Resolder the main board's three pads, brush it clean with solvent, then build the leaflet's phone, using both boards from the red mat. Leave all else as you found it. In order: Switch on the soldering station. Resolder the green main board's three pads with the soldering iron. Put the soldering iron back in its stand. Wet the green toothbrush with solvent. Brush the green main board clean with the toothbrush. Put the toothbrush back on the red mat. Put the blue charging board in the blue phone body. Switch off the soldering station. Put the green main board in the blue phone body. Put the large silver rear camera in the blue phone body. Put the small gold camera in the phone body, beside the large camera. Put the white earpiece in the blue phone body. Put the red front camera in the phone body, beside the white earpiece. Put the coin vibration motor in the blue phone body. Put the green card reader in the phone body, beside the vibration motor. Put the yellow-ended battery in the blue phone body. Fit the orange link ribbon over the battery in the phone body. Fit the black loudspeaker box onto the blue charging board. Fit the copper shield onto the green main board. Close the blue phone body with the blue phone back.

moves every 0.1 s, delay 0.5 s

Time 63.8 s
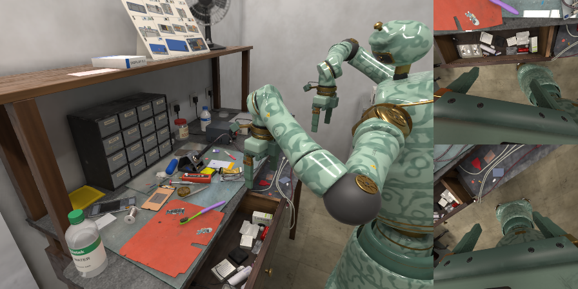C524 R604589479500600500569500572110e645523537 L533596400500600500568500573110e563570341

hold
B501503502
B505509507
R499500499 L499500499 B509518514
L498501499 B513527521
B517534527
B519540532
B521545535
B522547536
B523548538
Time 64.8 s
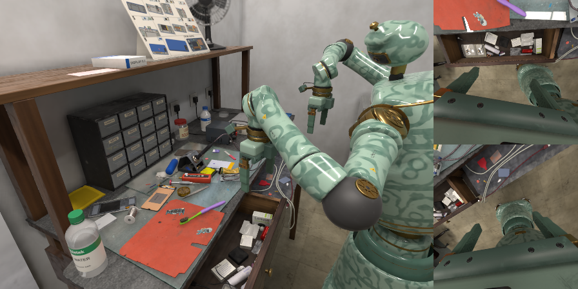C524 R596590475500600500567500574110e638523535 L528596393500600500566500575110e561570337

B523547538
B521544534
B519540531
B516533526
B513526520
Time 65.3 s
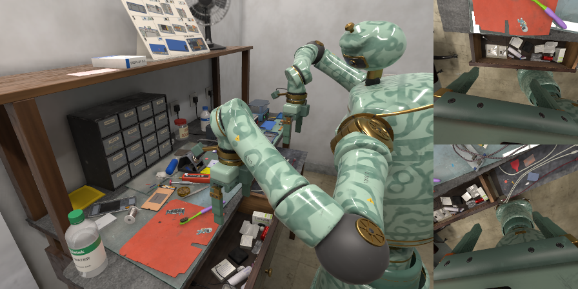C524 R566590454500600500557500582110e602523520 L510596364500600500556500583110e550570314

B509517513
B504508506
hold
hold
hold
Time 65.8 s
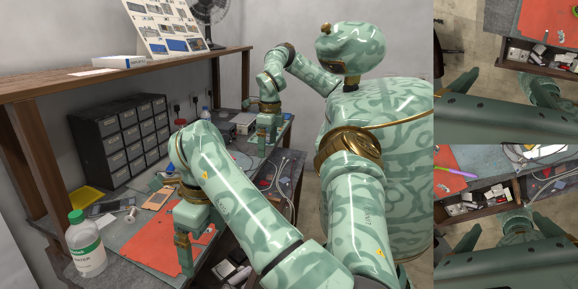C524 R541590432500600500546500589110e567523500 L496597335500600500546500589110e542570289

hold
hold
hold
R503500514501500501500
R504501529501500503500
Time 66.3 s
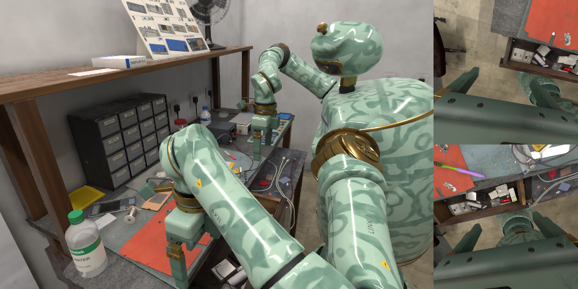C524 R538589429500600500545500589110e561523496 L494596331500600500544500590110e540570284

R506502544502500504500
R509503554503500505500
R509503557503500505500e535510547
R509503558503500505500e538515545
R509503558503500505500
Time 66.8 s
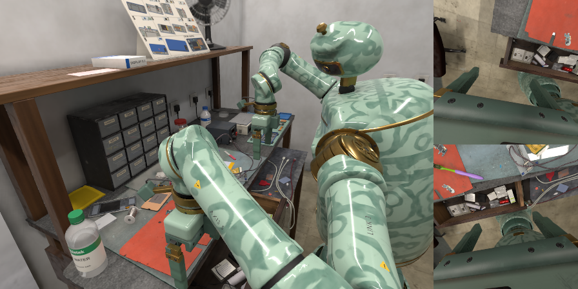C524 R539590433499600501545500589110e562523498 L494597331500600500544500590110e540570284

R509503558503500505500
R508505558504500505500
R507507559504500505500
R507508558504500506500
R506510557504500506500
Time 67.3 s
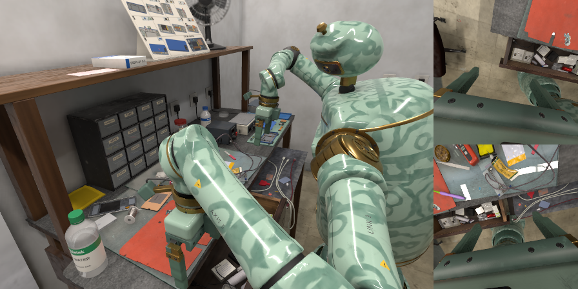C524 R543592463489599505545501589110e579527522 L494596331500600500544500590110e540570284

R506512558504500506500
R505513557504500507500
R504514557504500507500
R504515558505500507500
R505515557505500507500
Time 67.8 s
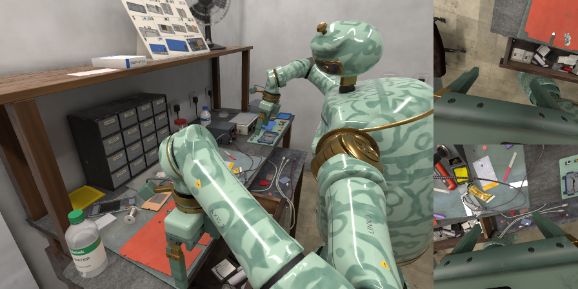C524 R548596495478597510544501590110e607541540 L494596332500600500544500590110e540570284

R505514557504501507500
R504514558504501507500
R502516554504500507500
R495521546503500505500
R489524536502500504500
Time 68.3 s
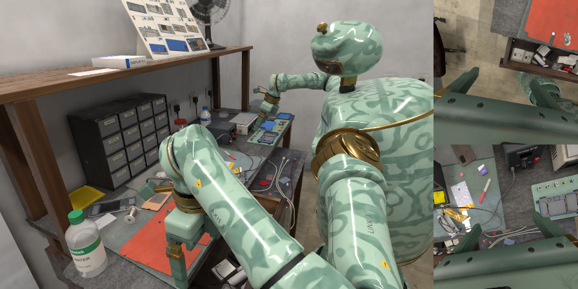C524 R550604526466593516544501590110e634557543 L494596332500600500544500590110e540570284

R487521523
R489515512
R494508504
R498502501501500501500
hold
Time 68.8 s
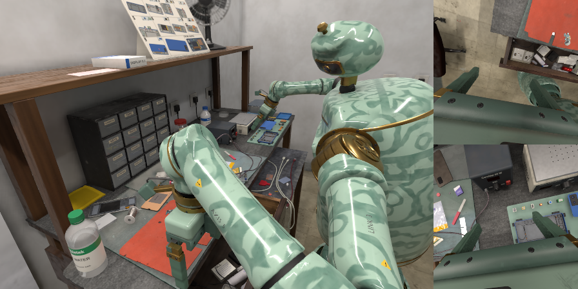C524 R550614554457588521544501590110e647563539 L494596331500600500544500590110e540570284

hold
hold
hold
hold
R500499499
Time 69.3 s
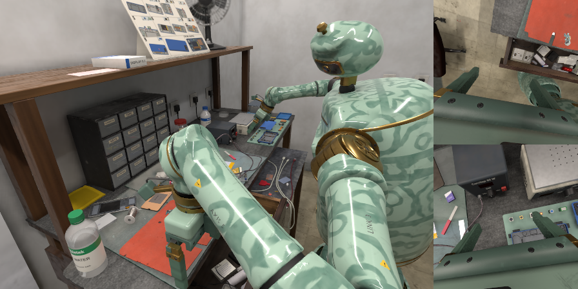C524 R547620559455587522544500590110e643564541 L494596332500600500544500590110e540570284

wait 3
R497503502500500500482
R493507505500500500460
R490512507500500499460
R488514508500500499460
R486514509500500500460
R487515510500500500471
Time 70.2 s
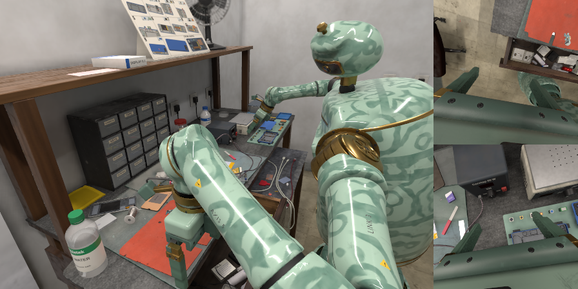C524 R546620559455586522544500590110e643564541 L494596332500600500544500590110e540570284

R487513510e483499503
R486510509501500500491e484498502
R485505508e483500502
R487502506e485500501
R490500505
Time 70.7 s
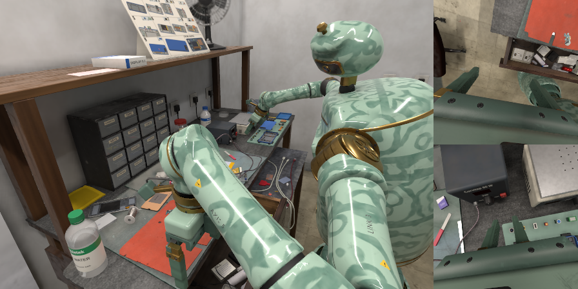C524 R540627563456587522544500590014e635564543 L494596332500600500544500590110e540570284

R492499504
hold
hold
hold
hold
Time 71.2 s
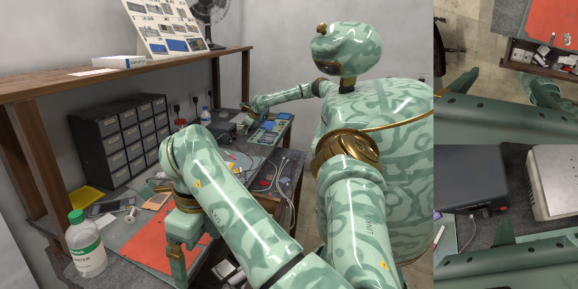C524 R532631568456587522544499590000e626564544 L494596332500600500544500590110e540570284

hold
R499499501
R498499501
R498500501
R498500501
R497499501
R497499501
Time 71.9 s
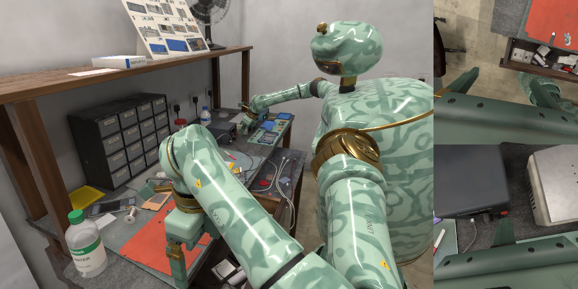C524 R531631569456587522544499590000e624564544 L494596332500600500544500590110e540570284

R497500501
R497500502
R500500500
hold
R500500500
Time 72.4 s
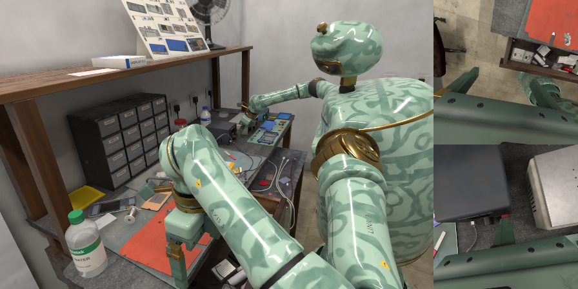C524 R529631569456587522544499590000e622564544 L494596332500600500544500590110e540570284

hold
hold
hold
R501499500
R505499498
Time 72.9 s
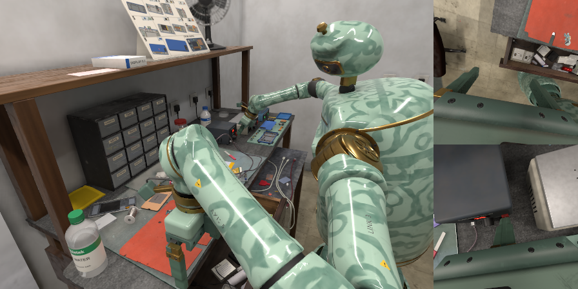C524 R529631569456587522544499590000e621565544 L494596332500600500544500590110e540570284

R511499495
R515499492
R516499492
R510500495
R504500498
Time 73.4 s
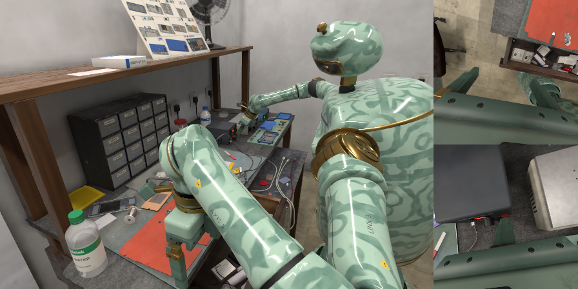C524 R529631569456587522544499590000e621564544 L494596332500600500544500590110e540570284

hold
hold
hold
hold
R501500500
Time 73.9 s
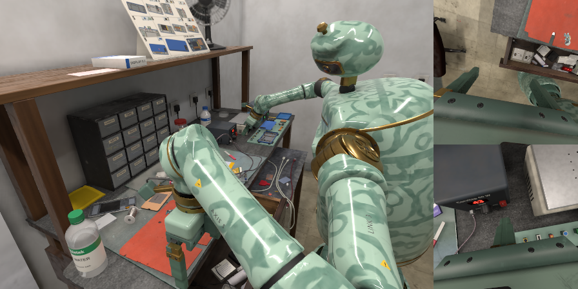C524 R535631566456587522544499590000e628565544 L494596331500600500544500590110e540570284

R501500501
hold
hold
hold
R501496499 L501497500
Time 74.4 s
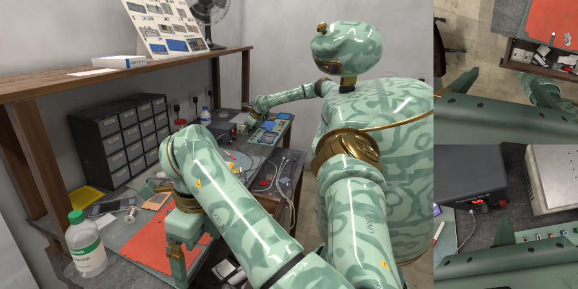C524 R535631566456587522544499590000e629565544 L494596332500600500544500590110e540570284

R501489499500500501500e504500498 L501490499e503487498
R501480500e505497496 L501482499500500501500e504476497
R502475500e503492495 L502476499e503472498
R501474499e502490496 L502473500e501473499
R499478499e501492496 L500476500e499477499
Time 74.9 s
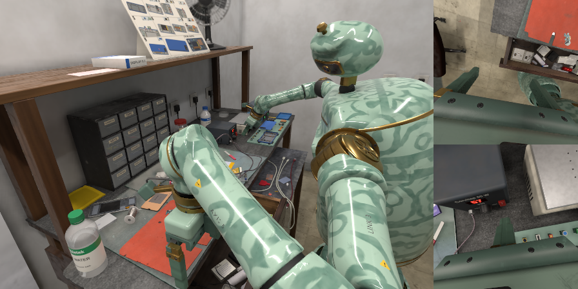C524 R536631566456587522544499590000e629565544 L494596332500600500544500590110e540570284

R499481500e500493496 L499480500e499480500
R500484500e500494495 L499483500e500480500
R500492499e499497495 L500490500e501484499
R500499500e499502497 L500497500500500499500
Re500504499
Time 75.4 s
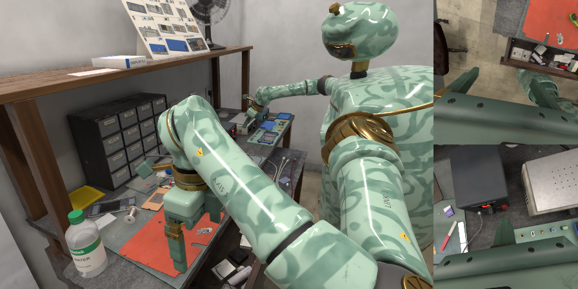C524 R536619566455586522544500590000e631562542 L495585331499600500544500590110e541558283

hold
hold
L501499500
R505497498
R514494493500500499500
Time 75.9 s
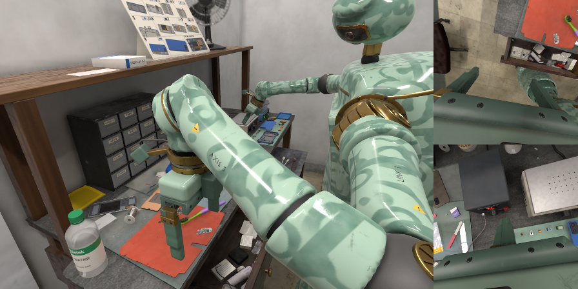C524 R536614566455587522544500590000e631560539 L494579331500600500544500590110e541549283

R523489486502494497510
R527484478505483494507
R523483475509473490500
R511486477512465487506
R501489479513461486512
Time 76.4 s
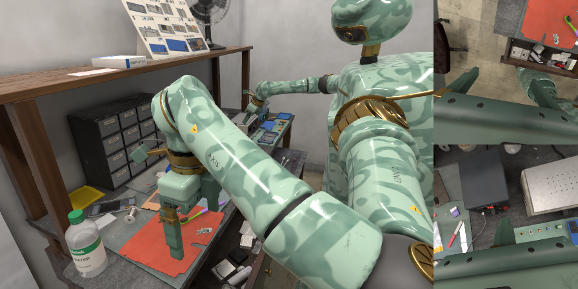C524 R537613566455587523544499590000e632560539 L494579332500600500544500590110e541550283

R497489480513460486500
R498489480513459486507
R498489480511459487500
R498489480509459488506
R498489480509458488500
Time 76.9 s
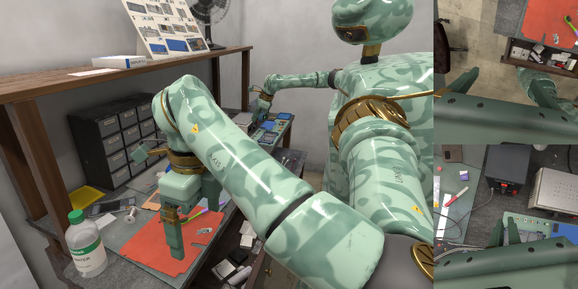C524 R547606554461591518499480598016e641554539 L494579331500600500544500590110e541549283

R499489481508457488506
R499489481507457489500
R498489481505457490506
R498489480504458490500
R499489480504457491506
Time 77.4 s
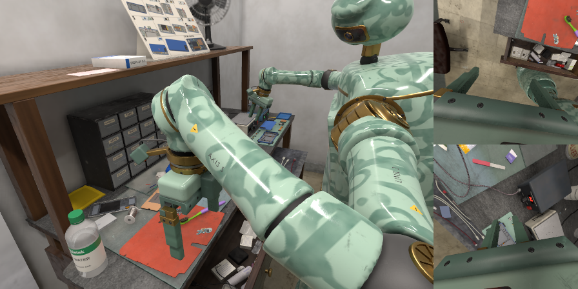C524 R546600543473596512425472560029e633555540 L494579332500600500544500590110e541549283

R499489480502456492500
R499489481500457492506
R498488481500457493500
R499490482500461494503
R499492486499469495500
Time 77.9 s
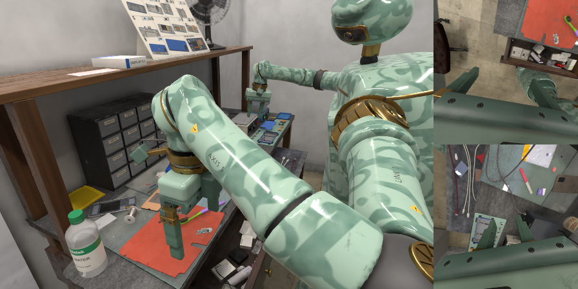C524 R545594532486599506403488481047e623555540 L494579332500600500544500590110e541549283

R500495491499480496500
R500498497500492498500
hold
R501499500
hold
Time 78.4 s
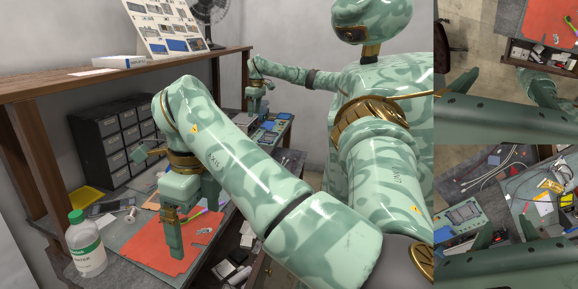C524 R544588522498600500445499417056e613554539 L494579332500600500544500590110e541549283

hold
L501501500
R500500500 L502502502502499500500
L502504504504498499500
L503506505504498498500
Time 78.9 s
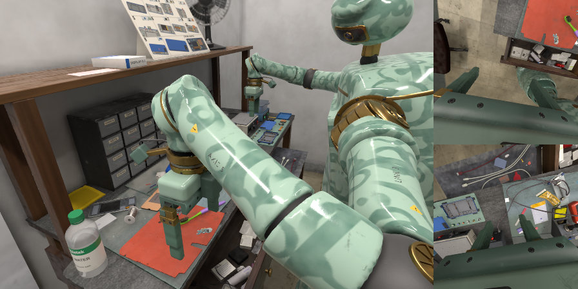C524 R544587521500600500456500410056e610553539 L494579332500600500544500590110e541549283

L504507507506497497500e503510500
L504508510508497497500e501512501
L504510512509496497500e502511501
L504512515510496496500e503515501
L504512520511496496500e501516502
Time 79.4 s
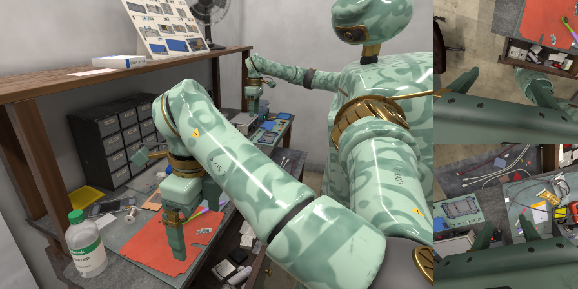C524 R544587521500600500455500411056e610553539 L495581333501600504542496591110e542550283

L504512524513496495500e500517503
L503512528514497495500e500521504
L502511532515497495500e498522506
L502510535516497495500e496525509
L502509539516498495500e494526511
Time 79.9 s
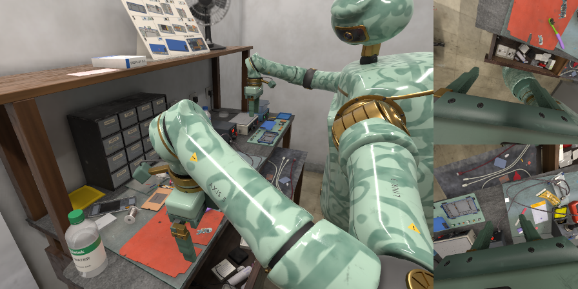C524 R544587521500600500455500411056e610553539 L497586340507598520535479591110e543556283

L503508542514498495500e491527515
L505507544512499494500e488529519
L507505546510501494500e484529523
L509503547508503494500e480527528
L511500549506504495500e477523531
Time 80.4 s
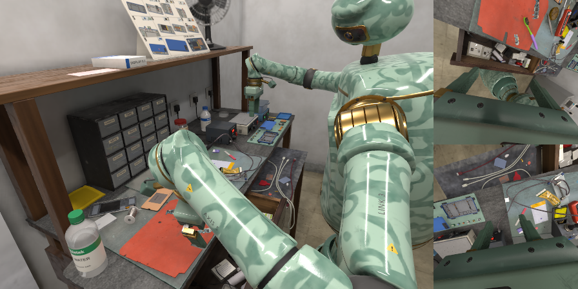C524 R544587521500600500455500411056e610553539 L498593358515587546526451583110e541567286

L514497551504506496500e474518535
L517494551502508497500e472513538
L519492549500509499500
L521491547498510501500
L522490543495510503500
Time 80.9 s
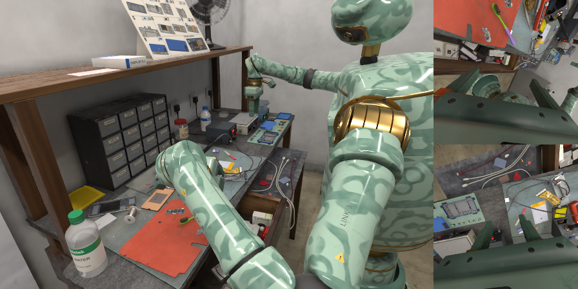C524 R544587521500600500455500411056e610553539 L502596383526575561521434572110e533581298

L522490538493509506500
L521491532492508509500
L519493526491508511500
L516494522490507513500
L512494519490505514500
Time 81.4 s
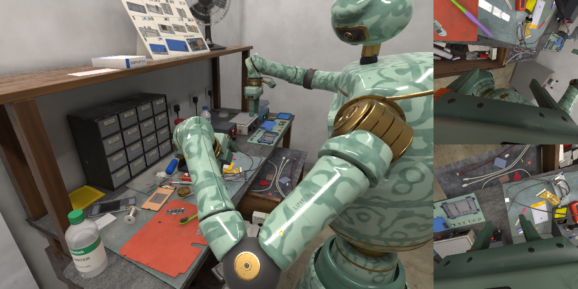C524 R544587521500600500455500411056e610553539 L512593411538575554532434568110e516586319

L509494516490504515500
L506495512491503515500
L503496509493502515500
L501496507494502515500
L500496505494501514500
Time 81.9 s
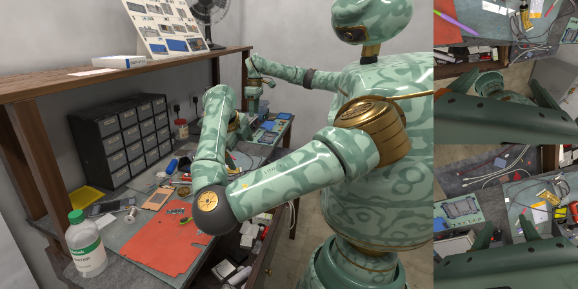C524 R544587521500600500455500411056e610553539 L522589427528590534554456572110e502577343

L499496504496500512500
L498496503497500510500
L498497502497500508500
L499498501498500505500
L500498501499501503500
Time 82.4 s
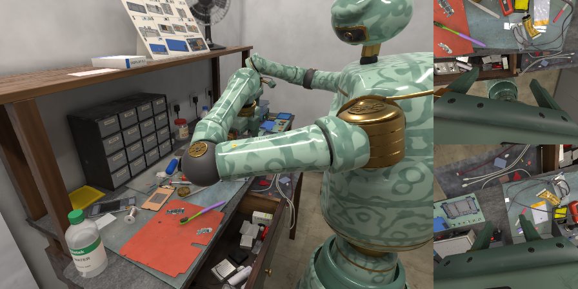C524 R544587521500600500455500411056e610553539 L524587432502598518566485574110e497561359

L500499500
hold
hold
hold
hold
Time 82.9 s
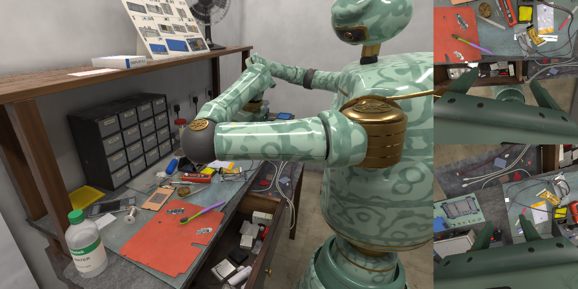C524 R544587521500600499455500411056e610553539 L523585434486598513567500574110e496551366

hold
L501499499
hold
hold
hold
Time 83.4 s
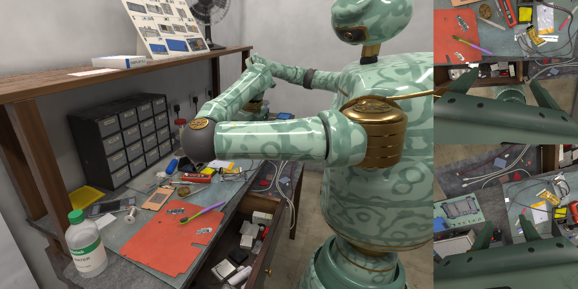C524 R544587521500600499455500411056e610553539 L523585434486598513567500574110e496551366

B500503500
B499510500
B498521500
B498532500
B498541500
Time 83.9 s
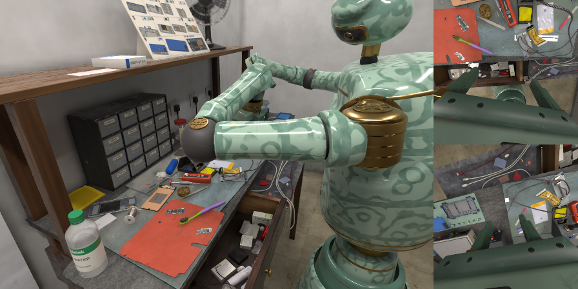C524 R544587521500600499455500411056e610553539 L523585434486598513567500574110e496551366

B497549500
B496554500
B496557501
B496559501
B497557500
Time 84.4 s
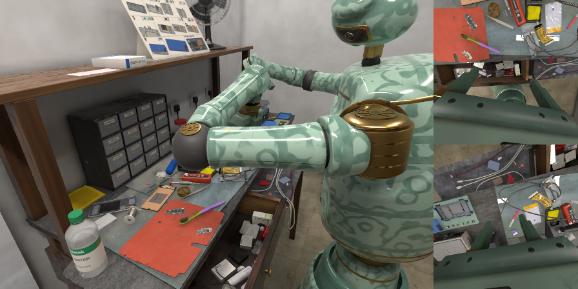C524 R539587510500600499455499411056e607553530 L519585423486598512567500574110e493551358

B497554500
B497548501
B497540501
B498531500
B499520500
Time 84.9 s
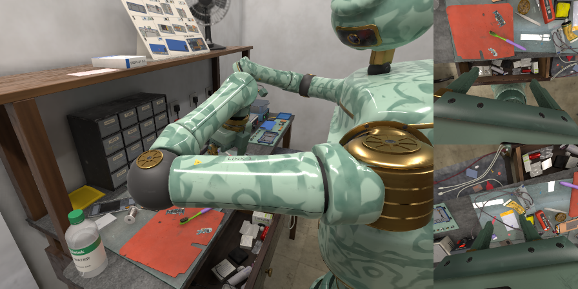C524 R527587482500600499455500410056e595553503 L507585395486598513567500574110e481551330

B499509500
hold
hold
hold
hold
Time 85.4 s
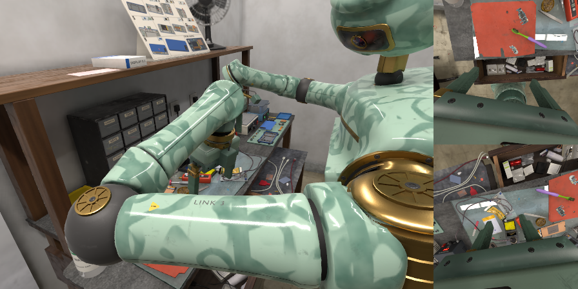C524 R518587461500600500456500410056e585553480 L499585374486598513567500574110e472551307

R491500505 L489504505502507500500
R481502511 L476509512504514501500
R471503515 L462514516506521502500e508548494
R465503519 L454516520507526503500e514558498
R462503521 L451518521508527503500e520556505
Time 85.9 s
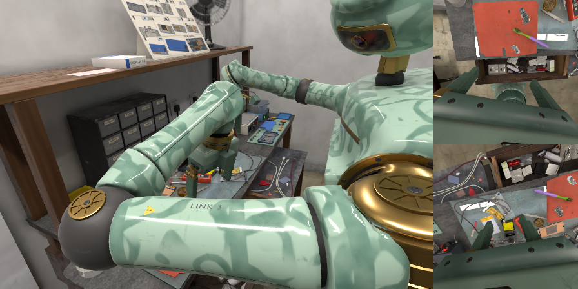C524 R518587460500600500456500410056e585553478 L498585373486598513567500574110e471551305

R461503522501500501500 L450518521508528503500e523548512
R461503522 L451518521508528503500e523537520
R463503521 L451518520508527504500e519524525
R470503516 L451518520508527504500
R479502511 L454517520508526504500
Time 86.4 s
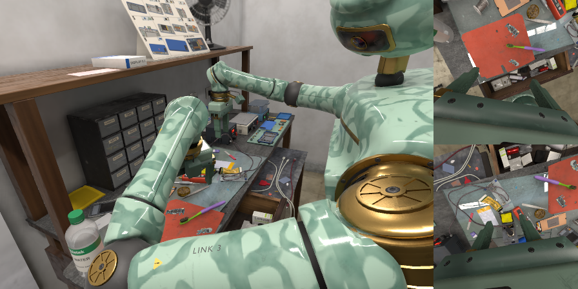C524 R504589468501600499456499410056e574555475 L480592381491596526589496546110e475570303

R489500506 L463513516507521504500
R497499502 L474509511505515503500
L486503506503508502500
hold
hold
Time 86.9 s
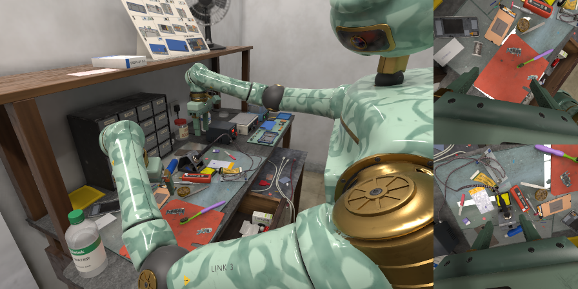C524 R485591478501600499456499410056e554555463 L453602393507591540600496493110e485586315

L500499500
hold
hold
hold
hold
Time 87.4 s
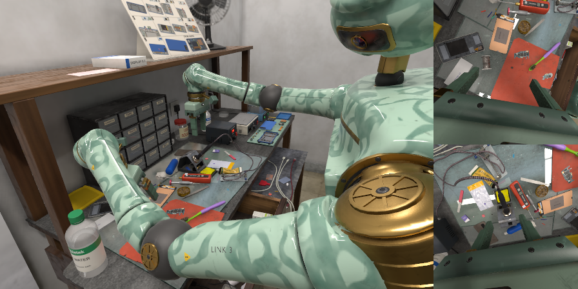C524 R484591479500600500456500410056e551554461 L444606397513589544596499473110e484579323

hold
R500499499
hold
R501499499
hold
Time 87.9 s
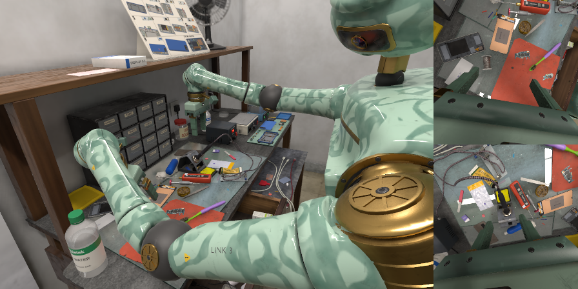C524 R484591480500600500456500410056e551554461 L443606397512589544597499474110e484579323

hold
R503506499500500500497
R505513498
R507520497500500500495
R509525497500500500490
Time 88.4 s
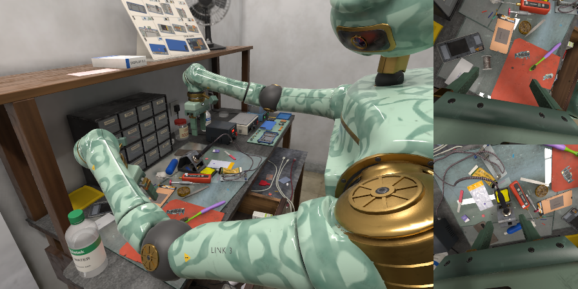C524 R484591479500600500456500410056e551554461 L443606397512589544597499474110e484579323

R509527496
R509526496500500500497
R508521497
R506514498
R503507498
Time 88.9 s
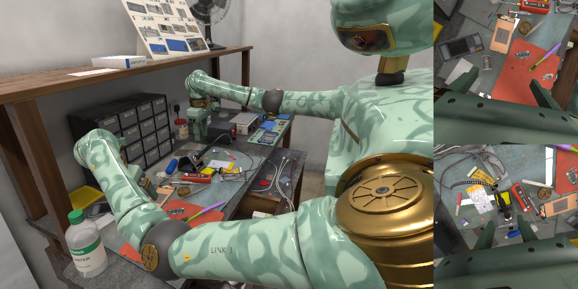C524 R486598478500600500456500410043e554558463 L443606397512589544597499474110e484579323

hold
hold
hold
hold
R500503500500500500494
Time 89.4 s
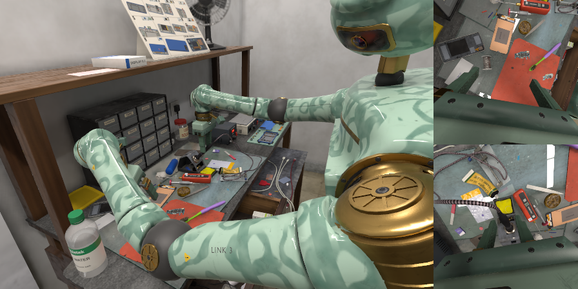C524 R490610477500600500456500410040e559567464 L443606397512589544597499474110e484579323

R500507500500500500488
R500509500
R500508500
R501504500
hold
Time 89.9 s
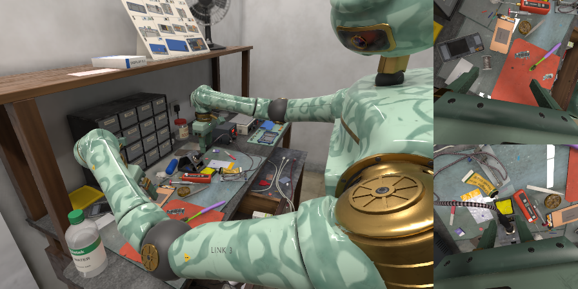C524 R490610477500600500456500410038e560567464 L443606397512589544597500474110e484579323

hold
hold
R500500499500500500472
hold
hold
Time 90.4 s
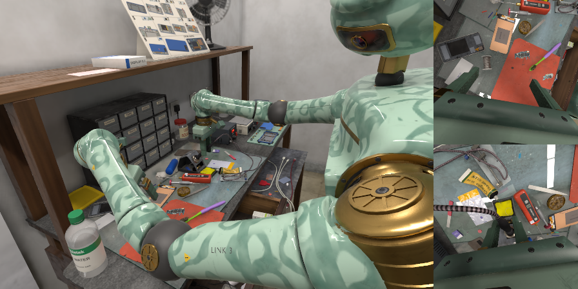C524 R490614477500600500456500410028e560569464 L443606397512589544597499474110e484579323

hold
hold
hold
hold
hold
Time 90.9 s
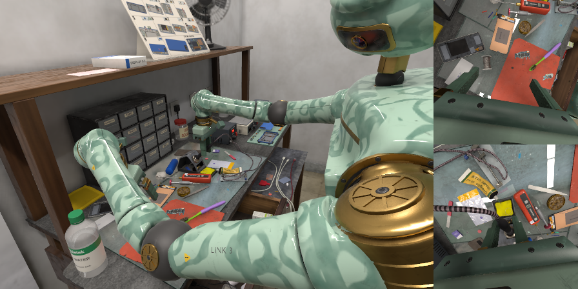C524 R489614477500600500456500410028e560569464 L443606397512589544597499474110e484579323

hold
hold
R503496499
R507492497
R511487495
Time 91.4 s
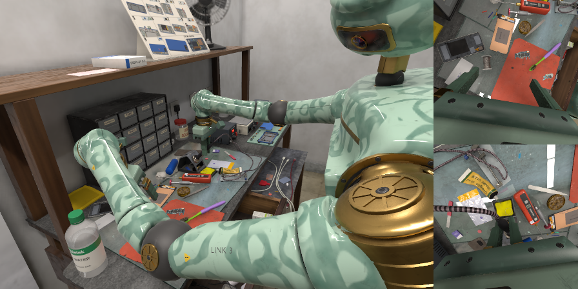C524 R489614477500600500456500410014e560569464 L443606397512589544597499474110e484579323

R514483494
R517479492500500500500
R519477490
R520476490
R520478491
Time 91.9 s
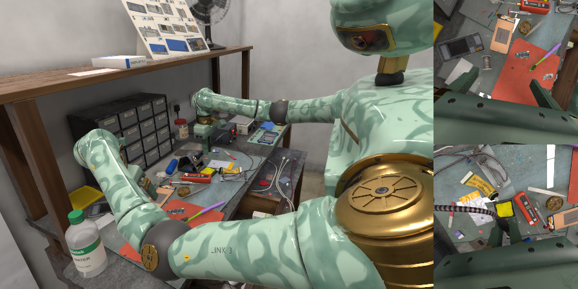C524 R491612476500600500456500410014e561569465 L443606397512589544597499474110e484579323

R521487491
R521498491
R516510494
R509518498
R498520502
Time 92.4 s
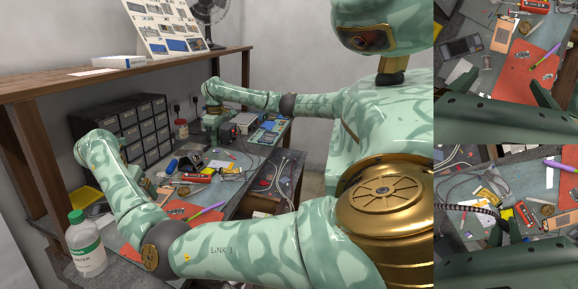C524 R501600471499600501456501410014e570564471 L443606397512589544597499474110e484579323

R489517505
R486515506
R488513506
R492509504
R496504502
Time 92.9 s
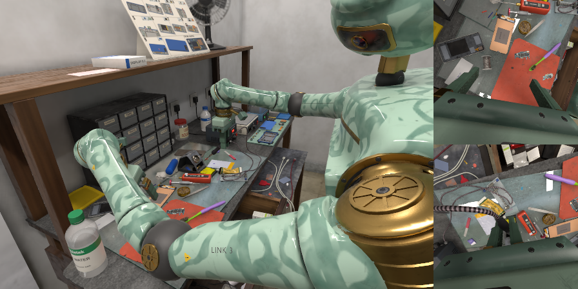C524 R508604469500600500456500410014e578565474 L444606397512589544597499474110e484579323

R499501503
R501500504
R499500499
R497500493
R500500497
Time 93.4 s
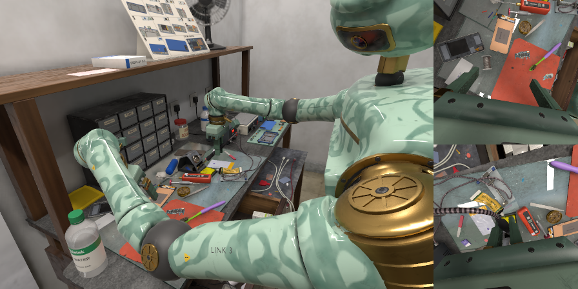C524 R502612472500600500456500410014e573570471 L443606397512589544597500474110e484579323

R503499505
R502499501
R498500495
R499500498
R503499505
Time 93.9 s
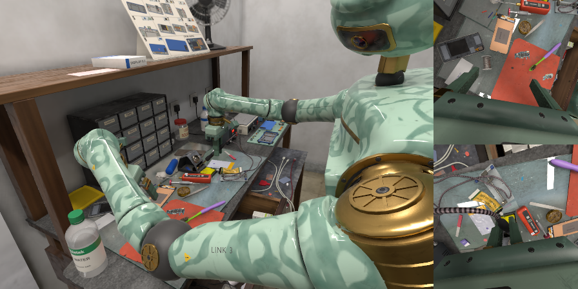C524 R502612471500600500456500410014e573570470 L443606397512589544597499474110e484579323

R502499501
R499499494
R500500498
R502499505
R501499501
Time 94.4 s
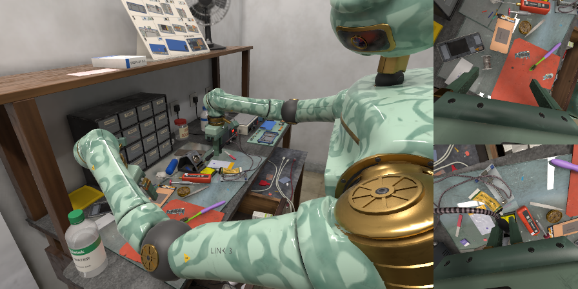C524 R502612472500600501456500410014e573570470 L443606397512589544597499474110e484579323

R498500494
R499500496
R502499502
hold
hold
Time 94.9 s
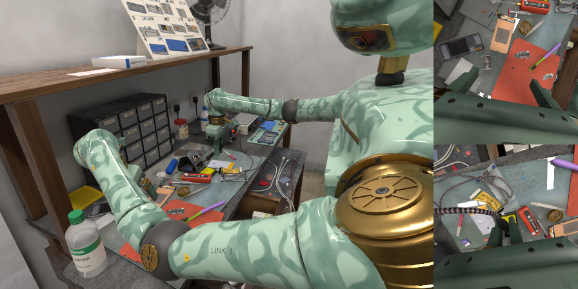C524 R502612472500600500456500410014e573570471 L443606397512589544597500474110e484579323

hold
R505495498
R510489495
R514483493
R516480490500499500500
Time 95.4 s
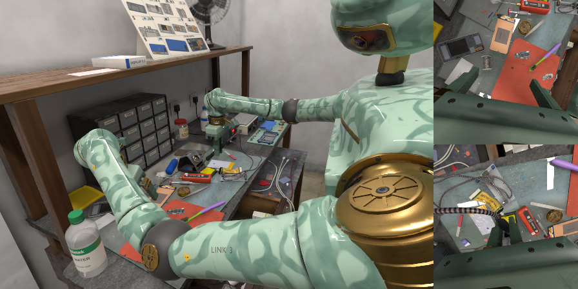C524 R502612472500600500456500410014e573570471 L444606397512589544597500474110e484579323

R510482483500495499500
R501486475499490499500
R489493470499487500500
R482501469500485500500
R478503468500484500500
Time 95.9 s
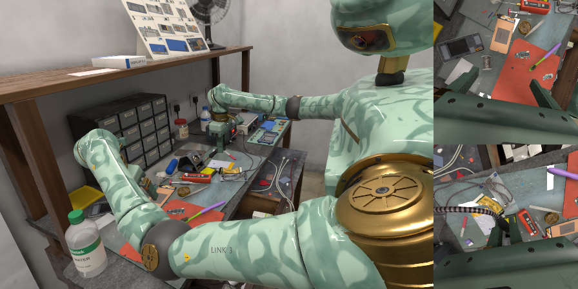C524 R507607469500600501456501410014e576567473 L443606397512589544597499474110e484579323

R479504469500484500500e473510483
R482508473500486500500
R485513478500489501500
R491517486500493501500
R497519494500497500500
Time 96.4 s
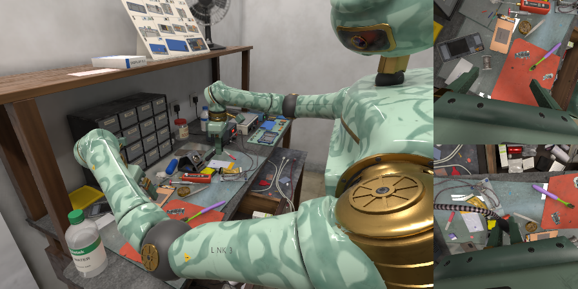C524 R502603455500600500477500403014e572565472 L443606397512589544597499474110e484579323

R500516498
R500511499
R500505500500500501500
hold
R501500500
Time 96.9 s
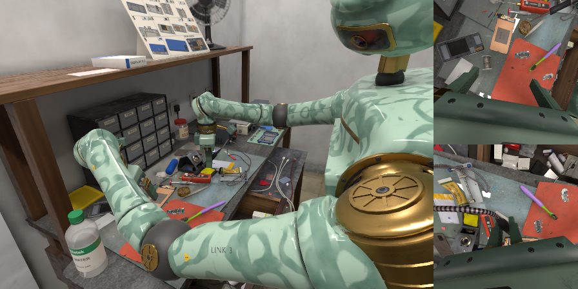C524 R494610443501600500498500400014e561572463 L443606397512589544597499474110e484579323

hold
hold
hold
hold
R500500500
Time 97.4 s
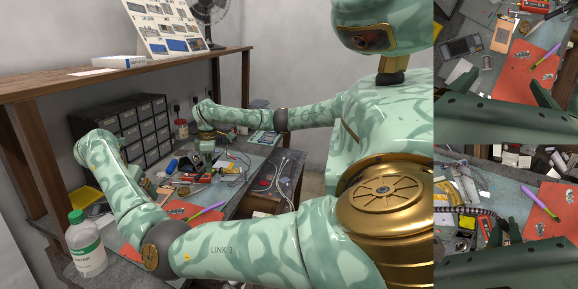C524 R494614443500600500498500400014e562576462 L443606397512589544597500474110e484579323

R500501500
R501501499
R501501499
hold
R501499500
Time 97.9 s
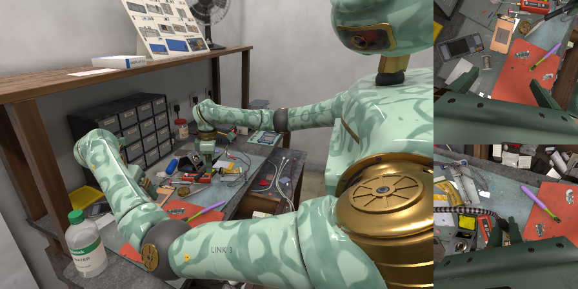C524 R494615443500600500498500400014e562576462 L443606397512589544597499474110e484579323

hold
hold
R500499499
hold
hold
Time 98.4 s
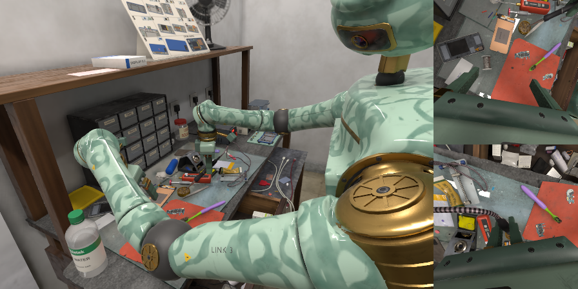C524 R494615443500600500498500400014e562576462 L443606397512589544597500474110e484579323

R501492500
R500484499
R495477496500498500500
R488475492500496500500
R476482485500492500500
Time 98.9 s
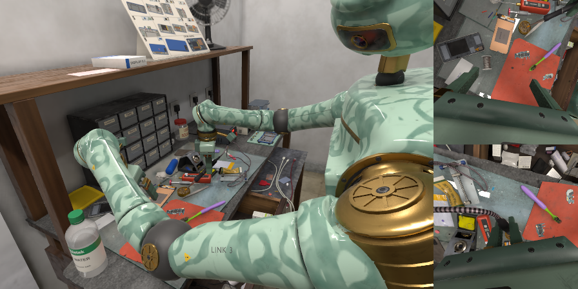C524 R494615443500600500498500400014e562576462 L443606397512589544597499474110e484579323

R466492479501489500500
R461499475501488500500
R461502474500487501500
R461502475500487502500
R462504477500488502500
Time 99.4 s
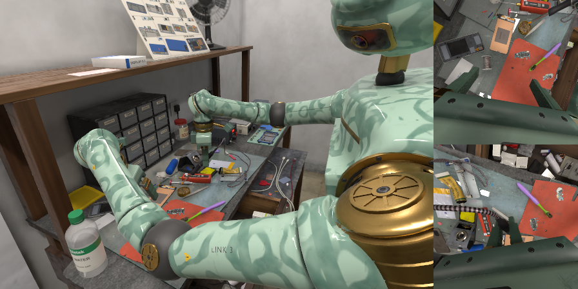C524 R490606441500600500503500400014e558570462 L443606397512589544597500474110e484579323

R470509482501492501500
R479514488501495501500
R487514493
R493510497
R497505499
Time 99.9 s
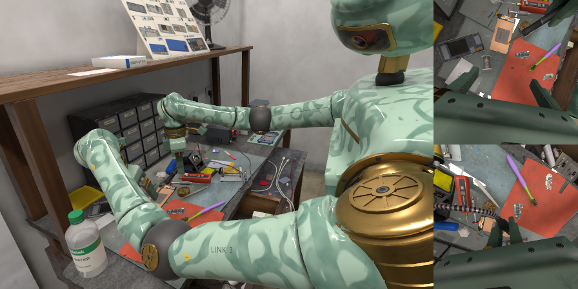C524 R468606428501600499526499403014e539568443 L443606397512589544597500474110e484579323

hold
hold
hold
hold
R501498498
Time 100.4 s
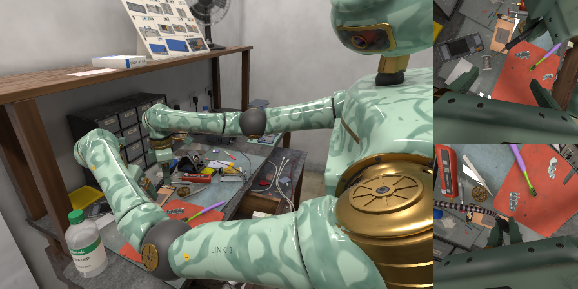C524 R459612423501600500532500405014e531565429 L443606397512589544597500474110e484579323

R502497495
R502497495
R501498496
R500499497
R500499498
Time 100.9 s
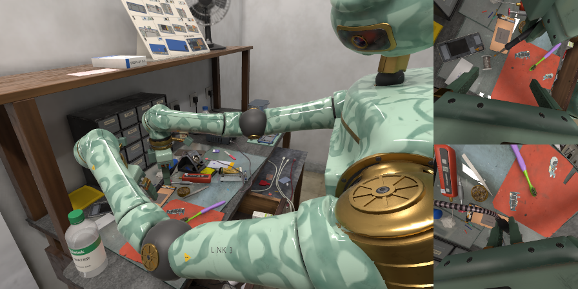C524 R459612423500600500532500405014e531565428 L443606397512589544597499474110e484579323

R501499498
hold
R501499499
hold
hold
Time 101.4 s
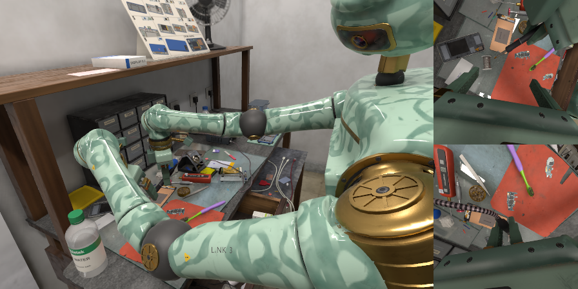C524 R460611421501600500532500405014e531565428 L443606397512589544597499474110e484579323

hold
R501499499
hold
R501499499
hold
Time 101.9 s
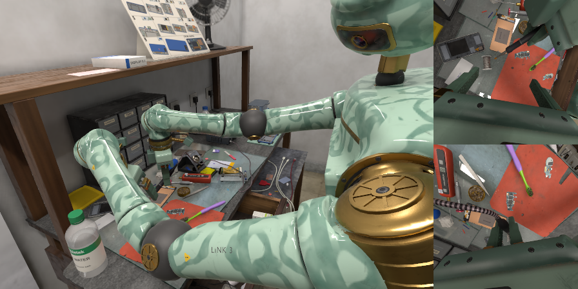C524 R460611420500600500532500405014e531566428 L443606397512589544597499474110e484579323

R500499499
hold
hold
R501499499
hold
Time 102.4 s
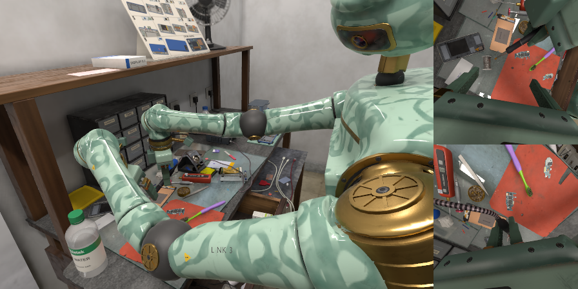C524 R460611420500600500532500405014e531566428 L443606397512589544597499474110e484579323

R501499499
hold
hold
R503494502 L508502504500502500500
R507488503 L517506508500504500500
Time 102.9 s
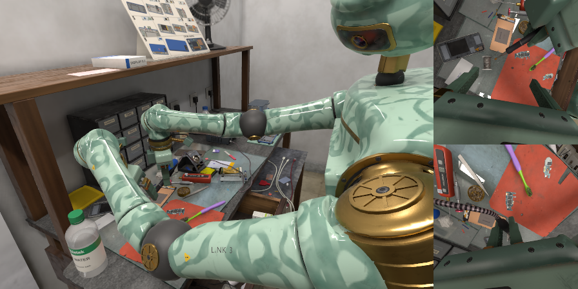C524 R460611420500600500532500405014e531566428 L443606397512589544597499474110e484579323

R514481504500501500500 L525509513500506500500
R521476504500503500500 L529510516500508500500
R527472502500506500500 L532512517500508500500
R532473499500508499500 L532511516500508500500
R537483499499509499500 L526509512500506500500
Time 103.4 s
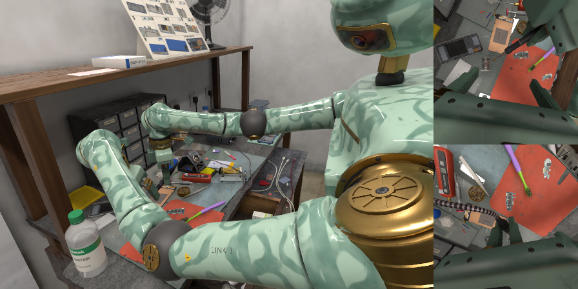C524 R461610420500600500532500405014e531566429 L446607398513589544596499472110e485580323

R540496500499510498500 L518506509500504500500
R540507501499509498500 L509503505500503500500
R537514502499508498500
R530519501499506499500
R521523500500504499500
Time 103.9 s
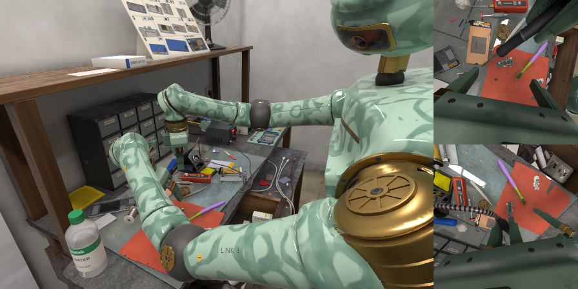C524 R474597421498600501523501403014e538565443 L462613407519589541591500459110e490586327

R511523500500503499500
R504521500
R501517500
R501512500e503513496
R501506500
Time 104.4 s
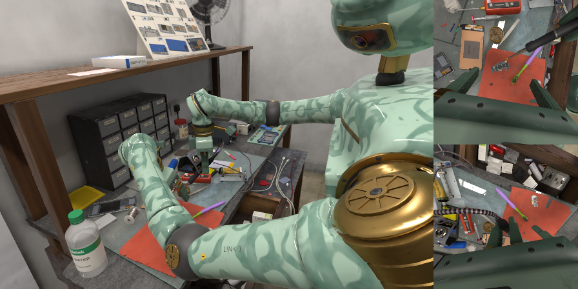C524 R493603422499600500509500400014e551567458 L465614408520589540590500456110e492587328

hold
hold
hold
hold
R500502499
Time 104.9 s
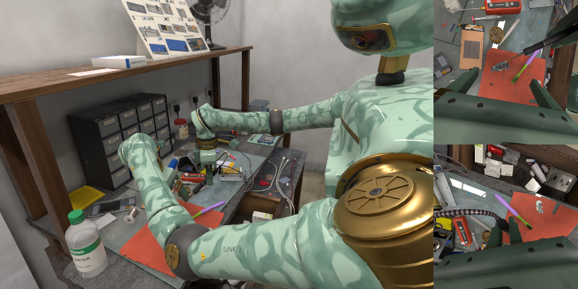C524 R495613422501600500507500400014e555576457 L465614408520589540590500456110e492587328

R499504497
R499505497
R500505497
R500503498
hold
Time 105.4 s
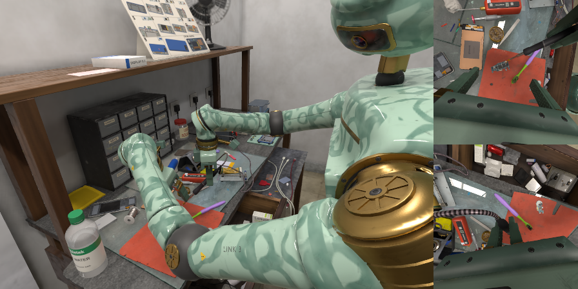C524 R495613422500600500507500400014e555576457 L465614408520589540590500456110e492587328

hold
hold
hold
hold
hold
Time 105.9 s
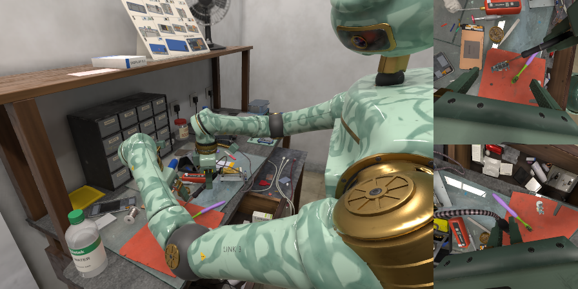C524 R494616421500600500507500400014e555578455 L465614408520589540590500456110e492587328

hold
hold
R501500500
R501501500
R501501500
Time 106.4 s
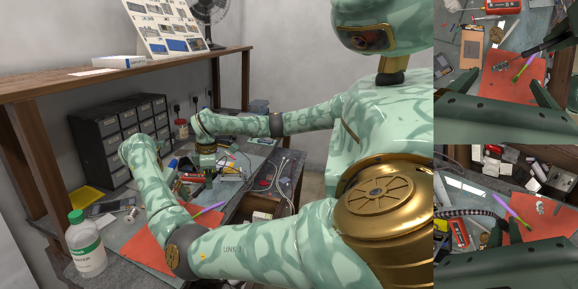C524 R494616421500600500507500400014e555578455 L465614408520589540590500456110e492587328

R501501500
hold
hold
hold
hold
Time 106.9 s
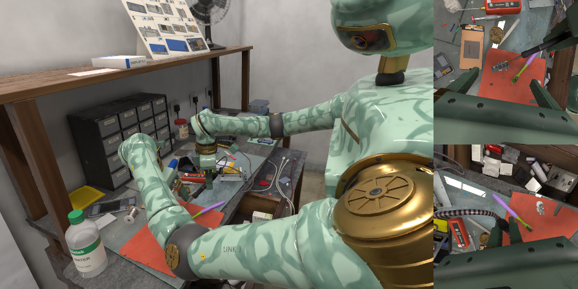C524 R494616421500600500507500400014e555579455 L465614408520589540590500456110e492587328

hold
hold
hold
R500500499
hold
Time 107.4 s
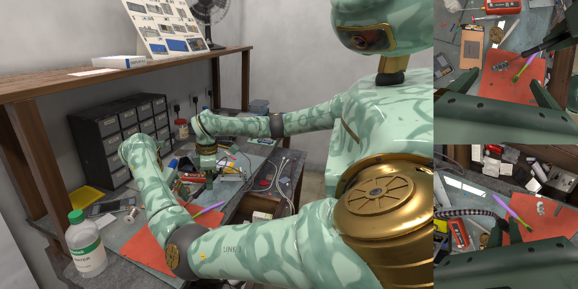C524 R495617421500600500507500400014e555579455 L465614408520589540590500456110e492587328

hold
hold
hold
hold
hold
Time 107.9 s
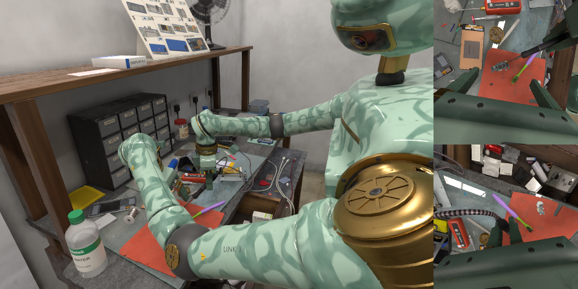C524 R494617421500600500507500400014e555579455 L465614408520589540590500456110e492587328

R501498500
R501497500
R501497501
hold
hold
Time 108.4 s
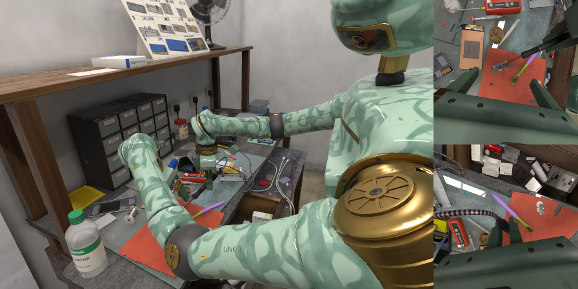C524 R494617421500600500507500400014e555579455 L465614408520589540590500456110e492587328

R501500500
R501502500
R500502500
hold
hold
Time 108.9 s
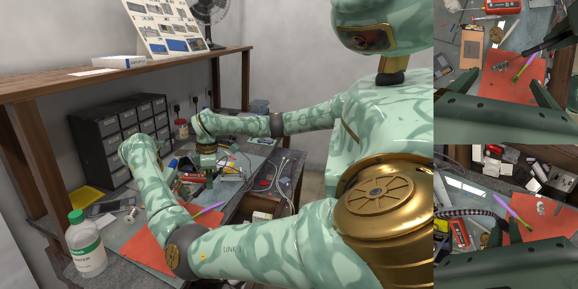C524 R495616421500600500507500400014e555578456 L465614408520589540590500456110e492587328

hold
hold
hold
hold
hold
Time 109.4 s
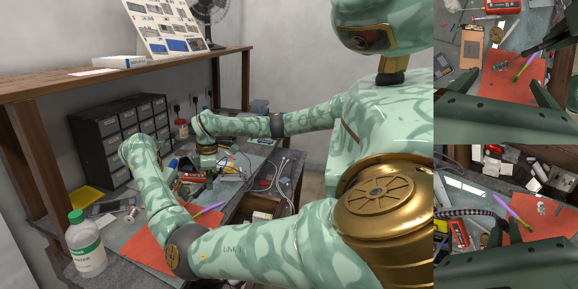C524 R495617421500600500507500400014e556579456 L465614408520589540590500456110e492587328

hold
hold
hold
hold
hold
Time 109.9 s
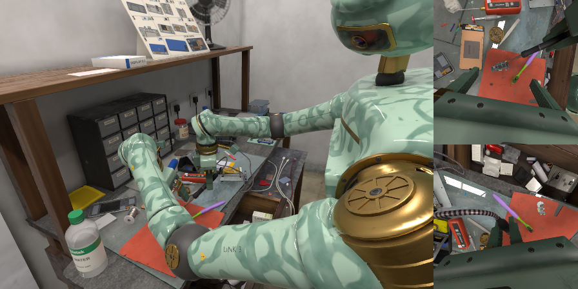C524 R495617421500600500507500400014e556579456 L465614408520589540590500456110e492587328

hold
hold
hold
hold
hold
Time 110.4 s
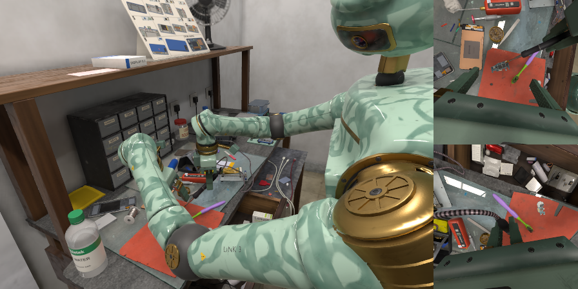C524 R495617421500600500507500400014e556579456 L465614408520589540590500456110e492587328

hold
R501498500
R501497500
R502497499
hold
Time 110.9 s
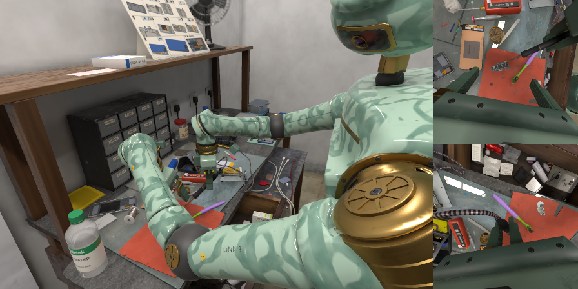C524 R495617421500600500507500400014e556579456 L465614408520589540590500456110e492587328

R502500500
hold
R500501500
R500501499
R501501499
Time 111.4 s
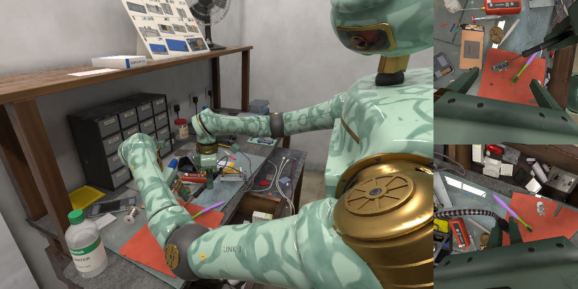C524 R495616421500600500507500400014e556578456 L465614408520589540590500456110e492587328

hold
hold
hold
hold
hold
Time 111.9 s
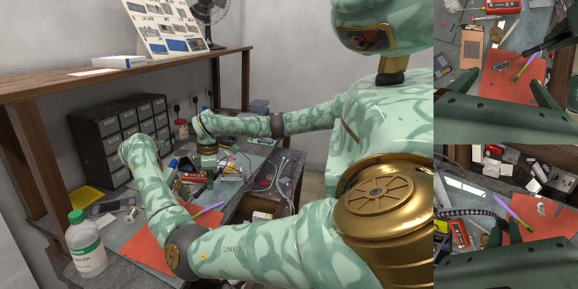C524 R495617421500600500507500400014e556579456 L465614408520589540590500456110e492587328

hold
hold
hold
R500500500
hold
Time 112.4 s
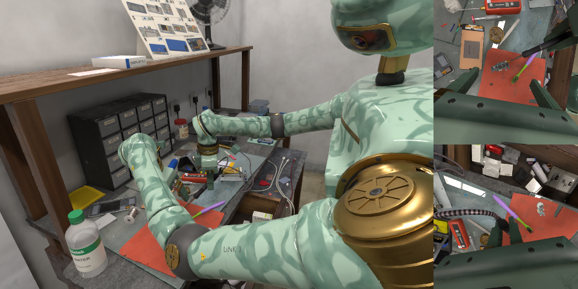C524 R495617421500600500507500400014e556579456 L465614408520589540590500456110e492587328

hold
hold
hold
hold
hold
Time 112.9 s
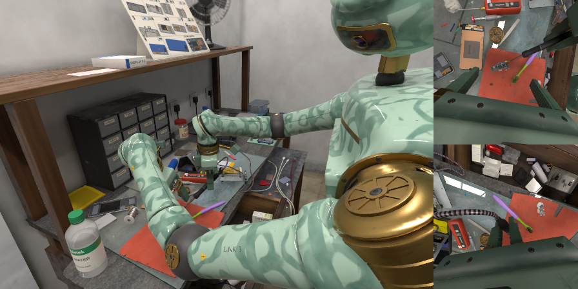C524 R495617421500600500507500400014e556579456 L465614408520589540590500456110e492587328

hold
hold
hold
hold
hold
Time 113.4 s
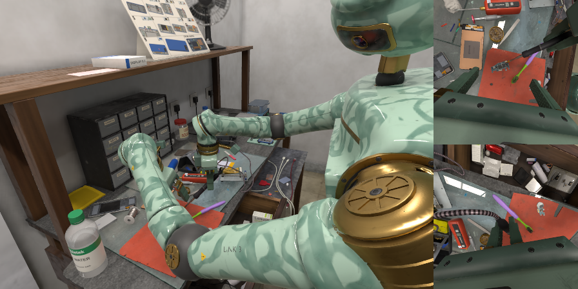C524 R495617421500600500507500400014e556579456 L465614408520589540590500456110e492587328

hold
hold
hold
hold
hold
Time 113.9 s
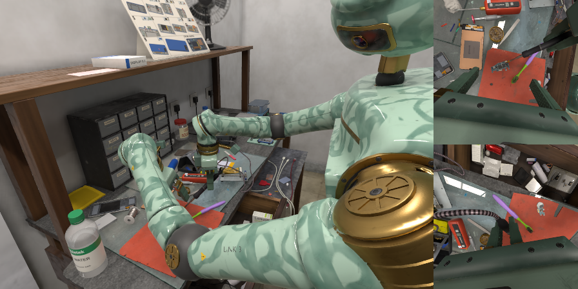C524 R495617421500600500507500400014e556579456 L465614408520589540590500456110e492587328

hold
hold
hold
hold
hold
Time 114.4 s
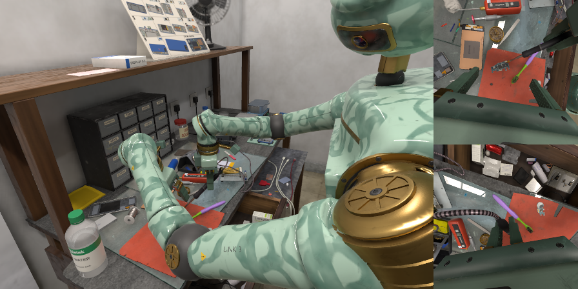C524 R495617421500600500507500400014e556579456 L465614408520589540590500456110e492587328

R501499500
R501497500
R501497501
hold
R501500500
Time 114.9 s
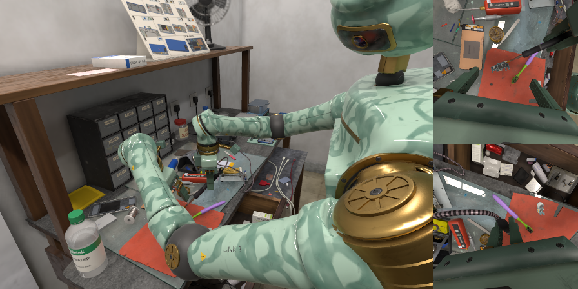C524 R495617421500600500507500400014e556579456 L465614408520589540590500456110e492587328

hold
R501501499
R501502499
hold
hold
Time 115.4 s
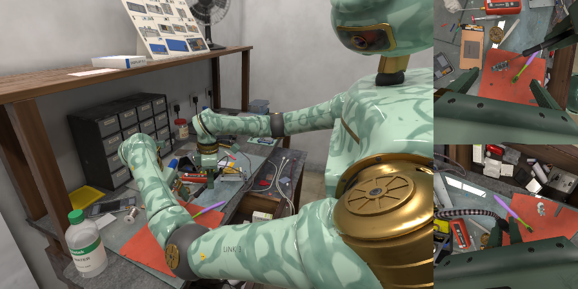C524 R495616421500600500507500400014e556578456 L465614408520589540590500456110e492587328

hold
hold
hold
hold
hold
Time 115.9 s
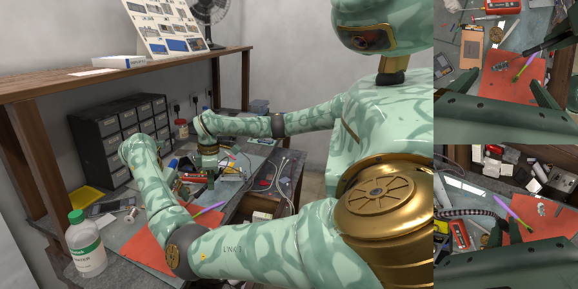C524 R496617421500600500507500400014e556579456 L465614408520589540590500456110e492587328

hold
hold
hold
hold
hold
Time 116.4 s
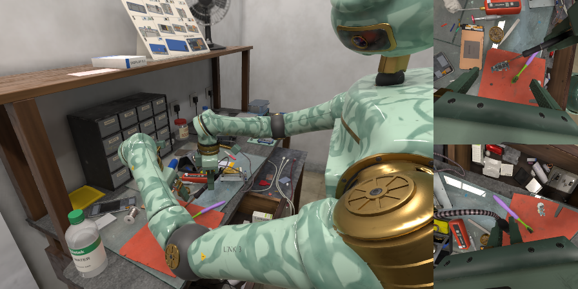C524 R496617421500600500507500400014e556579456 L465614408520589540590500456110e492587328

hold
hold
hold
hold
hold
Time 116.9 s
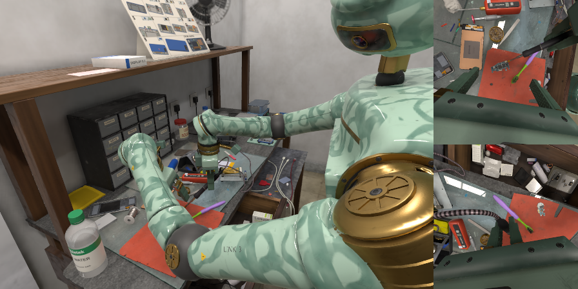C524 R496617421500600500507500400014e556579456 L465614408520589540590500456110e492587328

hold
R502493500
R504484500
R508473497500502500500
R511465491500505500500
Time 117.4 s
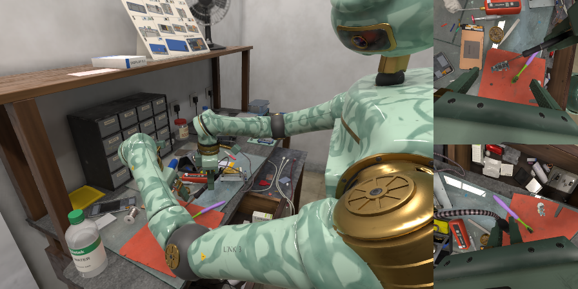C524 R496617421500600500507500400014e556579456 L465614408520589540590500456110e492587328

R515462483500510500500
R520463477500514499500
R525468489500516499500
R528475507499516499500
R528485529499512499500e531489523
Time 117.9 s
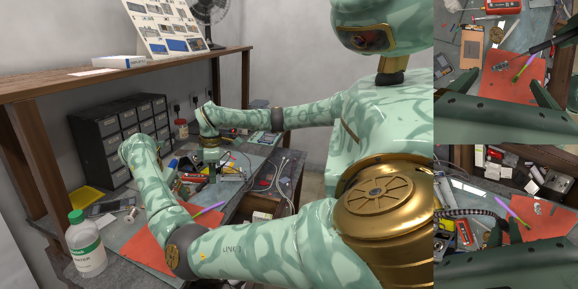C524 R498609420500600500505500400014e556574459 L465614408520589540590500456110e492587328

R525494546500508499500
R524497553500506500500
R525498554500506500500
R525498554501506500500
R524498554501506499500
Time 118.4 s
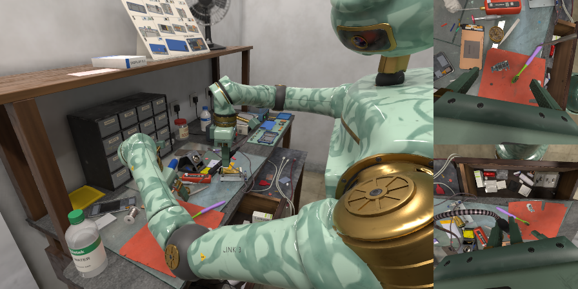C524 R510592417500600500479500402014e558555466 L465614408520589541590500456110e492587328

R523498554501506499500
R523498554500506500500
R521498554500505500500
R514499549501505500500
R492500529501505500500
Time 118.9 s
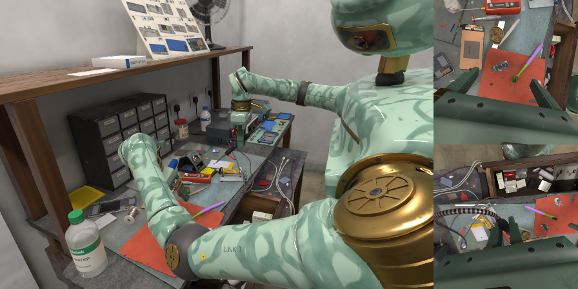C524 R524591446500600500467500406014e583555478 L465614408520589540590500456110e492587328

R470500506501503500500
R460500492
R460500485
R462501483
R464504485
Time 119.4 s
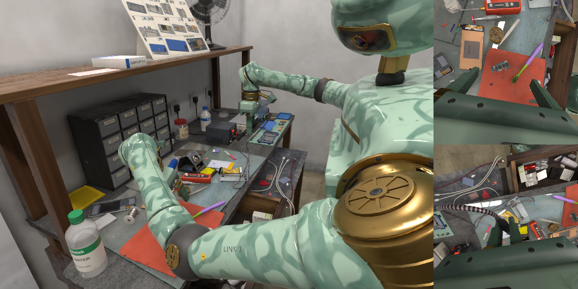C524 R534590474500600499457499410014e603553480 L465614408520589540590500456110e492587328

R471510493
R477515501
R482517505e484516491
R485516505e487516491
R489513503
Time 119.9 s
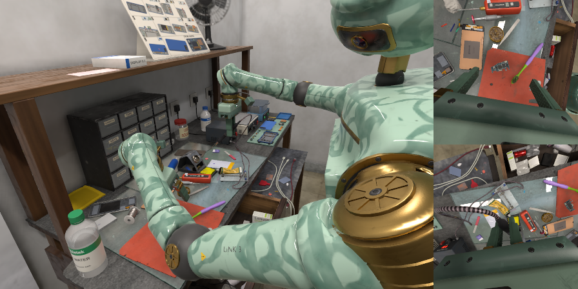C524 R513591470501600500456500410014e584555478 L465614408520589540590500456110e492587328

R492509502
R496504501
hold
R500499499
hold
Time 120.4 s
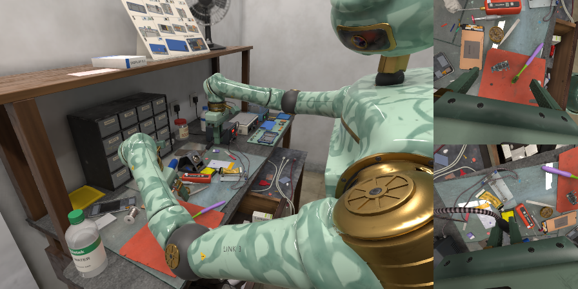C524 R502600471500600500456500410014e571563472 L465614408520589540590500456110e492587328

hold
hold
hold
R500498499
hold
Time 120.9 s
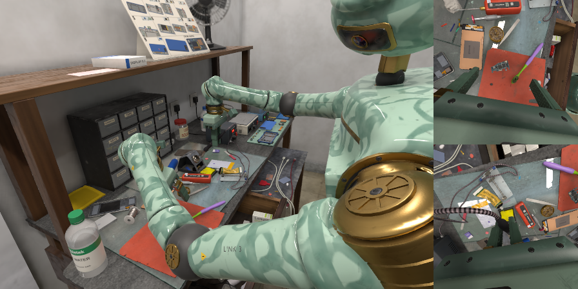C524 R500601472500600500456500410014e571563471 L465614408520589540590500456110e492587328

R500499500
hold
hold
R497503501
R494507503
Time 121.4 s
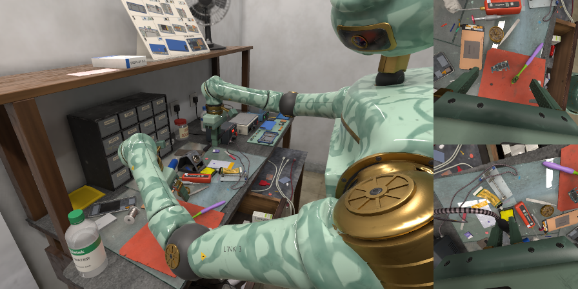C524 R500601472500600500456500410014e570563471 L465614408520589540590500456110e492587328

R490511504
R488513505
R490511505
R493508503
R497504502
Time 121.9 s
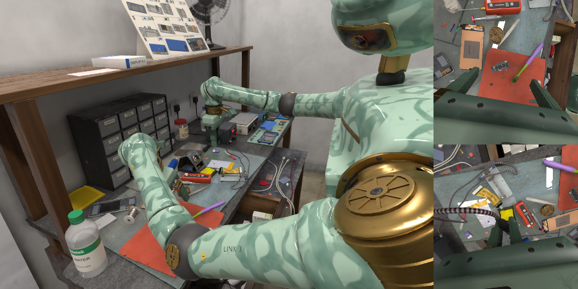C524 R499602472500600500456500410014e570564471 L465614408520589540590500456110e492587328

hold
hold
hold
R499499500
R499500500
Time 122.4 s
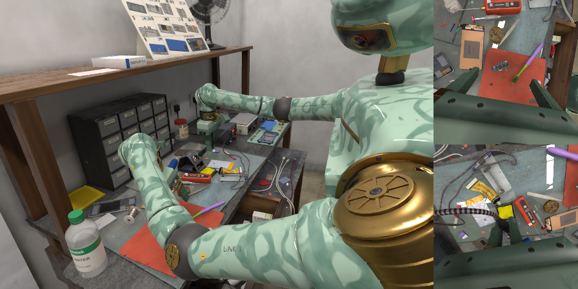C524 R494608475501600500456500410014e565567467 L465614408520589540590500456110e492587328

R498501501
R497502501
R497502501
R497503501
R497503501
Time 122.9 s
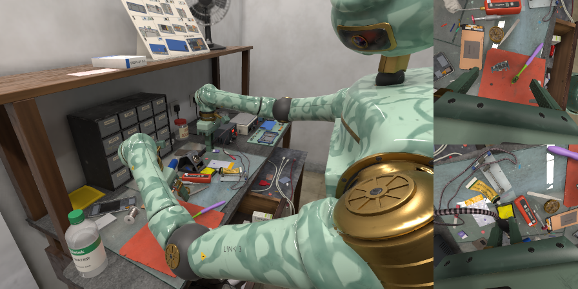C524 R494609475501600500456500410014e564567467 L465614408520589540590500456110e492587328

R497503501
R497503502
R496503502
R496503501501500501500
R496503501
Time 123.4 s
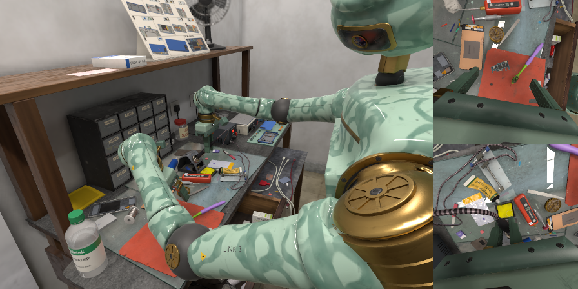C524 R492610476500600500456500410014e563568466 L465614408520589540590500456110e492587328

R497502502
hold
R500499500
hold
hold
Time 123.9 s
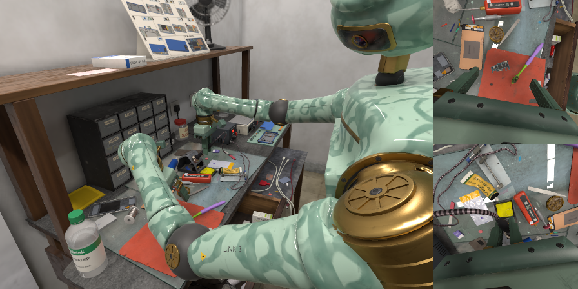C524 R490613477501600500456500410014e561568464 L465614408520589540590500456110e492587328

R500499500500500500520
hold
hold
hold
hold
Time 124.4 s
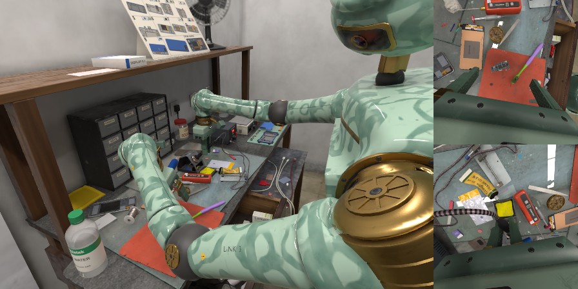C524 R490613477500600500456501410014e560569464 L465614408520589540590500456110e492587328

hold
R501490499
R501478499500500500507
R500468500
R499462498500500500510
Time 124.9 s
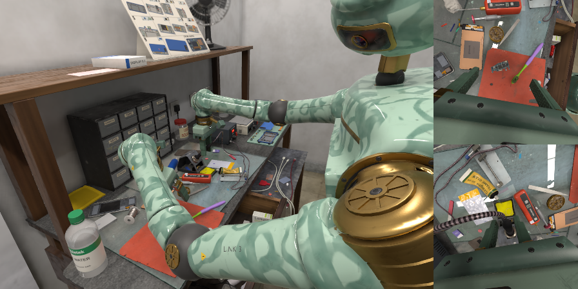C524 R490613477500600500456500410034e560569464 L465614408520589540590500456110e492587328

R495464489
R490470477
R485481466
R482491458499502500500
R488495453497509502500
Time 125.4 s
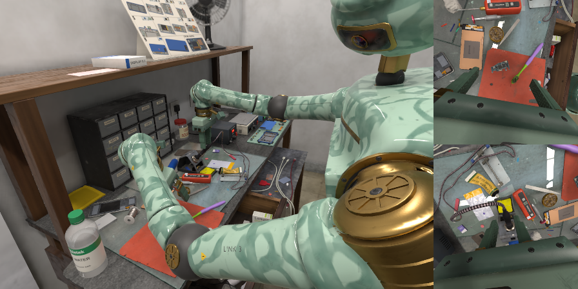C524 R490603477500600500456500410034e559564465 L465614408520589540590500456110e492587328

R497495451494517505500
R508496453489526508500
R518498455485534510500
R527500461483537509500
R533502467481536507500
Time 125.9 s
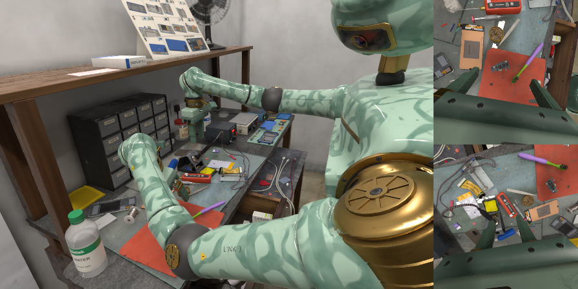C524 R482592460500600500453499412044e552556462 L465614408520589540590500456110e492587328

R535504472478535506500
R534508477477535505500
R527517487475534503500
R518525497473532502500
R513530502472530500500
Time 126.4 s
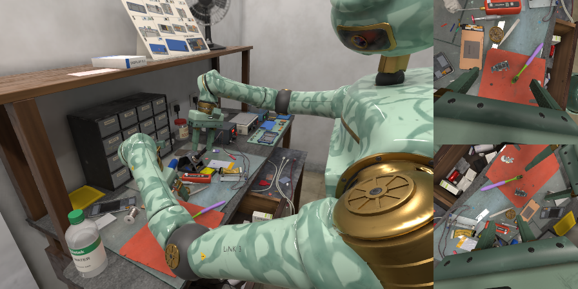C524 R490591436478596483415473454044e563560469 L465614408520589540590500456110e492587328

R511531504471529499500
R511531504469528498500
R511530505469525498500e539511493
R508524505475520498500
R506517503483514499500
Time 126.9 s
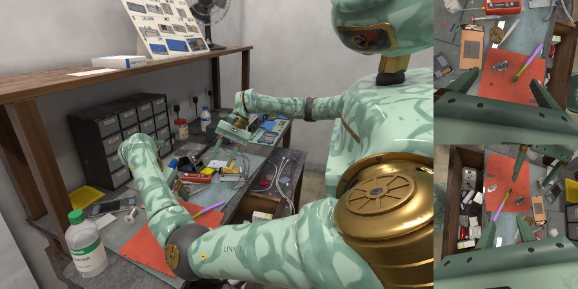C524 R504600428454581464412463529044e592570475 L465614408520589540590500456110e492587328

R503509502491507499500
R501502501497502500500
hold
hold
R496504495
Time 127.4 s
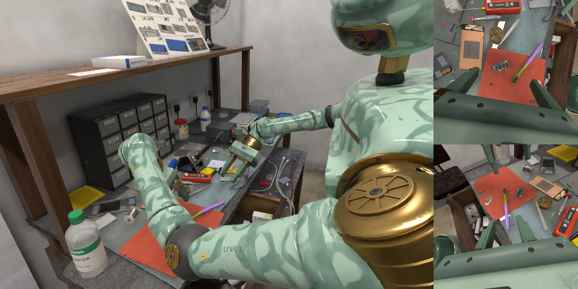C524 R509616430437560451436496577044e613576473 L465614408520589540590500456110e492587328

R490510491500500500496
R485514487
R482518485
R481519484
R482519485
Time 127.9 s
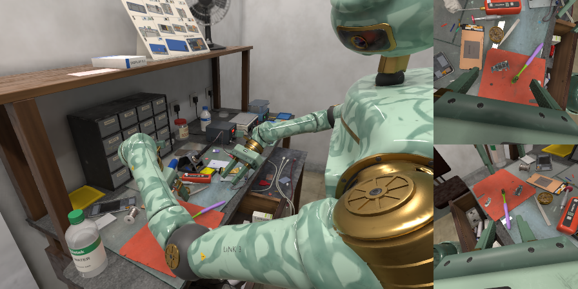C524 R509617430435557451440500580044e616577472 L465614408520589540590500456110e492587328

R487519488501501500500
R492519492501501500497
R497514497
R500508499
R500504500
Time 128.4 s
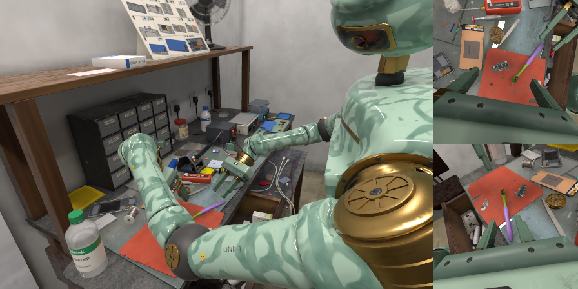C524 R500627423435557450439500580040e607588468 L465614408520589540590500456110e492587328

R500501500
hold
hold
hold
hold
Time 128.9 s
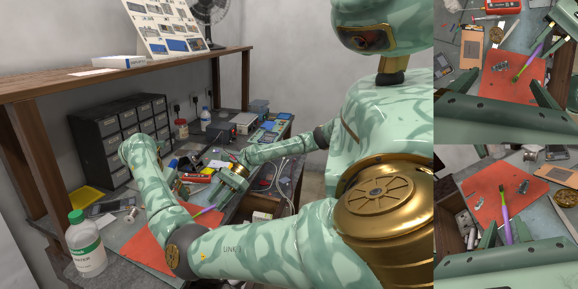C524 R497635420434558451440500580037e602594464 L465614408520589540590500456110e492587328

hold
R501501500
hold
R500502500
R500502500
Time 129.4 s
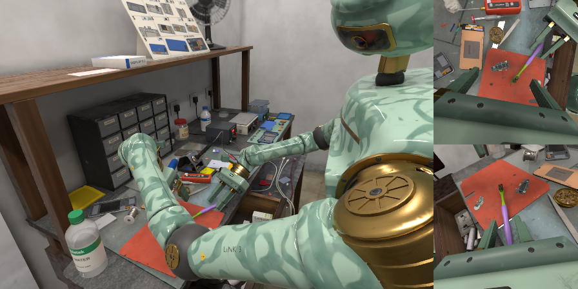C524 R496635420434558451440500580037e602594463 L465614408520589540590500456110e492587328

R500502499
hold
R501501500
R501502500
R500502500
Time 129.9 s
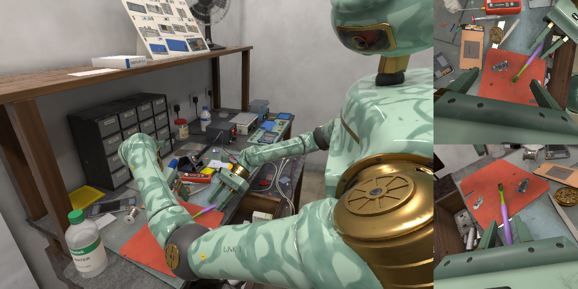C524 R496636420434558451440500580037e602594463 L465614408520589540590500456110e492587328

R500503499
R500499500
hold
hold
R501500499
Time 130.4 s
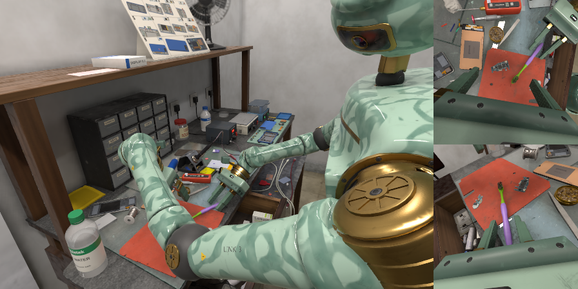C524 R497636420434557451440500580038e602595463 L465614408520589540590500456110e492587328

hold
hold
R500500499500500500463
hold
hold
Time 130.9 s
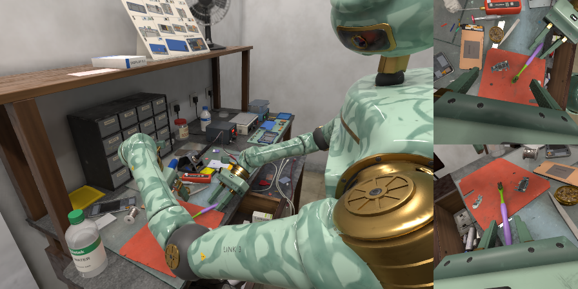C524 R496636420434558451440500580037e602595463 L465614408520589540590500456110e492587328

hold
hold
hold
R501484500501499501500 L506495491
R500467500503497502500 L512491482
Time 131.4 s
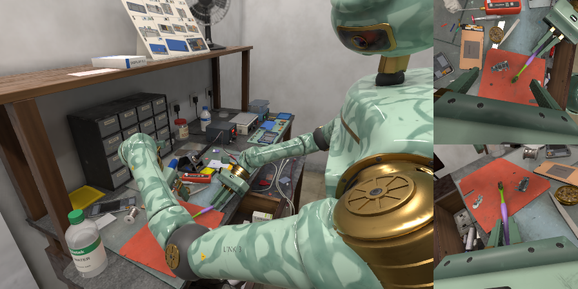C524 R497636420434557451440500580013e602595463 L465614408520589540590500456110e492587328

R500453500509492507500 L517486473
R500445501516487514500 L521483467
R499451503523484520500 L523482464
R499461505527483524500 L524482463
R498468507529483526500 L524483463
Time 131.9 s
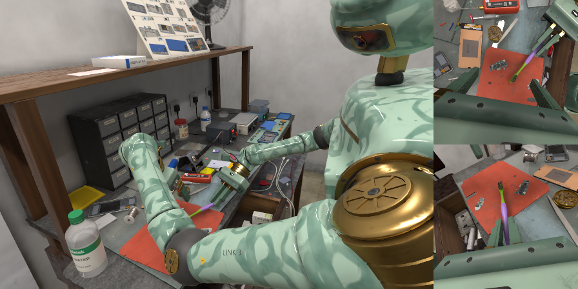C524 R497632420434558451439498579013e603594464 L467613406520589541590500456110e492588327

R498472508530484526500 L523483464e490495465
R498473510531486526500 L523482464e491493466
R498474511532487525500 L523482465e492490467
R499475513534488525500 L519485471
R499475516535491523500 L513490480
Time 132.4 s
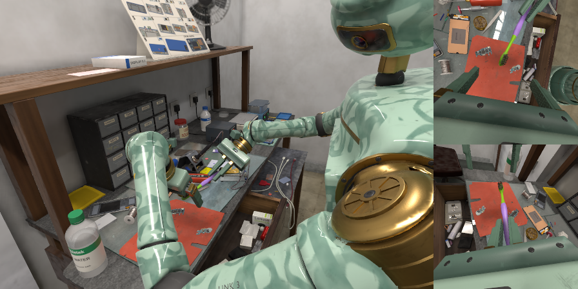C524 R496607422428553455430448550013e603584470 L478604387519589541590501456110e488593309

R498476519537494522500 L508495489
R498476522537496521500
R498476528538500519500
R499476533539504517500
R502476539539508514500
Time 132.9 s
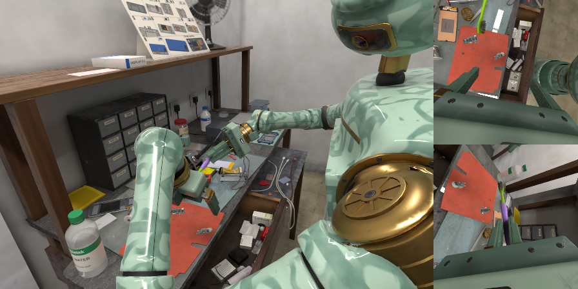C524 R495593429416542465461409486013e608578473 L489595370519589541590501456110e484589290

R505477545540512511500e512499498
R508478550540516507500e511499498
R512480552537519504500
R512483543529517502500
R510488532521513501500
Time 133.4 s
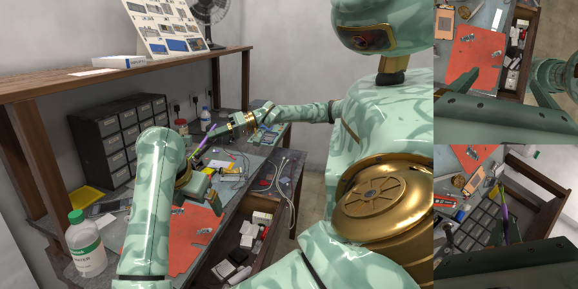C524 R494579444404527490490437423013e614573474 L490594368520589541590500456110e483588287

R506494518511508501500
hold
hold
hold
hold
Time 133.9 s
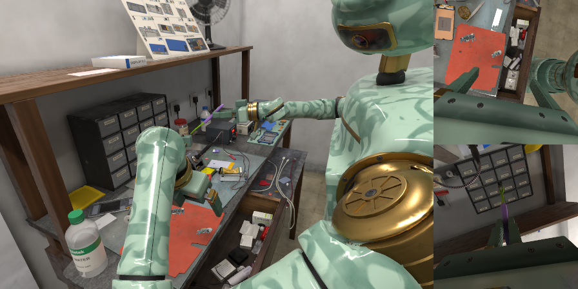C524 R500568469406511531469495405013e620570474 L490594368520589541590500456110e483588287

hold
R500500500
hold
R501500500
hold
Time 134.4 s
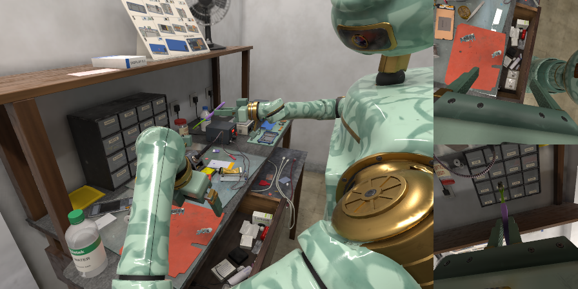C524 R501567472407509536464501407013e620570474 L490594368520589541590500456110e483588287

hold
hold
B500498500
B499494501
B499489502
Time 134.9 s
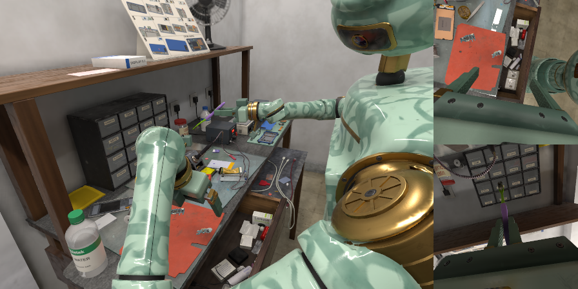C524 R501568472407509536464501407013e620570474 L490594368520589541590500456110e483588287

B499484503
B498480504
B498476505
B498471505
B497467506
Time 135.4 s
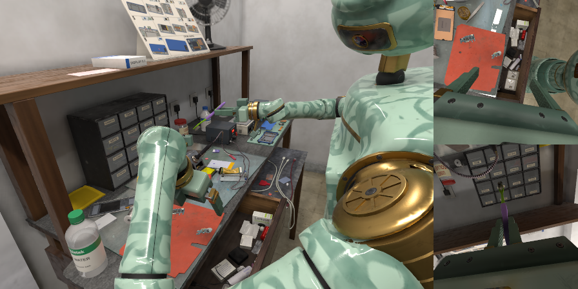C524 R501568473407509536464501407013e621570475 L491594369520589541590500456110e484588288

B497464507
B497461507
B497457508
B496454508
B496451509
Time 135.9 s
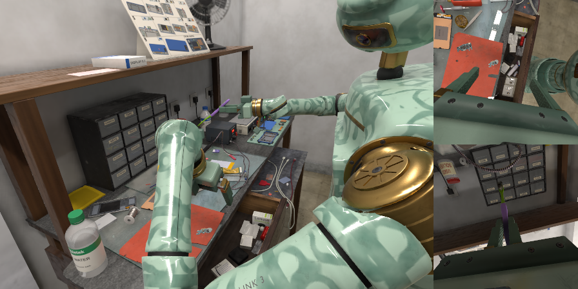C524 R506568483406509534466501406013e625570486 L497594379519589541590500457110e491588297

B496449510
B496447510
B496444510
B495443510
B495443510
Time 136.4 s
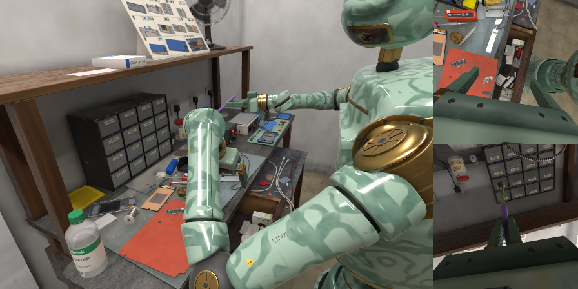C524 R513568501405509531469501405013e632570506 L508594397518589542592500460110e504588314

R500499498 B496442511
B496442511
B495442510
B495442510
B496443511
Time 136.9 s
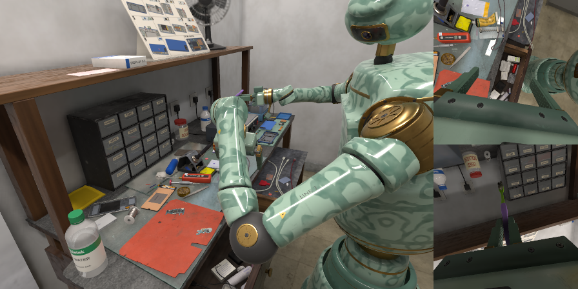C524 R523568524404509527473500404013e641570534 L521594420516589542593500464110e520588336

B496444510
B496445510
B496447510
B496450509
B496452509
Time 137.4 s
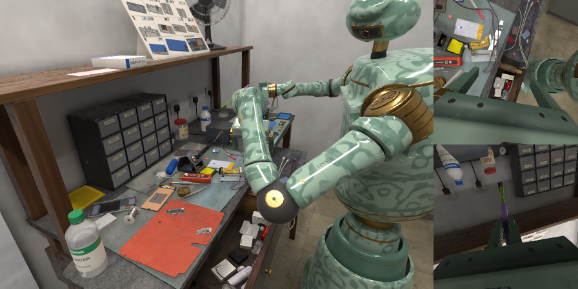C524 R531568549403509523476500403013e649570564 L534594445514589543595500468110e536588361

B496456508
B496458508
B497462507
B497465506
B497468506
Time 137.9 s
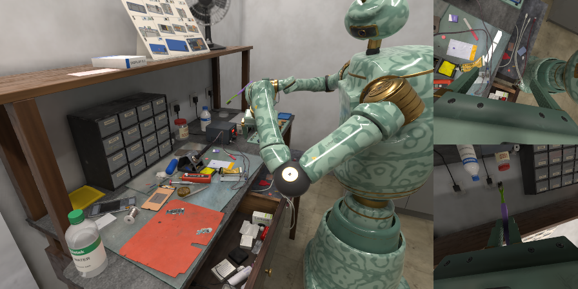C524 R538568572402509520480500402013e655570592 L545594468513589543596500471110e550588385

B498473505
B499477504
B499481503
B498486503
B499491502
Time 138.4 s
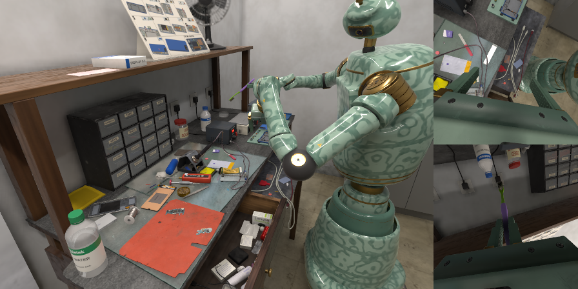C524 R543568589402509517483500401013e659570613 L552594486512589544597500474110e561588403

B500495501
hold
hold
hold
R493502508500504499500
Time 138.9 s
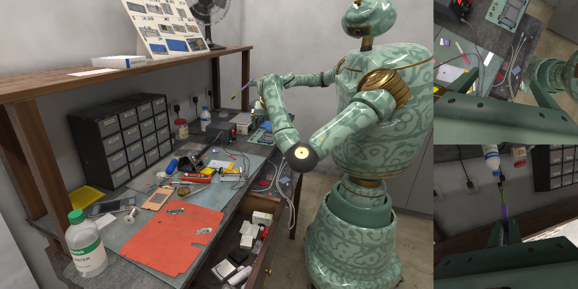C524 R545568598402509516484500401013e661570624 L556594494511589544597500475110e566588413

R483506517499508498500
R475509524499512497500
R472510530499515497500
R472511532498516496500
R473512532498517496500
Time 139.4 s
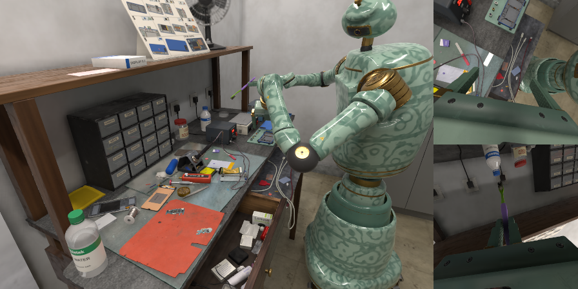C524 R544568599402509516484501401013e661570625 L556594495511589544597500475110e566588414

R474511531498517496500
R476512530498517496500
R479512529498516497500
R481511528498516497500
R482511526497516497500
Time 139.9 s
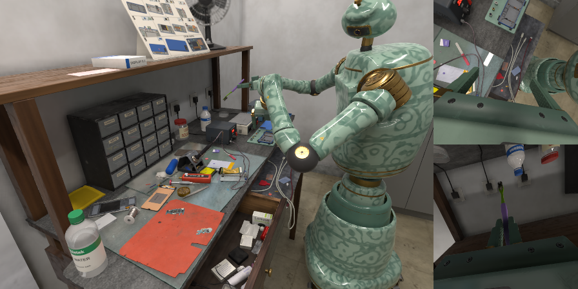C524 R530573614410515540459500409013e646581620 L556594495511589544597500475110e566588414

R483512525497517497500
R484512524497517497500
R486511522497516497500
R487511520497516498500
R488511518497516498500
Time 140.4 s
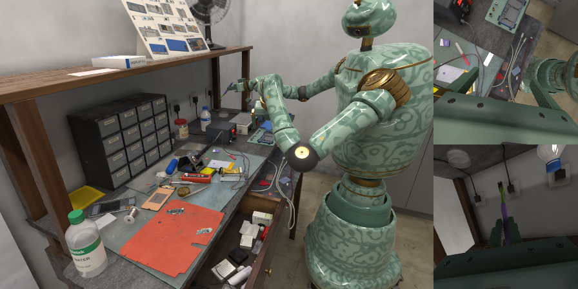C524 R517580631427523565433500425013e627587610 L556594495511589544597500475110e566588414

R491509514497513498500
R495506509498509499500
R498503504499505500500
hold
hold
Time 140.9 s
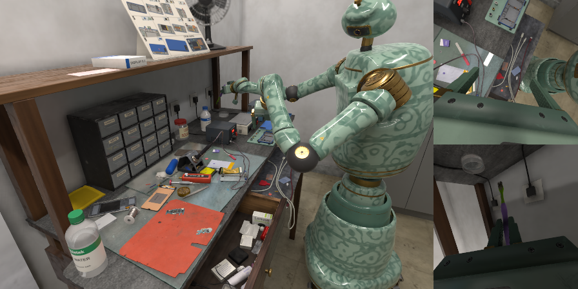C524 R509587643452531582414500450013e608583598 L556594495511589544597500475110e566588414

hold
hold
hold
R505502508
R510505517
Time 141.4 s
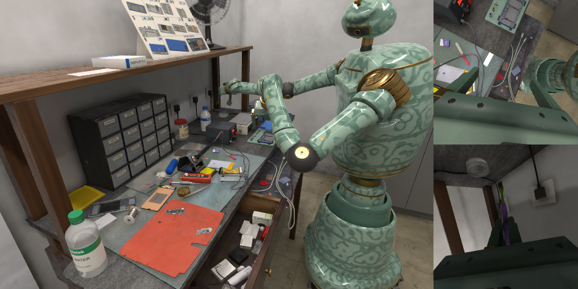C524 R506589647462534586408500460013e598577590 L556594495511589544597500475110e566588414

R515507526
R517510531500500499500
R517513531
R515515526
R510518516
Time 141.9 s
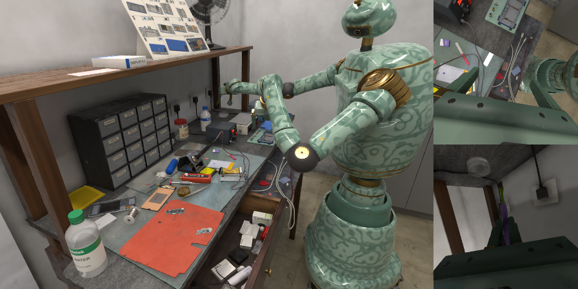C524 R508590649463534586408500460013e599577591 L556594495511589544597500475110e566588414

R505520508
R502521502
R501520499
R501515499
R501511500
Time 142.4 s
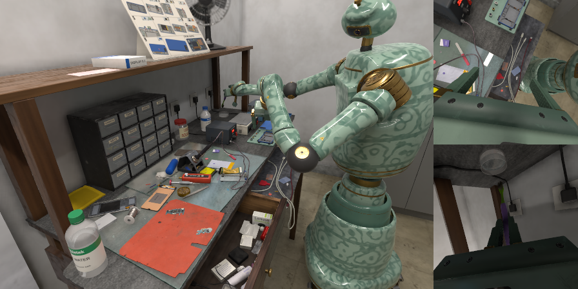C524 R516597665463534586408500460013e606579599 L556594495511589544597500475110e566588414

R501505500
hold
hold
hold
R500500500
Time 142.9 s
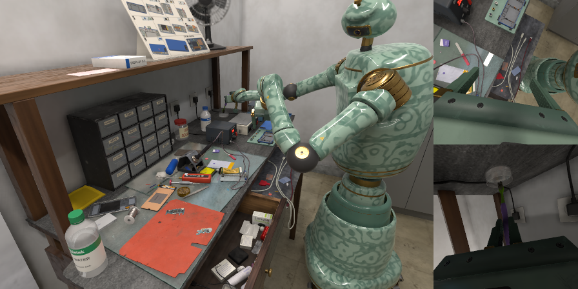C524 R517608666463534586408500460013e606581597 L556594495511589544597500475110e566588414

hold
R500501499
R501502499
R501502500
R500502500
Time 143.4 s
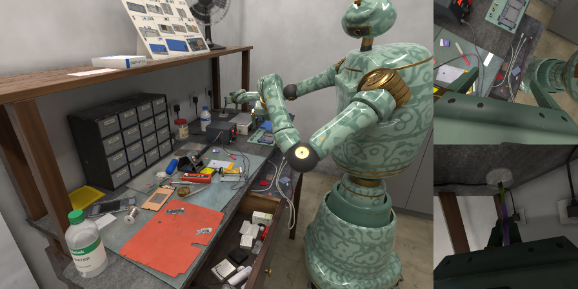C524 R517609666463534586408500460013e606581597 L556594495511589544597500475110e566588414

R500502500
R501502500
R501502500
R500502500
R500502499
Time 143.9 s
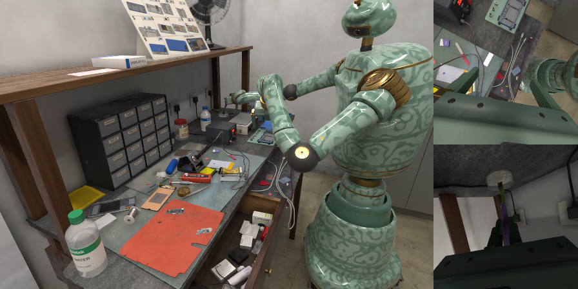C524 R517610666463534586408500460013e606581597 L556594495511589544597500475110e566588414

R501502499
R500499500
hold
hold
hold
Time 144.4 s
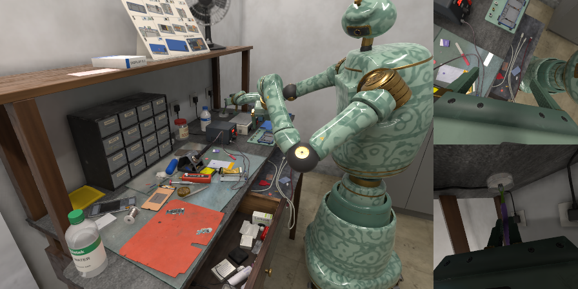C524 R516611666463534586408501460013e605581596 L556594495511589544597500475110e566588414

hold
hold
R501486500
R500471498
R495461489
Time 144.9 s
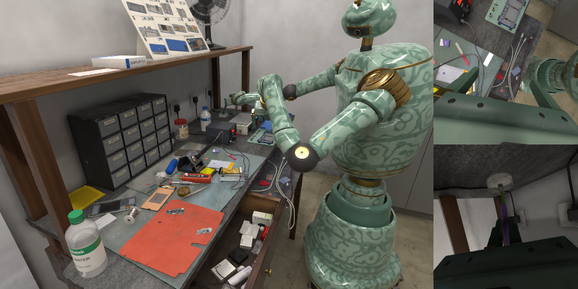C524 R516611666463534586408501460013e605581596 L556594495511589544597500475110e566588414

R488459477
R480466464
R478475456500499500500
R489479461502493501500
R503481472503487502500
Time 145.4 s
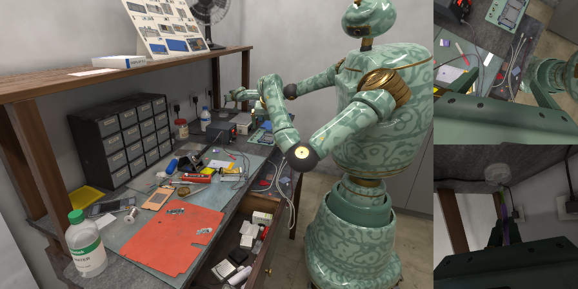C524 R516603665463535586408500460013e606581598 L556594495511589544597500475110e566588414

R512485478503484503500
R516486478504483503500
R517488477504483503500
R518488475503483504500
R519488473503482504500
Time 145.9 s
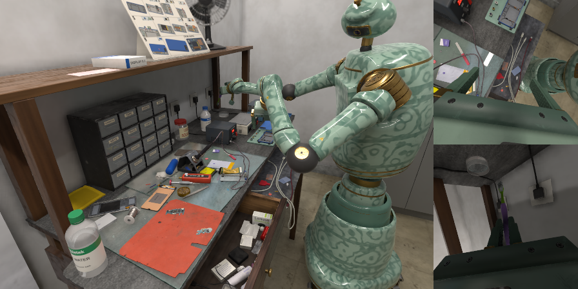C524 R508588645456533584412500453013e602580593 L556594494511589544597500475110e566588414

R520488471503482503500
R522487470503483503500
R524487469502482504500
R526487467502482504500
R527486465502482504500
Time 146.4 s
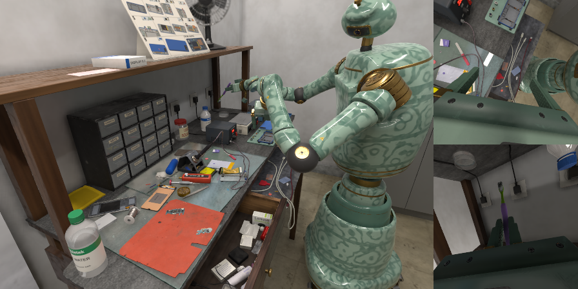C524 R517580631430524567431499428013e621588605 L556594495511589544597500475110e566588414

R529486463501482505500
R531487464501483505500
R526490471501486503500
R518492479501489502500
R510496488
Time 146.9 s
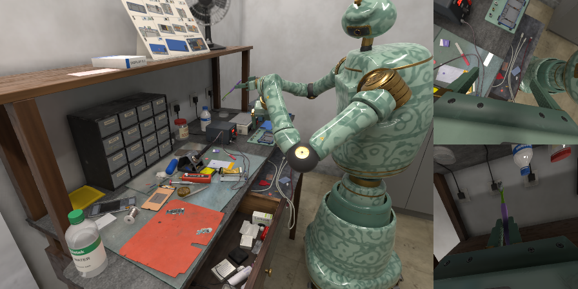C524 R530573614410516541458500409013e641585616 L556594495511589544597500475110e566588414

R503499496500498501500
hold
hold
hold
B500503499
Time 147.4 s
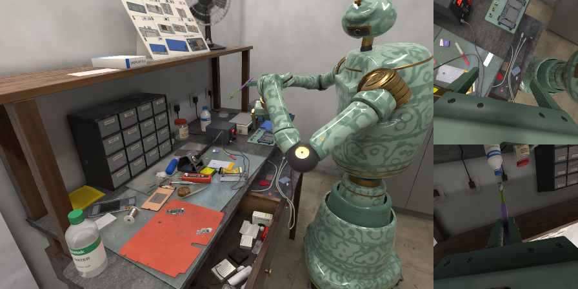C524 R542568598402509518482500402013e658574624 L556594495511589544597500475110e566588414

B501509498
B502516497
R500499498 B502522496
B503529494
B503535493
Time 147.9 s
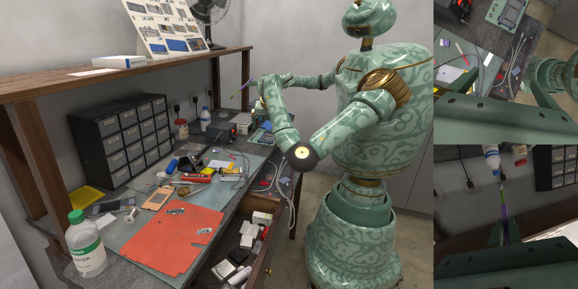C524 R543568598402509517483500401013e659574624 L556594495511589544597500475110e566588414

B504540492
B505546491
B505550490
B505554489
B506559489
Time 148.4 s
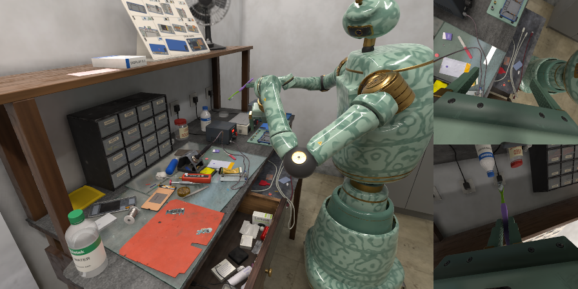C524 R541568589402509518481500402013e657574614 L552594485512589544596500474110e562588406

B506563488
B507565487
B507567487
B507568487
B507570486
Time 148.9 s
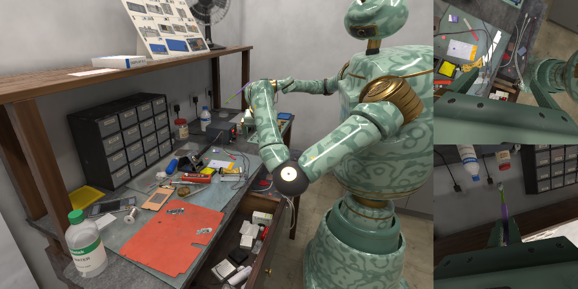C524 R535568568403509522478500402013e653574590 L542594464513589543595500470110e550588385

R500499499 B507570486
B508571486
B508570486
B507568487
B507566487
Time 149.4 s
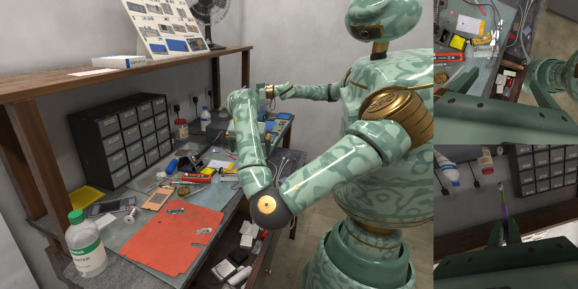C524 R526568539404509527473500404013e645574556 L528594435516589543594500465110e532588357

B506563487
B506560488
B506556489
B505552490
B505547491
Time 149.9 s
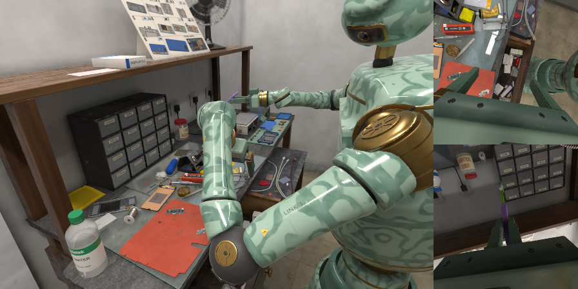C524 R515568510406509532468500405013e635574520 L511594406518589542592500460110e511588327

B504541492
B503536493
B503531494
B503524495
B502517496
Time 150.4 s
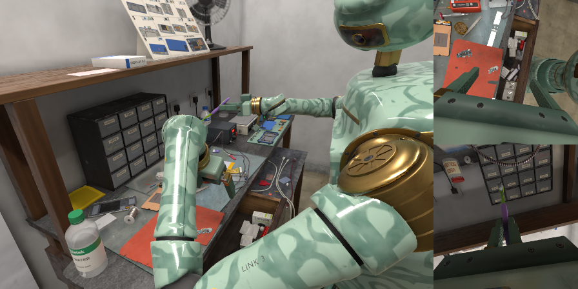C524 R505568486407509536464500407013e625574491 L497594383520589541590500456110e492588304

B501511498
B500505499
hold
hold
hold
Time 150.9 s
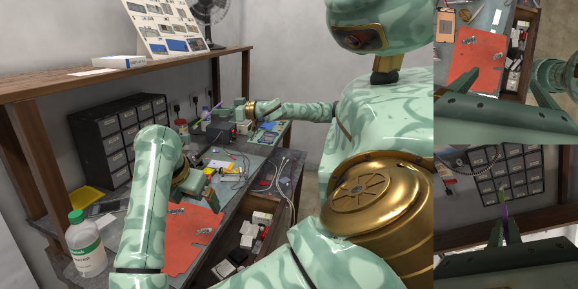C524 R499567474408509539461500408013e618574474 L488594370521589541589500454110e481588291

hold
R493504486500494499500 L496503507
R485510472500486498500 L492507515
R478515460499479498500 L488511522
R474518448499474497500 L484513528
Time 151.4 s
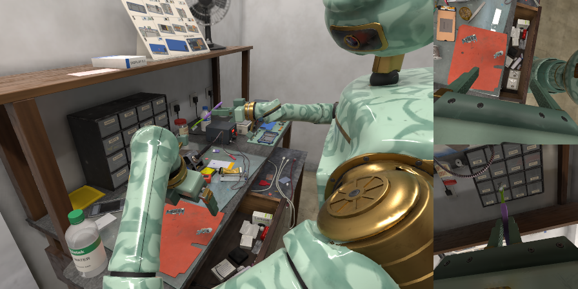C524 R498568473408509539461500408013e617574471 L488594369521589540589500454110e479588289

R476521442500472497500 L483514530e509510531
R482523441500471497500 L483514530e511509532
R488527442500470496500 L483514531e511506531
R492532446501472496500 L483514530501499501500e511503531
R497542463501480498500 L482514530501498501500e511501531
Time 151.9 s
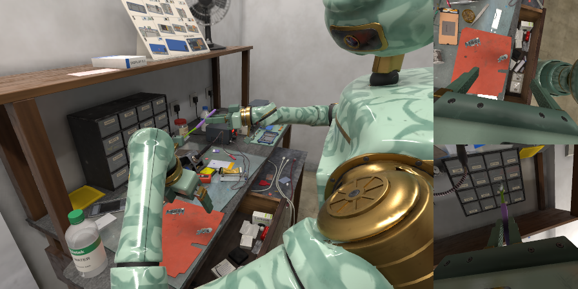C524 R491573459402512516484500401013e614575472 L483598377521589540589500454110e480590294

R500549480500489499500 L482514530e510498531
R502545491 L483513531e508495531
R501533497 L483513530
R501517499 L486511523
L491507516
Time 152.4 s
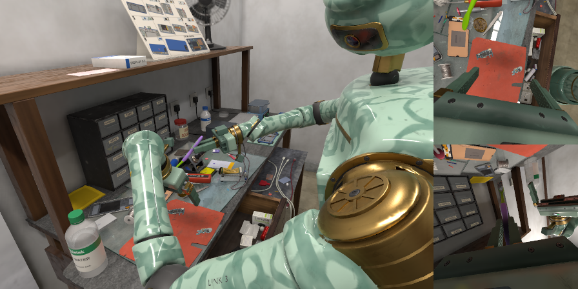C524 R482589429407518467534501406013e601573474 L474606394522589540589499454110e485593312

L495503508
L498500503500499501500
hold
hold
hold
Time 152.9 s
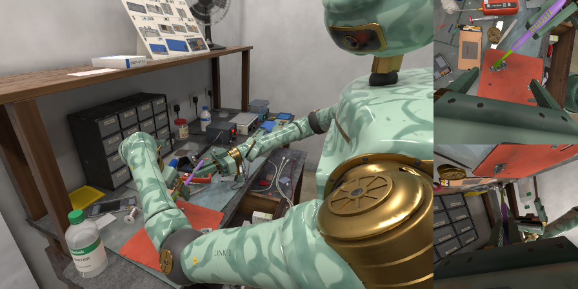C524 R482607426410519461540500408013e598581471 L466614409522589540589499454110e489589327

R500504496
R500509493
R501510494
R501508497
R501505499
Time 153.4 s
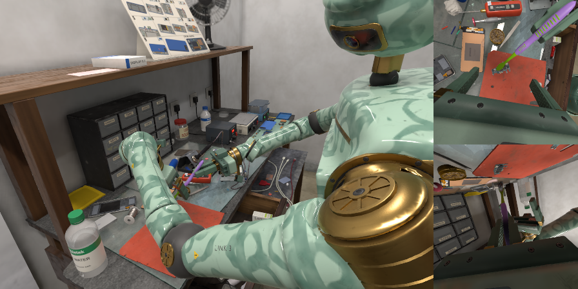C524 R482607426410519461540500408013e598581471 L465614410520589540589500455110e490588330

hold
hold
hold
R500500500
R500502500
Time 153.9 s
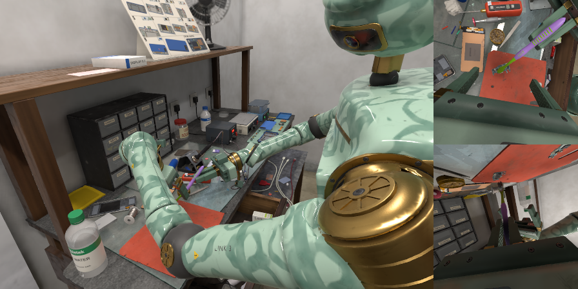C524 R482611424410519461540500408013e598584469 L465614410520589540589500455110e490588330

R500503499
R500503499
R501503500
R501503500
R500502500
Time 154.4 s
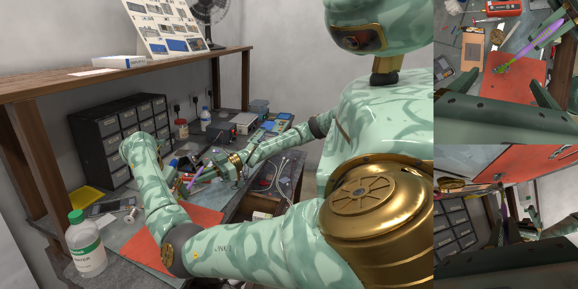C524 R482612424410519461540500408013e598585468 L465614410520589540589500455110e490588329

R500499500
hold
hold
R501500499
hold
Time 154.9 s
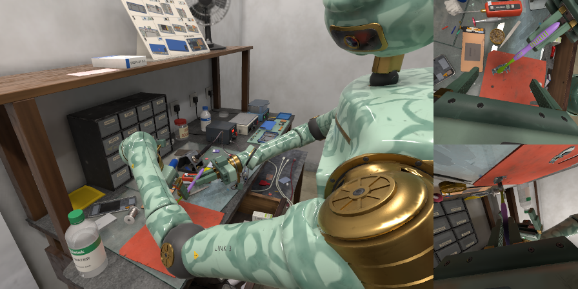C524 R482613424410519461540500408013e598586468 L465614410520589540589500455110e490588329

hold
hold
R505500500
R510501501
R504501502
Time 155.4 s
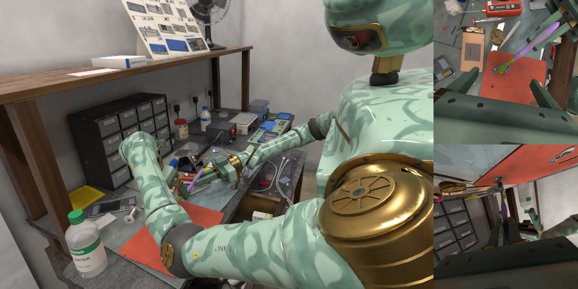C524 R482613424410519461540500408013e598586468 L465614410520589540589500455110e490588330

R491502502
R494502502
R510502502
R510502501
R495501499
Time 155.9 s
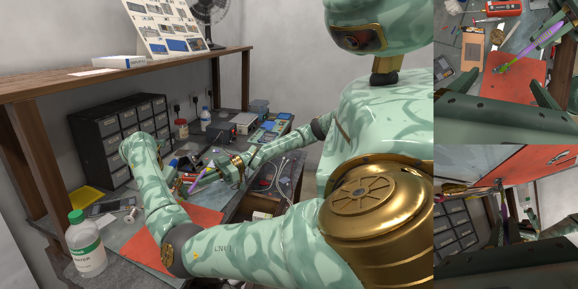C524 R484614424410518461540500408013e600586468 L465614410520589540589500455110e490588330

R495502498
R510502498
R510503498
R495501498
R496502499
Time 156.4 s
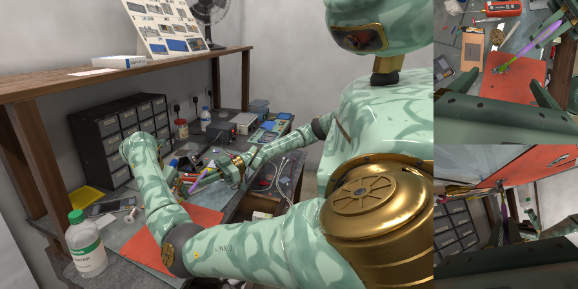C524 R484614425410519461540500408013e601586468 L465614410520589540589500455110e490588329

R511502500
R510502502
R494501502
R495502502
R510502503
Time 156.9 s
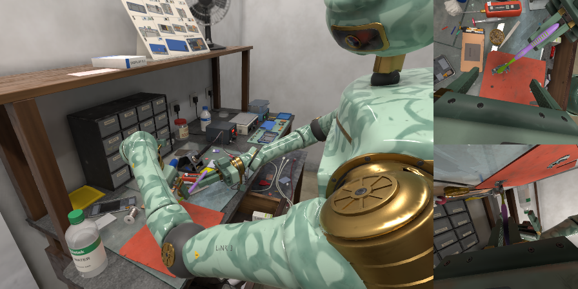C524 R484615425410518461540500408013e600587467 L465614410520589540589500455110e490588330

R510503503
R494501501
R495502499
R511502499
R511503499
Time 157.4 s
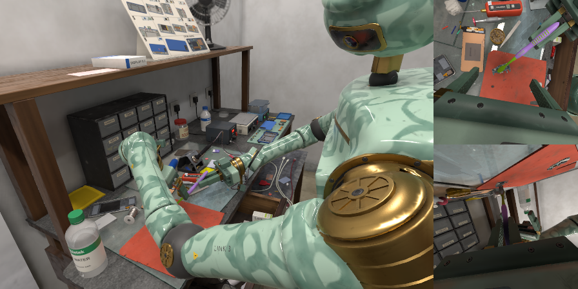C524 R485616426410518461540500408013e601587467 L464614410520589540589500455110e490588330

R495501498500499499500
R495501498
R510502499
R510503500
R495502500
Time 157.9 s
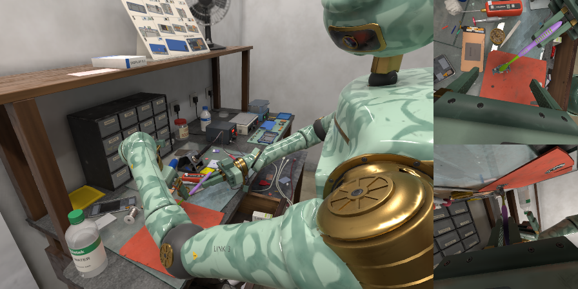C524 R488617426410519461539500408013e604587467 L465614410520589540589500455110e490588329

R496502501
R511502502
R510502503
R494501502
R495502502
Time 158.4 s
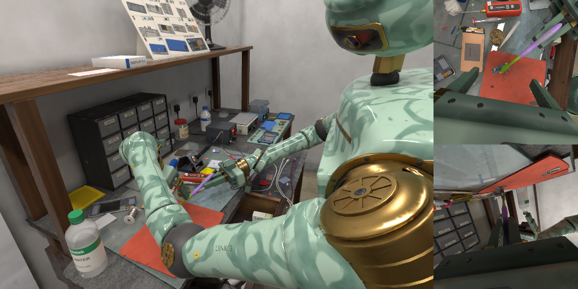C524 R488618426410518461540500408013e604587467 L465614410520589540589500455110e490588330

R511502502
R510502501
R494501499
R495502498
R511502498
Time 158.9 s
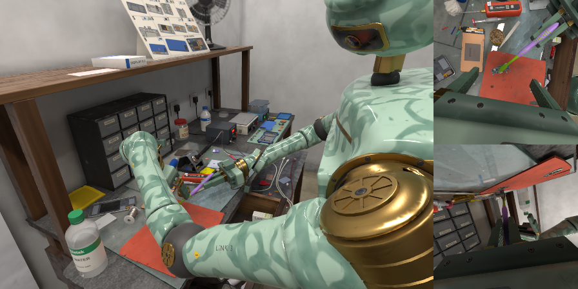C524 R488619427410518460540500409013e604586467 L465614410520589540589500455110e490588330

R510502498
R494501498
R495502499
R511502501
R511503502
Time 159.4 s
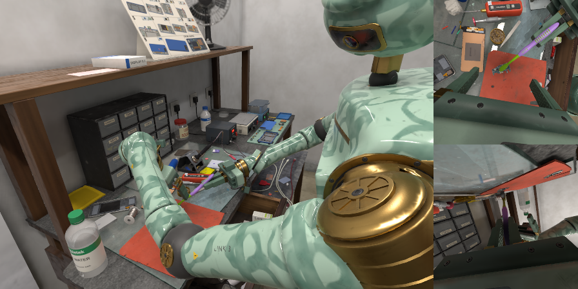C524 R489620427410518461540500408013e604587467 L464614410520589540589500455110e490588330

R495502501
R495502502
R510502503
R510502503
R495502501
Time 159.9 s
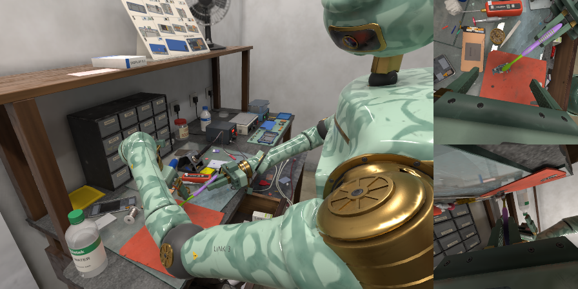C524 R492621427410518461540500408013e607588466 L465614410520589540589500455110e490588329

R495501500
R510502500
R510502499
R495502498
R496502497
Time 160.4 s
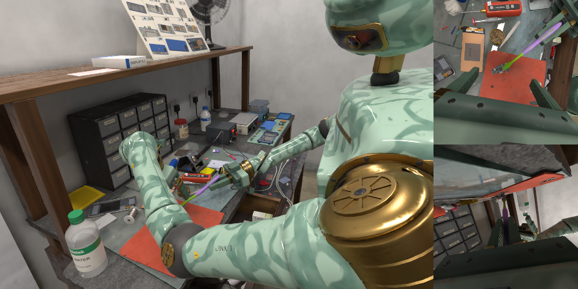C524 R493621428410519460540500408013e608587466 L465614410520589540589500455110e490588329

R510502499
R510502500
R494502500
R492501500
R503502502
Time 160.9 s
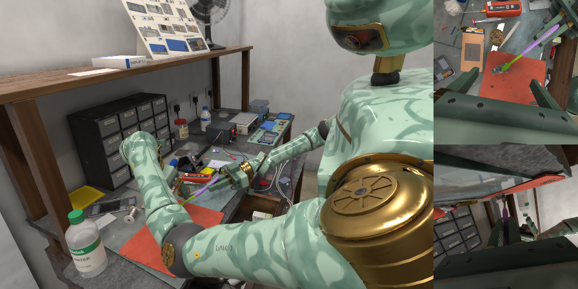C524 R492622428410518460540500408013e608588466 L465614410520589540589500455110e490588330

R508501503
R505501501
hold
hold
R502492500
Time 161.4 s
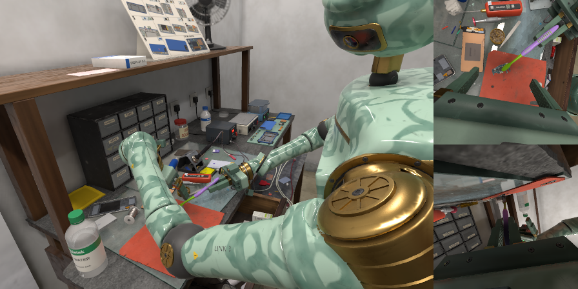C524 R492623428410518460540500409013e608588466 L464614410520589540589500455110e490588330

R504484502
R511477509
R518476515
R518481514
R514487511
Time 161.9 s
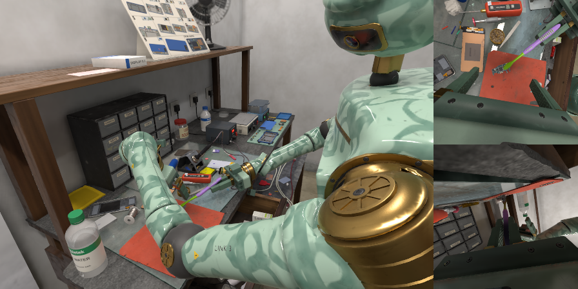C524 R494623428410519461540500408013e610588466 L465614410520589540589500455110e490588330

R507493506
hold
hold
hold
R499495498491502494500
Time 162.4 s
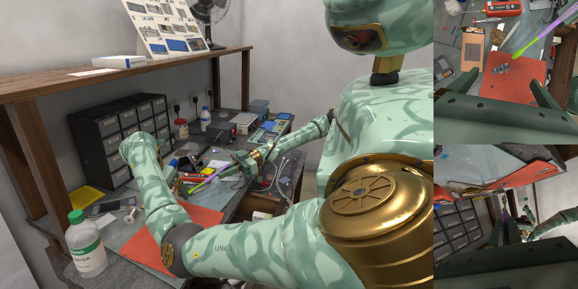C524 R502612434410519461540500408013e616578470 L465614410520589540589500455110e490588330

R498489495481504488500
R497485492473505482500
R496482490466506478500
R496483491464508475500
R496485491463509474500
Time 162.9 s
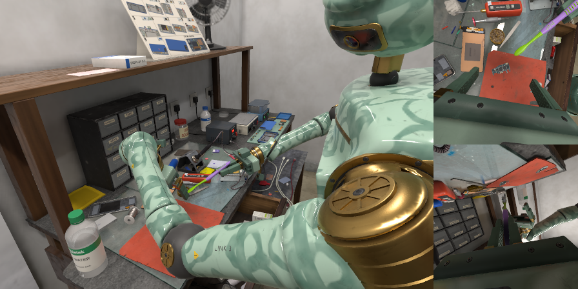C524 R503611435410520460540497408013e618576471 L465614410520589540589500455110e490588329

R496490491464511474500
R496494491465512473500
R497498490465513473500
R497502491466514472500
R497506490466515472500
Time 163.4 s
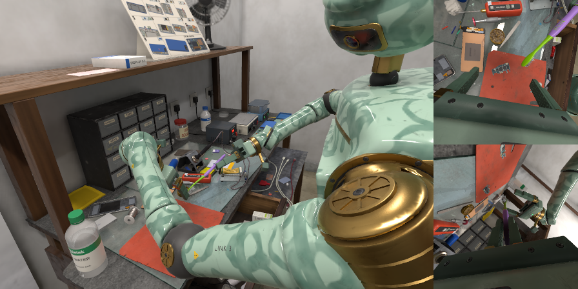C524 R500603431414529457515434426013e612563476 L465614410520589540589500455110e490588329

R496509489466515473500e482496499
R496512487466516473500e484503500
R495512486467517473500e483506499
R497512487468519472500
R498511492470521471500
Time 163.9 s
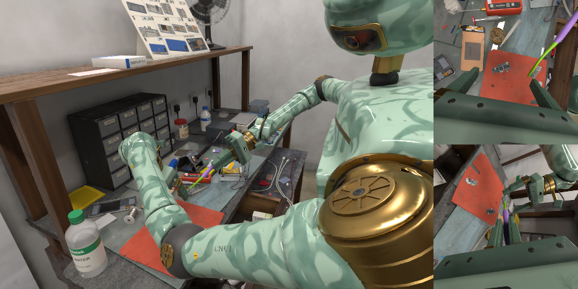C524 R498602427421542455459409488013e603551479 L464614410520590539589500455110e490588329

R499513494472521472500
R499515495474520475500
R499520496483514483500
R500525498493506493500
R501523500
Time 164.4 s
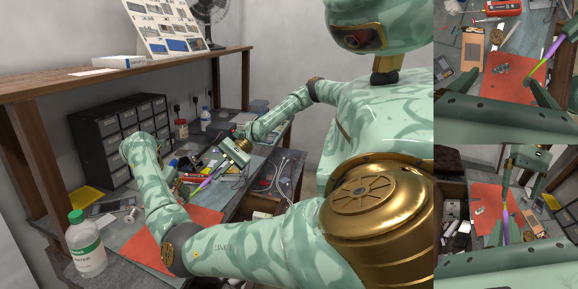C524 R496608422429552452430456556013e595552479 L465614410520589540589500455110e490587330

R501518500
R501514500
R501513500
R500513500
R500516500
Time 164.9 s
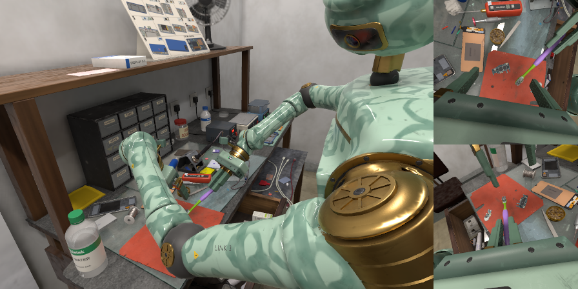C524 R496620420435558451440500580013e590557477 L465614410520589540589500455110e490587329

R499516500
R499515500
R500515501e491502498
R500515500e491502498
R500512500e493502498
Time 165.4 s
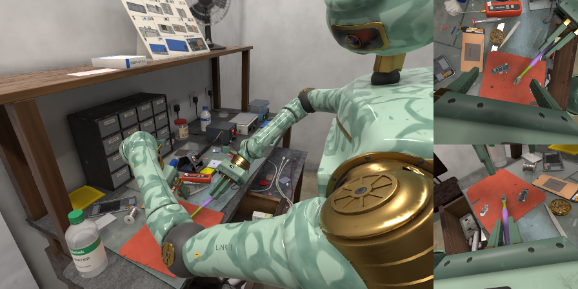C524 R496627420433556451441499580013e589561476 L465614410520589540589500455110e490587330

R500509501e494501499
R500506501e496500499
hold
hold
hold
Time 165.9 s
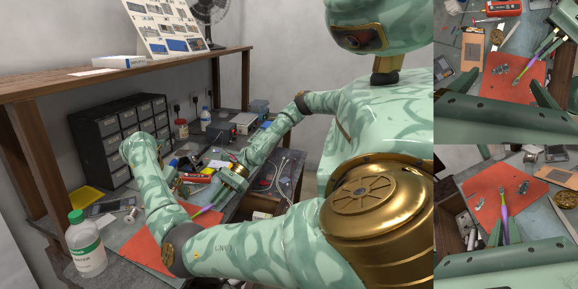C524 R496634420434557451440500580013e586563476 L465614410520589540589500455110e490588330

R500501501501500498521
hold
hold
hold
hold
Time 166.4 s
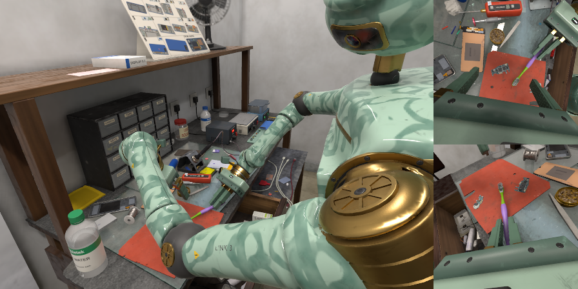C524 R496636420434557451440500580013e584564475 L465614410520589540589500455110e490587329

hold
hold
R500501499
R501502499
R500499500
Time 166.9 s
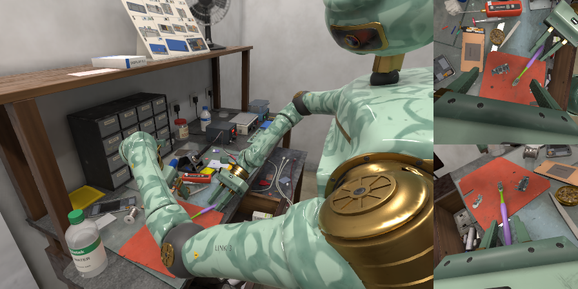C524 R496636420435558451440500580034e584563475 L465614410520589540589500455110e490587329

R501499500
hold
hold
hold
hold
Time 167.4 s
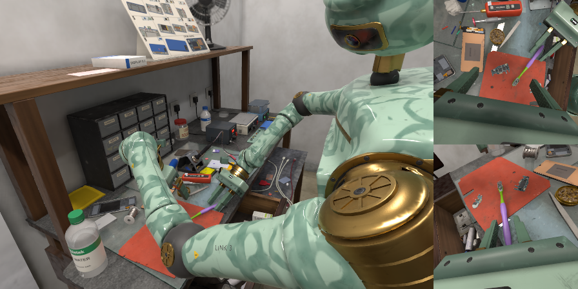C524 R496637420435558452440500580033e584564475 L465614410520589540589500455110e490587330

R500500499500500500466
hold
hold
hold
hold
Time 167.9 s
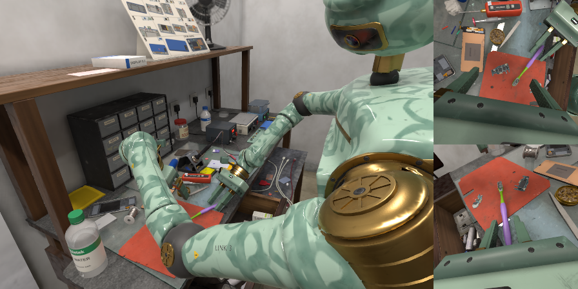C524 R496636420435558452440500580034e584564475 L465614410520589540589500455110e490587329

hold
R500491500
R500481500500499501500
R500470500504497504500
R498463499509493509500
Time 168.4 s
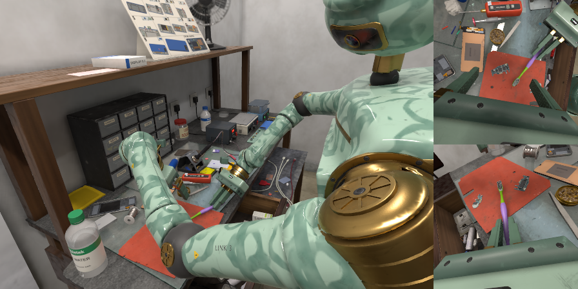C524 R496637420435558452440500580013e584564475 L465614410520589540589500455110e490587329

R495464499516487517500
R493467499523481523500
R492471499527479526500
R492473499529480527500
R492476500529481528500
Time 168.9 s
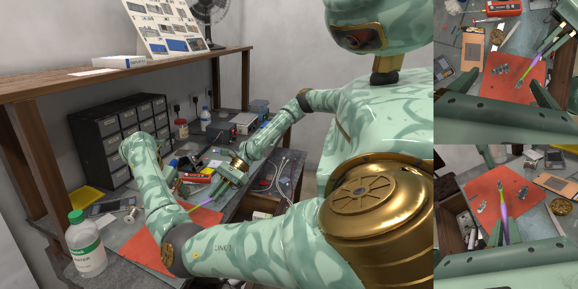C524 R496627420434558452438494578013e587561476 L465614410520589540589500455110e490587329

R492476499528481529500
R492478500527483528500
R492479501528484529500
R492482502529485529500
R491484503529486529500
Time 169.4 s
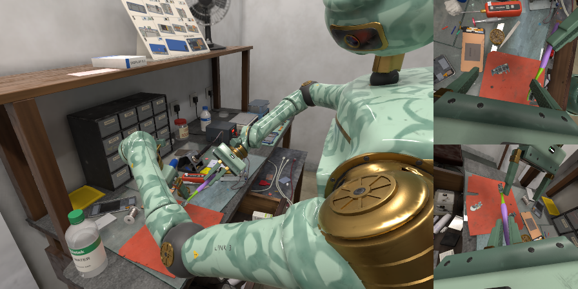C524 R492611421427551454432434534013e590555478 L465614410521589540589500455110e490587330

R491486504530487529500
R493488504531488528500
R494491504531489527500
R494495504533490527500
R495501504534492525500
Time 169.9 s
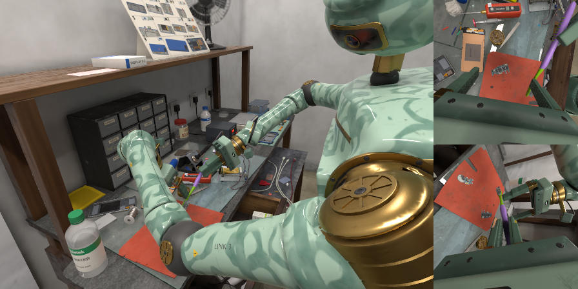C524 R488603421421542455473410465014e591555478 L465613410522589540589499455110e489586330

R496504503534493524500
R497511502530494521500
R497518502525495516500
R499518501514497509500
R500515500
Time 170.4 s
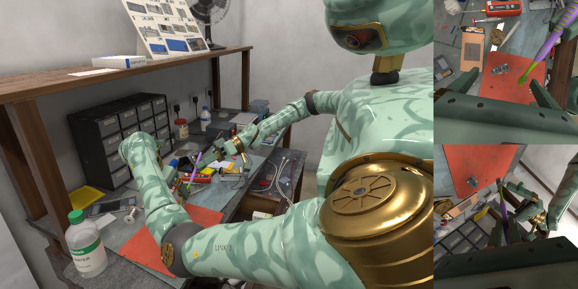C524 R484599423413527459525451416013e594563477 L465614410521589540589499455110e490587330

R501509500
hold
hold
R500499499
hold
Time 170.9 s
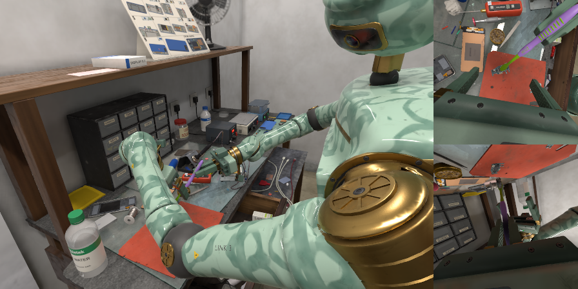C524 R483606424410519460540500409013e597578472 L465614410520589540589500455110e490587329

R500499499501500500500
hold
hold
R496506502
R492512503
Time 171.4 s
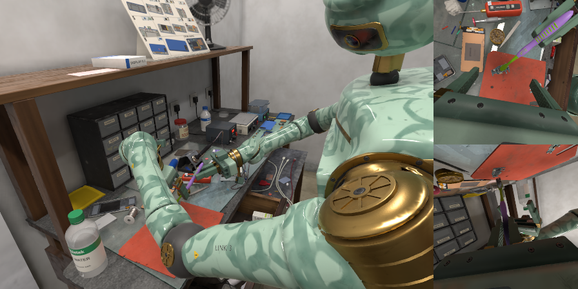C524 R483608424410519461540500408013e597580471 L465614410520589540589500455110e490587329

R494509501
hold
hold
hold
hold
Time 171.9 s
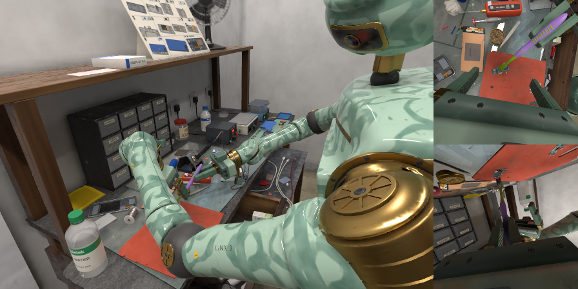C524 R481610425410520461540501409013e597580470 L465614410520589540589500455110e490587329

R500502500
R500503500
R500499499
R500499499
hold
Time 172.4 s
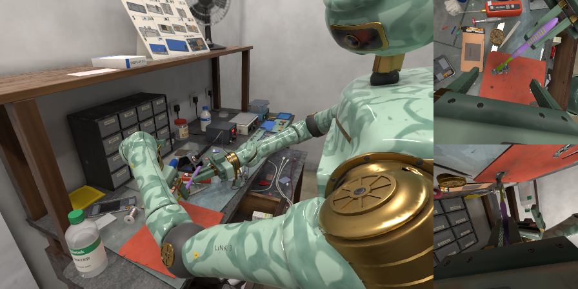C524 R480611425410519461540501408013e596583469 L465614410520589540589500455110e490587330

hold
R500500500500500500500
hold
R500499499
R500497497
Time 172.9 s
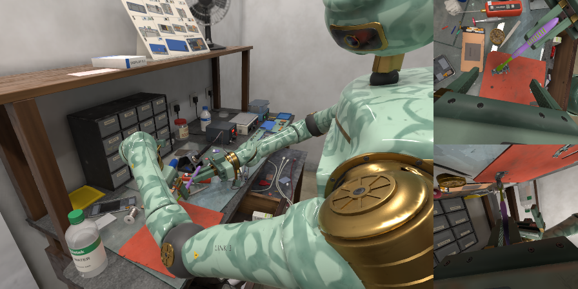C524 R480611425410520461540500408013e596583469 L465614410520589540589500455110e490587330

R499497495
R499500495
R500502496
hold
hold
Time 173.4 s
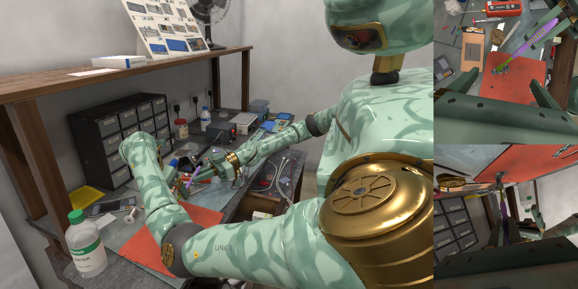C524 R480611425410520461540500408013e596583469 L465614410520589540589500455110e490587329

R501500500
R506500500
R509501501
R500502501
R489502501500500499500
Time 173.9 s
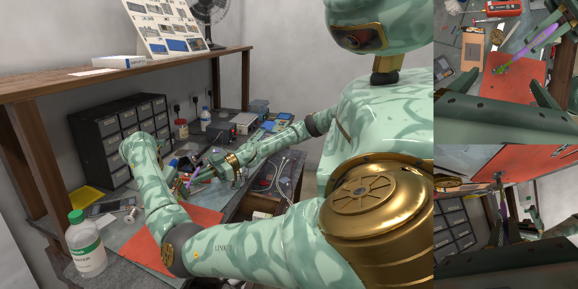C524 R480611423410519461540500408013e595583469 L465614410520589540589500455110e490587329

R497502502
R512502502
R507502501
R492502499
R497502498
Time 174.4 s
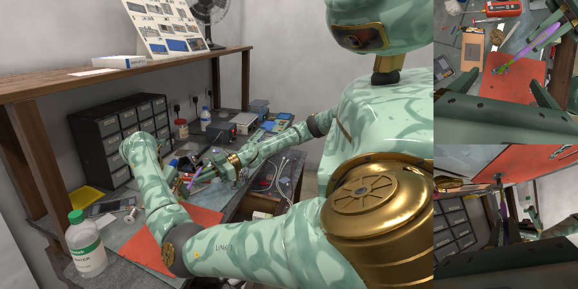C524 R480611423410519461540500408013e596584469 L465614410520589540589500455110e490587330

R511502499
R507503499
R493502498
R498502499
R511502501
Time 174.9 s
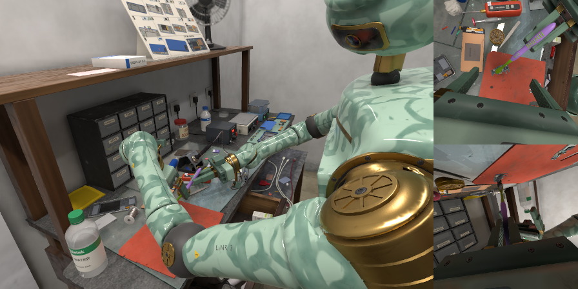C524 R480612424410519461540500408013e595584468 L465614410520589540589500455110e490587330

R507502502
R493501502
R497501503
R512502503
R507502502
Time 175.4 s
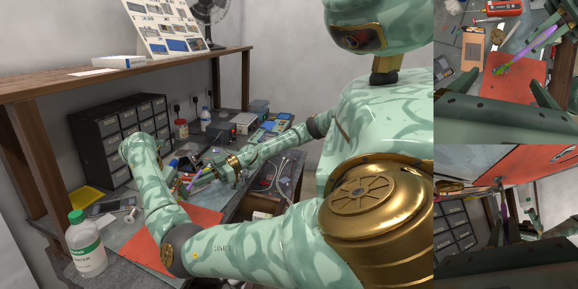C524 R481613423410519461540500408013e596585468 L464614410520589540589500455110e490587330

R492501501
R497502500
R512502500
R508502499
R493501498
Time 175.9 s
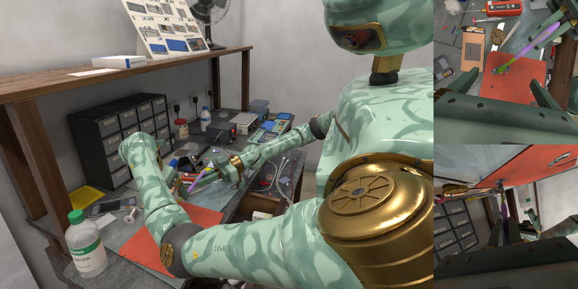C524 R484614425410519461540500408013e599585468 L465614410520589540589500455110e490587329

R497501498
R512502499
R508502500
R493502500
R497502501
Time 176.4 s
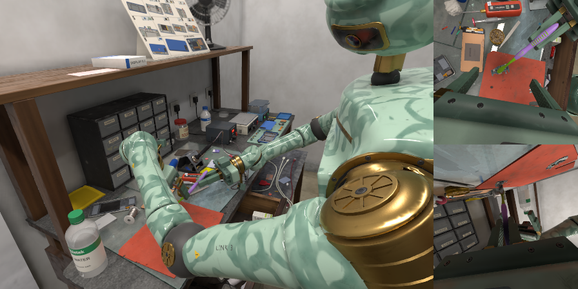C524 R484615425410520461540500408013e600586467 L465614410520589540589500455110e490587329

R512502503
R507502503
R492502502
R497502502
R512502502
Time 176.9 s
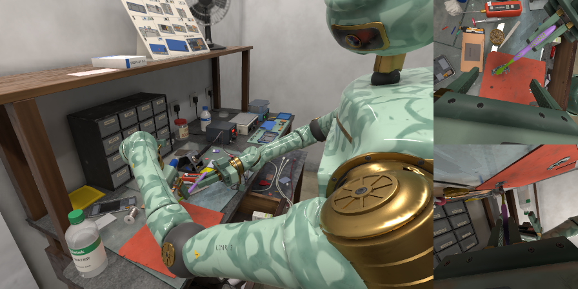C524 R483616424410519460540500408013e599587467 L465614410520589540589500455110e490587330

R508502501
R492501499
R493502499
R504502499
R508501499
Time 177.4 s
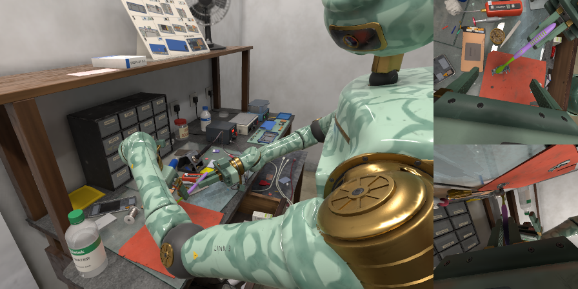C524 R485617426410519461540500408013e601588466 L464614410520589540589500455110e490587329

R505500500
hold
hold
R502493500
R504484502
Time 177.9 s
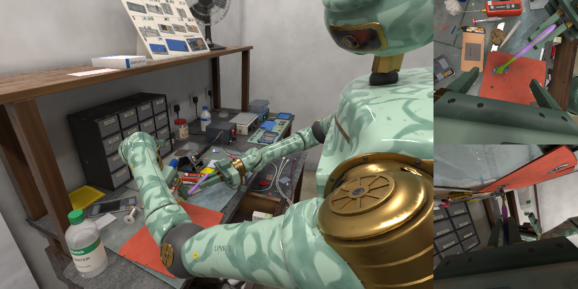C524 R485618426410519461540500408013e602589466 L465614410520589540589500455110e490587329

R511477509
R518476515
R518481515
R514487511
R507493505
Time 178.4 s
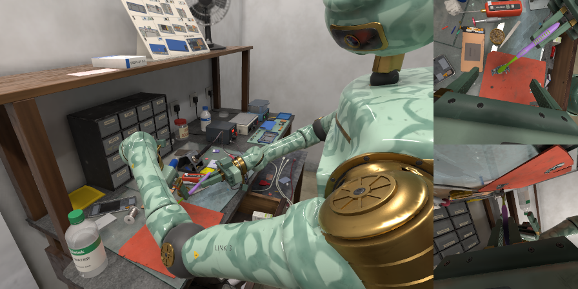C524 R487615426410520461540500408013e603587467 L465614410520589540589500455110e490587329

R502497501
R500499500
hold
R500499499499500499500
R500496498491502495500
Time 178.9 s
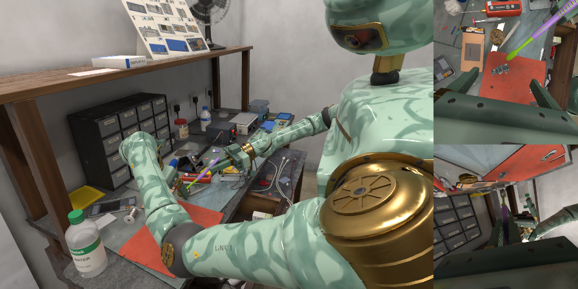C524 R495606433410520461540500408013e612576471 L465614410520589540589500455110e490587329

R500493496482504489500
R500490494474505482500
R500488492467506478500
R500490493465508476500
R500493492465509475500
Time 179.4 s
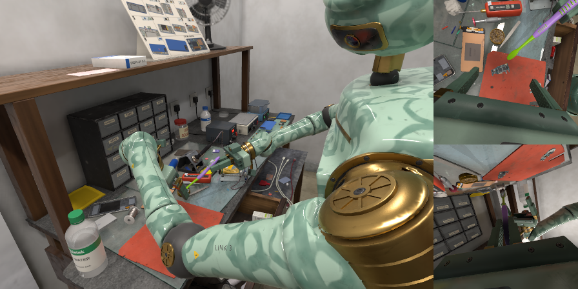C524 R494605432410520461540497408013e611576472 L465614410520589540589500455110e490587329

R501496493465511475500
R501498493466512475500
R501501492466512474500
R501502490465512475500
R501504488465513476500
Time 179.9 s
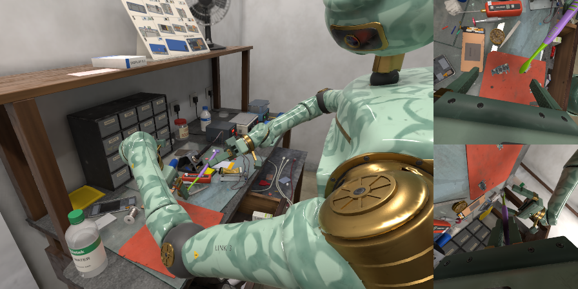C524 R494600429414529457515435425013e605562477 L465614410520589540589500455110e490587329

R500506487464513476500
R499507489465515476500
R499509492467518476500
R499511492468519476500
R500513494469520475500
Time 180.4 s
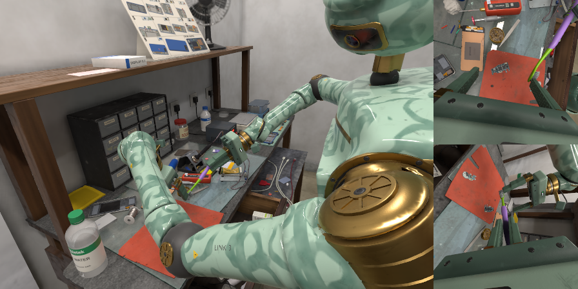C524 R495602426420543457461410482014e599550479 L464614410521590539589499454110e489587329

R501517494470521474500
R502522495474520474500
R502525496480515480500
R502528497487510488500
R501526499494505494500
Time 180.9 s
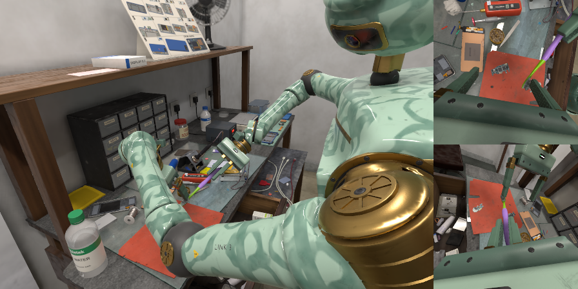C524 R495608422428551453430449550013e590545478 L465614410521589540589500455110e490587330

R501522500
R501517500
R501513500
R500514500
R499515500
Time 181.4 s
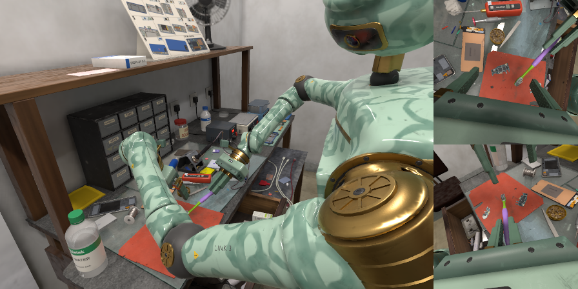C524 R496622420434557451440500580013e584550477 L465614410520589540589500455110e490587330

R499514499
R500513500
R500511500
R500508500
hold
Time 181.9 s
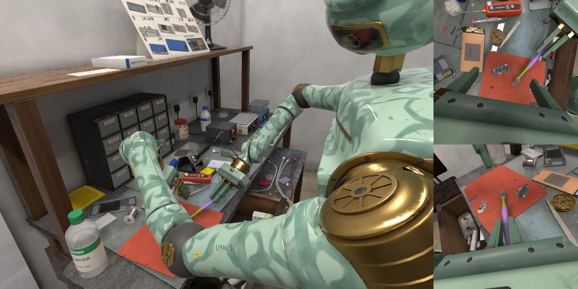C524 R496631420434556451441501581013e583557476 L465614410520589540589500455110e490587330

R500502500
hold
hold
R500500500500500500500
hold
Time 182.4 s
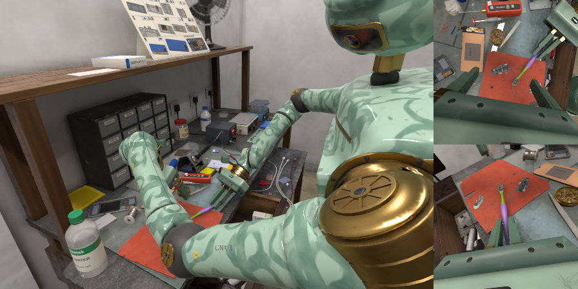C524 R496636420434556451441500581013e582561475 L465614410520589540589500455110e490587329

hold
hold
R500499500500500500521
hold
hold
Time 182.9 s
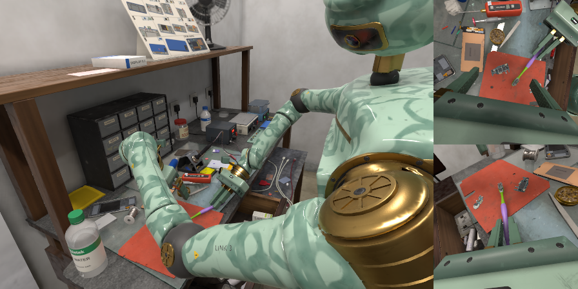C524 R496636420433556451441501581013e582561475 L465614410520589540589500455110e490587329

hold
hold
hold
R501491499502500499500 L504501497497491497496
R501480499503499499503 L509502495493481494488
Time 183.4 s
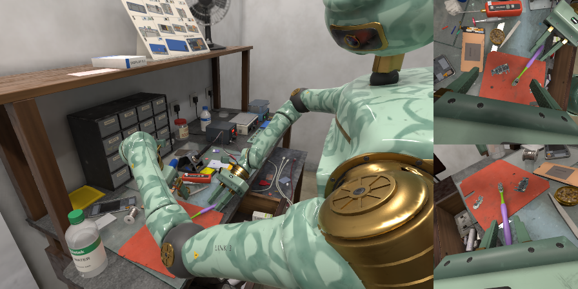C524 R496636420434556451441501581034e582561475 L465614410520589540589500455110e490587329

R502470501506495501500 L514504493489472492500
R505466503512490502505 L516505491486465490493
R509476507522482504500 L517505490486462490500
R513489511529477505504 L517505490488463492492
R511496511525480504500e486462492 L513504492491472494500e503505498
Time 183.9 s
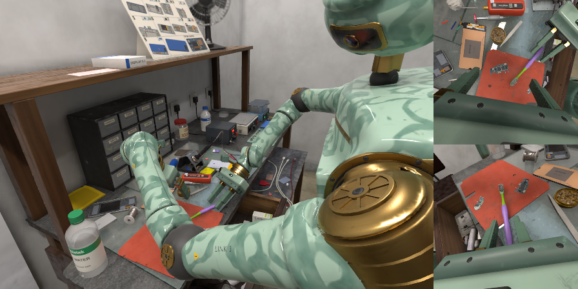C524 R496633420434558452441500581034e583560476 L466615410519590539593496464098e490588329

R507498508516485502500e491478493 L508502495494482496500
R506499505512488501500e500490498 L507501497495485497500
R506498504511488501500e504497501 L507501496495486497500
R506498504511488501500e506499502 L507501496496487497500
R508498507515485502505e507502502 L508502495495481497493
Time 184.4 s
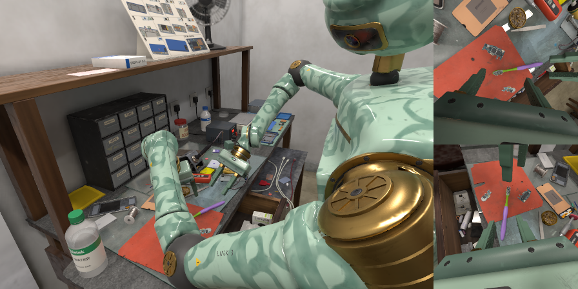C524 R500621424443570457422471555044e578536475 L474617405512595527593480531083e491591326

R511497510522476502500e513506505 L513504493492470497500
R514495512525468501505e516510506 L516504491490463497487
R516495513526464500500e515513506 L517504490489460497500
R516495514524463499504e510513504 L517503489490459498492
R516495514522462497500e504507502 L517505489491458499500e487488496
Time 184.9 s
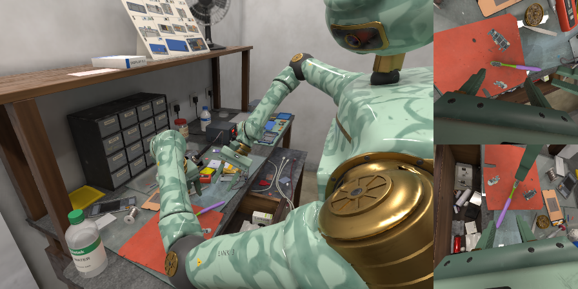C524 R504621427451579462413459526044e578530474 L478618403510597522578479559083e492592326

R515494514520461496504 L516507491492462500496e485483496
R516494514519460495500 L514515491493468501500
R516494514517460493505 L509519494495478501500
R516493514515460491500 L504517497498490500500
R514494512512463491500 L502511499
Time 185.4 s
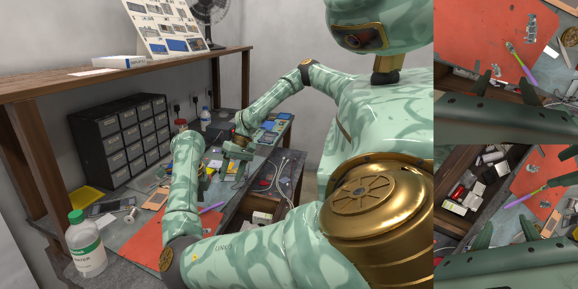C524 R513618435474594478425466444057e586536477 L488621397502600507509493599060e488589324

R511495509509471493500
R507497507506482495500e498501500 L500500500
R503498503503492498500e498505500 L500500500
R501500500501498499503
R501500500
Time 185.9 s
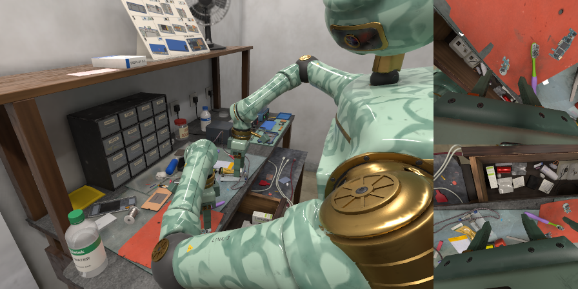C524 R521615442495600495479494402066e583533476 L492629394500600500475500597056e487588324

hold
hold
hold
hold
hold
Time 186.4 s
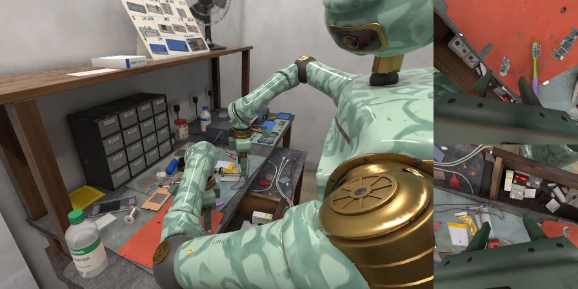C524 R523614444502600502503502400069e582533476 L492630395500600500475500597056e487589323

L498505498500499500490
L495510496500499500479
L494515495500499500500
L494516496
L497512498
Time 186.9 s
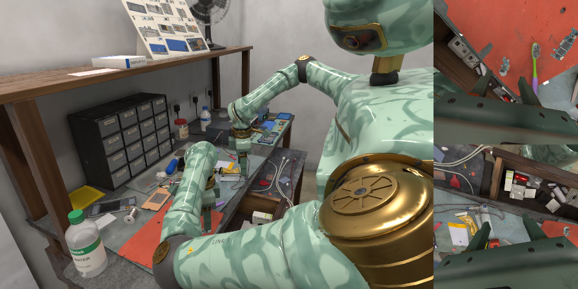C524 R523614444502600502502502400069e581533476 L492630395500600500475500597056e487589323

L499506499
L500503500
L501501500e504503499
hold
hold
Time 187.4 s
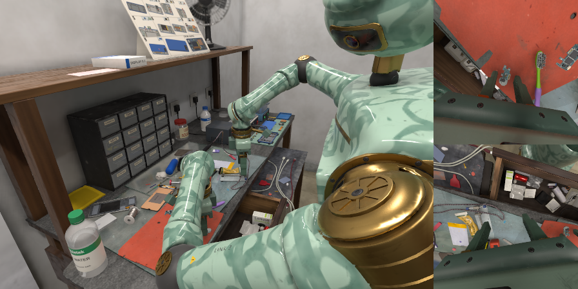C524 R523614444502600502502502400069e581533476 L489637393500600500474500597035e488592321

hold
hold
L500500500
hold
hold
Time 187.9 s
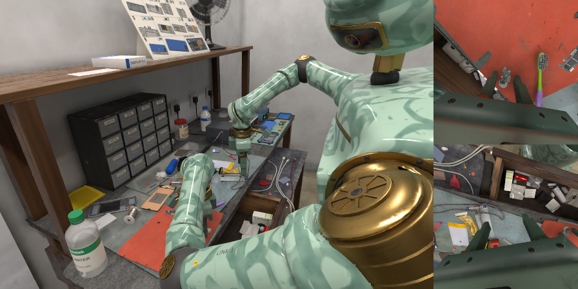C524 R524614444502600502502502400069e581533476 L489638393500600500474500597035e490593321

hold
L500500499500500500478
hold
hold
L500500500
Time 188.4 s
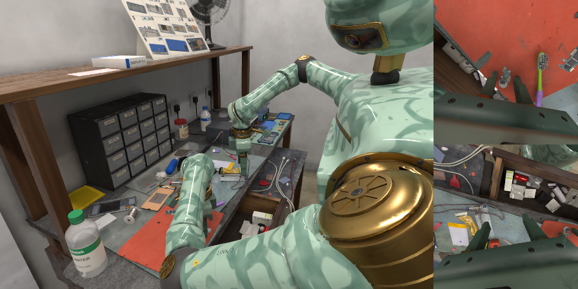C524 R524614444502600502502502400069e581533476 L489638393500600500474500597035e490593321

hold
hold
L500492500
L500482499
L499472496500501500500
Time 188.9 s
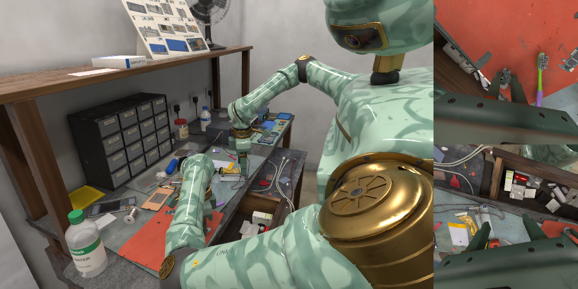C524 R524614444502600502502502400069e581533476 L489638393500600500474500597021e490593321

L497466491500504500500e480477493
L493471477500510501500e476477479
R498500499 L489479462500515503500
R489501494 L486486454500518504500
R479502488 L485491451499520504500e491499453
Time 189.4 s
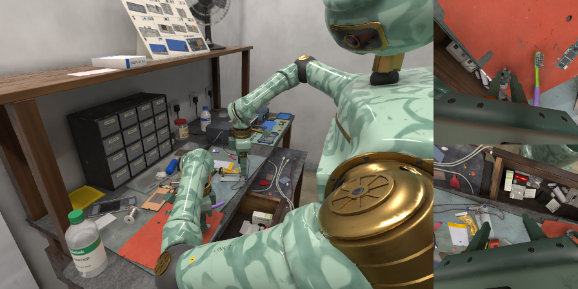C524 R523614444502600502502502400069e581533476 L489633392500600500474500597021e488592321

R468504483 L484493451499521504500e496502452
R459505479 L485493451499521504500e499501450
R456506477 L485493451499521504500e503501449
R456505477 L485493453500520504500e508501450
R455505478 L488494461500516504500e509500459
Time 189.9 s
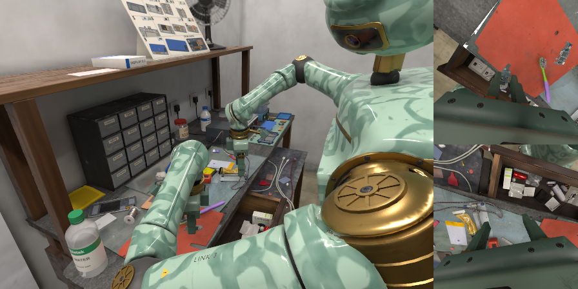C524 R520614442502600502502502400069e579533475 L483620375494600502499497600021e477583306

R455506477 L492495471499512503500e508499471
R456506478 L496498485499506501500
R455505478500500502500
R456506478
R458508479
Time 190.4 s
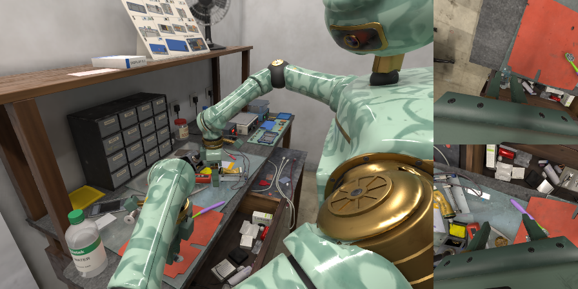C524 R497618431502600502502502400069e556534465 L474616349487599507537498593021e478584279

R467515484
R479522489
R489520496
R496514500
R500507501e499501498
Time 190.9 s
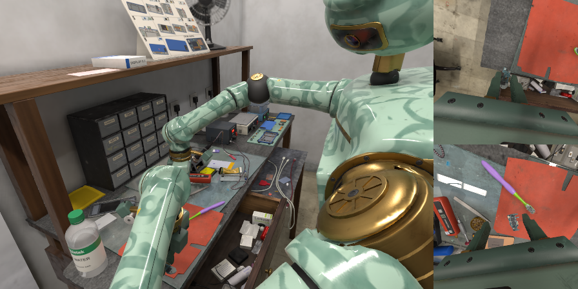C524 R472621419502600501502501400069e536542446 L473615344486599507544500590021e480584271

R501502500
hold
hold
hold
hold
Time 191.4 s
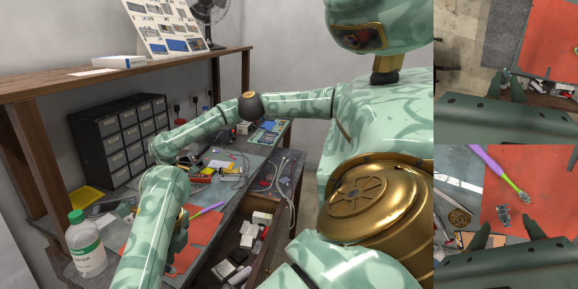C524 R464631415502600502502502400069e529553433 L473616344486599507544500590021e480584271

R502505500500500500488
R504510501499501500478
R505514502
R506515502
R504511501500500501500
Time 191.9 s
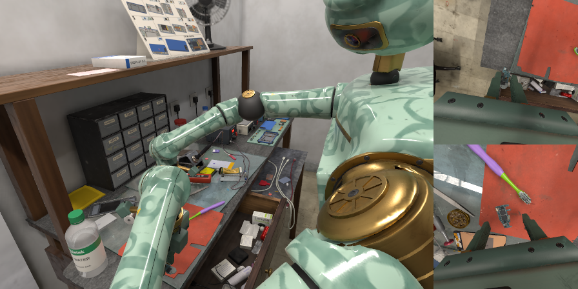C524 R464631415501600502502502400069e529552433 L473616344486599507544500590021e481584271

R502506500
hold
R500502500
hold
hold
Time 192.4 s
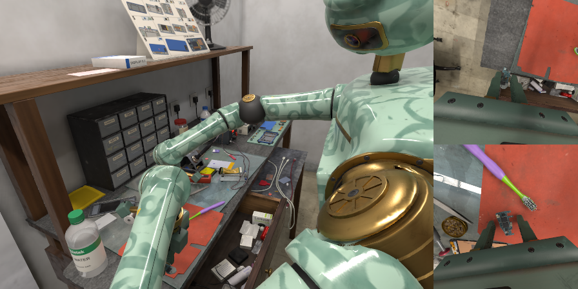C524 R466637416501600501501501400047e530555434 L473616344486599507544500590021e480584271

hold
R500502500500500500480
hold
hold
hold
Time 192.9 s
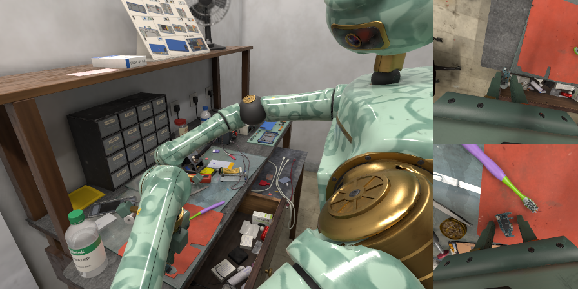C524 R466638416500600500502500400047e530556434 L473615344486599507544500590021e481584271

R501502500501500500493
R501502500501500500504
hold
hold
hold
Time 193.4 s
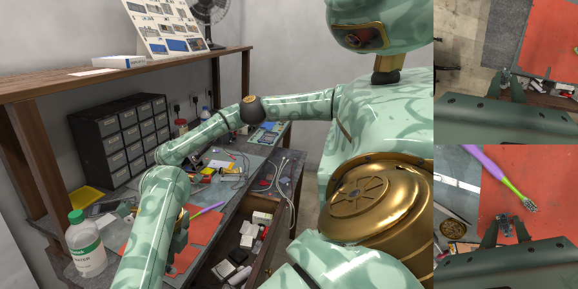C524 R466638416500600500501500400034e530556434 L473615344486599507544500590021e481584271

hold
hold
hold
hold
R501493500
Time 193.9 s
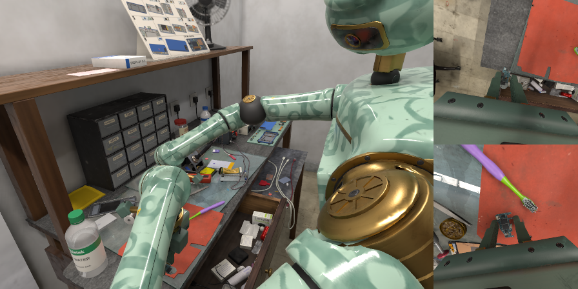C524 R466638416500600501501501400034e530556434 L473615344486599507544500590021e481584271

R501483500
R502469501500504500500
R506463502500511500500e504471512
R513472504500524501500e508469516
R521484508500536501500e512473520 L501499501
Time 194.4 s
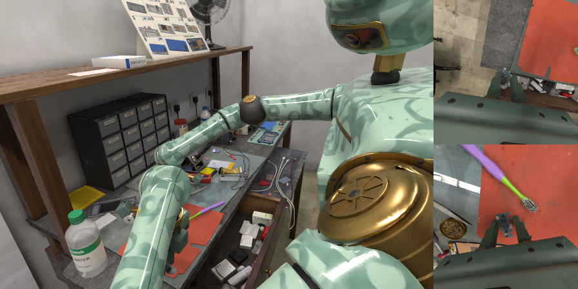C524 R466638416500600501501501400034e530556434 L473616344486599507544500590021e480584271

R524492510499542501500e514477520 L504499509
R525495510499544502500e513476516 L509500517
R525496510500544502500 L513500525
R525495509499544502500e515485516 L516499532
R525496509498544502500e517490518 L517499535
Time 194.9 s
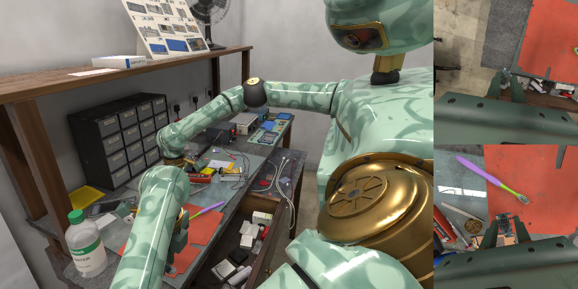C524 R470624417499600502475501403034e533544440 L473616344486599507544500590021e480584271

R525497510498544502500e518492518 L517499535
R524496509499543502500e519495518 L514499527
R525496509499544502500e519496517 L510499518
R525496509498544503500e520498517 L505499509
R524496509497544503500e522500518 L502500503
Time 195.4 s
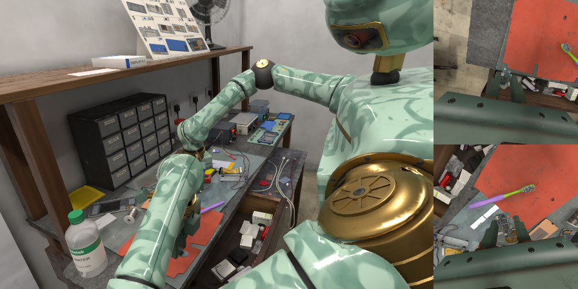C524 R484621422495600502411497454034e541532450 L479615357486599507544500590021e477584282

R524496509497543503500e522498516
R524496509497543503500e522500515
R524496509497543503500e521501513
R525496509497544503500e525503515
R524496509496544503500e524504513
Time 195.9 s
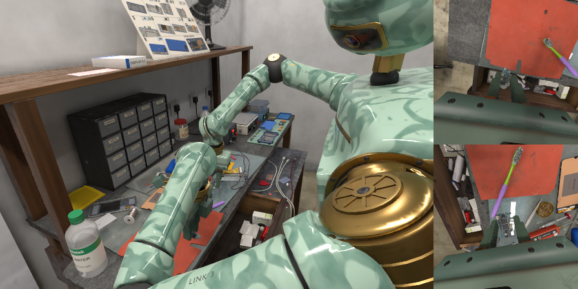C524 R497619428492600504407491536034e552529460 L485615368486599507544500590021e476583296

R524497509496544504500e526503513
R524496509496543504500e528507513
R523496509496541504500
R519497507496535503500
R513498505497524502500e516503505
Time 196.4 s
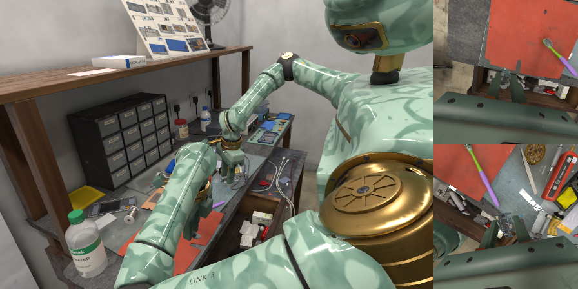C524 R511617433489599506465491593034e565529469 L484615368486599507544500590021e477583296

R507499502499513501500e508504503
hold
hold
R500499500
hold
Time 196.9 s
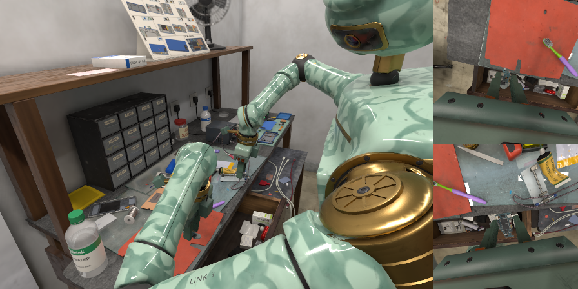C524 R522615437487599507538498592034e579531475 L485615368486599507544500590021e476583296

B500498500
B500494500
B500489500
B500484501
B500480501
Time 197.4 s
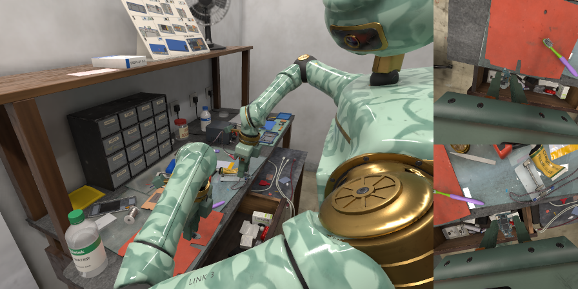C524 R523615438487599508545499589034e582532476 L485615368486599507544500590021e476583296

B500476500
B500472500
B500468501
B500464501
B500460501
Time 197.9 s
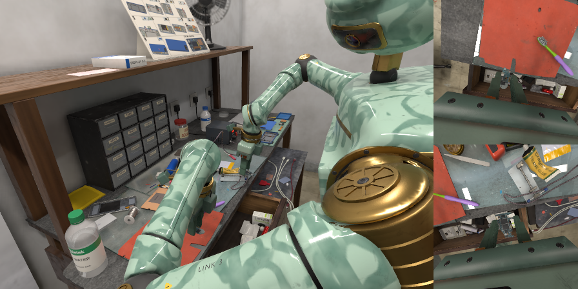C524 R526615443487599508544499590034e584532480 L487615373486599507544500590021e479583300

B500457501
B499454501
B499451501
B500447501
B500445501
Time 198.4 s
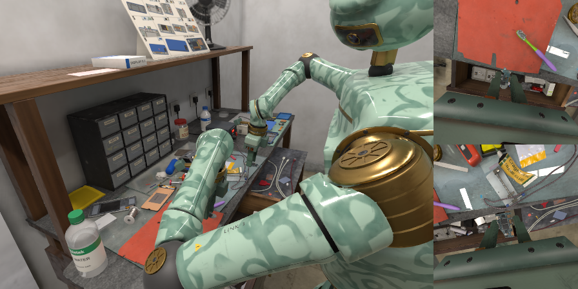C524 R534615458487599508544499590034e591532494 L495615388486599507544500590021e486583315

B500443502
B500441502
L501499500500500500504 B500439501
B500438501
B500437501
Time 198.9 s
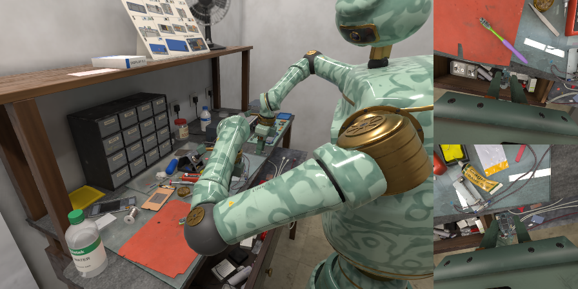C524 R546615482487599508544499590034e602532518 L508615412486599507543500590021e499583338

B499438501
B499437502
B500437502
L500500500 B500438501
B500439501
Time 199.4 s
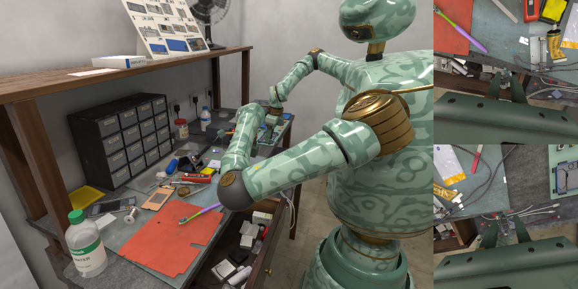C524 R560615512487599508543499590034e617532548 L523615441486599507543500590021e514583367

B500439502
B500440502
B500443501
B500444501
B500447501
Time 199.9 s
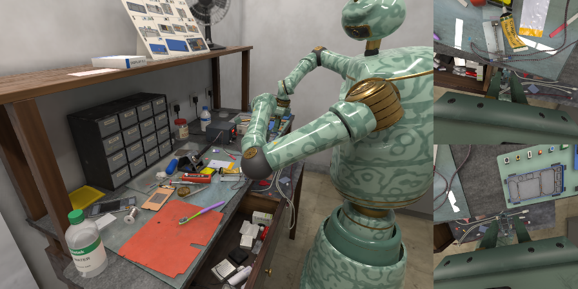C524 R576615543487599507543499590034e632532579 L538615472486599507542500591021e530583398

B499449501
B499453501
B500455501
B500459501
B500462501
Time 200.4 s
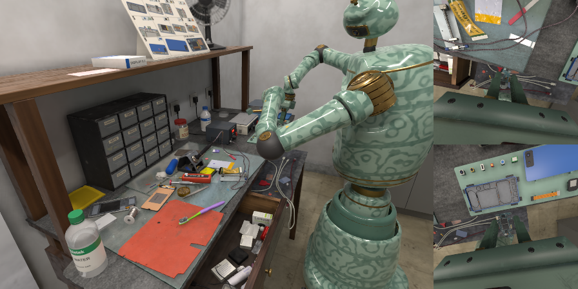C524 R590615574486599507542499591034e648532613 L554615503486599507542500591021e547583432

B500466501
B500469501
B500474500
B500478500
B500482500
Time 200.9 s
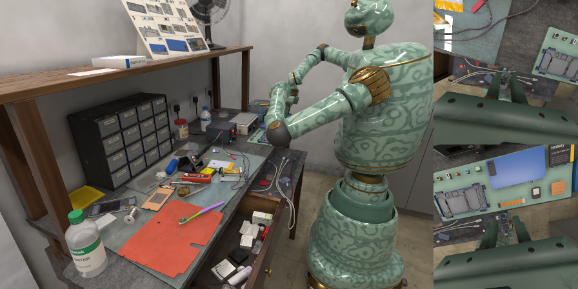C524 R600615594486599507542499591034e656532631 L563615523486599506541500591021e556583449

B500487501
B500492501
B500496500
hold
hold
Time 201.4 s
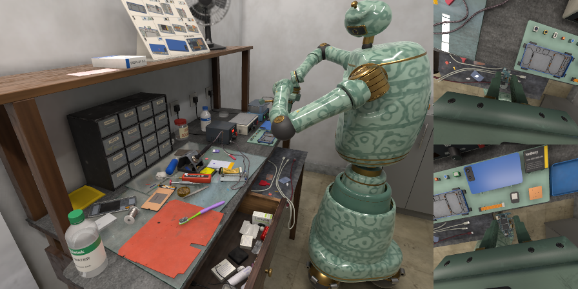C524 R607615608486599507542499591034e664532648 L570615537486599506541500591021e564583465

L497507509499501498500
L492515519498502496500
L488522528497503494500
L486527533497503493500
L489529528498503494500e520519531
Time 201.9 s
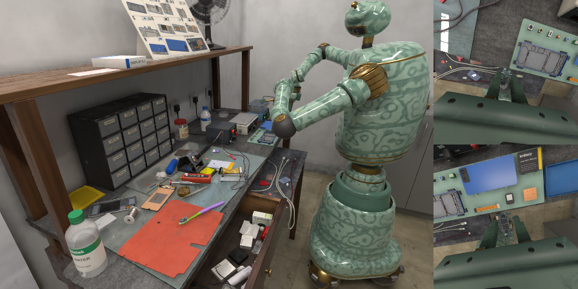C524 R608615610486599507542499591034e665532650 L571615539486599506541500591021e565583467

L492527519499502496500e519518522
L497520509
L499512503
L500505501
hold
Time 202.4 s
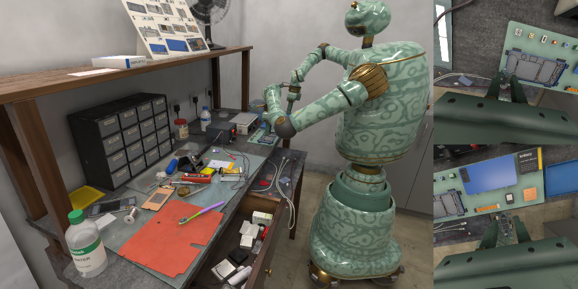C524 R608615610486599508542499591034e665532650 L565627552497600501545500589021e570589479

hold
hold
hold
hold
hold
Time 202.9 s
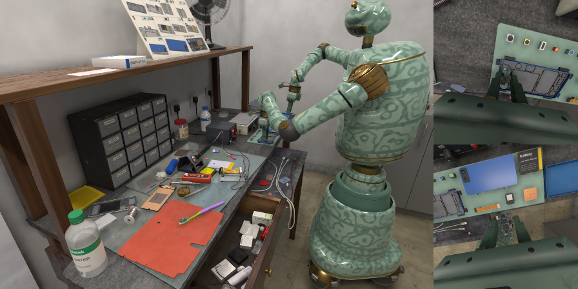C524 R608615610486599507542499591034e665532650 L564635555500600500546500589021e576595485

L500502498
L500504498500501500500
hold
L501500499
hold
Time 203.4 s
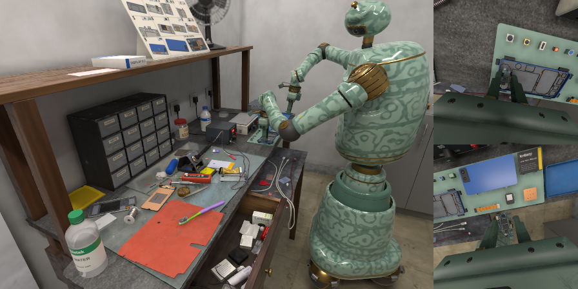C524 R608615610486599507542499591034e665532650 L564635555500600500546500589021e576595485

hold
hold
hold
hold
hold
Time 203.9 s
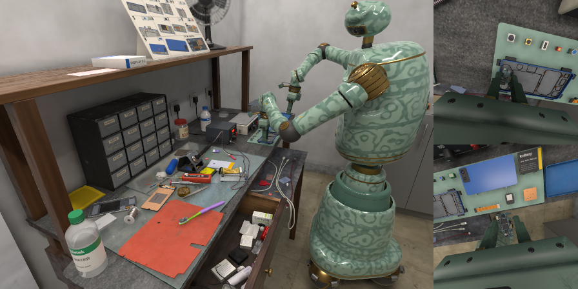C524 R608615610486599507542499591034e665532650 L564636555500600500547500588021e576595484

hold
hold
hold
hold
hold
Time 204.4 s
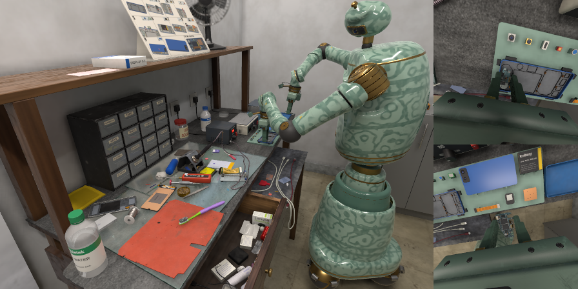C524 R608615610486599507542499591034e665532650 L564636555500600500547500588021e576595484

hold
hold
hold
L500500500500500500510
hold
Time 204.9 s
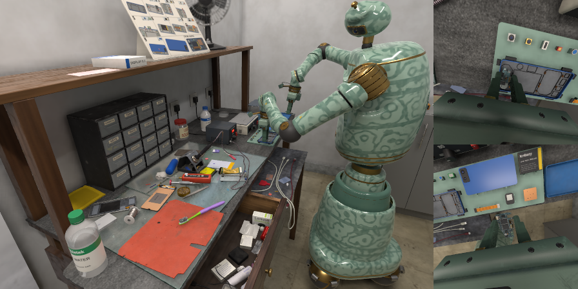C524 R608615610486599507542499591034e665532650 L564636555500600500547500588021e576595484

hold
hold
hold
L501499500500500500492
hold
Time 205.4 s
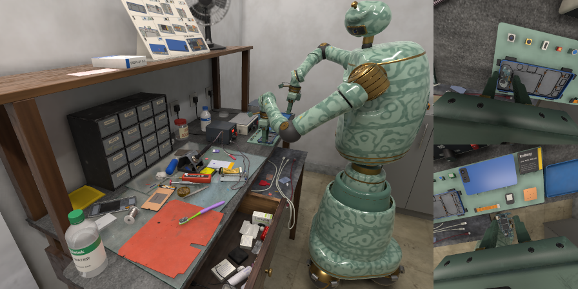C524 R608615610486599507542499591034e665532650 L564636555500600500547500588031e576595484

hold
hold
L500498500
L500496500500499500477
L501497499500498500500
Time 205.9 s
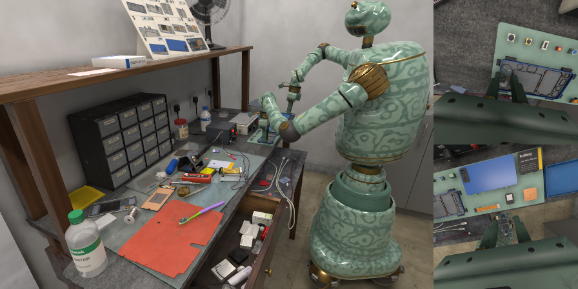C524 R608615610486599507542499591034e665532650 L564636555500600500547500588023e576595484

L502499498500498500500
L502501498500498500500
L501502499
hold
hold
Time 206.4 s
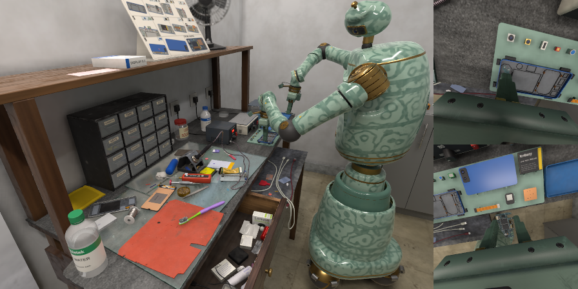C524 R608615610486599507542499591034e665532650 L564635555500600500546500589000e576595484

hold
L500500500
L500501500
hold
L501501500
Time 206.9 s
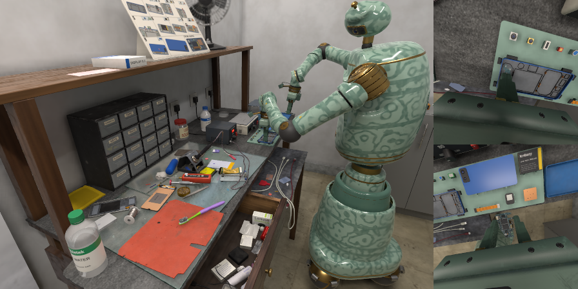C524 R608615610486599507542499591034e665532650 L565635554500600500544500590000e576595484

hold
L500501499
L500500500
hold
hold
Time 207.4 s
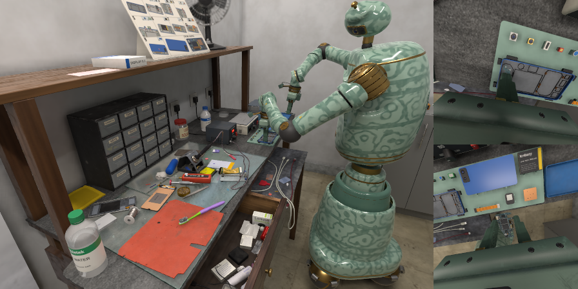C524 R608615610486599507542499591034e665532650 L564636554500600500544500590000e576595484

hold
hold
hold
hold
L500500500
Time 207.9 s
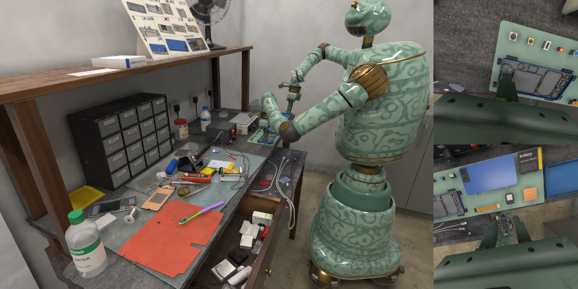C524 R608615610486599507542499591034e665532650 L564636554500600500544500590000e576595484

L499500500
L499500501
hold
L500499500
L500496499
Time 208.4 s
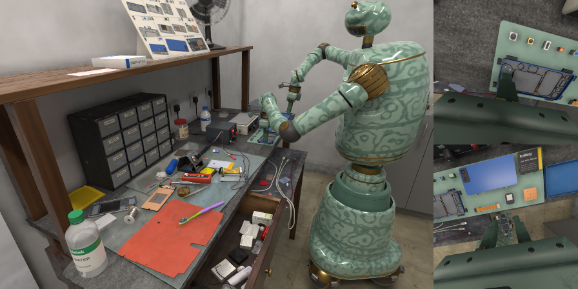C524 R608615610486599507542499591034e665532650 L564636554500600500544500590000e576595484

L500494499500500500523
L500496500
hold
hold
hold
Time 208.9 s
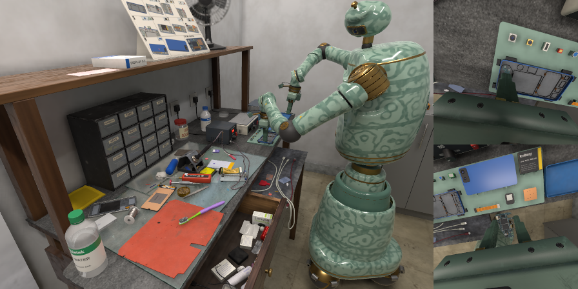C524 R608615610486599507542499591034e665532650 L564636555500600500544500590000e576595484

hold
hold
hold
hold
hold
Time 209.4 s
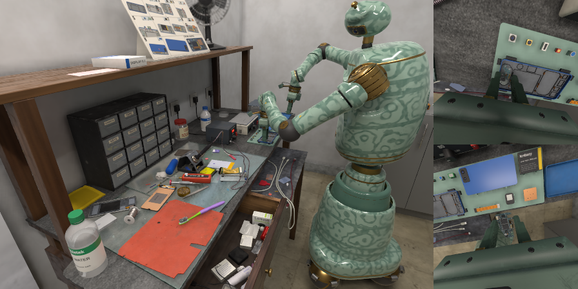C524 R608615610486599507542499591034e665532650 L564635555500600500544500590023e575594484

L500489500501500501509
L497477500501500503532
L488471502504500509500
L480470505508500516525
L475476506510500521500e501504493
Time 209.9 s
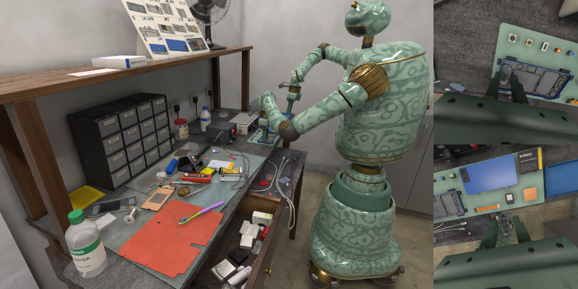C524 R608615610486599507542499591034e665532650 L564635555500600500544500590023e575594484

L472484507510500522523
L468496509509501520500
L467505510508501517506
L475511508505500510500
L484512506503500504500
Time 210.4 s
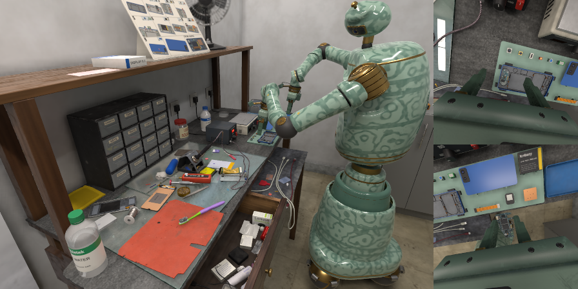C524 R607615610486599507542499591034e665532650 L557622556482598509544500590080e572590483

L493508504
hold
hold
hold
hold
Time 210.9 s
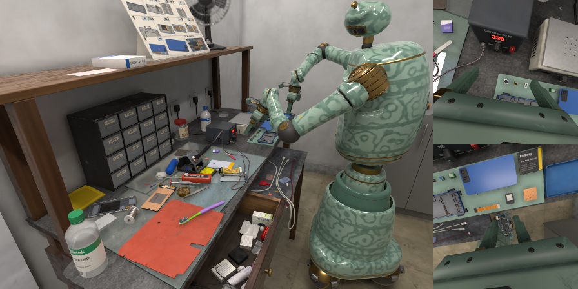C524 R607615610486599507542499591034e665532650 L542623561456587522544500590110e574594479

L499503501500499500482
L497507503500499500460
L495511505500499500464
L493513506500498501460
L493514507500497500469
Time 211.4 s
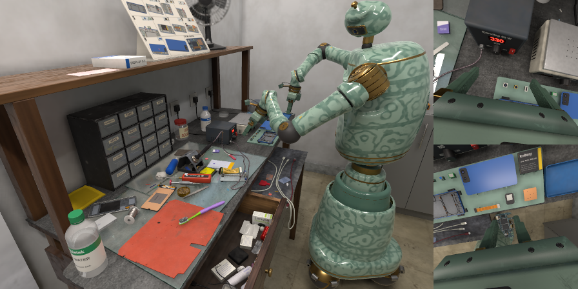C524 R608615610486599507542499591034e665532650 L541624562455587523545499590110e574594479

L493514507500497500481
L492512507
L490510507500499500489
L488506507500499500500
L487502506
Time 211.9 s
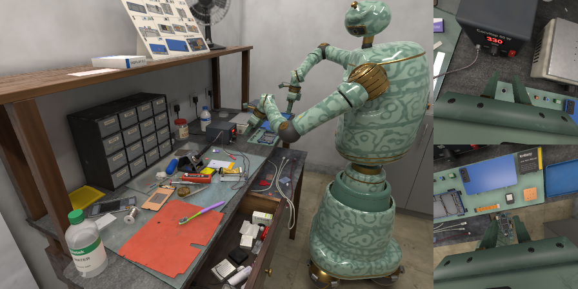C524 R608615610486599507542499591034e665532650 L538631565455587521541500591029e575594483

L490499504
L492499502
hold
hold
L500499500
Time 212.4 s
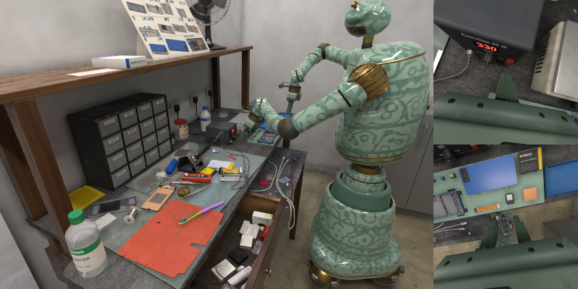C524 R608615610486599507542499591034e665532650 L533636568454587519539500592000e575593487

hold
hold
L500499501
L498499501
L497499501
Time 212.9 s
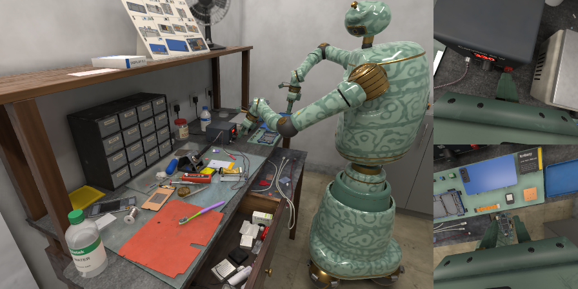C524 R608615610486599507542499591034e665532650 L530635570454587519539500592000e575592489

L497499501
L497499501
L496499502
L501499500
L502498499
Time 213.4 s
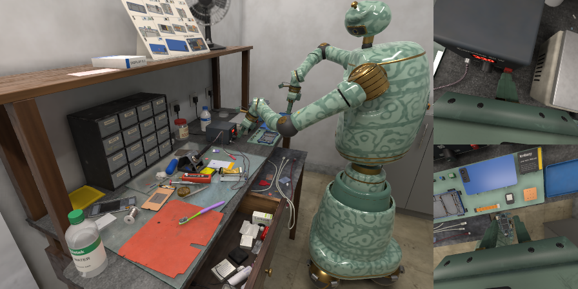C524 R608615610486599507542499591034e665532650 L529636570454587519539500592000e575591490

hold
hold
hold
hold
L506499497
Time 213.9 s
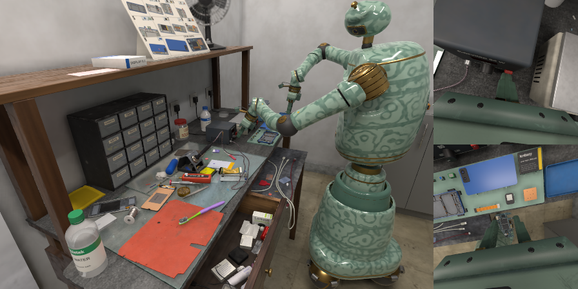C524 R607615610486599507542499591034e665532650 L529636570454587519539500592000e575591490

L512499495
L515500493
L516500493
L511500496
hold
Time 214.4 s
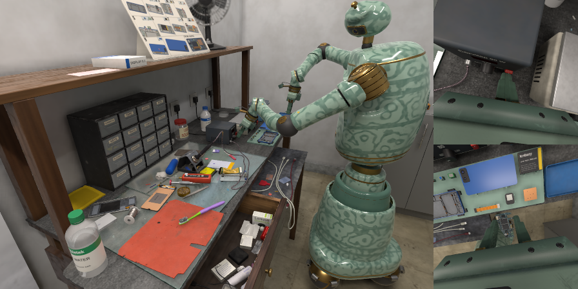C524 R607615610486599507542499591034e665532650 L529635570454587519539500592000e575591490

hold
L500499500
L501498498
L502493490
L504488479
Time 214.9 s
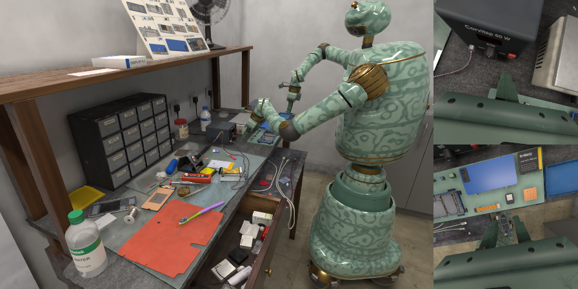C524 R608615610486599507542499591034e665532650 L536635567454587519539500592000e576595486

L506482468
R499500498 L507478461500500500510e495502465
R494502494500500499500 L508479457499500498500e495499463
R487504488 L509482455498500496509e497497463
R481508481499500498500 L509486453497501494500
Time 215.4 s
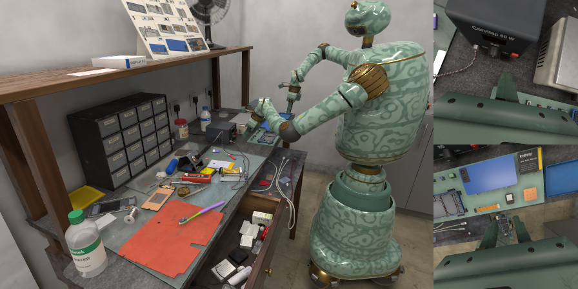C524 R608615610486599507542499591034e665532650 L536633564454587519539500592000e576595484

R476510477498500497500 L511489452496501492514
R473510475498500498500 L511491451495501491500
R473509475498501498500 L512493451495501491515
R474510475498501498500 L512492451495501490500
R473510475498500498500 L512492451495501490514
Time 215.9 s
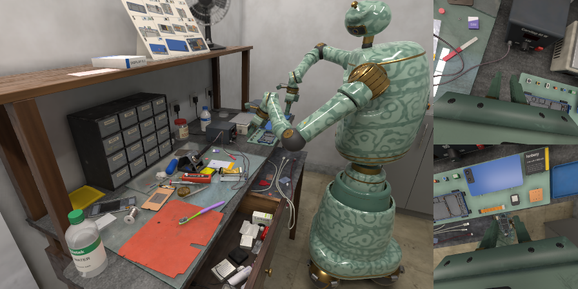C524 R603617606488599507542498591034e659532648 L540623542457588519540499592019e574596465

R473510476498500498500 L512492451495501490500
R473510476498500498500 L512492452496501490508
R474510476498500498500 L510494461497501492500
R476511478498500498500 L507495473497501494500
R483515485 L504497485e503494490
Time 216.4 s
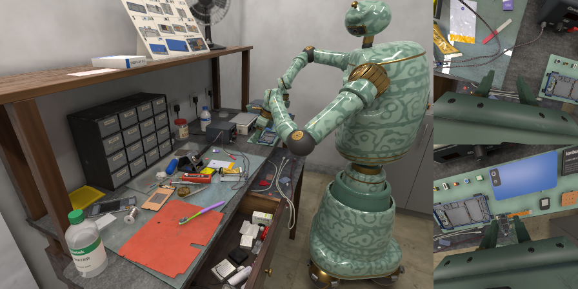C524 R588623593494600504543499590034e639535637 L546618515472595513542500591061e573589442

R491518492
R497514497
R500509500
hold
hold
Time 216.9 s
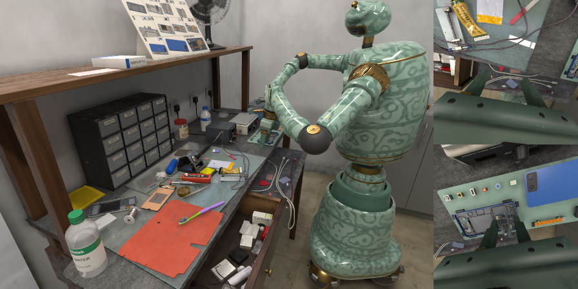C524 R573630579499600500543500590034e623544622 L551615494486599508544500590070e577578422

hold
R500500500
hold
hold
hold
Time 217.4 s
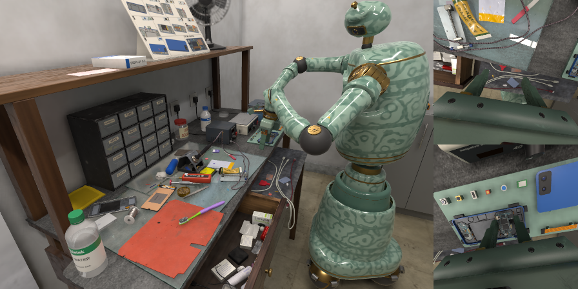C524 R572635578499600500543500590034e622548621 L551615494486599507544500590070e577578422

R501501500
R500502500
R500503501
R501503500
R501502500
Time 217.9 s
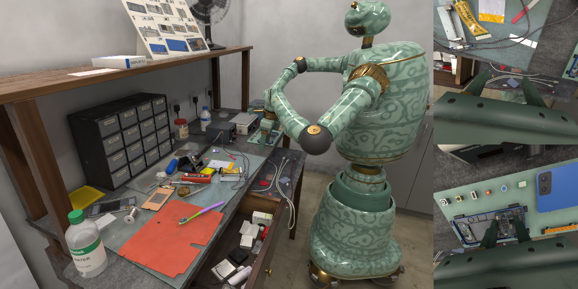C524 R572635579499600500543500590034e622548621 L551615494486599507544500590070e577578422

hold
hold
hold
hold
hold
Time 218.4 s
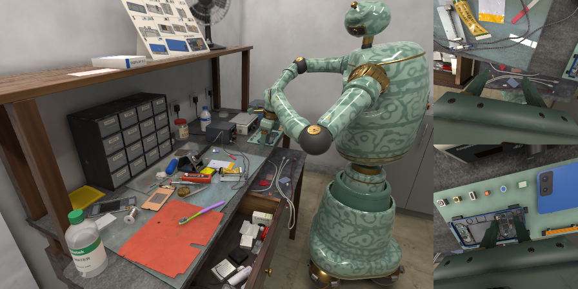C524 R572637579499600500543500590034e622549621 L551615494486599507544500590070e577578422

hold
R500500500500500500510
hold
hold
hold
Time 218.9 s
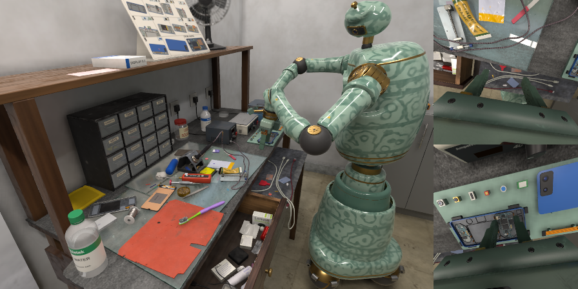C524 R572637579499600500543500590034e622549621 L551615494486599507544500590070e577578422

hold
R500499500500500500492
hold
hold
R501500500
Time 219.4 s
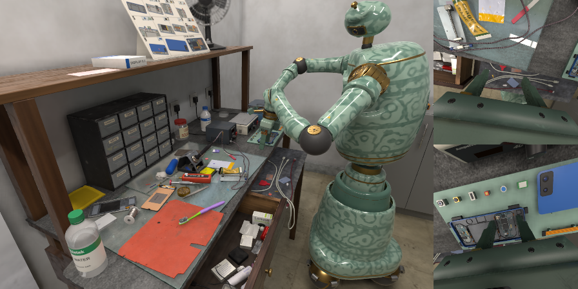C524 R572637579499600500543500590044e621549620 L551615494486599507544500590070e577578422

hold
hold
R500491499
R496484497
R482486486500501500500
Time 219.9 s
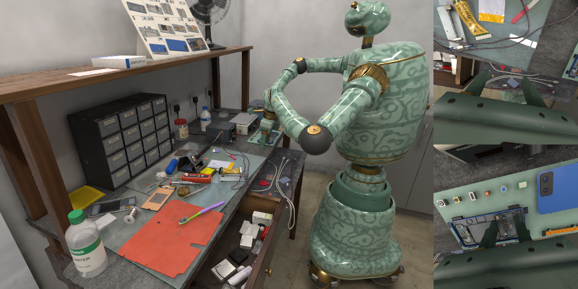C524 R572637579499600500543500590036e621549620 L551615494486599507544500590070e577578422

R467492474
R460496469500501499500
R460497470500501499496
R468498475 L501499500
R477499481
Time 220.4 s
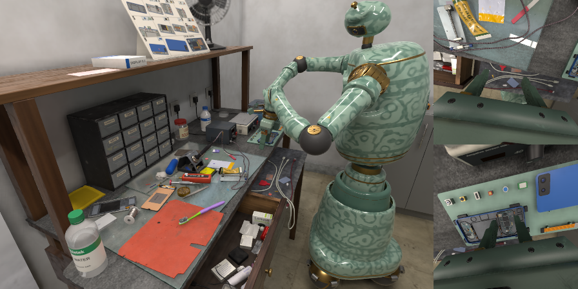C524 R570633578499600500543500590036e621547620 L551615494486599507544500590070e577578422

R488500490
R496500497
hold
R500499500500500501496
R500499500
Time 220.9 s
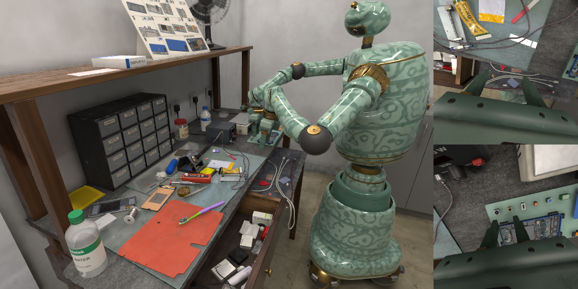C524 R551631563501600500544500590032e611552598 L551615494486599507544500590070e577578422

hold
hold
hold
hold
hold
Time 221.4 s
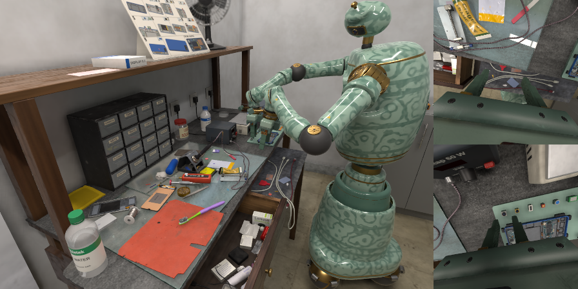C524 R549631561500600500544500590028e610554593 L551615494486599507544500590070e577578422

hold
hold
hold
R496505502500500500497
R493510503
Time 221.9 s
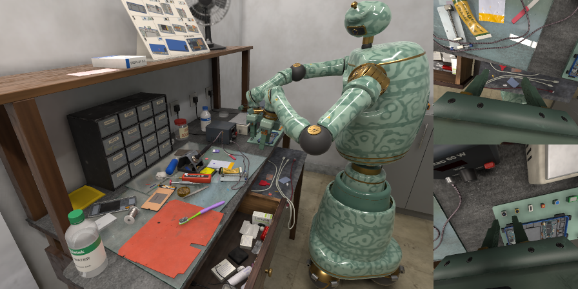C524 R549631561500600500544500590028e610554593 L551615494486599507544500590070e577578422

R494510502500499500500
R497508501
R500504500
hold
R500500500
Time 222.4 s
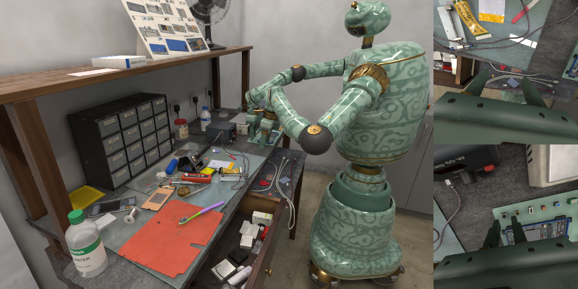C524 R547633562500600500544500590025e609556591 L551615494486599507544500590070e577578422

hold
hold
R501499500
hold
R500499500500500500484
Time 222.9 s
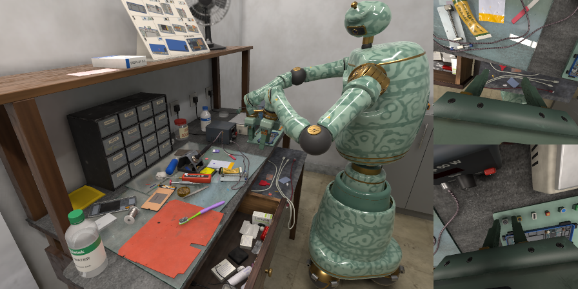C524 R546636562500600500544500590025e609558589 L551615494486599507544500590070e577578422

hold
R501500500
hold
hold
hold
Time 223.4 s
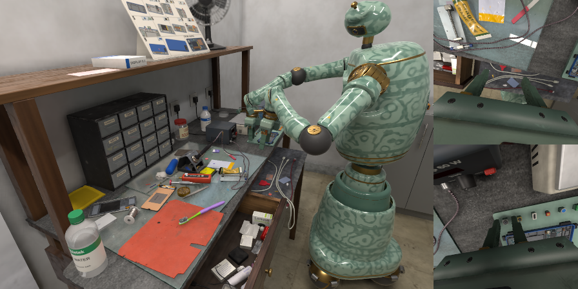C524 R546636562500600500544500590025e609558589 L551615494486599507544500590070e577578422

R503492501
R508486504e501484515
R523489512
R539495520
R547499524
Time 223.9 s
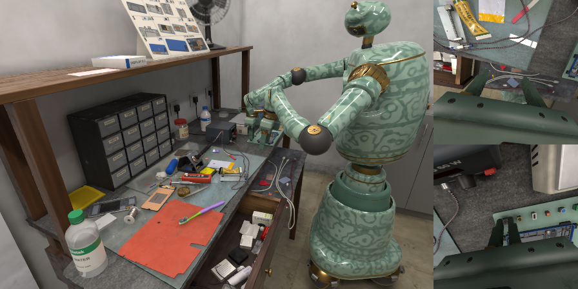C524 R546636562500600500544500590011e609558589 L551615494486599507544500590070e577578422

R547500524500501499500
R547500524
R545501523
R538504519
R527508514
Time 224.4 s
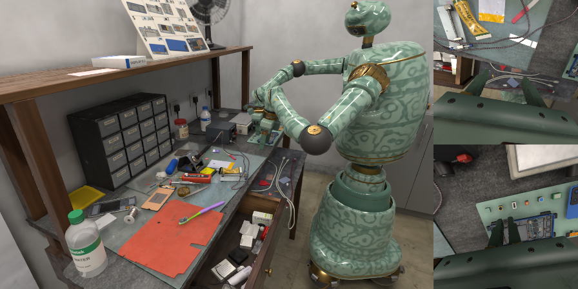C524 R559632568499600500544500590011e613550604 L551615494486599507544500590070e577578422

R515509507
R506507502
R501503500
hold
hold
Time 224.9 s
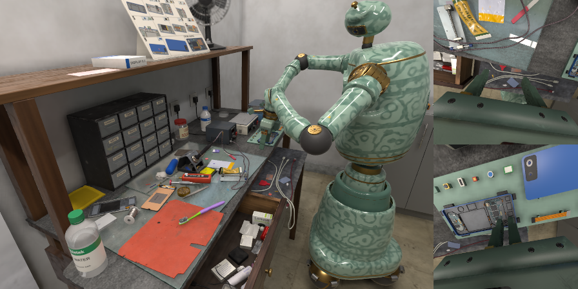C524 R582633580499600500544500590011e625544625 L551615494486599507544500590070e577578422

hold
hold
hold
hold
R499500500
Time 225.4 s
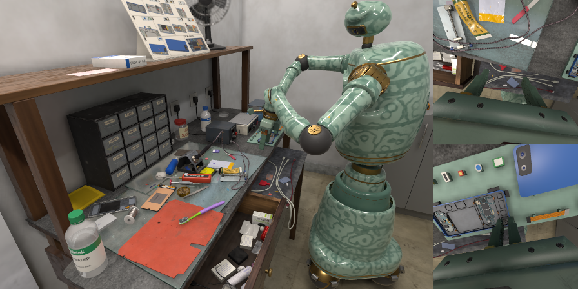C524 R584636581500600500544499590011e627545627 L551615494486599507544500590070e577578422

R499499500499501500500
hold
R500500500500500500500
R500500500
hold
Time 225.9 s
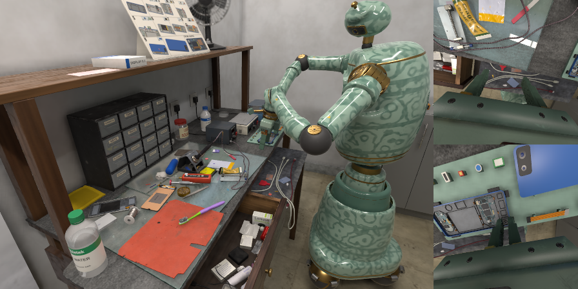C524 R584635581500600501544499590011e627545627 L551615494486599507544500590070e577578422

hold
hold
hold
R501499500
hold
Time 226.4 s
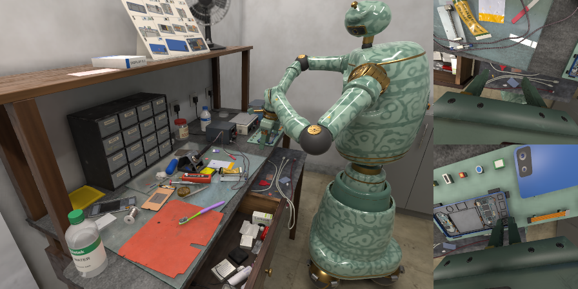C524 R583636581500600500545500589011e627546627 L551615494486599507544500590070e577578422

hold
hold
hold
hold
hold
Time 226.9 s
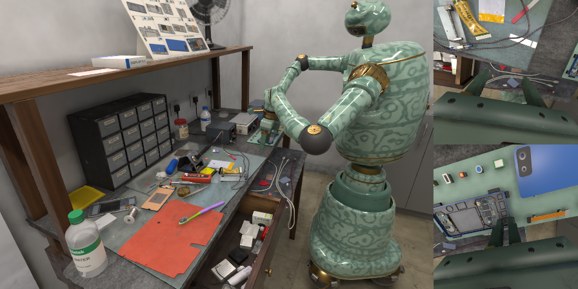C524 R584635581500600500545500589011e627545627 L551615494486599507544500590070e577578422

hold
hold
R501499500500500500503
hold
R500500500
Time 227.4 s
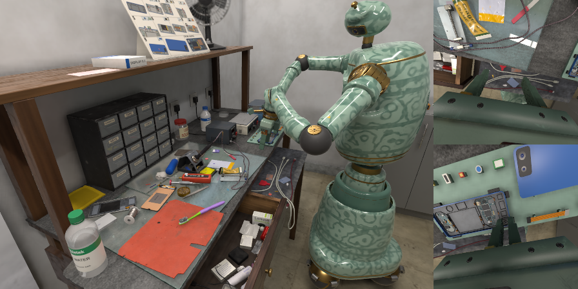C524 R584635581500600500545500589011e627545627 L551615494486599507544500590070e577578422

hold
hold
hold
hold
hold
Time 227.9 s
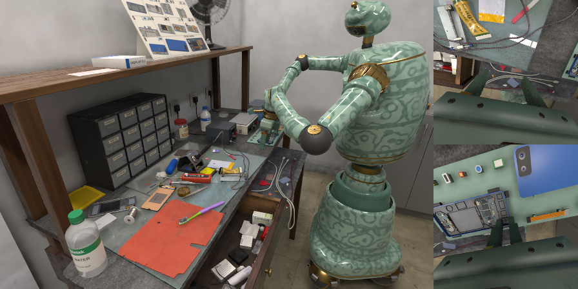C524 R584635581500600500545500589014e627545627 L551615494486599507544500590070e577578422

R499493499
R495487497
R482489491
R468494486
R461497483
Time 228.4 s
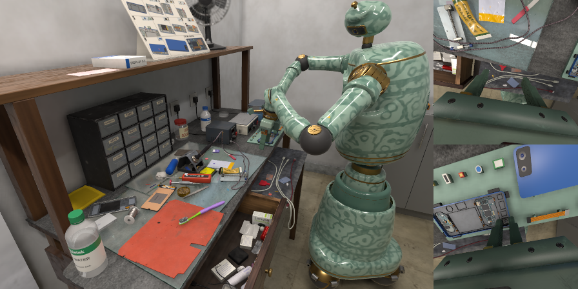C524 R584635581500600500545500589014e627546627 L551615494486599507544500590070e577578422

R461499482500500501503
R461499482500500501500
R462499483501500501504
R469499485
R478499490500500501500
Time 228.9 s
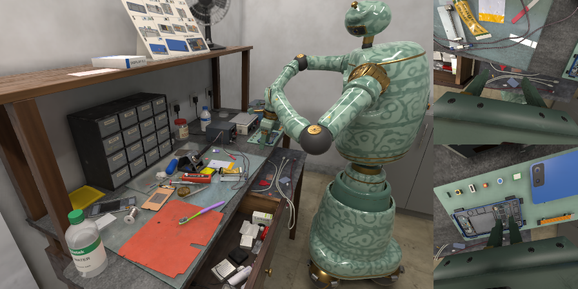C524 R573631577501600500545500589014e623544622 L551615494486599507544500590070e577578422

R489499495
R497500499500500501503
hold
hold
hold
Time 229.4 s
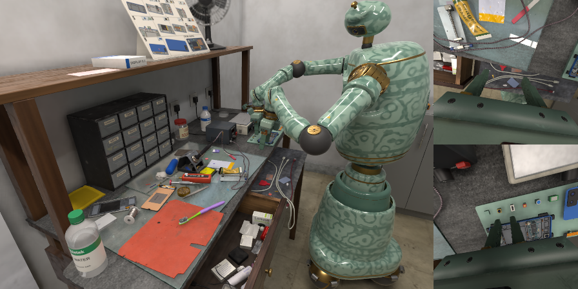C524 R554631568501600500545499589020e613551604 L551615494486599507544500590070e577578422

hold
hold
R496505502
R493510504
R494511502
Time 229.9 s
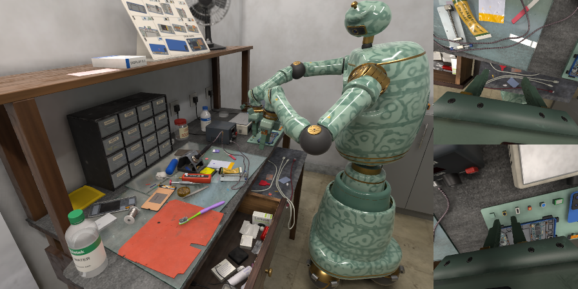C524 R552631568500600500545500589023e612552600 L551615494486599507544500590070e577578422

R497508501
R500504500
hold
hold
R500500500500501500485
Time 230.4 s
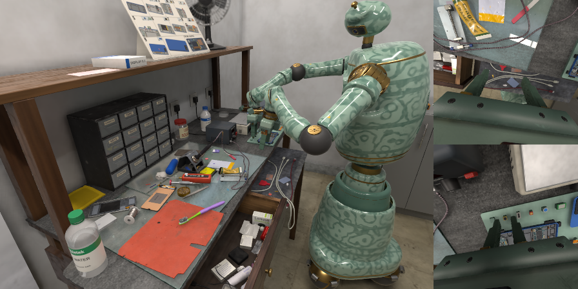C524 R550634569500600500545500589023e611554599 L551615494486599507544500590070e577578422

hold
R500499500500500500500
hold
R501500500500500500497
hold
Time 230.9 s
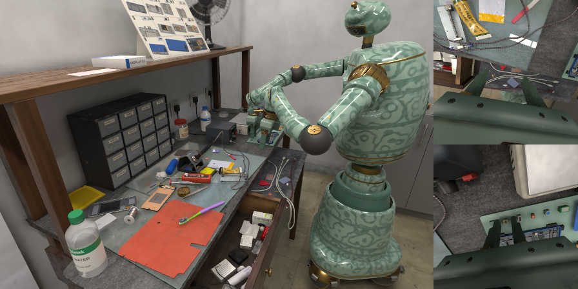C524 R550636569500600500545500589020e611556598 L551615494486599507544500590070e577578422

hold
hold
R501493501
R505487503e501486509
R518489509
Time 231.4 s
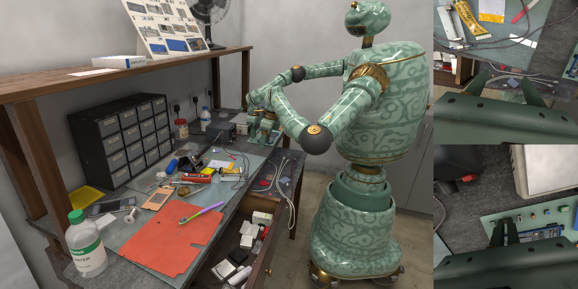C524 R550636569500600500545500589008e611556597 L551615494486599507544500590070e577578422

R532494515
R539498518
R540499519500499499500
R541500519
R539501517
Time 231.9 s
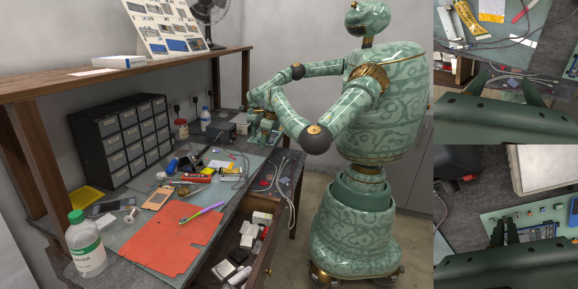C524 R551632570500600500545500589008e611553599 L551615494486599507544500590070e577578422

R531505514
R521508510
R511508504
R504506501
hold
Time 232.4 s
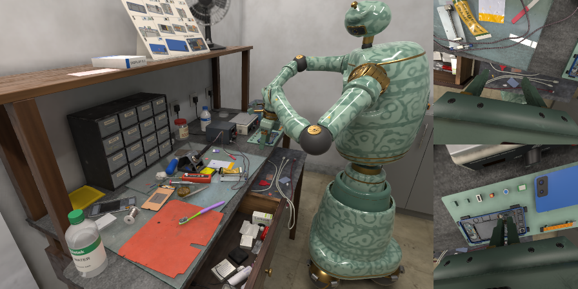C524 R572632580500600500545500589008e621545619 L551615494486599507544500590070e577578422

hold
hold
hold
hold
hold
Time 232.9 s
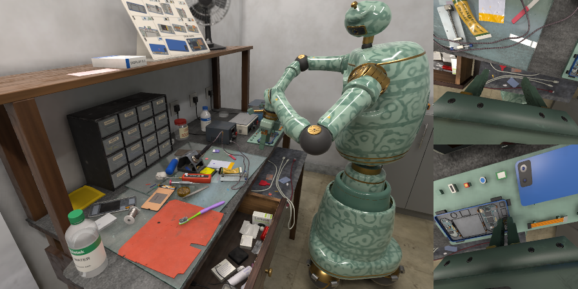C524 R580635583500600500545499589008e626546626 L551615494486599507544500590070e577578422

hold
R500500500
R500501500
hold
hold
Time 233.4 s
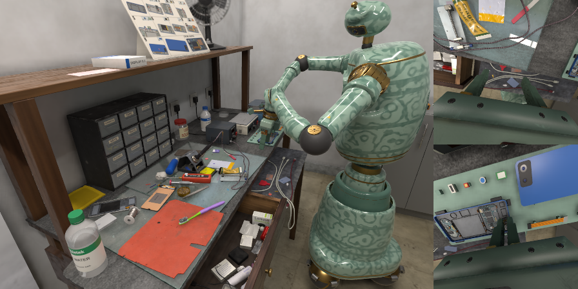C524 R580635583500600500545499589008e626546626 L551615494486599507544500590070e577578422

hold
hold
hold
hold
hold
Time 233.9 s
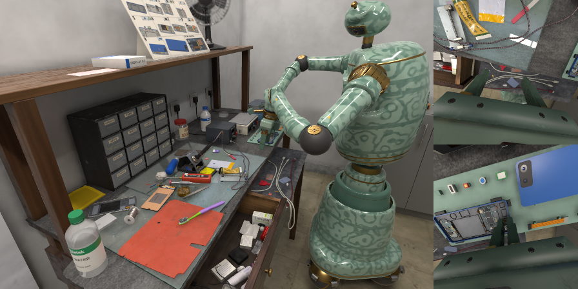C524 R580636583500600500545499589008e626546626 L551615494486599507544500590070e577578422

R500500500500500500503
hold
hold
hold
hold
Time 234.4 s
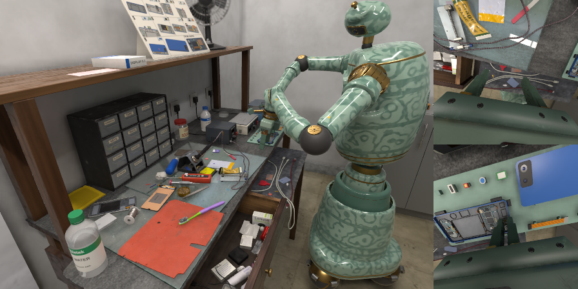C524 R580636583500600500545499589008e626546626 L551615494486599507544500590070e577578422

hold
R499492499
R495485498
R481488493
R465494487
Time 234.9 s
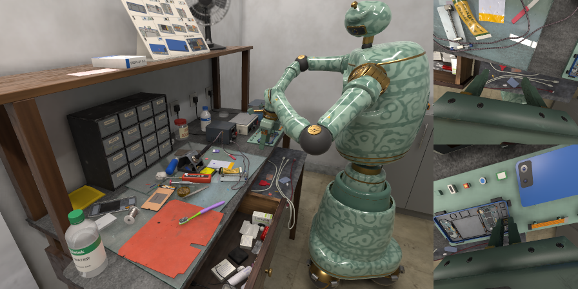C524 R580636583501600500545499589011e626546626 L551615494486599507544500590070e577578422

R458497484
R458498485500500501505
R466499488
R476498491500500501504
R488499495
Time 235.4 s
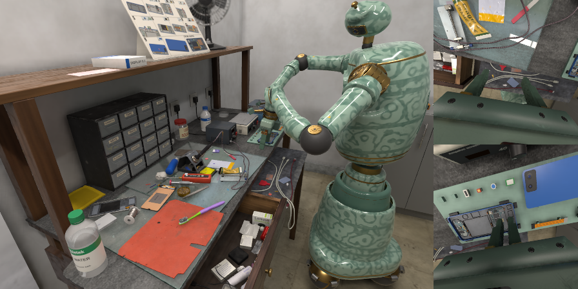C524 R574631581501600500545499589011e624544624 L551614494486599507544500590070e577578422

hold
hold
hold
hold
hold
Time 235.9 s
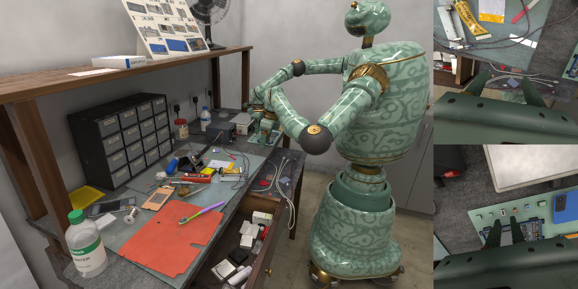C524 R555631574501600500545499589020e614550607 L551615494486599507544500590070e577578422

hold
R496505502
R492510504
R494511502
R498509501
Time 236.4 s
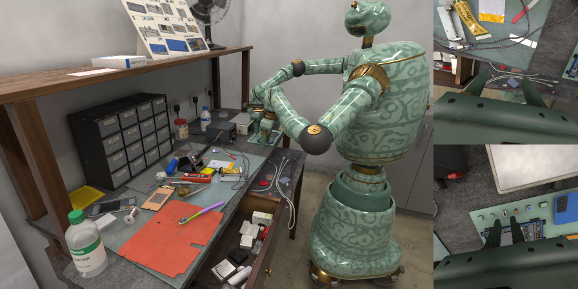C524 R555631574500600500545500589020e614550607 L551615494486599507544500590070e577578422

R500505500
hold
hold
R501499500500499500487
hold
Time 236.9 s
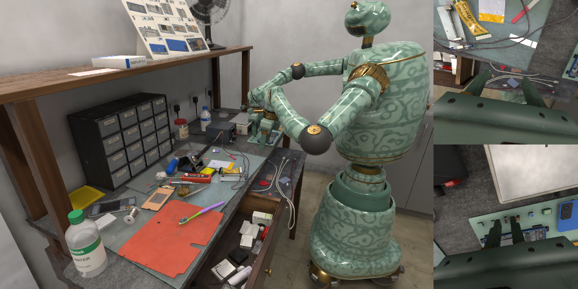C524 R553635575500600500545500589020e613554605 L551615494486599507544500590070e577578422

hold
hold
hold
hold
R502493501
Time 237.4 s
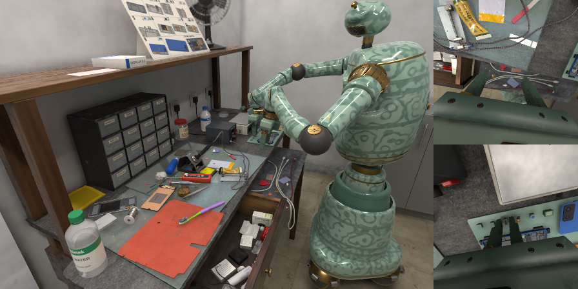C524 R553636576500600500544500590007e613555604 L551615494486599507544500590070e577578422

R506487502
R519489508e508483521
R533495515e516481533
R541498518
R541501517
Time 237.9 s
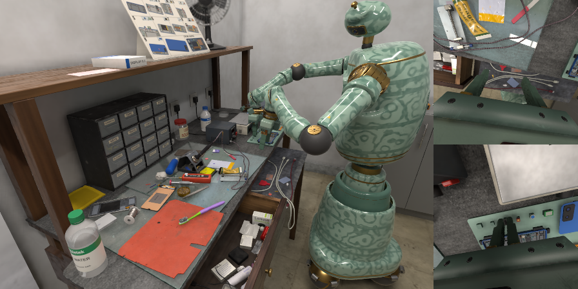C524 R553635576500600500544500590007e613555604 L551615494486599507544500590070e577578422

R533505514
R523508510
R512508505
R504506501
R501503500
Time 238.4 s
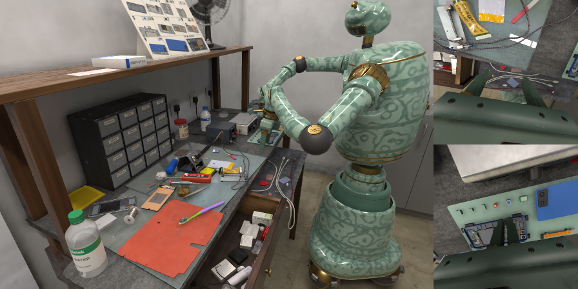C524 R568632582499600500544500590007e620546618 L551615494486599507544500590070e577578422

hold
hold
hold
hold
hold
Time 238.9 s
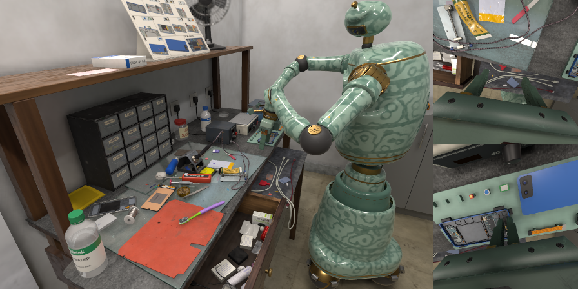C524 R576635585500600500544500590007e625546625 L551615494486599507544500590070e577578422

hold
R501500500
hold
R501500500
hold
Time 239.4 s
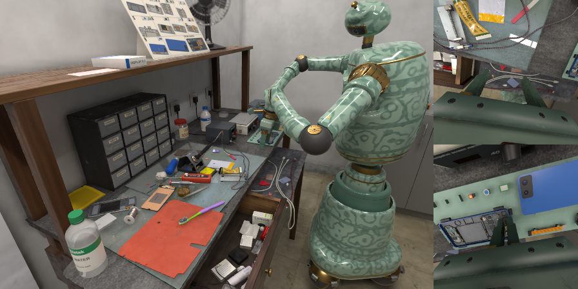C524 R576635585500600500544500590007e625546625 L551615494486599507544500590070e577578422

hold
hold
hold
hold
hold
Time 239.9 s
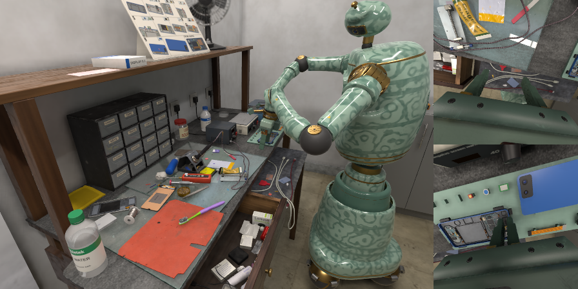C524 R576635585500600500544500590007e625546625 L551615494486599507544500590070e577578422

R500500500500500500503
hold
hold
R501499499
hold
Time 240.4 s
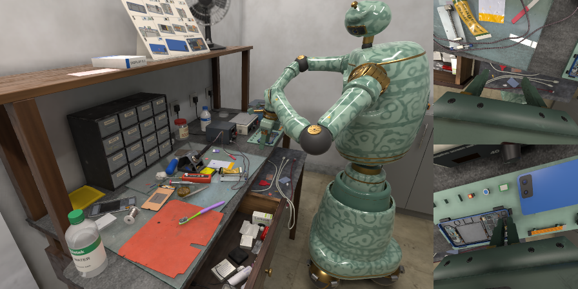C524 R576636585500600500544500590007e625547625 L551615494486599507544500590070e577578422

hold
hold
hold
hold
R498492499
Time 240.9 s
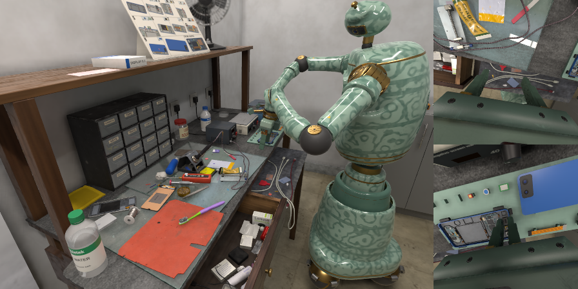C524 R576636585500600500544500590010e625547625 L551615494486599507544500590070e577578422

R492485498
R475487493
R461494488
R463498488
R472498491500501501507
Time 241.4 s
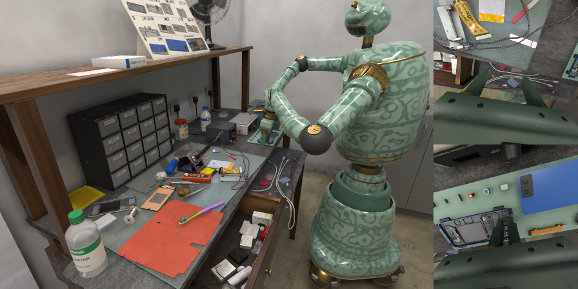C524 R576635585500600500544500590010e625547625 L551615494486599507544500590070e577578422

R486498496
hold
R500500500
R500500500500500500504
hold
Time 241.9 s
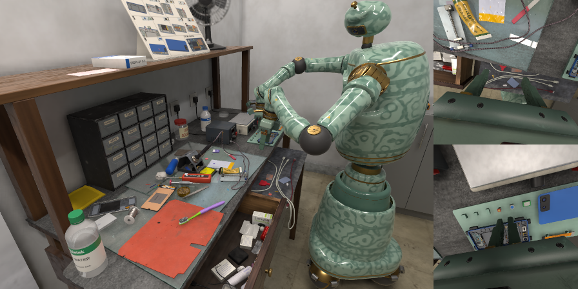C524 R560631581501600500544500590011e618548616 L551615494486599507544500590070e577578422

hold
hold
hold
hold
R497505502
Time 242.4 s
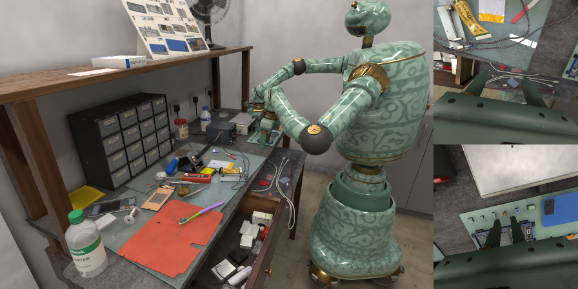C524 R558631580500600500545500589021e617549613 L551615494486599507544500590070e577578422

R493510504
R494511503
R498509501
hold
hold
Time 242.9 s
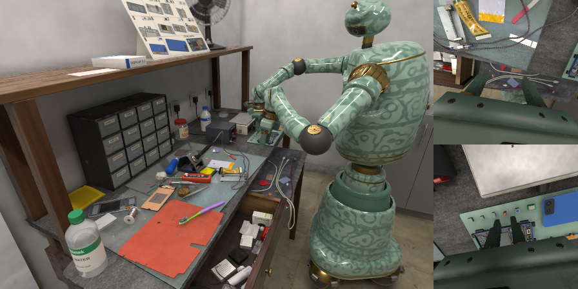C524 R558631580500600500545500589021e617549612 L551615494486599507544500590070e577578422

hold
R500500500501500500485
hold
hold
hold
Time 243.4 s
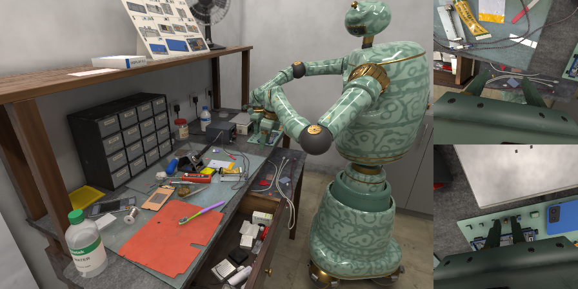C524 R556635581500600500545500589021e616553610 L551615494486599507544500590070e577578422

hold
hold
R503492501
R508486503
R523489508
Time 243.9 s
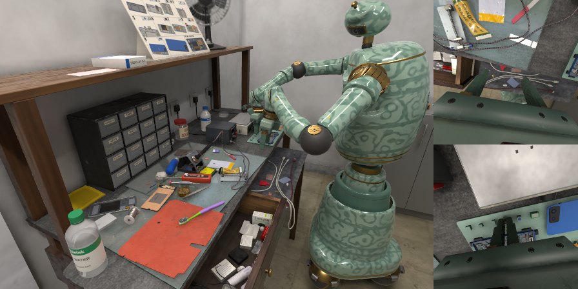C524 R556636581500600501545499589006e616553610 L551615494486599507544500590070e577578422

R537497513
R535503513e517490526
R526508509
R513508504
R505507502
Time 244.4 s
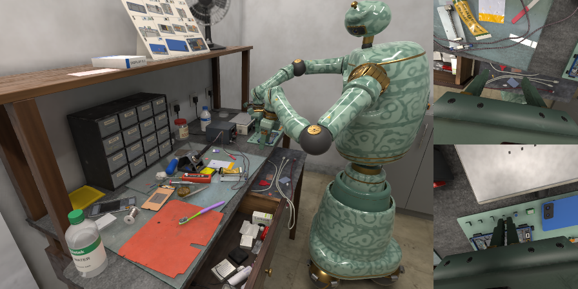C524 R559632582500600501545499590006e617550612 L551615494486599507544500590070e577578422

hold
hold
hold
hold
hold
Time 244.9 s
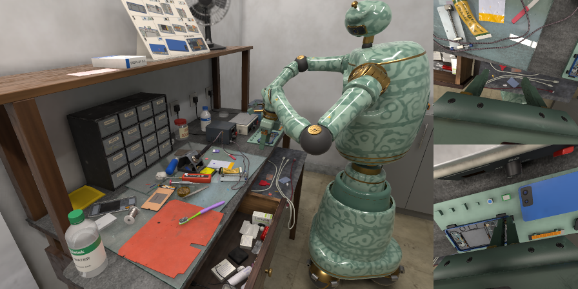C524 R572635587500600501545499589006e624546624 L551615494486599507544500590070e577578422

hold
hold
R500501499
hold
hold
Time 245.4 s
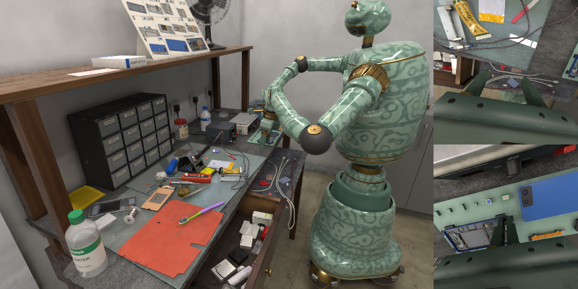C524 R572635587500600501545499589006e624547624 L551615494486599507544500590070e577578422

hold
hold
hold
hold
hold
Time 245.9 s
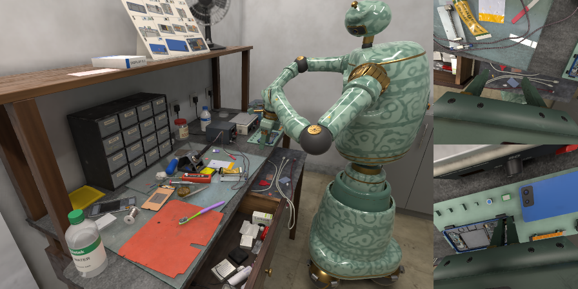C524 R572636587500600501545499589006e624547624 L551615494486599507544500590070e577578422

hold
R500500500500500500503
hold
hold
hold
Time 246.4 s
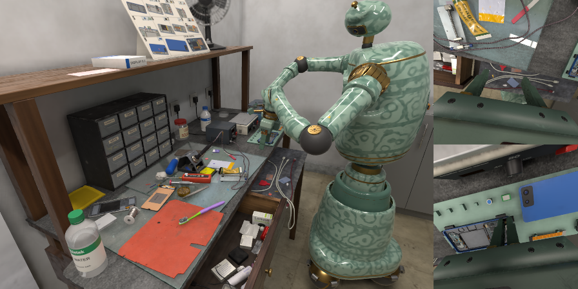C524 R572636587500600501545499589006e624547624 L551615494486599507544500590070e577578422

hold
hold
R496491499
R490483499
R480487498
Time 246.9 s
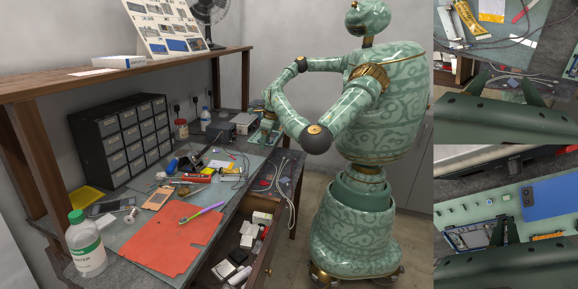C524 R572636587500600501545499589009e624547624 L551615494486599507544500590070e577578422

R474496498500499500505
R482499498
R495499499500500500510
hold
hold
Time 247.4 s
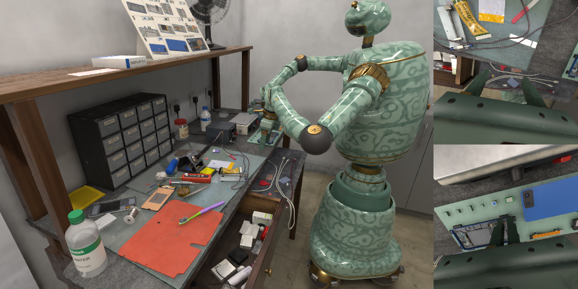C524 R568631587500600501545499589009e623546623 L551615494486599507544500590070e577578422

R500500500
hold
hold
R496505502500500501500
R492510504
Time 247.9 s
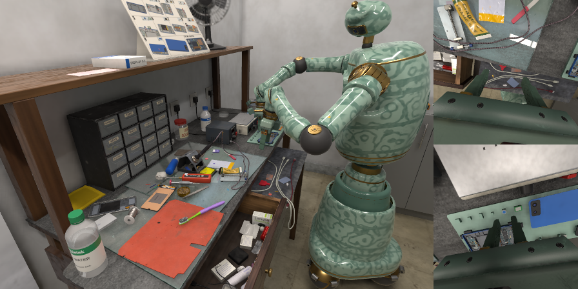C524 R562631586501600500544499590024e620547618 L551615494486599507544500590070e577578422

R494511502
R498509501
hold
R500501500
hold
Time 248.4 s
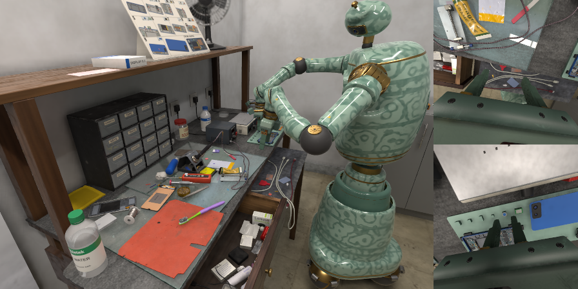C524 R561633587500600501544499590024e620548618 L551615494486599507544500590070e577578422

hold
hold
R501499500500500500484
hold
hold
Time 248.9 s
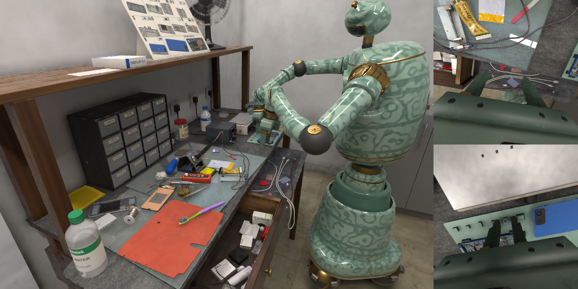C524 R560636588500600501544500590024e619552616 L551615494486599507544500590070e577578422

hold
hold
hold
R500493499
R501487495
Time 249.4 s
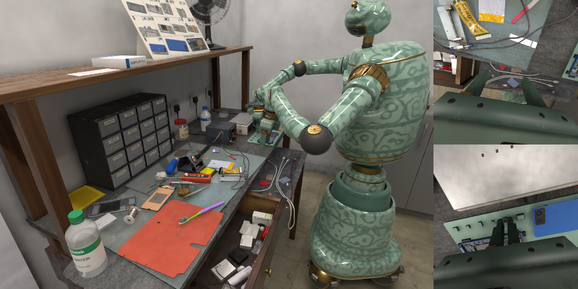C524 R560636588500600501544500590009e619552616 L551615494486599507544500590070e577578422

R502489480
R503495466
R503498459
R503500460
R503504465e490499479
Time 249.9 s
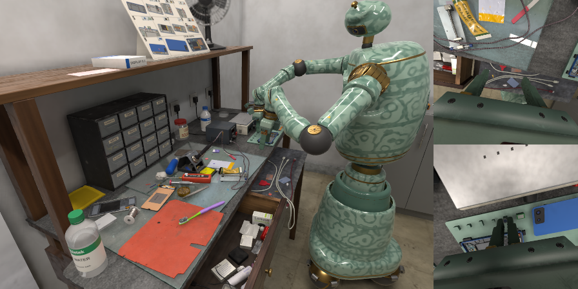C524 R560634587500600501544500590009e619551616 L551615494486599507544500590070e577578422

R503507473
R502506486
R501505496
hold
hold
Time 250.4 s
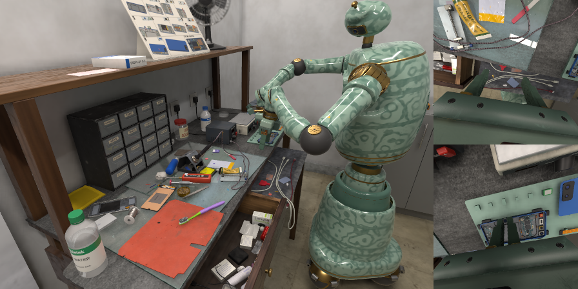C524 R561632568500600501544499590009e615549608 L551615494486599507544500590070e577578422

hold
hold
hold
hold
hold
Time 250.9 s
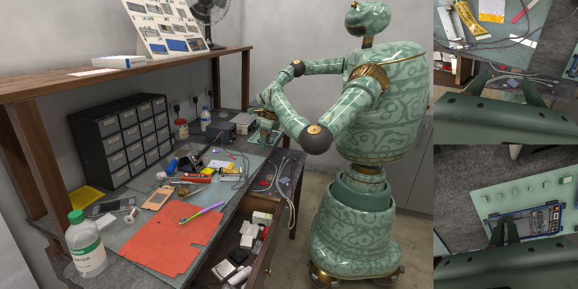C524 R561635563500600501544499590009e612550603 L551615494486599507544500590070e577578422

R500502500
R500504500
R500503500
R501501500
hold
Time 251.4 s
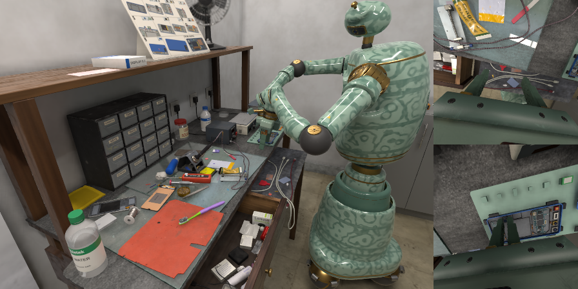C524 R561635563500600501544499590009e613550604 L551615494486599507544500590070e577578422

hold
hold
hold
hold
R500500500500500500504
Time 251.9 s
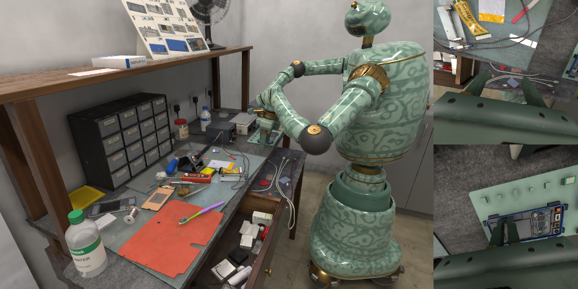C524 R561637563500600501544499590009e612551603 L551615494486599507544500590070e577578422

hold
hold
hold
hold
hold
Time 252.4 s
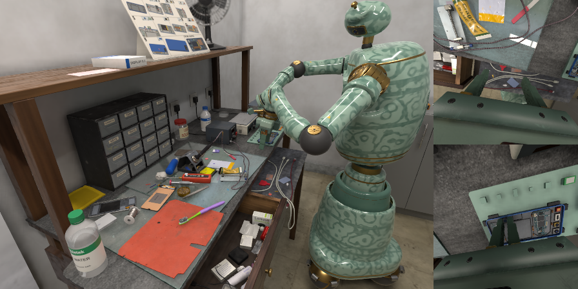C524 R561637563500600501544499590010e613551603 L551615494486599507544500590070e577578422

hold
R501493500
R501487503
R502486515
R504490529
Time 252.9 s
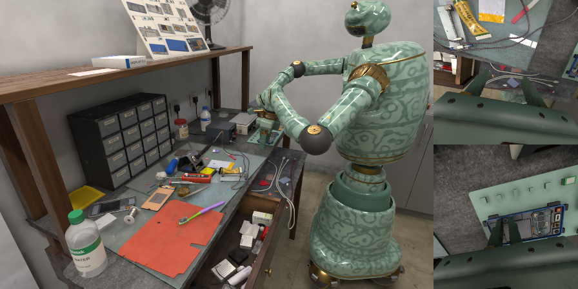C524 R561637563500600501544499590013e612551603 L551615494486599507544500590070e577578422

R506495537
R507497540500500500504
R506499541
R506500540500500500506
R506500532
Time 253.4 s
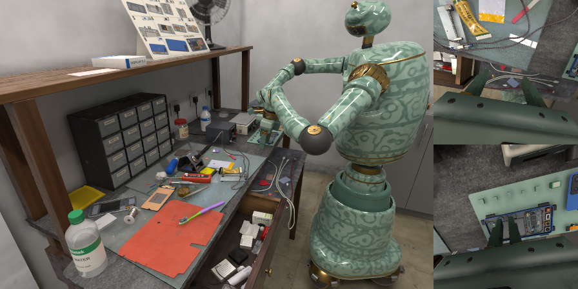C524 R562632567500600501544500590013e614548606 L551615494486599507544500590070e577578422

R504499522500500499505
R502499512
R500500503500500500503
R500500500
hold
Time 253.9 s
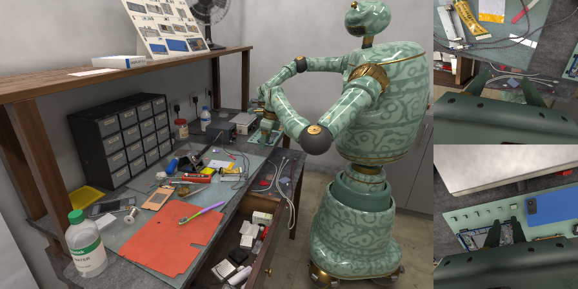C524 R565631589499600500544500590023e622547621 L551615494486599507544500590070e577578422

hold
hold
hold
R496504501
R493509503
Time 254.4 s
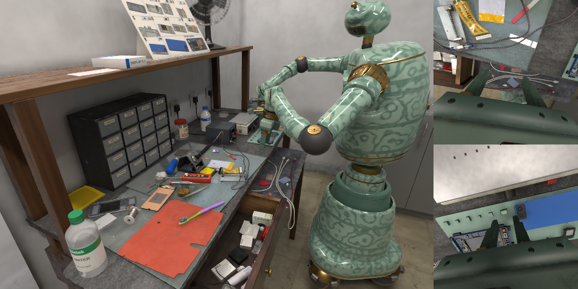C524 R566631594500600500544500590031e624547624 L551615494486599507544500590070e577578422

R495510502
R498508501
R499504501
hold
hold
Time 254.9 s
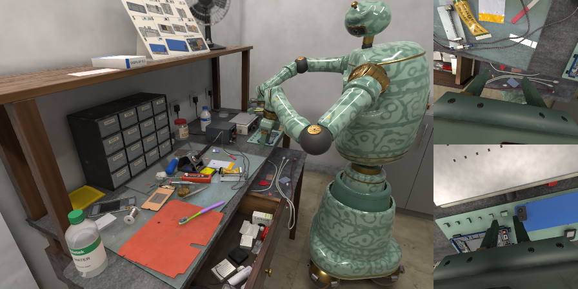C524 R565633594500600500544500590031e624548624 L551615494486599507544500590070e577578422

hold
R501500500500500500482
hold
hold
hold
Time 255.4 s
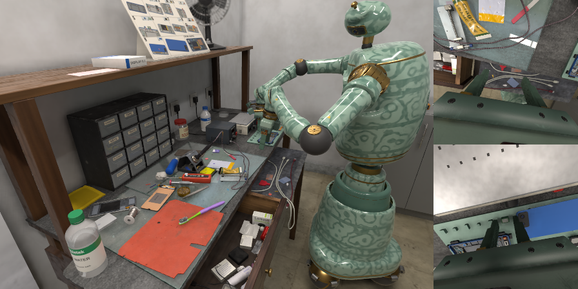C524 R563636595500600500544500590031e623551622 L551615494486599507544500590070e577578422

hold
hold
R500492498
R500486494
R501489479e493488491
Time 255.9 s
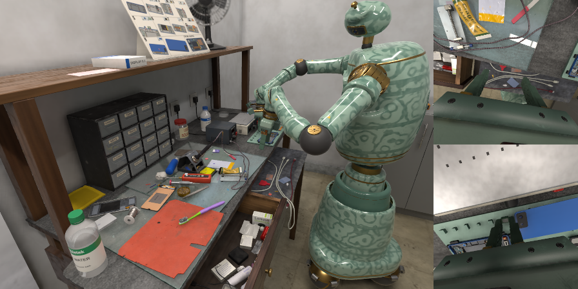C524 R564636595500600500544500590016e623551622 L551615494486599507544500590070e577578422

R502495464
R502498457
R502500457
R502504463
R501507473
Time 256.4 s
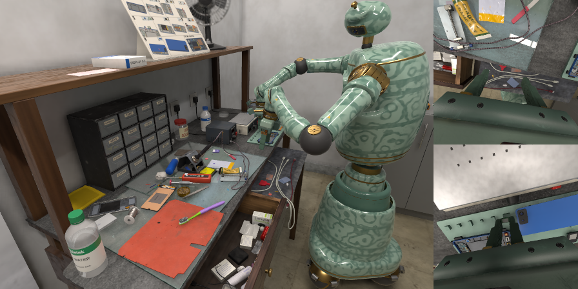C524 R563632593500600500544500590016e623549623 L551615494486599507544500590070e577578422

R501507485
R501505495
R501502499499500500500
hold
hold
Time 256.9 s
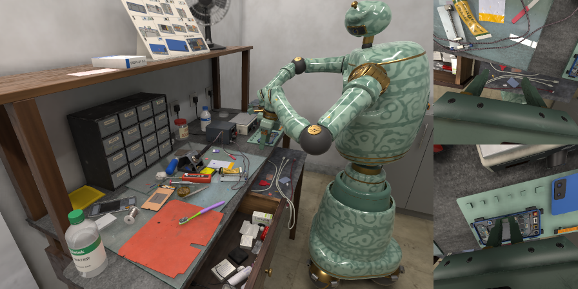C524 R564633571500600500544500590016e616547612 L551615494486599507544500590070e577578422

R500500500
hold
hold
hold
R500501501
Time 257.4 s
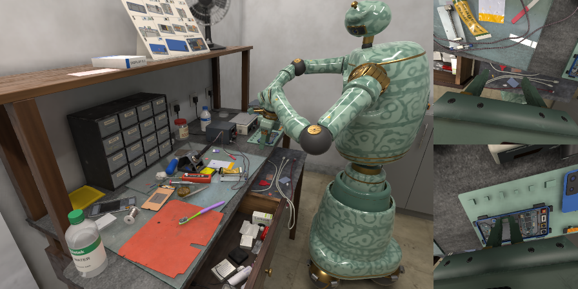C524 R564635569500600499544501590016e615549609 L551615494486599507544500590070e577578422

R500503501
hold
hold
R501500500
hold
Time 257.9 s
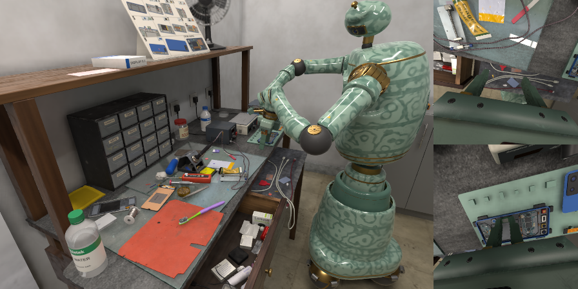C524 R564635569500600499544500590016e615549609 L551615494486599507544500590070e577578422

hold
hold
hold
R500499500500500500510
R500499500500500500503
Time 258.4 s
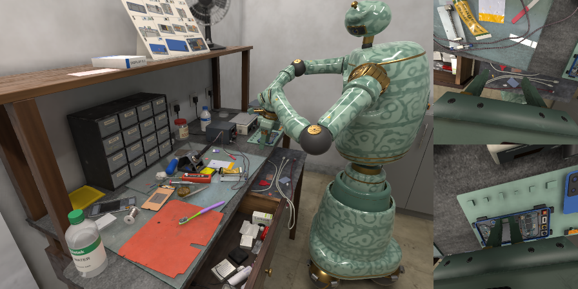C524 R564636569500600499544500590016e615550609 L551615494486599507544500590070e577578422

hold
hold
hold
hold
R501491501
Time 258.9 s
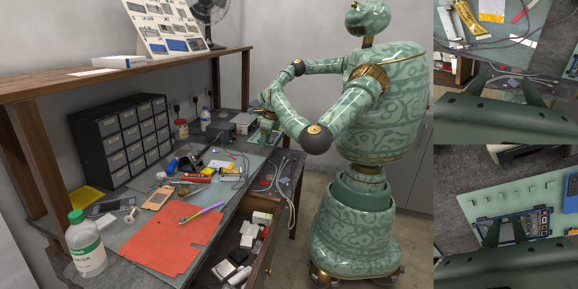C524 R564636569500600499544500590026e615550609 L551615494486599507544500590070e577578422

R503484506
R510487523
R517494540
R520497548
R520499550500501500509
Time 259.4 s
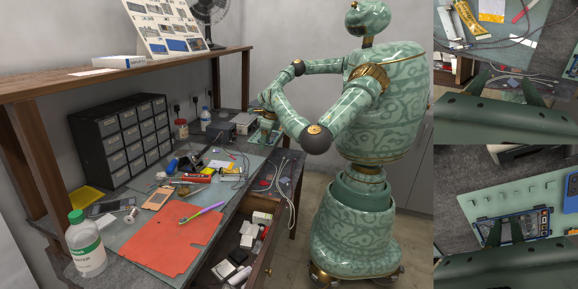C524 R564636569500600499544500590019e615550609 L551615494486599507544500590070e577578422

R520499549
R521499549501500500516e530495530
R521500549e529495526
R520500550501500499508
R520499549
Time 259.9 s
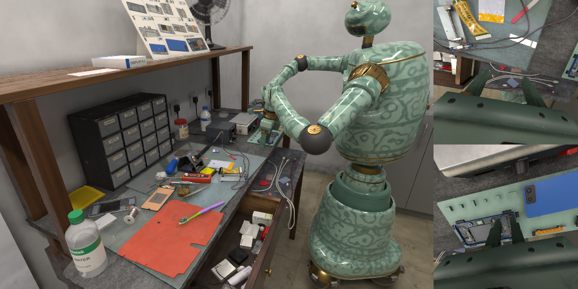C524 R572631587500600499544501590019e623545623 L551615494486599507544500590070e577578422

R520499549500500500508
R520499549
R520499547501500500509
R516499539
R511500527500500499508
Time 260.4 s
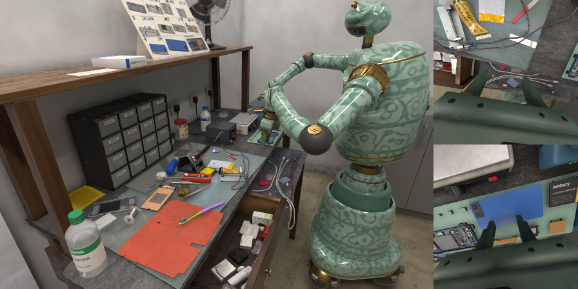C524 R583631614500600500545500589045e640544639 L551615494486599507544500590070e577578422

R506500514
R502499504500500500504
hold
hold
hold
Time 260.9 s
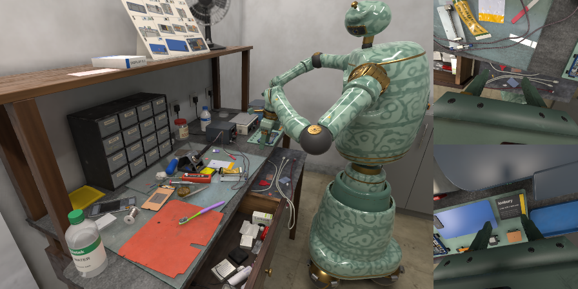C524 R593631638499600500544500590070e657545648 L551615494486599507544500590070e577578422

hold
hold
R496505502501500500492
R493510505501500500490
R494511504
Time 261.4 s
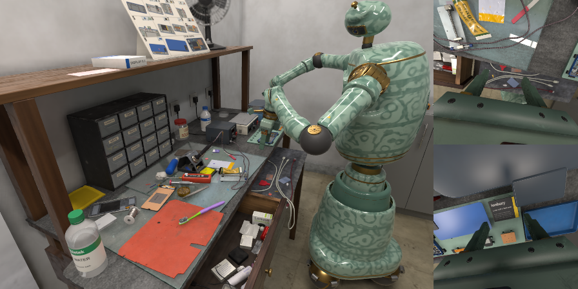C524 R594631641500600500544500590074e659545649 L551615494486599507544500590070e577578422

R497509502
hold
hold
R501500499
hold
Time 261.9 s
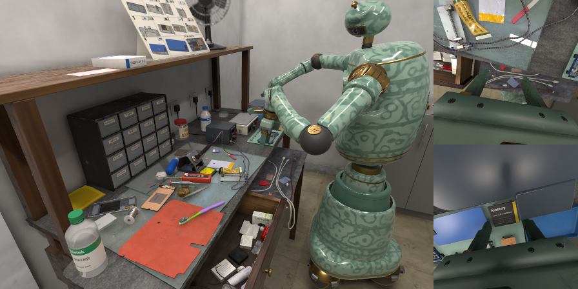C524 R592634642500600500544500590064e657547648 L551615494486599507544500590070e577578422

hold
R500499500
hold
hold
R500500500500500500492
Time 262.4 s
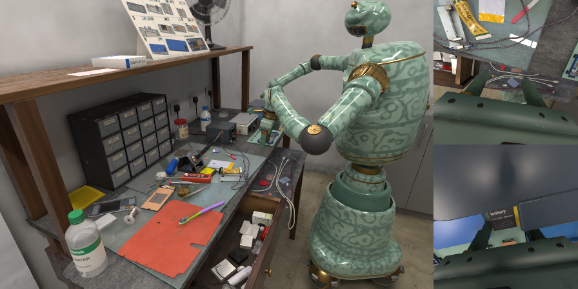C524 R591636642500600501544500590064e656548648 L551615494486599507544500590070e577578422

hold
hold
hold
hold
hold
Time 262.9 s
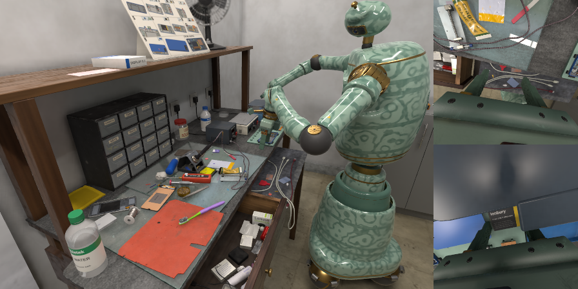C524 R591635642500600501544500590061e656548648 L551615494486599507544500590070e577578422

R500492497
R499485491
R494488474e491489496
R490495457e480492491
R488499450e476495488
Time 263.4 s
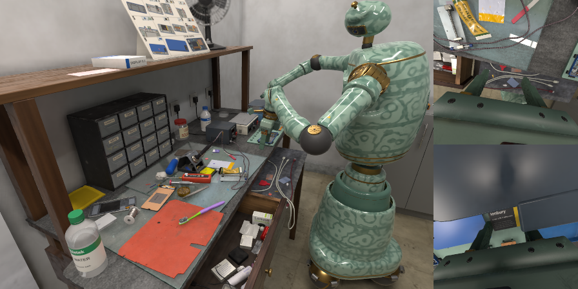C524 R591636642500600501544499590059e656548648 L551615494486599507544500590070e577578422

R489500449
R489500450
R488500449
R488500448
R489499449
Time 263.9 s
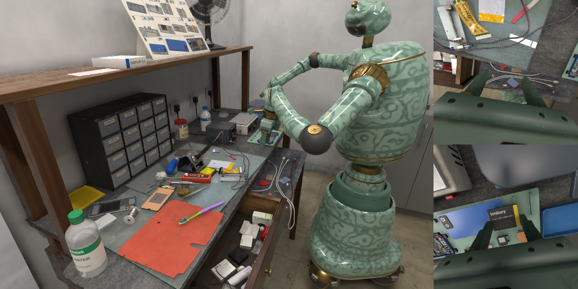C524 R588631628500600501544499590059e652545646 L551615494486599507544500590070e577578422

R489500449
R488500449
R488500449
R489500450e474500466
R489502453
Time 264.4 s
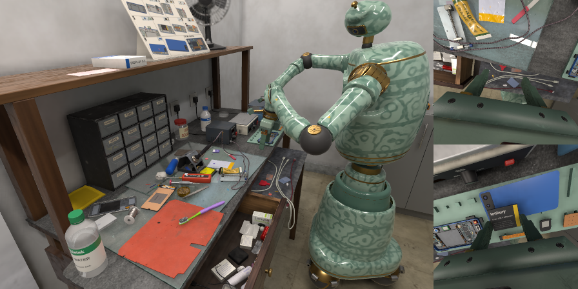C524 R581632600500600501544499590059e636544636 L551615494486599507544500590070e577578422

R491504459
R495505476
R499505493
R501504500
hold
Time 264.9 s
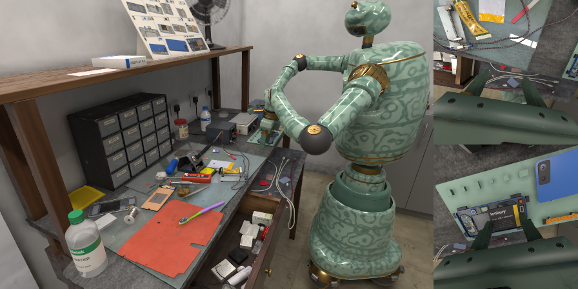C524 R574632572500600501544499590059e621544619 L551615494486599507544500590070e577578422

R500499500
hold
hold
hold
hold
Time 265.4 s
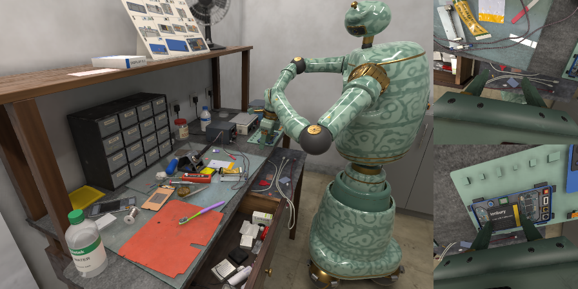C524 R572635563500600501544499590059e615547610 L551615494486599507544500590070e577578422

R501501500
R501502501
hold
hold
hold
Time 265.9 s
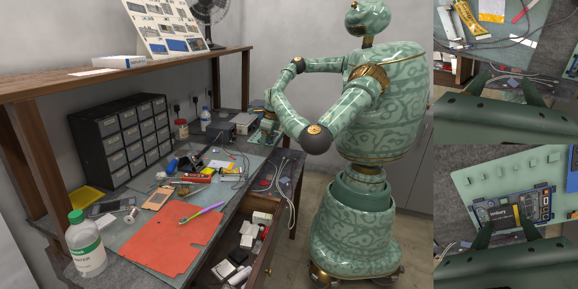C524 R572635563500600501544499590059e615547610 L551615494486599507544500590070e577578422

hold
hold
hold
hold
R501499499
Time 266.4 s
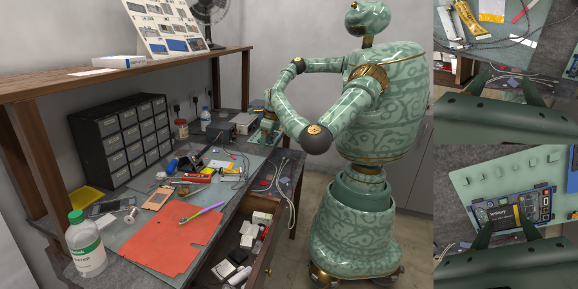C524 R572636564500600501544499590059e615547610 L551615494486599507544500590070e577578422

hold
hold
hold
hold
hold
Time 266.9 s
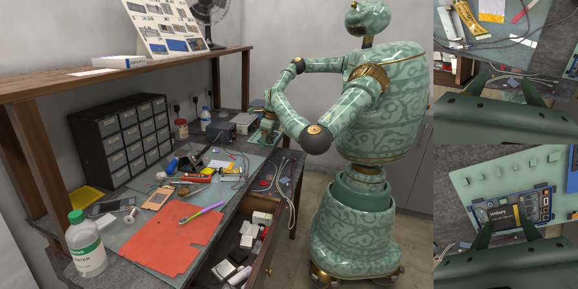C524 R572636564500600501544499590059e615547610 L551615494486599507544500590070e577578422

hold
hold
hold
R501499500500500500510
R501499500500500500503
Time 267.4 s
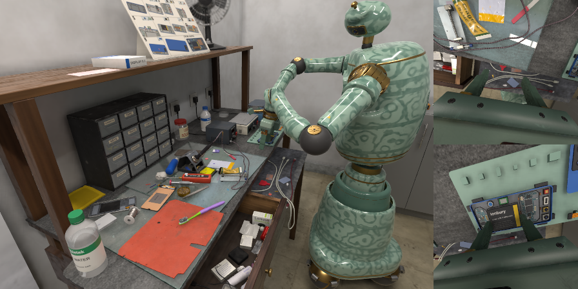C524 R572635563500600501544499590059e615547610 L551615494486599507544500590070e577578422

hold
R500500500
hold
hold
hold
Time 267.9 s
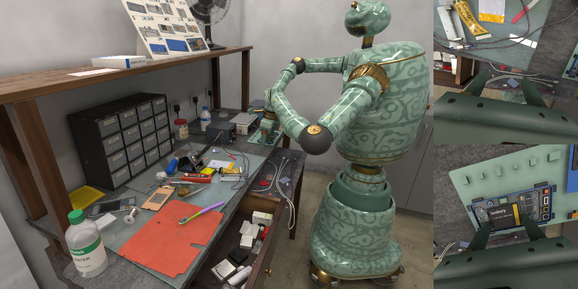C524 R572635563500600501544499590069e615547610 L551615494486599507544500590070e577578422

hold
hold
R502492503500497500500
R505485507500491500500
R513489519500478500500
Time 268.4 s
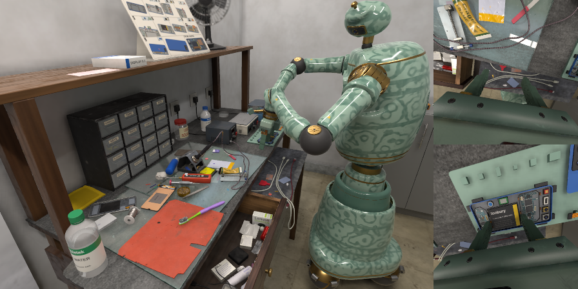C524 R572636563500600501544499590062e615547610 L551615494486599507544500590070e577578422

R520497531500464500500
R523500537500458500500
R524501538500456499491
R524501537501456499500
R523500536500457500482
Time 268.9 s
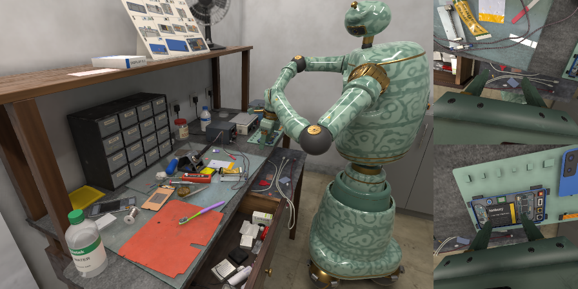C524 R574632566500600501534500594062e617545613 L551615494486599507544500590070e577578422

R523500537500457500500
R523501536501458499492
R518500528501466499500
R513500520500476500492
R507500511500487500500
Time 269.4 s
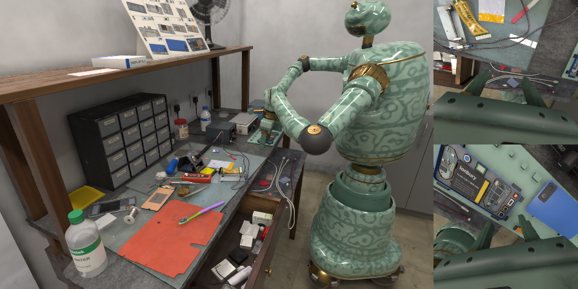C524 R587632586499600500455499589044e631548632 L551615494486599507544500590070e577578422

R502500503500496499496
Re496496498
hold
hold
hold
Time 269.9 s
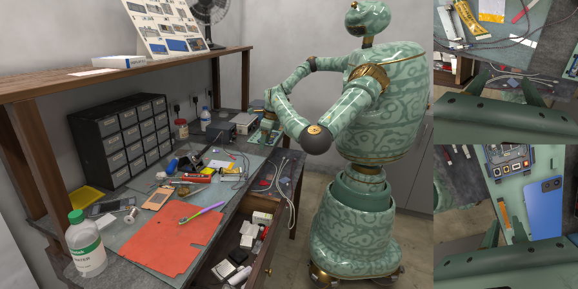C524 R596632602499600500411500546028e648550644 L551615494486599507544500590070e577578422

hold
R499505496
R497510494
R498510495
R499508497500500501500
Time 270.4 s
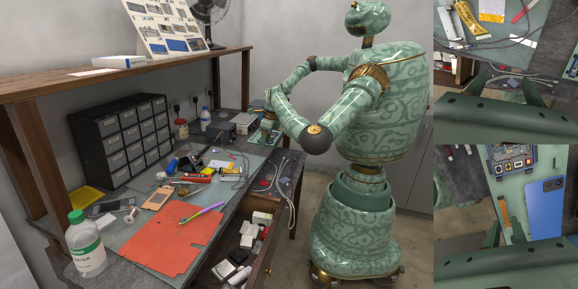C524 R596632602500600500410500544024e648549644 L551615494486599507544500590070e577578422

R500504499
hold
hold
R501500500500500500484
hold
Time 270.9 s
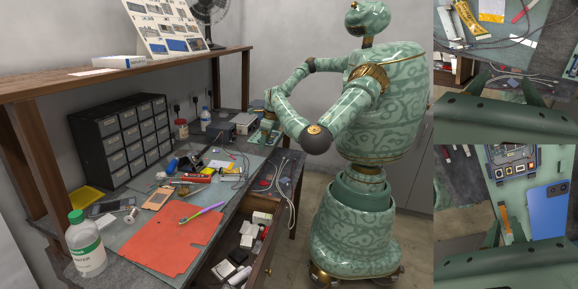C524 R595636600500600500410500545024e646551642 L551615494486599507544500590070e577578422

hold
R500499500
hold
hold
hold
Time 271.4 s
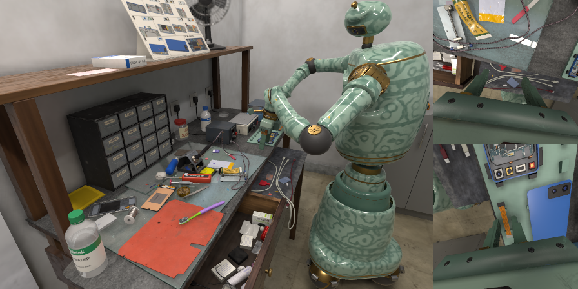C524 R595637600500600500410500545024e646552642 L551615494486599507544500590070e577578422

R501500500500500500497
R501500500500500500506
hold
hold
R500499500
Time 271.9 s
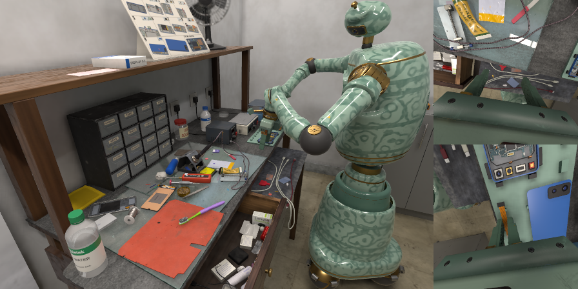C524 R595637600500600500410500545009e646552642 L551615494486599507544500590070e577578422

hold
hold
hold
R500492498
R498485495
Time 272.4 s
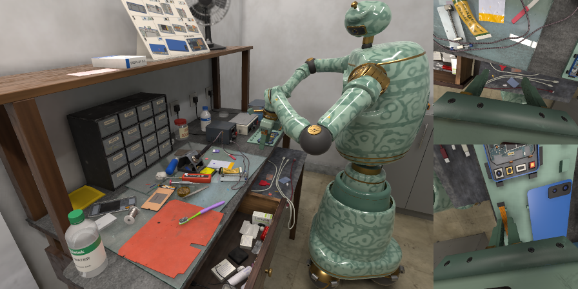C524 R596637600500600500410500545009e646552642 L551615494486599507544500590070e577578422

R489488482
R480494467
R475497460
R475499458
R475500458
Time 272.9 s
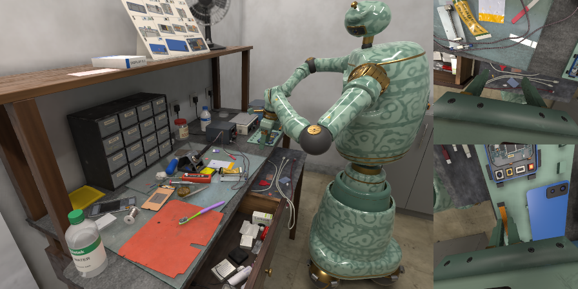C524 R595634599500600500410500545009e646551643 L551615494486599507544500590070e577578422

R475500459500500501500
R476502460
R479504464
R487505478
R496505493
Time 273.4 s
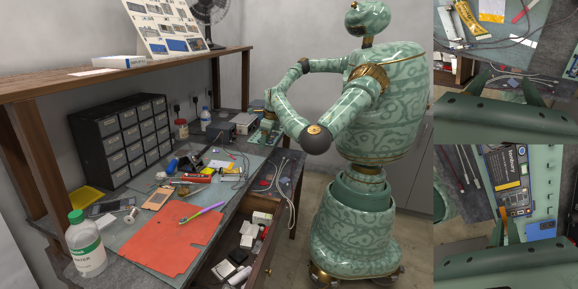C524 R583632580500600500410500545009e631550631 L551615494486599507544500590070e577578422

R500503500
hold
R500500500
hold
hold
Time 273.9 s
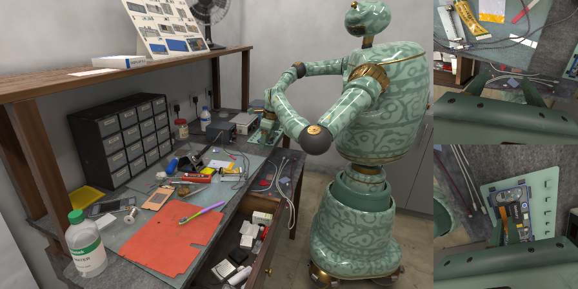C524 R573634563500600501410500545009e618554614 L551615494486599507544500590070e577578422

hold
hold
R501502500
R501504500
R500503500
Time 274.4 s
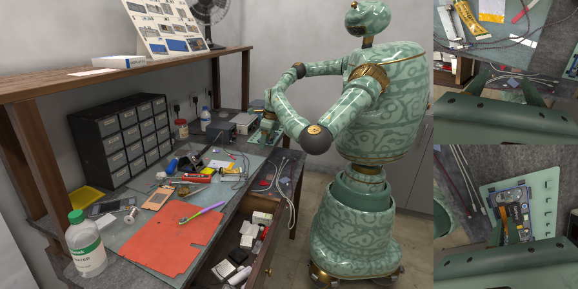C524 R573635564499600500410499545009e618555614 L551615494486599507544500590070e577578422

hold
hold
hold
hold
hold
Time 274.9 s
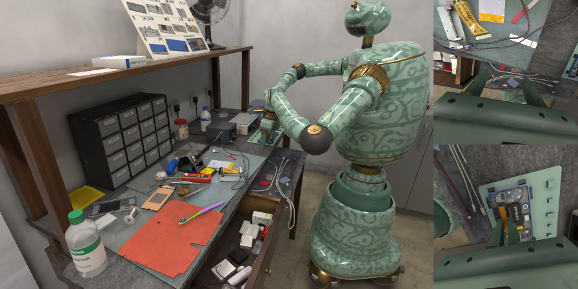C524 R573636564499600500410499545009e618555614 L551615494486599507544500590070e577578422

hold
R501500500500500500510
R501500500500500500503
hold
hold
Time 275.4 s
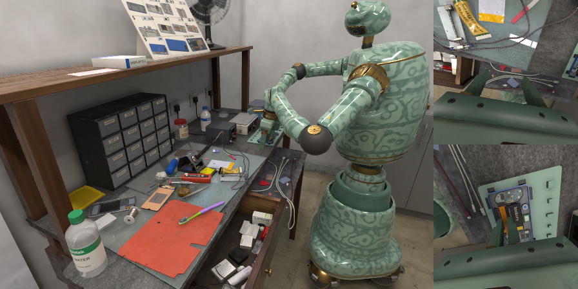C524 R573636564499600500410499545009e618555614 L551615494486599507544500590070e577578422

hold
hold
hold
R500497500
R501495499
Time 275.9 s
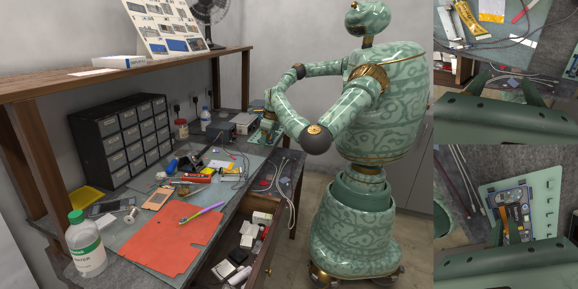C524 R573636564499600500410499545012e618555614 L551615494486599507544500590070e577578422

R501495499
hold
R500499500
R500500500500500500488
hold
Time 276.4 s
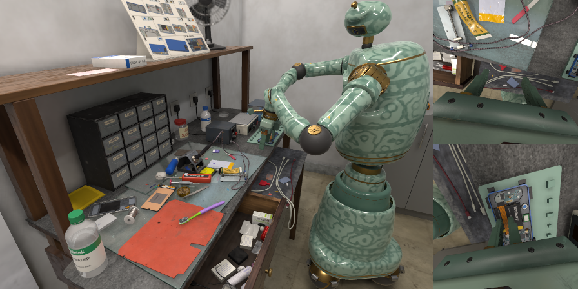C524 R573635564499600500410499545012e618555614 L551615494486599507544500590070e577578422

hold
hold
hold
R500502500
R500504500
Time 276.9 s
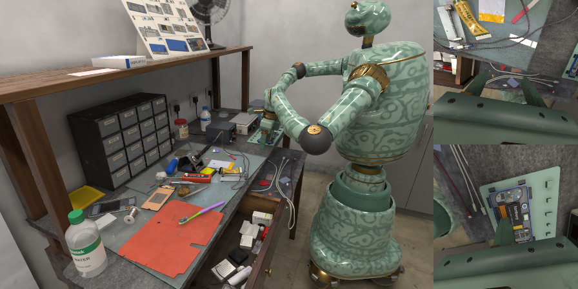C524 R573635563500600500410499545000e618555614 L551615494486599507544500590070e577578422

R501505500
R501505500
R501507500
R501509500
R501509500
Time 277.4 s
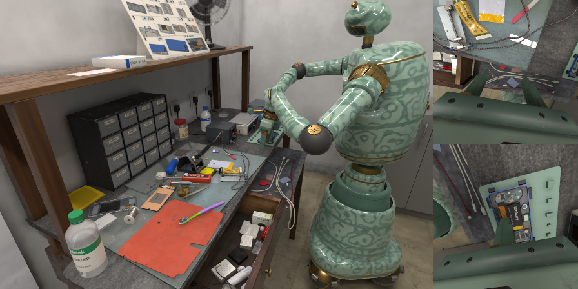C524 R573635564500600500410499545000e618555614 L551615494486599507544500590070e577578422

hold
hold
R501501500
R502493503500502500500
R509488516500513500500
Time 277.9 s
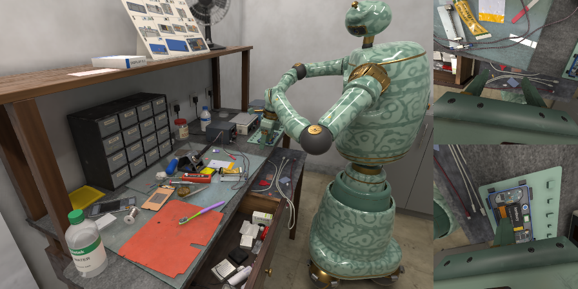C524 R573636563499600500410499545000e618556614 L552614494486599507544500590070e577578422

R517486530500525500500
R522491539500532500500e522481532
R525497545500537500510e527483535
R526499546500539500508
R526500546499539500508
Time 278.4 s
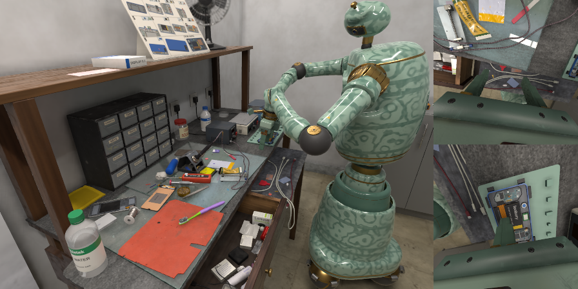C524 R573634565499600501412499548000e618555614 L551615494486599507544500590070e577578422

R526499546499539500500
R526499546500538499508
R525499546500538499500
R524499544500537500508
R520500536500530500500
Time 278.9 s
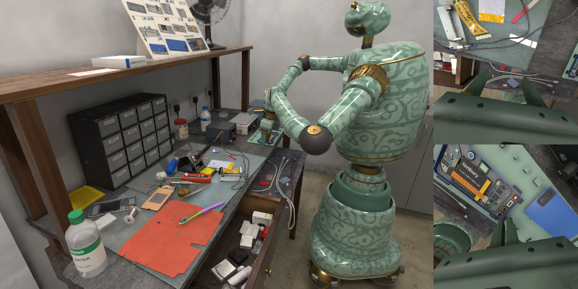C524 R586631587498600501460499592006e631546632 L551615494486599507544500590070e577578422

R515500526500521499507
R507499513500511499500
R502500504501503500504
R501500500501500500500
hold
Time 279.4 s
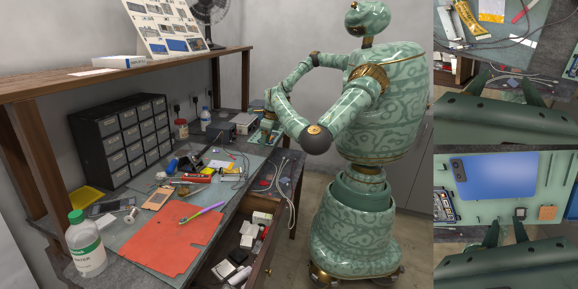C524 R600631612499600500531500595029e652543646 L551615494486599507544500590070e577578422

hold
hold
hold
R496505502499500500500
R493510504499500499500
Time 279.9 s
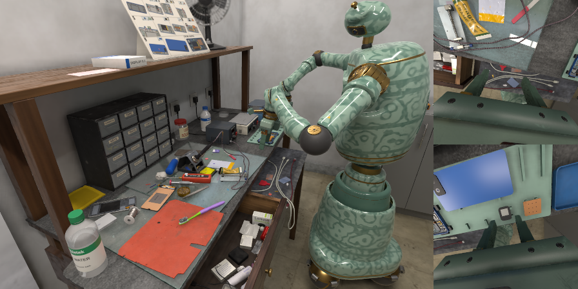C524 R603631617499600501544500590040e658542649 L551615494486599507544500590070e577578422

R495511504
R497508502
R499504500
hold
hold
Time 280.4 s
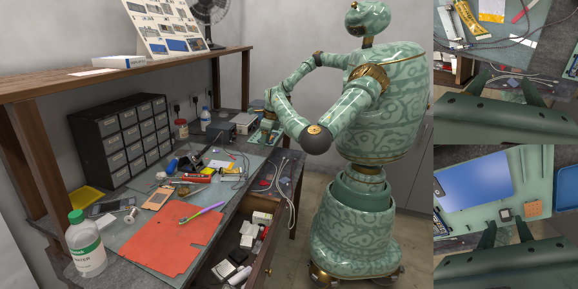C524 R602633618500600500544500590040e658543649 L551615494486599507544500590070e577578422

R501500500500500500482
hold
hold
hold
hold
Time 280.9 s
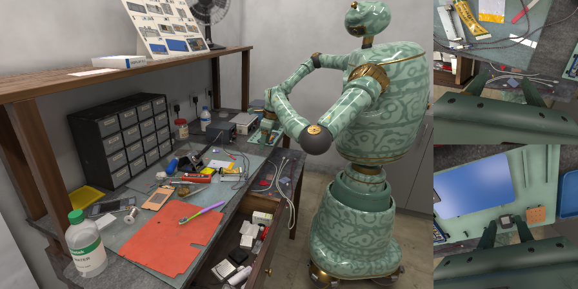C524 R600636618500600500544500590040e656545648 L551615494486599507544500590070e577578422

hold
R499492498
R496486494
R487489480
R479495467e468495484
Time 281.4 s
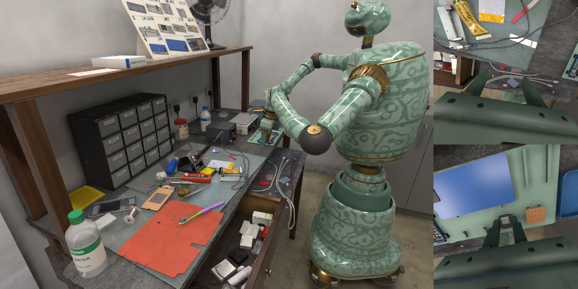C524 R600636618500600500544500590025e656545648 L551615494486599507544500590070e577578422

R475498460e463496479
R474499459e463499476
R474500459
R474500460
R474500460500500501500
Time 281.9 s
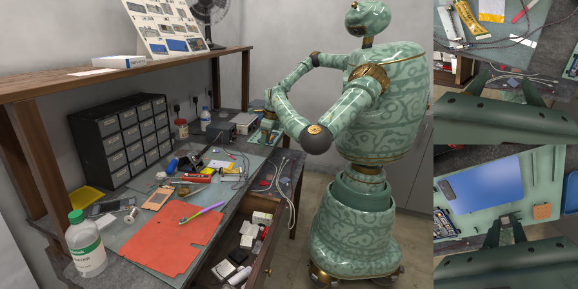C524 R596632612500600500544500590025e653543646 L551614494486599507544500590070e577578422

R475499459
R475500459
R474500460
R474500460
R475500461
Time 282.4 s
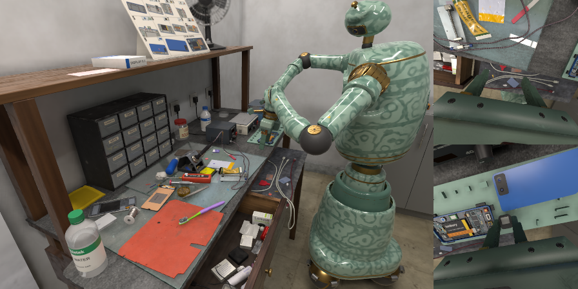C524 R581632590501600500544499590025e632543632 L551615494486599507544500590070e577578422

R477502463
R480504469
R488505482
R496505495
R500504501
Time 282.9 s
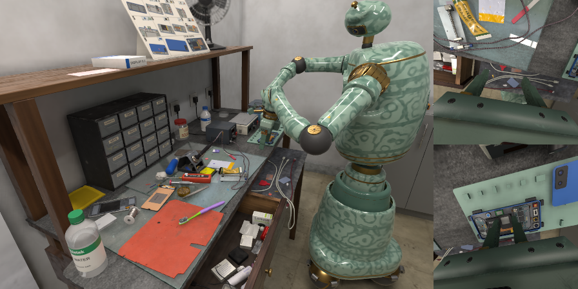C524 R567632568501600500544499590025e617547613 L551615494486599507544500590070e577578422

R500501501500500501500
hold
hold
hold
hold
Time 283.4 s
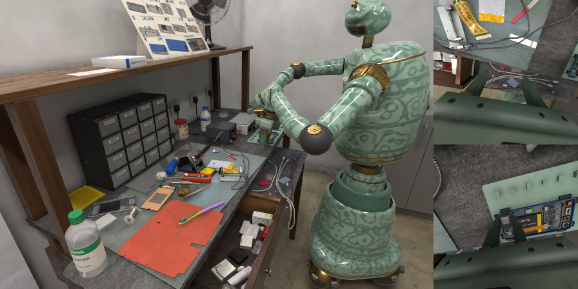C524 R560635557500600500544500590025e611552599 L551615494486599507544500590070e577578422

hold
R501501501
R501502501
hold
hold
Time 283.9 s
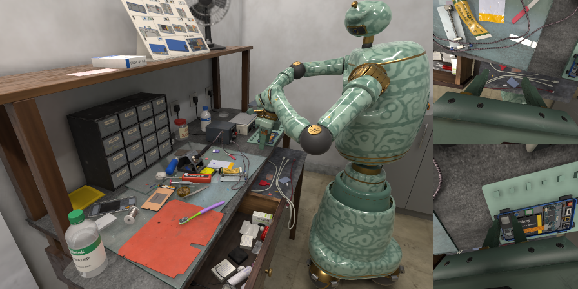C524 R560635557500600500544500590025e611552599 L551615494486599507544500590070e577578422

hold
hold
hold
hold
hold
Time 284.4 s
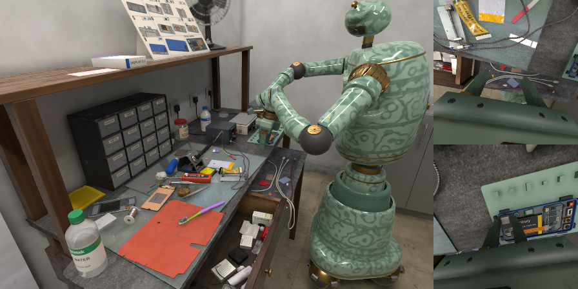C524 R560636557500600500544500590025e611552599 L551615494486599507544500590070e577578422

R501500500500500500503
hold
hold
R500499500
hold
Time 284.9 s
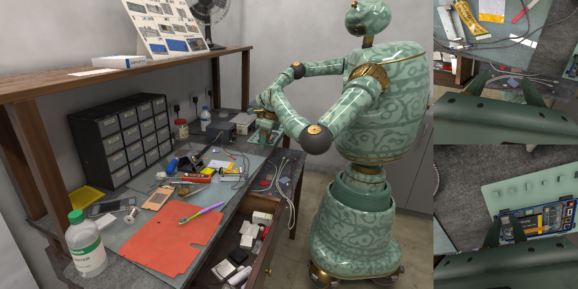C524 R560636557500600500544500590025e611552599 L551615494486599507544500590070e577578422

hold
hold
hold
R500497499
R500496499
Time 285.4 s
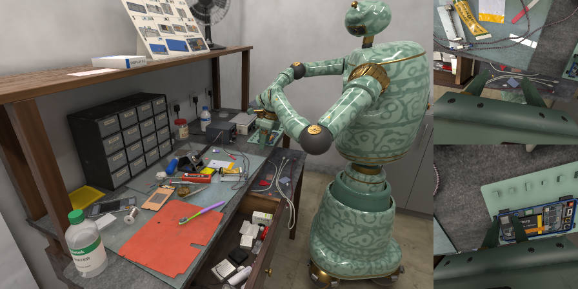C524 R560636557500600500544500590028e611552599 L551615494486599507544500590070e577578422

R501497500
hold
R500499500
R500499500500500500472
hold
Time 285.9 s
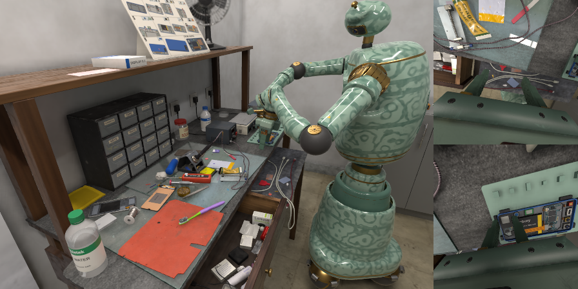C524 R560635557500600500544500590028e611552599 L551615494486599507544500590070e577578422

hold
hold
hold
hold
R500500500
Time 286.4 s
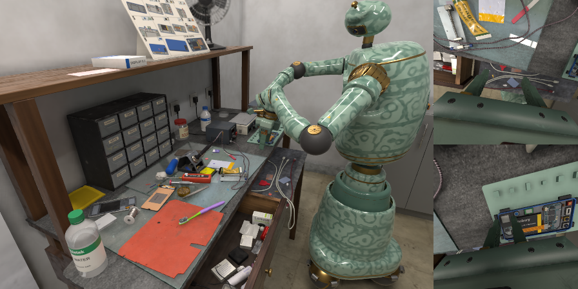C524 R560634557500600500544500590008e611552599 L551615494486599507544500590070e577578422

R500502500
R501505500
R501506500
R501506500
R501508500
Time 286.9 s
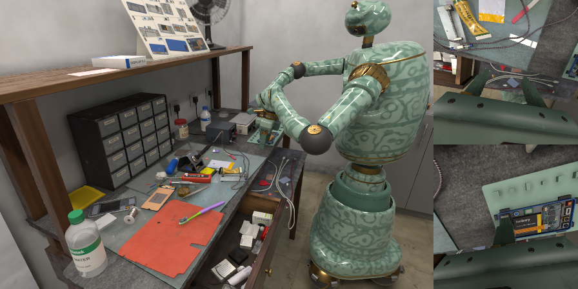C524 R560634557500600500544500590000e611552599 L551615494486599507544500590070e577578422

R501510500
R501510500
hold
hold
R501503500
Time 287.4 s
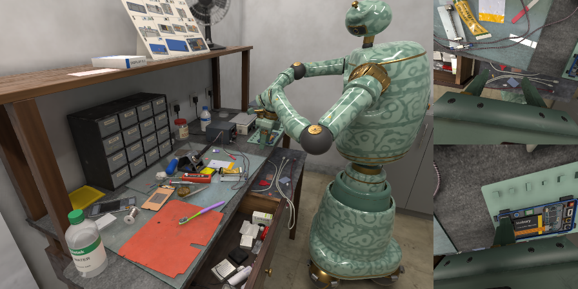C524 R560636557499600500544500590000e611553599 L552614494486599507544500590070e577578422

R502495502
R509489511e504486515
R516485523e509481527
R522489533e515484536
R526496539500500499510
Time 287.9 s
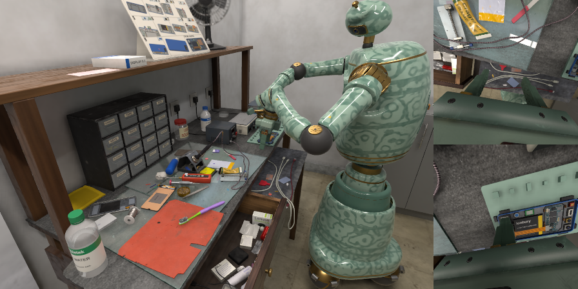C524 R560636557499600500544500590000e611553599 L552615494486599507544500590070e577578422

R528499541500500499508
R528500541
R528500541500500499505
R528500542500500499511
R528499541
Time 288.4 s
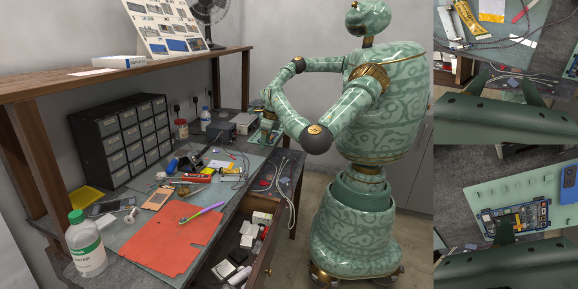C524 R567631568499600500544500590000e615546610 L551615494486599507544500590070e577578422

R528499541500500500506
R528500541
R528500541500500499507
R528499541
R527500541501500499506
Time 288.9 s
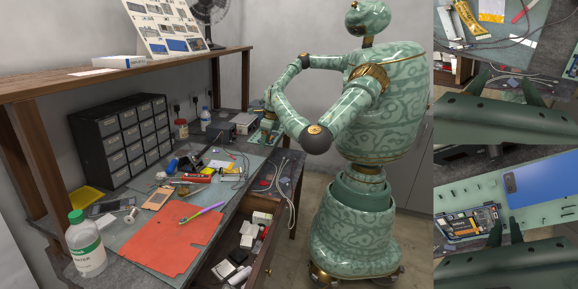C524 R582631591500600500544500590017e630543630 L551615494486599507544500590070e577578422

R527500541e538498516
R527499539500500500506e537498513
R522499532
R515500523501501500506
R508500512
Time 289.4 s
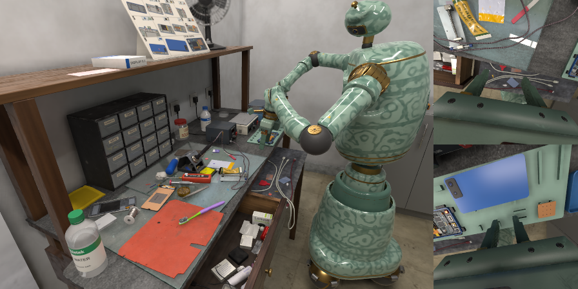C524 R598631614500600500544501590036e651543646 L551615494486599507544500590070e577578422

R503500503500500499503
hold
hold
hold
hold
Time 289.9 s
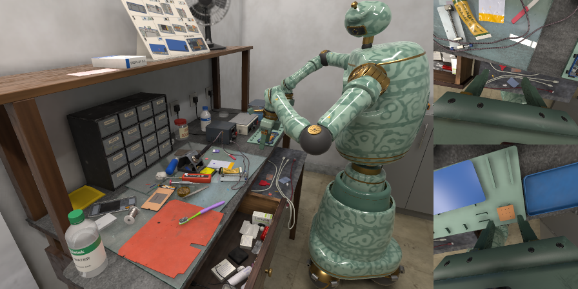C524 R610631631499600500545500589048e670543652 L551614494486599507544500590070e577578422

hold
R495505502
R491510504
R493511503
R497509501
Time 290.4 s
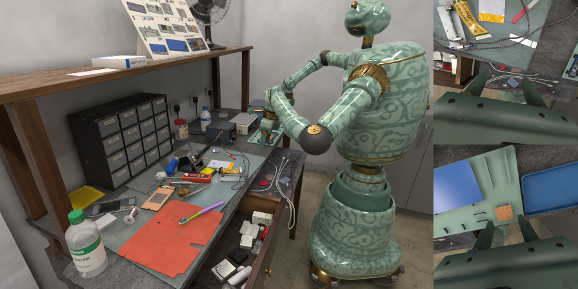C524 R610631631500600500545500590051e670543652 L551615494486599507544500590070e577578422

hold
R501501500
hold
hold
hold
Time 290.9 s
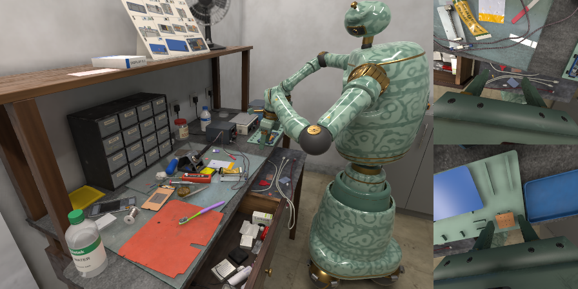C524 R607635632501600500545500590051e667544651 L551615494486599507544500590070e577578422

R500499500500500500482
hold
hold
hold
hold
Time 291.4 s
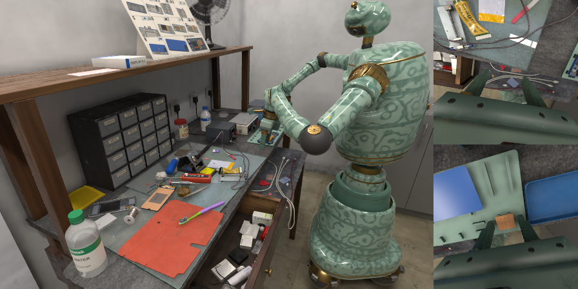C524 R607636632500600500545500590051e667545651 L551615494486599507544500590070e577578422

hold
R499492498
R497486493
R488489480
R479496466
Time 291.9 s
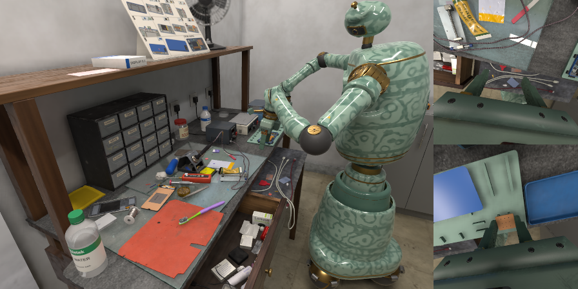C524 R607636633500600500545500590037e667545651 L551615494486599507544500590070e577578422

R475499460
R474500459
R474500459e461497480
R475500459
R475499459
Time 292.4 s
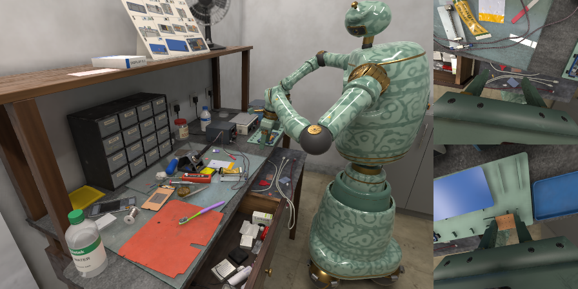C524 R603632626500600500545500590037e664543651 L552614494486599507544500590070e577578422

R475500460
R475500460
R475500460500500501500
R476501461
R479503466
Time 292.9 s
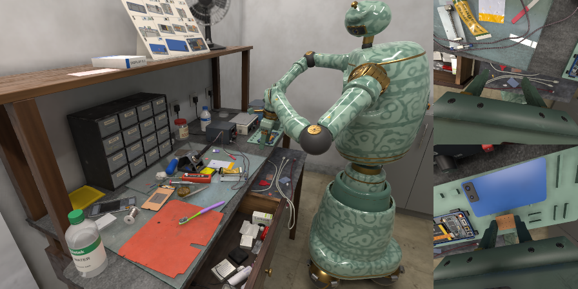C524 R588632604501600500545499590037e642542640 L551615494486599507544500590070e577578422

R487505479
R496506493
hold
hold
hold
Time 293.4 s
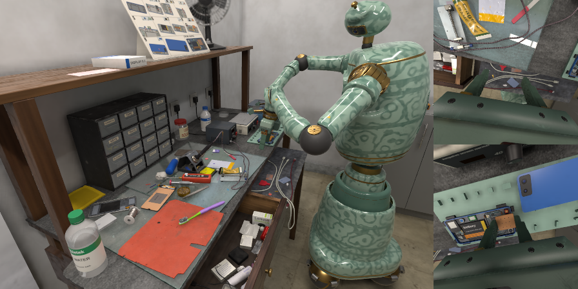C524 R574633582501600500545499590037e625545625 L551615494486599507544500590070e577578422

hold
hold
hold
hold
R501501500500501500500
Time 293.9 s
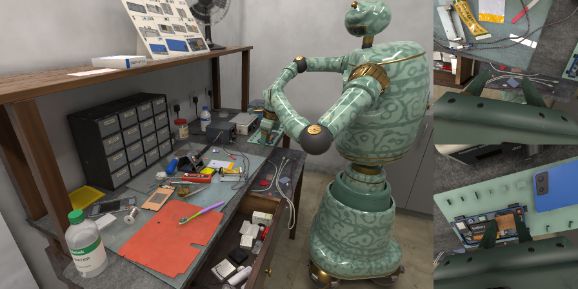C524 R572635579500600500545500589037e621547620 L551615494486599507544500590070e577578422

R501502500
R501502500
hold
hold
hold
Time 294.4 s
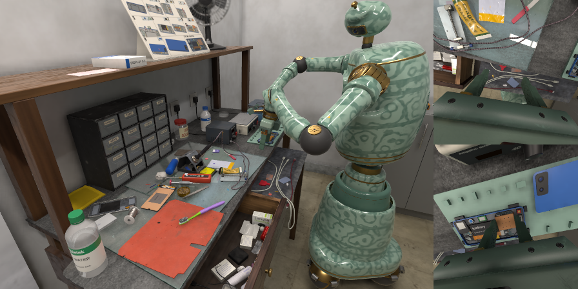C524 R572635579500600500545500589037e621547620 L551615494486599507544500590070e577578422

hold
hold
hold
R500499500500500500510
R500499500500500500503
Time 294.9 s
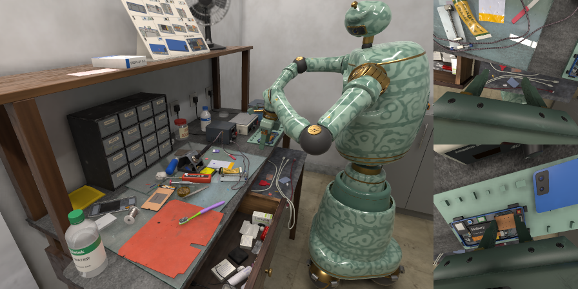C524 R572636579500600500545500589037e621548620 L551615494486599507544500590070e577578422

hold
hold
hold
hold
R501498499
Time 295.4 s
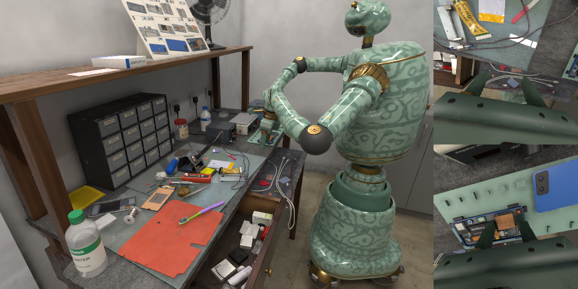C524 R572636579500600500545500589044e621548620 L551615494486599507544500590070e577578422

R501496499
R501496500500499500500
R501498500
hold
R501500499500500500461
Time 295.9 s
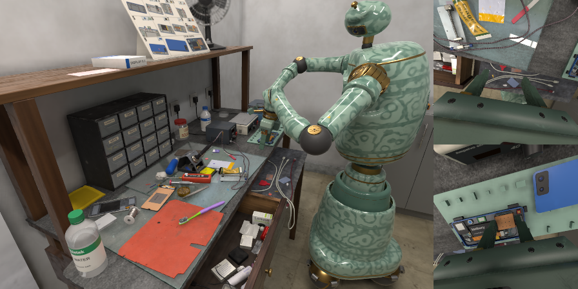C524 R572636579500600500545500589040e621548620 L551615494486599507544500590070e577578422

hold
R500500500
hold
hold
hold
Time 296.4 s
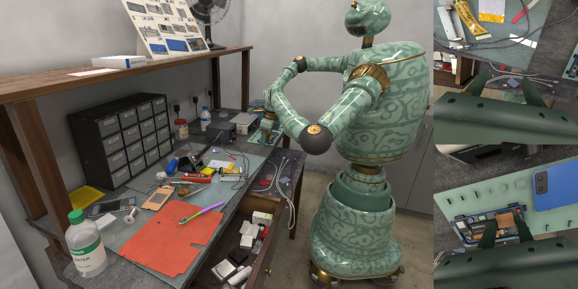C524 R572634579500600500545500590040e621547620 L551615494486599507544500590070e577578422

R501500500
R501502500
R501504500
R500505500
R500506500
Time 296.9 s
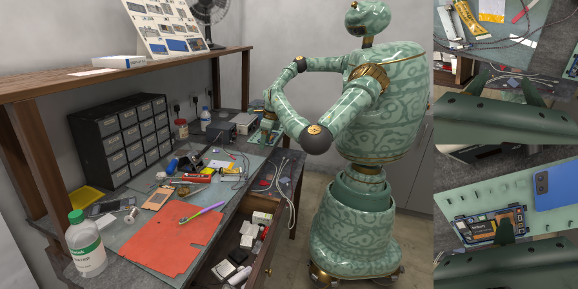C524 R572635578500600500545500590000e621547620 L551615494486599507544500590070e577578422

R500508500
R500510500
R500510500
hold
hold
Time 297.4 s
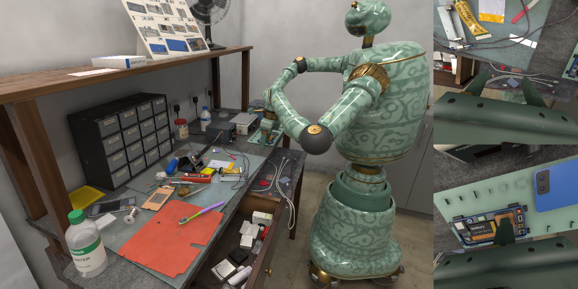C524 R573636578500600500545500590000e621548620 L551614494486599507544500590070e577578422

hold
hold
hold
hold
hold
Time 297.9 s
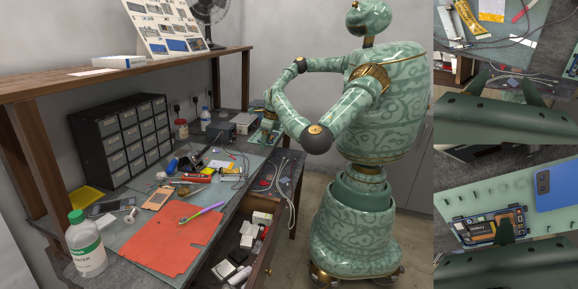C524 R573636578500600500545500590000e621548620 L552614494486599507544500590070e577578422

hold
hold
hold
hold
hold
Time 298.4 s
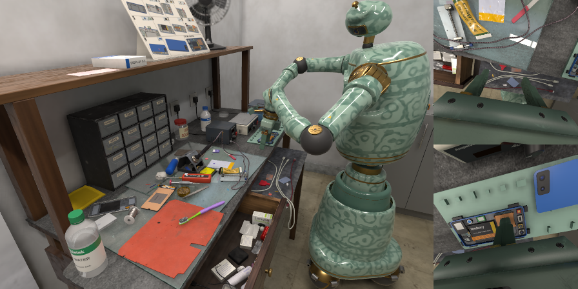C524 R573636578500600500545500590000e621548620 L552614494486599507544500590070e577578422

hold
hold
hold
hold
hold
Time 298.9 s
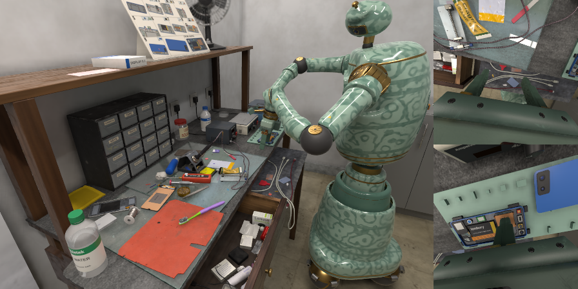C524 R572636578500600500545500590000e621548620 L552614494486599507544500590070e577578422

hold
hold
hold
hold
hold
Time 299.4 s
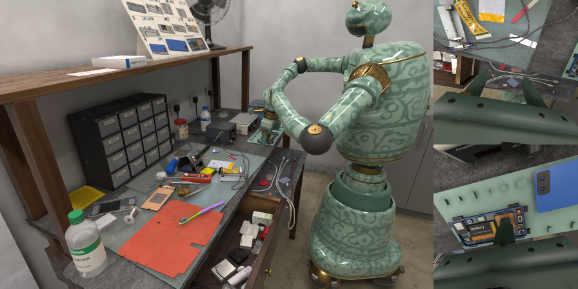C524 R572636578500600500545500590000e621548620 L552614494486599507544500590070e577578422

hold
hold
hold
hold
hold
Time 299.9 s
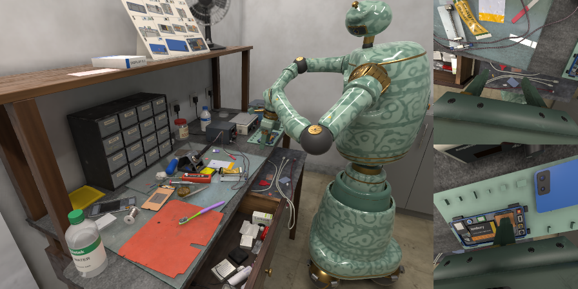C524 R572636578500600500545500590000e621548620 L552614494486599507544500590070e577578422

hold
hold
hold
hold
hold
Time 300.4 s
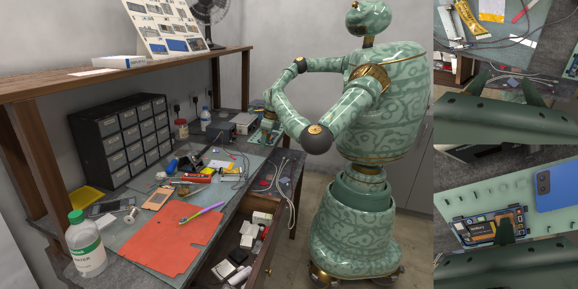C524 R572636578500600500544500590000e621548620 L552614494486599507544500590070e577578422

hold
hold
hold
hold
R501501500500501500500
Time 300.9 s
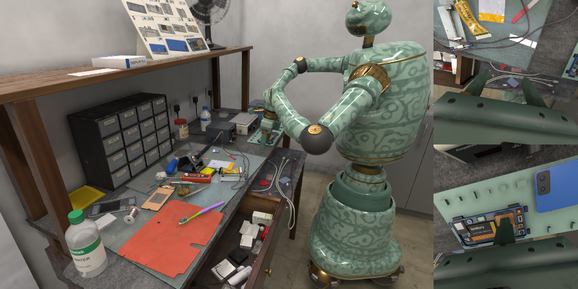C524 R572636578500600500544500590000e621548620 L552614494486599507544500590070e577578422

R502494503500504500500
R505489513500518500500
R508487524500534500510
R509492530500542500506
R510496532499544500520e514486516
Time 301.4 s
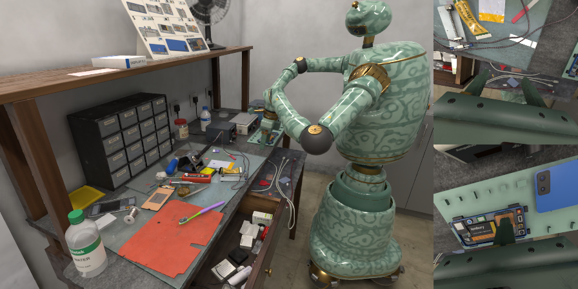C524 R572636578500600500545500589000e621548620 L552614494486599507544500590070e577578422

R509497533500544500500e514484514
R507497533500545499532
R504497534500545499500
R501497535500542500519
R499497529500534500500
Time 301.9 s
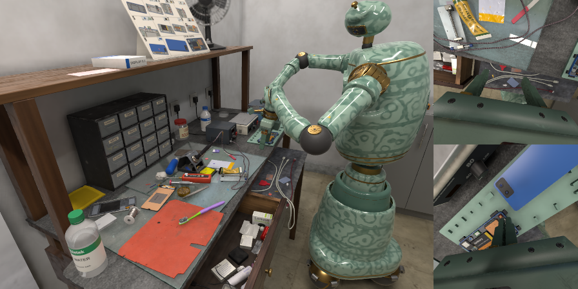C524 R576632589500600500584500554002e626542626 L551614494486599507544500590070e577578422

R499497520500525500517
R500498510501513500500
R500499503501503500508
hold
hold
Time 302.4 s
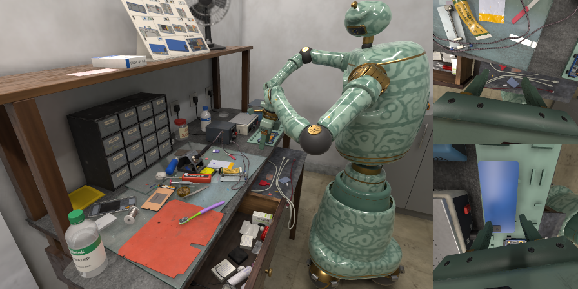C524 R578630608500600500597500474058e633536632 L551615494486599507544500590070e577578422

hold
hold
hold
R501505502
R502510505500500500497
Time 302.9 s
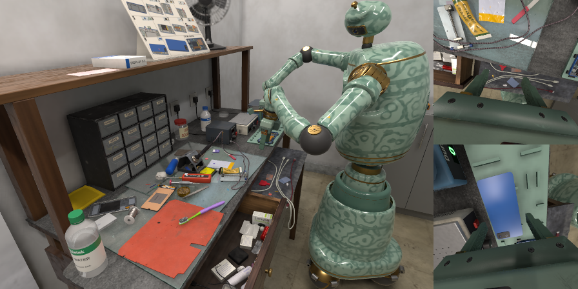C524 R578629612500600500591500458083e634535633 L551615494486599507544500590070e577578422

R502513506
R502515506500500499500
R501511504
R500506501
R500502500
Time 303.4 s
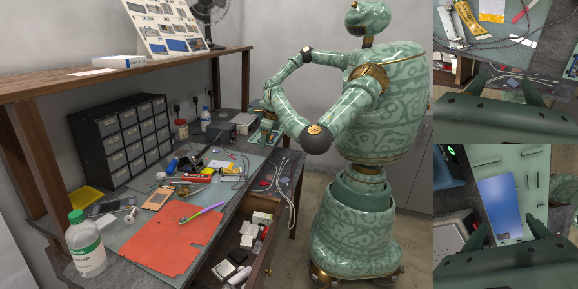C524 R578631613500600500591500458082e634535634 L551615494486599507544500590070e577578422

hold
hold
R500500500500500500490
hold
hold
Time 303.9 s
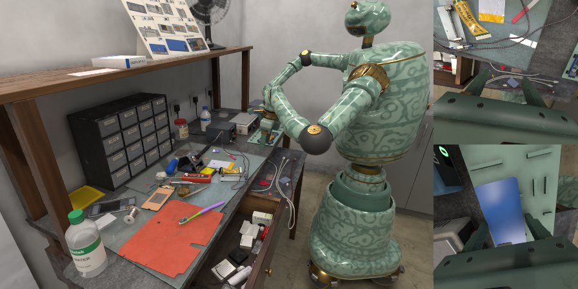C524 R579637615502600500591499458080e634540634 L551615494486599507544500590070e577578422

hold
hold
hold
R502493499
R504487496500497501500
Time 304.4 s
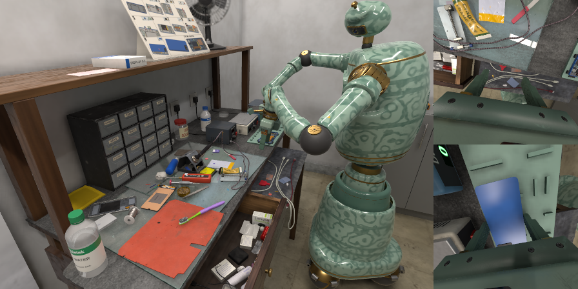C524 R578637615502600500591499458073e633540634 L551615494486599507544500590070e577578422

R512485486500488501500
R519488476500477500500
R515493475500467500500
R506497479499460500500
R502499481499457499500e500514502
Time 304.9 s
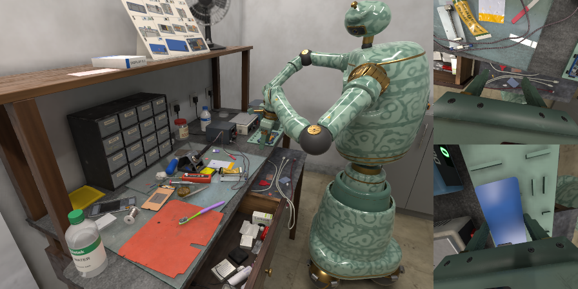C524 R579635614501600500591499459073e634539634 L551615494486599507544500590070e577578422

R502499482500458500500
R500499482500458501500
R497499480500457500500
R495500479500457500500
R492499478500458500500
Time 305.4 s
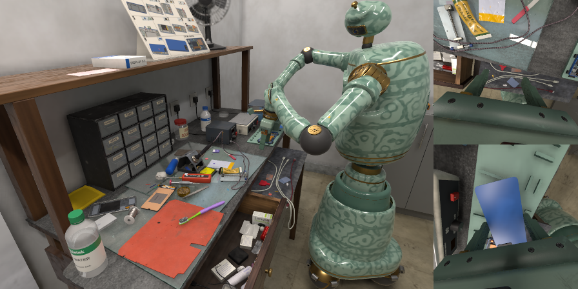C524 R585631603500600500599500515073e636536635 L551615494486599507544500590070e577578422

R491499478500458500500
R492500478500458501500
R492500478500457501500
R491500479500457500500
R490501479500457500500
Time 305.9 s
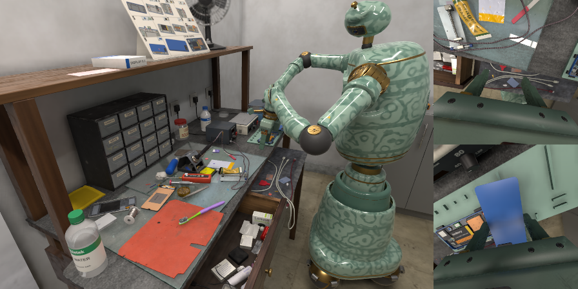C524 R583630592500600500555500584073e633542634 L551615494486599507544500590070e577578422

R488501480500457501500
R488502480500457501500
R489503481500458501500
R491505483500463501500
R493507487500471500500
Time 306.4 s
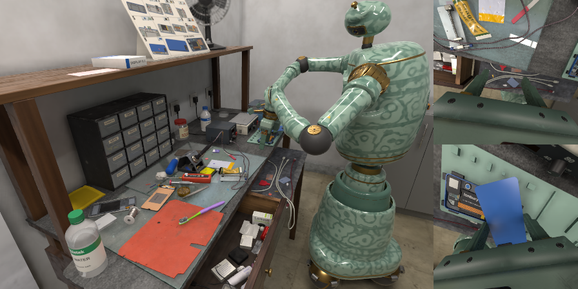C524 R578631580500600500476500597073e627548627 L551615494486599507544500590070e577578422

R496508493500484500500
R499506498
hold
hold
R500500500
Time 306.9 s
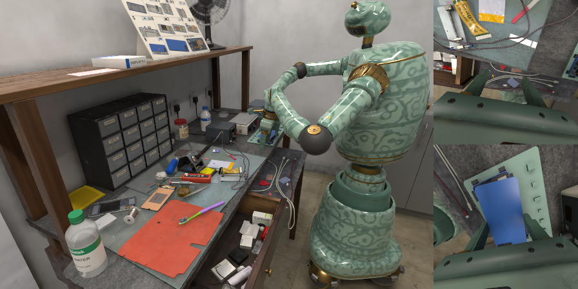C524 R572633570500600500415500553073e621555619 L551615494486599507544500590070e577578422

hold
hold
hold
hold
R501501500500499500500
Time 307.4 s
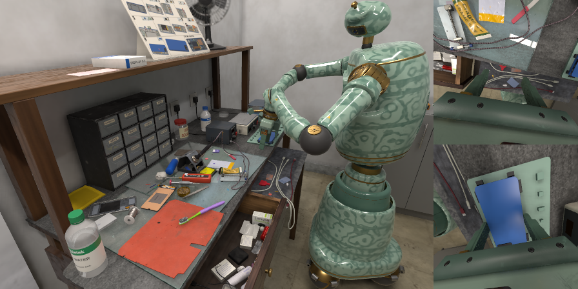C524 R571635569500600500411500545073e620558617 L551615494486599507544500590070e577578422

R500503500
hold
hold
hold
hold
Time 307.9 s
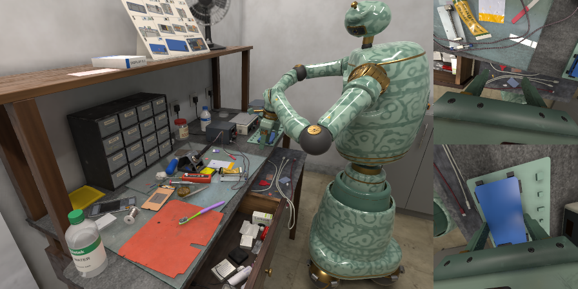C524 R571635569500600500411500545073e620558617 L551615494486599507544500590070e577578422

hold
hold
hold
R500500500
hold
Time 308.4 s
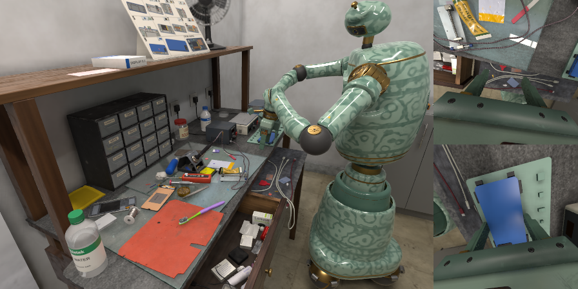C524 R571636569500600500411500545073e620558617 L551615494486599507544500590070e577578422

hold
hold
hold
hold
hold
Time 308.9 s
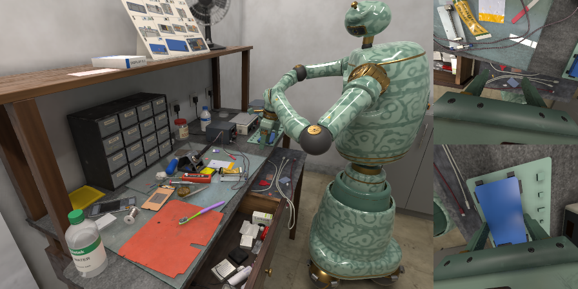C524 R571636569500600500411500545073e620558617 L551615494486599507544500590070e577578422

hold
R500500500500500500510
R500500500500500500503
hold
hold
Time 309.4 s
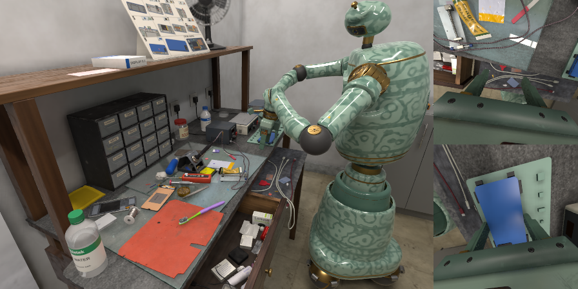C524 R571636569500600500411500545073e620558617 L551615494486599507544500590070e577578422

hold
R501499500
hold
hold
R500497500
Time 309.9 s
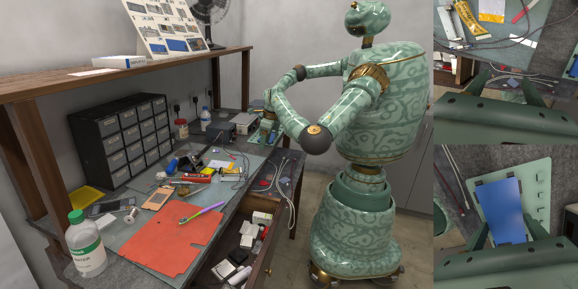C524 R571636569500600500411500545076e620558617 L551615494486599507544500590070e577578422

R501495500501500500500
R501495500
hold
hold
R500500500500500500460
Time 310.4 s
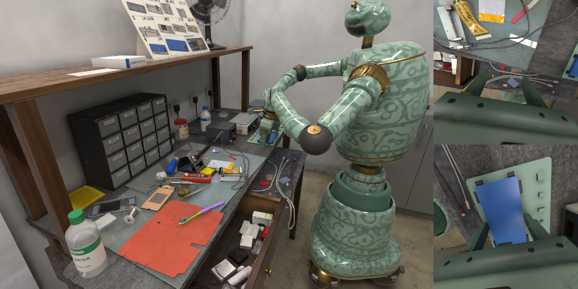C524 R571636569500600500411500545076e620558617 L551615494486599507544500590070e577578422

R501500500500500500460
R501500500500500500460
R500500500500500500483
hold
hold
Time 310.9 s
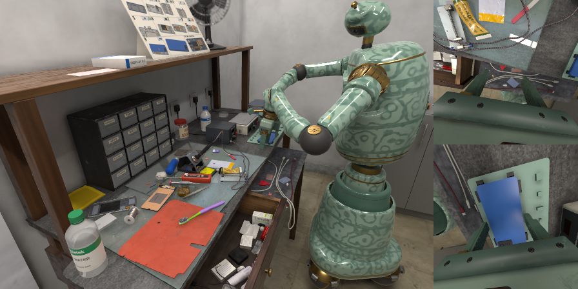C524 R571634569500600501410500545076e620557617 L551615494486599507544500590070e577578422

hold
hold
R501500500
R501503500
R501506500
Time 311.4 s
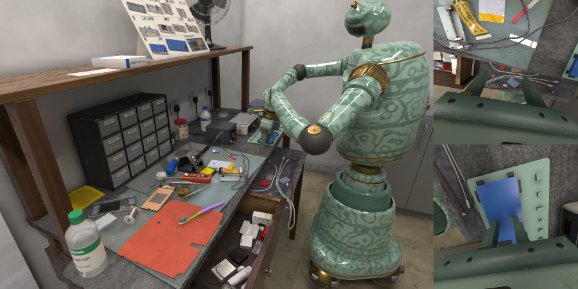C524 R571635569500600501410500545030e620557617 L551615494486599507544500590070e577578422

R500507500
R500509500
R500512500
R500514500
hold
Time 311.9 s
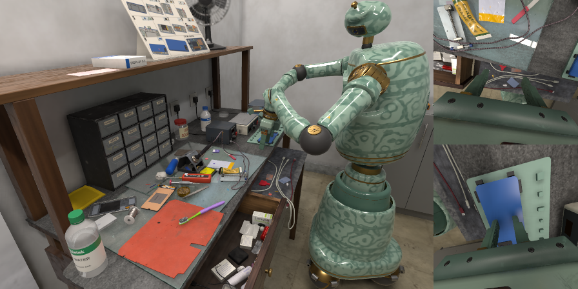C524 R571635569500600501410500545030e620558617 L551615494486599507544500590070e577578422

hold
hold
R501504500
R502494501
R507477502
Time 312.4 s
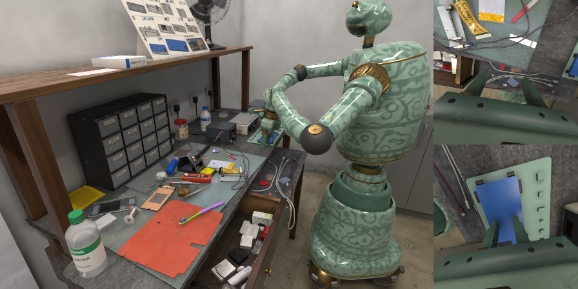C524 R571636569499600501410499545030e620558616 L552614494486599507544500590070e577578422

R515461504500500501513
R525457508
R530461511500500499533
R527469510500500499500
R520477507500500499512
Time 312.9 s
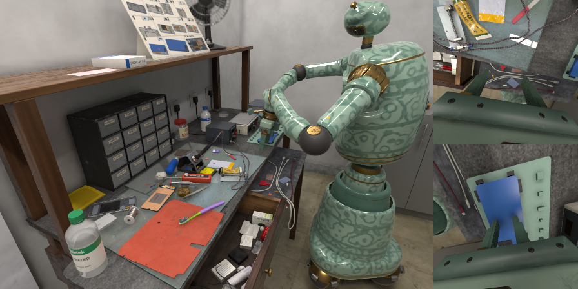C524 R571634569500600501411500545030e620558617 L551615494486599507544500590070e577578422

R511487503
hold
R501500500
hold
hold
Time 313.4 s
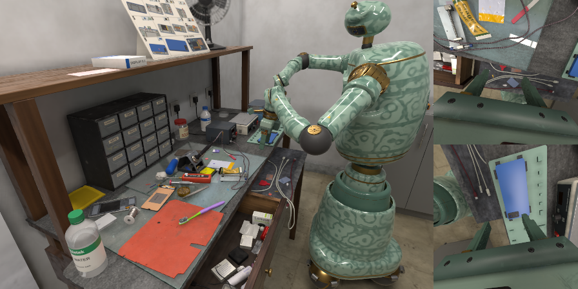C524 R584614574499600500411499545079e627543628 L551615494486599507544500590070e577578422

hold
hold
hold
hold
hold
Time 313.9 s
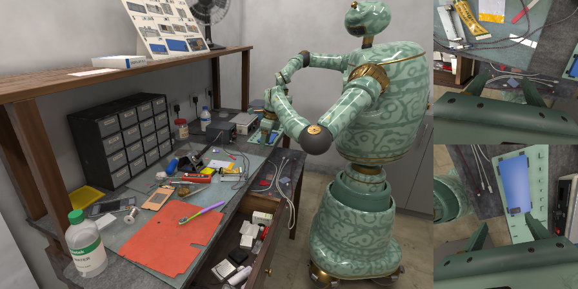C524 R586612574500600500411500545080e629541629 L551615494486599507544500590070e577578422

hold
hold
hold
hold
hold
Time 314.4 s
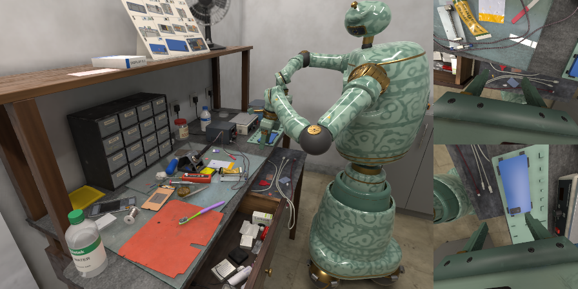C524 R586612574500600500410500545080e629541629 L551615494486599507544500590070e577578422

hold
hold
hold
hold
hold
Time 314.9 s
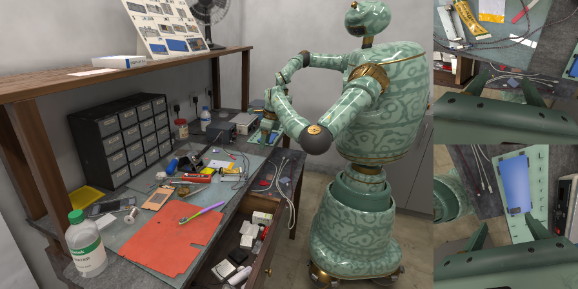C524 R586612574500600500410500545080e629541629 L551615494486599507544500590070e577578422

hold
hold
hold
hold
hold
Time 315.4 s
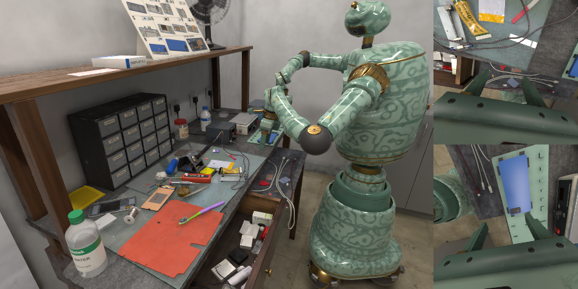C524 R586612574500600500410500545080e629541629 L551615494486599507544500590070e577578422

done
